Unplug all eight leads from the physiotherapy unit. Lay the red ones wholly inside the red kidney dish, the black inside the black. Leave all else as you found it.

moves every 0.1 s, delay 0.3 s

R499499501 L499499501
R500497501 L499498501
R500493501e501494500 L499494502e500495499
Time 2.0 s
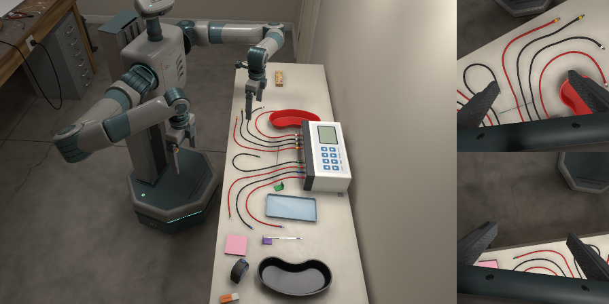C546 R455737467500600500538500592128e377689441 L524751554500600500538500592128e548703634

R500487502e502487500 L500487502e500489500
R499480502e501480500 L500480502e500482500
R499474502e501475500 L500474501e500477499
R499468501e502472500 L499468501e500472498
R499467501e502471500 L499467501e500471498
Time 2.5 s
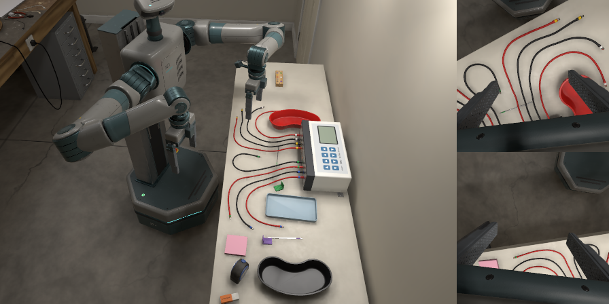C546 R456736467500600500538500592128e377688441 L524750554500600500538500592128e548701634

R499468501e502470500 L499468501e500471499
R499469502e502470500 L500469501e500471499
R499470502e502470500 L500470501e500472499
R499470502e502470500 L500470502e500472499
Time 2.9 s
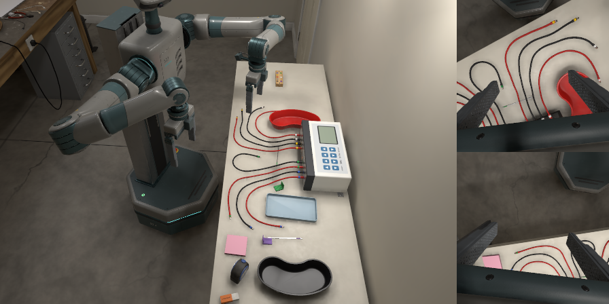C546 R456725467500600500538500592128e377676442 L524739554500600500538500592128e548690633

R499471502e501471500 L499471502e500473499
R499471501e501472500 L499472502e500473499
R500471501e502472500 L499472501e500473499
R500472501e502472500 L499473501e500474499
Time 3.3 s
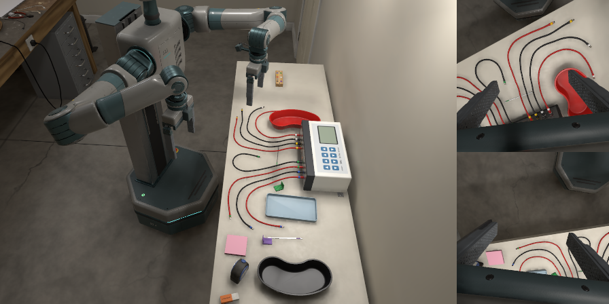C546 R455715467500600500538500592128e377667442 L524729554500600500538500592128e548680633

R500473502e502473500 L499473501e500475499
R499474502e501474500 L499474502e500476499
R499474502e501474500 L499474502e500476499
R499474502e501474500 L500474502e500476499
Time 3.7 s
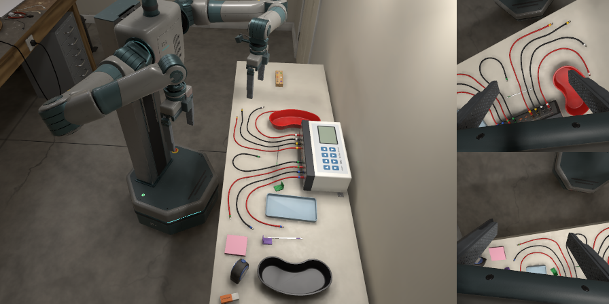C546 R456707467500600500538500592128e377660442 L524721554500600500538500592128e548673634

R499474502e501475500 L500475501e500476499
R499476502e502476500 L500476501e500478499
R499476501e502476500 L499476501e500477499
R499478501e501476499 L499478502e500479499
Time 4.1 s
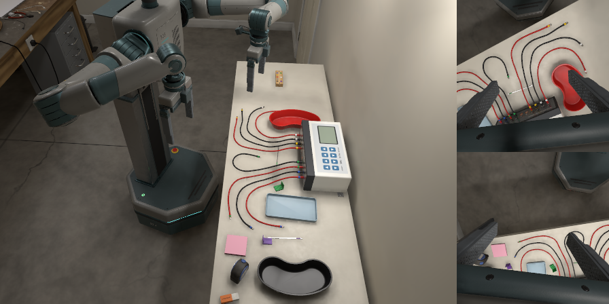C546 R456697467500600500538500592128e377649442 L524711554500600500538500592128e548662634

R499481501e501478499 L499482502e501481500
R499488502 L499489502
hold
hold
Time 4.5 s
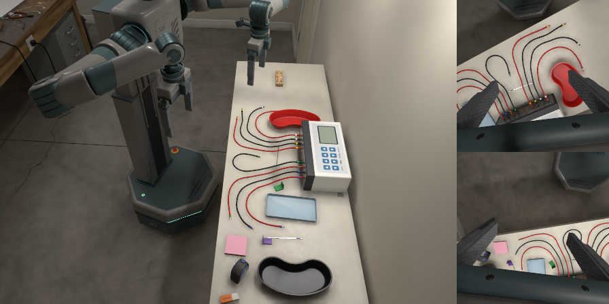C546 R455690467500600500538500592128e377641441 L524704554500600500538500592128e548655634

hold
hold
hold
L499498502 B500499500
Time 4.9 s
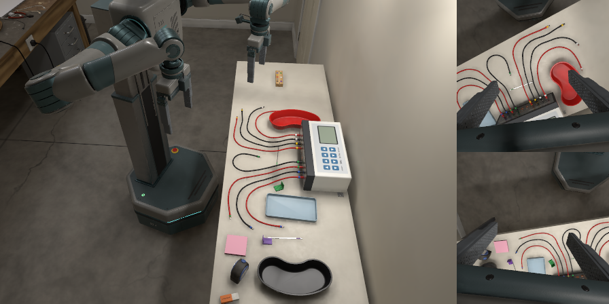C546 R455688467500600500538500592128e377640441 L524702554500600500538500592128e548653634

B503495502
B508487505
B514477509
B519468513
B524460516
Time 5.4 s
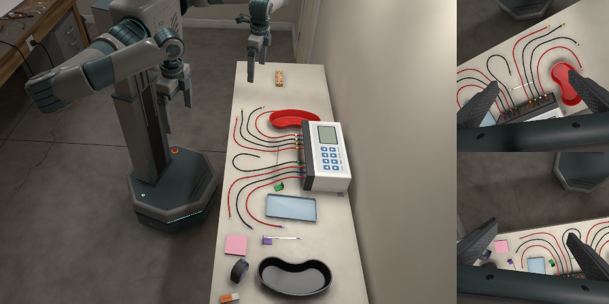C546 R456688466500600500538500593128e378640439 L524702554500600500538500593128e549653632

B528453518
B531448520
B534444523
B537440524
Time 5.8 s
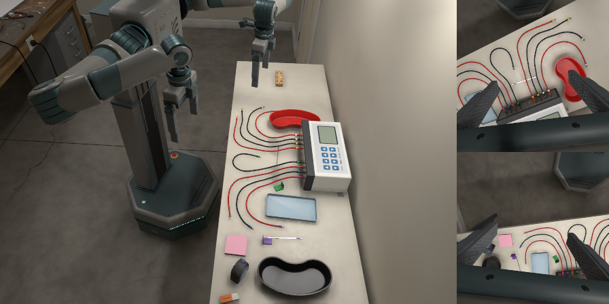C546 R464688452500600500534500594128e388640420 L529702542500600500534500594128e550653620

B538438525
B538438525
B537439524
B535442523
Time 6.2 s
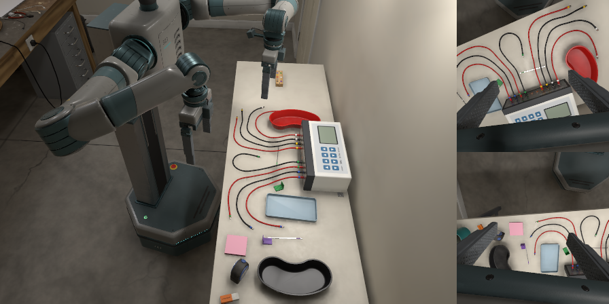C546 R478688429500600500528500596128e405640392 L537702523500600500528500596128e553653602

B533446521
B529452519
B525458517
B520466514
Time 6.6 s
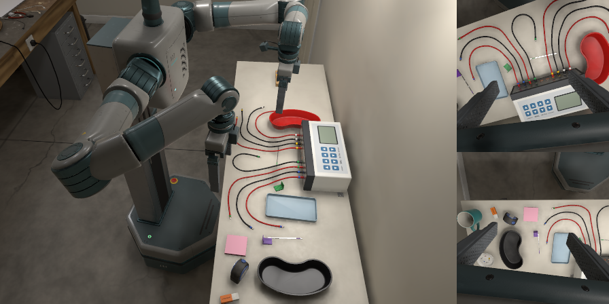C546 R495688406500600501522500598128e424640365 L547702504500600500522500598128e558653585

B516473510
B510483507
B505492504
hold
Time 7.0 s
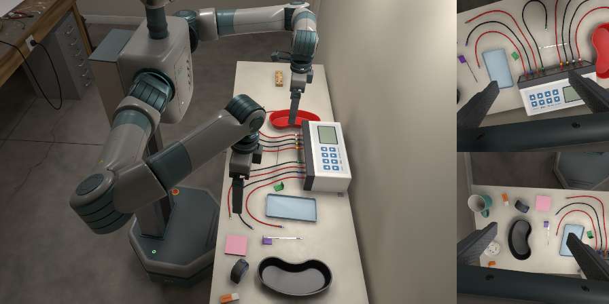C546 R507688392500600500517500599128e436640349 L555702492500600500517500599128e561653574

hold
hold
R500500499
hold
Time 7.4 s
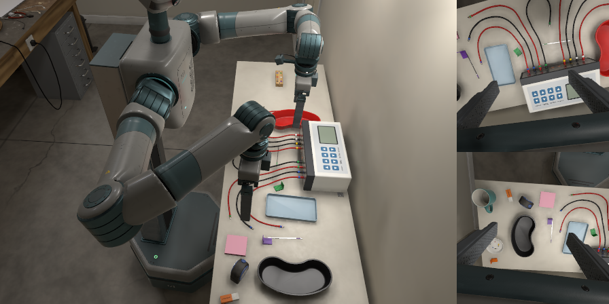C546 R509688389500600500516500599128e438640347 L556702490500600500516500599128e562653573

hold
hold
hold
hold
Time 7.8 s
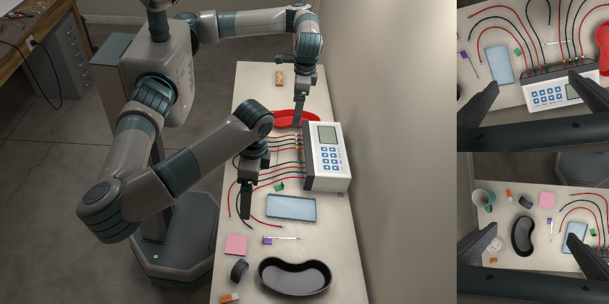C546 R509688389500600500516500599128e438640347 L556702490500600500516500599128e562653573

R499499501 L498499501
L497500500499499501500
L494500499499498503500
L490501498498497505500e500501502
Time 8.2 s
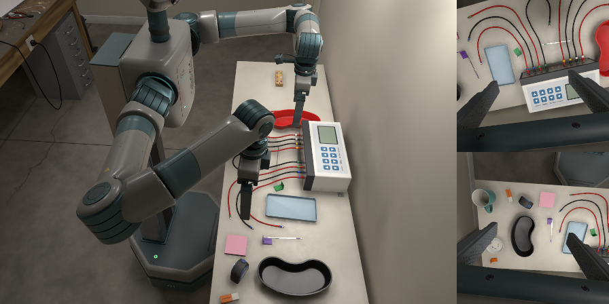C546 R509688389500600500516500599128e438640347 L556702490500600500516500599128e562653573

L486501497497496507500e500500505
L481501496495494509500e500500507
L478499495495493511500e500501508
L474498494494491514500e500502509
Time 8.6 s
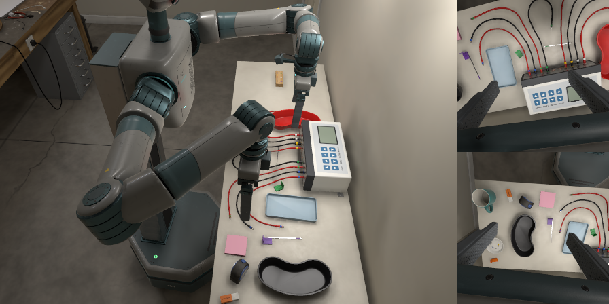C546 R509688389500600500516500599128e438640347 L554702489496600499514502599128e562653573

L471497492494490516500e499500510
L468494491493487519500e499500513
L465491490493485521500e499501513
L463485488493483523500e499501515
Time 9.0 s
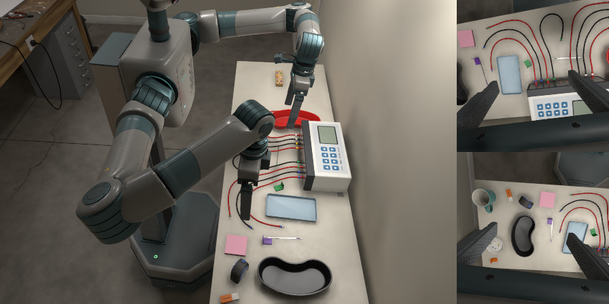C546 R509688389500600500516500599128e438640347 L547702487484598492505509599128e562653576

L462482487494482525500e499503514
L463476485494480528500e499504515
L466470483495477531500e498502518
L469464481496475534500e498504518
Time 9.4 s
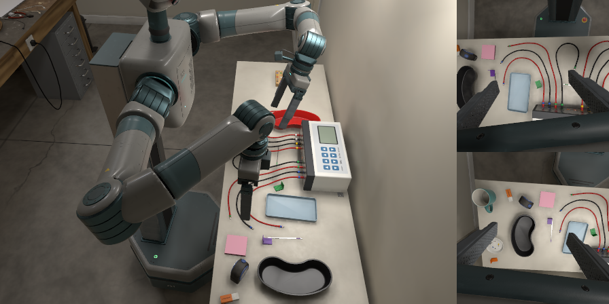C546 R509688389500600500516500599128e438640347 L536700483463591480484515598128e561653581

L474459480497473536500e497503520
L480452478498472538500e497504519
L489448477499470541500e496503522
L499445477501469543500e496505522
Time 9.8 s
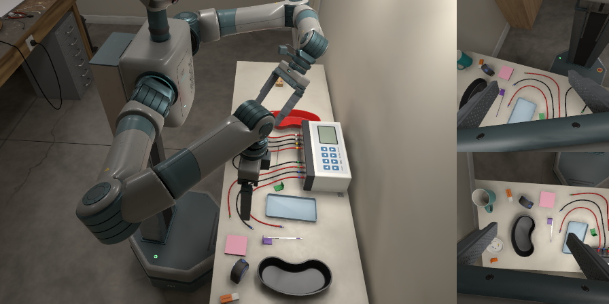C546 R509688389500600500516500599128e438640347 L525690477442572463455509589128e560653587

L511443477502467546500e495505524
L524444478504466548500e494504525
L537447480505466551500e494506524
L550451483506466553500e493504525
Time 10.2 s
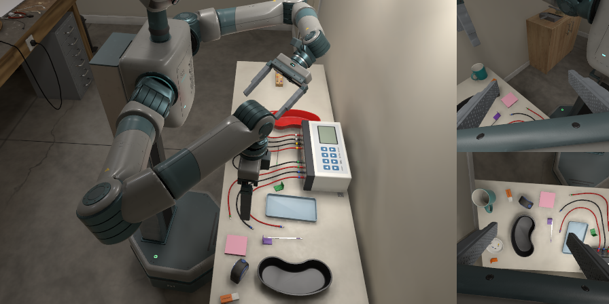C546 R509688389500600500516500599128e438640347 L522673469432542440429481568128e559653595

L562459488507466555500e493505524
L573469493508465556500e492506526
L582481500509465557500e492506524
L587494507509466559500e491505525
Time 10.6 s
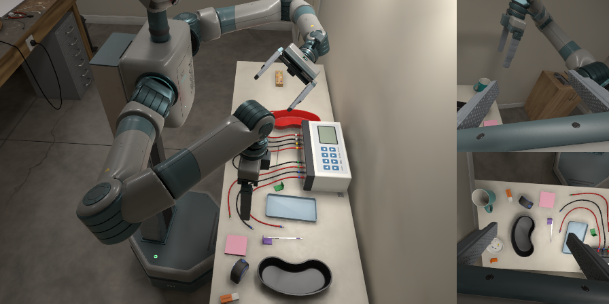C546 R509688389500600500516500599128e438640347 L534655461446510417433435536128e557653603

L590509516508466560500e490505526
L590523524508466560500
L587537533509466560500
L580550542509466560500
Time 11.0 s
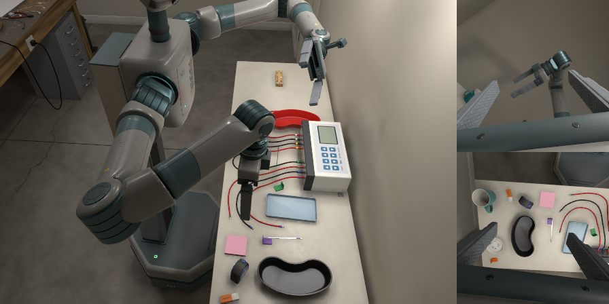C546 R509688389500600500516500599128e438640347 L562650461482495402481402509128e553654611

L570561550509465560500
L558569558509465560500e487504525
L544575565509465559500e486500525
L530576572510465557500e486495522
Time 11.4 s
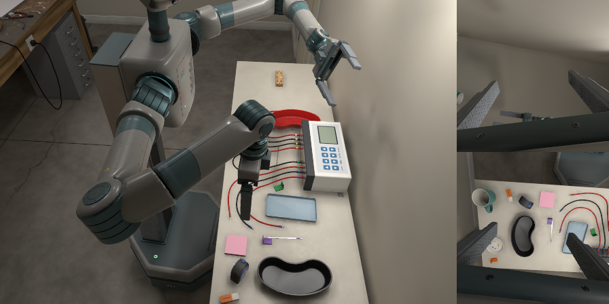C546 R509688389500600500516500599128e438640347 L590662472521506402548412505128e549654620

L515573576511465553500e485490522
L502565578512465549500e485486520
L490555579512466545500e484483520
L482544579512468540500e484483518
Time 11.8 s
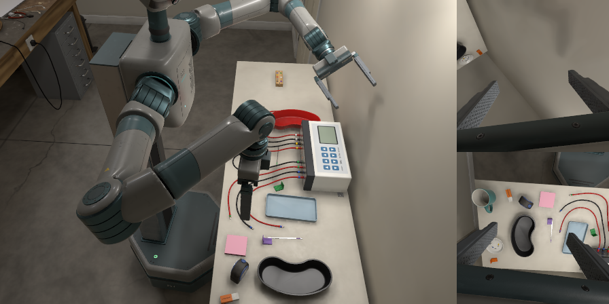C546 R509688389500600500516500599128e438640347 L606687493544538419587460528128e544654629

L475534577512469536500e483483519
L470526574513471532500e484483516
L467519571513472528500e484482515
L465512567513474525500e485484513
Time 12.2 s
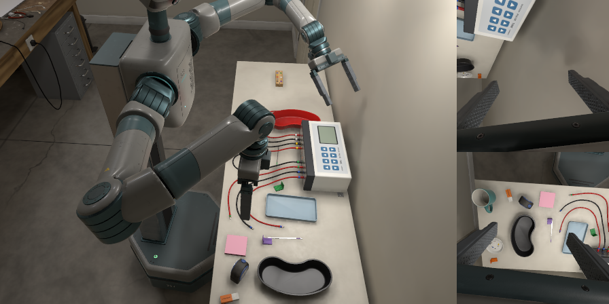C546 R509688389500600500516500599128e438640347 L603706519542570443581500559128e538649636

L463507563513476523500e485483512
L463503558512478520500
L463500553512480518500
L464497548511481516500
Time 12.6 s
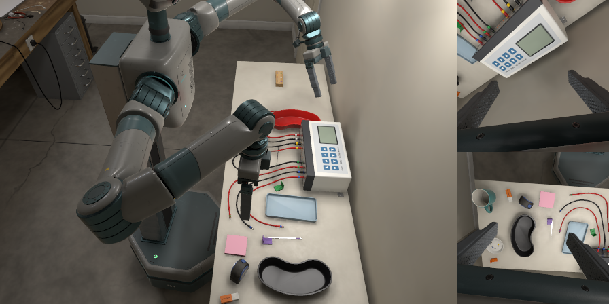C546 R509688389500600500516500599128e438640347 L592713543531589466555513583128e532644642

L466495544511483515500
L469495539510485513500e490490507
L472494534509487511500e491491506
L475494529508489509500e493490503
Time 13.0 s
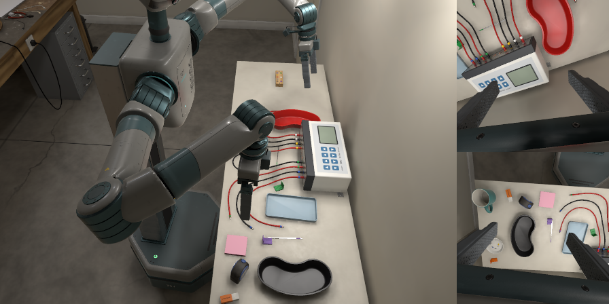C546 R509688389500600500516500599128e438640347 L579713561517597483531511595128e526641647

L478494524507491508500
L481494519505493507500
L485496515504494505500
L490497510503496503500
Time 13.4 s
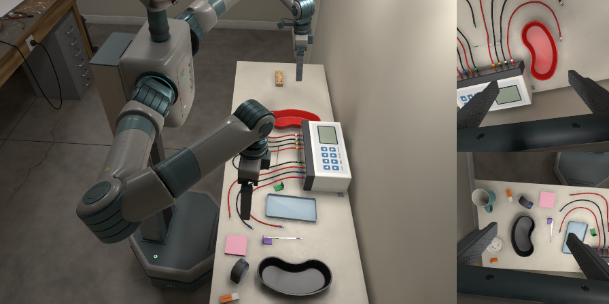C546 R509688389500600500516500599128e438640347 L570711572506600495515504599128e523638649

L494498506
hold
hold
hold
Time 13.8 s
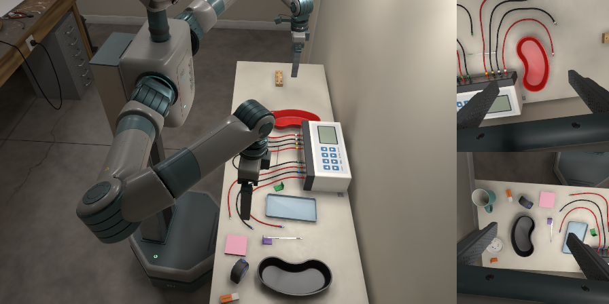C546 R509688389500600500516500599128e438640347 L566710576501600499508501600128e521638650

hold
hold
L498498501
hold
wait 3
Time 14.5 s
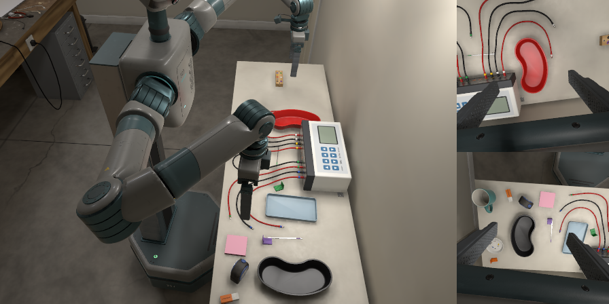C546 R509688389500600500516500599128e438640347 L565710577500600500508500600128e521638650

R499499501
R499500503501501500500
R499501506502503501500
R498501509503504501500
R498502512504506501500
R498503515506507502500
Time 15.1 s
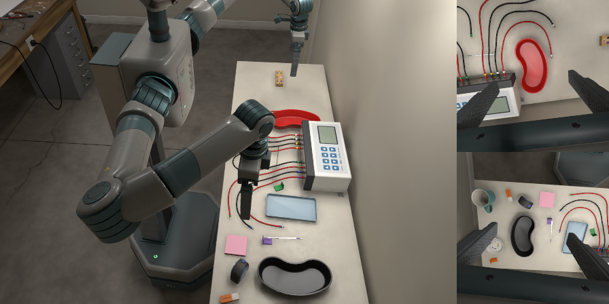C546 R509688390500600501517499598128e438640347 L565710577500600500508500600128e521638650

R498504518508509503500
R498503522509511504500
R497503525510514504500
R497503529510515505500
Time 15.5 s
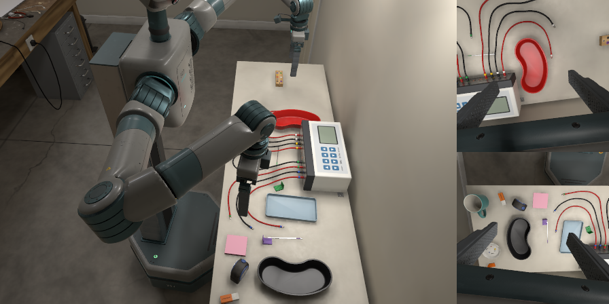C546 R509689394498600506524495597128e439640347 L565710577500600500508500600128e521638650

R497503531512517507500
R496502534513519508500
R496501536514521510500
R496499539514523512500
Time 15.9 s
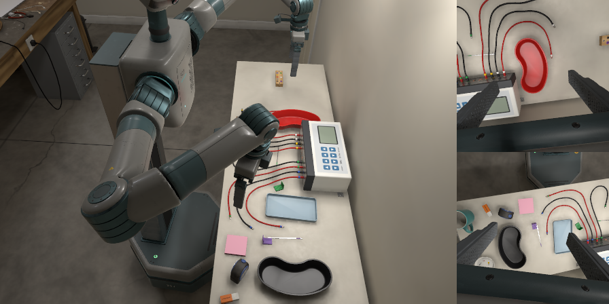C546 R508691403494598519541485590128e441640347 L565710577500600500508500600128e521638650

R497497541515525514500
R498495543516526517500e510495502
R498493544516528519500
R499490544516529522500
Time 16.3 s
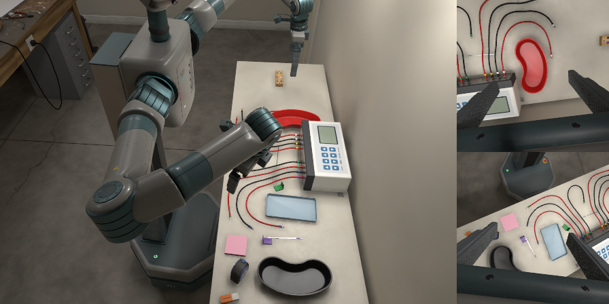C546 R507691416488592537565479573128e443640347 L565710577500600500508500600128e521638650

R501487544516531524500
R503485544516532527500
R506482544516533530500
R508480542516534534500
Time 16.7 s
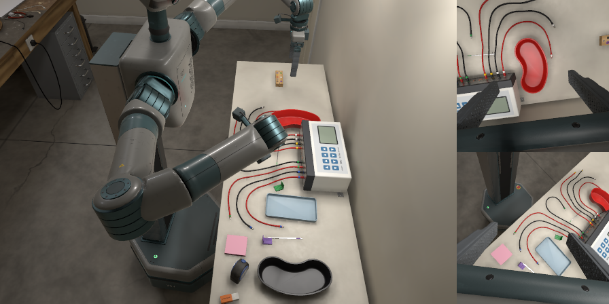C546 R507688430483580557589488543128e446639347 L565710577500600500508500600128e521638650

R512478541516534537500
R516477539517534540500
R522475537517534542500
R529473534517535545500
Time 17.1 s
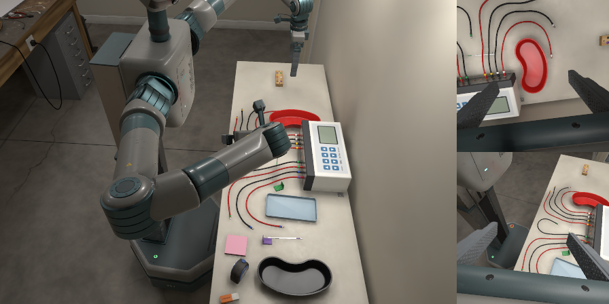C546 R510682445482562577598520506128e450639348 L565710577500600500508500600128e521638650

R536472531517535548500
R544472528518536550500e516504502
R554472525520536552500
R564473521522538554500
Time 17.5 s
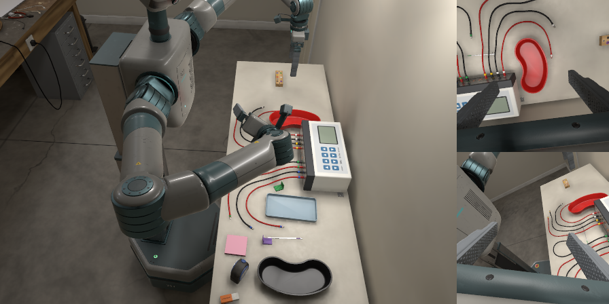C546 R519674457490539592571567479128e454639349 L565710577500600500508500600128e521638650

R574477516523539556500
R580483510523540556500
R582491504522539553500
R579499498520538550500
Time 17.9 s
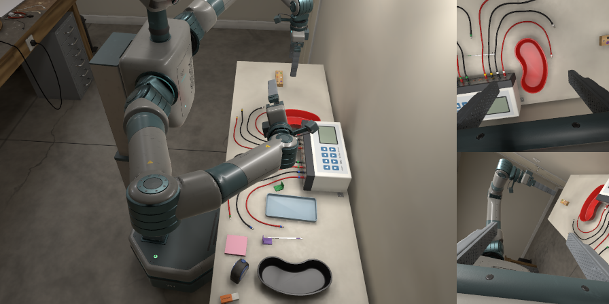C546 R539665464514517598508598482128e461639350 L565710577500600500508500600128e521638650

R574508494519537547500
R566517491517536545500
R557525488515535543500
R548532487513533542500
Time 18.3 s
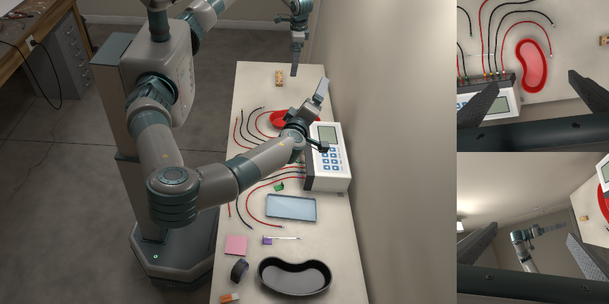C546 R566664465546513588448584514128e470636354 L565710577500600500508500600128e521638650

R538538486512532541500
R528543486510531539500
R517546487508531538500e527499514
R507547488506529537500e527501514
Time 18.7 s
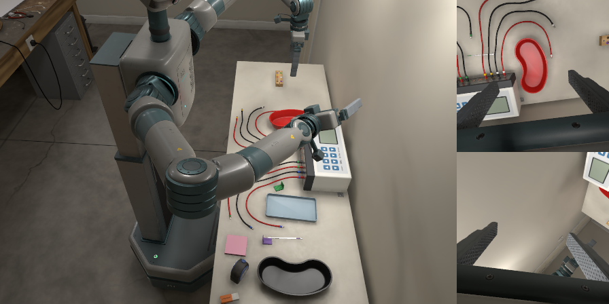C546 R584674461566529569427546551128e479634358 L565710577500600500508500600128e521638650

R497547489504528536500e526499515
R488545490502526534500e524496515
R480543492501524533500e524497516
R474540493499523531500e523497516
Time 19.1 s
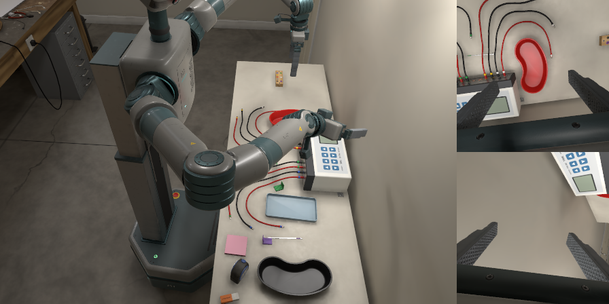C546 R589690457568554549437510577128e487635362 L565710577500600500508500600128e521638650

R470537494498521530500e522498515
R466533494497519528500e521498516
R463528495496518527500e520499515
R461524495495516525500e519499515
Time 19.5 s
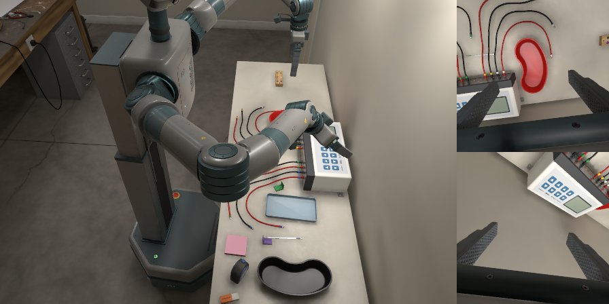C546 R582704454555577532461490592128e494634367 L565710577500600500508500600128e521638650

R460520495494515523500e518500514
R461516496494513521500e516500513
R462512496494511520500e515501512
R465509496494510518500e514501512
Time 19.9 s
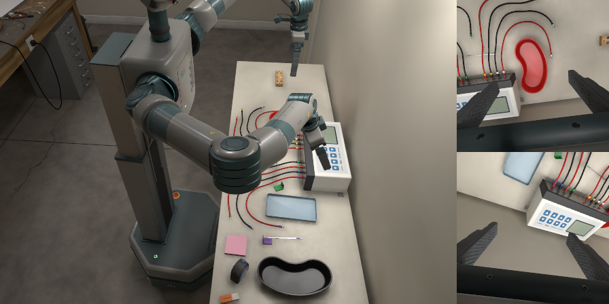C546 R569713453535592518484487598128e500633371 L565710577500600500508500600128e521638650

R468505496494509516500e513501511
R471503496494508514500e511501509
R474502497495506512500e510502508
R477501497495505510500e508502506
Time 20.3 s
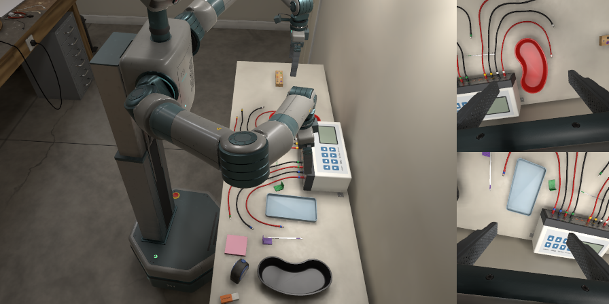C546 R558717451516598508499492600128e504633374 L565710577500600500508500600128e521638650

R482500497496504508500
R486500498497503506500
R490499499498502504500
hold
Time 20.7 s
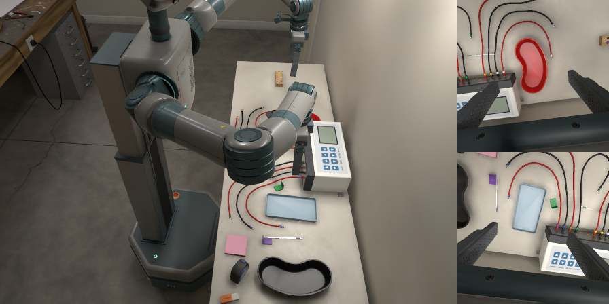C546 R551718450505600502506497600128e506633376 L565710577500600500508500600128e521638650

hold
hold
hold
hold
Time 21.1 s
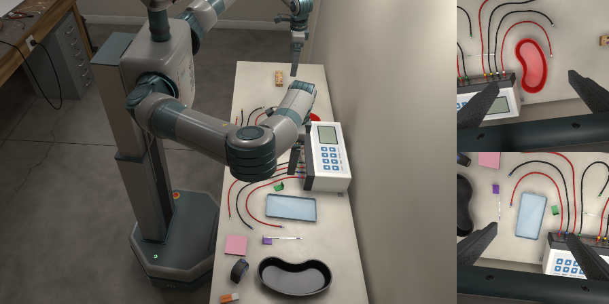C546 R548718450500600500508500600128e507633377 L565710577500600500508500600128e521638650

hold
R498499499
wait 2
R503508512500500500460
R509518526500500500460
R516532544500499500460
R521540554500500499460
R522548560500500499460
R522552559500500498468e545532556
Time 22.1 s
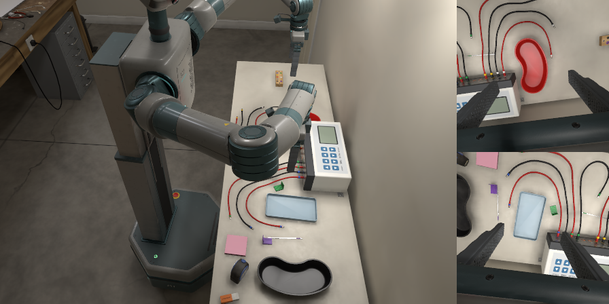C546 R549721455500600500508500600080e513635383 L565710577500600500508500600128e521638650

R521555557e540534556
R522557555501500497500e535537556
R522558553501500497500
R521559551501500497500
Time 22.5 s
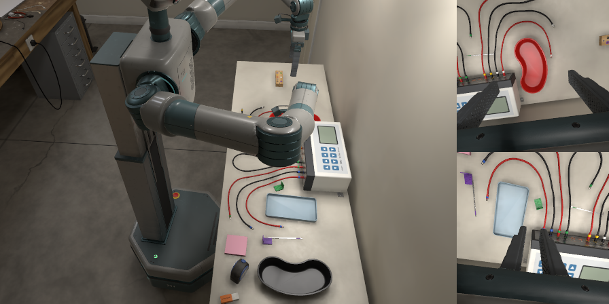C546 R557737474500600499508501600019e529645402 L565710577500600500508500600128e521638650

R519560545500500497500
R517560538500500497500
R513554524e508540532
R508546511e504531521
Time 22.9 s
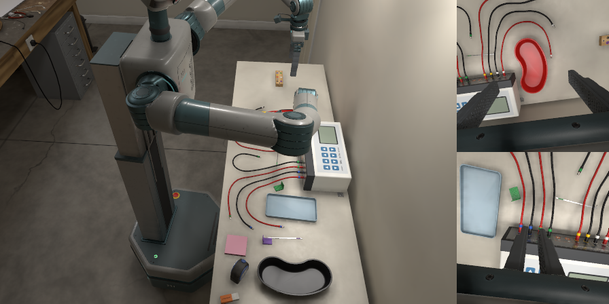C546 R565757492502600499508500600019e538659420 L565710577500600500508500600128e521638650

R504529501501500498500e501519509
Re500512503
hold
hold
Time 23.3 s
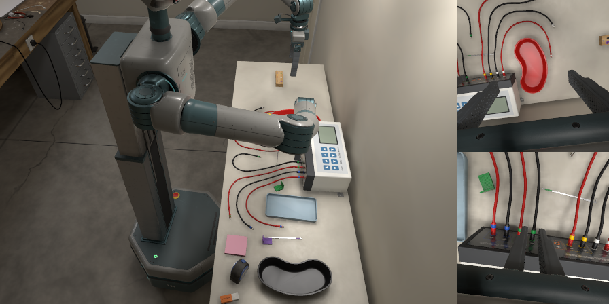C546 R569775501504600499508501600019e540670429 L565710577500600500508500600128e521638650

hold
R502506500
R505512500
R504515500
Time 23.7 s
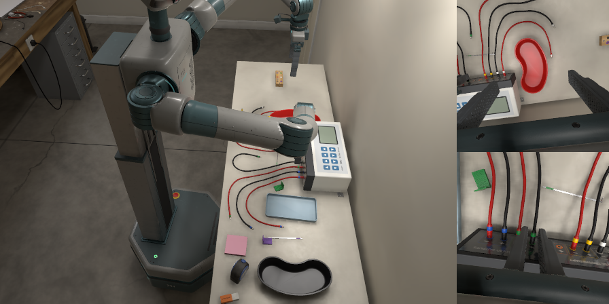C546 R569777500505600500508500600019e540671429 L565710577500600500508500600128e521638650

R503512500
hold
R500502499500500499482
hold
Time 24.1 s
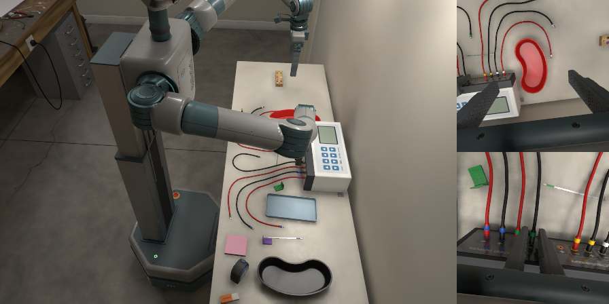C546 R571781501505600500508500600019e540675430 L565710577500600500508500600128e521638650

hold
hold
R497499499
R493499500
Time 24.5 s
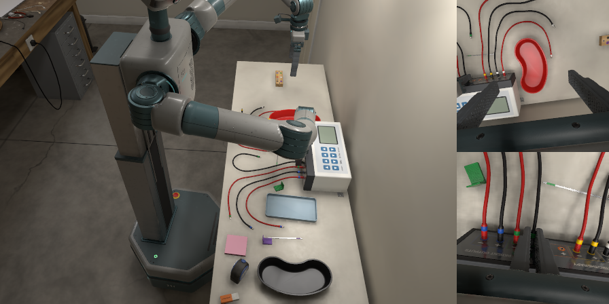C546 R571782501505600500508500600009e540675430 L565710577500600500508500600128e521638650

R486498500
R479498501
R473496501e500497498
R472485496500500501500e500488494 L497498499500500500500
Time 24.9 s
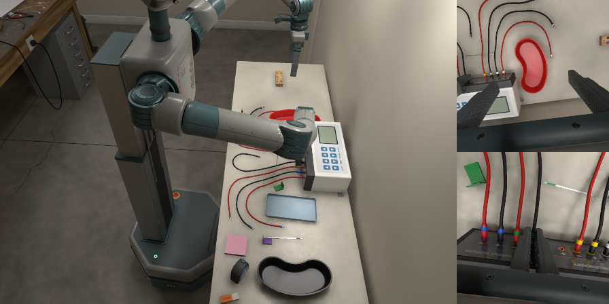C546 R571782501506600500508500600009e540675430 L565710577500600500508500600128e521638650

R475471489500500501500
R478452479500500502500
R480437470 L499500496500500500460
R483426462500500502500e485447456 L498503482500500500460
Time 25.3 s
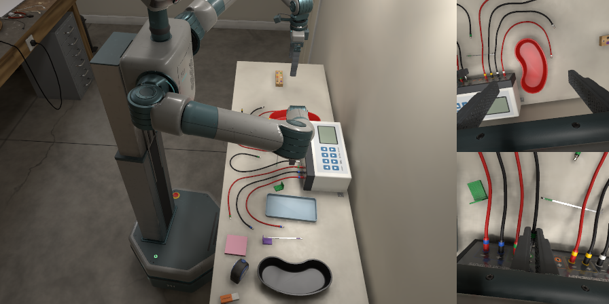C546 R562778500506600500508500600009e540671427 L565710577500600500508500600128e521638650

R486422456500500502500e480445454 L496507465500500500460
R491420454e475445454 L495514445500500500460
R496421454500500503500e472449457 L495521430500500500460
R500421457 L496528423500500499471
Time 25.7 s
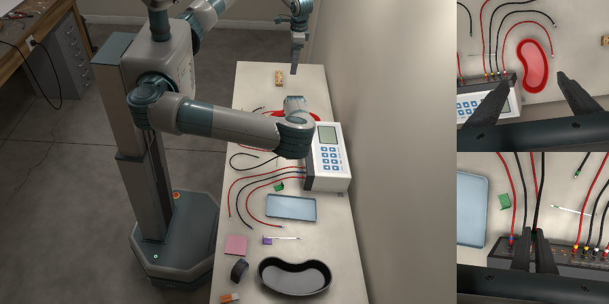C546 R557756489505600500508500600009e535655413 L565711573500600500508500600070e524637647

R502421461 L497532422
R503420465500500502500 L498536424e547508430
R503420468 L499540426e543513429
R503420469499501502500 L500544428499500499500e539520429
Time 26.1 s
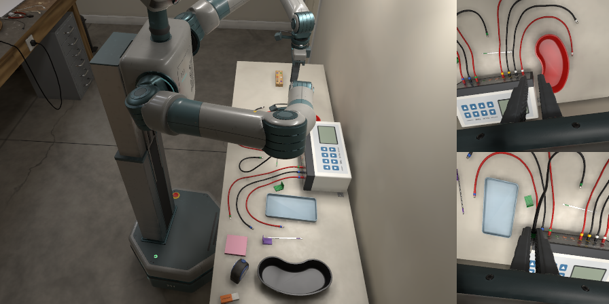C546 R556730474503600500508499600009e525638398 L564720549500600501508499600019e540635629

R503420468499503502500 L502548431e534527429
R501421464500506502500 L503552433499500498500e529532431
R499422458500510501500 L504555436e524537432
R497425449500513500500 L506558439499500497500e519541434
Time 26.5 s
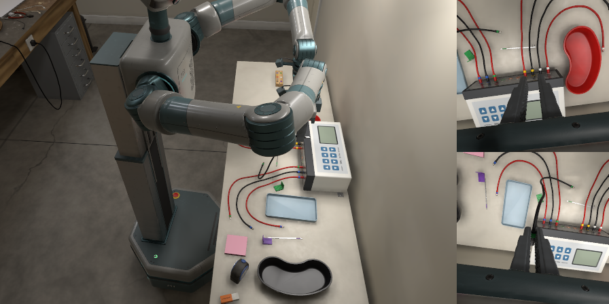C546 R558704464501600500509500600009e515625390 L564734525501600501508499600019e554640605

R495432441499515500500 L507560443498500497500e514544437
R494449432499516500500 L509562452e508546446
R494468425499517500500e462501468 L510562462499500497500e504546455
R494486419499518501500e462512466 L510558477e501543469
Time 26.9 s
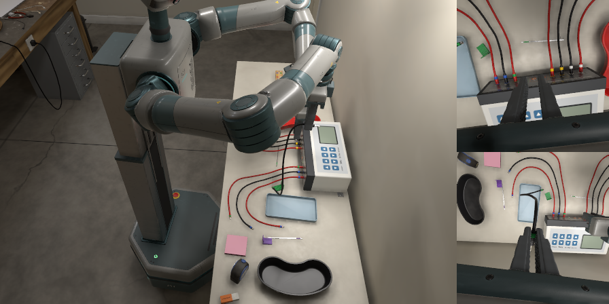C546 R558678448500600501522499598009e503616382 L566753504502600501508499600019e561653582

R495493414499518501500e464514466 L508547489
R495498412499518500500e466517468 L505530498
R495499413499517500500e469518472 L502515502
R497499416499518500500e474516478 L501503502499500499500
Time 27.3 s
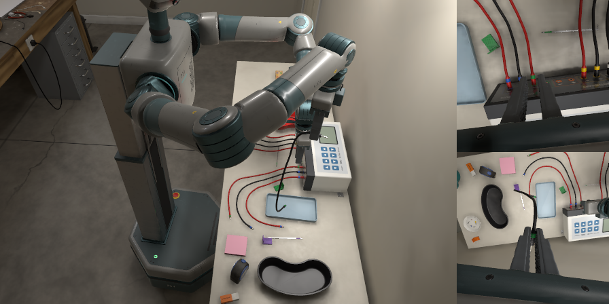C546 R556670421500600501541499591009e489617371 L569773493504600501508499600019e562667569

R498499421499518500500e480514484
R500500428499518500500e486511489 L500499502
R501499436498517500500e491507493
R502499445498517500500
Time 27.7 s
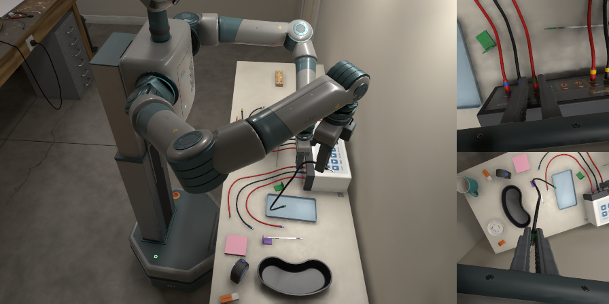C546 R555670392500600502559499581009e478623362 L570777493505600500508500600019e562669569

R502499453498517500500
R501499461498518500500
R501499467499518500500
R500499471499518499500
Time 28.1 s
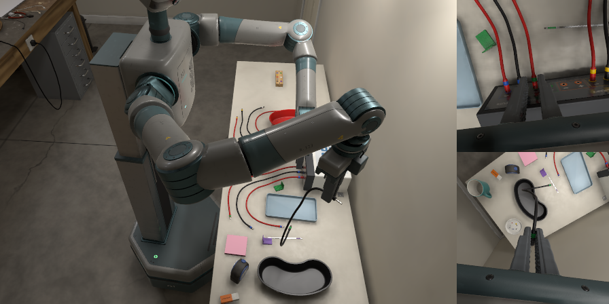C546 R556670372500600501574500568009e475625359 L570777493505600500508500600019e562669569

R498500473499517499500
R496504473499517500500
R495509473499517500500
R495517472500516500500e498507497
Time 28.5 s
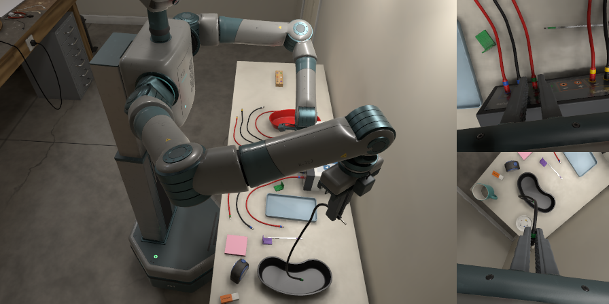C546 R557670361500600500586500551009e474627358 L570777493505600500508500600019e562669569

R495524472500514500500
R496525475500511500500
R496521480499508500500
R497512488
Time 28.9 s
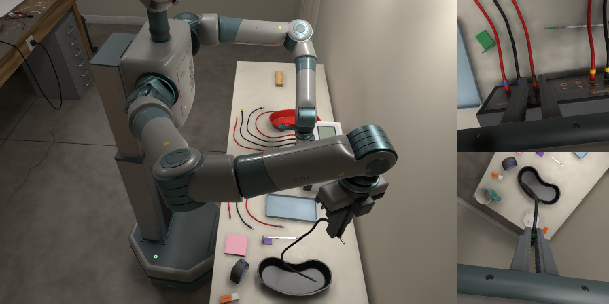C546 R555676351500600501594500534009e473629357 L570777493505600500508500600019e562669569

hold
hold
hold
hold
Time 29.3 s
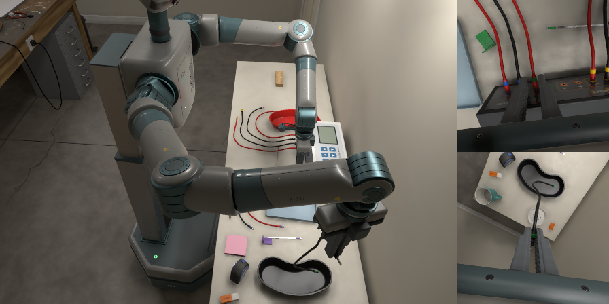C546 R555681345500600500596500527009e472632355 L570777493505600500508500600019e562669569

hold
hold
hold
R499498504
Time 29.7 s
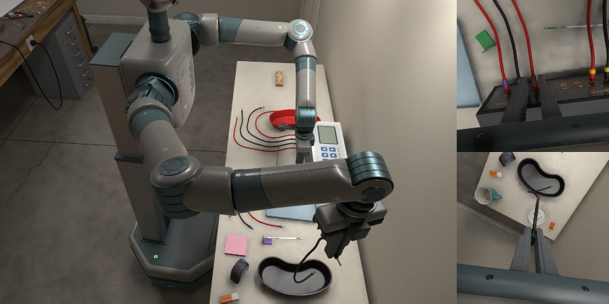C546 R555681345500600500596500527009e472632355 L570777493505600500508500600019e562669569

hold
hold
hold
hold
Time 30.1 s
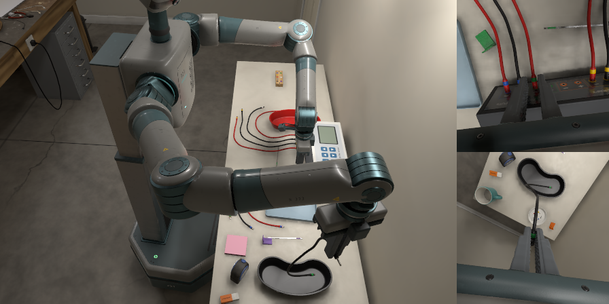C546 R555681346500600500596500527009e472632355 L570777493505600500508500600019e562669569

hold
hold
hold
hold
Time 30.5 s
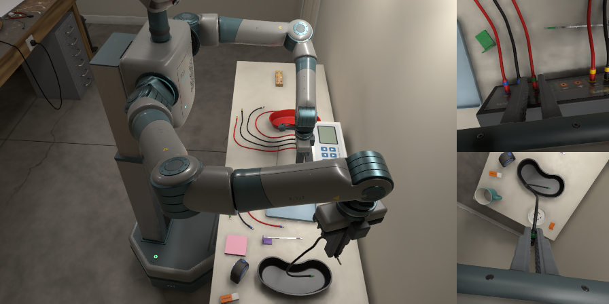C546 R555681346500600500596500527009e472632355 L570777493505600500508500600019e562669569

hold
hold
hold
hold
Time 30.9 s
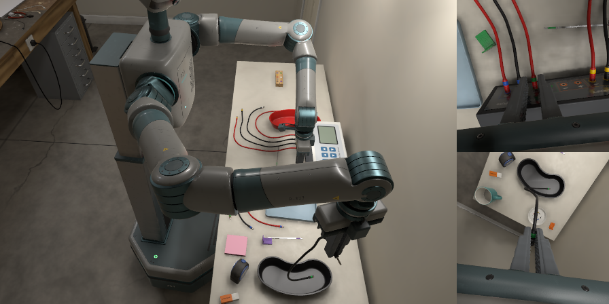C546 R555681346500600500596500527009e472632355 L570777493505600500508500600019e562669569

hold
hold
hold
hold
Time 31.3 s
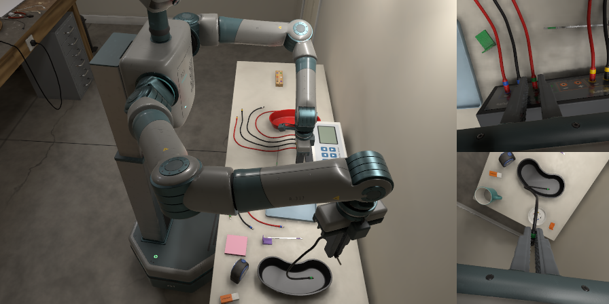C546 R555681346500600500596500527009e472632355 L570777493505600500508500600019e562669569

hold
hold
R498513508501498500500 L500506502
R498530515502496501500 L501513502
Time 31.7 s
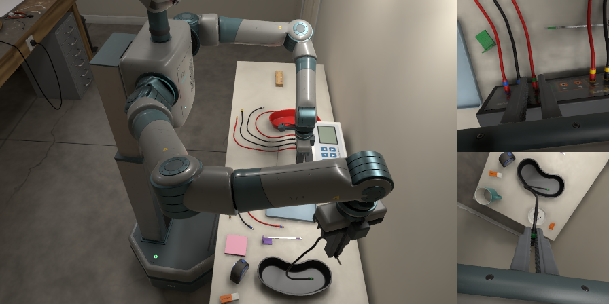C546 R555681346500600500596500527009e472632355 L570777493505600500508500600019e562669569

R496550523502493502500 L501516502
R493560530502489503500e498522493 L501512501
R483559538499482504500e492520492 L500506501
R472552545495476504500e487516492 L499502501499500499481
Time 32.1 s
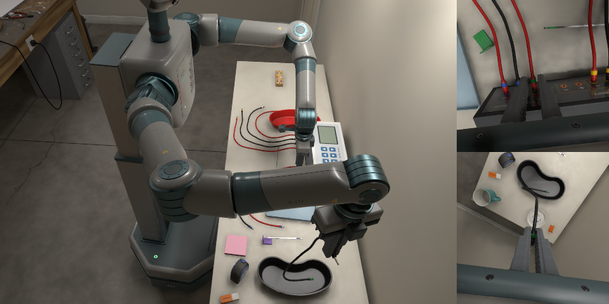C546 R554689349499600501595501531009e471635354 L570780494504600500508500600019e562672569

R458538548491470502500e477514490
R449528546487467500500e470512489 L498499501
R445521541486464498500 L493498501500500500500
R447519535487463497500 L487498501
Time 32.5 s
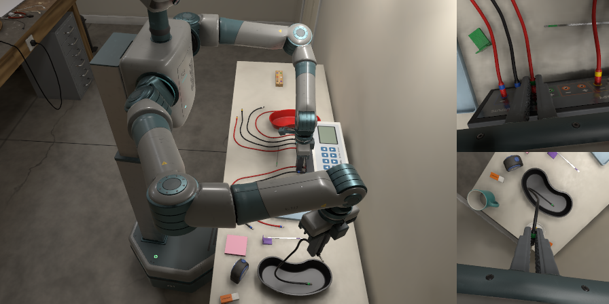C546 R547708362495600495585507553009e466641351 L571782494505600499508500600009e562673569

R462523524491461497500 L480498502
R480526511496461497500 L474496503
R504531493503461497500 L474487505
R524534480509462496500 L478474509500500501500e501483508
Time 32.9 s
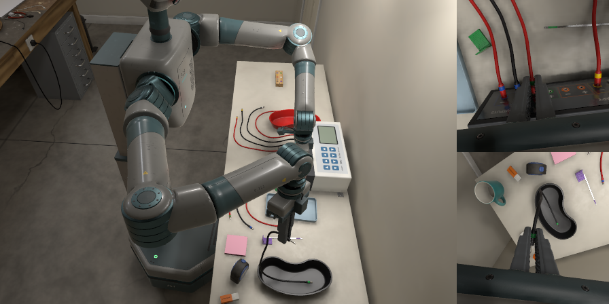C546 R531716374504598479556515582009e453647347 L568782494506600500507500600009e562673569

R541538472514465496500 L483456515e502467516
R551541473516469497500e517505502 L486441520500500502500e501457524
R557543487515476498500 L490431525e498450531
R559542505513484500500 L494426529501500502500
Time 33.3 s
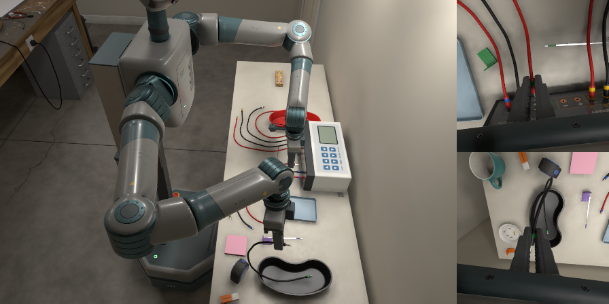C546 R535728370514599491515507599009e447653345 L560775496505600499507500600009e562668572

R558544522510490502500 L499425531501500502500
R555546531508493502500 L502425531
R548551531505494497500 L503425528500500502500
R540555526503495490500 L503425526e483455532
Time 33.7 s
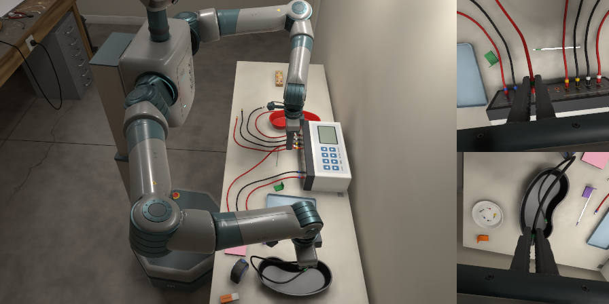C546 R554743368513598511492490599009e464653348 L558752504504600499508500600009e561651583

R533553520503491487500 L503424523501500502500
R528545516504485488500 L503423521
R526532514502477492500e527525514 L506423521501500502500
R523522512498472495500e532518517 L509425522
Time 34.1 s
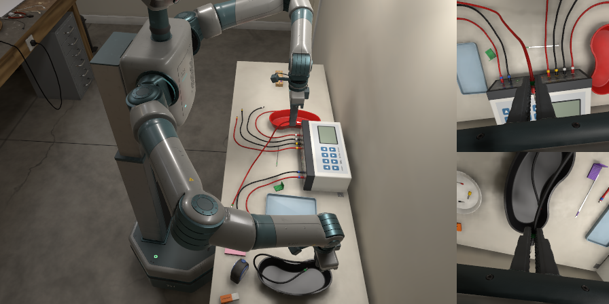C546 R569761377518597517483486598009e479662353 L560727513503600499508501600009e556636595

R518513511491470492500 L514426525
R511510508486470489500 L517426528
R504510506487468487500 L520425532500500501500e480474519
R499511505491465489500 L524424535e481476518
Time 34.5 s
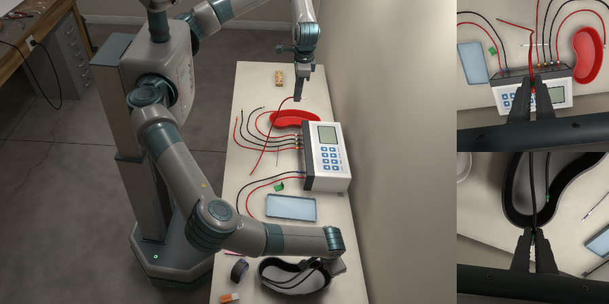C546 R577771381519595523454488588009e487668358 L563702520501600500508500600009e549624604

R497512504495462492500 L530427541e482479517
R497512504498461495500 L535431546e485484514
R496509503499460497500 L540445551e488491513
R496505503500460498500 L542460555e491498513
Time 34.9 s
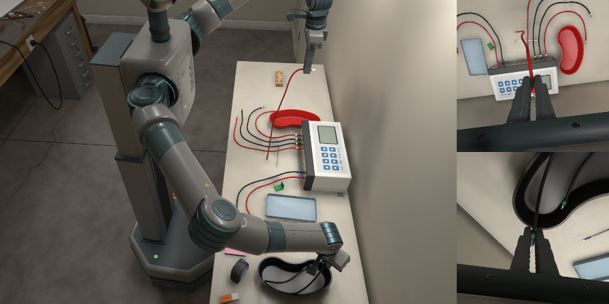C546 R578775383524595520423506564009e487671357 L571677531500600499508501600009e541615612

R494502502500459499500 L542478558501498500500e495505514
R493501502499459500500 L540490560501496499500e498509514
R492500502499459500500 L537498560501491499500e498509514
R491501501499460500500 L534501559501487499500
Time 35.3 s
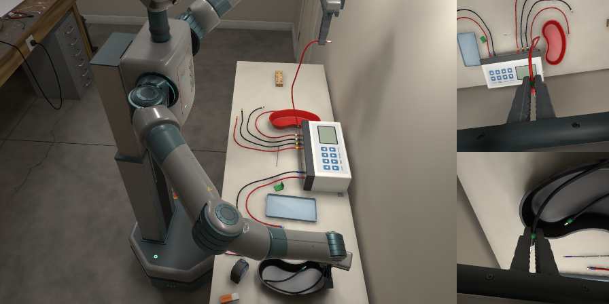C546 R577778383515595529403509523009e490676359 L585661548499600499508501600009e537614617

R491500501499460500500 L529501556501481499500
R490500500498459500500 L523501553501476500500
R490500499498459500500e524504518 L516501548501472500500
R490499498498460500500 L511501543501470500500
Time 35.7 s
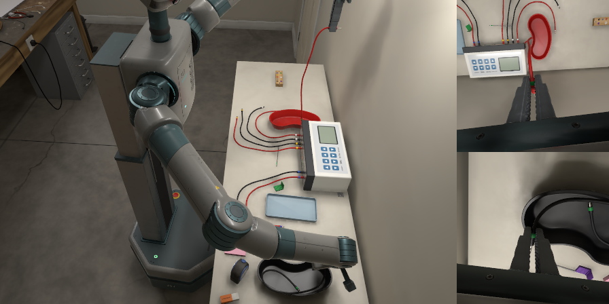C546 R575778383501595532403509476009e495679364 L597661567499600499494501600009e535617623

R491499498498465500500 L506502537501470499500e494501510
R492498499498472500500 L502504532501470499500e493501511
R494499499498482500500 L499510525501472500500e493503511
R496499499 L498516520500476500500
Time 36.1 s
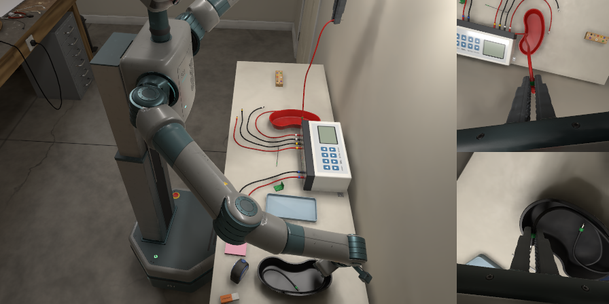C546 R572778383487595527424508435009e501680368 L602661582499600499462500592009e533618628

L498519515500481500500
L499517511500487500500
L499510507500492500500
hold
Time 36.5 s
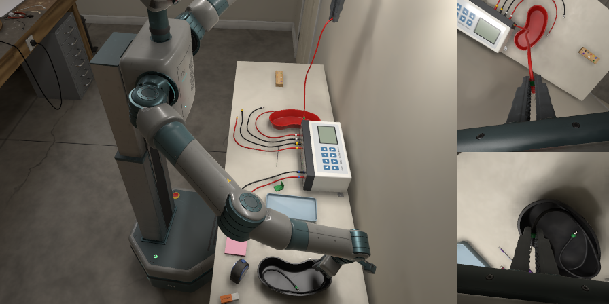C546 R570778382483596523435507424009e503680369 L602666590500600500437500577009e530620633

hold
hold
hold
hold
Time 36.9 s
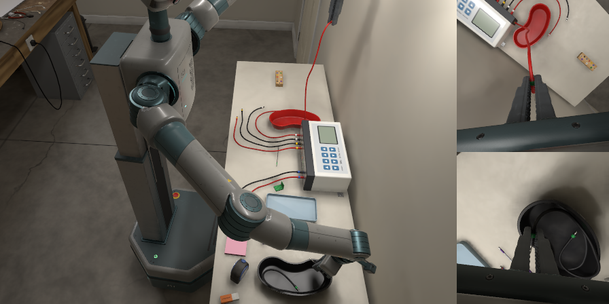C546 R570778382483596523435507424009e503680369 L602669592500600500431500573009e530621634

hold
R499499500
hold
hold
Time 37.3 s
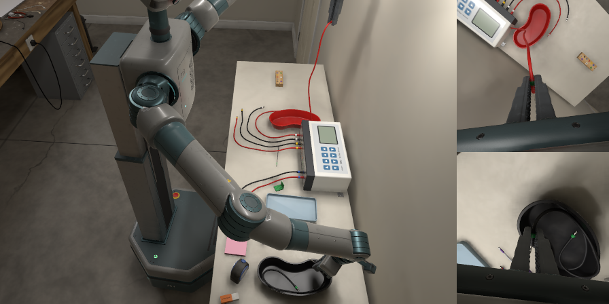C546 R570778382483596523435507424009e503680369 L602669592500600500431500573009e530621634

R499499500
hold
hold
hold
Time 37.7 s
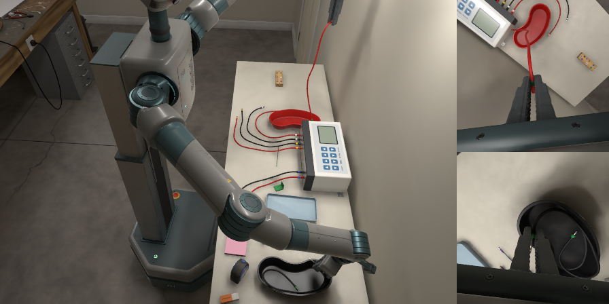C546 R570778382483596523435507424009e503680369 L602669592500600500431500573009e530621634

hold
hold
hold
hold
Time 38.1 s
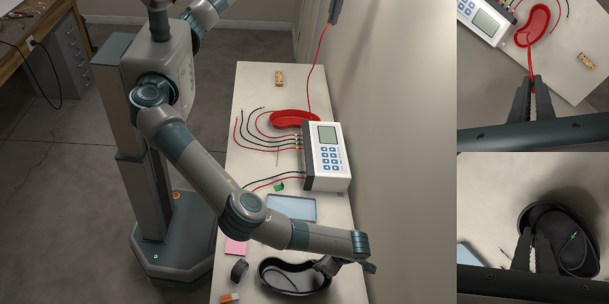C546 R570778382483596523435507424009e503680370 L602669592500600500431500573009e530621634

hold
hold
hold
hold
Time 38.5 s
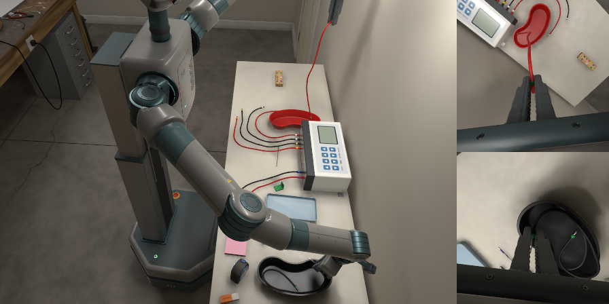C546 R570779382483596523435507424009e503680370 L602669592500600500431500573009e530621634

hold
hold
hold
hold
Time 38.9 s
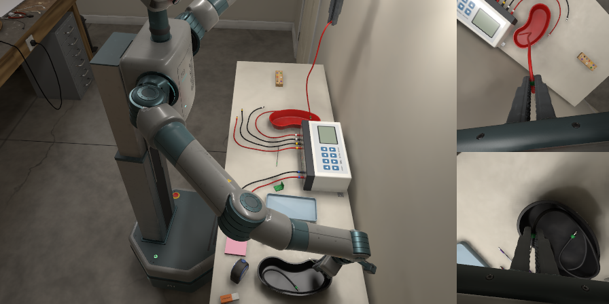C546 R570779382483596523435507424009e503680370 L602669592500600500431500573009e530621634

hold
hold
hold
hold
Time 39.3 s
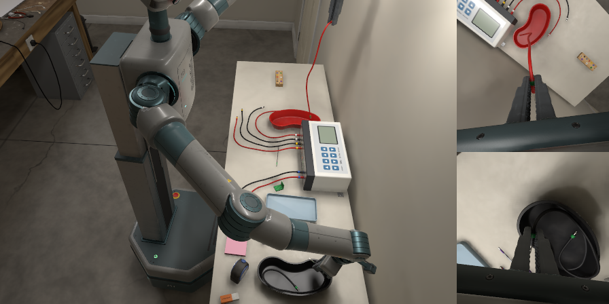C546 R570778382483596523435507424009e503680370 L602669592500600500431500573009e530621634

hold
hold
hold
hold
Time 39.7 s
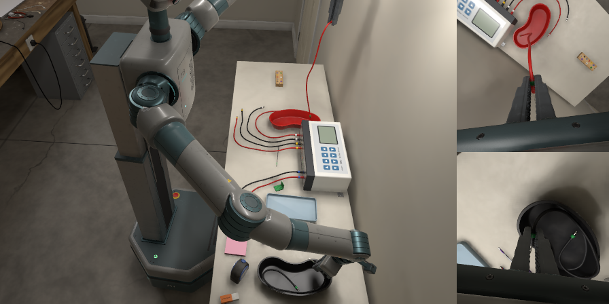C546 R570778382483596523435507424009e503680370 L602669592500600500431500573009e530621634

hold
hold
hold
hold
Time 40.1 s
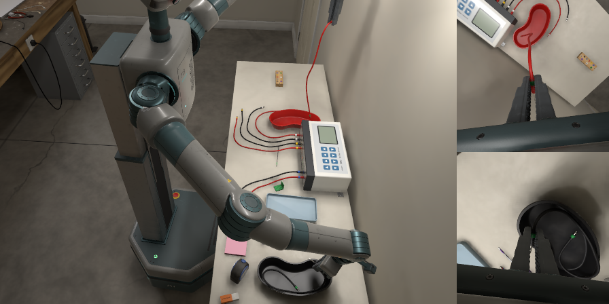C546 R570778382483596523435507424009e503680370 L602669592500600500431500573009e530621634

hold
hold
hold
hold
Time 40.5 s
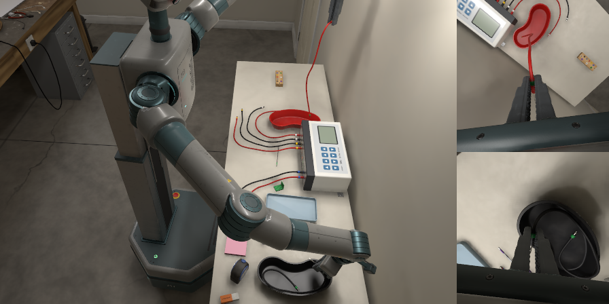C546 R570778382483596523435507424009e503680370 L602669592500600500431500573009e530621634

hold
hold
hold
hold
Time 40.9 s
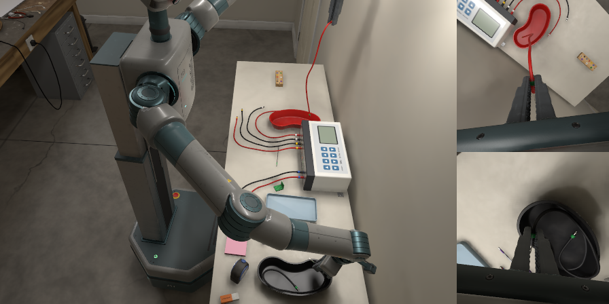C546 R570778382483596523435507424009e503680370 L602669592500600500431500573009e530621634

hold
hold
hold
hold
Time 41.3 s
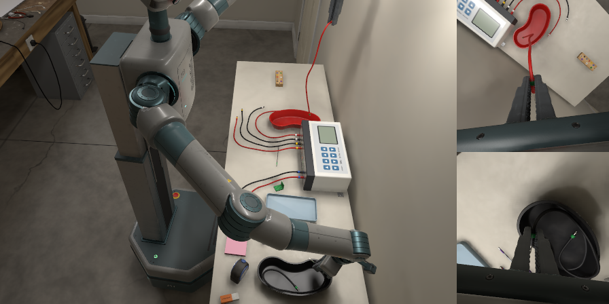C546 R570778382483596523435507424009e503680370 L602669592500600500431500573009e530621634

hold
hold
hold
hold
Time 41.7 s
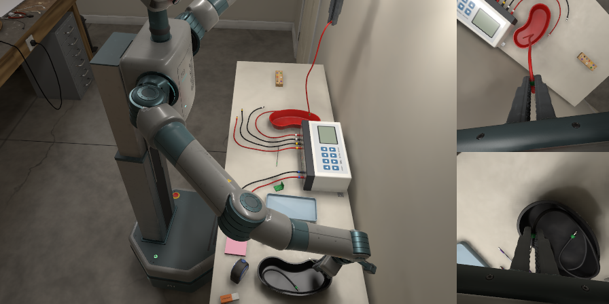C546 R570778382483596523435507424009e503680370 L602669592500600500431500573009e530621634

hold
hold
hold
R498499500500501500500 L498502500
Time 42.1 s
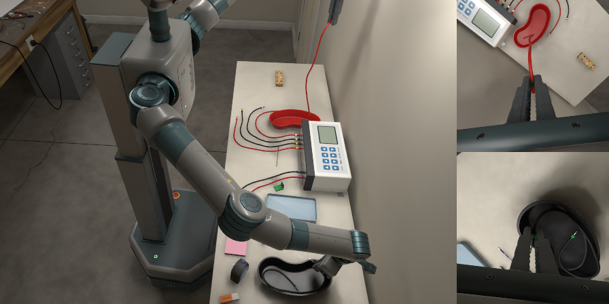C546 R570778382483596523435507424009e503680370 L602669592500600500431500573009e530621634

R494497501496509502500 L494515497500504500500
R490495501491519504500 L489531494501508501500
R486493503487528506500 L482550489502512502500
R485493504486533508500 L478562485502515502500e503524510
R484493506488536509500 L476569481501517501500e503525509
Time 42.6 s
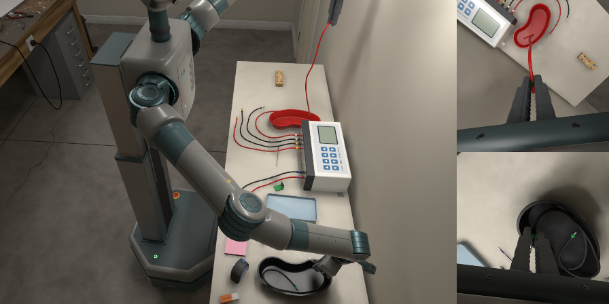C546 R570778382483596522431504427009e502678368 L601671591500600500433500574009e530623635

R486493510490536509500e504490502 L475571477501517500500e504525507
R490495518493532506500e503491501 L474569471501517498500e507524503
R497497529497524500500 L474566465501516495500
R508501540503509490500 L475564463501516493500
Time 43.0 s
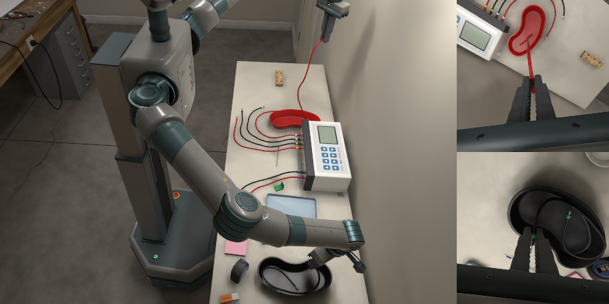C546 R565776384481597514410489459009e500674366 L595692586498600503447497585009e530631639

R518504546509495480500 L477565466500517493500
R525505547514483474500 L486566483498519497500e509528499
R525505541516477475500 L495568503497521502500
R516503515513473486500 L506568520496522507500
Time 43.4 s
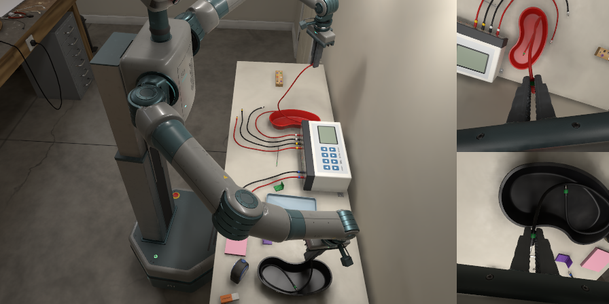C546 R565776393487598515402490481009e498673365 L587715575504600505463497593009e533639639

R505500487508471499500e513513511 L512569527498524507500
R497498462501471509500e526507520 L515569518504527501500
R492498451496472513500e532504525 L516569504509529491500
R491500449492475512500e532504526 L517569489507526484500
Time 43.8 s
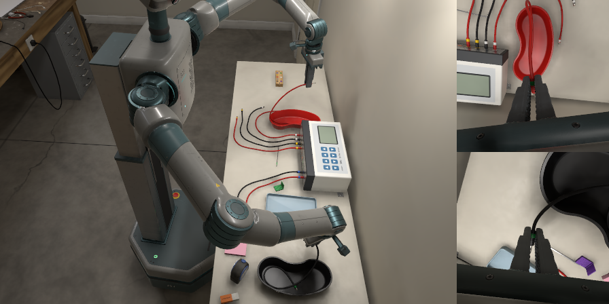C546 R572778404503596529411516457009e496678364 L585738575502600501487499599009e534650641

R490501453491478509500 L519567479500519480500
R493501468493485505500 L526558469491508480500
L533547465485499481500e508537488
R498499496498497501500 L533529468485497485500
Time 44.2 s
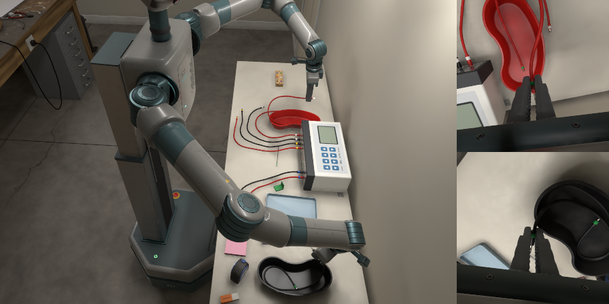C546 R571778388482595524427504431009e504679371 L591762576511599507518492598009e539661636

L527515478487503491500
L514504490492516496500
L504499500495528500500
L496498505498536502500
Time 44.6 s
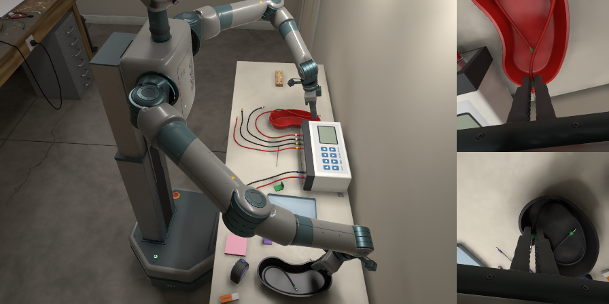C546 R569778383477596518435498424009e506679372 L601777566530595493519501598009e541671633

L493498507499539503500
L492498505500541502500
L492499504501541501500
L490499500501541500500e502507497
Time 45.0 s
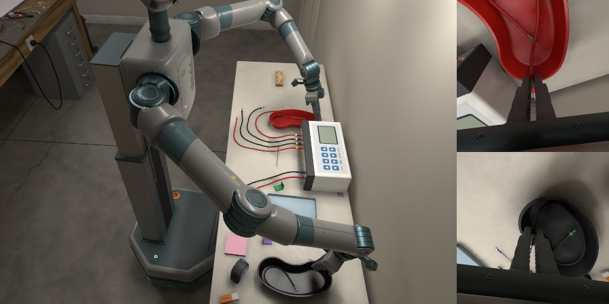C546 R569778383477596517435498424009e506679372 L603778566525594479548507587009e539670636

L488500498500541500500e504508494
L487500495500541500500e506509491
L487500495500542500500e509511487
L489500494500541500500e511511484
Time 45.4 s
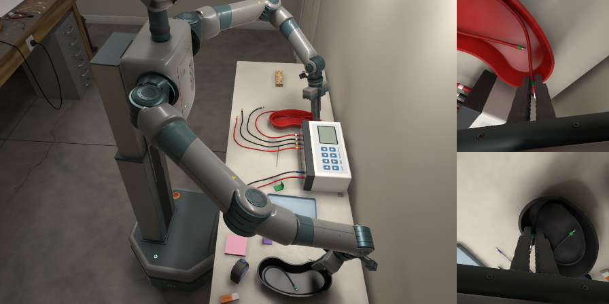C546 R570778383477596517435498424009e506680372 L601778567512595471583507556009e538671637

L490500495500541500500e513511481
L492500495500541499500e514511479
L494499496500541499500e514510477
L495499497499541499500e514509476
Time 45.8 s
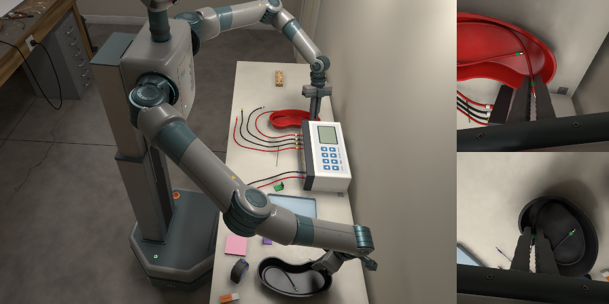C546 R569778383477596517435498424009e506680372 L597778565496595469599508512009e541674633

L495500497499541499500e514509475
L496500497498541499500e514508474
L497500498498540498500e515508474
L498500499498535499500
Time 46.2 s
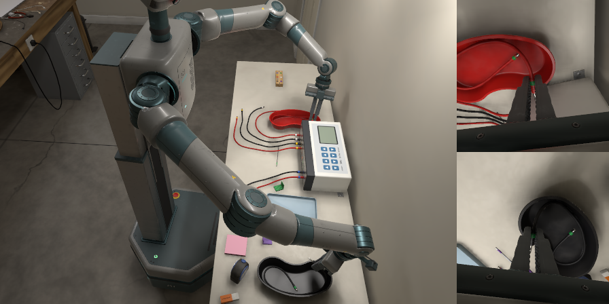C546 R569778382477596517435498424009e506679372 L595779564483595473593507465009e545677626

L498500499499528499500
L499499500499517499500
hold
hold
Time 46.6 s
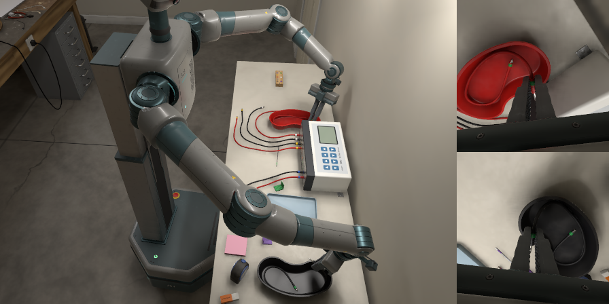C546 R570779382477596517435498424009e506680372 L595779563473594480569504428009e549679620

hold
L499499501500500500500
L499499500
R497499498498494497500 L497499502501510496500
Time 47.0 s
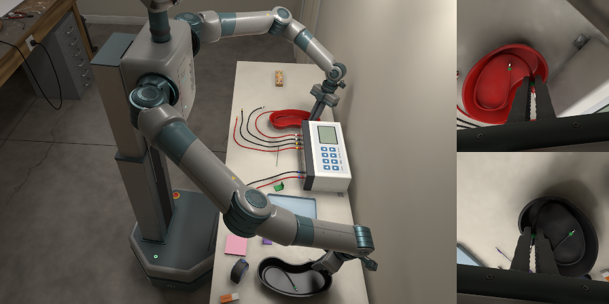C546 R569778382477596517435498424009e506680372 L594779563472594483561503421009e549679619

R493500494496484492500 L494499506503527488500
R493504490493476486500 L494502510505539481500e497486509
R496511488491473481500 L498509512507539476500e495487512
R500518489490477476500 L503517511507529473500e492492515
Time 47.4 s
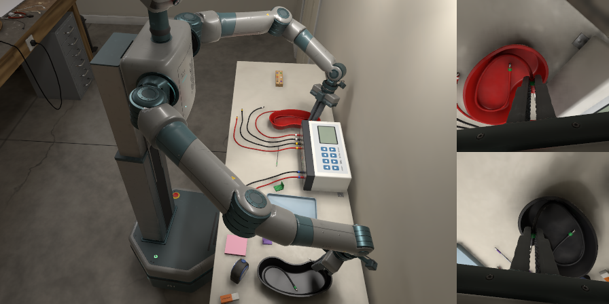C546 R569779382479597514439498420009e504679370 L594779563474596486553502415009e549678620

R503523491490485471500 L505524509505516470500
R501522496496493471500 L502522505498507471500
R496514502505499477500e460505478 L495515501490500479500
R492507504510502485500e468506484 L492506499486498487500
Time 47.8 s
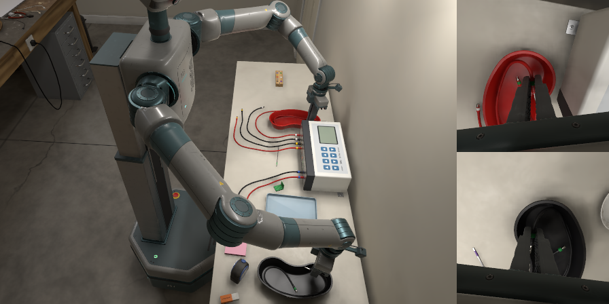C546 R568784377501600500463500407009e493677362 L594784567501600500518500402009e546675625

R494502503509502492500
R497500501505501497514 L497500500495500498514
hold
R500499500
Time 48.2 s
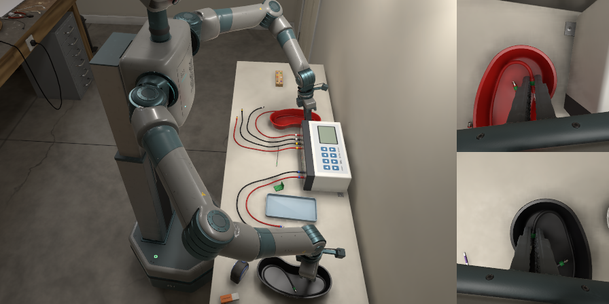C546 R567788378522597505465512407009e483678356 L593788567521597491517487402009e540677633

hold
hold
hold
hold
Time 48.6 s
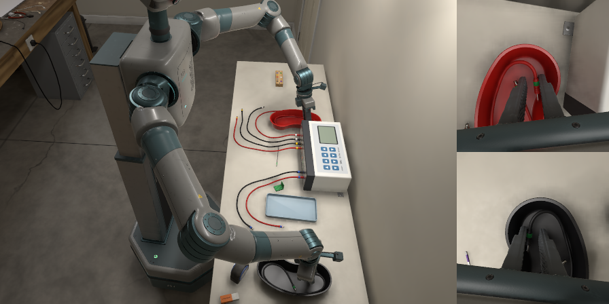C546 R567788378523597508465516408023e480678355 L593788567521597488516485402023e538678636

hold
hold
hold
hold
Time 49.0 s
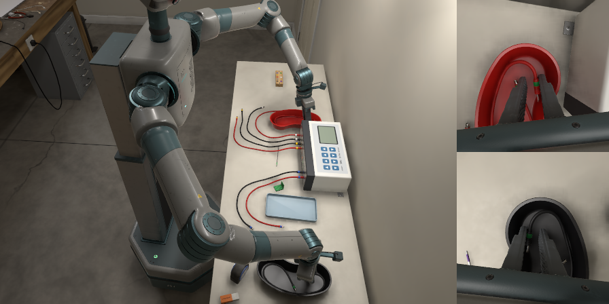C546 R567788378523597508465516408023e480678355 L593788567521597488516485402023e538678636

hold
hold
R499497504500510503500 L499497497500493503500
R499495507501518505500 L499496494500488505500
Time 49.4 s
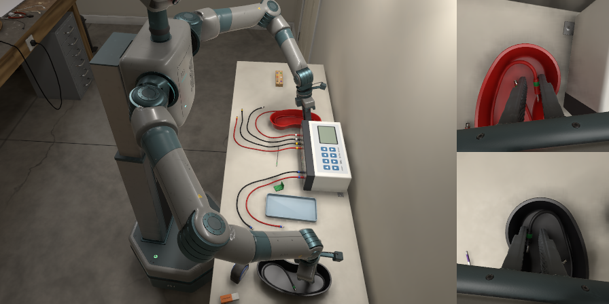C546 R567788378523597508465516408023e480678355 L593788567521597488516485402023e538678636

R499494507501518505500 L500495493500488505500
R499495504500511503500 L500496496
R498496502 L499496498
R498496501499501501500 L499496500501499501500
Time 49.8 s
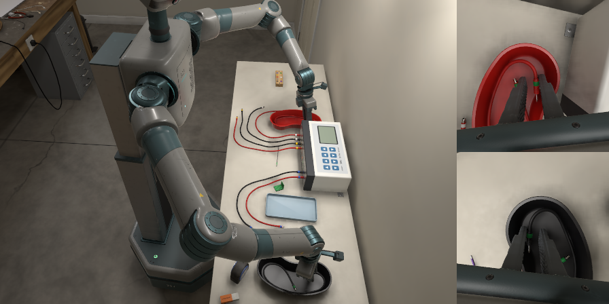C546 R567787379520598505451515414022e482678356 L593787566518598490526486405023e540678634

R499496501499501501500 L498496500
R500496501499501502500 L499495500502499502500
R500494501498503504500 L500493500503497503500
R500490502497505506500 L501490499505495505500
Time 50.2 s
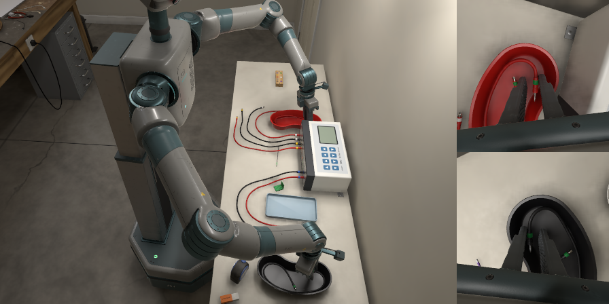C546 R567786380519598504448513416023e483677356 L593786565517598491529487405023e541677633

R502483502495509509500 L502484498507492507500
R503478502495511510500 L502478498508488509500
R503470503496508509500e521484510 L502469499505484507500e512483483
R501461504498503506500e511480504 L501460501502480505500e505478494
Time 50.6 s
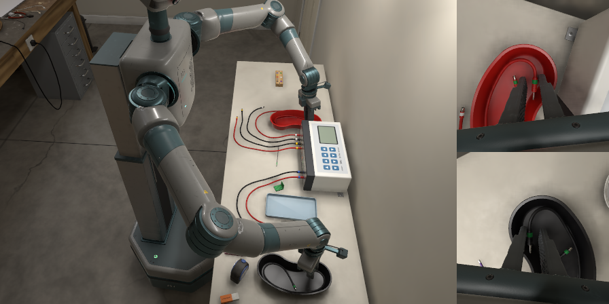C546 R567784380513599500443507418023e487676358 L593784565512599497534493406023e543675630

R500447509500498503500e503475500 L500446504500473503500e500471504
R498436515501496502500e500471498 L500433507499465503500
R499430523502494502500 L503425510498455502500
R500430530502493503500 L505424513498448502500
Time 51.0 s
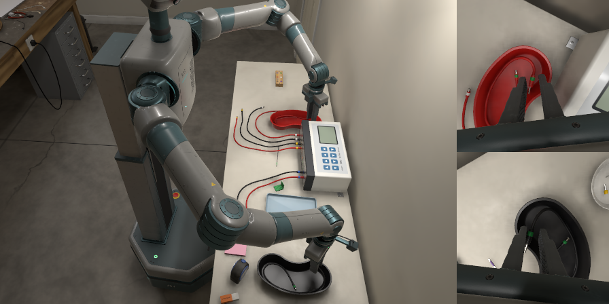C546 R569772381505600496437500422023e491669359 L594772565505600503554499416023e546668627

R501435539502493503500 L507429516498444502500
R502440546501493503500 L509434519498442502500e492471508
R502446553501493502500 L510442522498442502500e492473507
R502452556501493502500 L510448523498443501500
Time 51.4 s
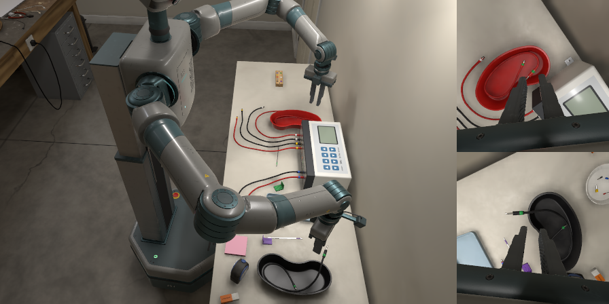C546 R569749390503600499443500418023e490659359 L596747569502600502590499457023e542657632

R502462552501494502500e524479519 L509460522499451500500
R501472542501495501500 L507471518499461500500
R500484526 L504484511500476500500
R499493512
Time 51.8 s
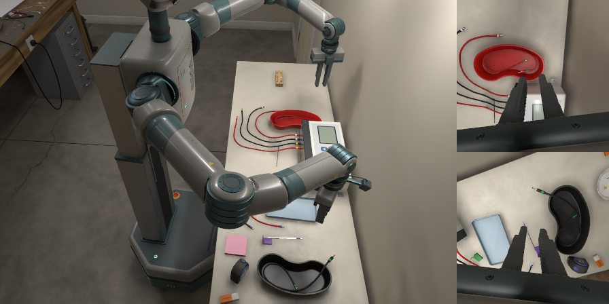C546 R570733408501600500450500413023e497652364 L600729576500600500598500522023e539649635

hold
hold
hold
hold
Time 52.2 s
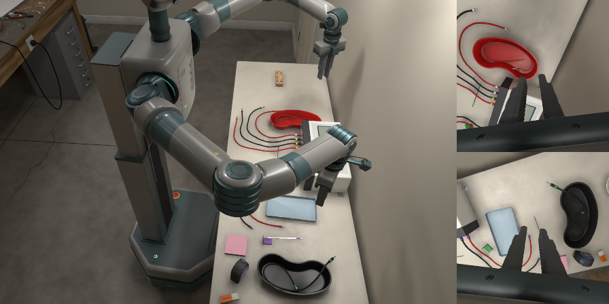C546 R570729414501600500452500412023e500649366 L601725579500600500591500542023e538648636

R500502489501511501503 L489500487500496500496
R502505476501523502500 L478500471500491500500
R504512462503538504500 L465502451500485500500e510496486
R505519454504548504500 L458504438500481500500e515494478
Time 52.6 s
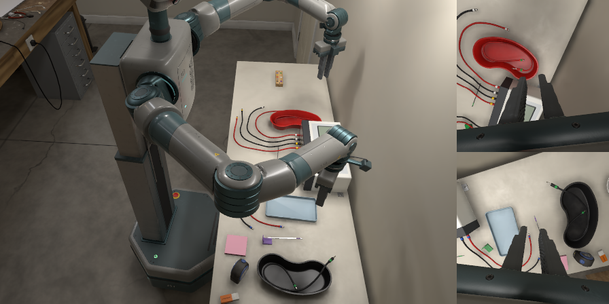C546 R570729414500600500451500413025e499649366 L600725578500600500591500542019e538648636

R506527453506554504500 L455507430500479500500e520494470
R507533457507557503500 L456511427499478500500e524496462
R509539464507557502500 L458515426499477500500e527498455
R511545471507558501500 L461519426499477500500
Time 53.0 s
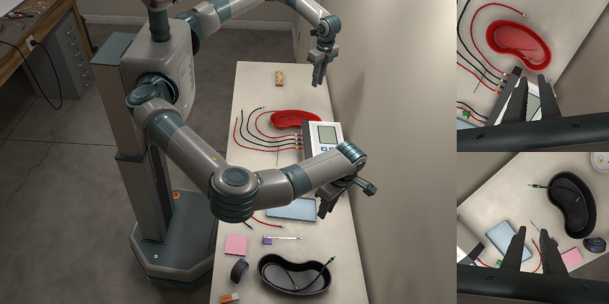C546 R572734400497600505415500448026e496653364 L588727560501600500581499559019e542646630

R512550478508557499500e495525495 L465524426499477500500
R512554484508556498500 L470527425498477500500
R512553491507551497500 L474531425498477500500
R511550497506545496500 L477535426498477500500e524521428
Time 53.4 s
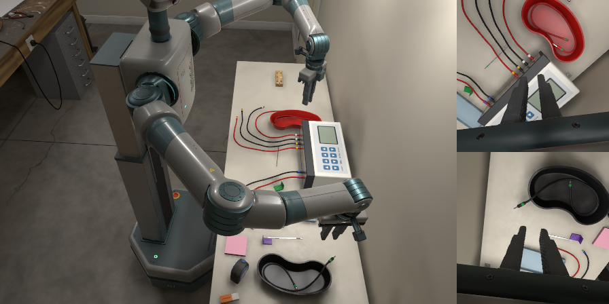C546 R576749389501599515401500512026e494661361 L576733535501600501562499578019e551645614

R509543503504535496500 L481539428498477499500e520525425
R507536506503526496500 L485542429498477499500e515526425
R504523507502516497500 L489545430498477498500e510532426
Re505506503 L494548434499479498500
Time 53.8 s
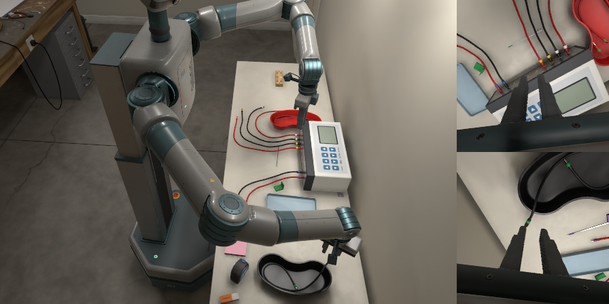C546 R580767387514597519422499562026e492669360 L568744510501600500539499592019e560651591

L502551443499482497500
R500498501 L508554456499486497500
L510553474
L509548489
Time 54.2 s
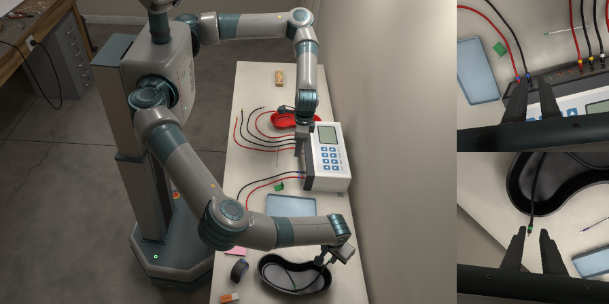C546 R581773388519596518431500573026e492672360 L566760486503600500515499599019e562661566

L507538499499499499500
L505530502
L502518502
L501509501499500499482
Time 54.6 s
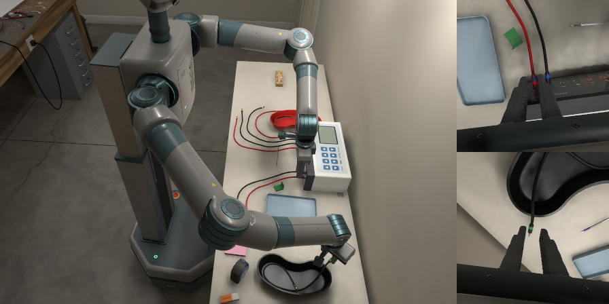C546 R581773388519596518431500573026e492672360 L569777479505600500508499600019e561674557

L500502501
hold
hold
L500499501500500500500
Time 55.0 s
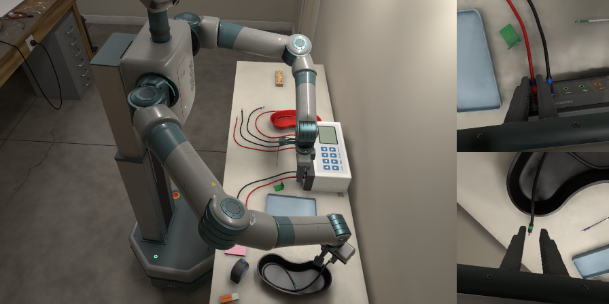C546 R581773388519596518431500572026e492672360 L569782480505600500508500600009e561678557

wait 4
R499498502
R500498502
hold
hold
hold
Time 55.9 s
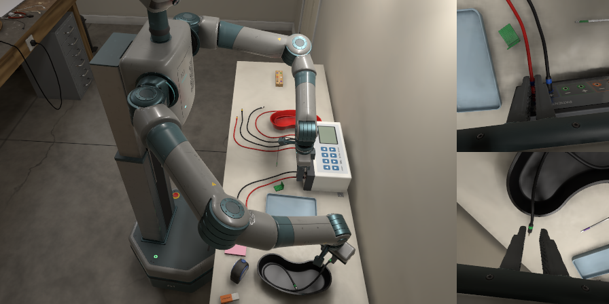C546 R581773388519596518431500572026e492672360 L569782480505600500508500600009e561678557

R502500503494501507497 L494499501
R504503504487502514497 L488498502
R506508505480502521500 L480498502
R504512504476503525500 L474496502
R501512502478502523500 L470485498e500492494
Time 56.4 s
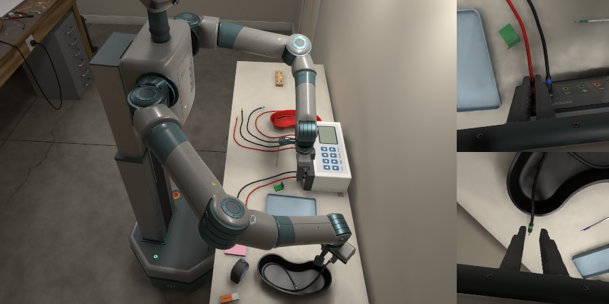C546 R581773388518597517431500573026e493672361 L569782480505600500508500600009e561678557

R499511501482501519500 L470471492500500501500e501482493
R497512498487500514500 L468450483e501470487
R495514497490500511478 L465436476500500502500e500461481
R496509498493500506500 L463424468
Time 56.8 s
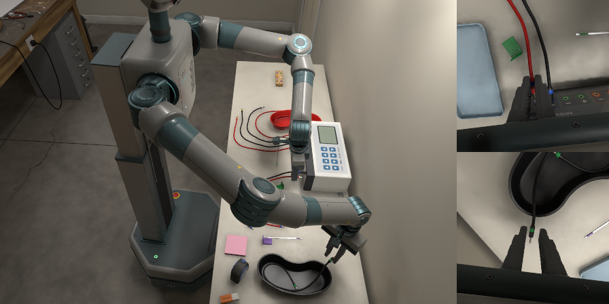C546 R584777389490599492434499575023e516672381 L562780480506600499508500600009e561675557

R497505500496500503500 L463421463501500502500
L466419458501500502500
L471420455
L481420455500500502500e485459462
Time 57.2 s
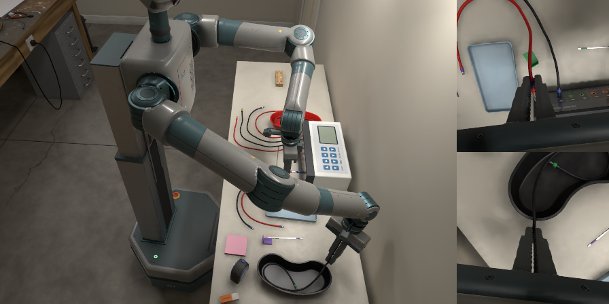C546 R583782388478596481434499575000e522677389 L551759471504600499508501600009e560661549

R499498501501499499500 L490421457e483459464
R498494501507496493500 L503421465e484460473
R496490500513491486500 L512421474500500501500e485463481
R493486498519484481500 L520420488499500501500e489465494
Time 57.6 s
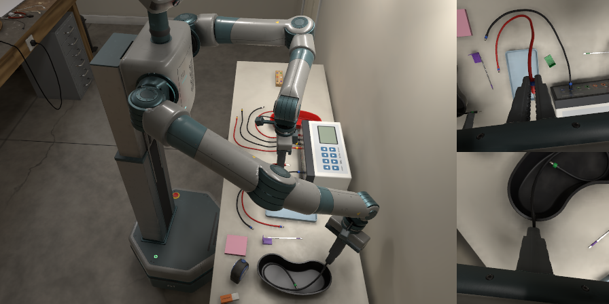C546 R582782388478596481434500575000e522677390 L542735458503600500508500600009e557650539

R491486497521477481500 L525420500e491465503
R490489495520470484500 L527420515500500501500e493464514
R490492493517466487500 L528420527
R490496492514463490500 L526420536
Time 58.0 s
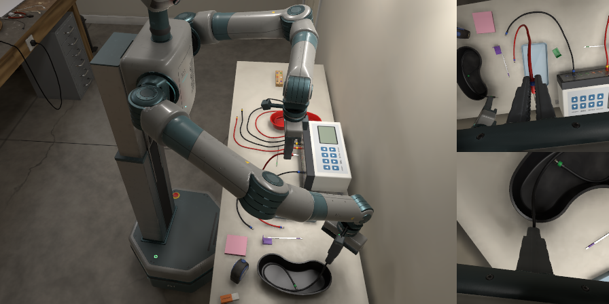C546 R581780388494600493425500566000e509672374 L546706447501600500508500600009e551633533

R489497492511461492500 L523422541
R488498492509460495500e489512494 L519424543
R487498492507459496500e497510499 L515429544
R487499494505459497500 L512444545e491471530
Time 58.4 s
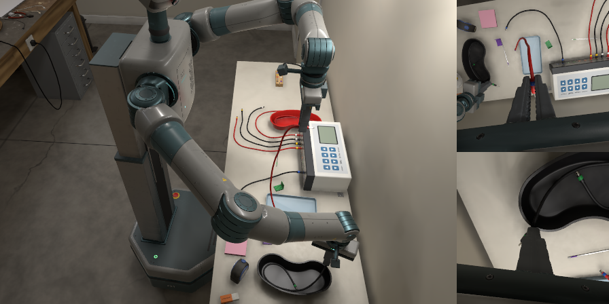C546 R578778385506599513405502533000e496675364 L556679455500600500508500600009e549620542

R487500495504459497500 L510462546500499500500e491472534
R488501497502459498500 L509479548500498500500e495481539
R489501498501460498500 L510490550500496500500e500491542
R492500499500462498500 L511497553500495500500e504500545
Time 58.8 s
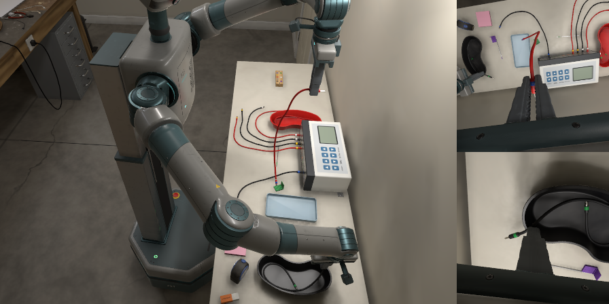C546 R574778382502597523401505486000e495677363 L561657469500600500508500600009e547610553

R493500499499467498500 L513499557500495501500e504503548
R495499500499478498500 L515500560501495501500
L517499563501494500500
L520499566501494500500e496503552
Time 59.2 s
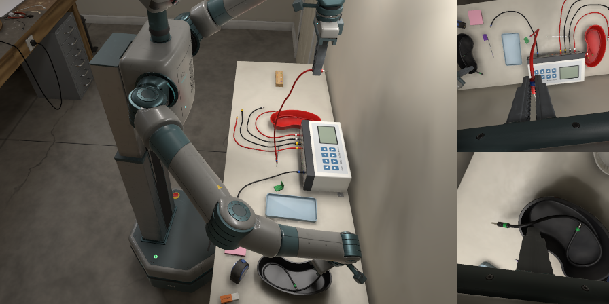C546 R571778381494597524415508448000e496679364 L564653484501600499504501600009e546607565

L523499568500494500500e491499553
R499499501 L525499570500494500500e489501551
L527499571500494500500e491507548
L527500571501494500500e493512544
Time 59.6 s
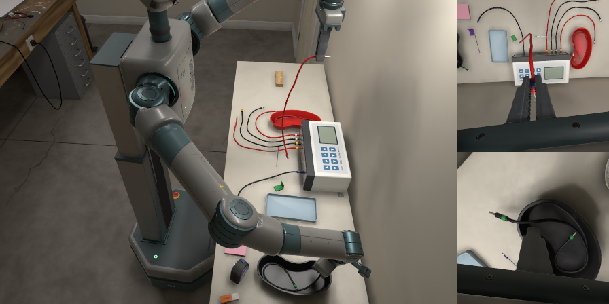C546 R570778381491597522427509433000e497679365 L570654504500600500498500600009e546608583

L528499569501494500500e489506540
L526500565501494500500e487502535
L524499562500494500500e487502531
L520499558500494499500e490506528
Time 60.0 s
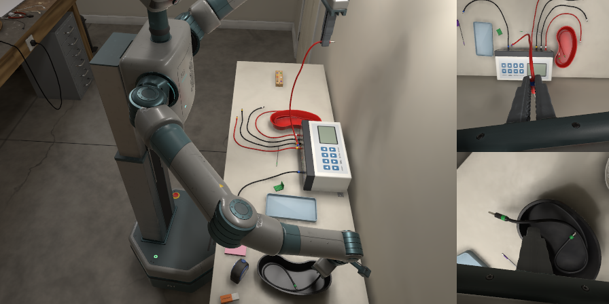C546 R570778381491597522426509433000e497679365 L579653527500600499491501600009e542609601

L518499555500494499500e492509525
L515501552501494499500e493510523
L513505549501494500500e494511521
L510512547501494500500e494513522
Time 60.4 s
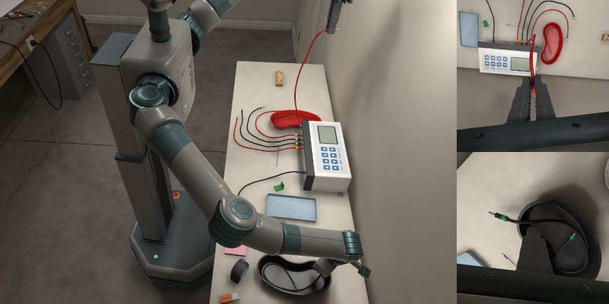C546 R570778381491597522426509433000e497679365 L589654550500600499483501599009e537611616

L508519545500494500500e494516524
L507524545500494500500
L507527545500494500500
L507528544500495500500
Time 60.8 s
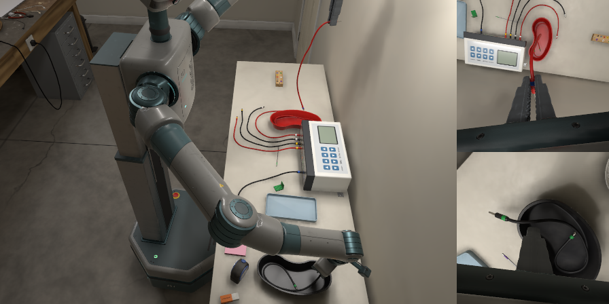C546 R570778381491597522426509433000e497679365 L593656567500600500476500597009e534615624

L507528540501496500500
L506524533501497500500
R499499500 L504518525501497499500
L502510515500498499500
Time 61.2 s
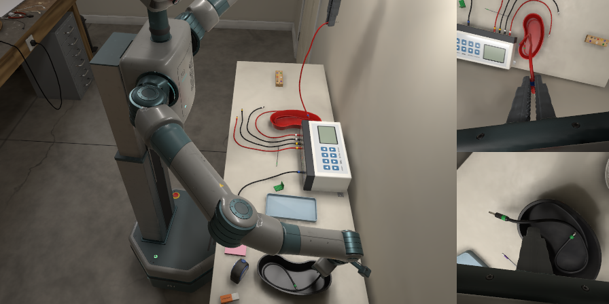C546 R570778381491597522426509433000e497679365 L596665581500600499470501595009e531622633

hold
hold
hold
hold
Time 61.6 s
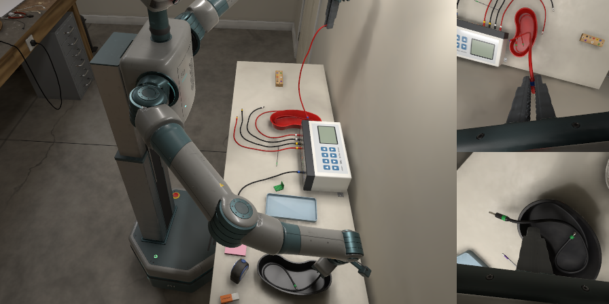C546 R571778381491597522426509433000e497679365 L598671590500600500467500594009e530626637

hold
R499499500
hold
hold
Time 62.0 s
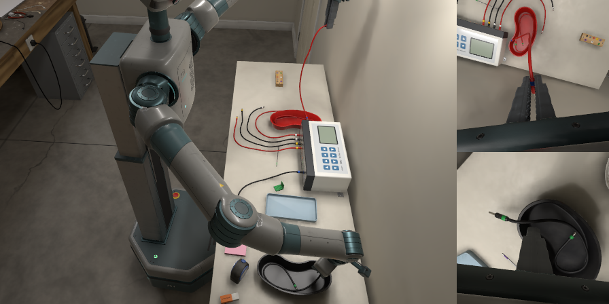C546 R570778381491597522426509433000e497679365 L598671590500600500467500594009e530626637

hold
hold
hold
hold
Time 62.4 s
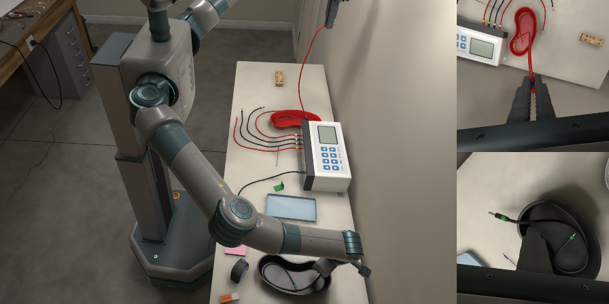C546 R571778381491597522426509433000e497679365 L598671590500600500467500594009e530626637

R498499500
hold
hold
hold
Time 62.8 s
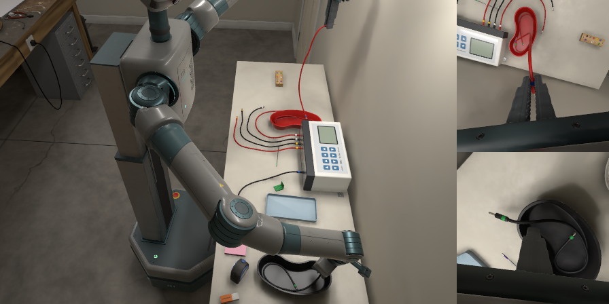C546 R571778381491597522426509433000e497679365 L598671590500600500467500594009e530626637

hold
hold
hold
hold
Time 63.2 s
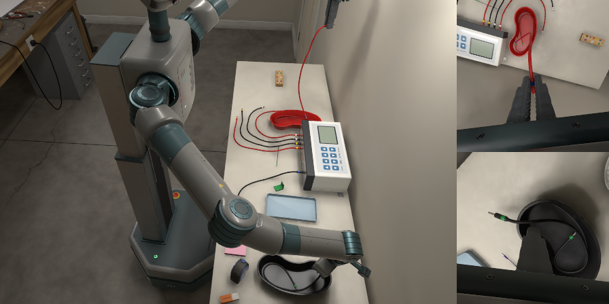C546 R570778381491597522426509433000e497679365 L598671590500600500467500594009e530626637

hold
hold
hold
hold
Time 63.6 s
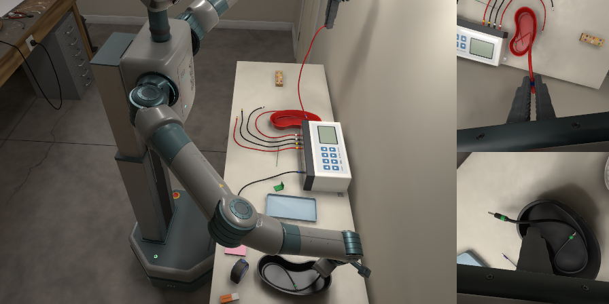C546 R570778381491597522426509433000e497679365 L598671590500600500467500594009e530626637

hold
hold
hold
hold
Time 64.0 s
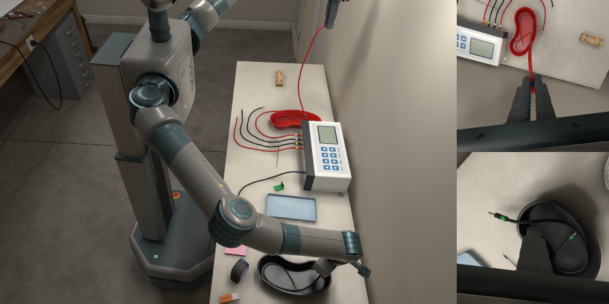C546 R570778381491597522426509433000e497679365 L598671590500600500467500594009e530626637

hold
hold
hold
hold
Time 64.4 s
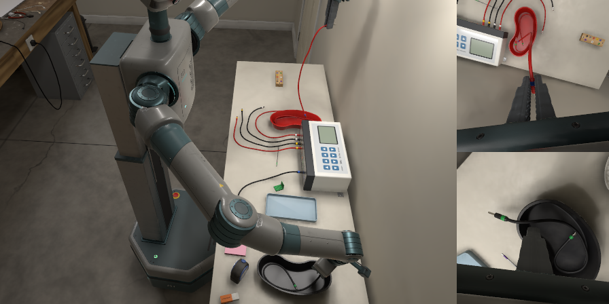C546 R570778381491597522426509433000e497679365 L598671590500600500467500594009e530626637

hold
hold
hold
hold
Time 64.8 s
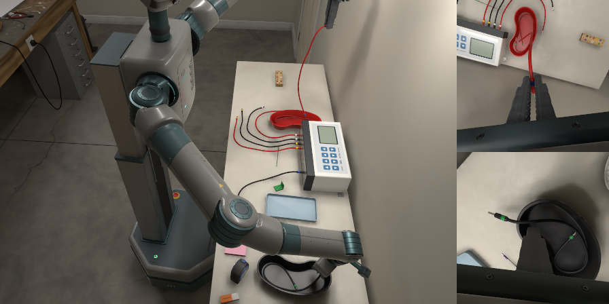C546 R570778381491597522426509433000e497679365 L598671590500600500467500594009e530626637

hold
hold
hold
hold
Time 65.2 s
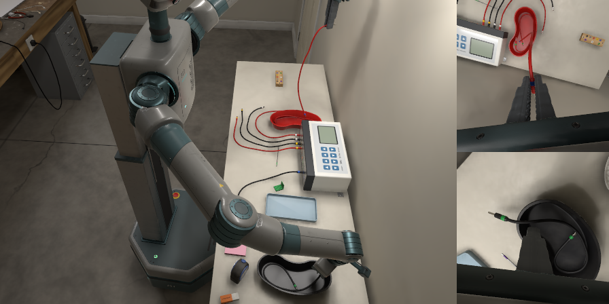C546 R570778381491597522426509433000e497679365 L598671590500600500467500594009e530626637

hold
hold
hold
hold
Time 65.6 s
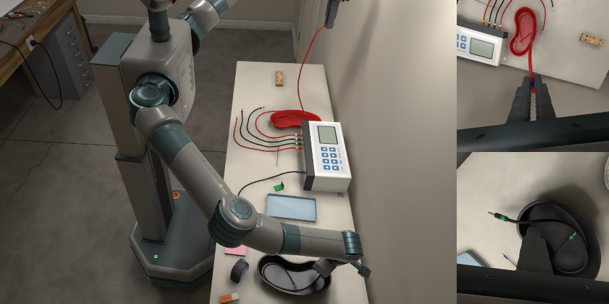C546 R570778381491597522426509433000e497679365 L598671590500600500467500594009e530626637

hold
hold
hold
hold
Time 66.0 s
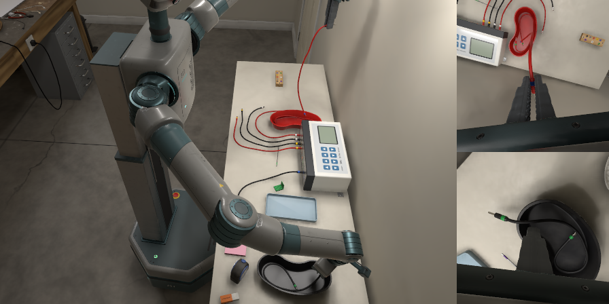C546 R570778381491597522426509433000e497679365 L598671590500600500467500594009e530626637

hold
hold
R500498501499501500524 L497502500
R503496502496511500500 L492514497503497500500e502501499
R506493504492523499500 L486530494506495500500e503504499
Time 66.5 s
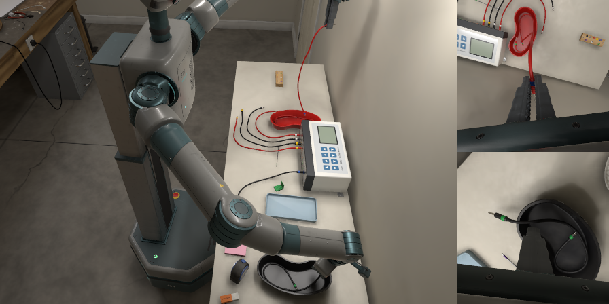C546 R570778381491597522426509433000e497679365 L598671590500600500467500594009e530626637

R510490505488536499500 L481546489509492501500
R512489507485544499500 L479557485510492502500
R514491508484548500500e515484509 L481563481508493502500
R515494509484550501500e523485516 L485566478505495502500
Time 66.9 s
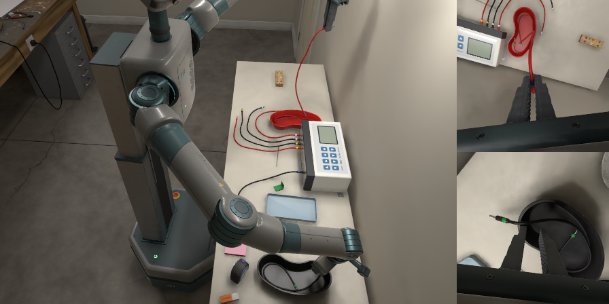C546 R572777381495598518417506444024e496676364 L596677588500600504464496593009e530627638

R517497511482552502500 L491567473501498502500
R517500513481553503500 L496567467497500502500
R517502515481553505500 L500567463493502504500e523530482
R515505513483552507500 L503568463491504506500e523531480
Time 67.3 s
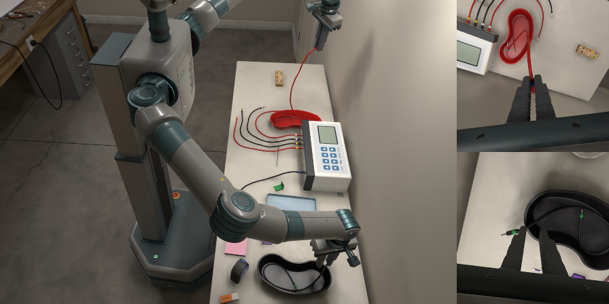C546 R577775384500600501400500496024e502671368 L590698582497599514457487589009e535633635

R511508510487544506500 L502570472491509509500
R505512506492533505500 L500572486494515513500
R498516501496521502500 L498573499497520512500
R495519498498513501476 L498572507501523506500e515538483
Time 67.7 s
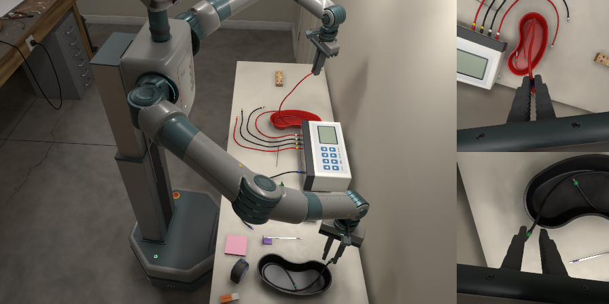C546 R583776388488598483416499554024e517673382 L590722570492599507460490591009e542644629

R494517497499507500500 L499568508503521492500e505528496
R496511498 L502561506503517478500e494521512
L505559502497510468500e484524527
L508560497487505465500
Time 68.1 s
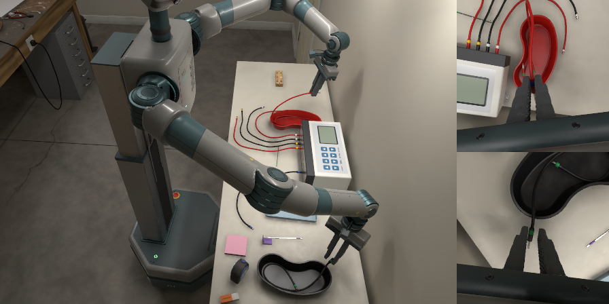C546 R583782389480596482432500574000e520679388 L591746569481598508482489598009e547656624

L513552491484494470500
L520534486487480478500
L526515483493468486500
L528505481497461492500
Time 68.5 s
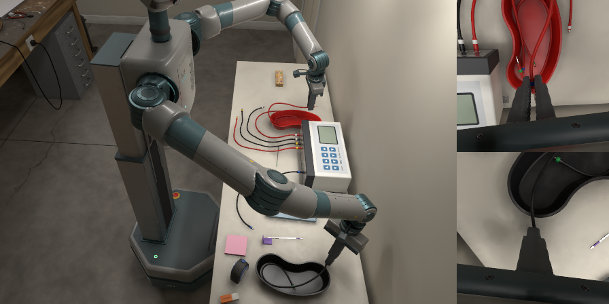C546 R582784388480596482434500575000e520680388 L593768570515599504491497600009e541666634

R498495498505497495500 L525503484499472496500e520512468
R496486498511493489500 L519504488500492499500e514505477
R493480497517486483500 L512504494501514501500e507498489
R490481496520479482500 L505503497502529502500
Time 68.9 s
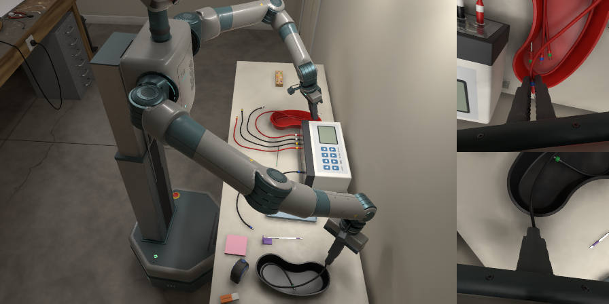C546 R583784388480596482433500575000e520679387 L601775565530595504458509591009e545673628

R489486494519471484500e451496456 L501502498503537503500
R490491492517466487500 L501502499503540503500
R491495491514463490500 L502502499504541503500
R490497490511462493500 L501502500504540502500
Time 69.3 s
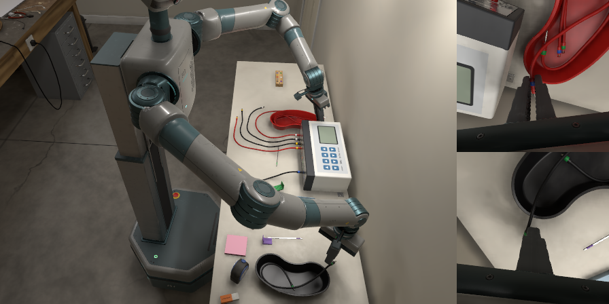C546 R581779387499600498422500562000e504675369 L605776562529596502472507596009e546672626

R489498491509461495500 L500501500505540501500
R487498492507460496500 L499500500504540500500e501496499
R487499494506460497500 L499500501504541499500
R487500494505460497500 L498499501504541498500
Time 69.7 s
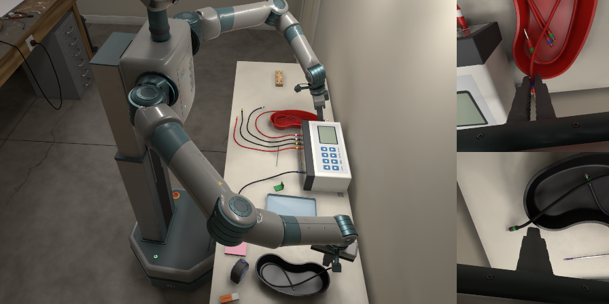C546 R578778384506599516403502524000e495677363 L606777562525597493518502598009e545671627

R488501495503460498500e509506507 L497499501504541497500
R489501497502459498500 L496499500504540496500e499498502
R490501498500461498500 L494500500503540496500e498499503
R492500499499465498500 L492499500502540496500e499500502
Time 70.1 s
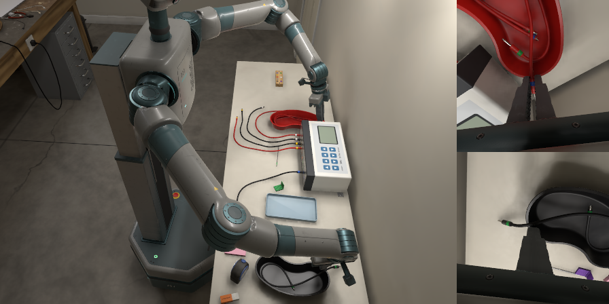C546 R574778382501597524402506479000e494680363 L606778562521597487561497579009e544670628

R494499499499474498500 L491499500502541496500
L491499500501541496500
R498498500500494499500 L492499500501541497500
L492500501500541497500
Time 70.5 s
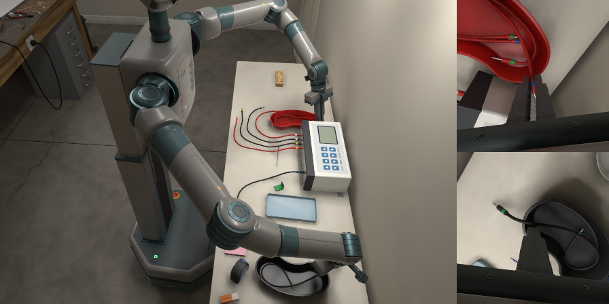C546 R571778381492597523421508439000e497680365 L604778562518597481590492543009e543669630

L492500501500541498500e500508499
L493500501500541498500e502508496
L492500501500541498500e504508493
L492500501500541499500e505509491
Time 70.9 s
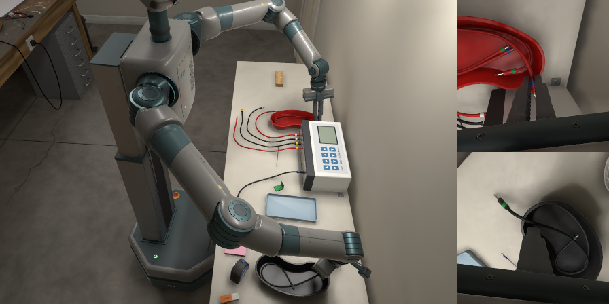C546 R570778381491597522427509432000e497681365 L602778562511596475599488497009e542671632

L492501502500541499500e506510489
L492501502500540499500e508510487
L493501502500537499500
L494500502500531498500
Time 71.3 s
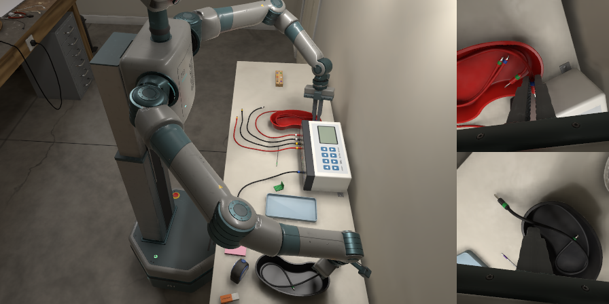C546 R570778381491597522427509433000e497680365 L599778562500596473587487452009e543673630

L496500501501522499500
hold
L498499501
hold
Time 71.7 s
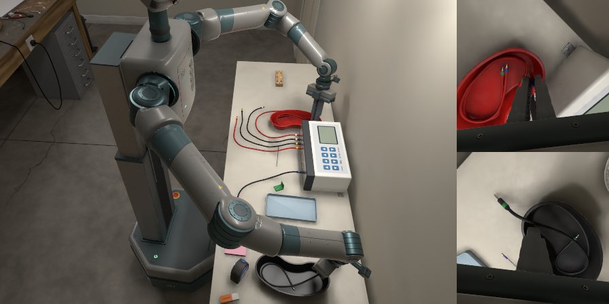C546 R570778381491597522427509433000e497680365 L598779563490596475560486421009e544675628

hold
R502496502497512500527 L497500503505509496500
R506494503494525500500 L495501506510518492500
R510492504490540501500 L493506507512522487500e505489494
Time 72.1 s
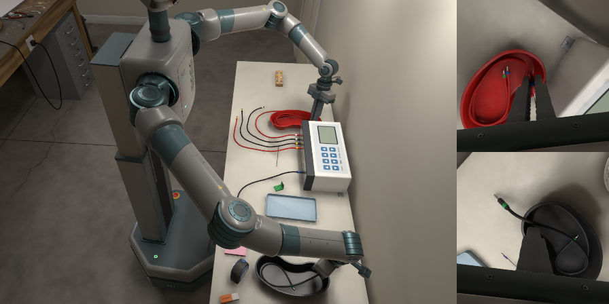C546 R570778381491597522427509433000e497680365 L597779563488597477555487417009e545676627

R513492504489548501500 L492511507512520485500
R514493505487553502500e511487506 L493516506510515482500
R516494505487556502500e518488511 L495519506509510481500
R518496506486558503500e528492519 L496516506507508481500
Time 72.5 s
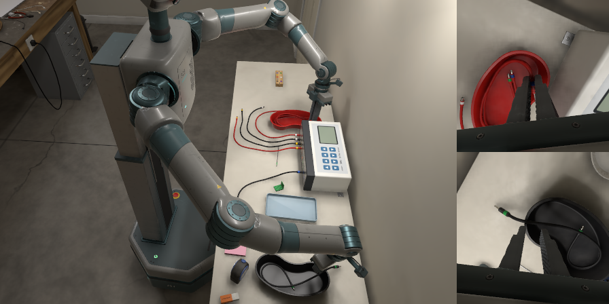C546 R573777381497599515407503463027e496678364 L595781565496599490535492407009e546672626

R520498506486559504500e535495527 L496511505504508482500
R521502506486559506500e541502536 L496505503501507487500
R521504506486559507500e549506546 L497502502500505493514
R517507505488555509500
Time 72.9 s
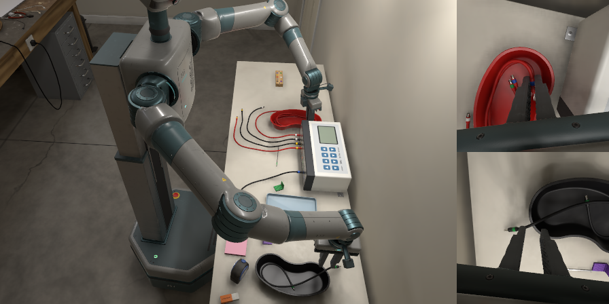C546 R578775383500600503402499520027e500674366 L594786566515599498524494403009e545672627

R513510505489547510500
R506513502492535510500
R501516501494523508500
R496519500496514505500
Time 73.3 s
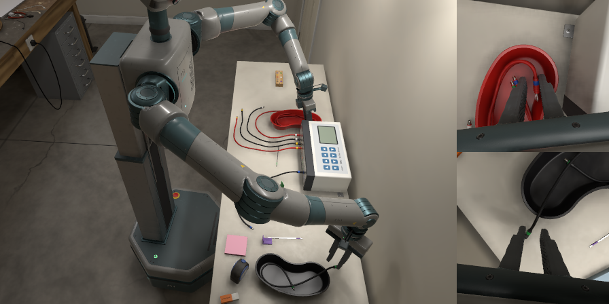C546 R586778385486599491440499580027e517677383 L594787567523597498518493402023e543673630

R495521499497508504500
R495516499
R497509499499502501500
R498502500
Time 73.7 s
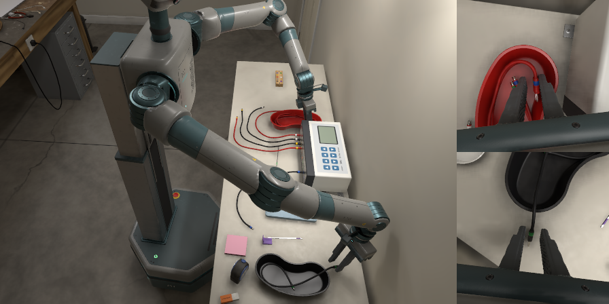C546 R586784385476596489460500592027e524685394 L594787567523597498518493402023e543673630

R498500500500501500473
R498499500500500500500
hold
hold
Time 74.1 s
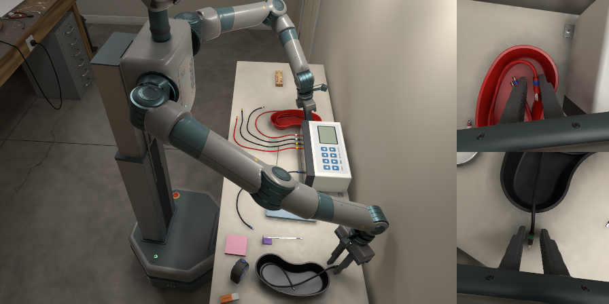C546 R586787385474596489462500592012e525687396 L594787567523597498518493402023e543673630

hold
hold
hold
hold
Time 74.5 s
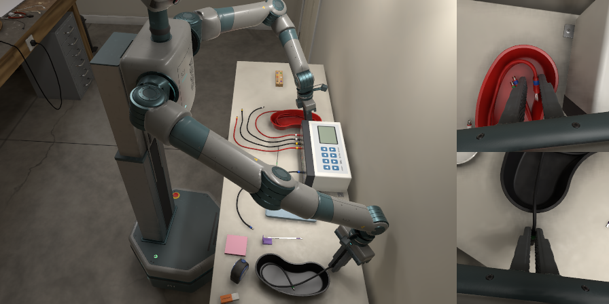C546 R586787385474596489461500592009e525687397 L594787567523597498518493402023e543673630

R497499500 L498499499
hold
hold
R498498500
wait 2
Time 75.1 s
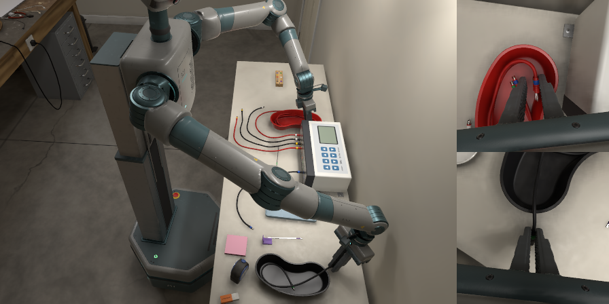C546 R586787385474596489461500592009e524687396 L594787567523597498518493402023e543673630

hold
R500492498503499493500 L499498498497499501500
R503484496506497485500 L499497495495498502500
R504477494510494478500e457471437 L499496494493497502500
R502476495514490473500e446475433 L499494494493498500500
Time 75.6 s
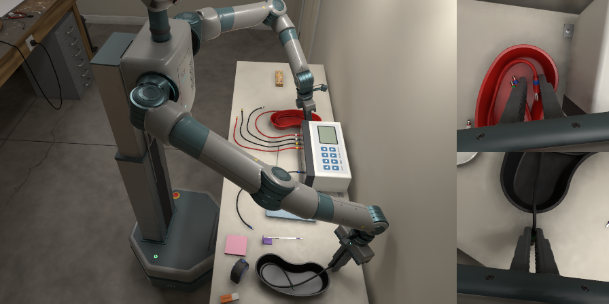C546 R586787385475596490461500592009e524687395 L594787567523597497518493402023e543673630

R496478496516484473500e438484437 L499494497494499500500
R489483497517477475500e437495445 L500493498495501500500
R484487499516471479500 L500490498497501501500
R479492499515467483500 L501486498500498501500
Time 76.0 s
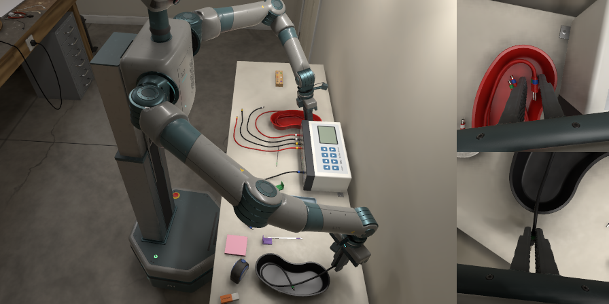C546 R587780382503600501452500588008e507677373 L594786565522597490521485403023e541673632

R478495498512464487500 L502483497504494503500
R479498498510462491500 L503480497507491505500
R482499497507461493500 L503474497507487507500
R483501498505461495500e504512505 L502465499505483507500
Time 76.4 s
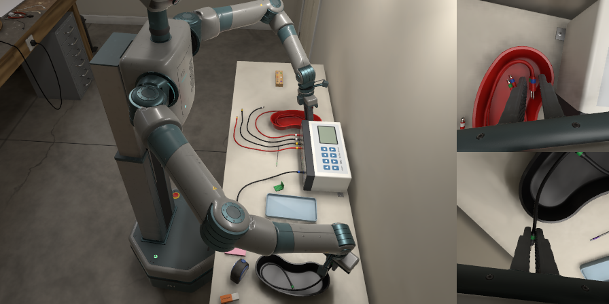C546 R581777382519596522424500565008e489679360 L594782564520597489523485404023e541671633

R484501498503461496500e509509508 L501453503503475507500
R485500498501460496500e516507511 L501438506501464507500e502468497
R486500498499460496500 L502429510499454507500e499465500
R487499498499460497500 L503426512498447506500e496464503
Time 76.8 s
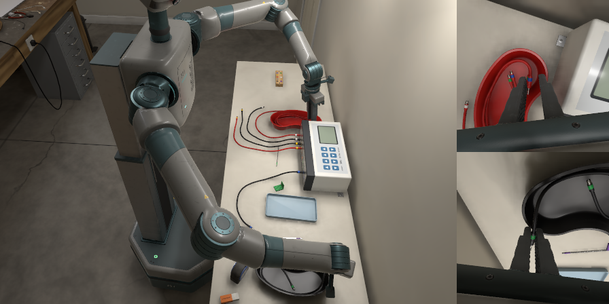C546 R576777381512592537403502526008e487683360 L595771563514599499541493409023e545665628

R488500498498460497500 L504430516497442506500e495467503
R489501498497460497500 L506436518497440505500
R490501498496462497500 L507442521497440505500
R492500499496466497500 L508449524497440503500
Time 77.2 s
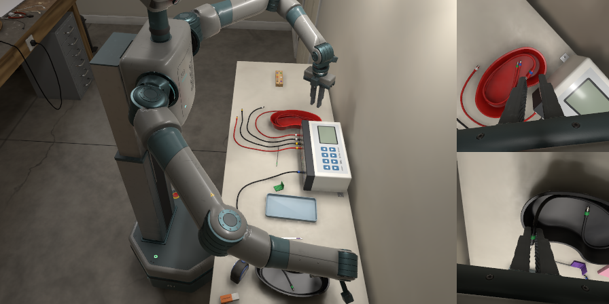C546 R571777380498592539402507480008e493685363 L596748567506600502584496446023e543653630

R494499499497473497500 L508457523497445502500e492484507
R496499500 L507468521498453501500e494485504
R497499500499493499500 L505479516499466501500e496489502
L502489509500481501500e500496499
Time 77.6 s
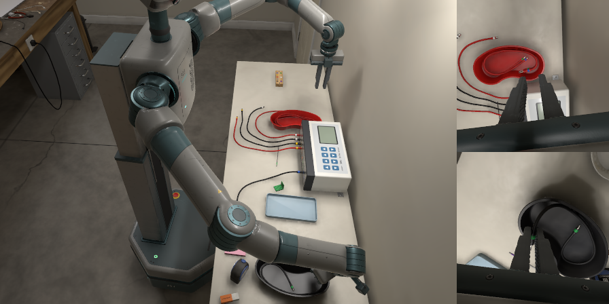C546 R569778379487594532419508442009e497685366 L599730574501600501599499512023e539646634

L501495504500492500500
hold
hold
L498499500
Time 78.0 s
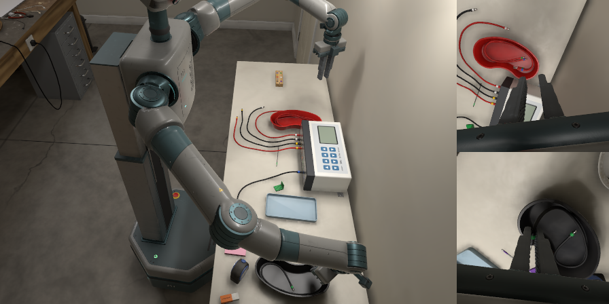C546 R568778379486594530423508437009e498685367 L601725578500600500591500542023e538643635

hold
hold
R498500499498495498500
R496503497496490496500
R495510495494485494500
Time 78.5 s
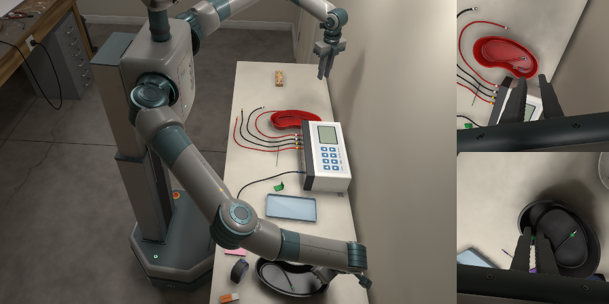C546 R568778379486594530423508437009e498685367 L601725578500600500591500542023e538643635

R495517494492484492500
R496523494491486489500
R497524495491488487500
R495518497493490488500e483500489
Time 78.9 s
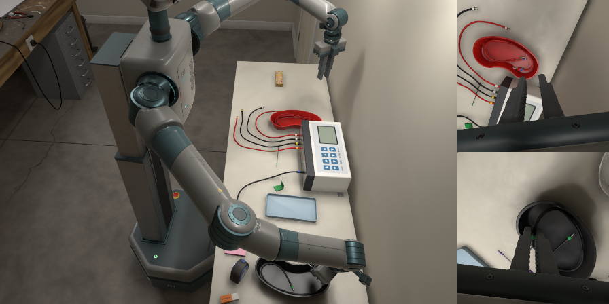C546 R568780378487596524431509429009e496685365 L601725578500600500591500542023e538643635

R493509499494491492500
R493503500496494496500
R496500501498497499514
hold
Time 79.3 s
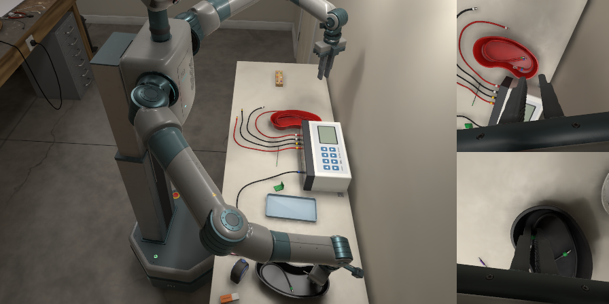C546 R566788376497599514443509419009e490685361 L601725578500600500591500542023e538644635

hold
hold
hold
hold
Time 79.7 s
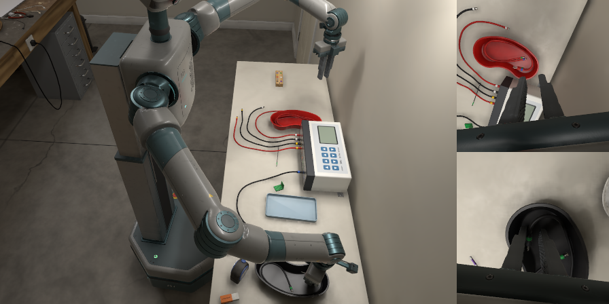C546 R565788376499599511446508416023e489685361 L601725578500600500591500542023e538644635

hold
hold
hold
hold
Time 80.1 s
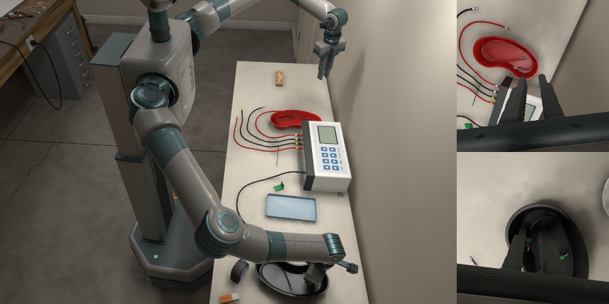C546 R565788376498599511446508416023e489685361 L601725578500600500591500542023e538644635

hold
R499498501
R499498503499498500500
R499497505499496500500
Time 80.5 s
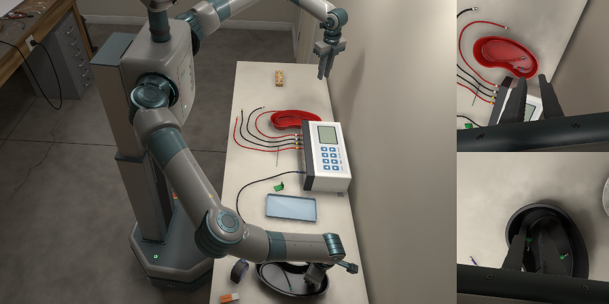C546 R565788376498599511446508416023e489685361 L601725578500600500591500542023e538644635

R499496506499495500500
R500495505499495500500
R500494504
R500493503500497500500
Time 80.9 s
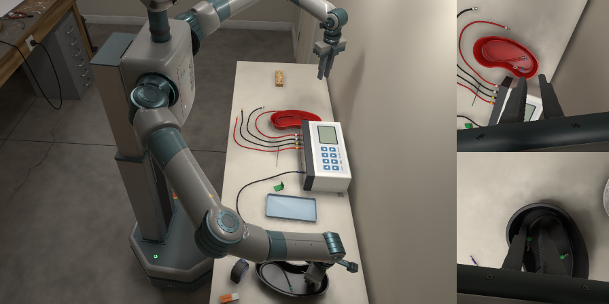C546 R565788377498599510448508415023e489684361 L601725578500600500591500542023e538644635

R500492503
R500490502500499500500
R502486503499501499500
R503483503499504499500
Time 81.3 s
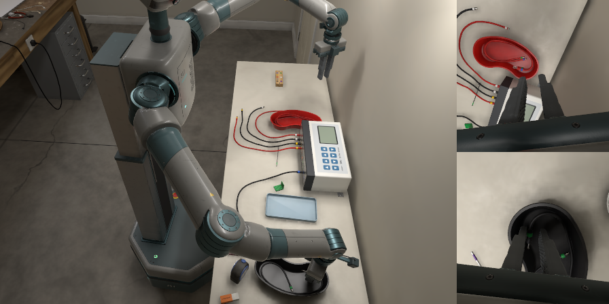C546 R566786378498600509452507413023e490684361 L601725578500600500591500542023e538644635

R504479505498507500500
R504476505497510501500
R503468506496508501500
R502460506496506500500
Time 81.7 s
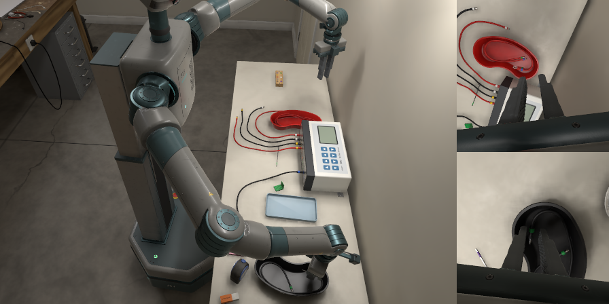C546 R567782379499600509450507413023e489681360 L601725578500600500591500542023e538644635

R501448510497504500500e500475497
R502437516497504499500e503469498
R504432526497504499500
R506434534497505500500
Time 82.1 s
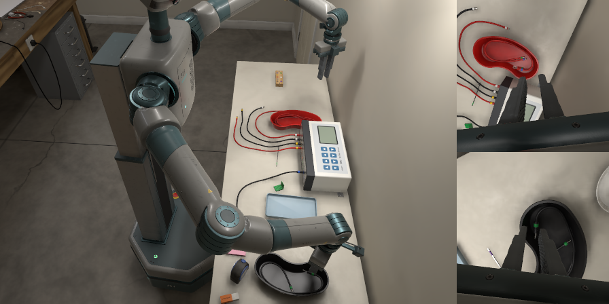C546 R568771381499600505443503418023e489676359 L601725578500600500591500542023e538644635

R508440544498506500500
R509447549499506500500
R508459547499505500500
R506469539e522486515
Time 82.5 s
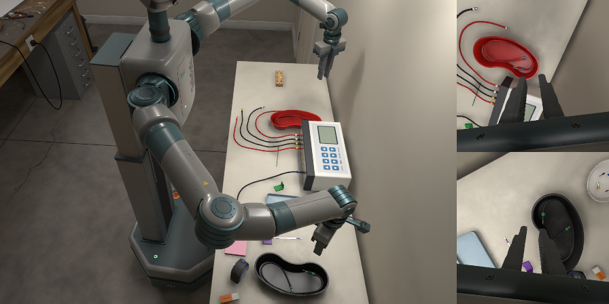C546 R569750389500600501439501421023e491665360 L601725578500600500591500542023e538644635

R504482525e517489512
Re510495507
hold
hold
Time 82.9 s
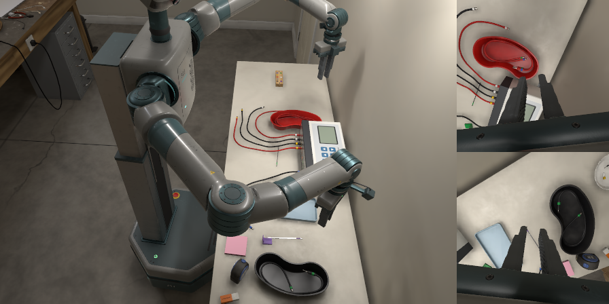C546 R572737403500600500435500424023e496661363 L601725578500600500591500542023e538644635

hold
R499499500500501500500 L499499500
hold
hold
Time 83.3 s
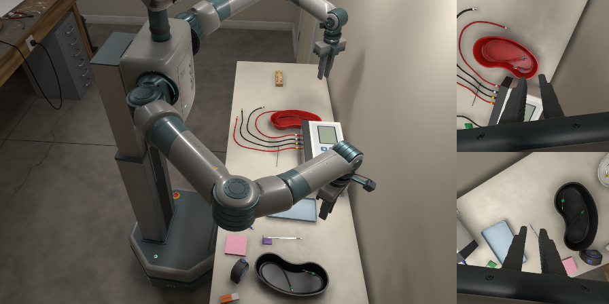C546 R573735406500600500434500425023e498660364 L601725578500600500591500542023e538643635

hold
hold
hold
R499500500
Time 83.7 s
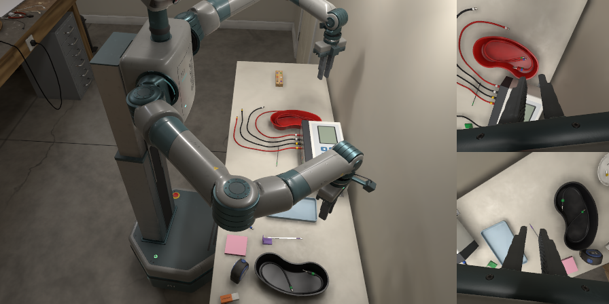C546 R573735406500600500434500425023e498660364 L601725578500600500591500542023e538643635

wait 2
R495499517500511500496
R491499534500524500500
R487500554500537500500
R486501564500544500500e525498520
R487503571500548500500e530499525
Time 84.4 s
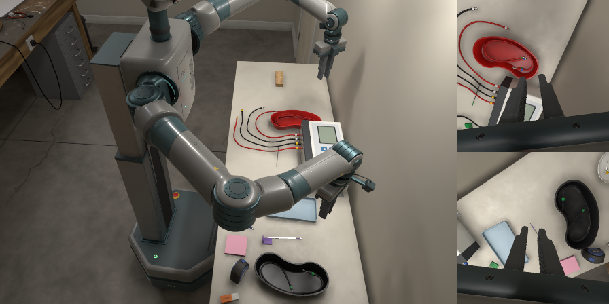C546 R572735410500600500426500432019e499660365 L601725578500600500591500542023e538643635

R488504574501549500500e533499529
R489507577501551500500e537504535
R490509579501551500500e539506540
R492512582501552500500e542509547
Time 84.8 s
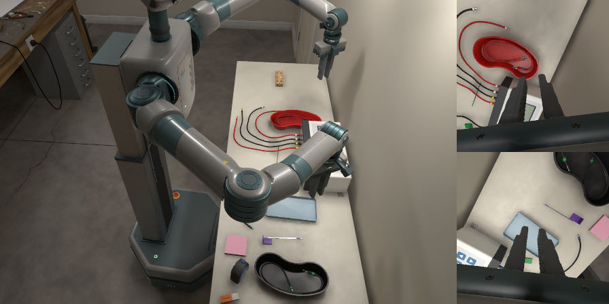C546 R568736432500600500402500479019e508659372 L601725578500600500591500542023e538643635

R494513582501551500500e542511552
R496515583502550500500e541512557
R498519582502548500500e538516560
R499521581501547499500e536517565
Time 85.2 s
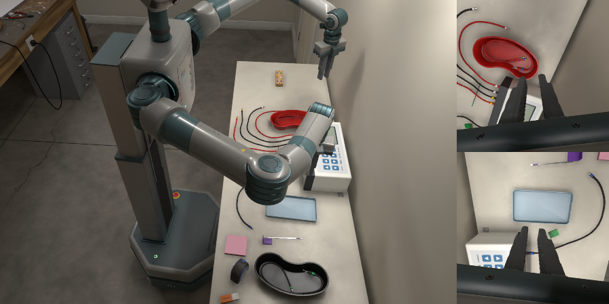C546 R565740459500600500407500537019e521661387 L601725578500600500591500542023e538643635

R501523580501545499500e532519567
R502525579501543498500
R503526579502541498500
R504529577501539498500
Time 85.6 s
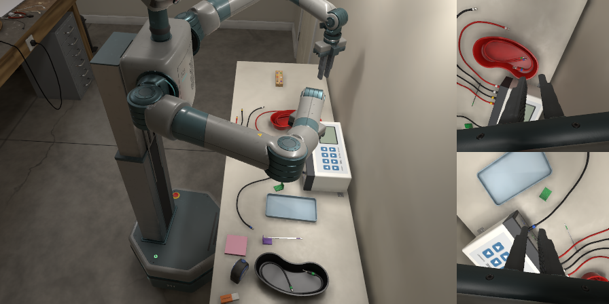C546 R565747487501600500440501580019e534666408 L601725578500600500591500542023e538643635

R506532576501538498500
R510537568501533498500e508530573
R515544555501526497500
R516547536501517497500
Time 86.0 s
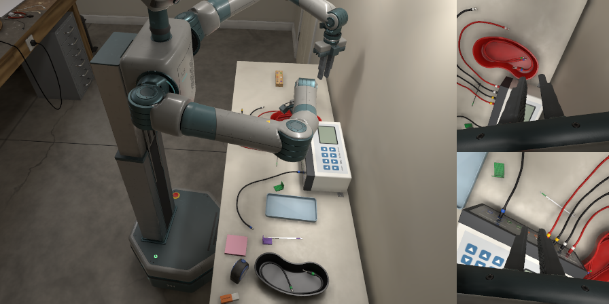C546 R567757513502600500483501598019e541675433 L601725578500600500591500542023e538643635

R512546518
R508540505
R505534498
R503524497
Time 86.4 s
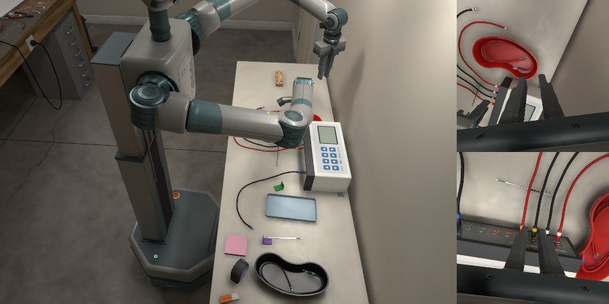C546 R572772529504600499507501600019e541685451 L601725579500600500591500542023e538643635

hold
R499504500500500499482
R499500499
hold
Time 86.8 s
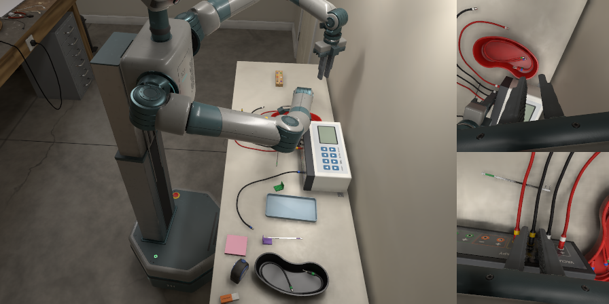C546 R573782529505600500507500600019e539691453 L601725578500600500591500542023e538643635

hold
hold
hold
R493498501
R487498501e500498498
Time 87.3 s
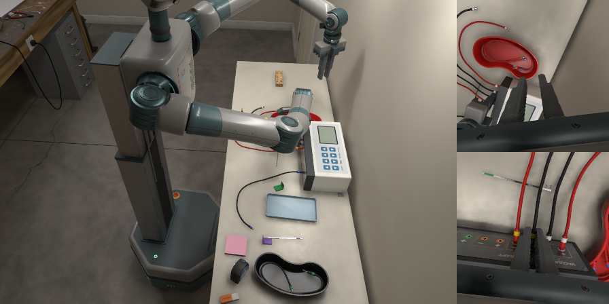C546 R573782529505600499508500600009e539692453 L601725578500600500591500542023e538643635

R479498502e500498496
R472496502
R468488503
R467476503
R466461501500500502500
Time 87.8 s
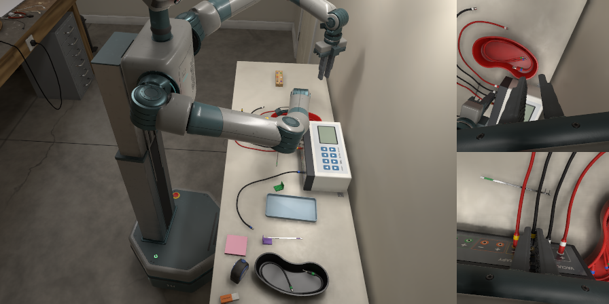C546 R569782529506600499508500600009e539691451 L601725578500600500591500542023e538643635

R464449499e506471490
R465441494500500502500
R467438489
R473437481500500502500
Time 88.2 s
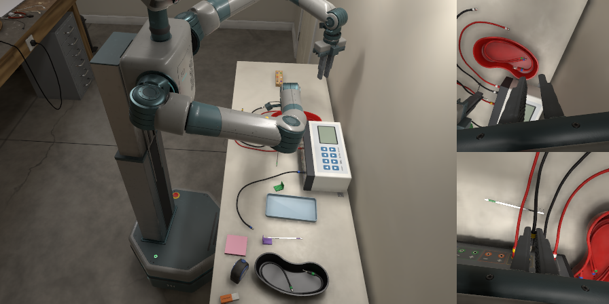C546 R558771530505600500508500600009e540686448 L601725578500600500591500542023e538643635

R479437474
R487437465e499460466
R492437458
R496437453500500502500
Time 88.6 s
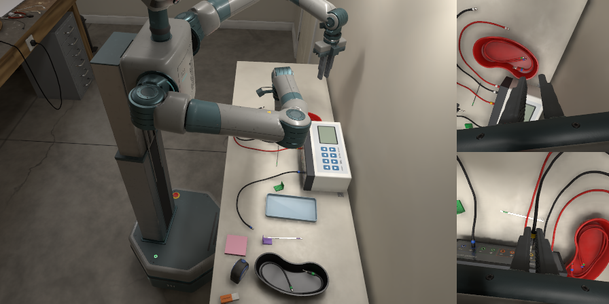C546 R548751525504600500507499600009e542673441 L601725578500600500591500542023e538643635

R499436449
R502437447
R504437446499500502500
R506437447
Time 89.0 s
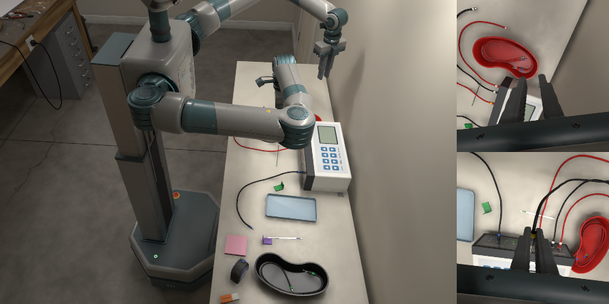C546 R547730511503600501507499600009e540660426 L601725578500600500591500542023e538644635

R507436449 L497499498500499500496
R508436451 L486501491500493500500
R507437453e477466467 L472504481500485500500e499497502
R507437455500500501500e478467471 L457510468500476500500e500496499
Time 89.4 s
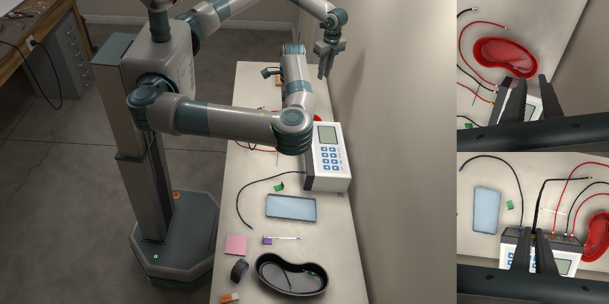C546 R549709494502600500507499600009e533648410 L601725578500600500591500542019e538644635

R506437457500500502500e478466476 L448516458500469500500e504497495
R507437459e475459480 L446524450499465500500e510501487
R507438460e470451483 L449530446499464500500e517505478
R508438460e468449485 L455537444499465500500e524509469
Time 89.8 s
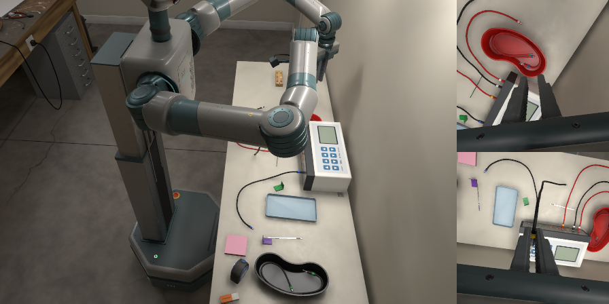C546 R552688479501600501507499600009e525637399 L590728570501600500579499561019e537643635

R508439458e465450487 L462542442499467499500e529514461
R508444455e468460487 L470546441498469499500e532520453
R508453452499501499500e468466487 L477550441498472499500e533526447
R508468446499503499500e472481482 L486551441498474499500
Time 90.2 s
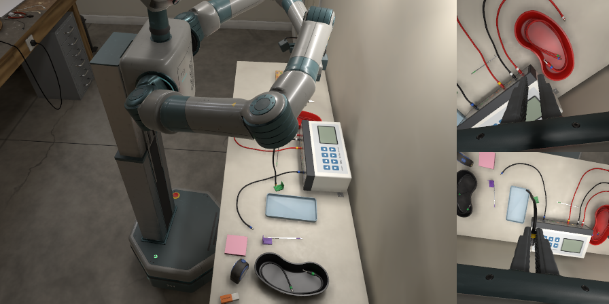C546 R555668466499600501507499600009e515620393 L575740551502600500548499588019e544644627

R508482442499505499500e472487480 L494553442499477498500
R509493436500508500500e473495476 L502554451499482498500
R509497432500511500500e475501475 L507554462499488498500
R508499430499514500500e478507475 L509549478
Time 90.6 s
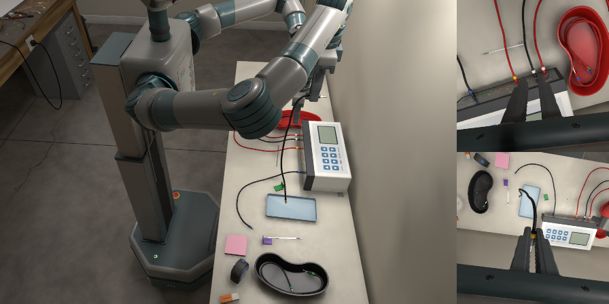C546 R558655449500600500510500600009e504611387 L569757532503600500519500598019e555653608

R507499430499516500500e480509477 L507543491499497499500
R507499430499516500500e479503482 L505534499
R507498431499517499500e481501485 L503527501
R507498433499517499500e485502488 L502517501
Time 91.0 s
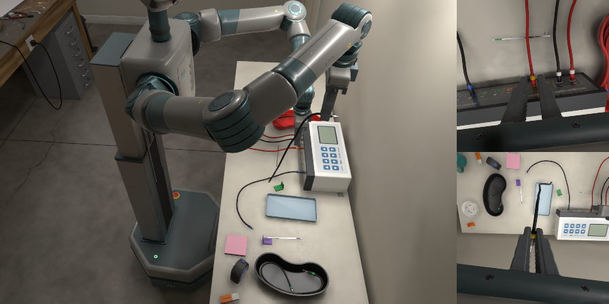C546 R562655425500600501524499597009e495612378 L572774521504600500508500600019e559665596

R507499436499517499500e491506490 L501508501500500499482
R506500441499517500500e496507493
R506499445499517500500e499506495
R505499451499517500500e501505497
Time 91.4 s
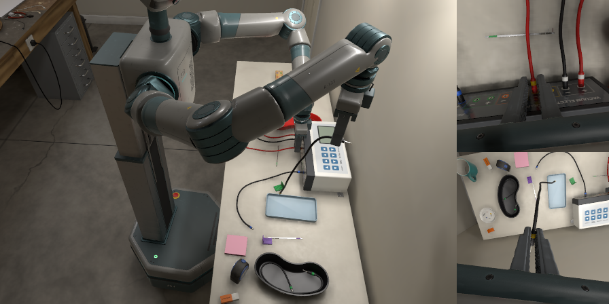C546 R565655402500600501543499590009e488613372 L573782521505600500508500600017e559670594

R504499454499517500500e502504499
R503499457499517500500
R502499458499517500500
R502501460499517500500
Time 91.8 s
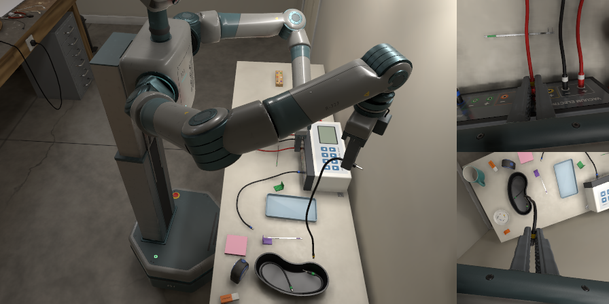C546 R567655384500600501560499580009e487615370 L573782522505600500507500600009e559670594

R502505460499517500500
R502512460499517500500
R501519460499517500500
R501524461499515499500e504512496
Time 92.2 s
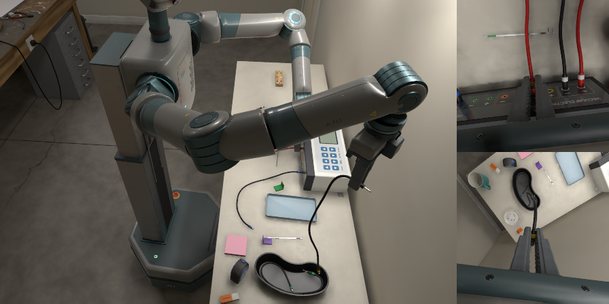C546 R568656370500600501574500567009e488617370 L573782522505600500507500600009e559670594

R501527464499513499500e504512496
R501523470499510499500
R500518478499507500500
R499510487499504500500
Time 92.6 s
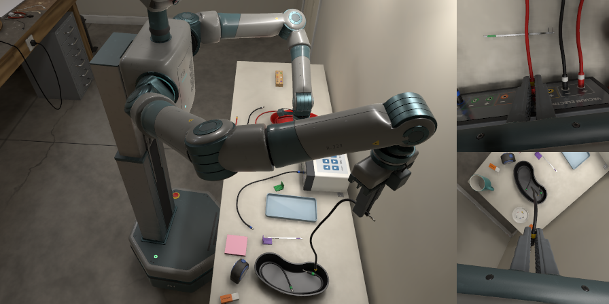C546 R569663356500600501585500552009e488621368 L573782522505600500507499600009e559670594

hold
hold
hold
hold
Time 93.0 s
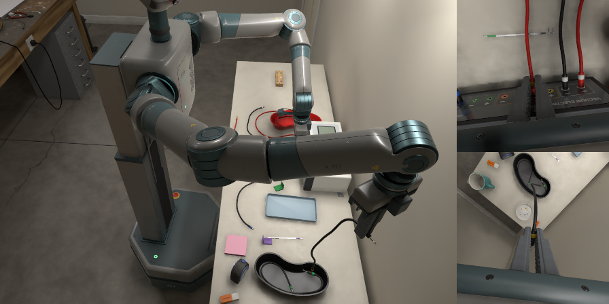C546 R569668350500600500588500547009e488623367 L573782522505600500507499600009e559670594

hold
R499499503
R499498503
hold
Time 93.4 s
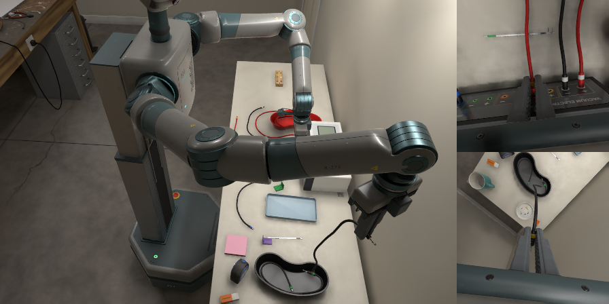C546 R569668350500600500588500547009e488623367 L573782522505600500507499600009e559670594

R499498503
hold
hold
hold
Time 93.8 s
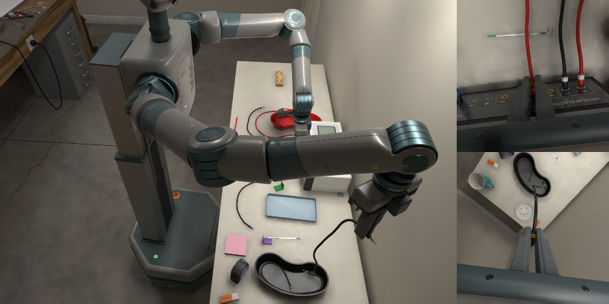C546 R569668350500600500588500547009e488623367 L573782522505600500507499600009e559670594

hold
hold
hold
hold
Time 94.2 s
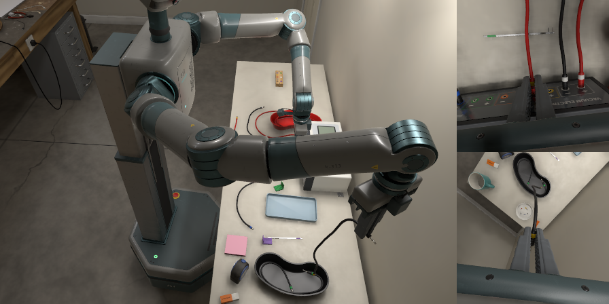C546 R570668350500600500588500547009e488623367 L573782522505600500507499600009e559670594

hold
hold
hold
hold
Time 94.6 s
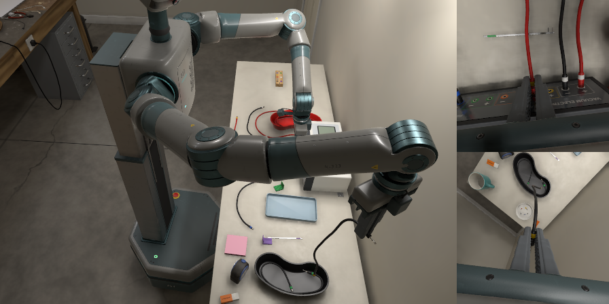C546 R570668350500600500588500547009e488623367 L573782522505600500507499600009e559670594

hold
R493514503498496499500 L494499501
R487530505497491499500 L488498501499501500500
R479550509495486498500 L480498502
R474561513496483498500e466528472 L473496502
R472567518497484498500e469529475 L470488505
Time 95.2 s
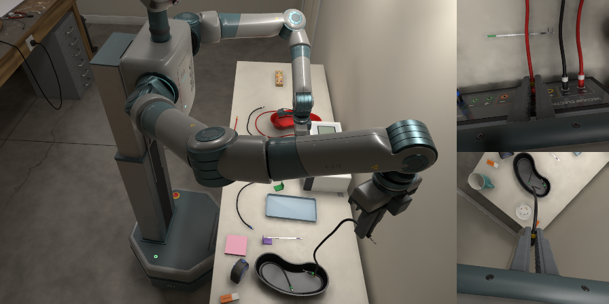C546 R569670351500600499587501548009e485625364 L573782522506600500508500600009e559670595

R474570523499486499500 L471476507500500501500
R479569531501490500500 L472462513
R482567539503492501500 L471450516e494468522
R484565543504494502500e497523494 L470441519500500502500e493460524
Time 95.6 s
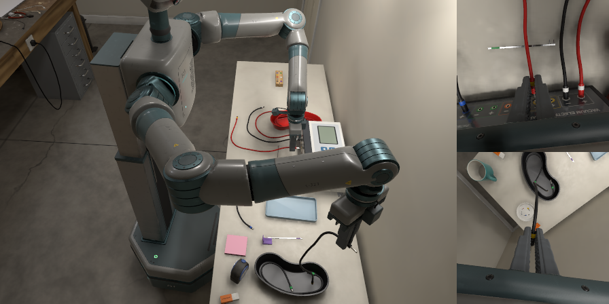C546 R561691354503600493577502563009e473635355 L565780522506600499508500600009e559669597

R486565541506494501500e501522496 L467437521e490457525
R491566528510490499500e499523494 L465435522e487456526
R496570513515485496500e495532493 L464437524501500502500e485459527
R503572500517479494500e497537494 L465437526e481459530
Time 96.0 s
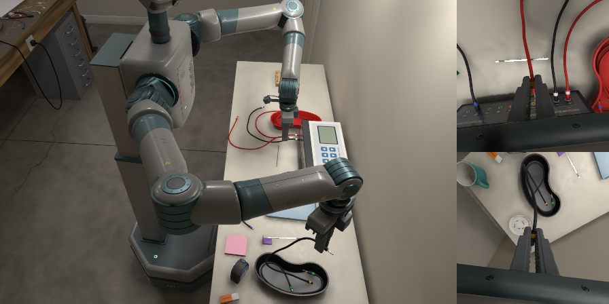C546 R555714366502600496571502570009e470643352 L555764527505600499508501600009e556657606

R511572494515477492500e504536498 L468436527501500502500e477459532
R523570494507479489500e515533503 L471437530e473460535
R533567496498483486500e523528507 L475437533e468462538
R538563502490484482500 L480437535501500502500e465466541
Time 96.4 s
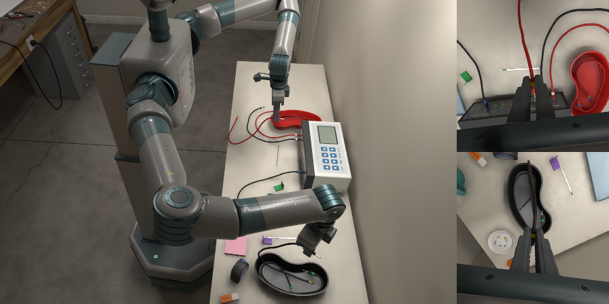C546 R555738371504599512557487581009e469654350 L544742535504600499508501600009e550643616

R536559508484484480500 L484437536501501502500e461469542
R530551518479483482500 L488436534501505502500e460473540
R526542525477483486500 L490436531501510502500
R524530523481482493500 L492436526501518502500
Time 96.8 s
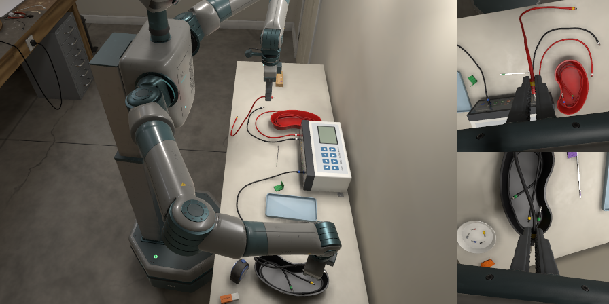C546 R565761370516598513536482591009e476663352 L536721545503600499508501600009e538631630

R524520513487481498500 L494436521501525502500
R517512503495475501500 L494437516501532501500
R508507498500469501500 L493438512501537501500e482484508
R501503496503464501500 L491438509501539501500e486484504
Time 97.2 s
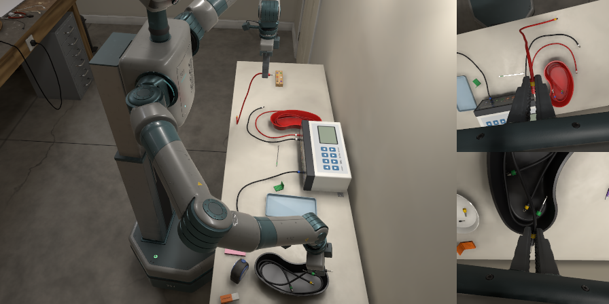C546 R574775377529596496515500599009e487666357 L533700555501600499521500598009e525624641

R498500497504462500500e492517497 L491438507501540501500e489484501
R497499498504461501500 L492438507500541500500e492486498
R497499500503460501500 L495440507500542500500e495487496
R497499502501460499500 L497449507500542500500
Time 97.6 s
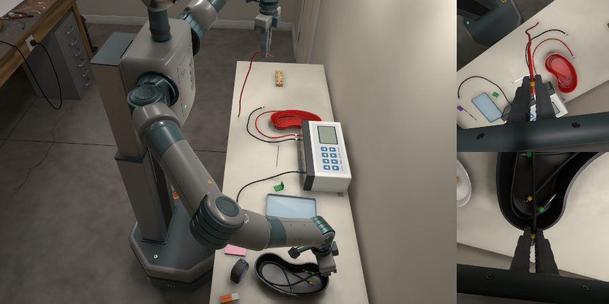C546 R577778377527596505480501598009e487669357 L531680559500600499559500581009e519619643

R495498505500460497500 L498461507501542500500
R493498507499460495500 L500476507501542500500
R491498508499459494500 L502488507501543500500
R490498509499459494500 L504496507500542500500e509511498
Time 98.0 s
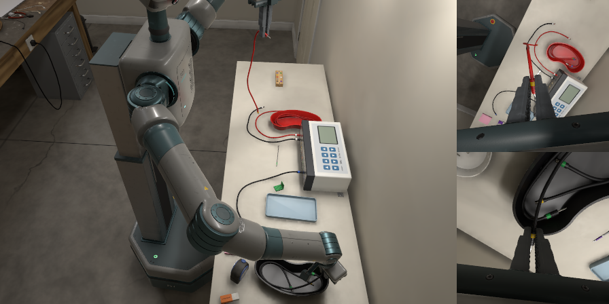C546 R576778377521596519438498579009e486674357 L530661561500600499589500545009e518616643

R489499508499459494500 L506499507500542500500e508512500
R490498507500460496500 L507499508500542499500e507513501
R490499505501460497500 L508499510500542499500e502508503
R491499504501459500500 L508499512500542499500e498507506
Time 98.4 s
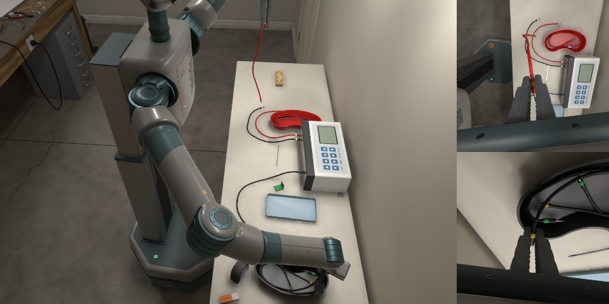C546 R574778379516595527409503542009e485678357 L531657563500600500600500497009e520619642

R492499502500459501500 L508500515500542500500e492503509
R492500501499459502500 L507500518500542499500e492506510
R493500501498460503500 L507500521500542499500e489505512
R493500501498465503500 L506499524500542499500e489508513
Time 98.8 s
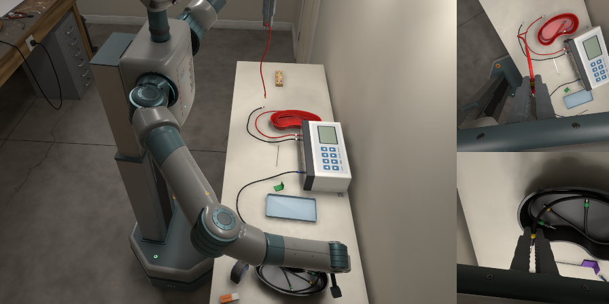C546 R571778380504594533400506496009e490680361 L534657566500600500587500450009e520621644

R495499500497471503500 L506499526501542499500e486506514
R496499500498481502500 L506499527501542499500e487509514
L507499528501542499500e485507514
L509501528500542500500e487510514
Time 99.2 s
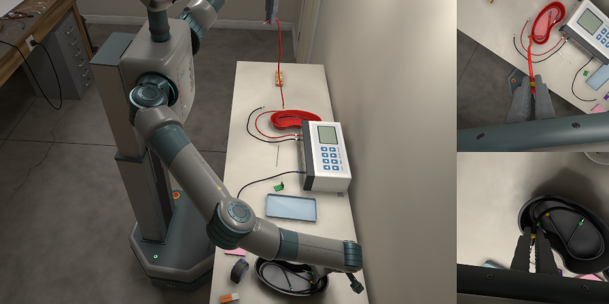C546 R569778381489595531410503458009e497681366 L536657572500600499558500418009e517623648

L511502528500542500500e486508513
L514508526500542500500e490512512
L516514525501542499500e494516510
R499499500 L518521521501539499500e499520508
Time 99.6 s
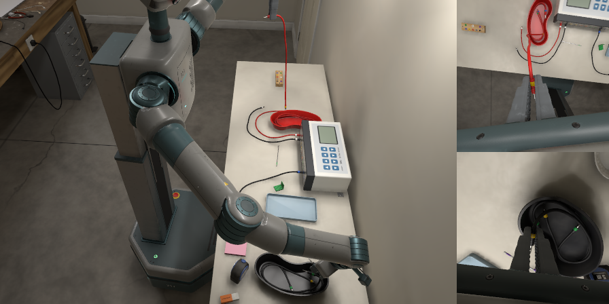C546 R568778380482595527418501443009e501682368 L539657582500600499507499400009e510626654

L519525517501535499500e501521507
R499499500500499500500 L517524512500527499500e502518505
L513519508500520499500e502513503
L508512504500512499500
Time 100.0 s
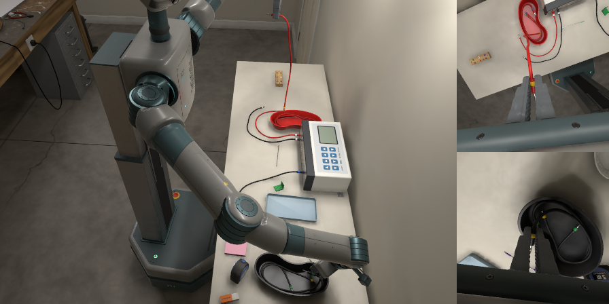C546 R568778380482595527418501443009e501682368 L545662590500600500461500408009e508632658

hold
hold
hold
hold
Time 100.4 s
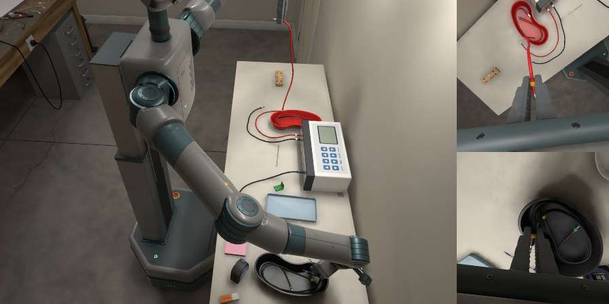C546 R568778381482595526418501442009e501682369 L550669593500600500441500419009e508636659

hold
R499499500
R499500499
hold
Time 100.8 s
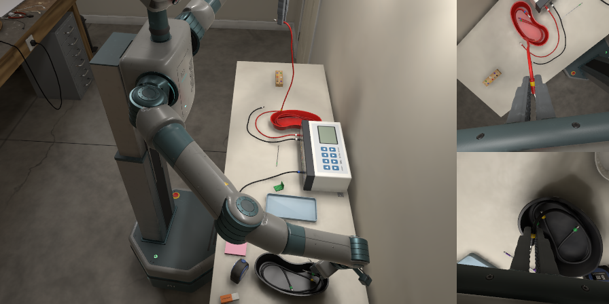C546 R568778380482595527418501442009e501682369 L550669593501600500440500420009e508636659

hold
R498499500
hold
hold
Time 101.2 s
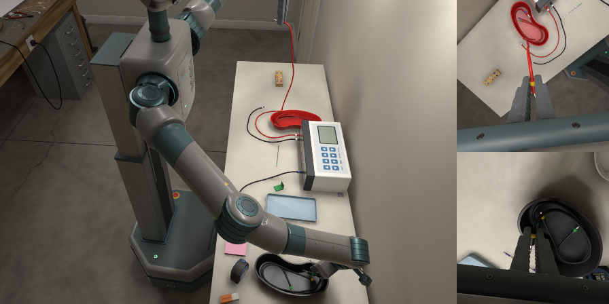C546 R568778380482595527418501442009e501682369 L550669593501600500440500420009e508636659

hold
hold
hold
hold
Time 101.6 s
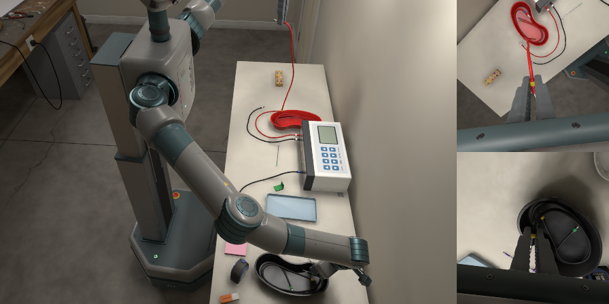C546 R568778380482595526418501442009e501682368 L550669593501600500440500420009e508636659

R498501497492496492500 L502513499501501499500
R497502495485491485500 L507528498502501498500
R496506494479488479500 L513547494503502497500
R496510495479486476500 L518559490503501496500e511515497
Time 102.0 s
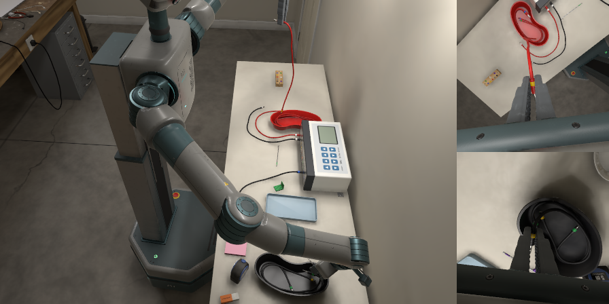C546 R568778380482595526418501442009e500681368 L550669593501600500440500420009e508636659

R495516497482485476500 L524566484503501496500
R494518499486483477500e469500483 L528568479
R492515500490484482500e475500487 L533562471499499498500
R491510499493485489500e484501492 L537555463496496498500
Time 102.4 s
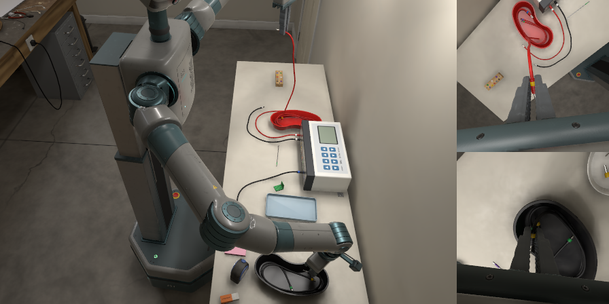C546 R567781378503600502427504431009e488676359 L555685591503600504439505421009e512641658

R493504498496490494500 L539550458493492499500
R496502499498495498514 L537550458491488500500
L525557474491485502500
L510564495492484503500
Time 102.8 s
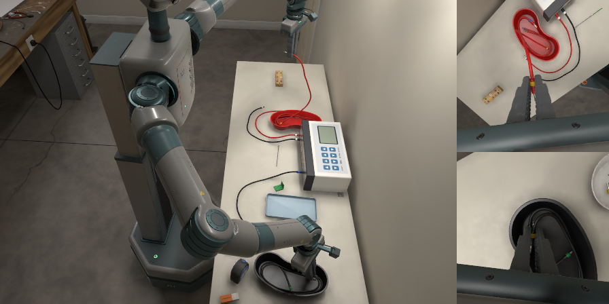C546 R565786377523597493443508419009e481676355 L566705581505600503441505420009e522646651

R499498501 L496569515494483504500e491531512
L487570526495482506500e484529517
L483569521496479509500
L481568510497476512500
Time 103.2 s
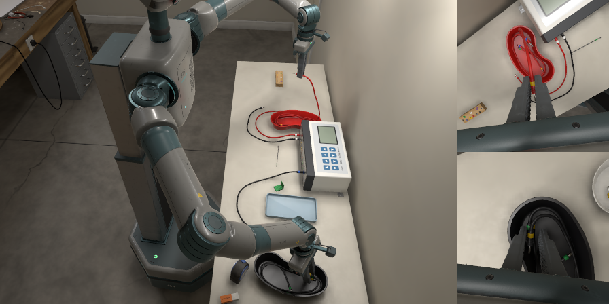C546 R565787377524597493445507417022e480677355 L574725573502600495455496411009e526655649

L481564492498473516500
L481560479498472520500
L478558471499474520500e526529474
L473558471500477518500e524531473
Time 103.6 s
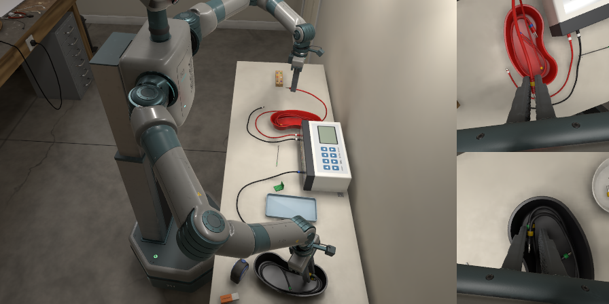C546 R564786377524597492444507417023e480677355 L569748579492599490479488403009e524664651

L461551479499478512500e506525491
L451539489498477505500
L455523498499471498500
L469511503501466495500
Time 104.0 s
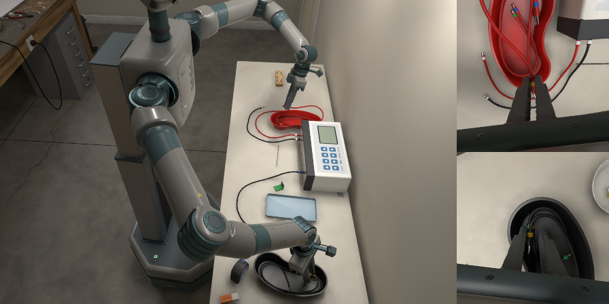C546 R565787377524597492444507417023e481676355 L562769570474595484511487402009e532674644

L485504504503462495500
L495502502504460498500
L501501498504460501500
L504500494502461504500e499502500
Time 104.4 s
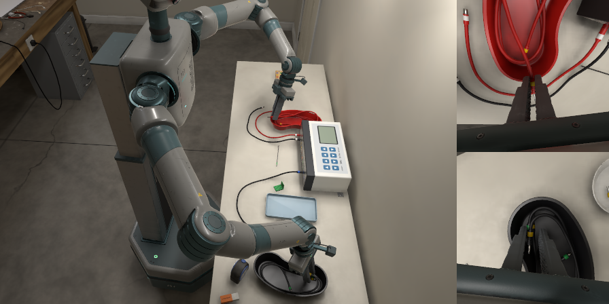C546 R564786377524597492445507417023e480676355 L549777569482595476543486411009e522676653

L506500491500461506500
L508500489498461507500
L509500490498461507500
L510500491498461505500
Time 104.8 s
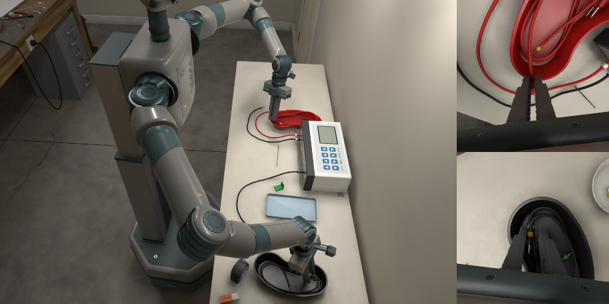C546 R564787377524597492445507417023e481677355 L549778568492596474579490439009e519677654

L509500494498460504500
L508499497499460503500
L507499499499459502500
L507499501499460502500e497504501
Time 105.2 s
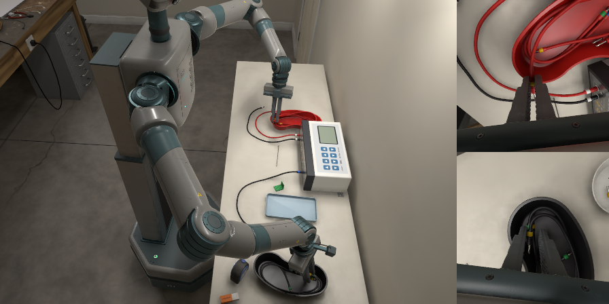C546 R564787377524597492445507417023e480677355 L552778565498595470598496480009e519679655

L508500502499460501500
L508500503500460501500
L506500503500464501500
L505499503500471501500
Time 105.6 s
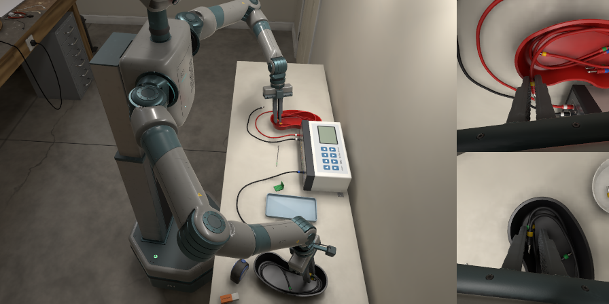C546 R564787377524597492445507417023e480677355 L555778564508595470598498521009e517681656

L503499503500481500500
L501499502500490500500
hold
L499499500
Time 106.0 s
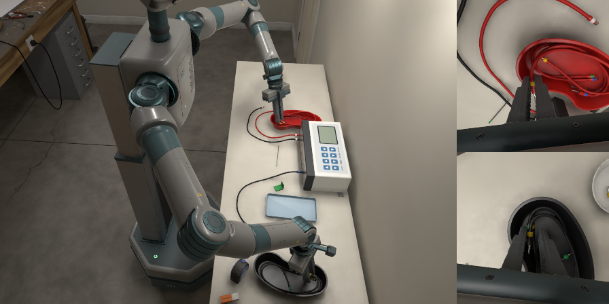C546 R564787377524597492445507417023e481677355 L558778565519595476578500562009e516683655

hold
hold
R499497503501500500500 L497499497500510500500
R500495505502501500500 L494499493500521499500
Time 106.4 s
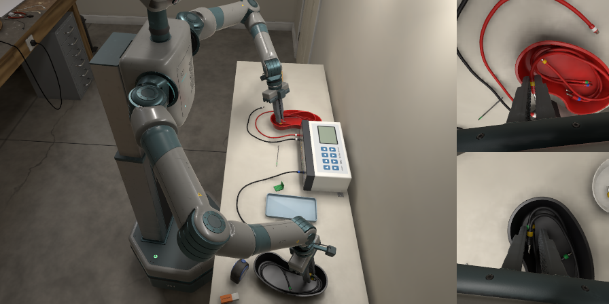C546 R564787377524597492445507417023e481677355 L558778565520595478575500566009e516684655

R500492505503502500500 L491499489500535498500
R500491504503503500500 L488499487499542498500
R500488502502504501500 L488498486499547497500e512490493
R501485502501505502500 L487498486499548497500
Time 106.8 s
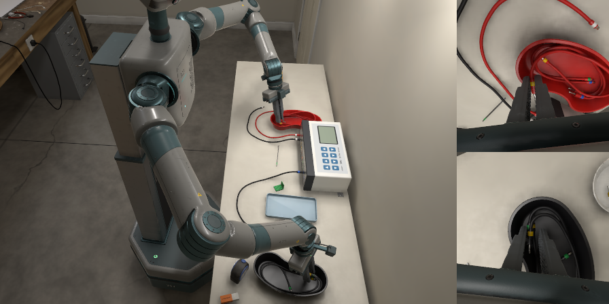C546 R564786378524597493444508417022e480676355 L557778564518595476581499559009e517683655

R503480503500507505500 L487498486499549497500
R504475503499509507500 L486498487498550498500
R503468503500511507500 L485497488498550498500
R500461502502514507500 L485497489497550497500
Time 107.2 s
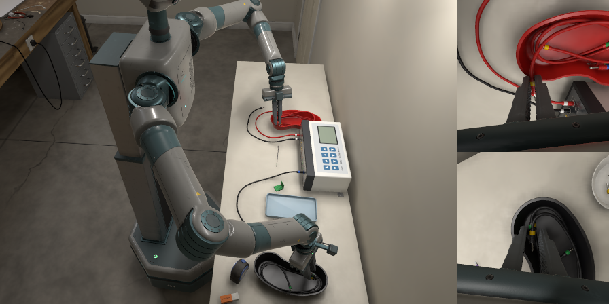C546 R565782379522597495440509421023e481675355 L553778559505595468600496505009e521680653

R499448503504520507500e508477503 L484496489497549497500e521497481
R497438504505526508500e509473503 L483496491497549497500e522497479
R496431508506535508500e509470504 L482493493496548497500e519496482
R495432511507540508500 L481492499495542496500e510498490
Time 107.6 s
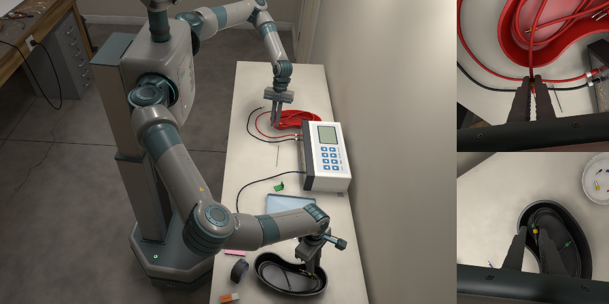C546 R566771379514599493429505430023e484670356 L549778555489594468586493450009e527679648

R495442513506540506500 L487490521497516494500e484493516
R495456512505533504500 L494491543500487493500
R496473509503521502500 L501493550503463493500
R497486506501511501500 L505497540503454496500
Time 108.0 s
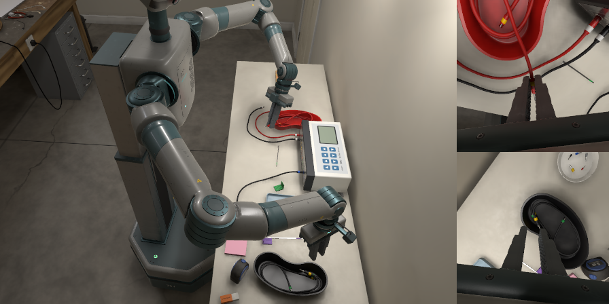C546 R565750382503600497407502463023e485660356 L543775553476593473549487414009e530677645

L517505513503452500500
L530512490501452505500
L535514480501452507500
L531510482500451508500e520511483
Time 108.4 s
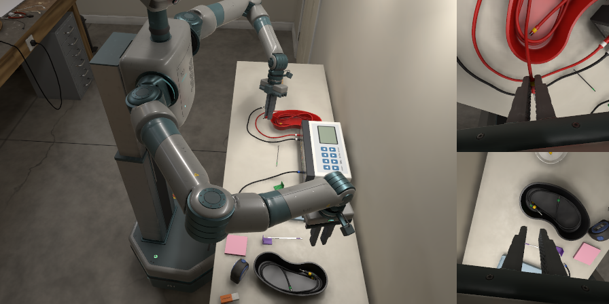C546 R564740385501600500401501487023e485658356 L543774568494595470577485437009e514675658

L522504491500451507500
L516500498500451507500
L511499502499452507500
L509499504499453508500
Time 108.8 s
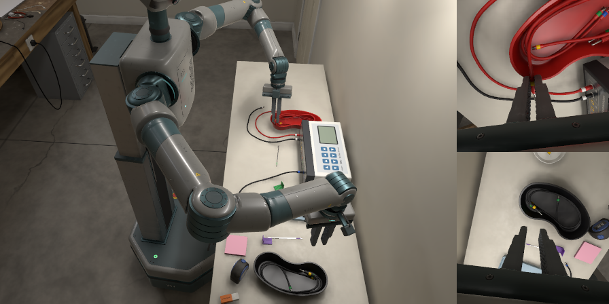C546 R565741384500600500401500487023e485658356 L554778562503595470599493488009e520679653

L507500505498458507500
L504500506499466506500
L501499504499479503500
hold
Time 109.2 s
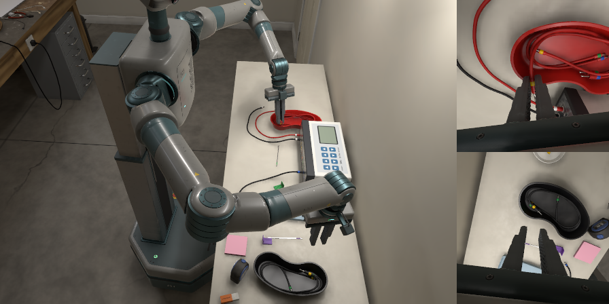C546 R564741385500600500401500487023e485657356 L558778563511596473591502542009e519682653

L499499501
L499499500500499500500
R499499500
hold
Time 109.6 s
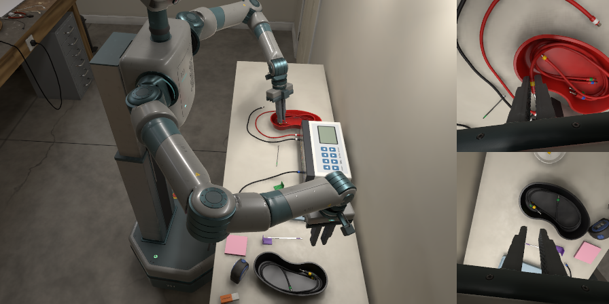C546 R564741384500600500401500487023e485658356 L559778564513596475578505562009e519683654

hold
R497499515500508500496 L497501503505488505500e512500491
R495500533500518500500 L495504505509476510500
R494501554500529500500 L495509507514469514500
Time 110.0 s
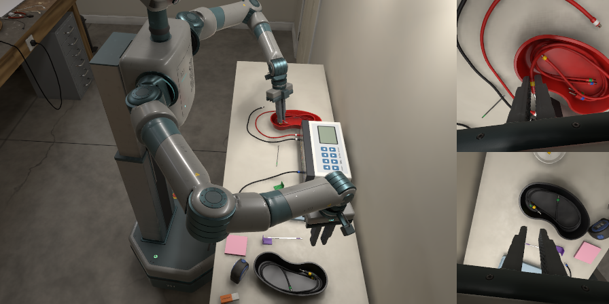C546 R564741384500600500401500487023e485658356 L559778564513596475577506563009e519683654

R493503567500537500500e526498515 L496516508516471517500
R494505576501541500500e531497519 L500518508516476520500
R494507579501542500500 L504516507514482521500
R496510580501542500500 L509512506510486518500
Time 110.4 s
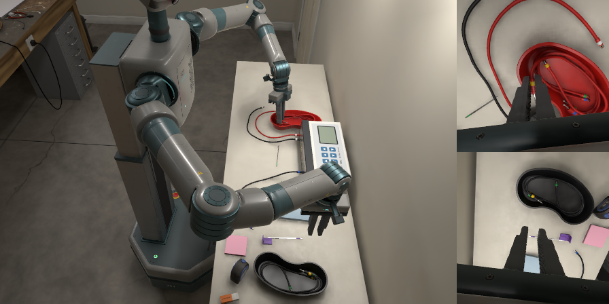C546 R563742399500600500401500514019e489657359 L558781566505599490555505583009e526685647

R497512580501541500500 L511508505506490513500
R499514579501540499500 L509505503503494507500
R500516578502539499500e545510540 L504502502501497503514
R501519577502539499500e545512544
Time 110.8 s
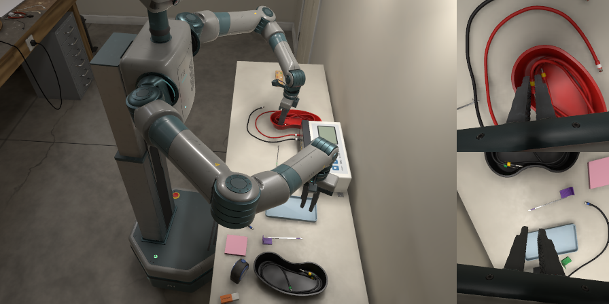C546 R562745425500600500419500559019e502658367 L561786568484599503537504593009e535688637

R502521577502538499500e545514549 Le502499497
R503524576501536499500e544519553 Le502499497
R504526575501535498500e541522556
R506529573501534498500e538527560
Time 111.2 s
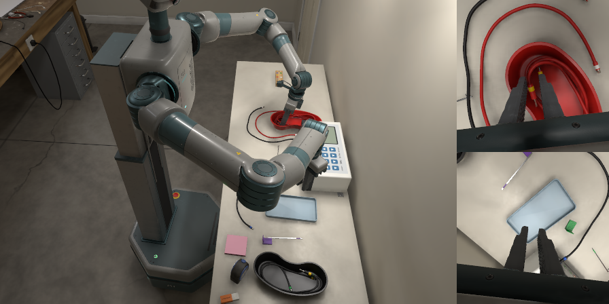C546 R562751451501600500453500588019e517661382 L562787568481598503535504594023e536688635

R508531569501532497500e533529560
R512536557501525497500e526532555
R515541542501518497500e517532543
R513542523501511498500
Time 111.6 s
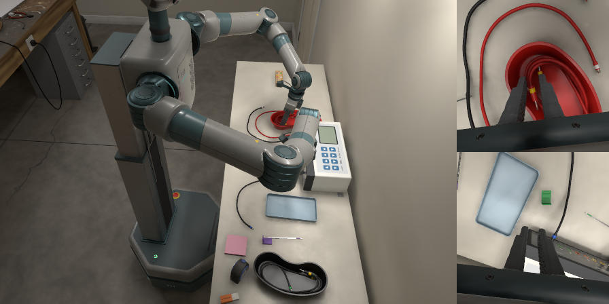C546 R564761476503600499491501600019e530669401 L562787568481598503535504594023e536688635

R509539509 L499499499
R505533500
R502527498
R501516498
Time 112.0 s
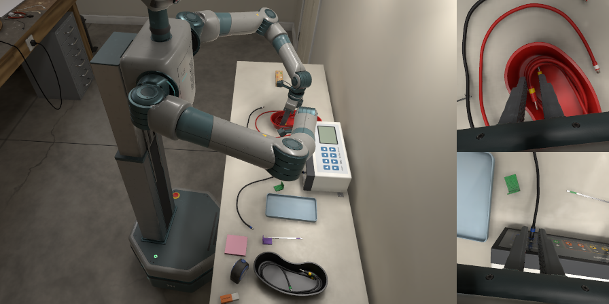C546 R569775487505600499508501600019e535679414 L562787569481598503535504594023e536688635

R500508499500499500482
hold
R499500499500500500500
hold
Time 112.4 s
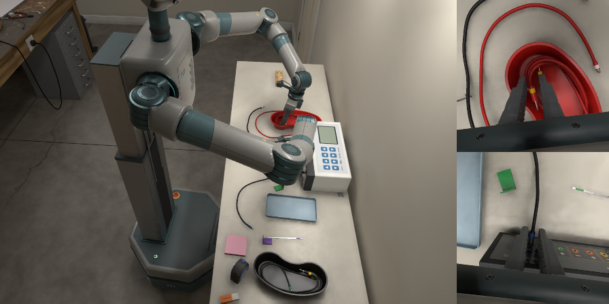C546 R570782487505600500508500600019e534683415 L562787569481598503535504594023e536688635

hold
hold
R494499500 L499495499
R488498501 L499492498
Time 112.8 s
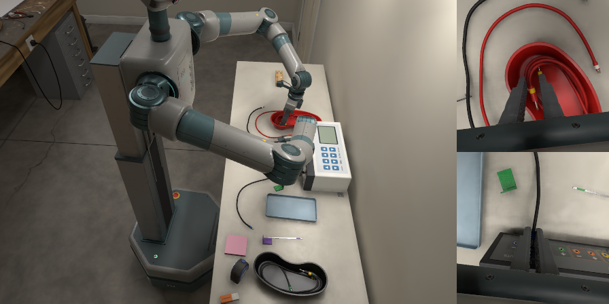C546 R570782487505600499508500600009e534684415 L562787569481598503535504594023e536688635

R480498502 L499487497500501499500
R473497502 L498483497500502498500
R472489501e498494492 L497478497499504496500
R476477498e499484490 L497472498498505495500
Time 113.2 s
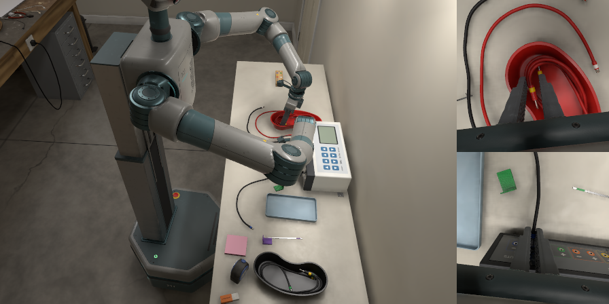C546 R568782487506600499508501600009e534684414 L562785568481598503535504594023e536687636

R480462493 L500464496498502492500
R480450489500500501500 L504457493498496489500
R478443484500500502500 L509455489499490488500
R476440481 L512458485499488489500e503481501
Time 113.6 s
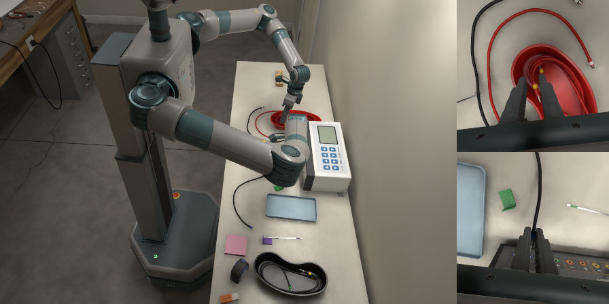C546 R560776487506600500508500600009e533680410 L562777568487599502539503592023e535683639

R474439477 L509471488499491493500e505486497
R472439475500500502500 L505485493500495497500e504494497
R471439472 Le502500498
R470439471
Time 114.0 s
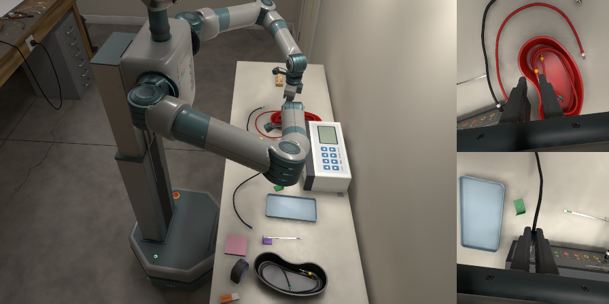C546 R553757481505600500508500600009e530668401 L565763564499600500529500596023e534677641

R471439469500500502500e474459467
R472439468500499502500
R474439467500495502500
R476439468499490502500 L499499499
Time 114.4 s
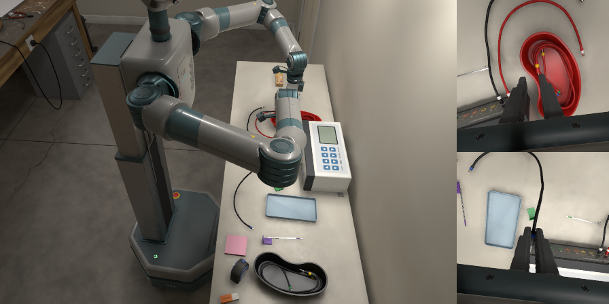C546 R543737472504600500508500600009e523654390 L566762563500600500527500596023e535677640

R478439469499483502500
R480439471499476502500
R482439471499468502500
R482439471499463502500
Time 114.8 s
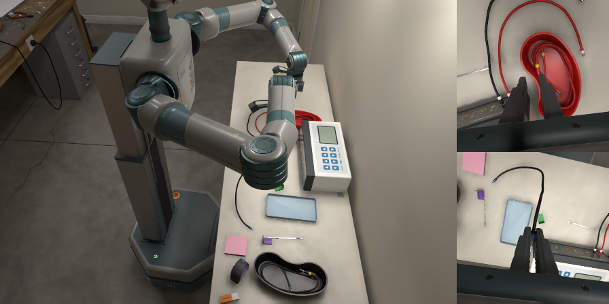C546 R536716461503600500498500600009e512642379 L566762563500600500527500596023e535677640

R483439470499460501500e469479481
R483439469499458501500e469481482
R484439468499458501500
R484439466499458501500
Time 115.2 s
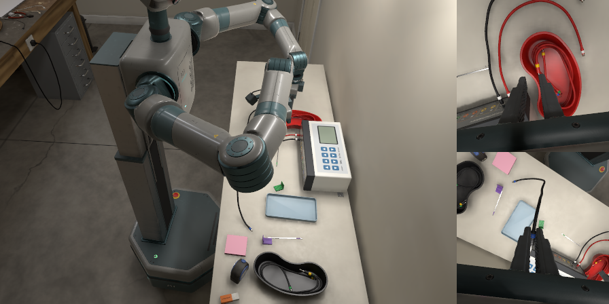C546 R531699453501600500466500594009e504636373 L566762563500600500527500596023e535677640

R484439463499458501500
R483440461499458501500e465483485
R483447459499458500500e458477486
R482458458499458500500e453477485
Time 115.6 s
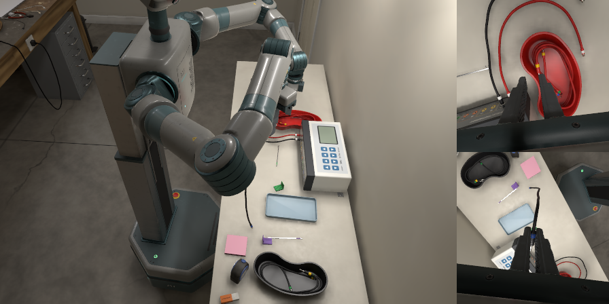C546 R525676441501600500422500563009e491630366 L566762563500600500527500596023e535677640

R481473456499458500500e454489483
R482486455500459500500e459502482
R483495453500459500500e460511481
R484499453500459500500e464515483
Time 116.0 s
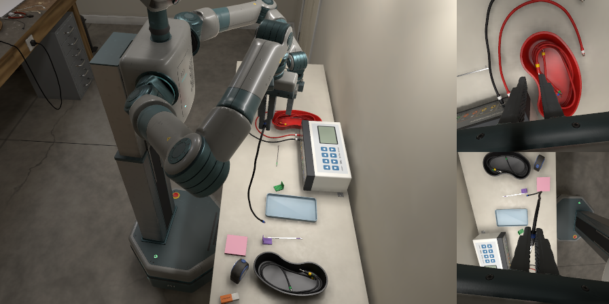C546 R520661427500600500402500518009e476623360 L566762563500600500527500596023e535677640

R485500452499458500500e465516484
R486499453499458500500e468516486
R488499452499458500500e471516488
R490499452499458500500e470512490
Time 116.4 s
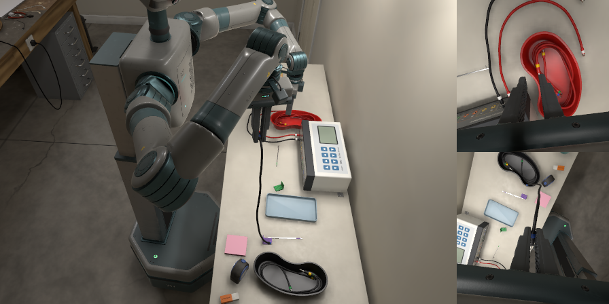C546 R515660411500600501404500471009e462628354 L566762563500600500527500596023e535677640

R492499452499458499500e469506493
R495500452499458499500e469500496
R497501454499458499500e473501497
R499505456499459499500e479502498
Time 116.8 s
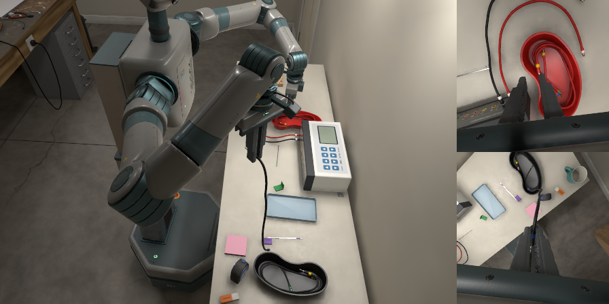C546 R512660394500600501429500429009e451632350 L566762563500600500527500596023e535677640

R502513459499463499500e485510496
R503521464499467500500
R503524472499475500500
R502521480499482500500
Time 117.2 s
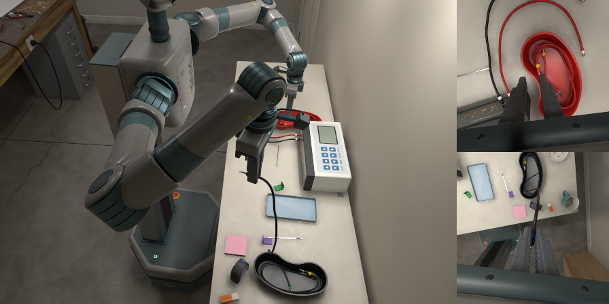C546 R511662379500600501469501405009e442634348 L566762563500600500527500596023e535677640

R501513489499490499500
hold
hold
R499499501500499500500
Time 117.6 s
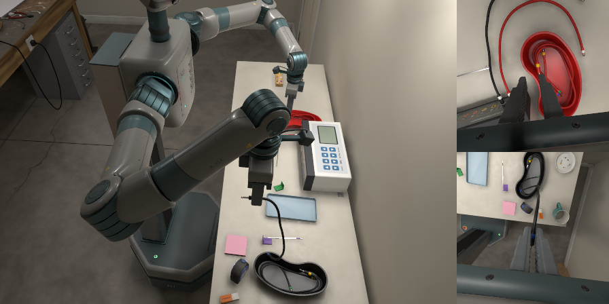C546 R513669371500600500493500400009e440639347 L566762563500600500527500596023e535677640

R499499501
hold
hold
hold
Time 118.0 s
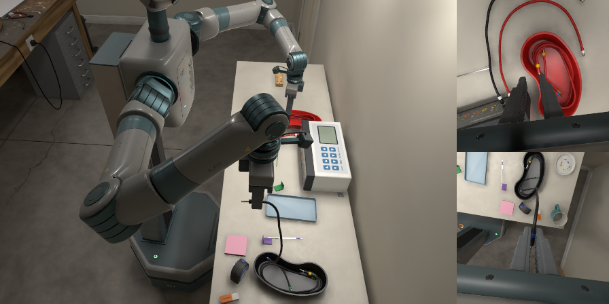C546 R513670370500600500495500400009e440640347 L566762563500600500527500596023e535677640

hold
R498498502
hold
hold
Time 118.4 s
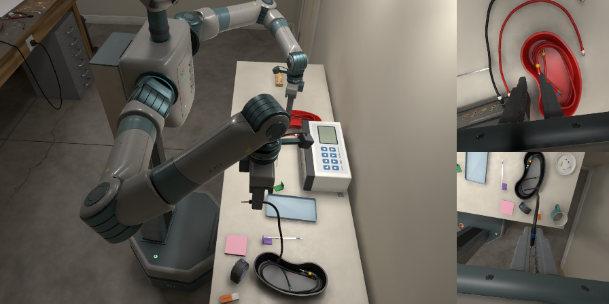C546 R513670370500600500495500400009e440640347 L566762563500600500527500596023e535677640

R499499502
hold
hold
hold
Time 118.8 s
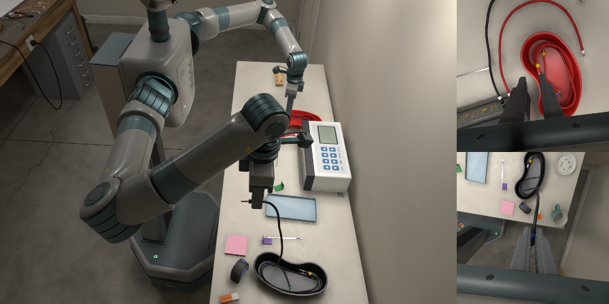C546 R513670371500600500495500400009e440640347 L566762563500600500527500596023e535677640

hold
hold
hold
hold
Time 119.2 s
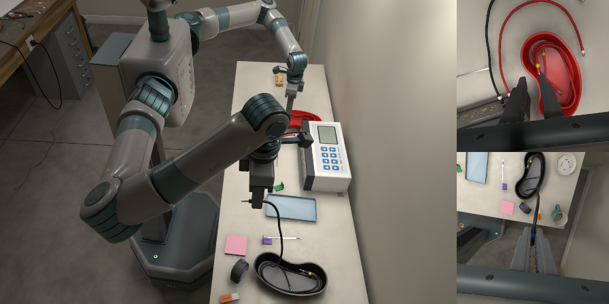C546 R513670371500600500495500400009e440640347 L566762563500600500527500596023e535677640

hold
hold
hold
hold
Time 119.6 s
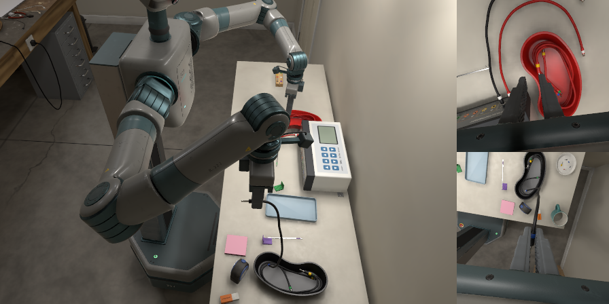C546 R513670371500600500495500400009e440640347 L566762563500600500527500596023e535677640

hold
R500501501 L500500499500499500496
R505513504499501500500 L503500488499496499500
R511529507498501500500 L507502474499493498500
R521547511496501500500 L512507457499488496500
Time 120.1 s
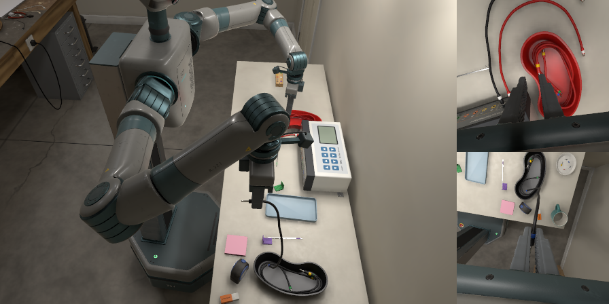C546 R513670371500600500495500400009e440640347 L566762563500600500527500596021e535677640

R529558514496501500500e518501501 L517514448499485496500
R536562517 L517525454499487496500
R541561520498500500500 L514533468499491497500e517521466
R547554523500497499500 L509536485
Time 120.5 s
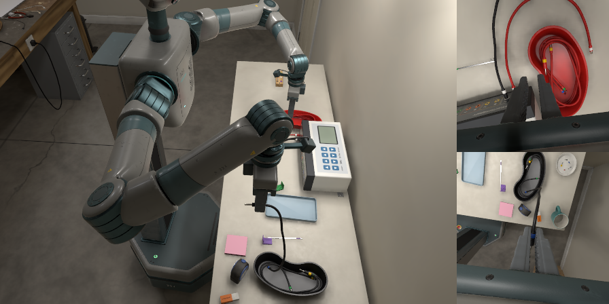C546 R517680373499600497494497400009e444641347 L569764554502600500518500598019e541680631

R553548527501493499500 L505533495
R558542528502489500500 L503528500
R559542526503487501500e564494520 L502523501
R549549514502491502500e556503518 L501515501
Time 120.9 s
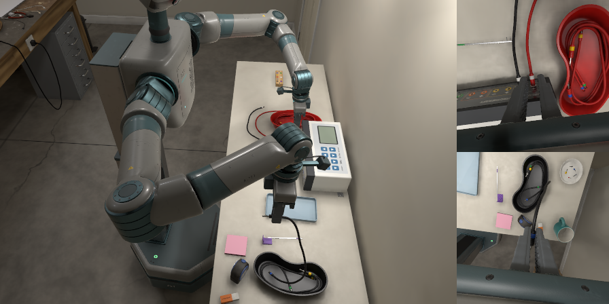C546 R531701379498600495495495400009e457639349 L574774543505600500508500600019e546687622

R535558500500498503500e546511515 L500507501500500500482
R519565483498509504500e533521509
R508567473497517504500
R493567472500523503500e507539496
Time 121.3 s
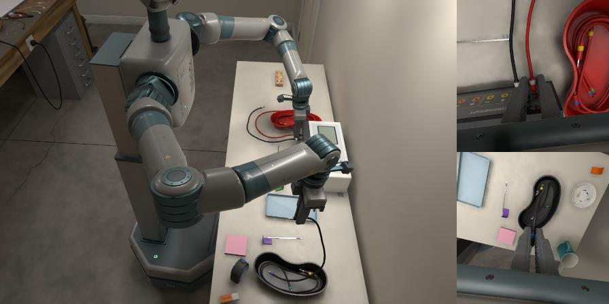C546 R550716386495600497507498400009e476639355 L575782543505600499508500600016e545690621

R479566479504526502500
R463563487507527500500
R455560495509526501500
R457559510508522507500
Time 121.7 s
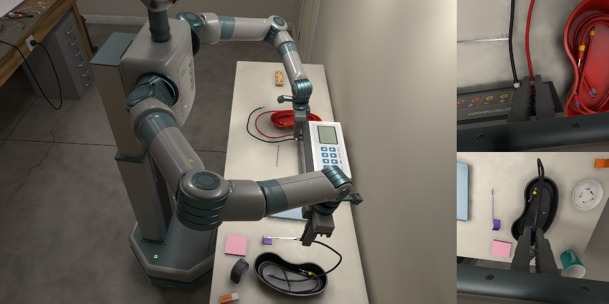C546 R552739378489599498489496401009e480650355 L575782543505600499508500600009e545690621

R464558526507518515500e519524507
R468551542507514517500
R466542552508513514500
R459529554510515505500
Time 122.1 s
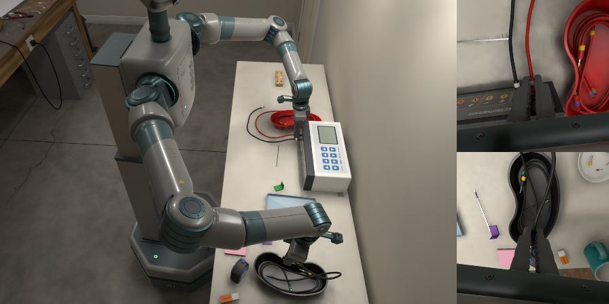C546 R539760377486598511461504408009e474661351 L575782543505600499508500600009e545690621

R455520549511518498500
R465510527508525494500
R478503505503532493500e448501484
R492499490500538494500e454499488
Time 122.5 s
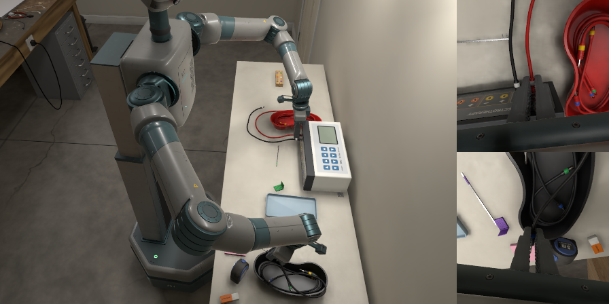C546 R527775394475594523446506416009e474667351 L575782543505600499508501600009e545690621

R499498488498540496500e459501491
R504499492498540499500e472505495
R509500496499540501500
R514502498500540503500
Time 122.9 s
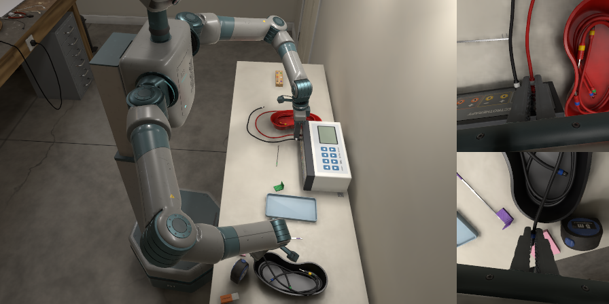C546 R520777396492594533420514442009e457667346 L575782543505600499508500600009e545690621

R516502499501540504500
R516502499501540504500
R514501499501540504500
R511501499501540504500
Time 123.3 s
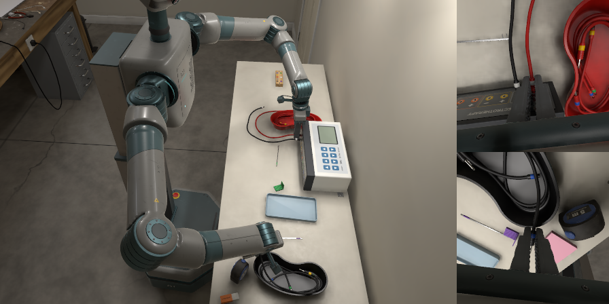C546 R523777394506595532402511484009e452669345 L575782543505600499508500600009e545690621

R508501498501540504500
R506500496502540503500
R504500496502540503500e499500500
R503499495502540502500
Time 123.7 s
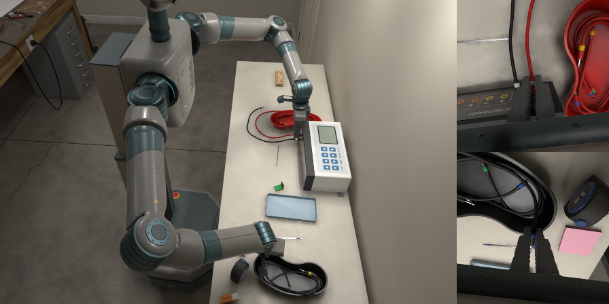C546 R528778393515595528405506530009e451669345 L575782543505600499508500600009e545690621

R502499495502539502500
R502498495502534502500
R500499496502527502500
R500499498502517501500
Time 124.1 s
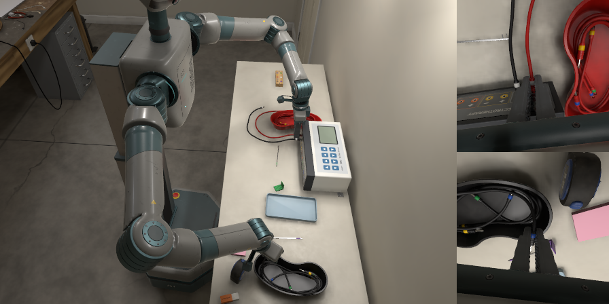C546 R530779392524595521428502570009e449670345 L575782543505600499508500600009e545690621

R499499499
hold
hold
hold
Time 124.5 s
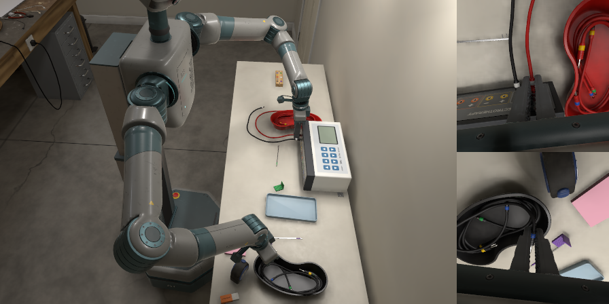C546 R530779390527595516452499588009e448670345 L575782543505600499508500600009e545690621

R501498508498489499500 L493499501
R503496514497478499500 L486498502
R505494522495464498500e523497503 L479498503
R505493526495456497500e528494504 L474497503
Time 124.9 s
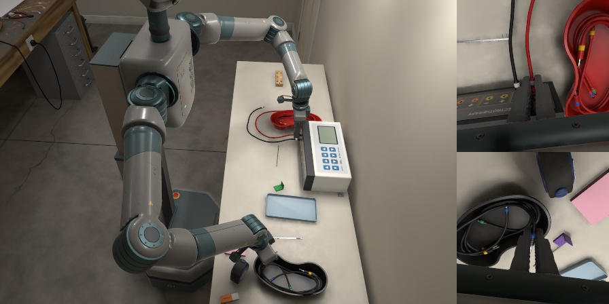C546 R530779390527595516451499587009e448670345 L575782543505600499508500600009e545690621

R505493528494451496500 L476488504
R506493528495450495500 L481478505
R507493528496450494500 L486462506500500501500
R506493528497450493500 L489450508e500472511
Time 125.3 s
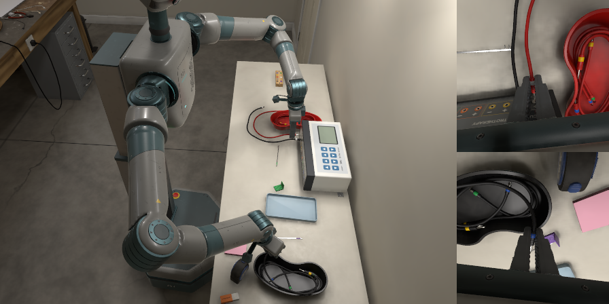C546 R532777398521595522417506556009e455669346 L567781543505600499508500600009e544690623

R506492527498449492500 L489442512e498466515
R504492526499449491500 L487439516
R504492525500450490500 L484439520500503502500
R503493525502450490500 L482439524500508502500
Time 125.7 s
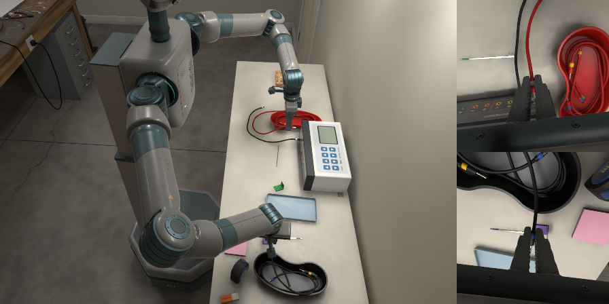C546 R535775407513595528401514501009e464668348 L564766546505600499508500600009e543682628

R501494523504450490500e523502508 L479439528501516502500
R498494520506453491500 L478438532501523502500
R485496507508467494500 L478438535501531502500
R472499492509487497500 L480439539501537502500
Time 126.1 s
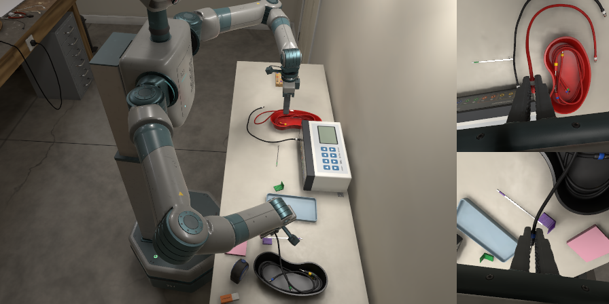C546 R536773415505594535419524447009e470668350 L558746553504600499515501599009e538671637

R461503471508512500500 L483439541501541501500
R458506456505532502500 L486438541501542501500
R461510448500544505500 L492438539502543501500e471476524
R469512450496548509500 L496438536502543501500e476478518
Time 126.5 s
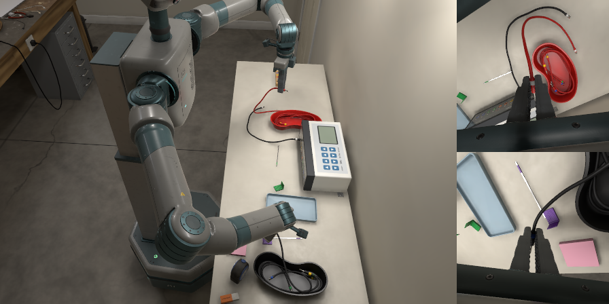C546 R530773414501590544435534432009e464670348 L552726565502600498552500585009e528661648

R483510465495548512500 L501440531502543501500e483480512
R498505483496547515500 L504441525502542501500e491481505
R513500498498546519500 L504441518502542501500e498479499
R523497505501546521500e538496503 L503440512501542500500
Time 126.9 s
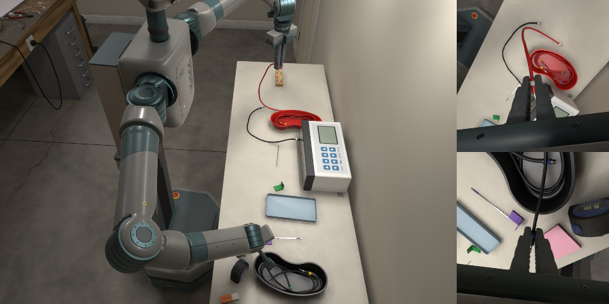C546 R519776399514590540410529468009e445670345 L549708576501600499583500556009e520655655

R527496504504547520500 L501439505501542500500
R525497500505547517500 L499439501501542500500e505467489
R521500493506548514500 L497441498501543500500e501457488
R517502487505548511500 L495444496501543500500e495452490
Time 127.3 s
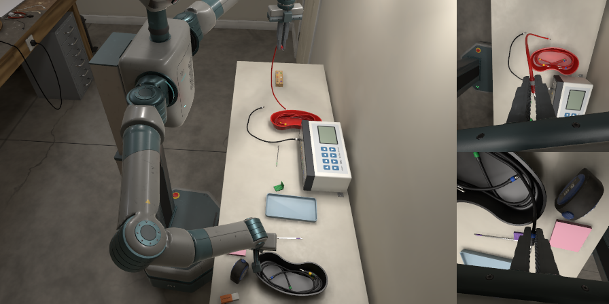C546 R524776398513594531404504526009e450669345 L551685582500600499600500504009e518647655

R512504484505544508500 L494456497500543500500e491458492
R509504484503537506500 L493470498500542500500e491469495
R505503488502524503500 L494485501500542500500e494486499
L494494504500542499500e495495502
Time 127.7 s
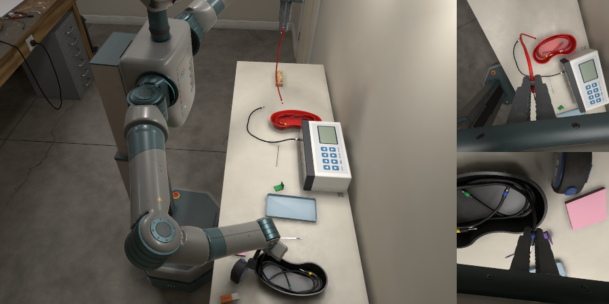C546 R531777394515594529432489573009e454668346 L550667581500600500590500455009e517632652

L495499507500543500500e494499505
L495499510500543500500e493502506
L496499513500543500500e494506507
L497499515500542500500e496510507
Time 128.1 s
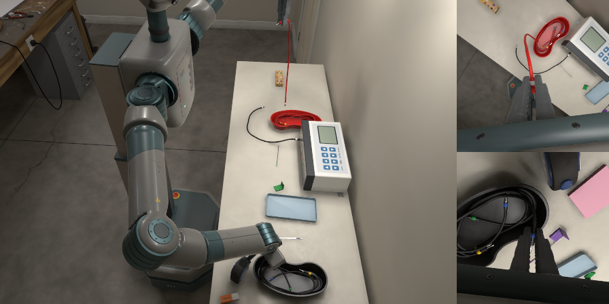C546 R533778391518594527449485585009e453669346 L549663581500600500558500418009e514628652

L501499516500542500500e493505507
L504500516500542500500e494505506
L508500514500543500500e497505504
L510501512500542499500e501507502
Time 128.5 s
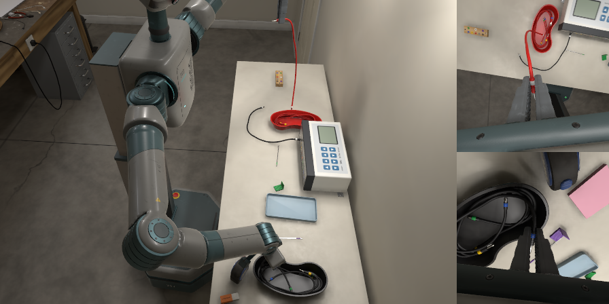C546 R533778391519594527449486585009e453669346 L548663586500600500512500401009e512630654

L512507510500539499500e503509501
L512515507500534499500
L510520504500527500500
L508520502500520500500
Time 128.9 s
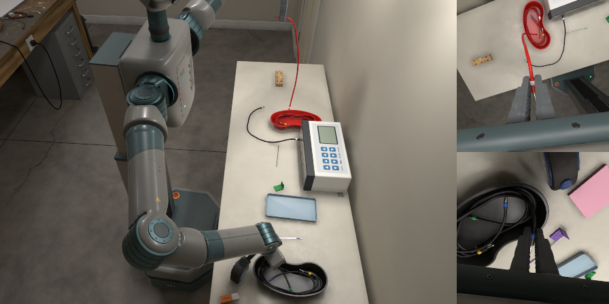C546 R533778391518594527449486585009e453669346 L551664590500600500464500407009e511632656

L504514501
L502507500500505499500
hold
L498499500
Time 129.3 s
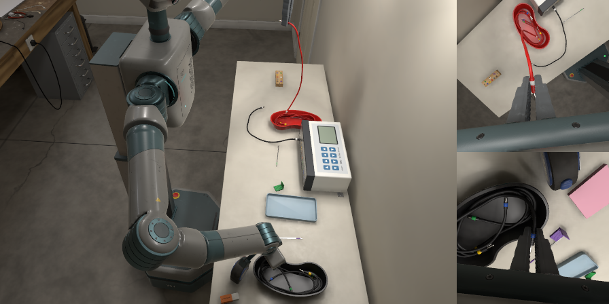C546 R533778391518594527449486585009e453669346 L555670591500600500441500420009e512636656

hold
hold
L499499501
hold
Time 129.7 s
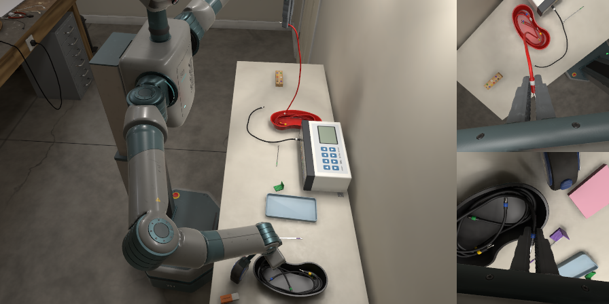C546 R533778391518594527449486585009e453669346 L555671591501600500440500420009e512637657

R500500500
hold
hold
hold
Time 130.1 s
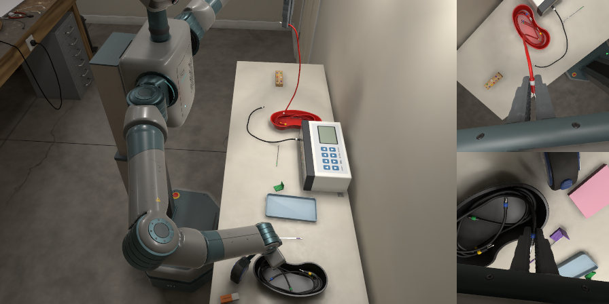C546 R533778391518594527449486585009e453669346 L555671591500600500440500420009e512637657

R499499500
hold
hold
hold
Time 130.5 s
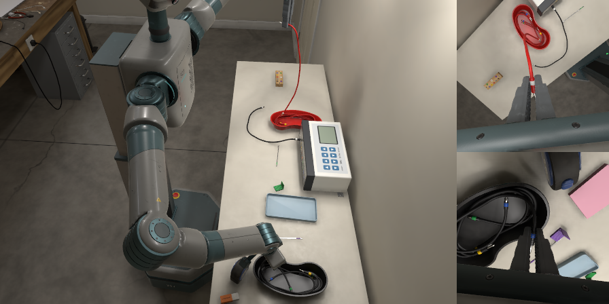C546 R533778391518594527449486585009e453669346 L555671591500600500440500420009e512637657

hold
hold
hold
hold
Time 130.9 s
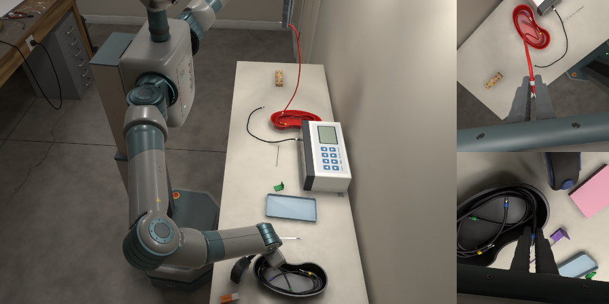C546 R533778391518594527449486585009e453669346 L555671591500600500440500420009e512637657

R496500497498507506500 L504513503
R493502494496514512500 L510529503
R490507492495518517500 L518547495502499500500
R490512492496516520500 L523556483504498499500e521510488
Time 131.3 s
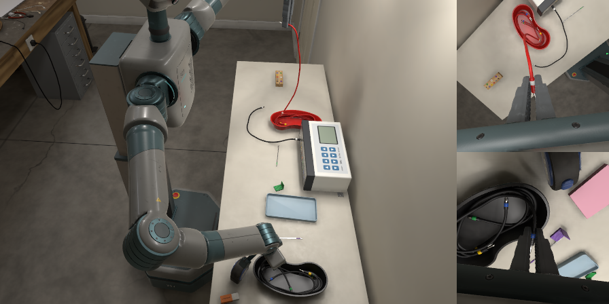C546 R533778391518594527449486585009e453669346 L555671591500600500440500420009e512637657

R491518492496513521500 L526559470506495499500
R495521492496511520500 L528557461506493498500
R499520490494512516500 L534551456505489499500
R502522488492513512500 L540545454505485500500
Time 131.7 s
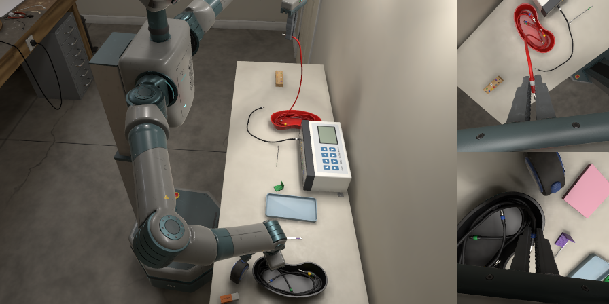C546 R530781388502598520471481594009e462669348 L562689587500600504442503419009e518641654

R505513492494510507500 L544540456504477501500e548504450
R503503496497505503514 L540540464504471500500
L524549481503466498500
L506559498503465496500
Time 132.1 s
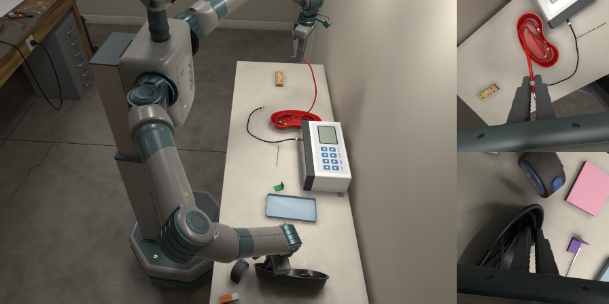C546 R531787385488598515487484598009e473671351 L575705573498599511455508411009e534643639

L493568512504469495500e503530503
L490572519503475496500e499531507
L494573522501487499500e498531507
L499573522499497504500
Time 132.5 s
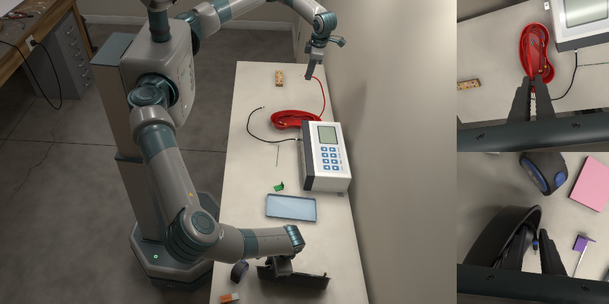C546 R531787385488598514489485598023e474671351 L581724569495599514493513401009e540650633

L503573522496505508500
L502572519494507511500
L487566509492501509500
L468557496492493506500
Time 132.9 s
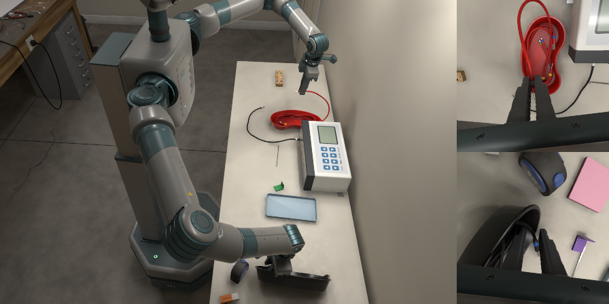C546 R531787385488598514489485598022e474671351 L580749576491599514501514401009e540661635

L450542481491492505500e490524510
L440529471491496506500e491518509
L435518468491504510500e496514503
L433513473492507512500e497515501
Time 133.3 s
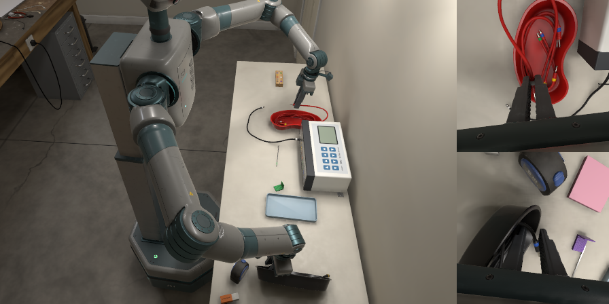C546 R531787385488598514489485598023e474671351 L572769576481598505503505400009e537672638

L433511486495500512500e492512507
L438510500499489510500
L457507506502476507500
L480503504503468504500
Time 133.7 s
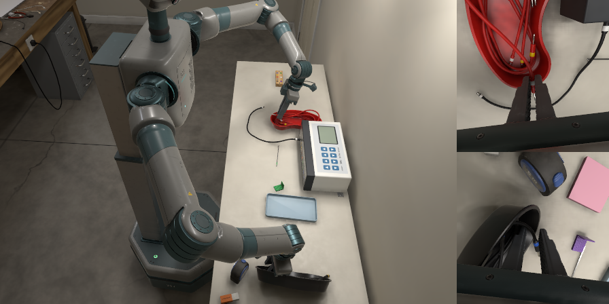C546 R531787385488598514488484598022e474671351 L551775567471596497499496400009e536677639

L499500500504463503500
L508499498504461502500
L510499498504461502500
L510499498503461501500e489497511
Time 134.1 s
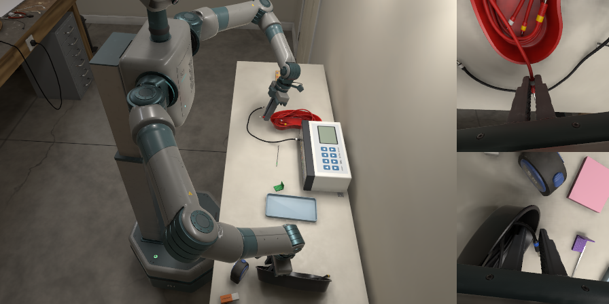C546 R531787385488598514488485598023e474671351 L540777568467594489531500405009e529679645

L510499497502461501500
R499499501 L511498498502461501500
L511499498502460502500
L512499498502460502500
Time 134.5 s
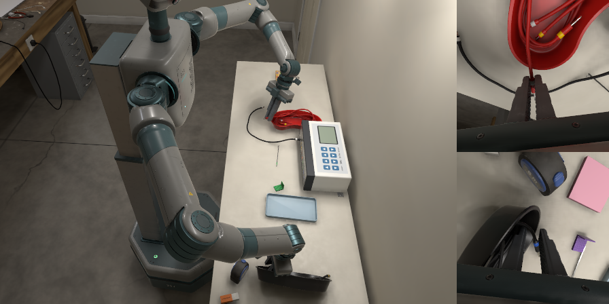C546 R531787385488598514488484598023e474671351 L544777567471594480566504425009e526679648

L512499498501460502500
L512499498501461502500
L512499499501461502500e491499507
L512499499502461502500e495498504
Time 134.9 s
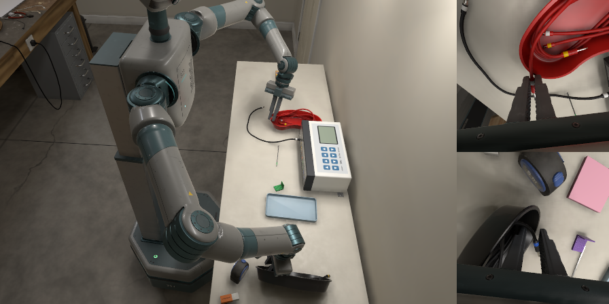C546 R531787385488598514489485598023e474671351 L548777566482594471594508468009e521678653

L512500499503461502500
L511501499505462503500
L510502500507463505500
L510502500509465506500
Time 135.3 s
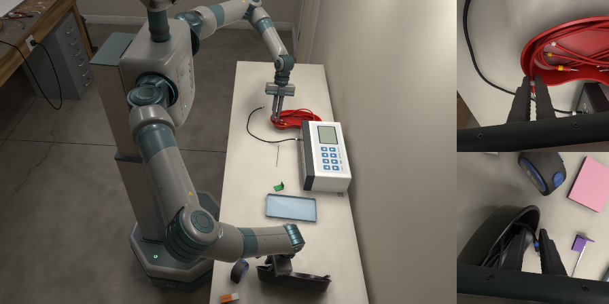C546 R531787385488598514488485598023e474671351 L553777566494594467599510513009e518678655

L509502500509469506500
L508501500508476505500
L505500501505485503500
hold
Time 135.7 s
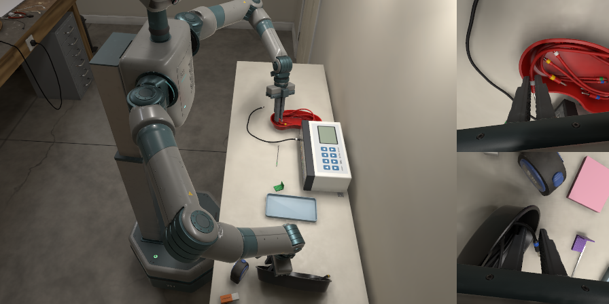C546 R531787385488598514488485598023e474671351 L556778566501597475584513552009e521679653

hold
L499499500500499500500
hold
hold
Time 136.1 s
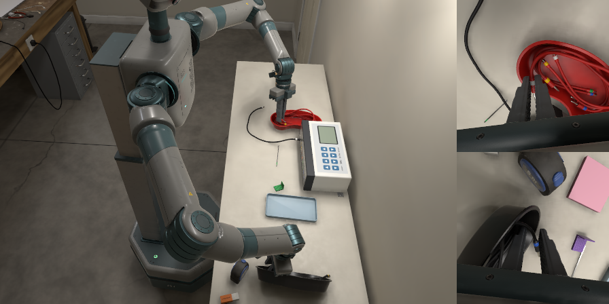C546 R531787385488598514488484598023e474671351 L558778566501598479576513563009e523680651

hold
R499499500
R499498500499501500500
R499497499e503496501
R499496499498502499500
R499495498498502498500
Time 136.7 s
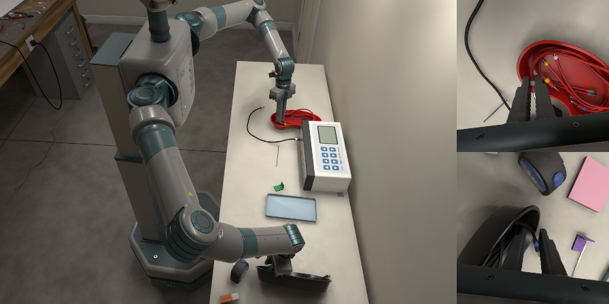C546 R531787385488598514488484598022e474671351 L558778566501598479576513564009e523680651

R499495498497502498500
R499495497497502498500
R499495497497502499500e497501499
R499496496497502499500e497503499
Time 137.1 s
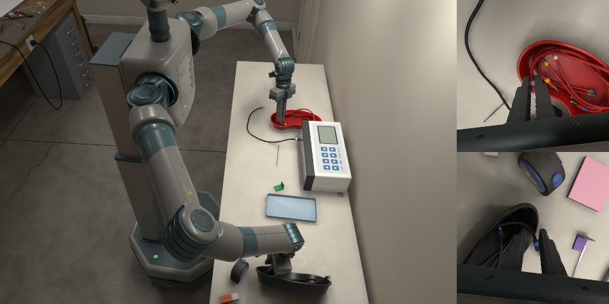C546 R531786385489599512490487599023e473669351 L558778566501598479576513564009e523680651

R499496496497503499500e496506499
R498497496497502499500
R498497496497502499500
R498498497
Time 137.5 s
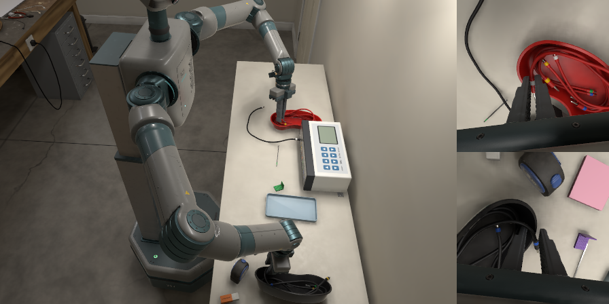C546 R531784383491599509493490599023e471670350 L558778566501598479576513564009e523680651

R498499497498501499500
hold
R499499498499501499500
R499499499
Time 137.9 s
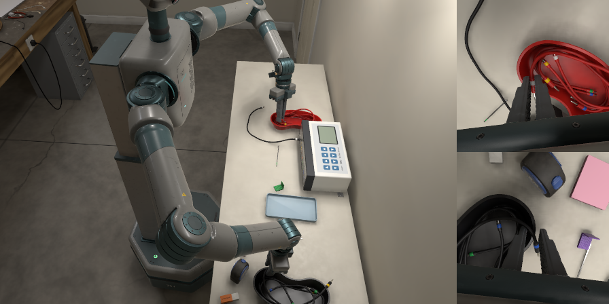C546 R530784382492599506495493600023e470670350 L558778566501598479576513564009e523680651

hold
hold
hold
hold
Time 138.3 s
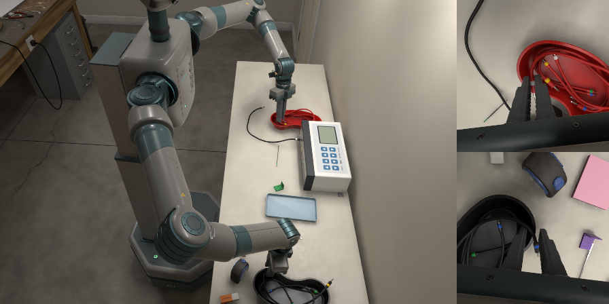C546 R530784381493600505495494600023e469670350 L558778566501598479576513564009e523680651

hold
hold
hold
hold
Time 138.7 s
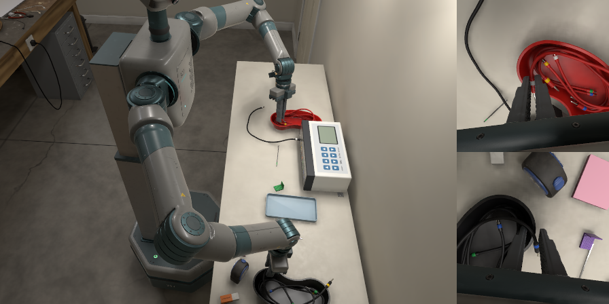C546 R530784381493600505496494600023e469670350 L558778566501598479576513564009e523680651

hold
R499496500497499499500
R499492500494496498500
R499488500491487495500
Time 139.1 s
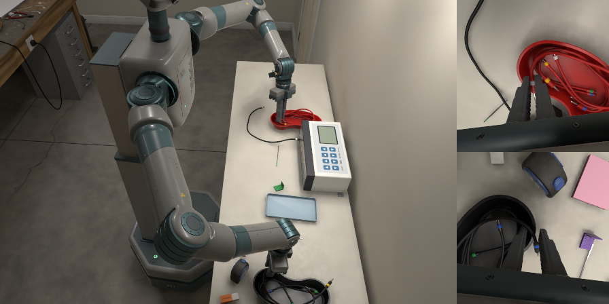C546 R530784381493600505496494600023e469670350 L558778566501598479576513564009e523680651

R498486501490476494500
R496489501493462494500
R495494501497450495506e488495496
R493498499502442498500e487494496
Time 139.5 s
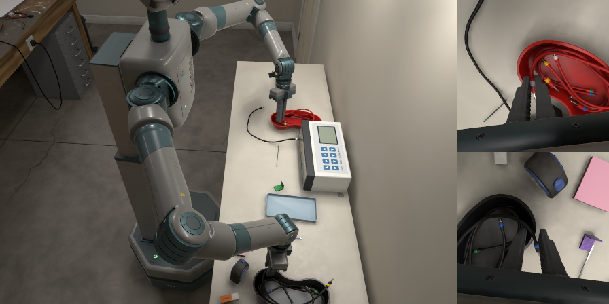C546 R530782381496600498488501599023e468668349 L558778566501598479576513564009e523680651

R491499499504439501510e489496497
R491499500504440504500e492501498
R492499501502442505500e496504499
R494500505498452505500e507505502 L499500501
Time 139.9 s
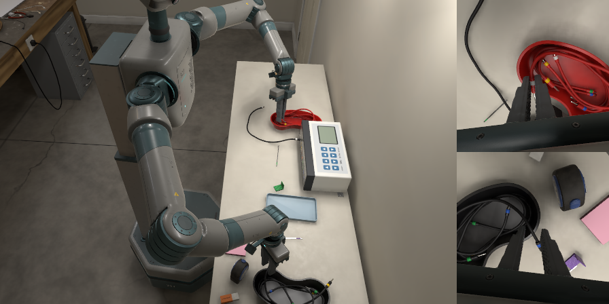C546 R529780381504600495436506577034e463667348 L558778566501598479576513564009e523680651

R495500510494464504500e518500505
R497501514490478503500e525500507
R499501515489490502500
R500501513490497501500
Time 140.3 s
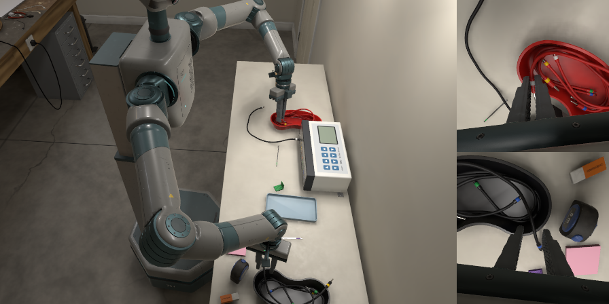C546 R526780382500600498403501524034e464668348 L558778566501598479576513564009e523680651

R500502510492500501500
R499501506
R499500503497500500500
hold
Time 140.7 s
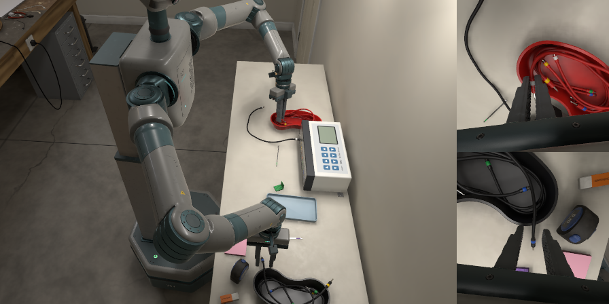C546 R526780386499599486401500511034e472668350 L558778566501598479576513564009e523680651

hold
hold
R499501502494498501500e514505506 L485495495501510500500
R499502504486497502500e527513512 L471490490501520500500
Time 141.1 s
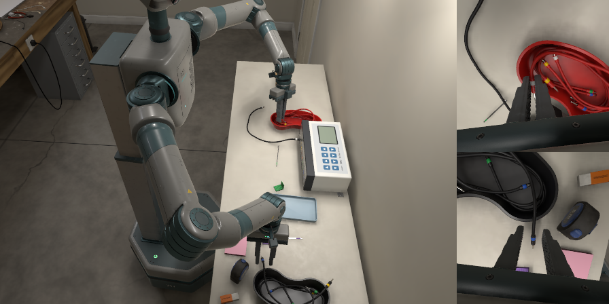C546 R526781387498598483401500511034e474668351 L558778566501598479576513564009e523680651

R498504506479494502500e541519520 L455485485502533500500
R498505506476493501493e546520524 L448483485503541500500
R498505505480493501500e541516523 L447483487503546500500
R499504503485494500490e531513519 L451485491504548500500
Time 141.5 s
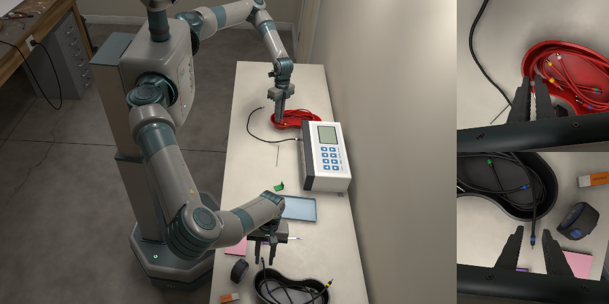C546 R526781388497597474400500508034e480671354 L552776564499598480584512553009e524679651

R499502501492496500500e517507511 L459488495504548501500
R498501500496497500480 L467490498504548500500
L478494501504548500500e522491479
L488497507504549500500
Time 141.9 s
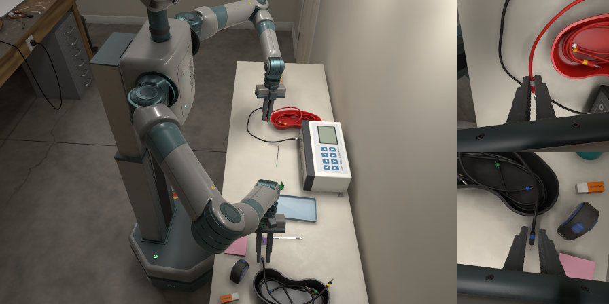C546 R526783389499589455400500501020e490675359 L538772560491599486599510511009e527677648

L500501523505549500500
R500499500502501500500 L510505540506547501500
R499495500510501499500 L519510554506543501500
R499491500521501499500 L524512554505535501500
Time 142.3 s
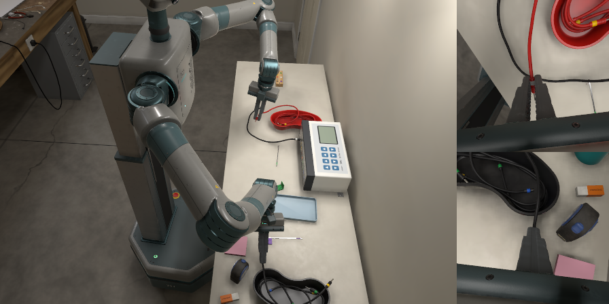C546 R525784389500587451400500499000e491676361 L529769560486599498586511451009e534674641

R498487498533503497500 L524513527497511501500
R498485496541505494500 L522511494488485502500e488502511
R499486489543511489500 L519508470481466502500
R501488483540517485500 L517506462478459501500
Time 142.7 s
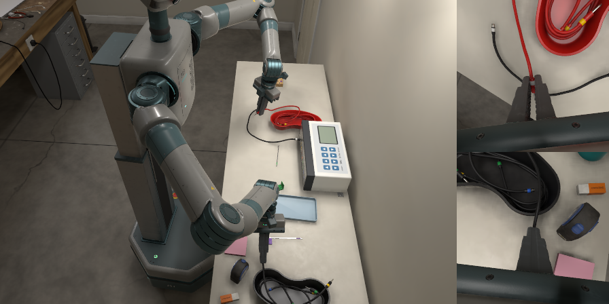C546 R526783389500591460400500500000e486674357 L534772575487599510557516420009e531672645

R503491476529527482500 L515505463478457499500
R504493474516535483500 L515504467480456497500
R507496476504540487500 L515503474484456495500
R509499480497542491500e484509500 L516501481488457495500
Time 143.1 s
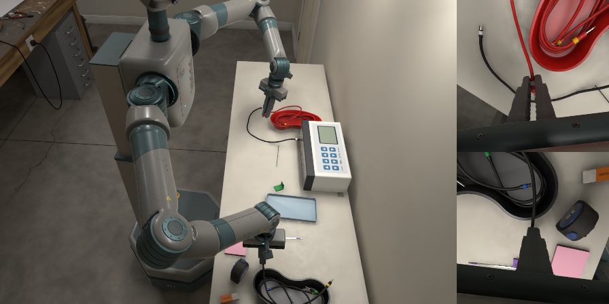C546 R525778386509599509401508515000e450669345 L542776568485598486579503439009e524674651

R511500485494539495500e500513501 L519501489494456498500
R510501488493534498500 L521501496499455502500
R507500492494524500500 L524501504503454507500
R504500496 L524501510505455511500e513504489
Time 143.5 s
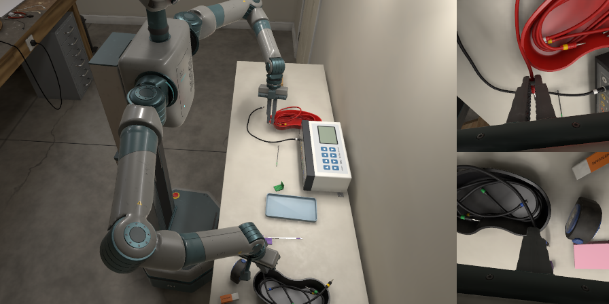C546 R527777378527596509417519552000e441670344 L546777561500595467598493479009e518678655

L521501514505460513500e514499489
L517500514504468514500
L510499511502479510500
L505499506501489506500
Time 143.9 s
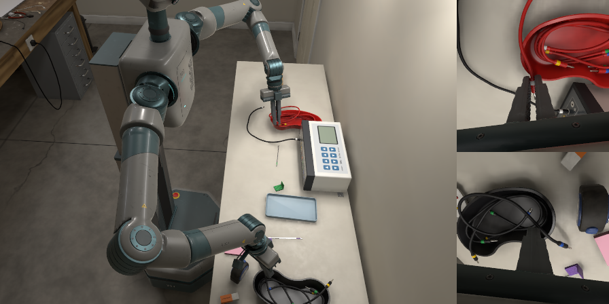C546 R530778375528596493438524575000e444673345 L555778561511596473593500537009e520681653

hold
hold
hold
hold
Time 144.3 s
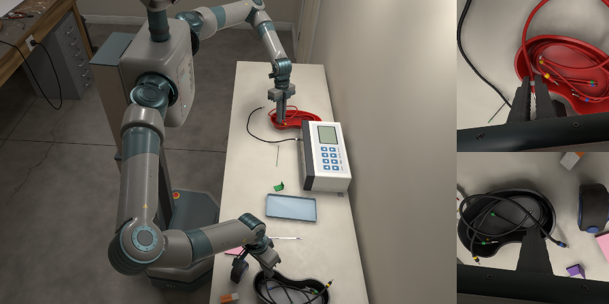C546 R530778375528596493438524575000e444673345 L559778565506597478581509558009e522680651

hold
R511491501500501506533 L502486498500509502500
R524484500501502512500 L505472494501519504500
R546483498500502517500 L510455491502531507500
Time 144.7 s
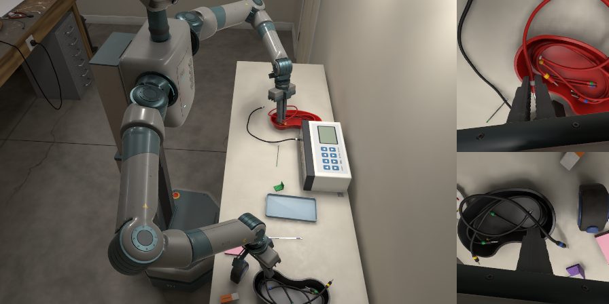C546 R530778375528596493438524575000e444673345 L559778564506597478581509559009e522680651

R560489494498501520500 L513447489503539508500
R571494491496500520500 L513443490503543508500
R573496489494500519500 L512443492504545506500
R568497490493500517500e597507548 L509449495504542504500e530475470
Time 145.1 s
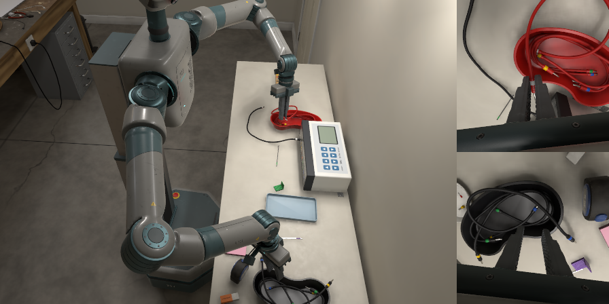C546 R539774374516599493437516576033e462674348 L561769563496598479591512539009e528675648

R560498491493499516500e591507554 L508455497504538503500
R552502492493499515500 L507459498504537502500
R545508493493498513500 L508459498504539501500
R533512495493498511500 L509459498504542500500
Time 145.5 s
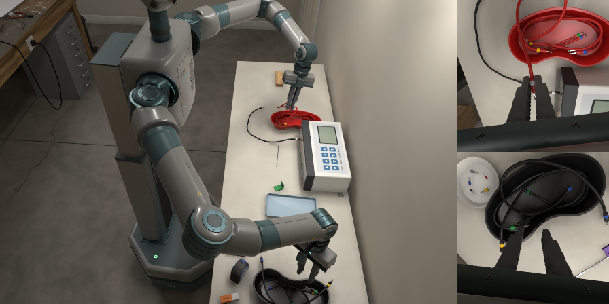C546 R563774371493599487434505575033e493677362 L566751560481598489598518491009e537666639

R519510497 L509460499503544499500e517479475
L507461500502545498500e513478479
L506462502501546497500e509480484
L506464503500546497500e505483490
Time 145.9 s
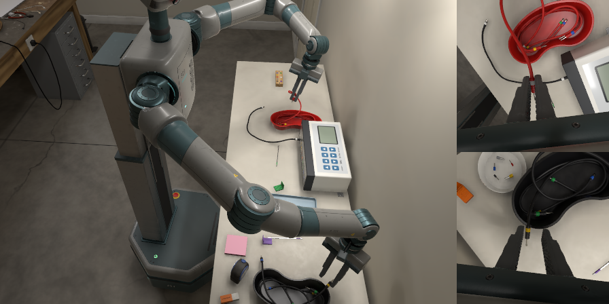C546 R578776369478596481432499574033e514682380 L569737559478598503584520449009e543660631

L507467505499545497500e501484496
L508470507497545497500e497487502
L507472510496545498500e493489508
L507473511495545498500e490491513
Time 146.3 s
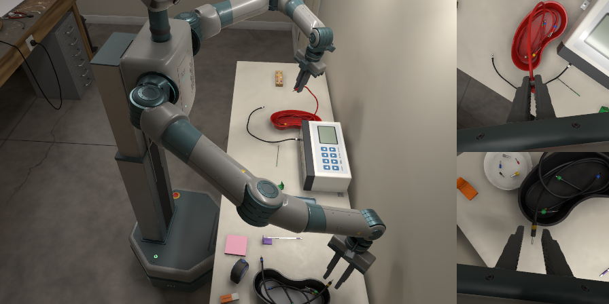C546 R579777368477595479432500573033e514682381 L571727560484598513552519417009e545654628

L505475512495544499500
L504478512494542500500
L503482511495536501500
L502487509496527501500
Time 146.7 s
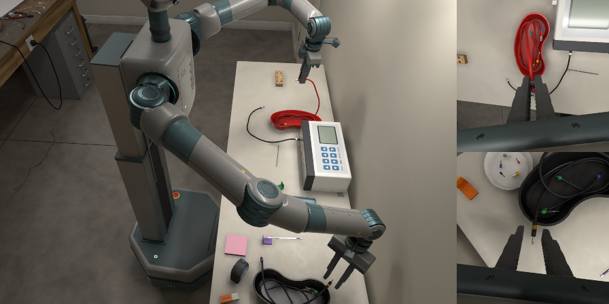C546 R580777368477595479432500573033e514682381 L574716563496599514498514401009e541649632

L501492505498516501500
hold
hold
hold
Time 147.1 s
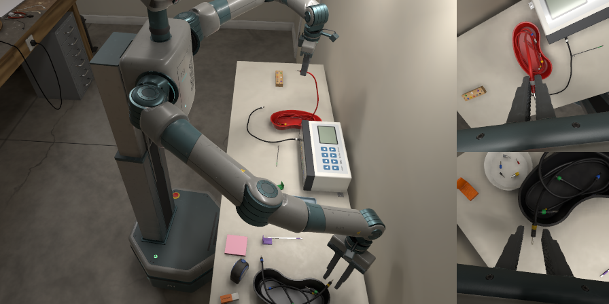C546 R579777368477595479432500573033e514682381 L576710566500600509459508409009e538649636

hold
hold
hold
hold
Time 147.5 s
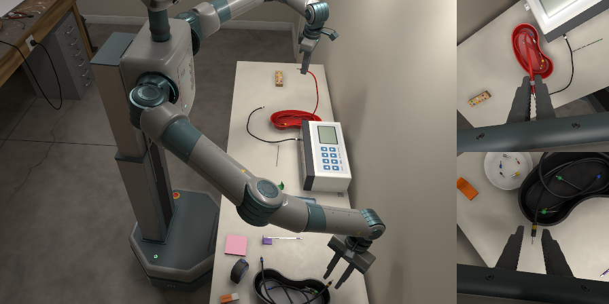C546 R579777368477595479432500573033e514682381 L576710566499600509456508411009e538649636

R498499501
hold
hold
hold
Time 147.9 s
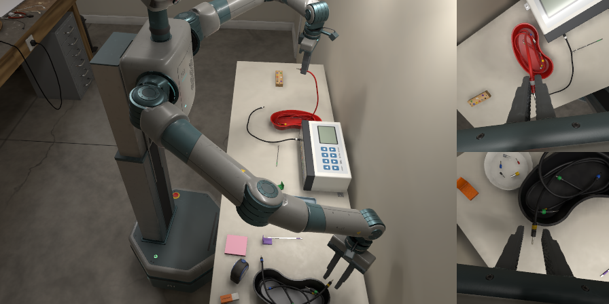C546 R579777368477595479432500573033e514682381 L576710566499600509456508411009e538649636

R497504500503502497497 L505491490497505499500
R496509500505505495492 L512487482496508499500
R495513499506506493500 L517499486495509498500
R495513498505506494500 L518520497e502511500
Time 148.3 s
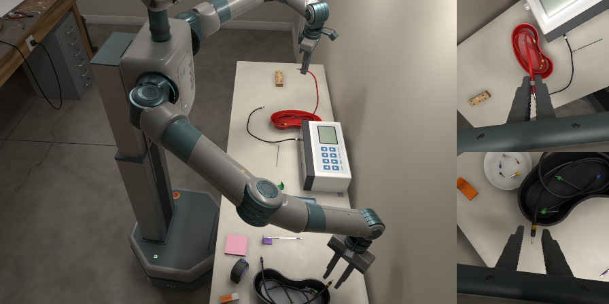C546 R579777369477595479432500573033e514682381 L576710566499600509456508411009e538649636

R496511499504504495500 L515543512498502498500e496521509
R497507501503502497495 L511554521498500498500e492526514
R498503501 L507560525499498498500e491530515
R499500501501500499480 L504562525499497499500e490530515
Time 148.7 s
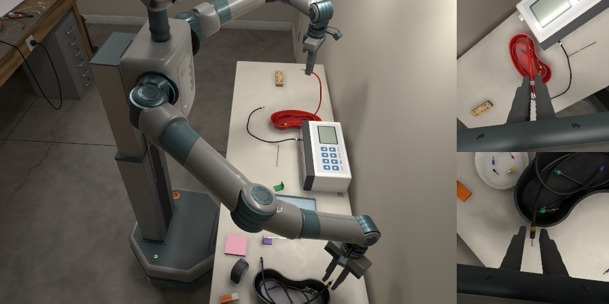C546 R578781368483598486437500578025e509684376 L581712562501600504448504415009e539651635

L500563523500495501500e493528511
L496563521499493504500
L488562520498490509500
R498498500501500499500 L481561520496486514500
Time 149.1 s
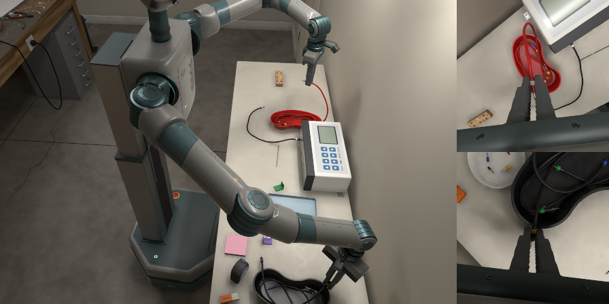C546 R578783368485598488438500578009e508685376 L584732570502600503450504413009e536661640

R499493501506499492500 L472558519494484519500
R499488501512496485500 L466555518493483522500
R496486501517486481500 L458549516492484522500
R492487500519475481500 L454540509492488519500e488524508
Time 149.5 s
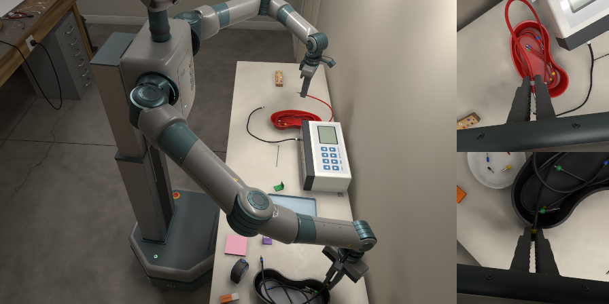C546 R578783368485598489438499578009e507685374 L580753577490600500461496408009e533671643

R489491499517465486500 L458525487496497511500e499515498
R487494498514459490500 L467511463500507503500e515509482
R486498498509455495500 L476501443504514498500e529505467
R485500497506454498500 L480498437505516496500e534504460
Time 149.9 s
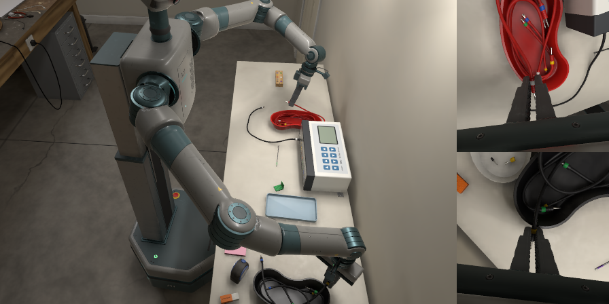C546 R577779368503600503428500569009e494683364 L569768582469595489479482404009e530678645

R485500497503454499500 L478498444504509496500e528504465
R484499498501454498500 L475499457502499497500e516505478
R483498499499454497500 L476501475499483500500e499505500
R482497499498455496500 L480504489496469503500
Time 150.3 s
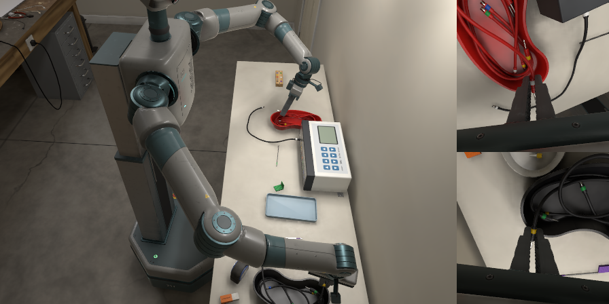C546 R572778367504598520402500520009e489685361 L559771564467594496467484407009e539680634

R485498499498460496500 L486505498493459504500
R488498500499468497500 L491506500492456504500
R493499500499480498500 L493506500491456503500
R496499500499490499500 L495505500491458502500
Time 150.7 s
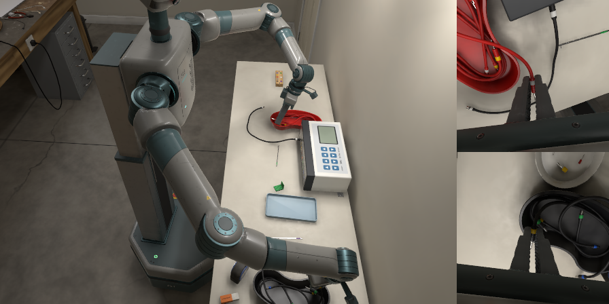C546 R567778366497598519405503468009e488685360 L552772555469594489486484402009e536682637

L496504500492463501500
L497503501493470500500e474500522
L498502500496481500500
hold
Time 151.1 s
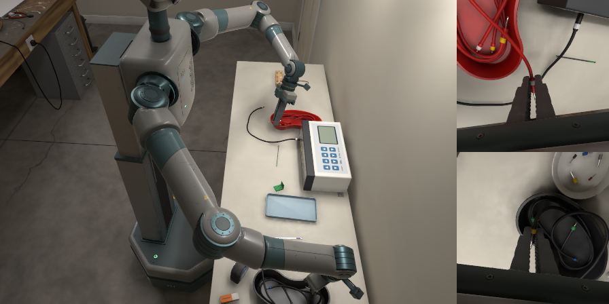C546 R565778366494598517415505447009e487685360 L550774555477591466536475410009e524685649

L500499500499497500500
hold
hold
R499498501
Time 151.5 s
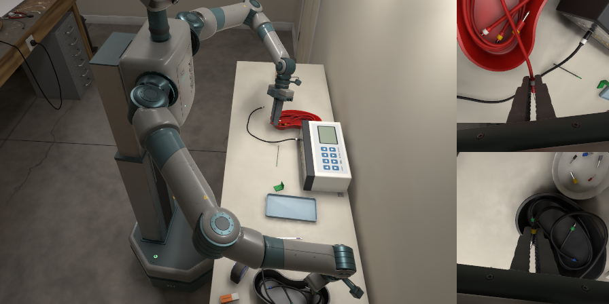C546 R565778366495598517416505447009e487685360 L549775555486589458554471421009e520684653

R498498499500496498500 L499500502503495499500
R497499494498491495500e495496496 L499501505507485498500
R495503491496485492500 L499502508511474497500e495505502
R495509491493482489500 L499502510514466497500e493515501
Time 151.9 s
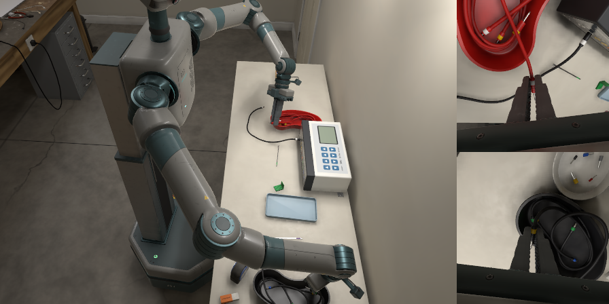C546 R565778366494598517416505447009e487685360 L549775555486589457555471421009e519684653

R495514494491482487500 L499502512516461499500e497520497
R496518497489484488500 L500502513517457501500e505521490
R496517499489486488500 L501503513515455504500e512516485
R495514501489488488500 L501503512513454507500
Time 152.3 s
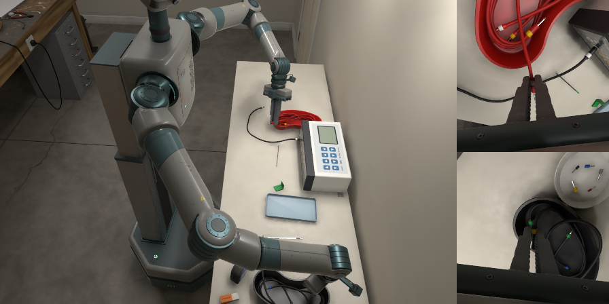C546 R564780364501599512426509433009e482684357 L549775557499594467575479437009e517687654

R493509502491491489500 L502503511509454509500
R494504502494494492500 L504502510505454510500
R496502502497497497514 L507502509501454510500
R498501501 L512503508499454509500
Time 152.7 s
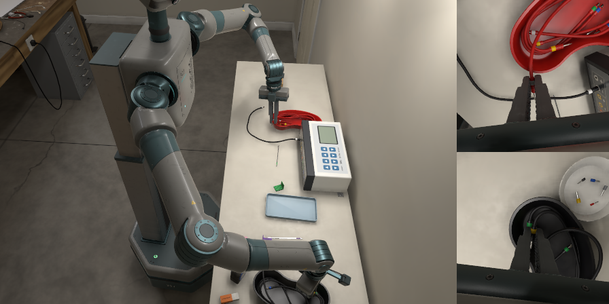C546 R563786363514599500440509421009e474684354 L550777562506599485598491480009e520692650

L515503508497454508500
L517502508495456507500
L515500508494462505500
L509500506495476503500
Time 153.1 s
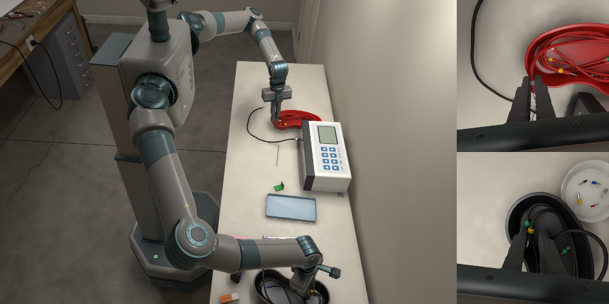C546 R562787363519598496443508418022e473684353 L552778564501599489594502533009e520694649

hold
L501500501499497500500
hold
hold
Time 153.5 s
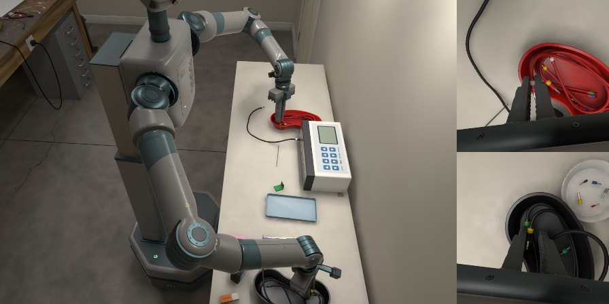C546 R562787363519598496443508418023e473684353 L557778567501599484574510566009e518694651

L499499501
hold
hold
R499497501499500499500 L501499503499494500500
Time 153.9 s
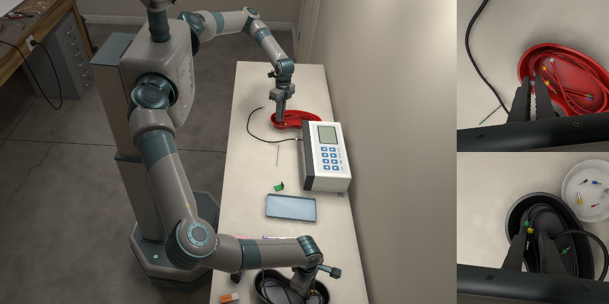C546 R562787363519598496443508418022e473684353 L557778567501599484573510567009e517694651

R500493502498500498500 L502500506498487500500
R501489503497499499500 L502506508500481502500
R502485503496499502500 L501514507504479507500e507507492
R501480503499498506500 L502519503504480510500e514510485
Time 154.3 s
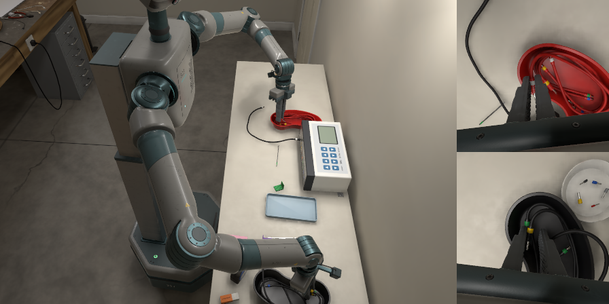C546 R562787364519598496443508418023e472684353 L558778567501599483571511570009e517694652

R500476503503498509508 L504520501502482512500
R494472507504502507500 L506516500501485511500
R486469516500508503500 L506510501501487509500
R472475528495517498500e483495493 L504504500502491506500
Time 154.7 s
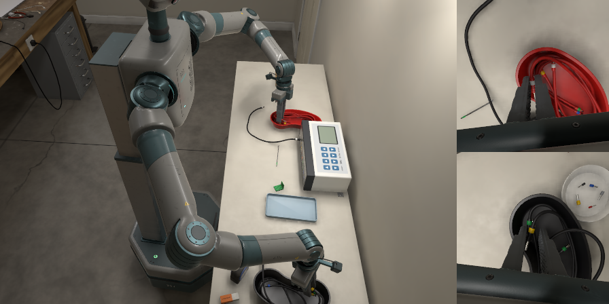C546 R562782364518598493444504417023e474683353 L558782569499599486554513583009e518695650

R460484537492526495500e478509494
R451495543490533494500e477525497 L500500500501499501515
R447499544489537493500e486528501
R446502542487540493500 L500500500
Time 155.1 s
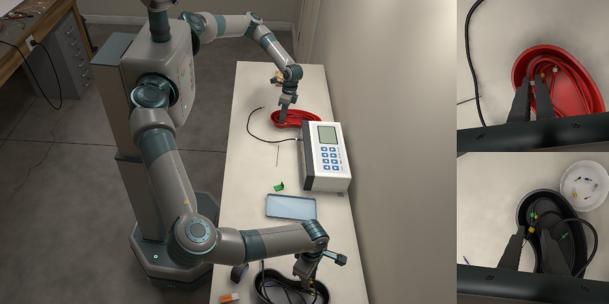C546 R557773370513599492435502424031e470680351 L560786569489598486538517591009e521698646

R446505537485542494500
R450510531484541495500
R459516522485535497500
R470518514488527499500
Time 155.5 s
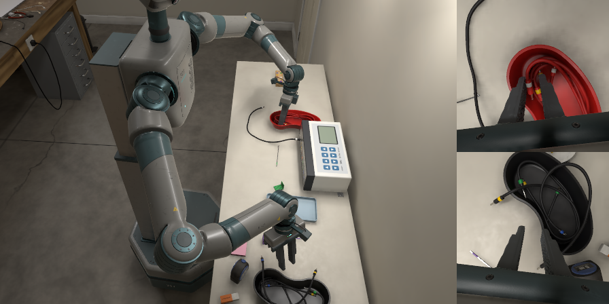C546 R540772384513595473409500457031e467688352 L560786569488598487538517591024e522698646

R482514507493516500500
hold
hold
hold
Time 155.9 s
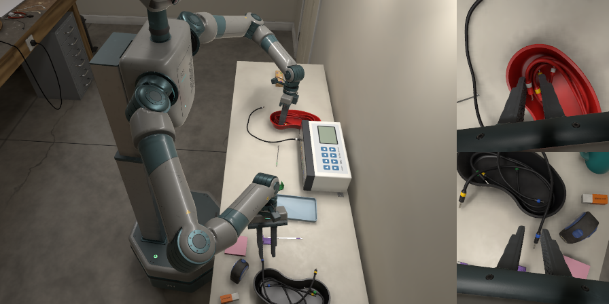C546 R527777391503589455400500495031e474698357 L561786569488598487538517591024e522698646

hold
hold
hold
R500499500
R500500500
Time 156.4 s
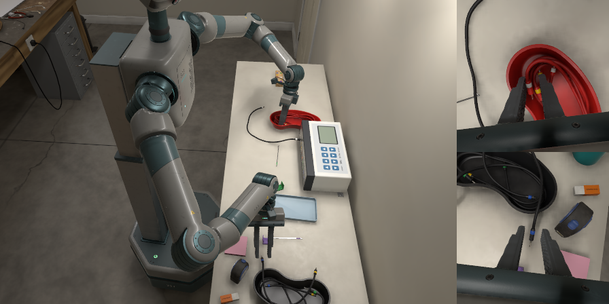C546 R526779392501589453400500499031e474699358 L561786569489598487538517591024e522698646

hold
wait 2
R499507498500502500500 L497496500500500499500
R499514497500503500497 L496492499501500499500
R498519495501503500500 L495486499501501499500
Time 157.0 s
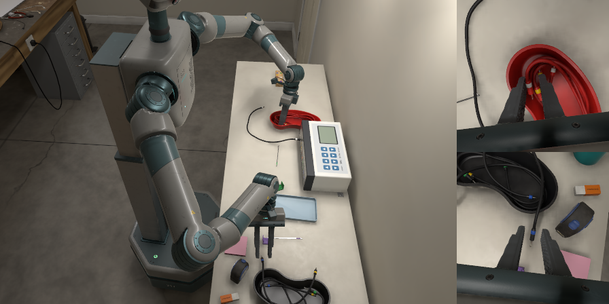C546 R526779392501589454400500499031e474699358 L561786569489598487538517591024e522698646

R498518495 L495482500501502499500
R498513495 L495477500500503497500
R498509497501500500493 L496472501500504495500
L499465505501502494500
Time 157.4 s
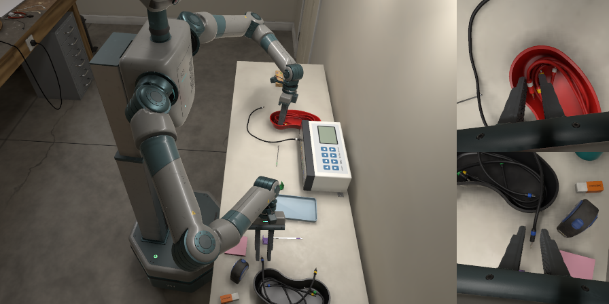C546 R526784390499589454400500502028e474701358 L560783569490599488539515591024e522697647

R499501500500500500480 L502459511504499495500
L506451522506496496500
L510444532507494497500
L513443544507493498500e488466519
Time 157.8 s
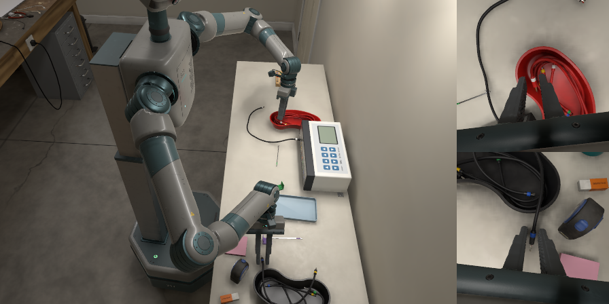C546 R525787389499589455400500502009e473702358 L559772570495599489542512590024e520692650

R499498500502500499500 L515446552506493498500
R499493500510499499500 L517454560505493499500
R498486501519498500500 L518462562503494499500
R499478501527497500500 L516472557502495500500
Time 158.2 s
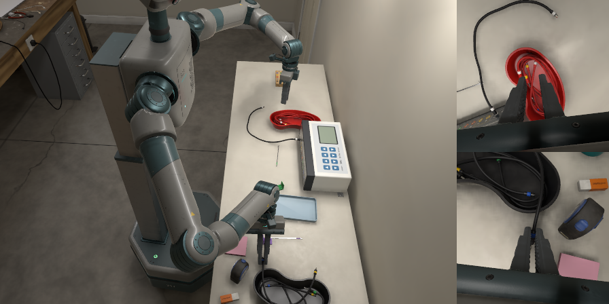C546 R526787389499589455400500502008e473701358 L563754583499600497535503594024e516682656

R499472501530496500500 L513481546501496500500
R499466496524493501500 L508490528
R500460490515489503500 L504495513
R501451483508484505500
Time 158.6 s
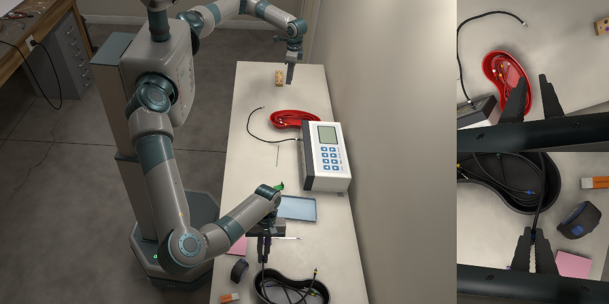C546 R525781390499598478400499499008e463692352 L569744602500600499529501596024e508675662

R502442479504481507500
R504436477502477507500
R506433477501474507500
R509433479500469507500
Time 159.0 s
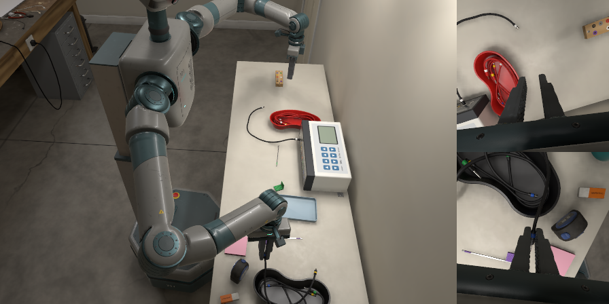C546 R526766385497600492402496483009e456683348 L570742605500600499528501596024e507674663

R513433480499465506500e516480501
R519434483498460505500e520480502
R524436484497457504500
R529440484497455502500 L499500501
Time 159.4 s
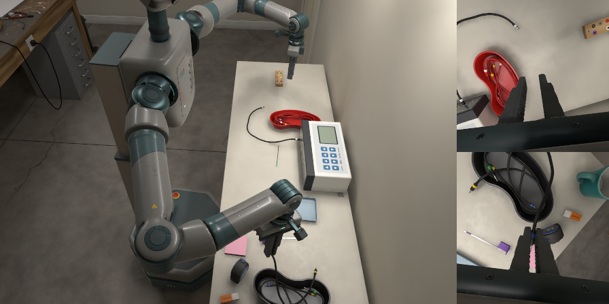C546 R529744378492599491414489451009e457675347 L570742605500600500528500596024e507674663

R532444485497453501500
R534450485497453500500
R535456486497453500500
R532466489498459499500
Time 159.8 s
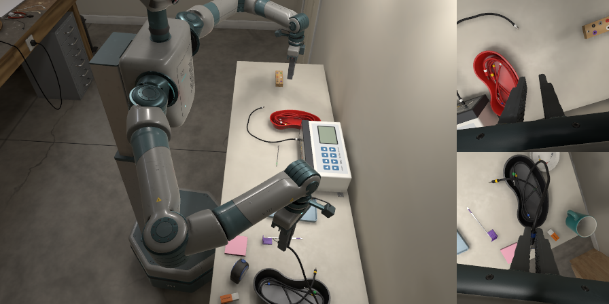C546 R538723372495599485449485415009e464669348 L570743605500600500528500596024e507674663

R526475491499466499500
R516485495499479499500
R507492497499489499500
hold
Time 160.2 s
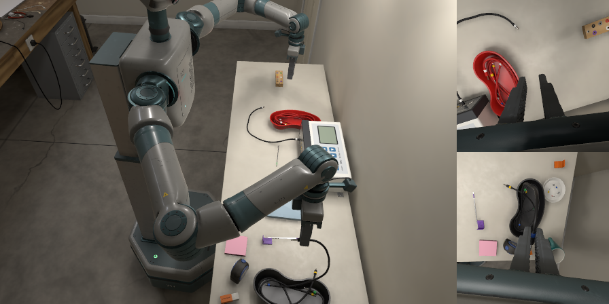C546 R549711368504598483495483402009e470666350 L570743605500600500528500596024e507674663

R499499500
hold
hold
hold
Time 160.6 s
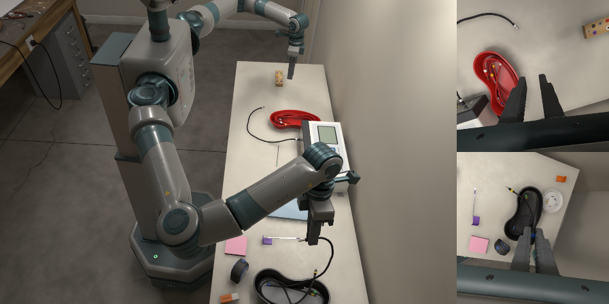C546 R552709368506598482505482402009e471665350 L570743605500600500528500596024e507674663

hold
L499499499
hold
hold
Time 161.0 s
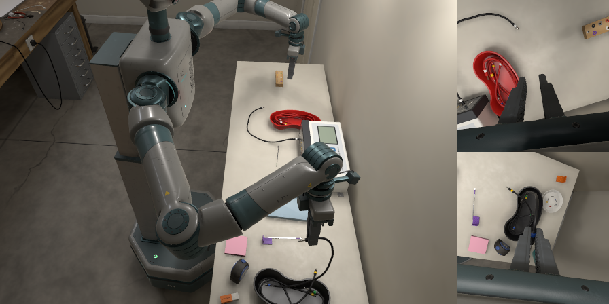C546 R552709368506598482505482402009e471665350 L570743605500600500528500596024e507674663

hold
R486499494500504500500
R471499488499509500500
R453500480498515501500
R442501477497519501500
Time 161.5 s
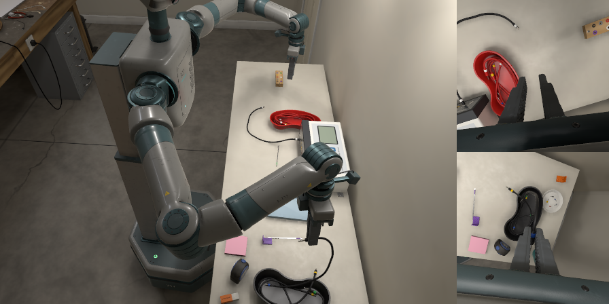C546 R551709368506598482504482402009e470665350 L570743605500600500528500596024e507674663

R436502476497524502500
R436503479497528502500
R444506487498534502500
R456509496499540502500
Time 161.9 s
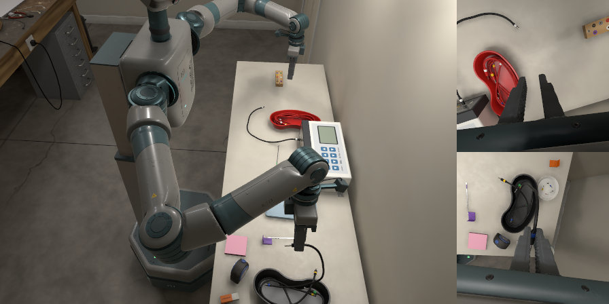C546 R537709361502598479488480403009e456665346 L570743605500600500528500596024e507674663

R471515507500544502500e497501499
R483521515500546502500e508504501
R491528523500546501500e515506502
R495534528500546500500e515509502
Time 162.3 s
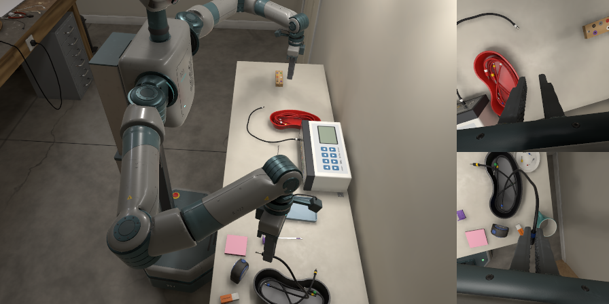C546 R519712357492597478451477416009e446665345 L570743605500600500528500596024e507674663

R497540532500546500500
R499544534500546500500
R501549537500543500500
R503553537500539500500
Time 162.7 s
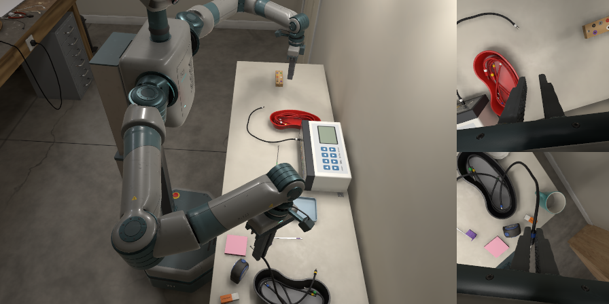C546 R516720363482597485419476447009e449666345 L570743605500600500528500596024e507674663

R505557536500531500500
R506559533500522499500
R510561527498511494500
R514562521495502489500 L499499500
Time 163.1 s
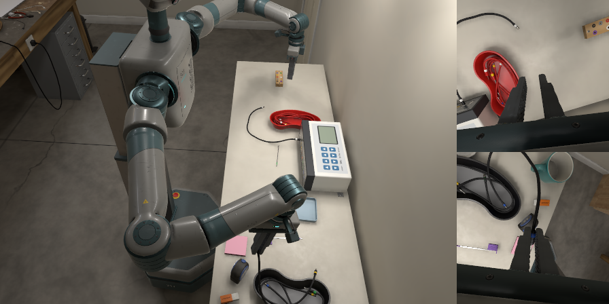C546 R517738376476597496403476498009e455673346 L570743605500600500528500596024e507674663

R519562516492496484500e508521505
R520562513489493482500e510523507
R517561511482493485500
R512558511476494491500
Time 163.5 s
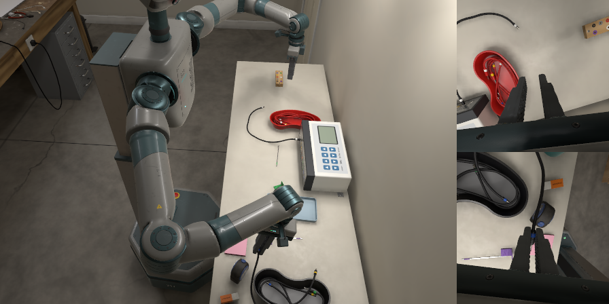C546 R520759385481598496402482512009e459681348 L570743605500600500528500596024e507674663

R507546509472497496500
R504531506473498499500
R501515503480499500500
hold
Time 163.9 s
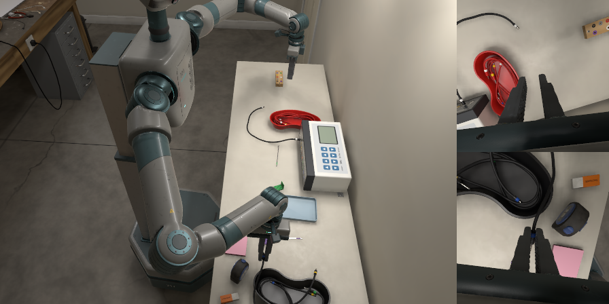C546 R526780389496597475400498507009e468693354 L570743605500600500528500596024e507674663

hold
R499499499
hold
hold
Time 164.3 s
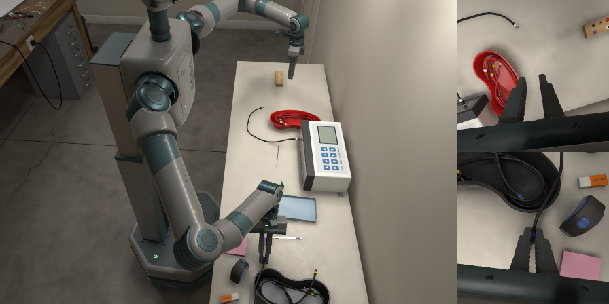C546 R526786390497589455400500506009e476699359 L570743605500600500528500596024e507674663

hold
R499499500500500499522
hold
R499496501
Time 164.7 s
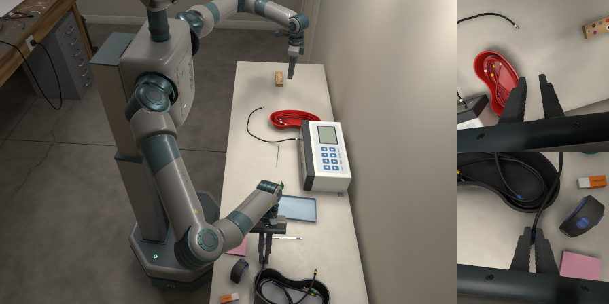C546 R527786390497589455400500506009e476699359 L570743605500600500528500596024e507674663

R499490504
R501479508502500500500
R504469511504501500500
R515461507507503500500
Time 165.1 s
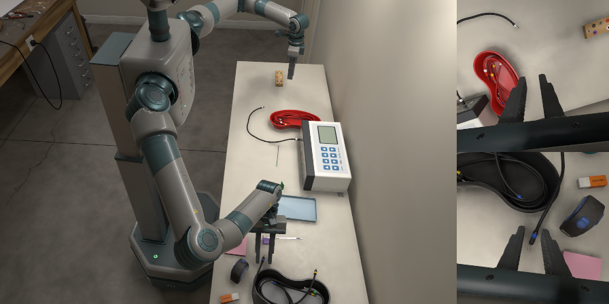C546 R526786390498589455400500506031e476699359 L570743605500600500528500596024e507674663

R527458503509507499500
R542465496509511499500
R553477492508515499500e527488509
R559490487505517499500
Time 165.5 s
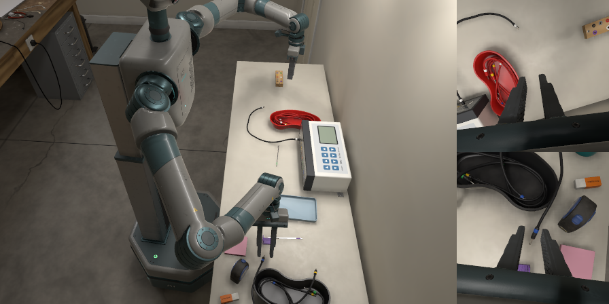C546 R529776393497591459400500507031e477694357 L570743605500600500528500596024e507674663

R561496483503518499500
R560499479502517499500
R557500477502516499500
R549501478501514498500
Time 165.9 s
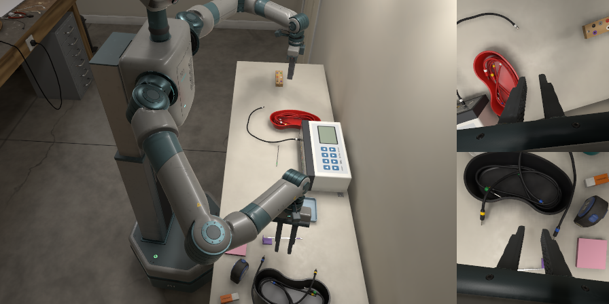C546 R547768390492594468403500524031e487691362 L570743605500600500528500596024e507674663

R538501481500512498500
R523501488
hold
hold
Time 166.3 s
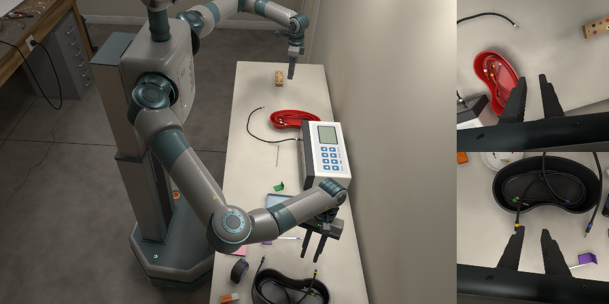C546 R566768383486595473409499542031e498692369 L570743605500600500528500596024e507674663

hold
R499500499
hold
R500505500496500502500
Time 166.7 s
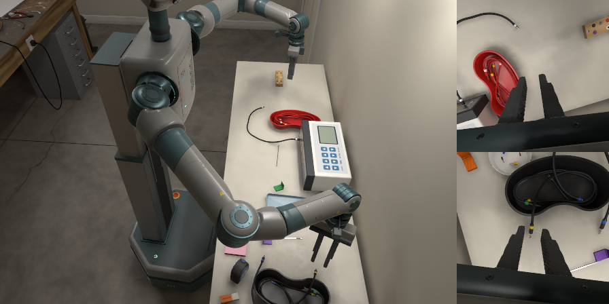C546 R570769381486595473411500546031e500692371 L570743605500600500528500596024e507674663

R501515501489499505500
R501524502484498508500
R500531501481497510500
R498531497484497508497
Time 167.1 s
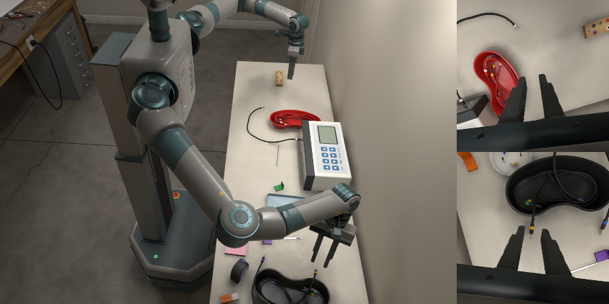C546 R570770381485595471411500546031e502693373 L570743605500600500528500596024e507674663

R495528492489498505500
R494522490
R494515491
R496508494500500499472
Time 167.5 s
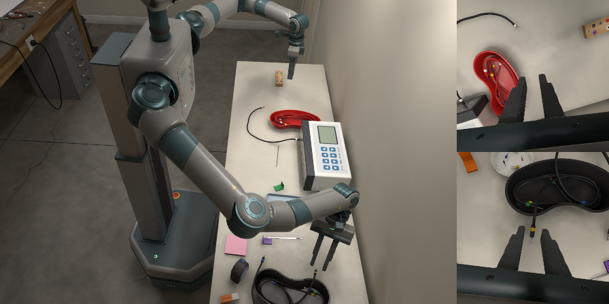C546 R571780381477585453410499543028e510699383 L571743605500600500528500596024e507674663

hold
hold
R499500500
hold
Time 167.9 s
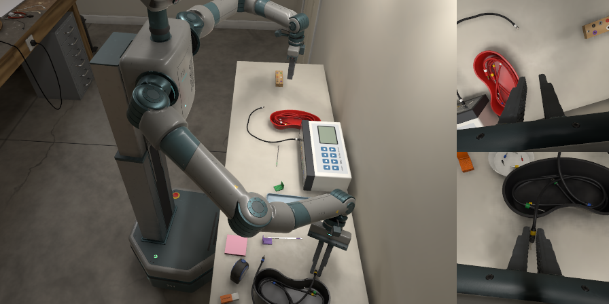C546 R569785378477584451410500543009e509701383 L570743605500600500528500596024e507674663

hold
R499498499504501499500e500495497
R501495499509503496500
R504489496518507491500
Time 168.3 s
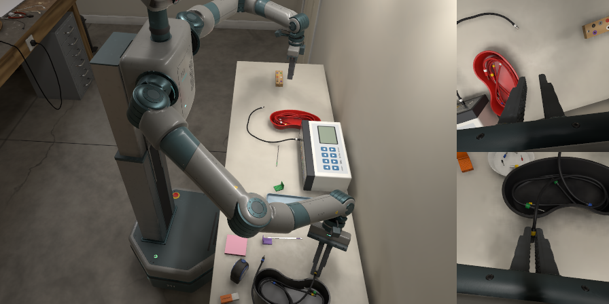C546 R569785378477584451410500543008e509701383 L570743605500600500528500596024e507674663

R508484494526511485500
R509483492526512484500
R507487494518508488500
R504494498509504494500
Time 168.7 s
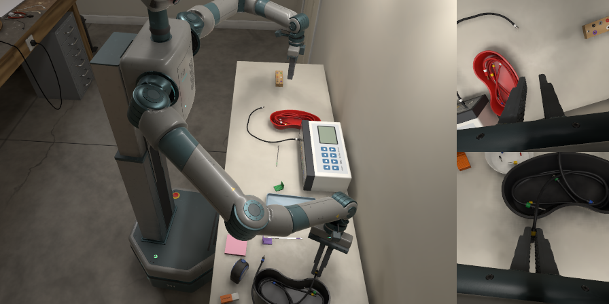C546 R571783378481592466413500549008e504698376 L570743605500600499528501596024e507674663

R501498500
hold
hold
hold
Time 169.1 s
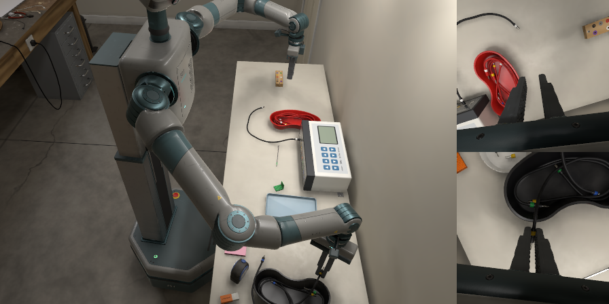C546 R573780376489598483417500555008e498697371 L570743605500600500528500596024e507674663

hold
R498499499
R498499499
hold
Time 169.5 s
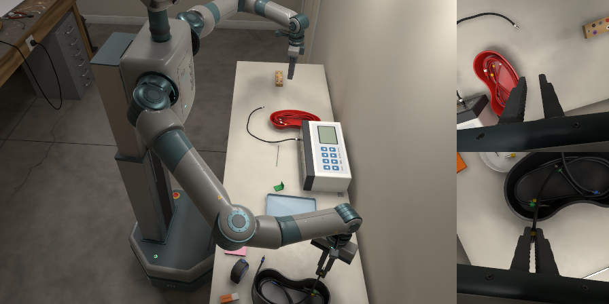C546 R573780376489598483417500555008e498697371 L570743605500600500528500596024e507674663

hold
R501498494509495495500
R504496487517489491500
R503495481523479488500
R500495480523470489500
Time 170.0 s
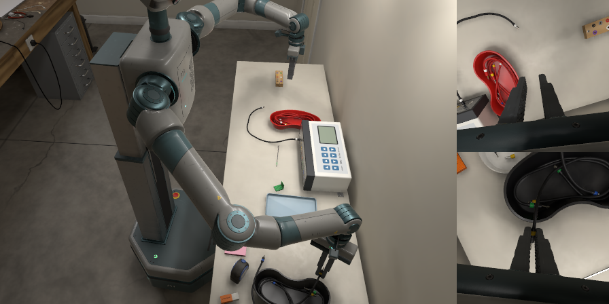C546 R573780376490598484416500554008e497696370 L570743605500600500528500596024e507674663

R495497482519463492500
R493497485515458495500
R491498488509456498500
R490499489504455498500
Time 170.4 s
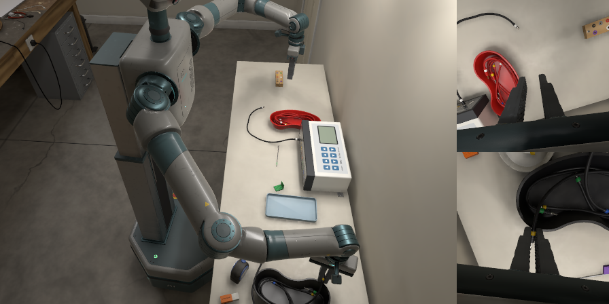C546 R573778370502600509404499527008e488696363 L570742605500600500528500596024e507674663

R488499490501455496500e504496500
R487499490501456494500
R487499491501460492500
R488500493501465492500
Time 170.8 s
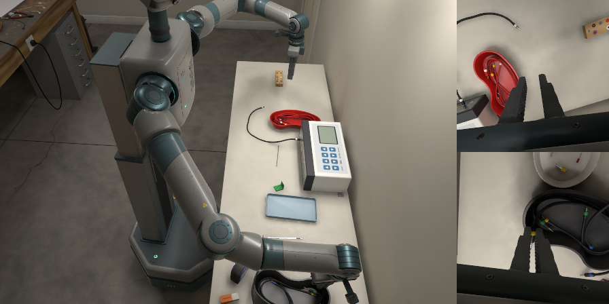C546 R570778366498599517403502476008e488696364 L570743605500600500528500596024e507674663

R491506495499468491500
R493513496497470490500
R493518497496474489500
R493518499496479488500
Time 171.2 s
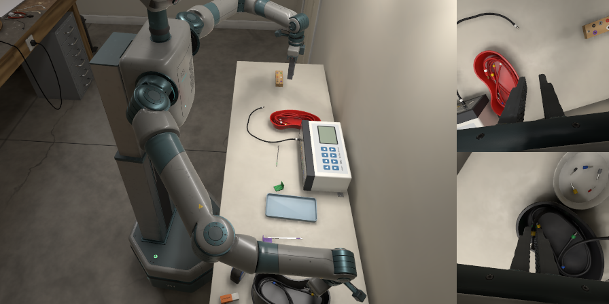C546 R567779363499599517423510437008e484695361 L570743605500600500528500596024e507674663

R492514500496483489500
R492509501496487490500
hold
R497502502499496497500
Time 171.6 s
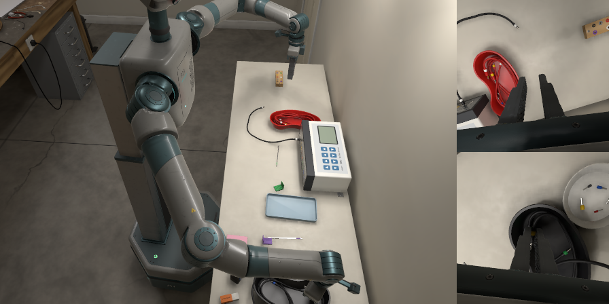C546 R565785362508599513445515418008e477697358 L570743605500600500528500596024e507674663

hold
hold
R499499500
hold
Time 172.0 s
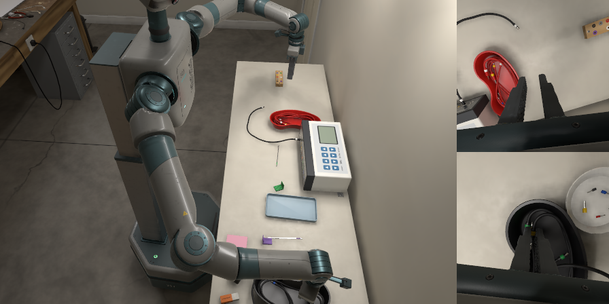C546 R563786363512599511452516414008e473697356 L570743605500600500528500596024e507674663

R498499500500500500515
hold
R499499501
R500497502
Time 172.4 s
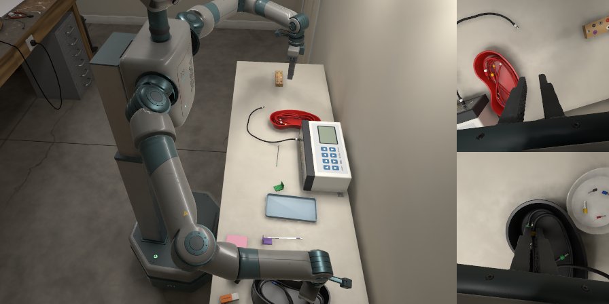C546 R563786363512599511452516414022e473697356 L570743605500600500528500596024e507674663

R501496503
hold
hold
hold
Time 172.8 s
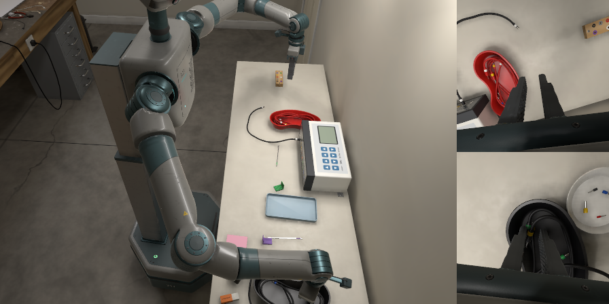C546 R564786363512599511452516414023e473697356 L570743605500600500528500596024e507674663

hold
hold
hold
R499499501
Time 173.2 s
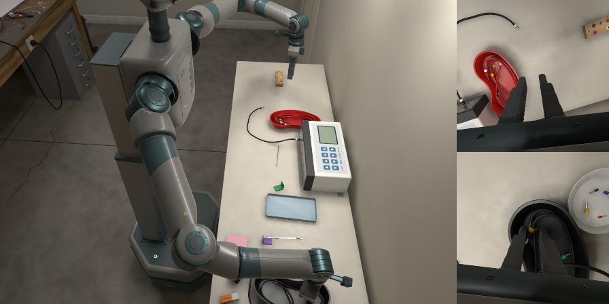C546 R564786363512599511452516414023e473697357 L570743605500600500528500596024e507674663

hold
hold
hold
hold
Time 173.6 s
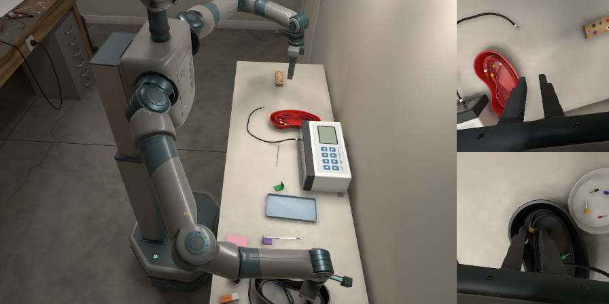C546 R564786364512599511452516414023e473697357 L570743605500600500528500596024e507674663

hold
hold
R501499500500509500500
R502498500500518500500
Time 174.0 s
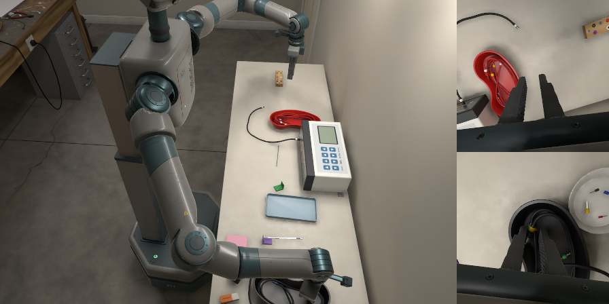C546 R564786364512599511452516414023e473697357 L570743605500600500528500596024e507674663

R503495500500520500500
R502491500499516500500e501495499
R500485499499510500500e502492498
R499479499498506501500
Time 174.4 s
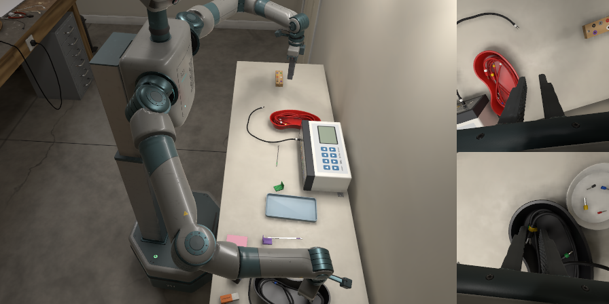C546 R565785364513599509440516422023e473697356 L570743605500600500528500596024e507674663

R498470501497506501500
R495465505495508502500
R487462514492518502500
R477465524489527502503
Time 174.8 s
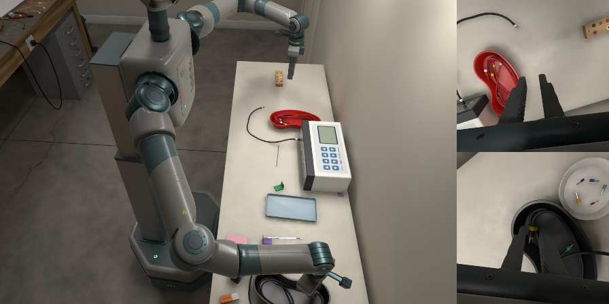C546 R565781363514599507432514428023e472694356 L570743605500600500528500596024e507674663

R466473534488534502500
R458481539488536501500
R453490542489536501500
R450495543490535501500
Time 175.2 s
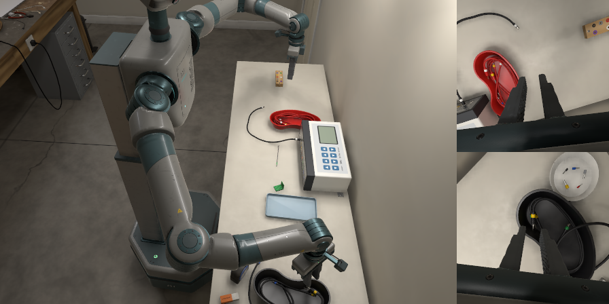C546 R559768370511599492415505447026e469689353 L570743605500600500528500596024e507674663

R448498541491534501500
R448500538492532501504
R453501531493526501500e507511505
R461501524495520501500e507509505
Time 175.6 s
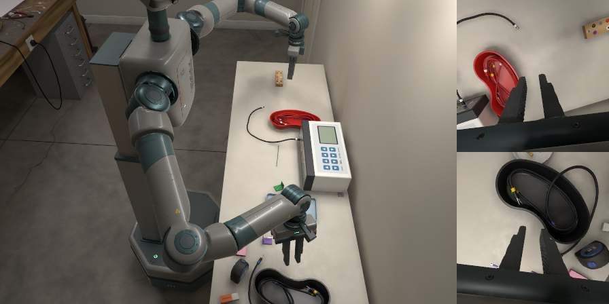C546 R543765384505597476401501485026e469691353 L570743605500600500528500596024e507674663

R474501514497512501500e505504503
Re504504503
R495501502
hold
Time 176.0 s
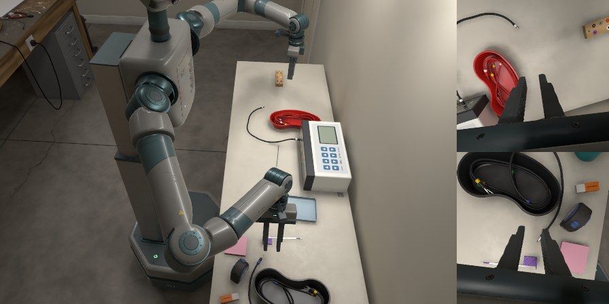C546 R530765392498595469401501511030e470694354 L570743605500600500528500596024e507674663

hold
hold
R491517499511512498497
R484535497521524496495
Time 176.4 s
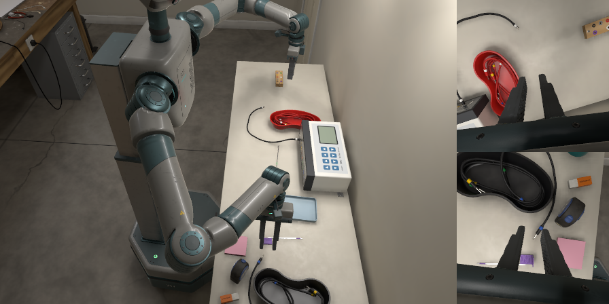C546 R529766393497595469401501513030e470694355 L570743605500600500528500596024e507674663

R480550494526532493500
R484553494524531491500
R490547495517522492500
R495537497510513494500
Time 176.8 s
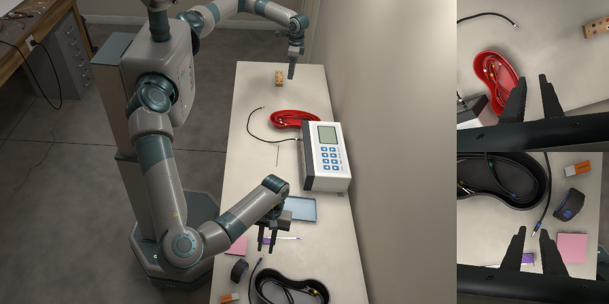C546 R525775393495599487405500532025e460694352 L570743605500600500528501596024e507674663

R498525499
R499515500502502498475
hold
R499502500
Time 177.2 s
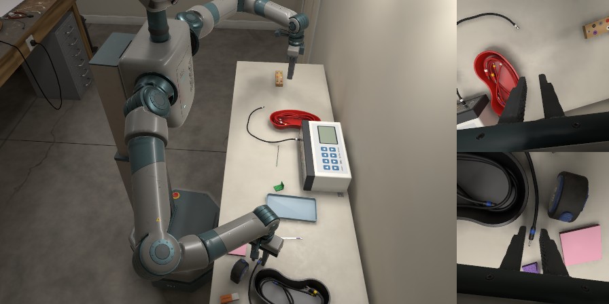C546 R523789391501600502414500551025e451695350 L570743605500600500528500596024e507674663

R499502500
hold
hold
R499500500499499501500
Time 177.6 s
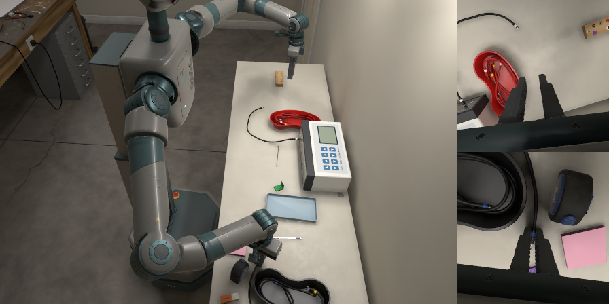C546 R523790391502600503414500551009e451695350 L570743605500600500528500596024e507674663

R500487499498496501500
R501471499497491501500
R503450497497484501500
R503438496497476502500
R503433490498468504500
R502433484499462505500
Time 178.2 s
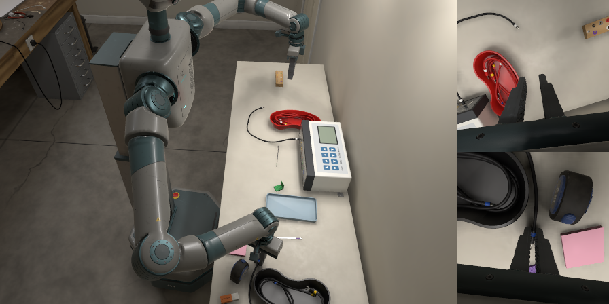C546 R523785391501600501411500546009e451693349 L570743605500600500528500596024e507674663

R501437477499457507500
R501441473499455508500e508477497
R502444472497454508500
R504445473496453507500
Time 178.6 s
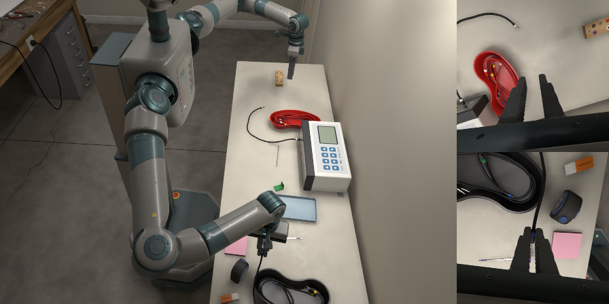C546 R524763387498600499401498511009e452684347 L570743605500600500528500596024e507674663

R508446477495453506500
R514445481495453505500
R522445483494453504500
R529445483493453503500
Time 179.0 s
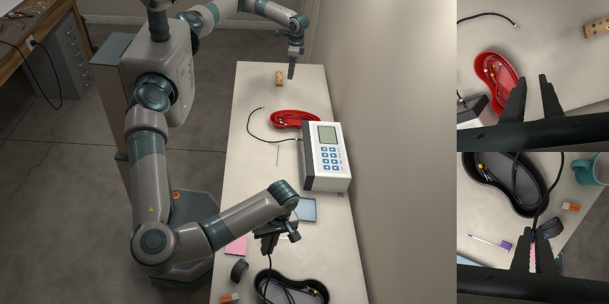C546 R526744378491599492410489458009e455678347 L570743605500600500528500596024e507674663

R536447482493453501500e528478505
R541448482493454500500e526476505
R545451482493455499500e524470505
R547454483494457498500e521474505
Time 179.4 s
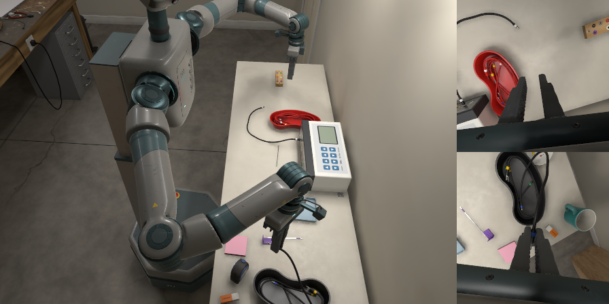C546 R533726372494598482445481419009e463674348 L570743605500600500528500596024e507674663

R544461485495463497500
R537469488496470497500
R523481493497481498500
hold
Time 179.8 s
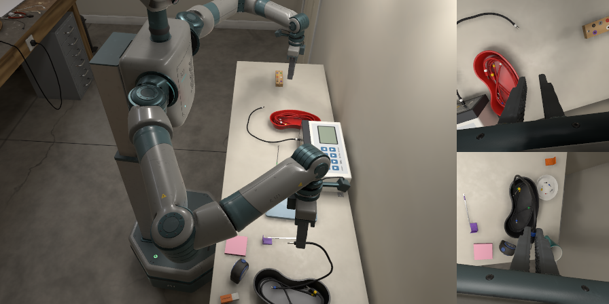C546 R547712367504597475487476404009e468666349 L570743605500600500528500596024e507674663

hold
hold
R499499500
hold
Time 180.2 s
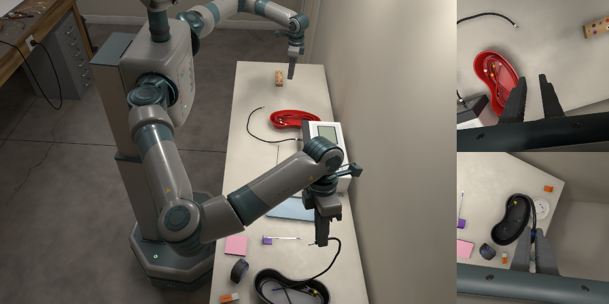C546 R557704364513596474513472405009e472663350 L570743605500600500528500596024e507674663

hold
hold
hold
hold
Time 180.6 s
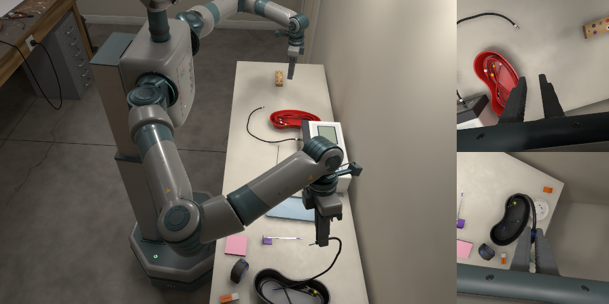C546 R557704364514596474513472405009e472663350 L570743605500600500528500596024e507674663

hold
hold
R495513503503504500500
R490529505506509500500
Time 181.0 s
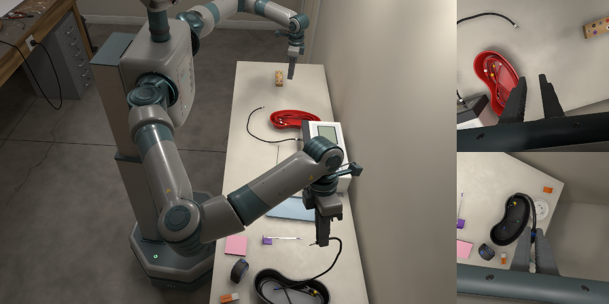C546 R557704364513596474513472405009e472663350 L570743605500600500528500596024e507674663

R484547507509514500500
R481557508512518500500
R479563508514521500500
R478565508515523499500
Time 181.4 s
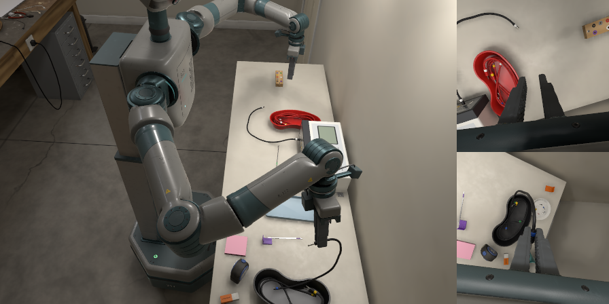C546 R555709365512597477507476403009e470666350 L570743605500600500528500596024e507674663

R478565506516525498500
R478565505516527497500
R479565503518529498500
R480565500519530498500
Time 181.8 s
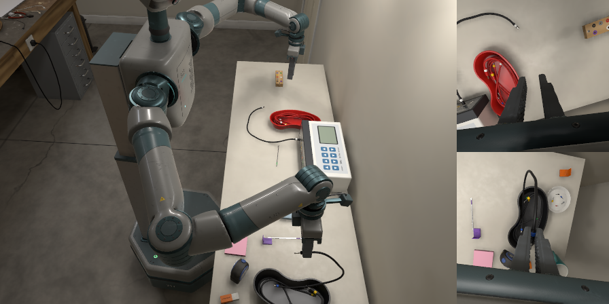C546 R549731368508599490483491402009e462673348 L570743605500600500528500596024e507674663

R480565499521531498500e473509497
R478562500521529499500
R475549511519517503500
R474533526515501508500
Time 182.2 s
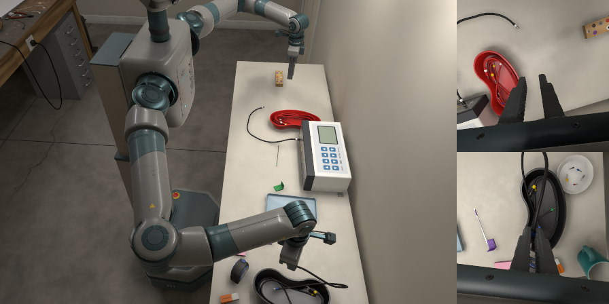C546 R542753368509599508451511413009e452678346 L570743605500600500528500596024e507674663

R480516545508483512500
R487505559502471514500
R489500563496470514500
R486499557492477513500
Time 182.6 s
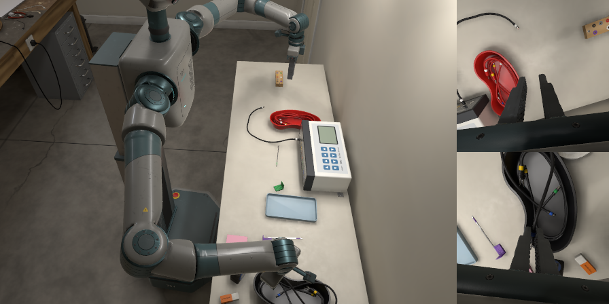C546 R534769373507596527437525427009e449681346 L570742605500600500528500596024e507674663

R482502538491500509500
R482504520493522505500e500500500
R484507505494539502500
R488507499495544500500
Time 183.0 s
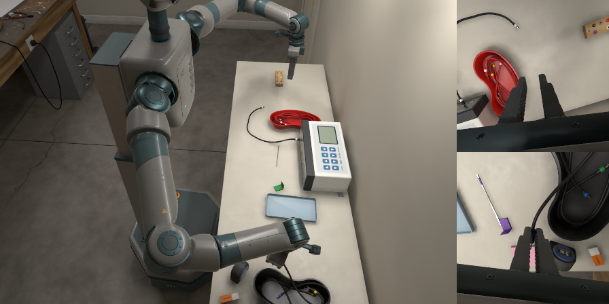C546 R530770392484597521459513410009e463686350 L571743605500600500528500596024e507674663

R492507498496540499500
R495505497497532499500
R497503499498520499500
R498500499
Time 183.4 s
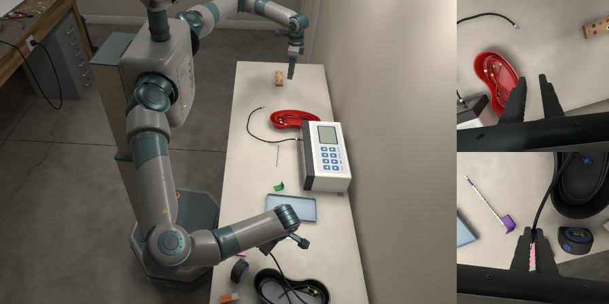C546 R525773395490598519426505433009e456685348 L570742605500600500528500596024e507674663

hold
hold
hold
hold
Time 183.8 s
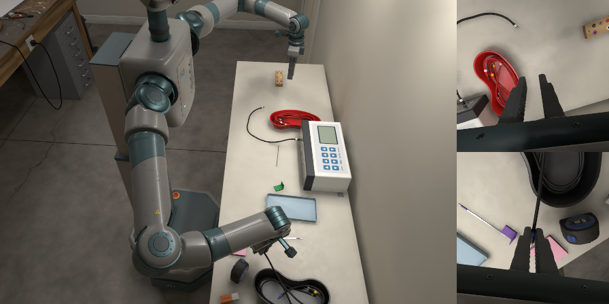C546 R525774394495598518412505452009e453684348 L570743605500600500528500596024e507674663

R500500493497509503500
R501501486493519505500
R502502479491530508500
R503502476491537509500
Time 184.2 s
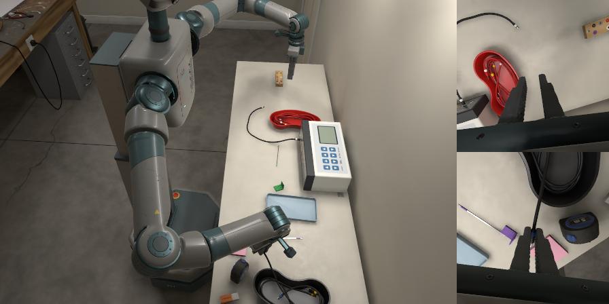C546 R525774394495598518412505452009e453684348 L570743605500600500528500596024e507674663

R503502475493541509500
R504502475495543508500
R504503478497543506500e502498500
R504503481499543504500
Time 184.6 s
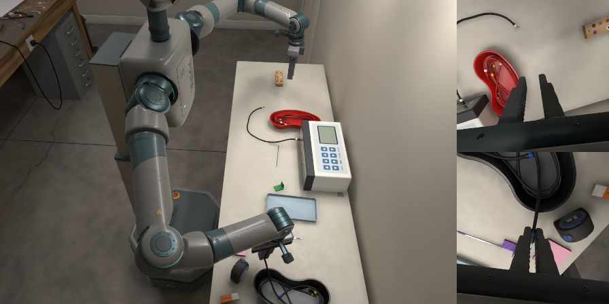C546 R526775388491599512401493485009e456685348 L570743605500600500528500596024e507674663

R505503483499544501500
R506503486500544499500
R506503488499544494500
R506503490499542490500
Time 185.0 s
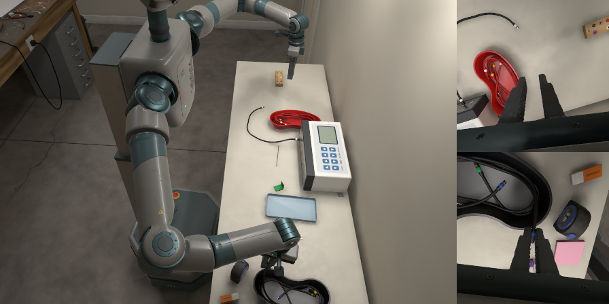C546 R527776380490599513407486534009e455684348 L570743605500600500528500596024e507674663

R505502493498536487500
R504501495497529487500
R503500498498518490500
hold
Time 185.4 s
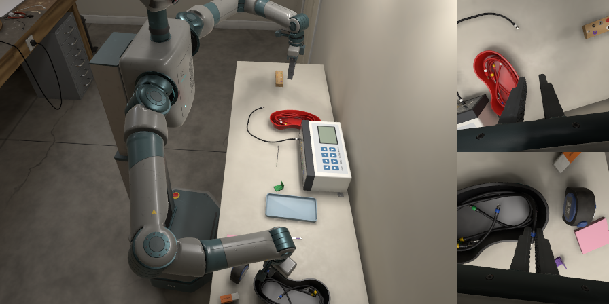C546 R530777376504599514435492575009e447682346 L570743605500600500528500596024e507674663

hold
hold
hold
hold
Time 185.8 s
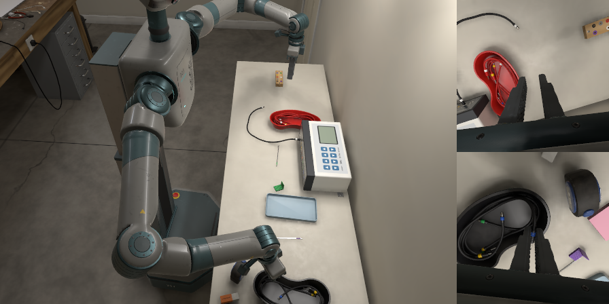C546 R531778375517598510451500587009e443681346 L570743605500600500528500596024e507674663

R495501494502510505500
R493503489504519509500
R494509488505526512500
R497515492506526513500
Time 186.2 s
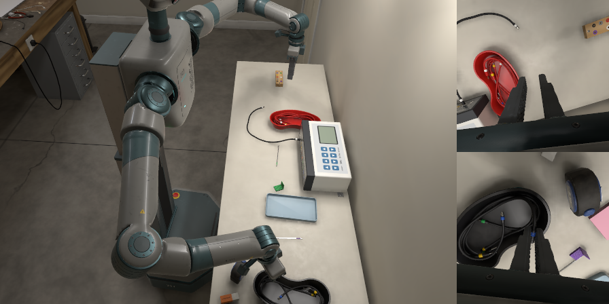C546 R530778375516598510453499588009e443681346 L570743605500600500528500596024e507674663

R500519496505523513500
R503519497504520513500
R504515498503516512500
R505510498501512510500
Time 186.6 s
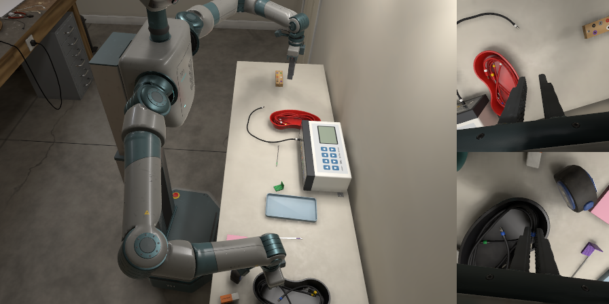C546 R529782372505599513482488598009e448684347 L570743605500600500528500596024e507674663

R503505499500507506500
R502501500499503503515
hold
hold
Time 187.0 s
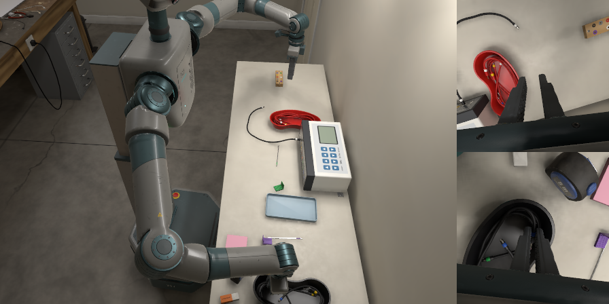C546 R531786371495599516499484599009e455689349 L570743605500600500528500596024e507674663

R499499500
R499499500500499500500
R498498502500493500500e504497500
R497496504500488500500
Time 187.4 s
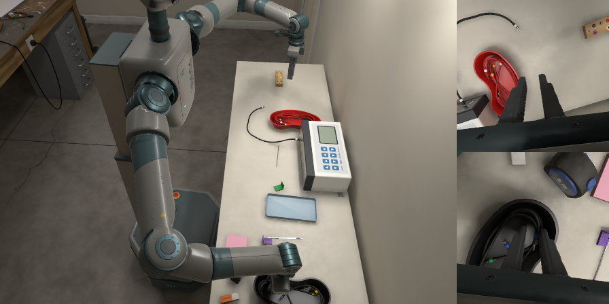C546 R531786371494599515500485599024e456690349 L570743605500600500528500596024e507674663

R498496504500488499500
R498497503
hold
hold
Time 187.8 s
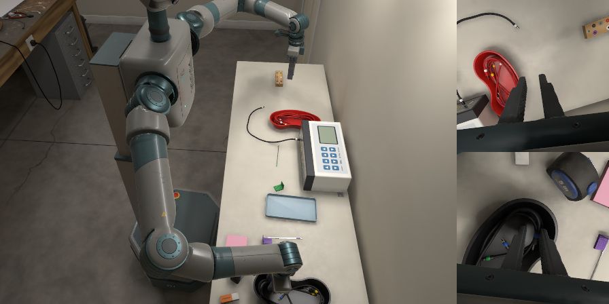C546 R531786372493599515490485598024e457688349 L570743605500600500528500596024e507674663

hold
hold
hold
R500498501495506500500
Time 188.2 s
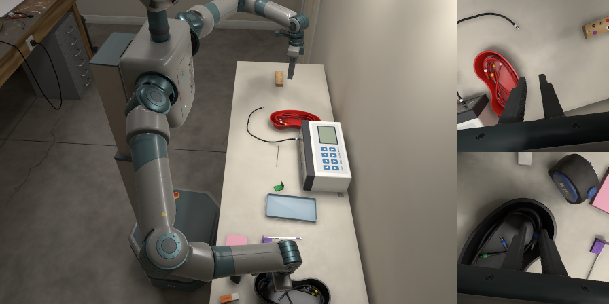C546 R531786372493599515488485598024e457688349 L570743605500600500528500596024e507674663

R500496502491511499500
R500494502489512499500
R499493502491510499500
R499494501
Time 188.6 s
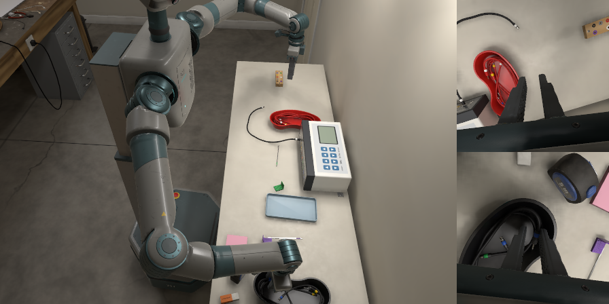C546 R531785372494599511493489599024e457688349 L570743605500600500528500596024e507674663

hold
hold
hold
R499496501499501500500
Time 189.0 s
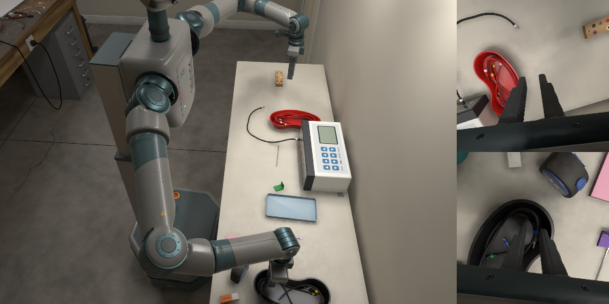C546 R531784373495600503501497600024e457688349 L570743605500600500528500596024e507674663

R500491502498502500500
R500484503497503500500
R500476503497503500500
R501468504
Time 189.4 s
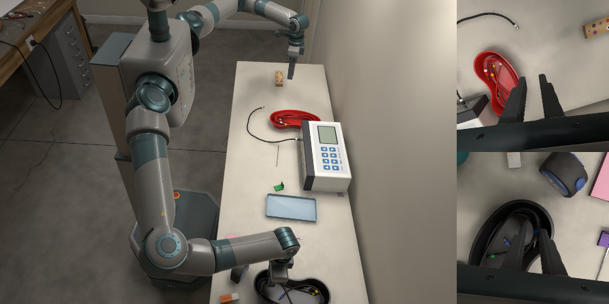C546 R531783373495600502502498600024e457687349 L570743605500600500528500596024e507674663

R503461507499502499500
R507453514
R510448522500501499500
R514449534501501499500
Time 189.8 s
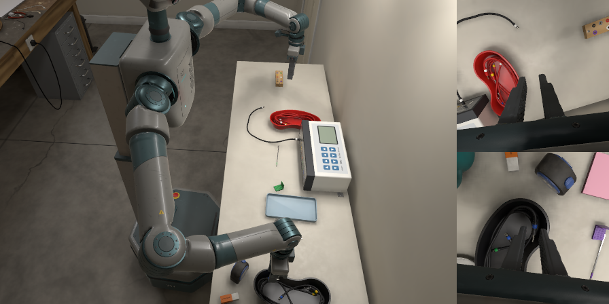C546 R532774374496600500505500600024e456685348 L570743605500600500528500596024e507674663

R516456543500501499500
R517467544500501499500e530498507
R514477539500501499500
R508487525
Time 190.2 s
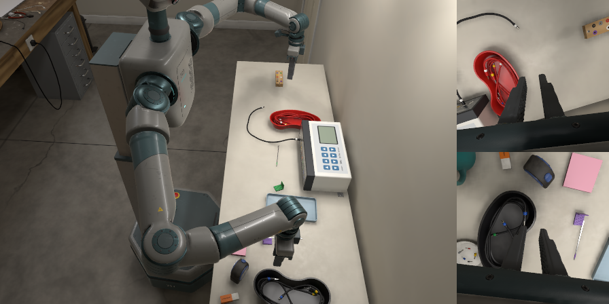C546 R536757383497600500507500600024e460682349 L570743605500600500528500596024e507674663

hold
R500498503
hold
hold
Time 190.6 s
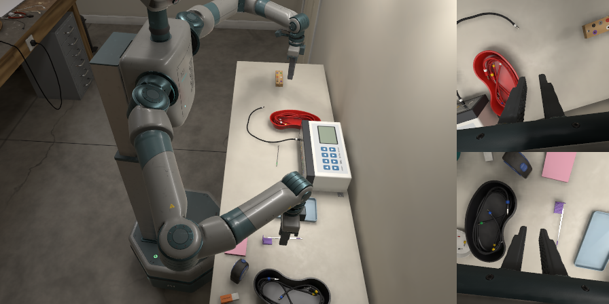C546 R540751394498600500508500600024e467681351 L570743605500600500528500596024e507674663

hold
hold
R501499518500500500495
R502499536
R505500560
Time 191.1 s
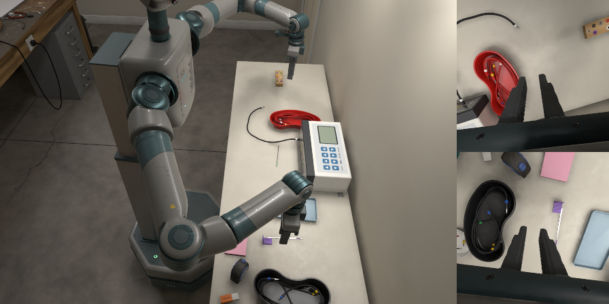C546 R540751394498600500508500600024e468682351 L570743605500600500528500596024e507674663

R507500573
R510501583
R511500585e562516537
R512501585
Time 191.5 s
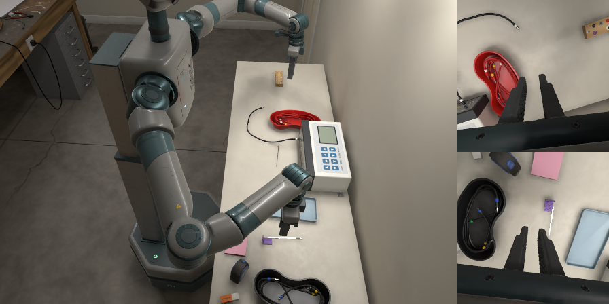C546 R541751406498600500508500600019e477685355 L570743605500600500528500596024e507674663

R512501584500500499500
R513502584
R515503584
R516504584501500499500
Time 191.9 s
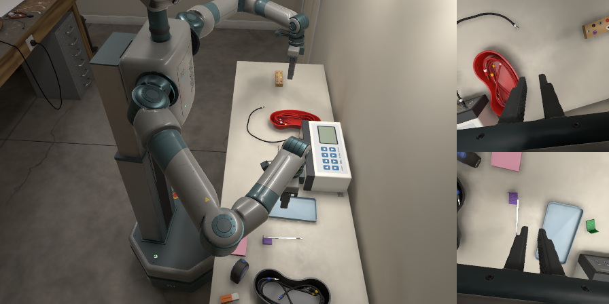C546 R545752434498600499508501600019e498691369 L570743605500600500528500596024e507674663

R517505583
R519505583501500498500
R520506582e541508572
R521507582501500498500e536506574
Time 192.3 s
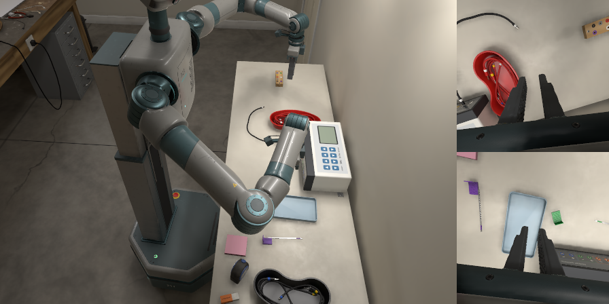C546 R550753463499600499508501600019e517697390 L570743605500600500528500596024e507674663

R522509581e531504576
R523510581501500498500e526504578
R523511580500500497500
R524512579
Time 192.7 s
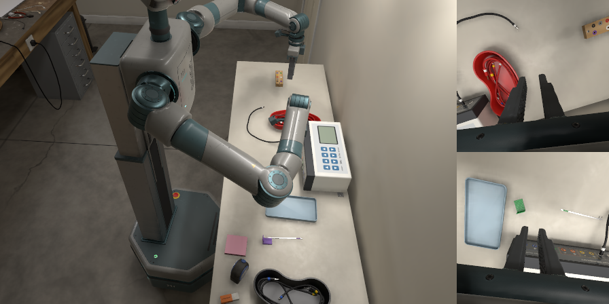C546 R557756491500600499508501600019e530699415 L570743605500600500528500596024e507674663

R525515577500500496500
R525526567
R523537554501500496500
R517543532
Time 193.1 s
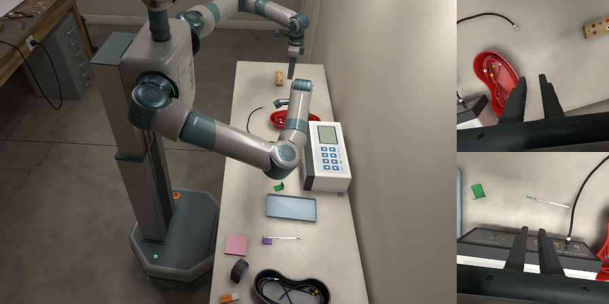C546 R565760518501600499508501600019e536700442 L570743605500600500528500596024e507674663

R511543514e492516522
R507537501e493514509
R504531497
R502519497
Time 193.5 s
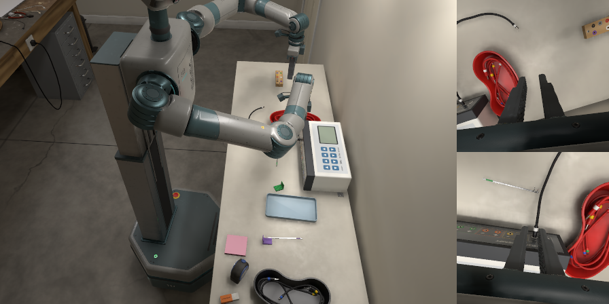C546 R572770535503600499508501600019e535703458 L570743606500600500528500596024e507674663

R500509499501500499481
hold
hold
hold
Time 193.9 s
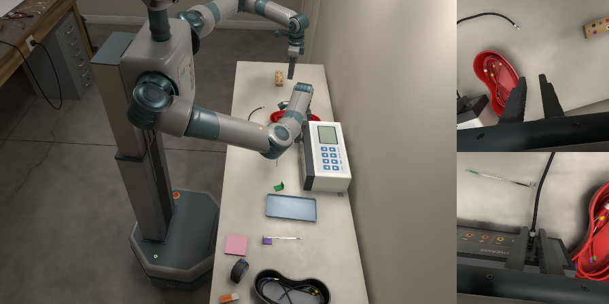C546 R574782536504600499508500600018e533707460 L570743605500600500528500596024e507674663

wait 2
R493499500500499500500
R487498501
R479498501
R472496502
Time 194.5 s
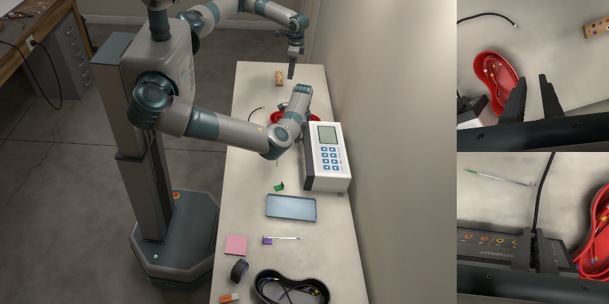C546 R574782536505600500508500600009e533708460 L570743605500600500528500596024e507674663

R470487501
R470474498500500501500
R471457493e507486485
R471443487500500502500e510478481
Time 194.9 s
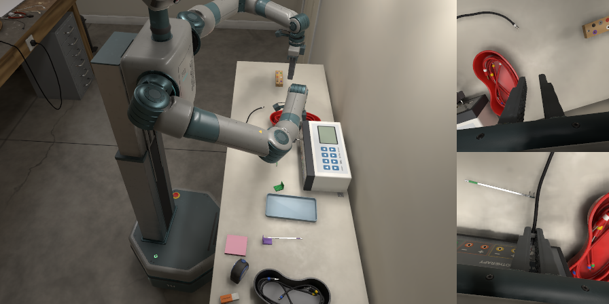C546 R567781536506600500508500600009e532709457 L570743605500600500528500596024e507674663

R474433479e512472476
R476429472500500502500e514461472
R481428465e516447465
R485428460499500502500e516433462
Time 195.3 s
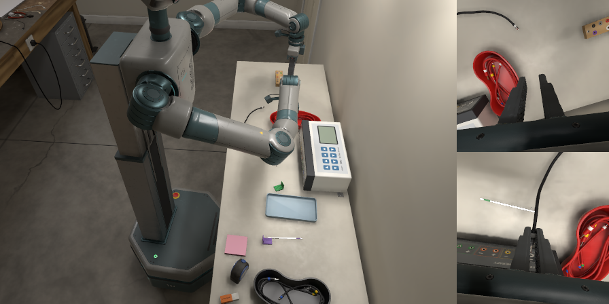C546 R558765533505600500508499600009e535704450 L570743605500600499528501596024e507674663

R490428456e512429459
R493428454499500503500e506429457
R496428453e500435456
R498428453e495432458 Le502499499
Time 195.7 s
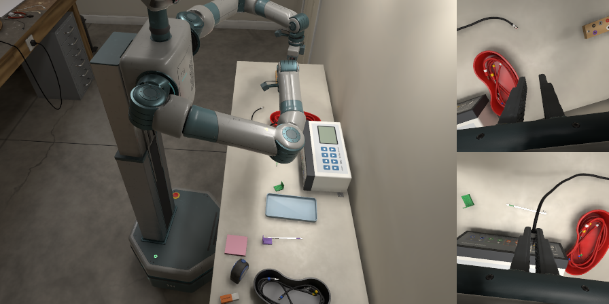C546 R553741521504600500507500600009e540685437 L570743605500600499528501596024e507674663

R499428453500501502500e490436458
R500427453500503502500e486433461
R500427452500505502500e481437460
R500427450500507502500e477439461
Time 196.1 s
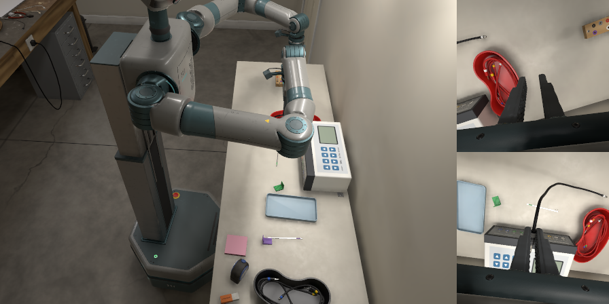C546 R552718506503600500508500600009e539662423 L570743605500600500528500596024e507674663

R499429446500509502500e470438459
R499429442500511501500e466444459
R500428437500511501500e459442458
R501430432500512500500e455448459
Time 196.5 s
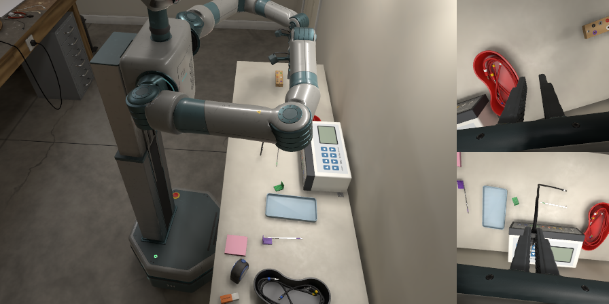C546 R553694490501600500515500599009e531641408 L570743605500600499528501596024e507674663

R503437426500512500500e451452459
R504448421499512500500e449461460
R506464415499511500500e451475460
R507480410499511500500e456492459
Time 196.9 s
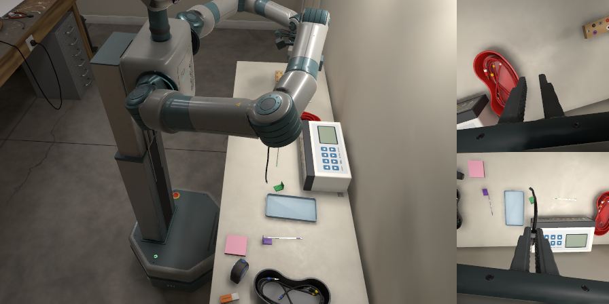C546 R554671468500600501528499596009e516623393 L570743605500600499528501596024e507674663

R509492407499511500500e458499461
R511498405499512500500e461504464
R511499405499512500500e468508470
R511499407499512500500e471507475
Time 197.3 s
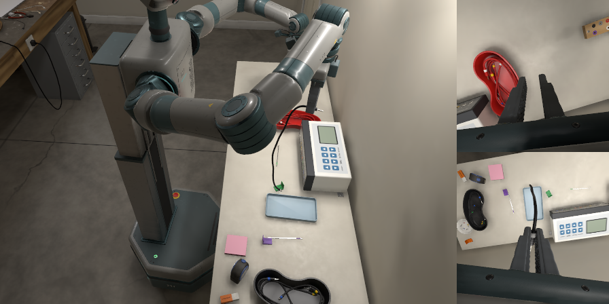C546 R556662439500600501540500592009e500617379 L570743605500600499528501596024e507674663

R511500410499512500500e477504482
R511500415499512499500e482502487
R510500420498512499500
R509500426498511499500
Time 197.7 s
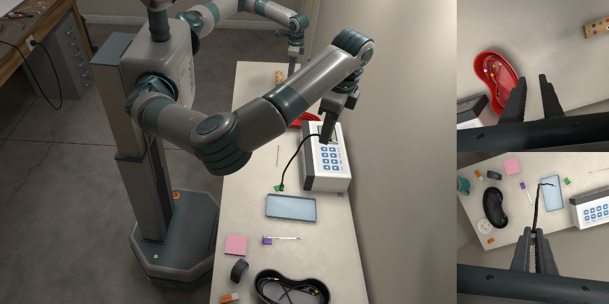C546 R561662408499600501552499585009e489619369 L570743605500600500528500596024e507674663

R507500432498511500500
R506500437499512500500
R503500442499512500500e502503500
R502500446499512500500e503500502
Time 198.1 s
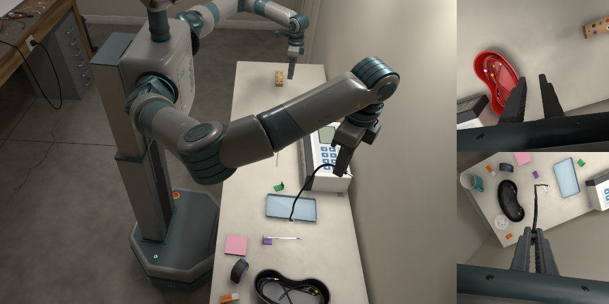C546 R564662383500600501563499577009e485622366 L570743605500600500528500596024e507674663

R501500449498511500500e505501503
R500499451498512499500e508503502
R500501452498512500500e509503505
R499504454499511500500
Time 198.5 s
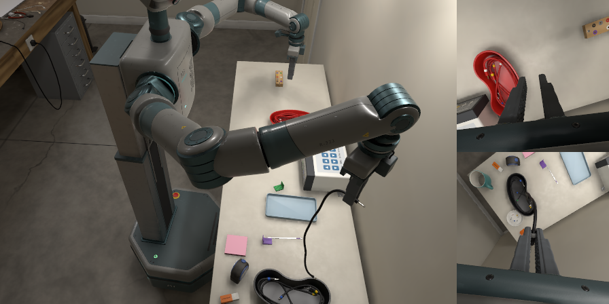C546 R565662364499600501573499568009e485622365 L570743605500600500528500596024e507674663

R499511457499510500500
R499518461499509500500
R499521469499507500500
R499519477499505500500
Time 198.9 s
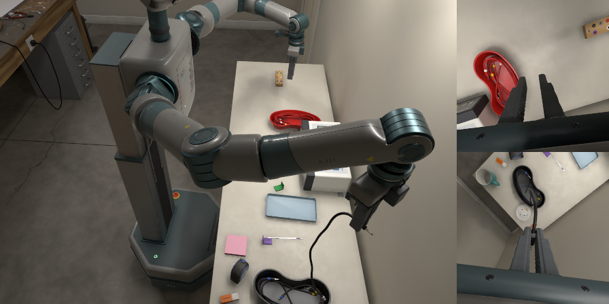C546 R566663348500600501582500558009e487624366 L570743605500600500528500596024e507674663

R499512487
hold
hold
hold
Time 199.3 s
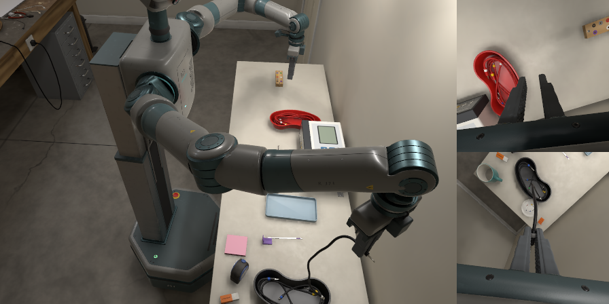C546 R566669339499600501585500552009e489627366 L570743605500600500528500596024e507674663

hold
hold
hold
hold
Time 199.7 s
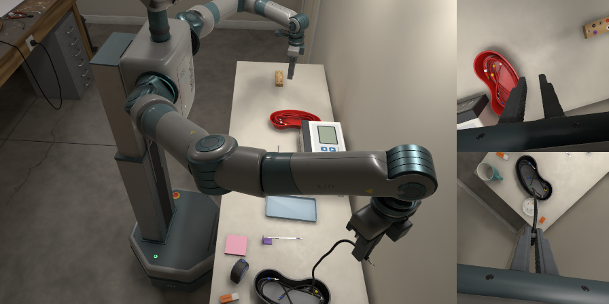C546 R566670338500600500585500552009e489627365 L570743605500600500528500596024e507674663

hold
hold
hold
hold
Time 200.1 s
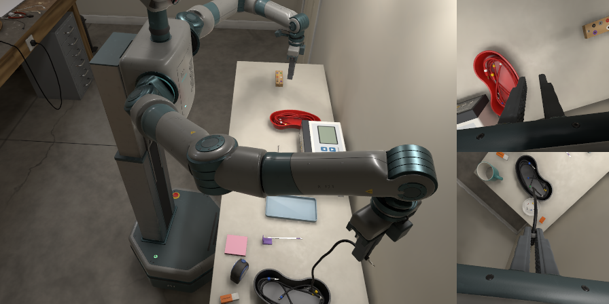C546 R566670338500600500585500552009e489627365 L570743605500600500528500596024e507674663

hold
hold
hold
hold
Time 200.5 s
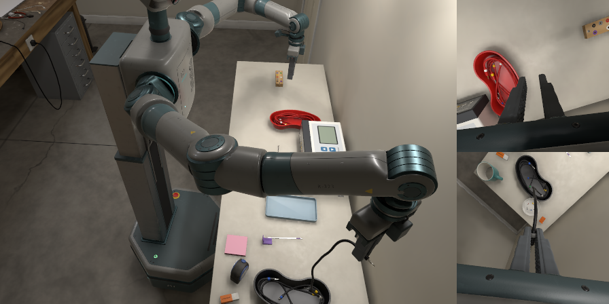C546 R566670338500600500585500552009e489627365 L570743605500600500528500596024e507674663

hold
R494509506500501498500
R489520513500502496500
R482532520499503494500e457518471
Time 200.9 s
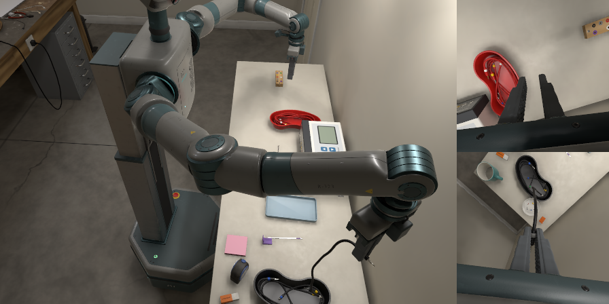C546 R566670338500600500585500552009e489627365 L570743605500600500528500596024e507674663

R477539526500503493500
R475544529500503492500
R475547531501504492500
R475547532501504492500
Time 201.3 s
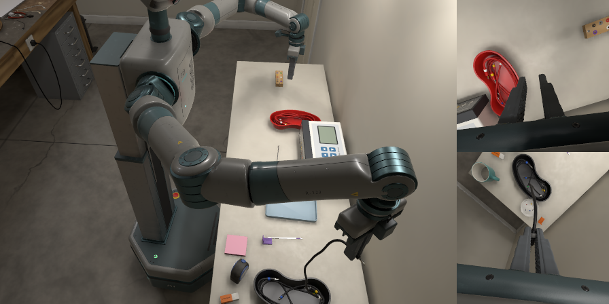C546 R562679344505600498587497550009e476632357 L570743605500600500528500596024e507674663

R475547532501504492500
R475547531500504492500
R475545530500504492500e464524489
R478539526500503494500e473517493
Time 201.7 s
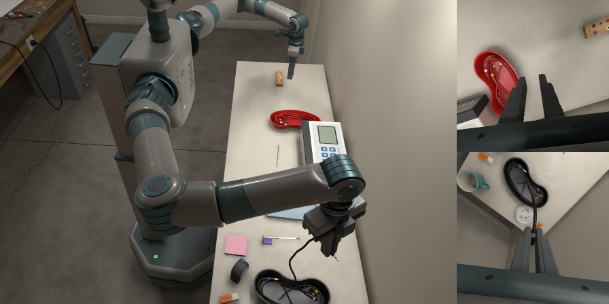C546 R554695354514599497588489546009e460643349 L570743605500600500528500596024e507674663

R482530521500503495500
R489518513
hold
R498502502
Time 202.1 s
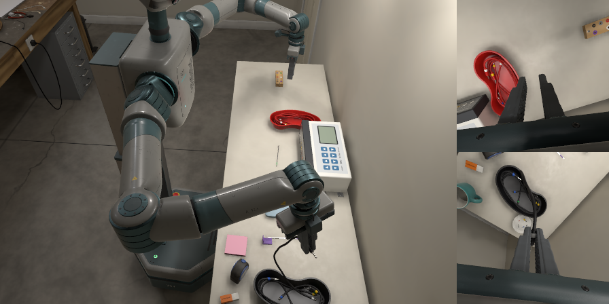C546 R546709362522598495589482542009e449650346 L570743605500600500528500596024e507674663

R499500501
hold
hold
hold
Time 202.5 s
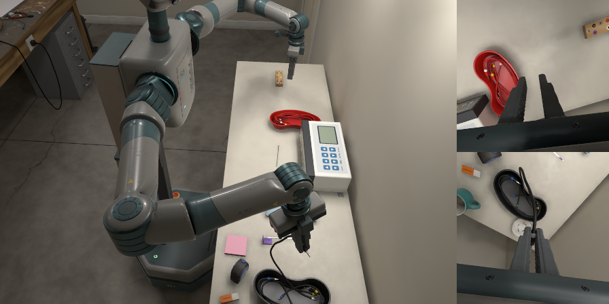C546 R545711364523597496589481541009e448651345 L570743605500600500528500596024e507674663

hold
hold
hold
R501513498502494501500
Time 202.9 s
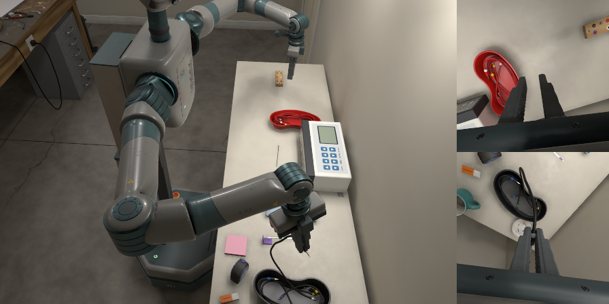C546 R545711364523597496589481541009e448651345 L570743605500600500528500596024e507674663

R503528495503487502500
R504547491504479504500
R505557488504475504500
R506563487503473504500
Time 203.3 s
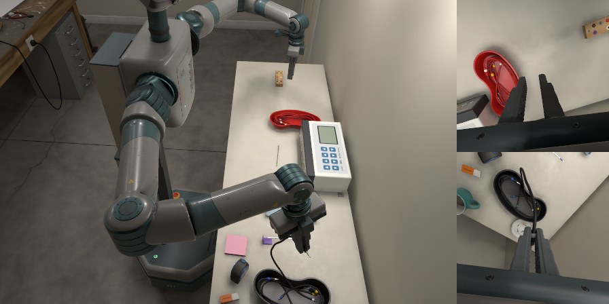C546 R546715364522598498587482546009e448652345 L570743605500600500528500596024e507674663

R507565487501472504500e525512503
R506565487499473503500e531509505
R505565487496474503500e532511506
R505565487494476502500
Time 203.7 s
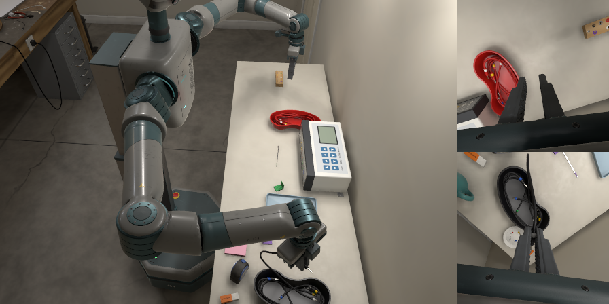C546 R548735359515599508570483569009e454656346 L570743605500600500528500596024e507674663

R505565486493477501500
R505565486492476500500
R507561488492475499500
R515544501495475494500e522517507
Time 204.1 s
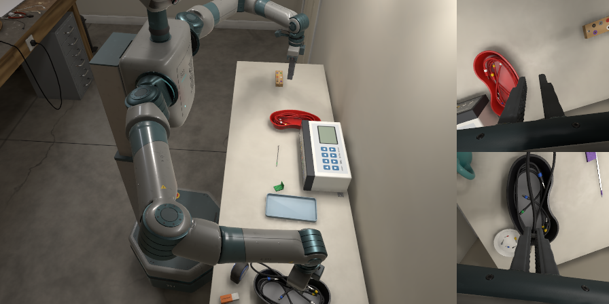C546 R551757355509599507548489587009e464661348 L570743605500600500528500596024e507674663

R523523518500476490500e517510506
R529503537506481487500e508507503
R530491551511486487500e507505503
R532488557514490487500
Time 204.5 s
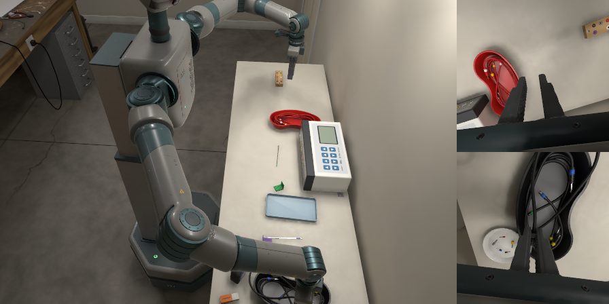C546 R555775354512599504520493598009e471667350 L570743605500600500528500596024e507674663

R537487555514489487500
R545497540511483488500
R550506523507476489500
R540511509503468492500
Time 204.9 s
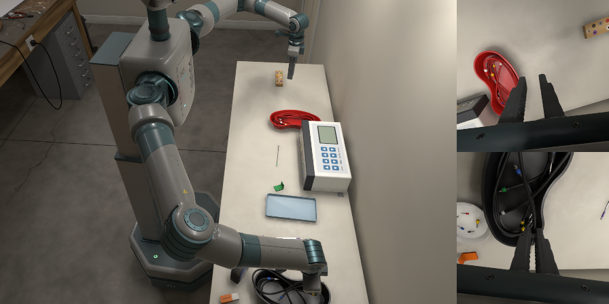C546 R566771371525595520503479598009e473669351 L570743605500600500528500596024e507673663

R522511501498462495500
R505508495493458496500e533513519
R497505491489456496500e527506516
R494503488486456495500
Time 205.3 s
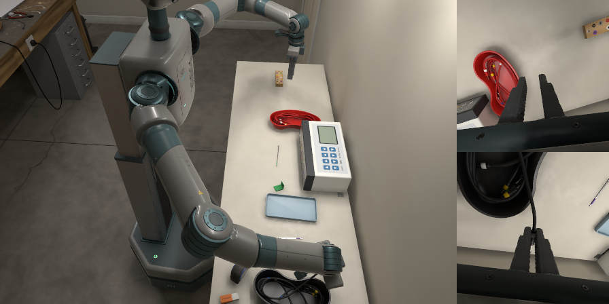C546 R580774377524591534469474592009e485678358 L571743605500600500528500596024e507673663

R494503487485456493500
R494503486485457491500
R494503486486457490500
R493503486488457489500e499499499
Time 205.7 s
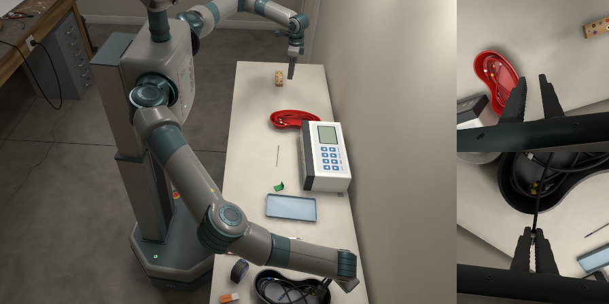C546 R579776373513594530427488567009e492679361 L570743605500600500528500596024e507674663

R493502486490457490500
R493501488492457491500
R491500490493457493500
R485500494494457497500
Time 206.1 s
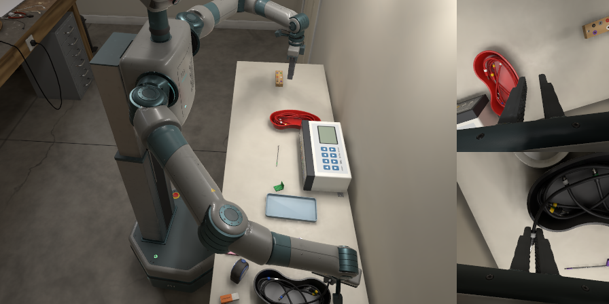C546 R577778369511597522403506524009e491679361 L570743605500600500528500596024e507674663

R477499498494457500500e501498500
R473499501494462503500e501495500
R474499502494469504500e502493500
R482498502496481504500
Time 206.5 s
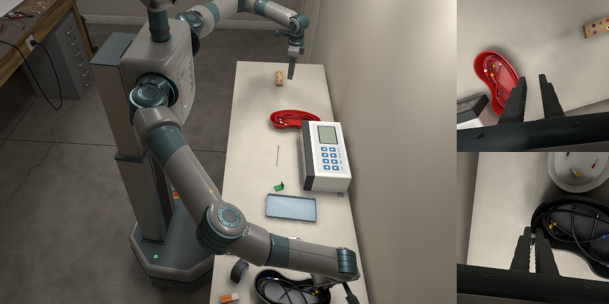C546 R573778366506598519404511473009e490680360 L570743605500600500528500596024e507674663

R490499501
hold
hold
hold
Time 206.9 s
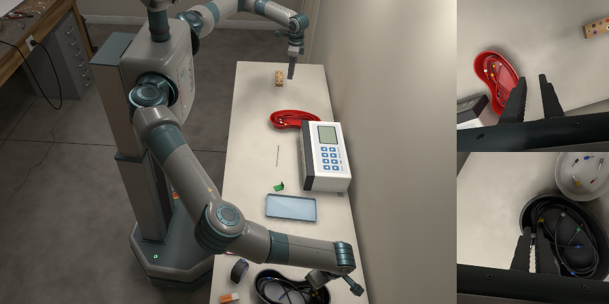C546 R567778367497599514415505447009e490678360 L570743605500600500528500596024e507674663

hold
R496501493500486495500
R494504486498473490500
R492509485494468484500
R493513490489472478500
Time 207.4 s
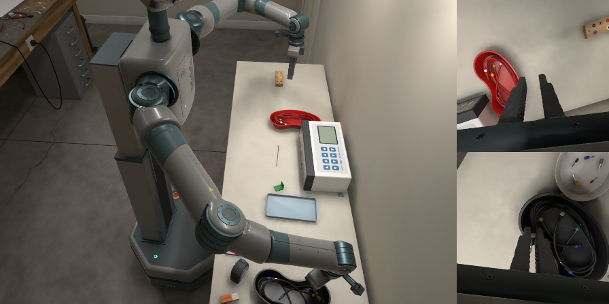C546 R567778366497599514417505445009e490678360 L570743605500600500528500596024e507674663

R495514497488479477500
R496513501490484478500
R497510503494489484500
R498506503496494490500
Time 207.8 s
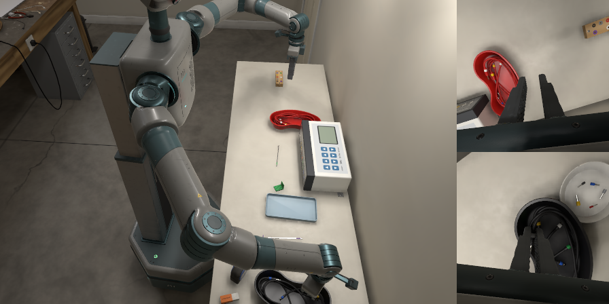C546 R564782362514599506442513419009e478678354 L570743605500600500528500596024e507674663

hold
R498501502499499498515
hold
hold
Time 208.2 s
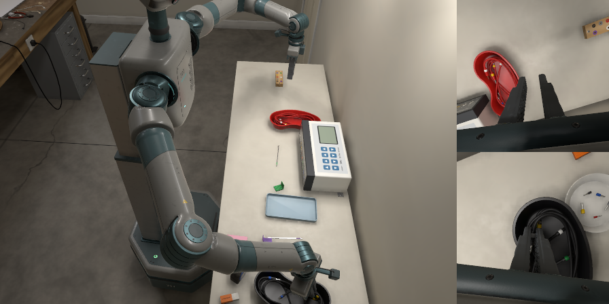C546 R564785363528596502453516413009e471679351 L570743605500600500528500596024e507674663

hold
hold
R500498501500501500500
R501497503500502500500
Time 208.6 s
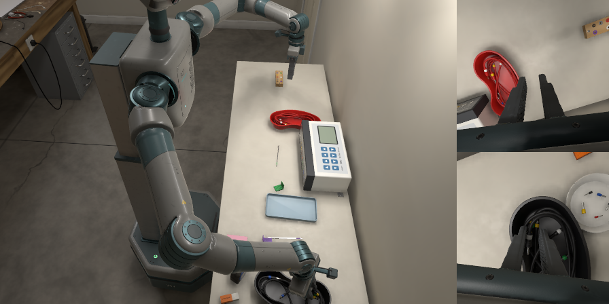C546 R564785363529596502453516413024e470679351 L570743605500600500528500596024e507674663

hold
hold
hold
hold
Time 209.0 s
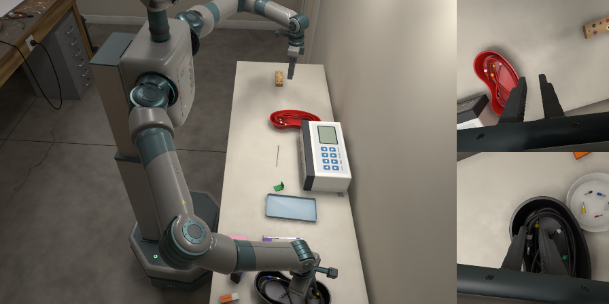C546 R564785364529596501452516414023e470679351 L570743605500600500528500596024e507674663

hold
hold
R500498502498495501500e507497502
R500497503497491502500
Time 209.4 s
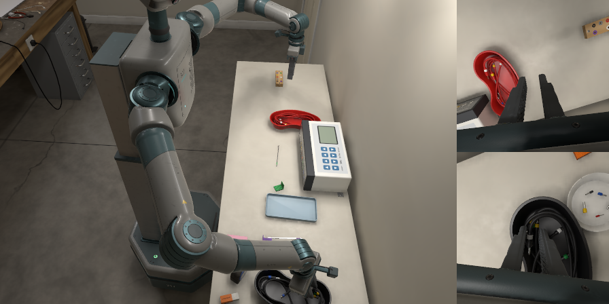C546 R564785364529596501452516414024e470679351 L570743605500600500528500596024e507674663

R500496504496489502500
R499495503497492502500
R499496502498495501500
hold
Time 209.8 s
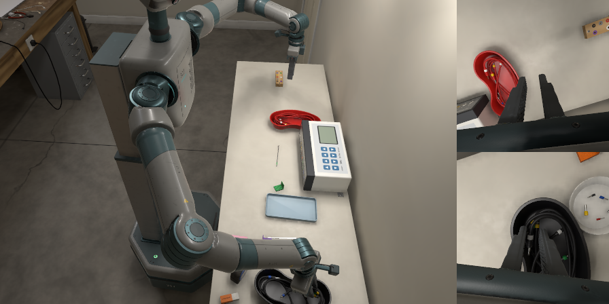C546 R564784365527596501458513410023e472678351 L570743605500600500528500596024e507674663

hold
hold
hold
R499495500
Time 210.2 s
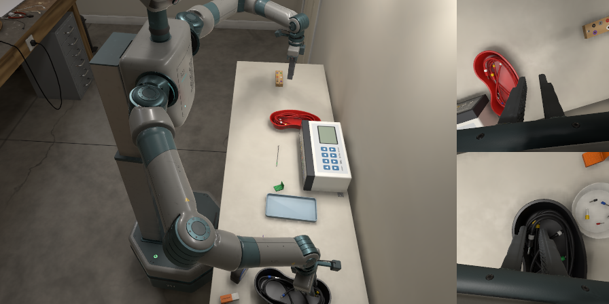C546 R564783365526596500462511408024e472677352 L570743605500600500528500596024e507674663

R499490501
R499482501500502501500
R499477502499505503500
R501474502499511505500
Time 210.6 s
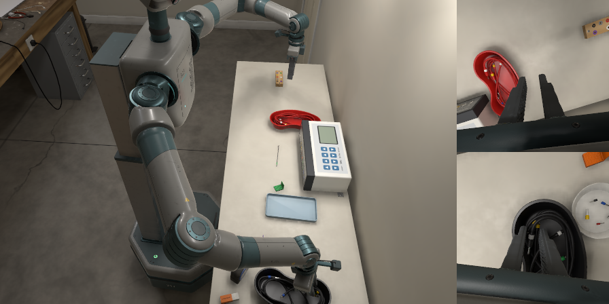C546 R564782365527596500462511408024e472677351 L570743605500600500528500596024e507674663

R503474502500517507500
R506472502502525509500
R507468502503531511500e529488511
R508465503504534512500e532486513
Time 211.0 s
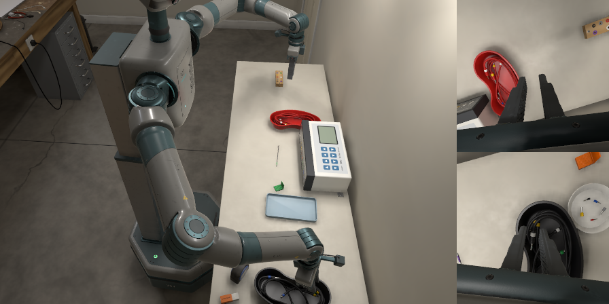C546 R565775366522598497452508412024e473674352 L570743605500600500528500596024e507674663

R507465503505535512500e533486514
R506469503505531510500e526489512
R504475503505525508500e520492510
R502484501503515505500
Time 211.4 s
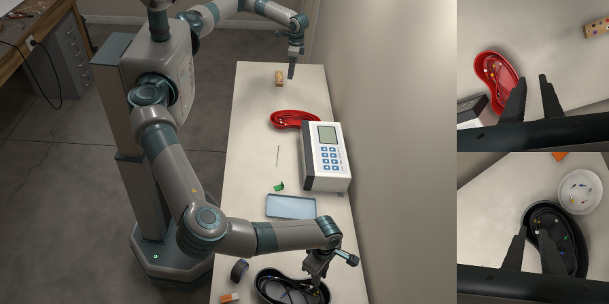C546 R568764366508600496423504436024e482670355 L570743605500600500528500596024e507674663

hold
R499498500
hold
R499499501500500500500
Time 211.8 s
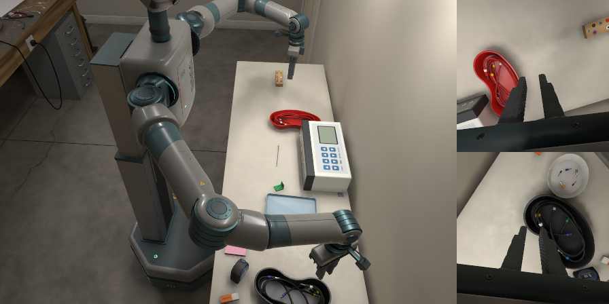C546 R569757367500600500411500455024e487667357 L570743605500600500528500596024e507674663

hold
R494500495500504500512
R485500485500512500500
R473503473500521500518
R463507464500529500500
R457514460500533500512
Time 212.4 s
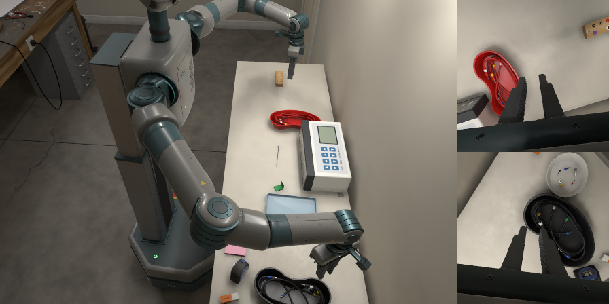C546 R568758366500600500410500457036e486667357 L570743605500600500528500596024e507674663

R456521459500534500500
R459527463500531500511e470506490
R463531469500526500500 Le503501498
R470533477500520500500
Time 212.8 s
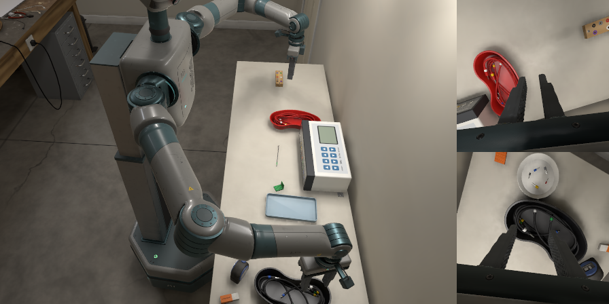C546 R557761355500600500401500489059e473669351 L570743605500600500528500596024e507674663

R477535485500514500500e490512498
R484533491500509500500e499510501
R488532494500506500500e504509502
R492527498
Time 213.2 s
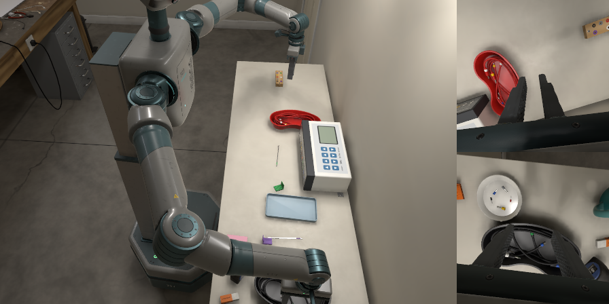C546 R545772344500600500402500519070e466673349 L570743605500600500528500596024e507674663

R496520501
R500510506
R501504508
R502500510
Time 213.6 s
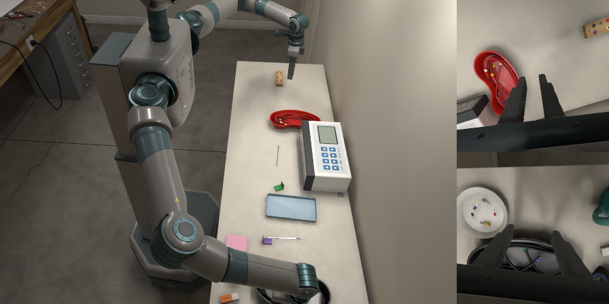C546 R542781342499600500403499525070e466675349 L570743605500600500528500596024e507674663

R503499510500498499500
R505499511500496499500
R506499512500494500500
R507499514500493500500
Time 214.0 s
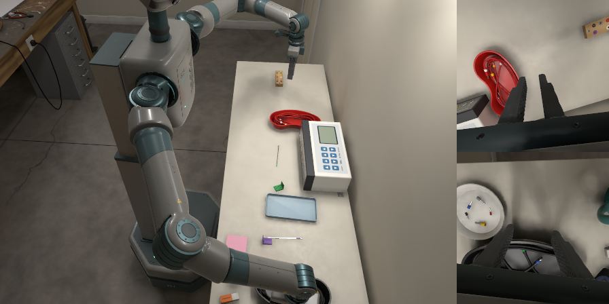C546 R542784345500600500403499525070e467676350 L570743605500600500528500596024e507674663

R508499516500493500500
R508499516500493500500
R508499517500493500500
R508499516500493500500
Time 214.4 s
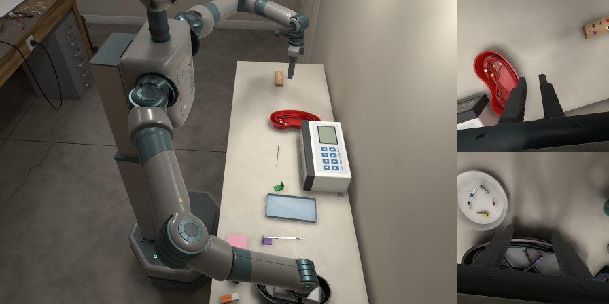C546 R544784349500600500402500519070e469676350 L570743605500600500528500596024e507674663

R507499515500493500500
R506499512500494500500
R504499508
R502499505500497499500
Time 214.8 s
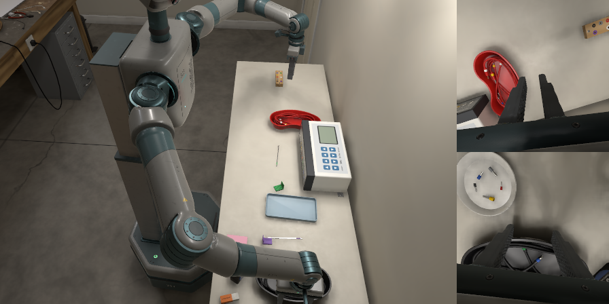C546 R547784354500600500401500511070e472677351 L570743605500600500528500596024e507674663

hold
hold
R499499501500500500500
hold
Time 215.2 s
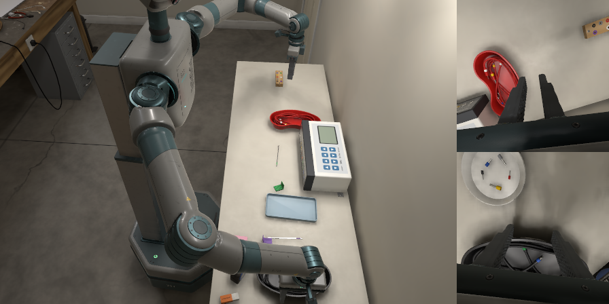C546 R549784357500600500400500506070e473677352 L570743605500600500528500596024e507674663

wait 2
R499497496
R499493492
R498482489
R498469490500500500520
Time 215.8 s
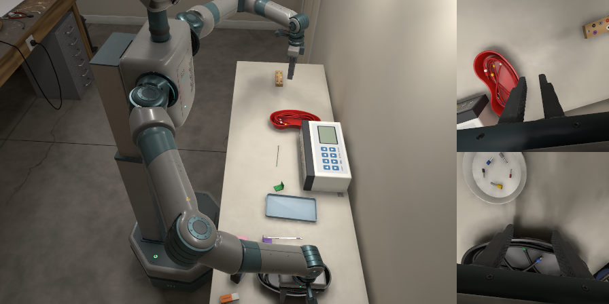C546 R549784357500600500400500506070e473677352 L570743605500600500528500596024e507674663

R498452493e492479495
R499441497500500500525
R500434500
R499433504500500500519
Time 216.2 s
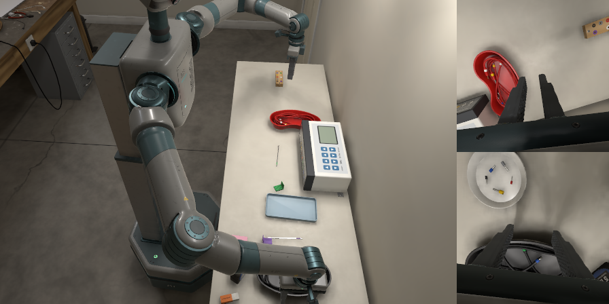C546 R549778354500600500400500506090e470674350 L570743605500600500528500596024e507674663

R499433507
R499434510
R500443512e499481500 Le502502499
R500454512
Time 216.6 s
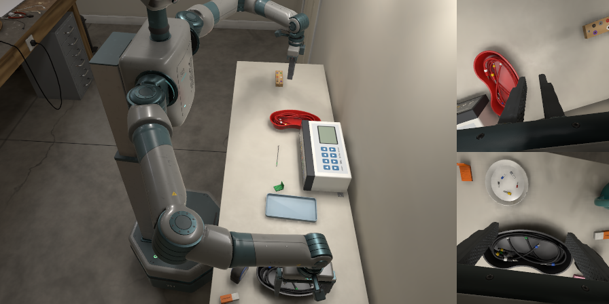C546 R549757354501600500400501506128e466665348 L570743605500600500528500596024e507673663

R499472508
hold
hold
R499499500
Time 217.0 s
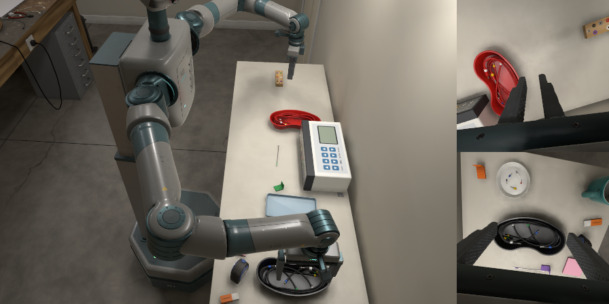C546 R549738357501600500400501505128e464660348 L570743605500600500528500596024e507674663

R499499500
hold
hold
hold
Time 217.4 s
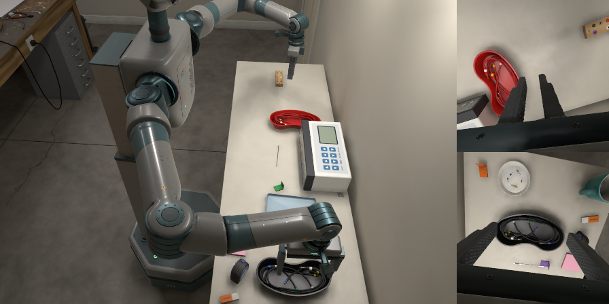C546 R549736358500600500400500506128e464660348 L570743605500600500528500596024e507674663

hold
hold
hold
hold
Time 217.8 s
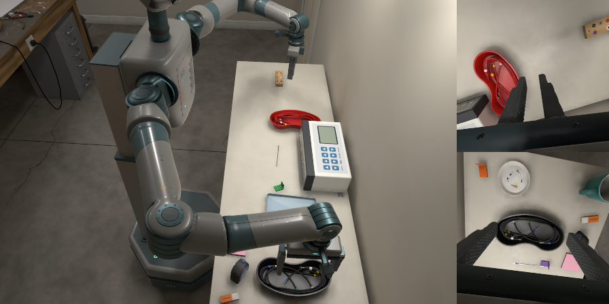C546 R549736358500600500400500506128e464660348 L570743605500600500528500596024e507674663

hold
hold
hold
hold
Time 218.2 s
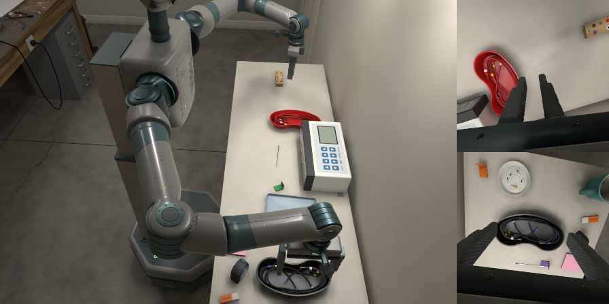C546 R549736358500600500400500506128e464660348 L570743605500600500528500596024e507674663

done
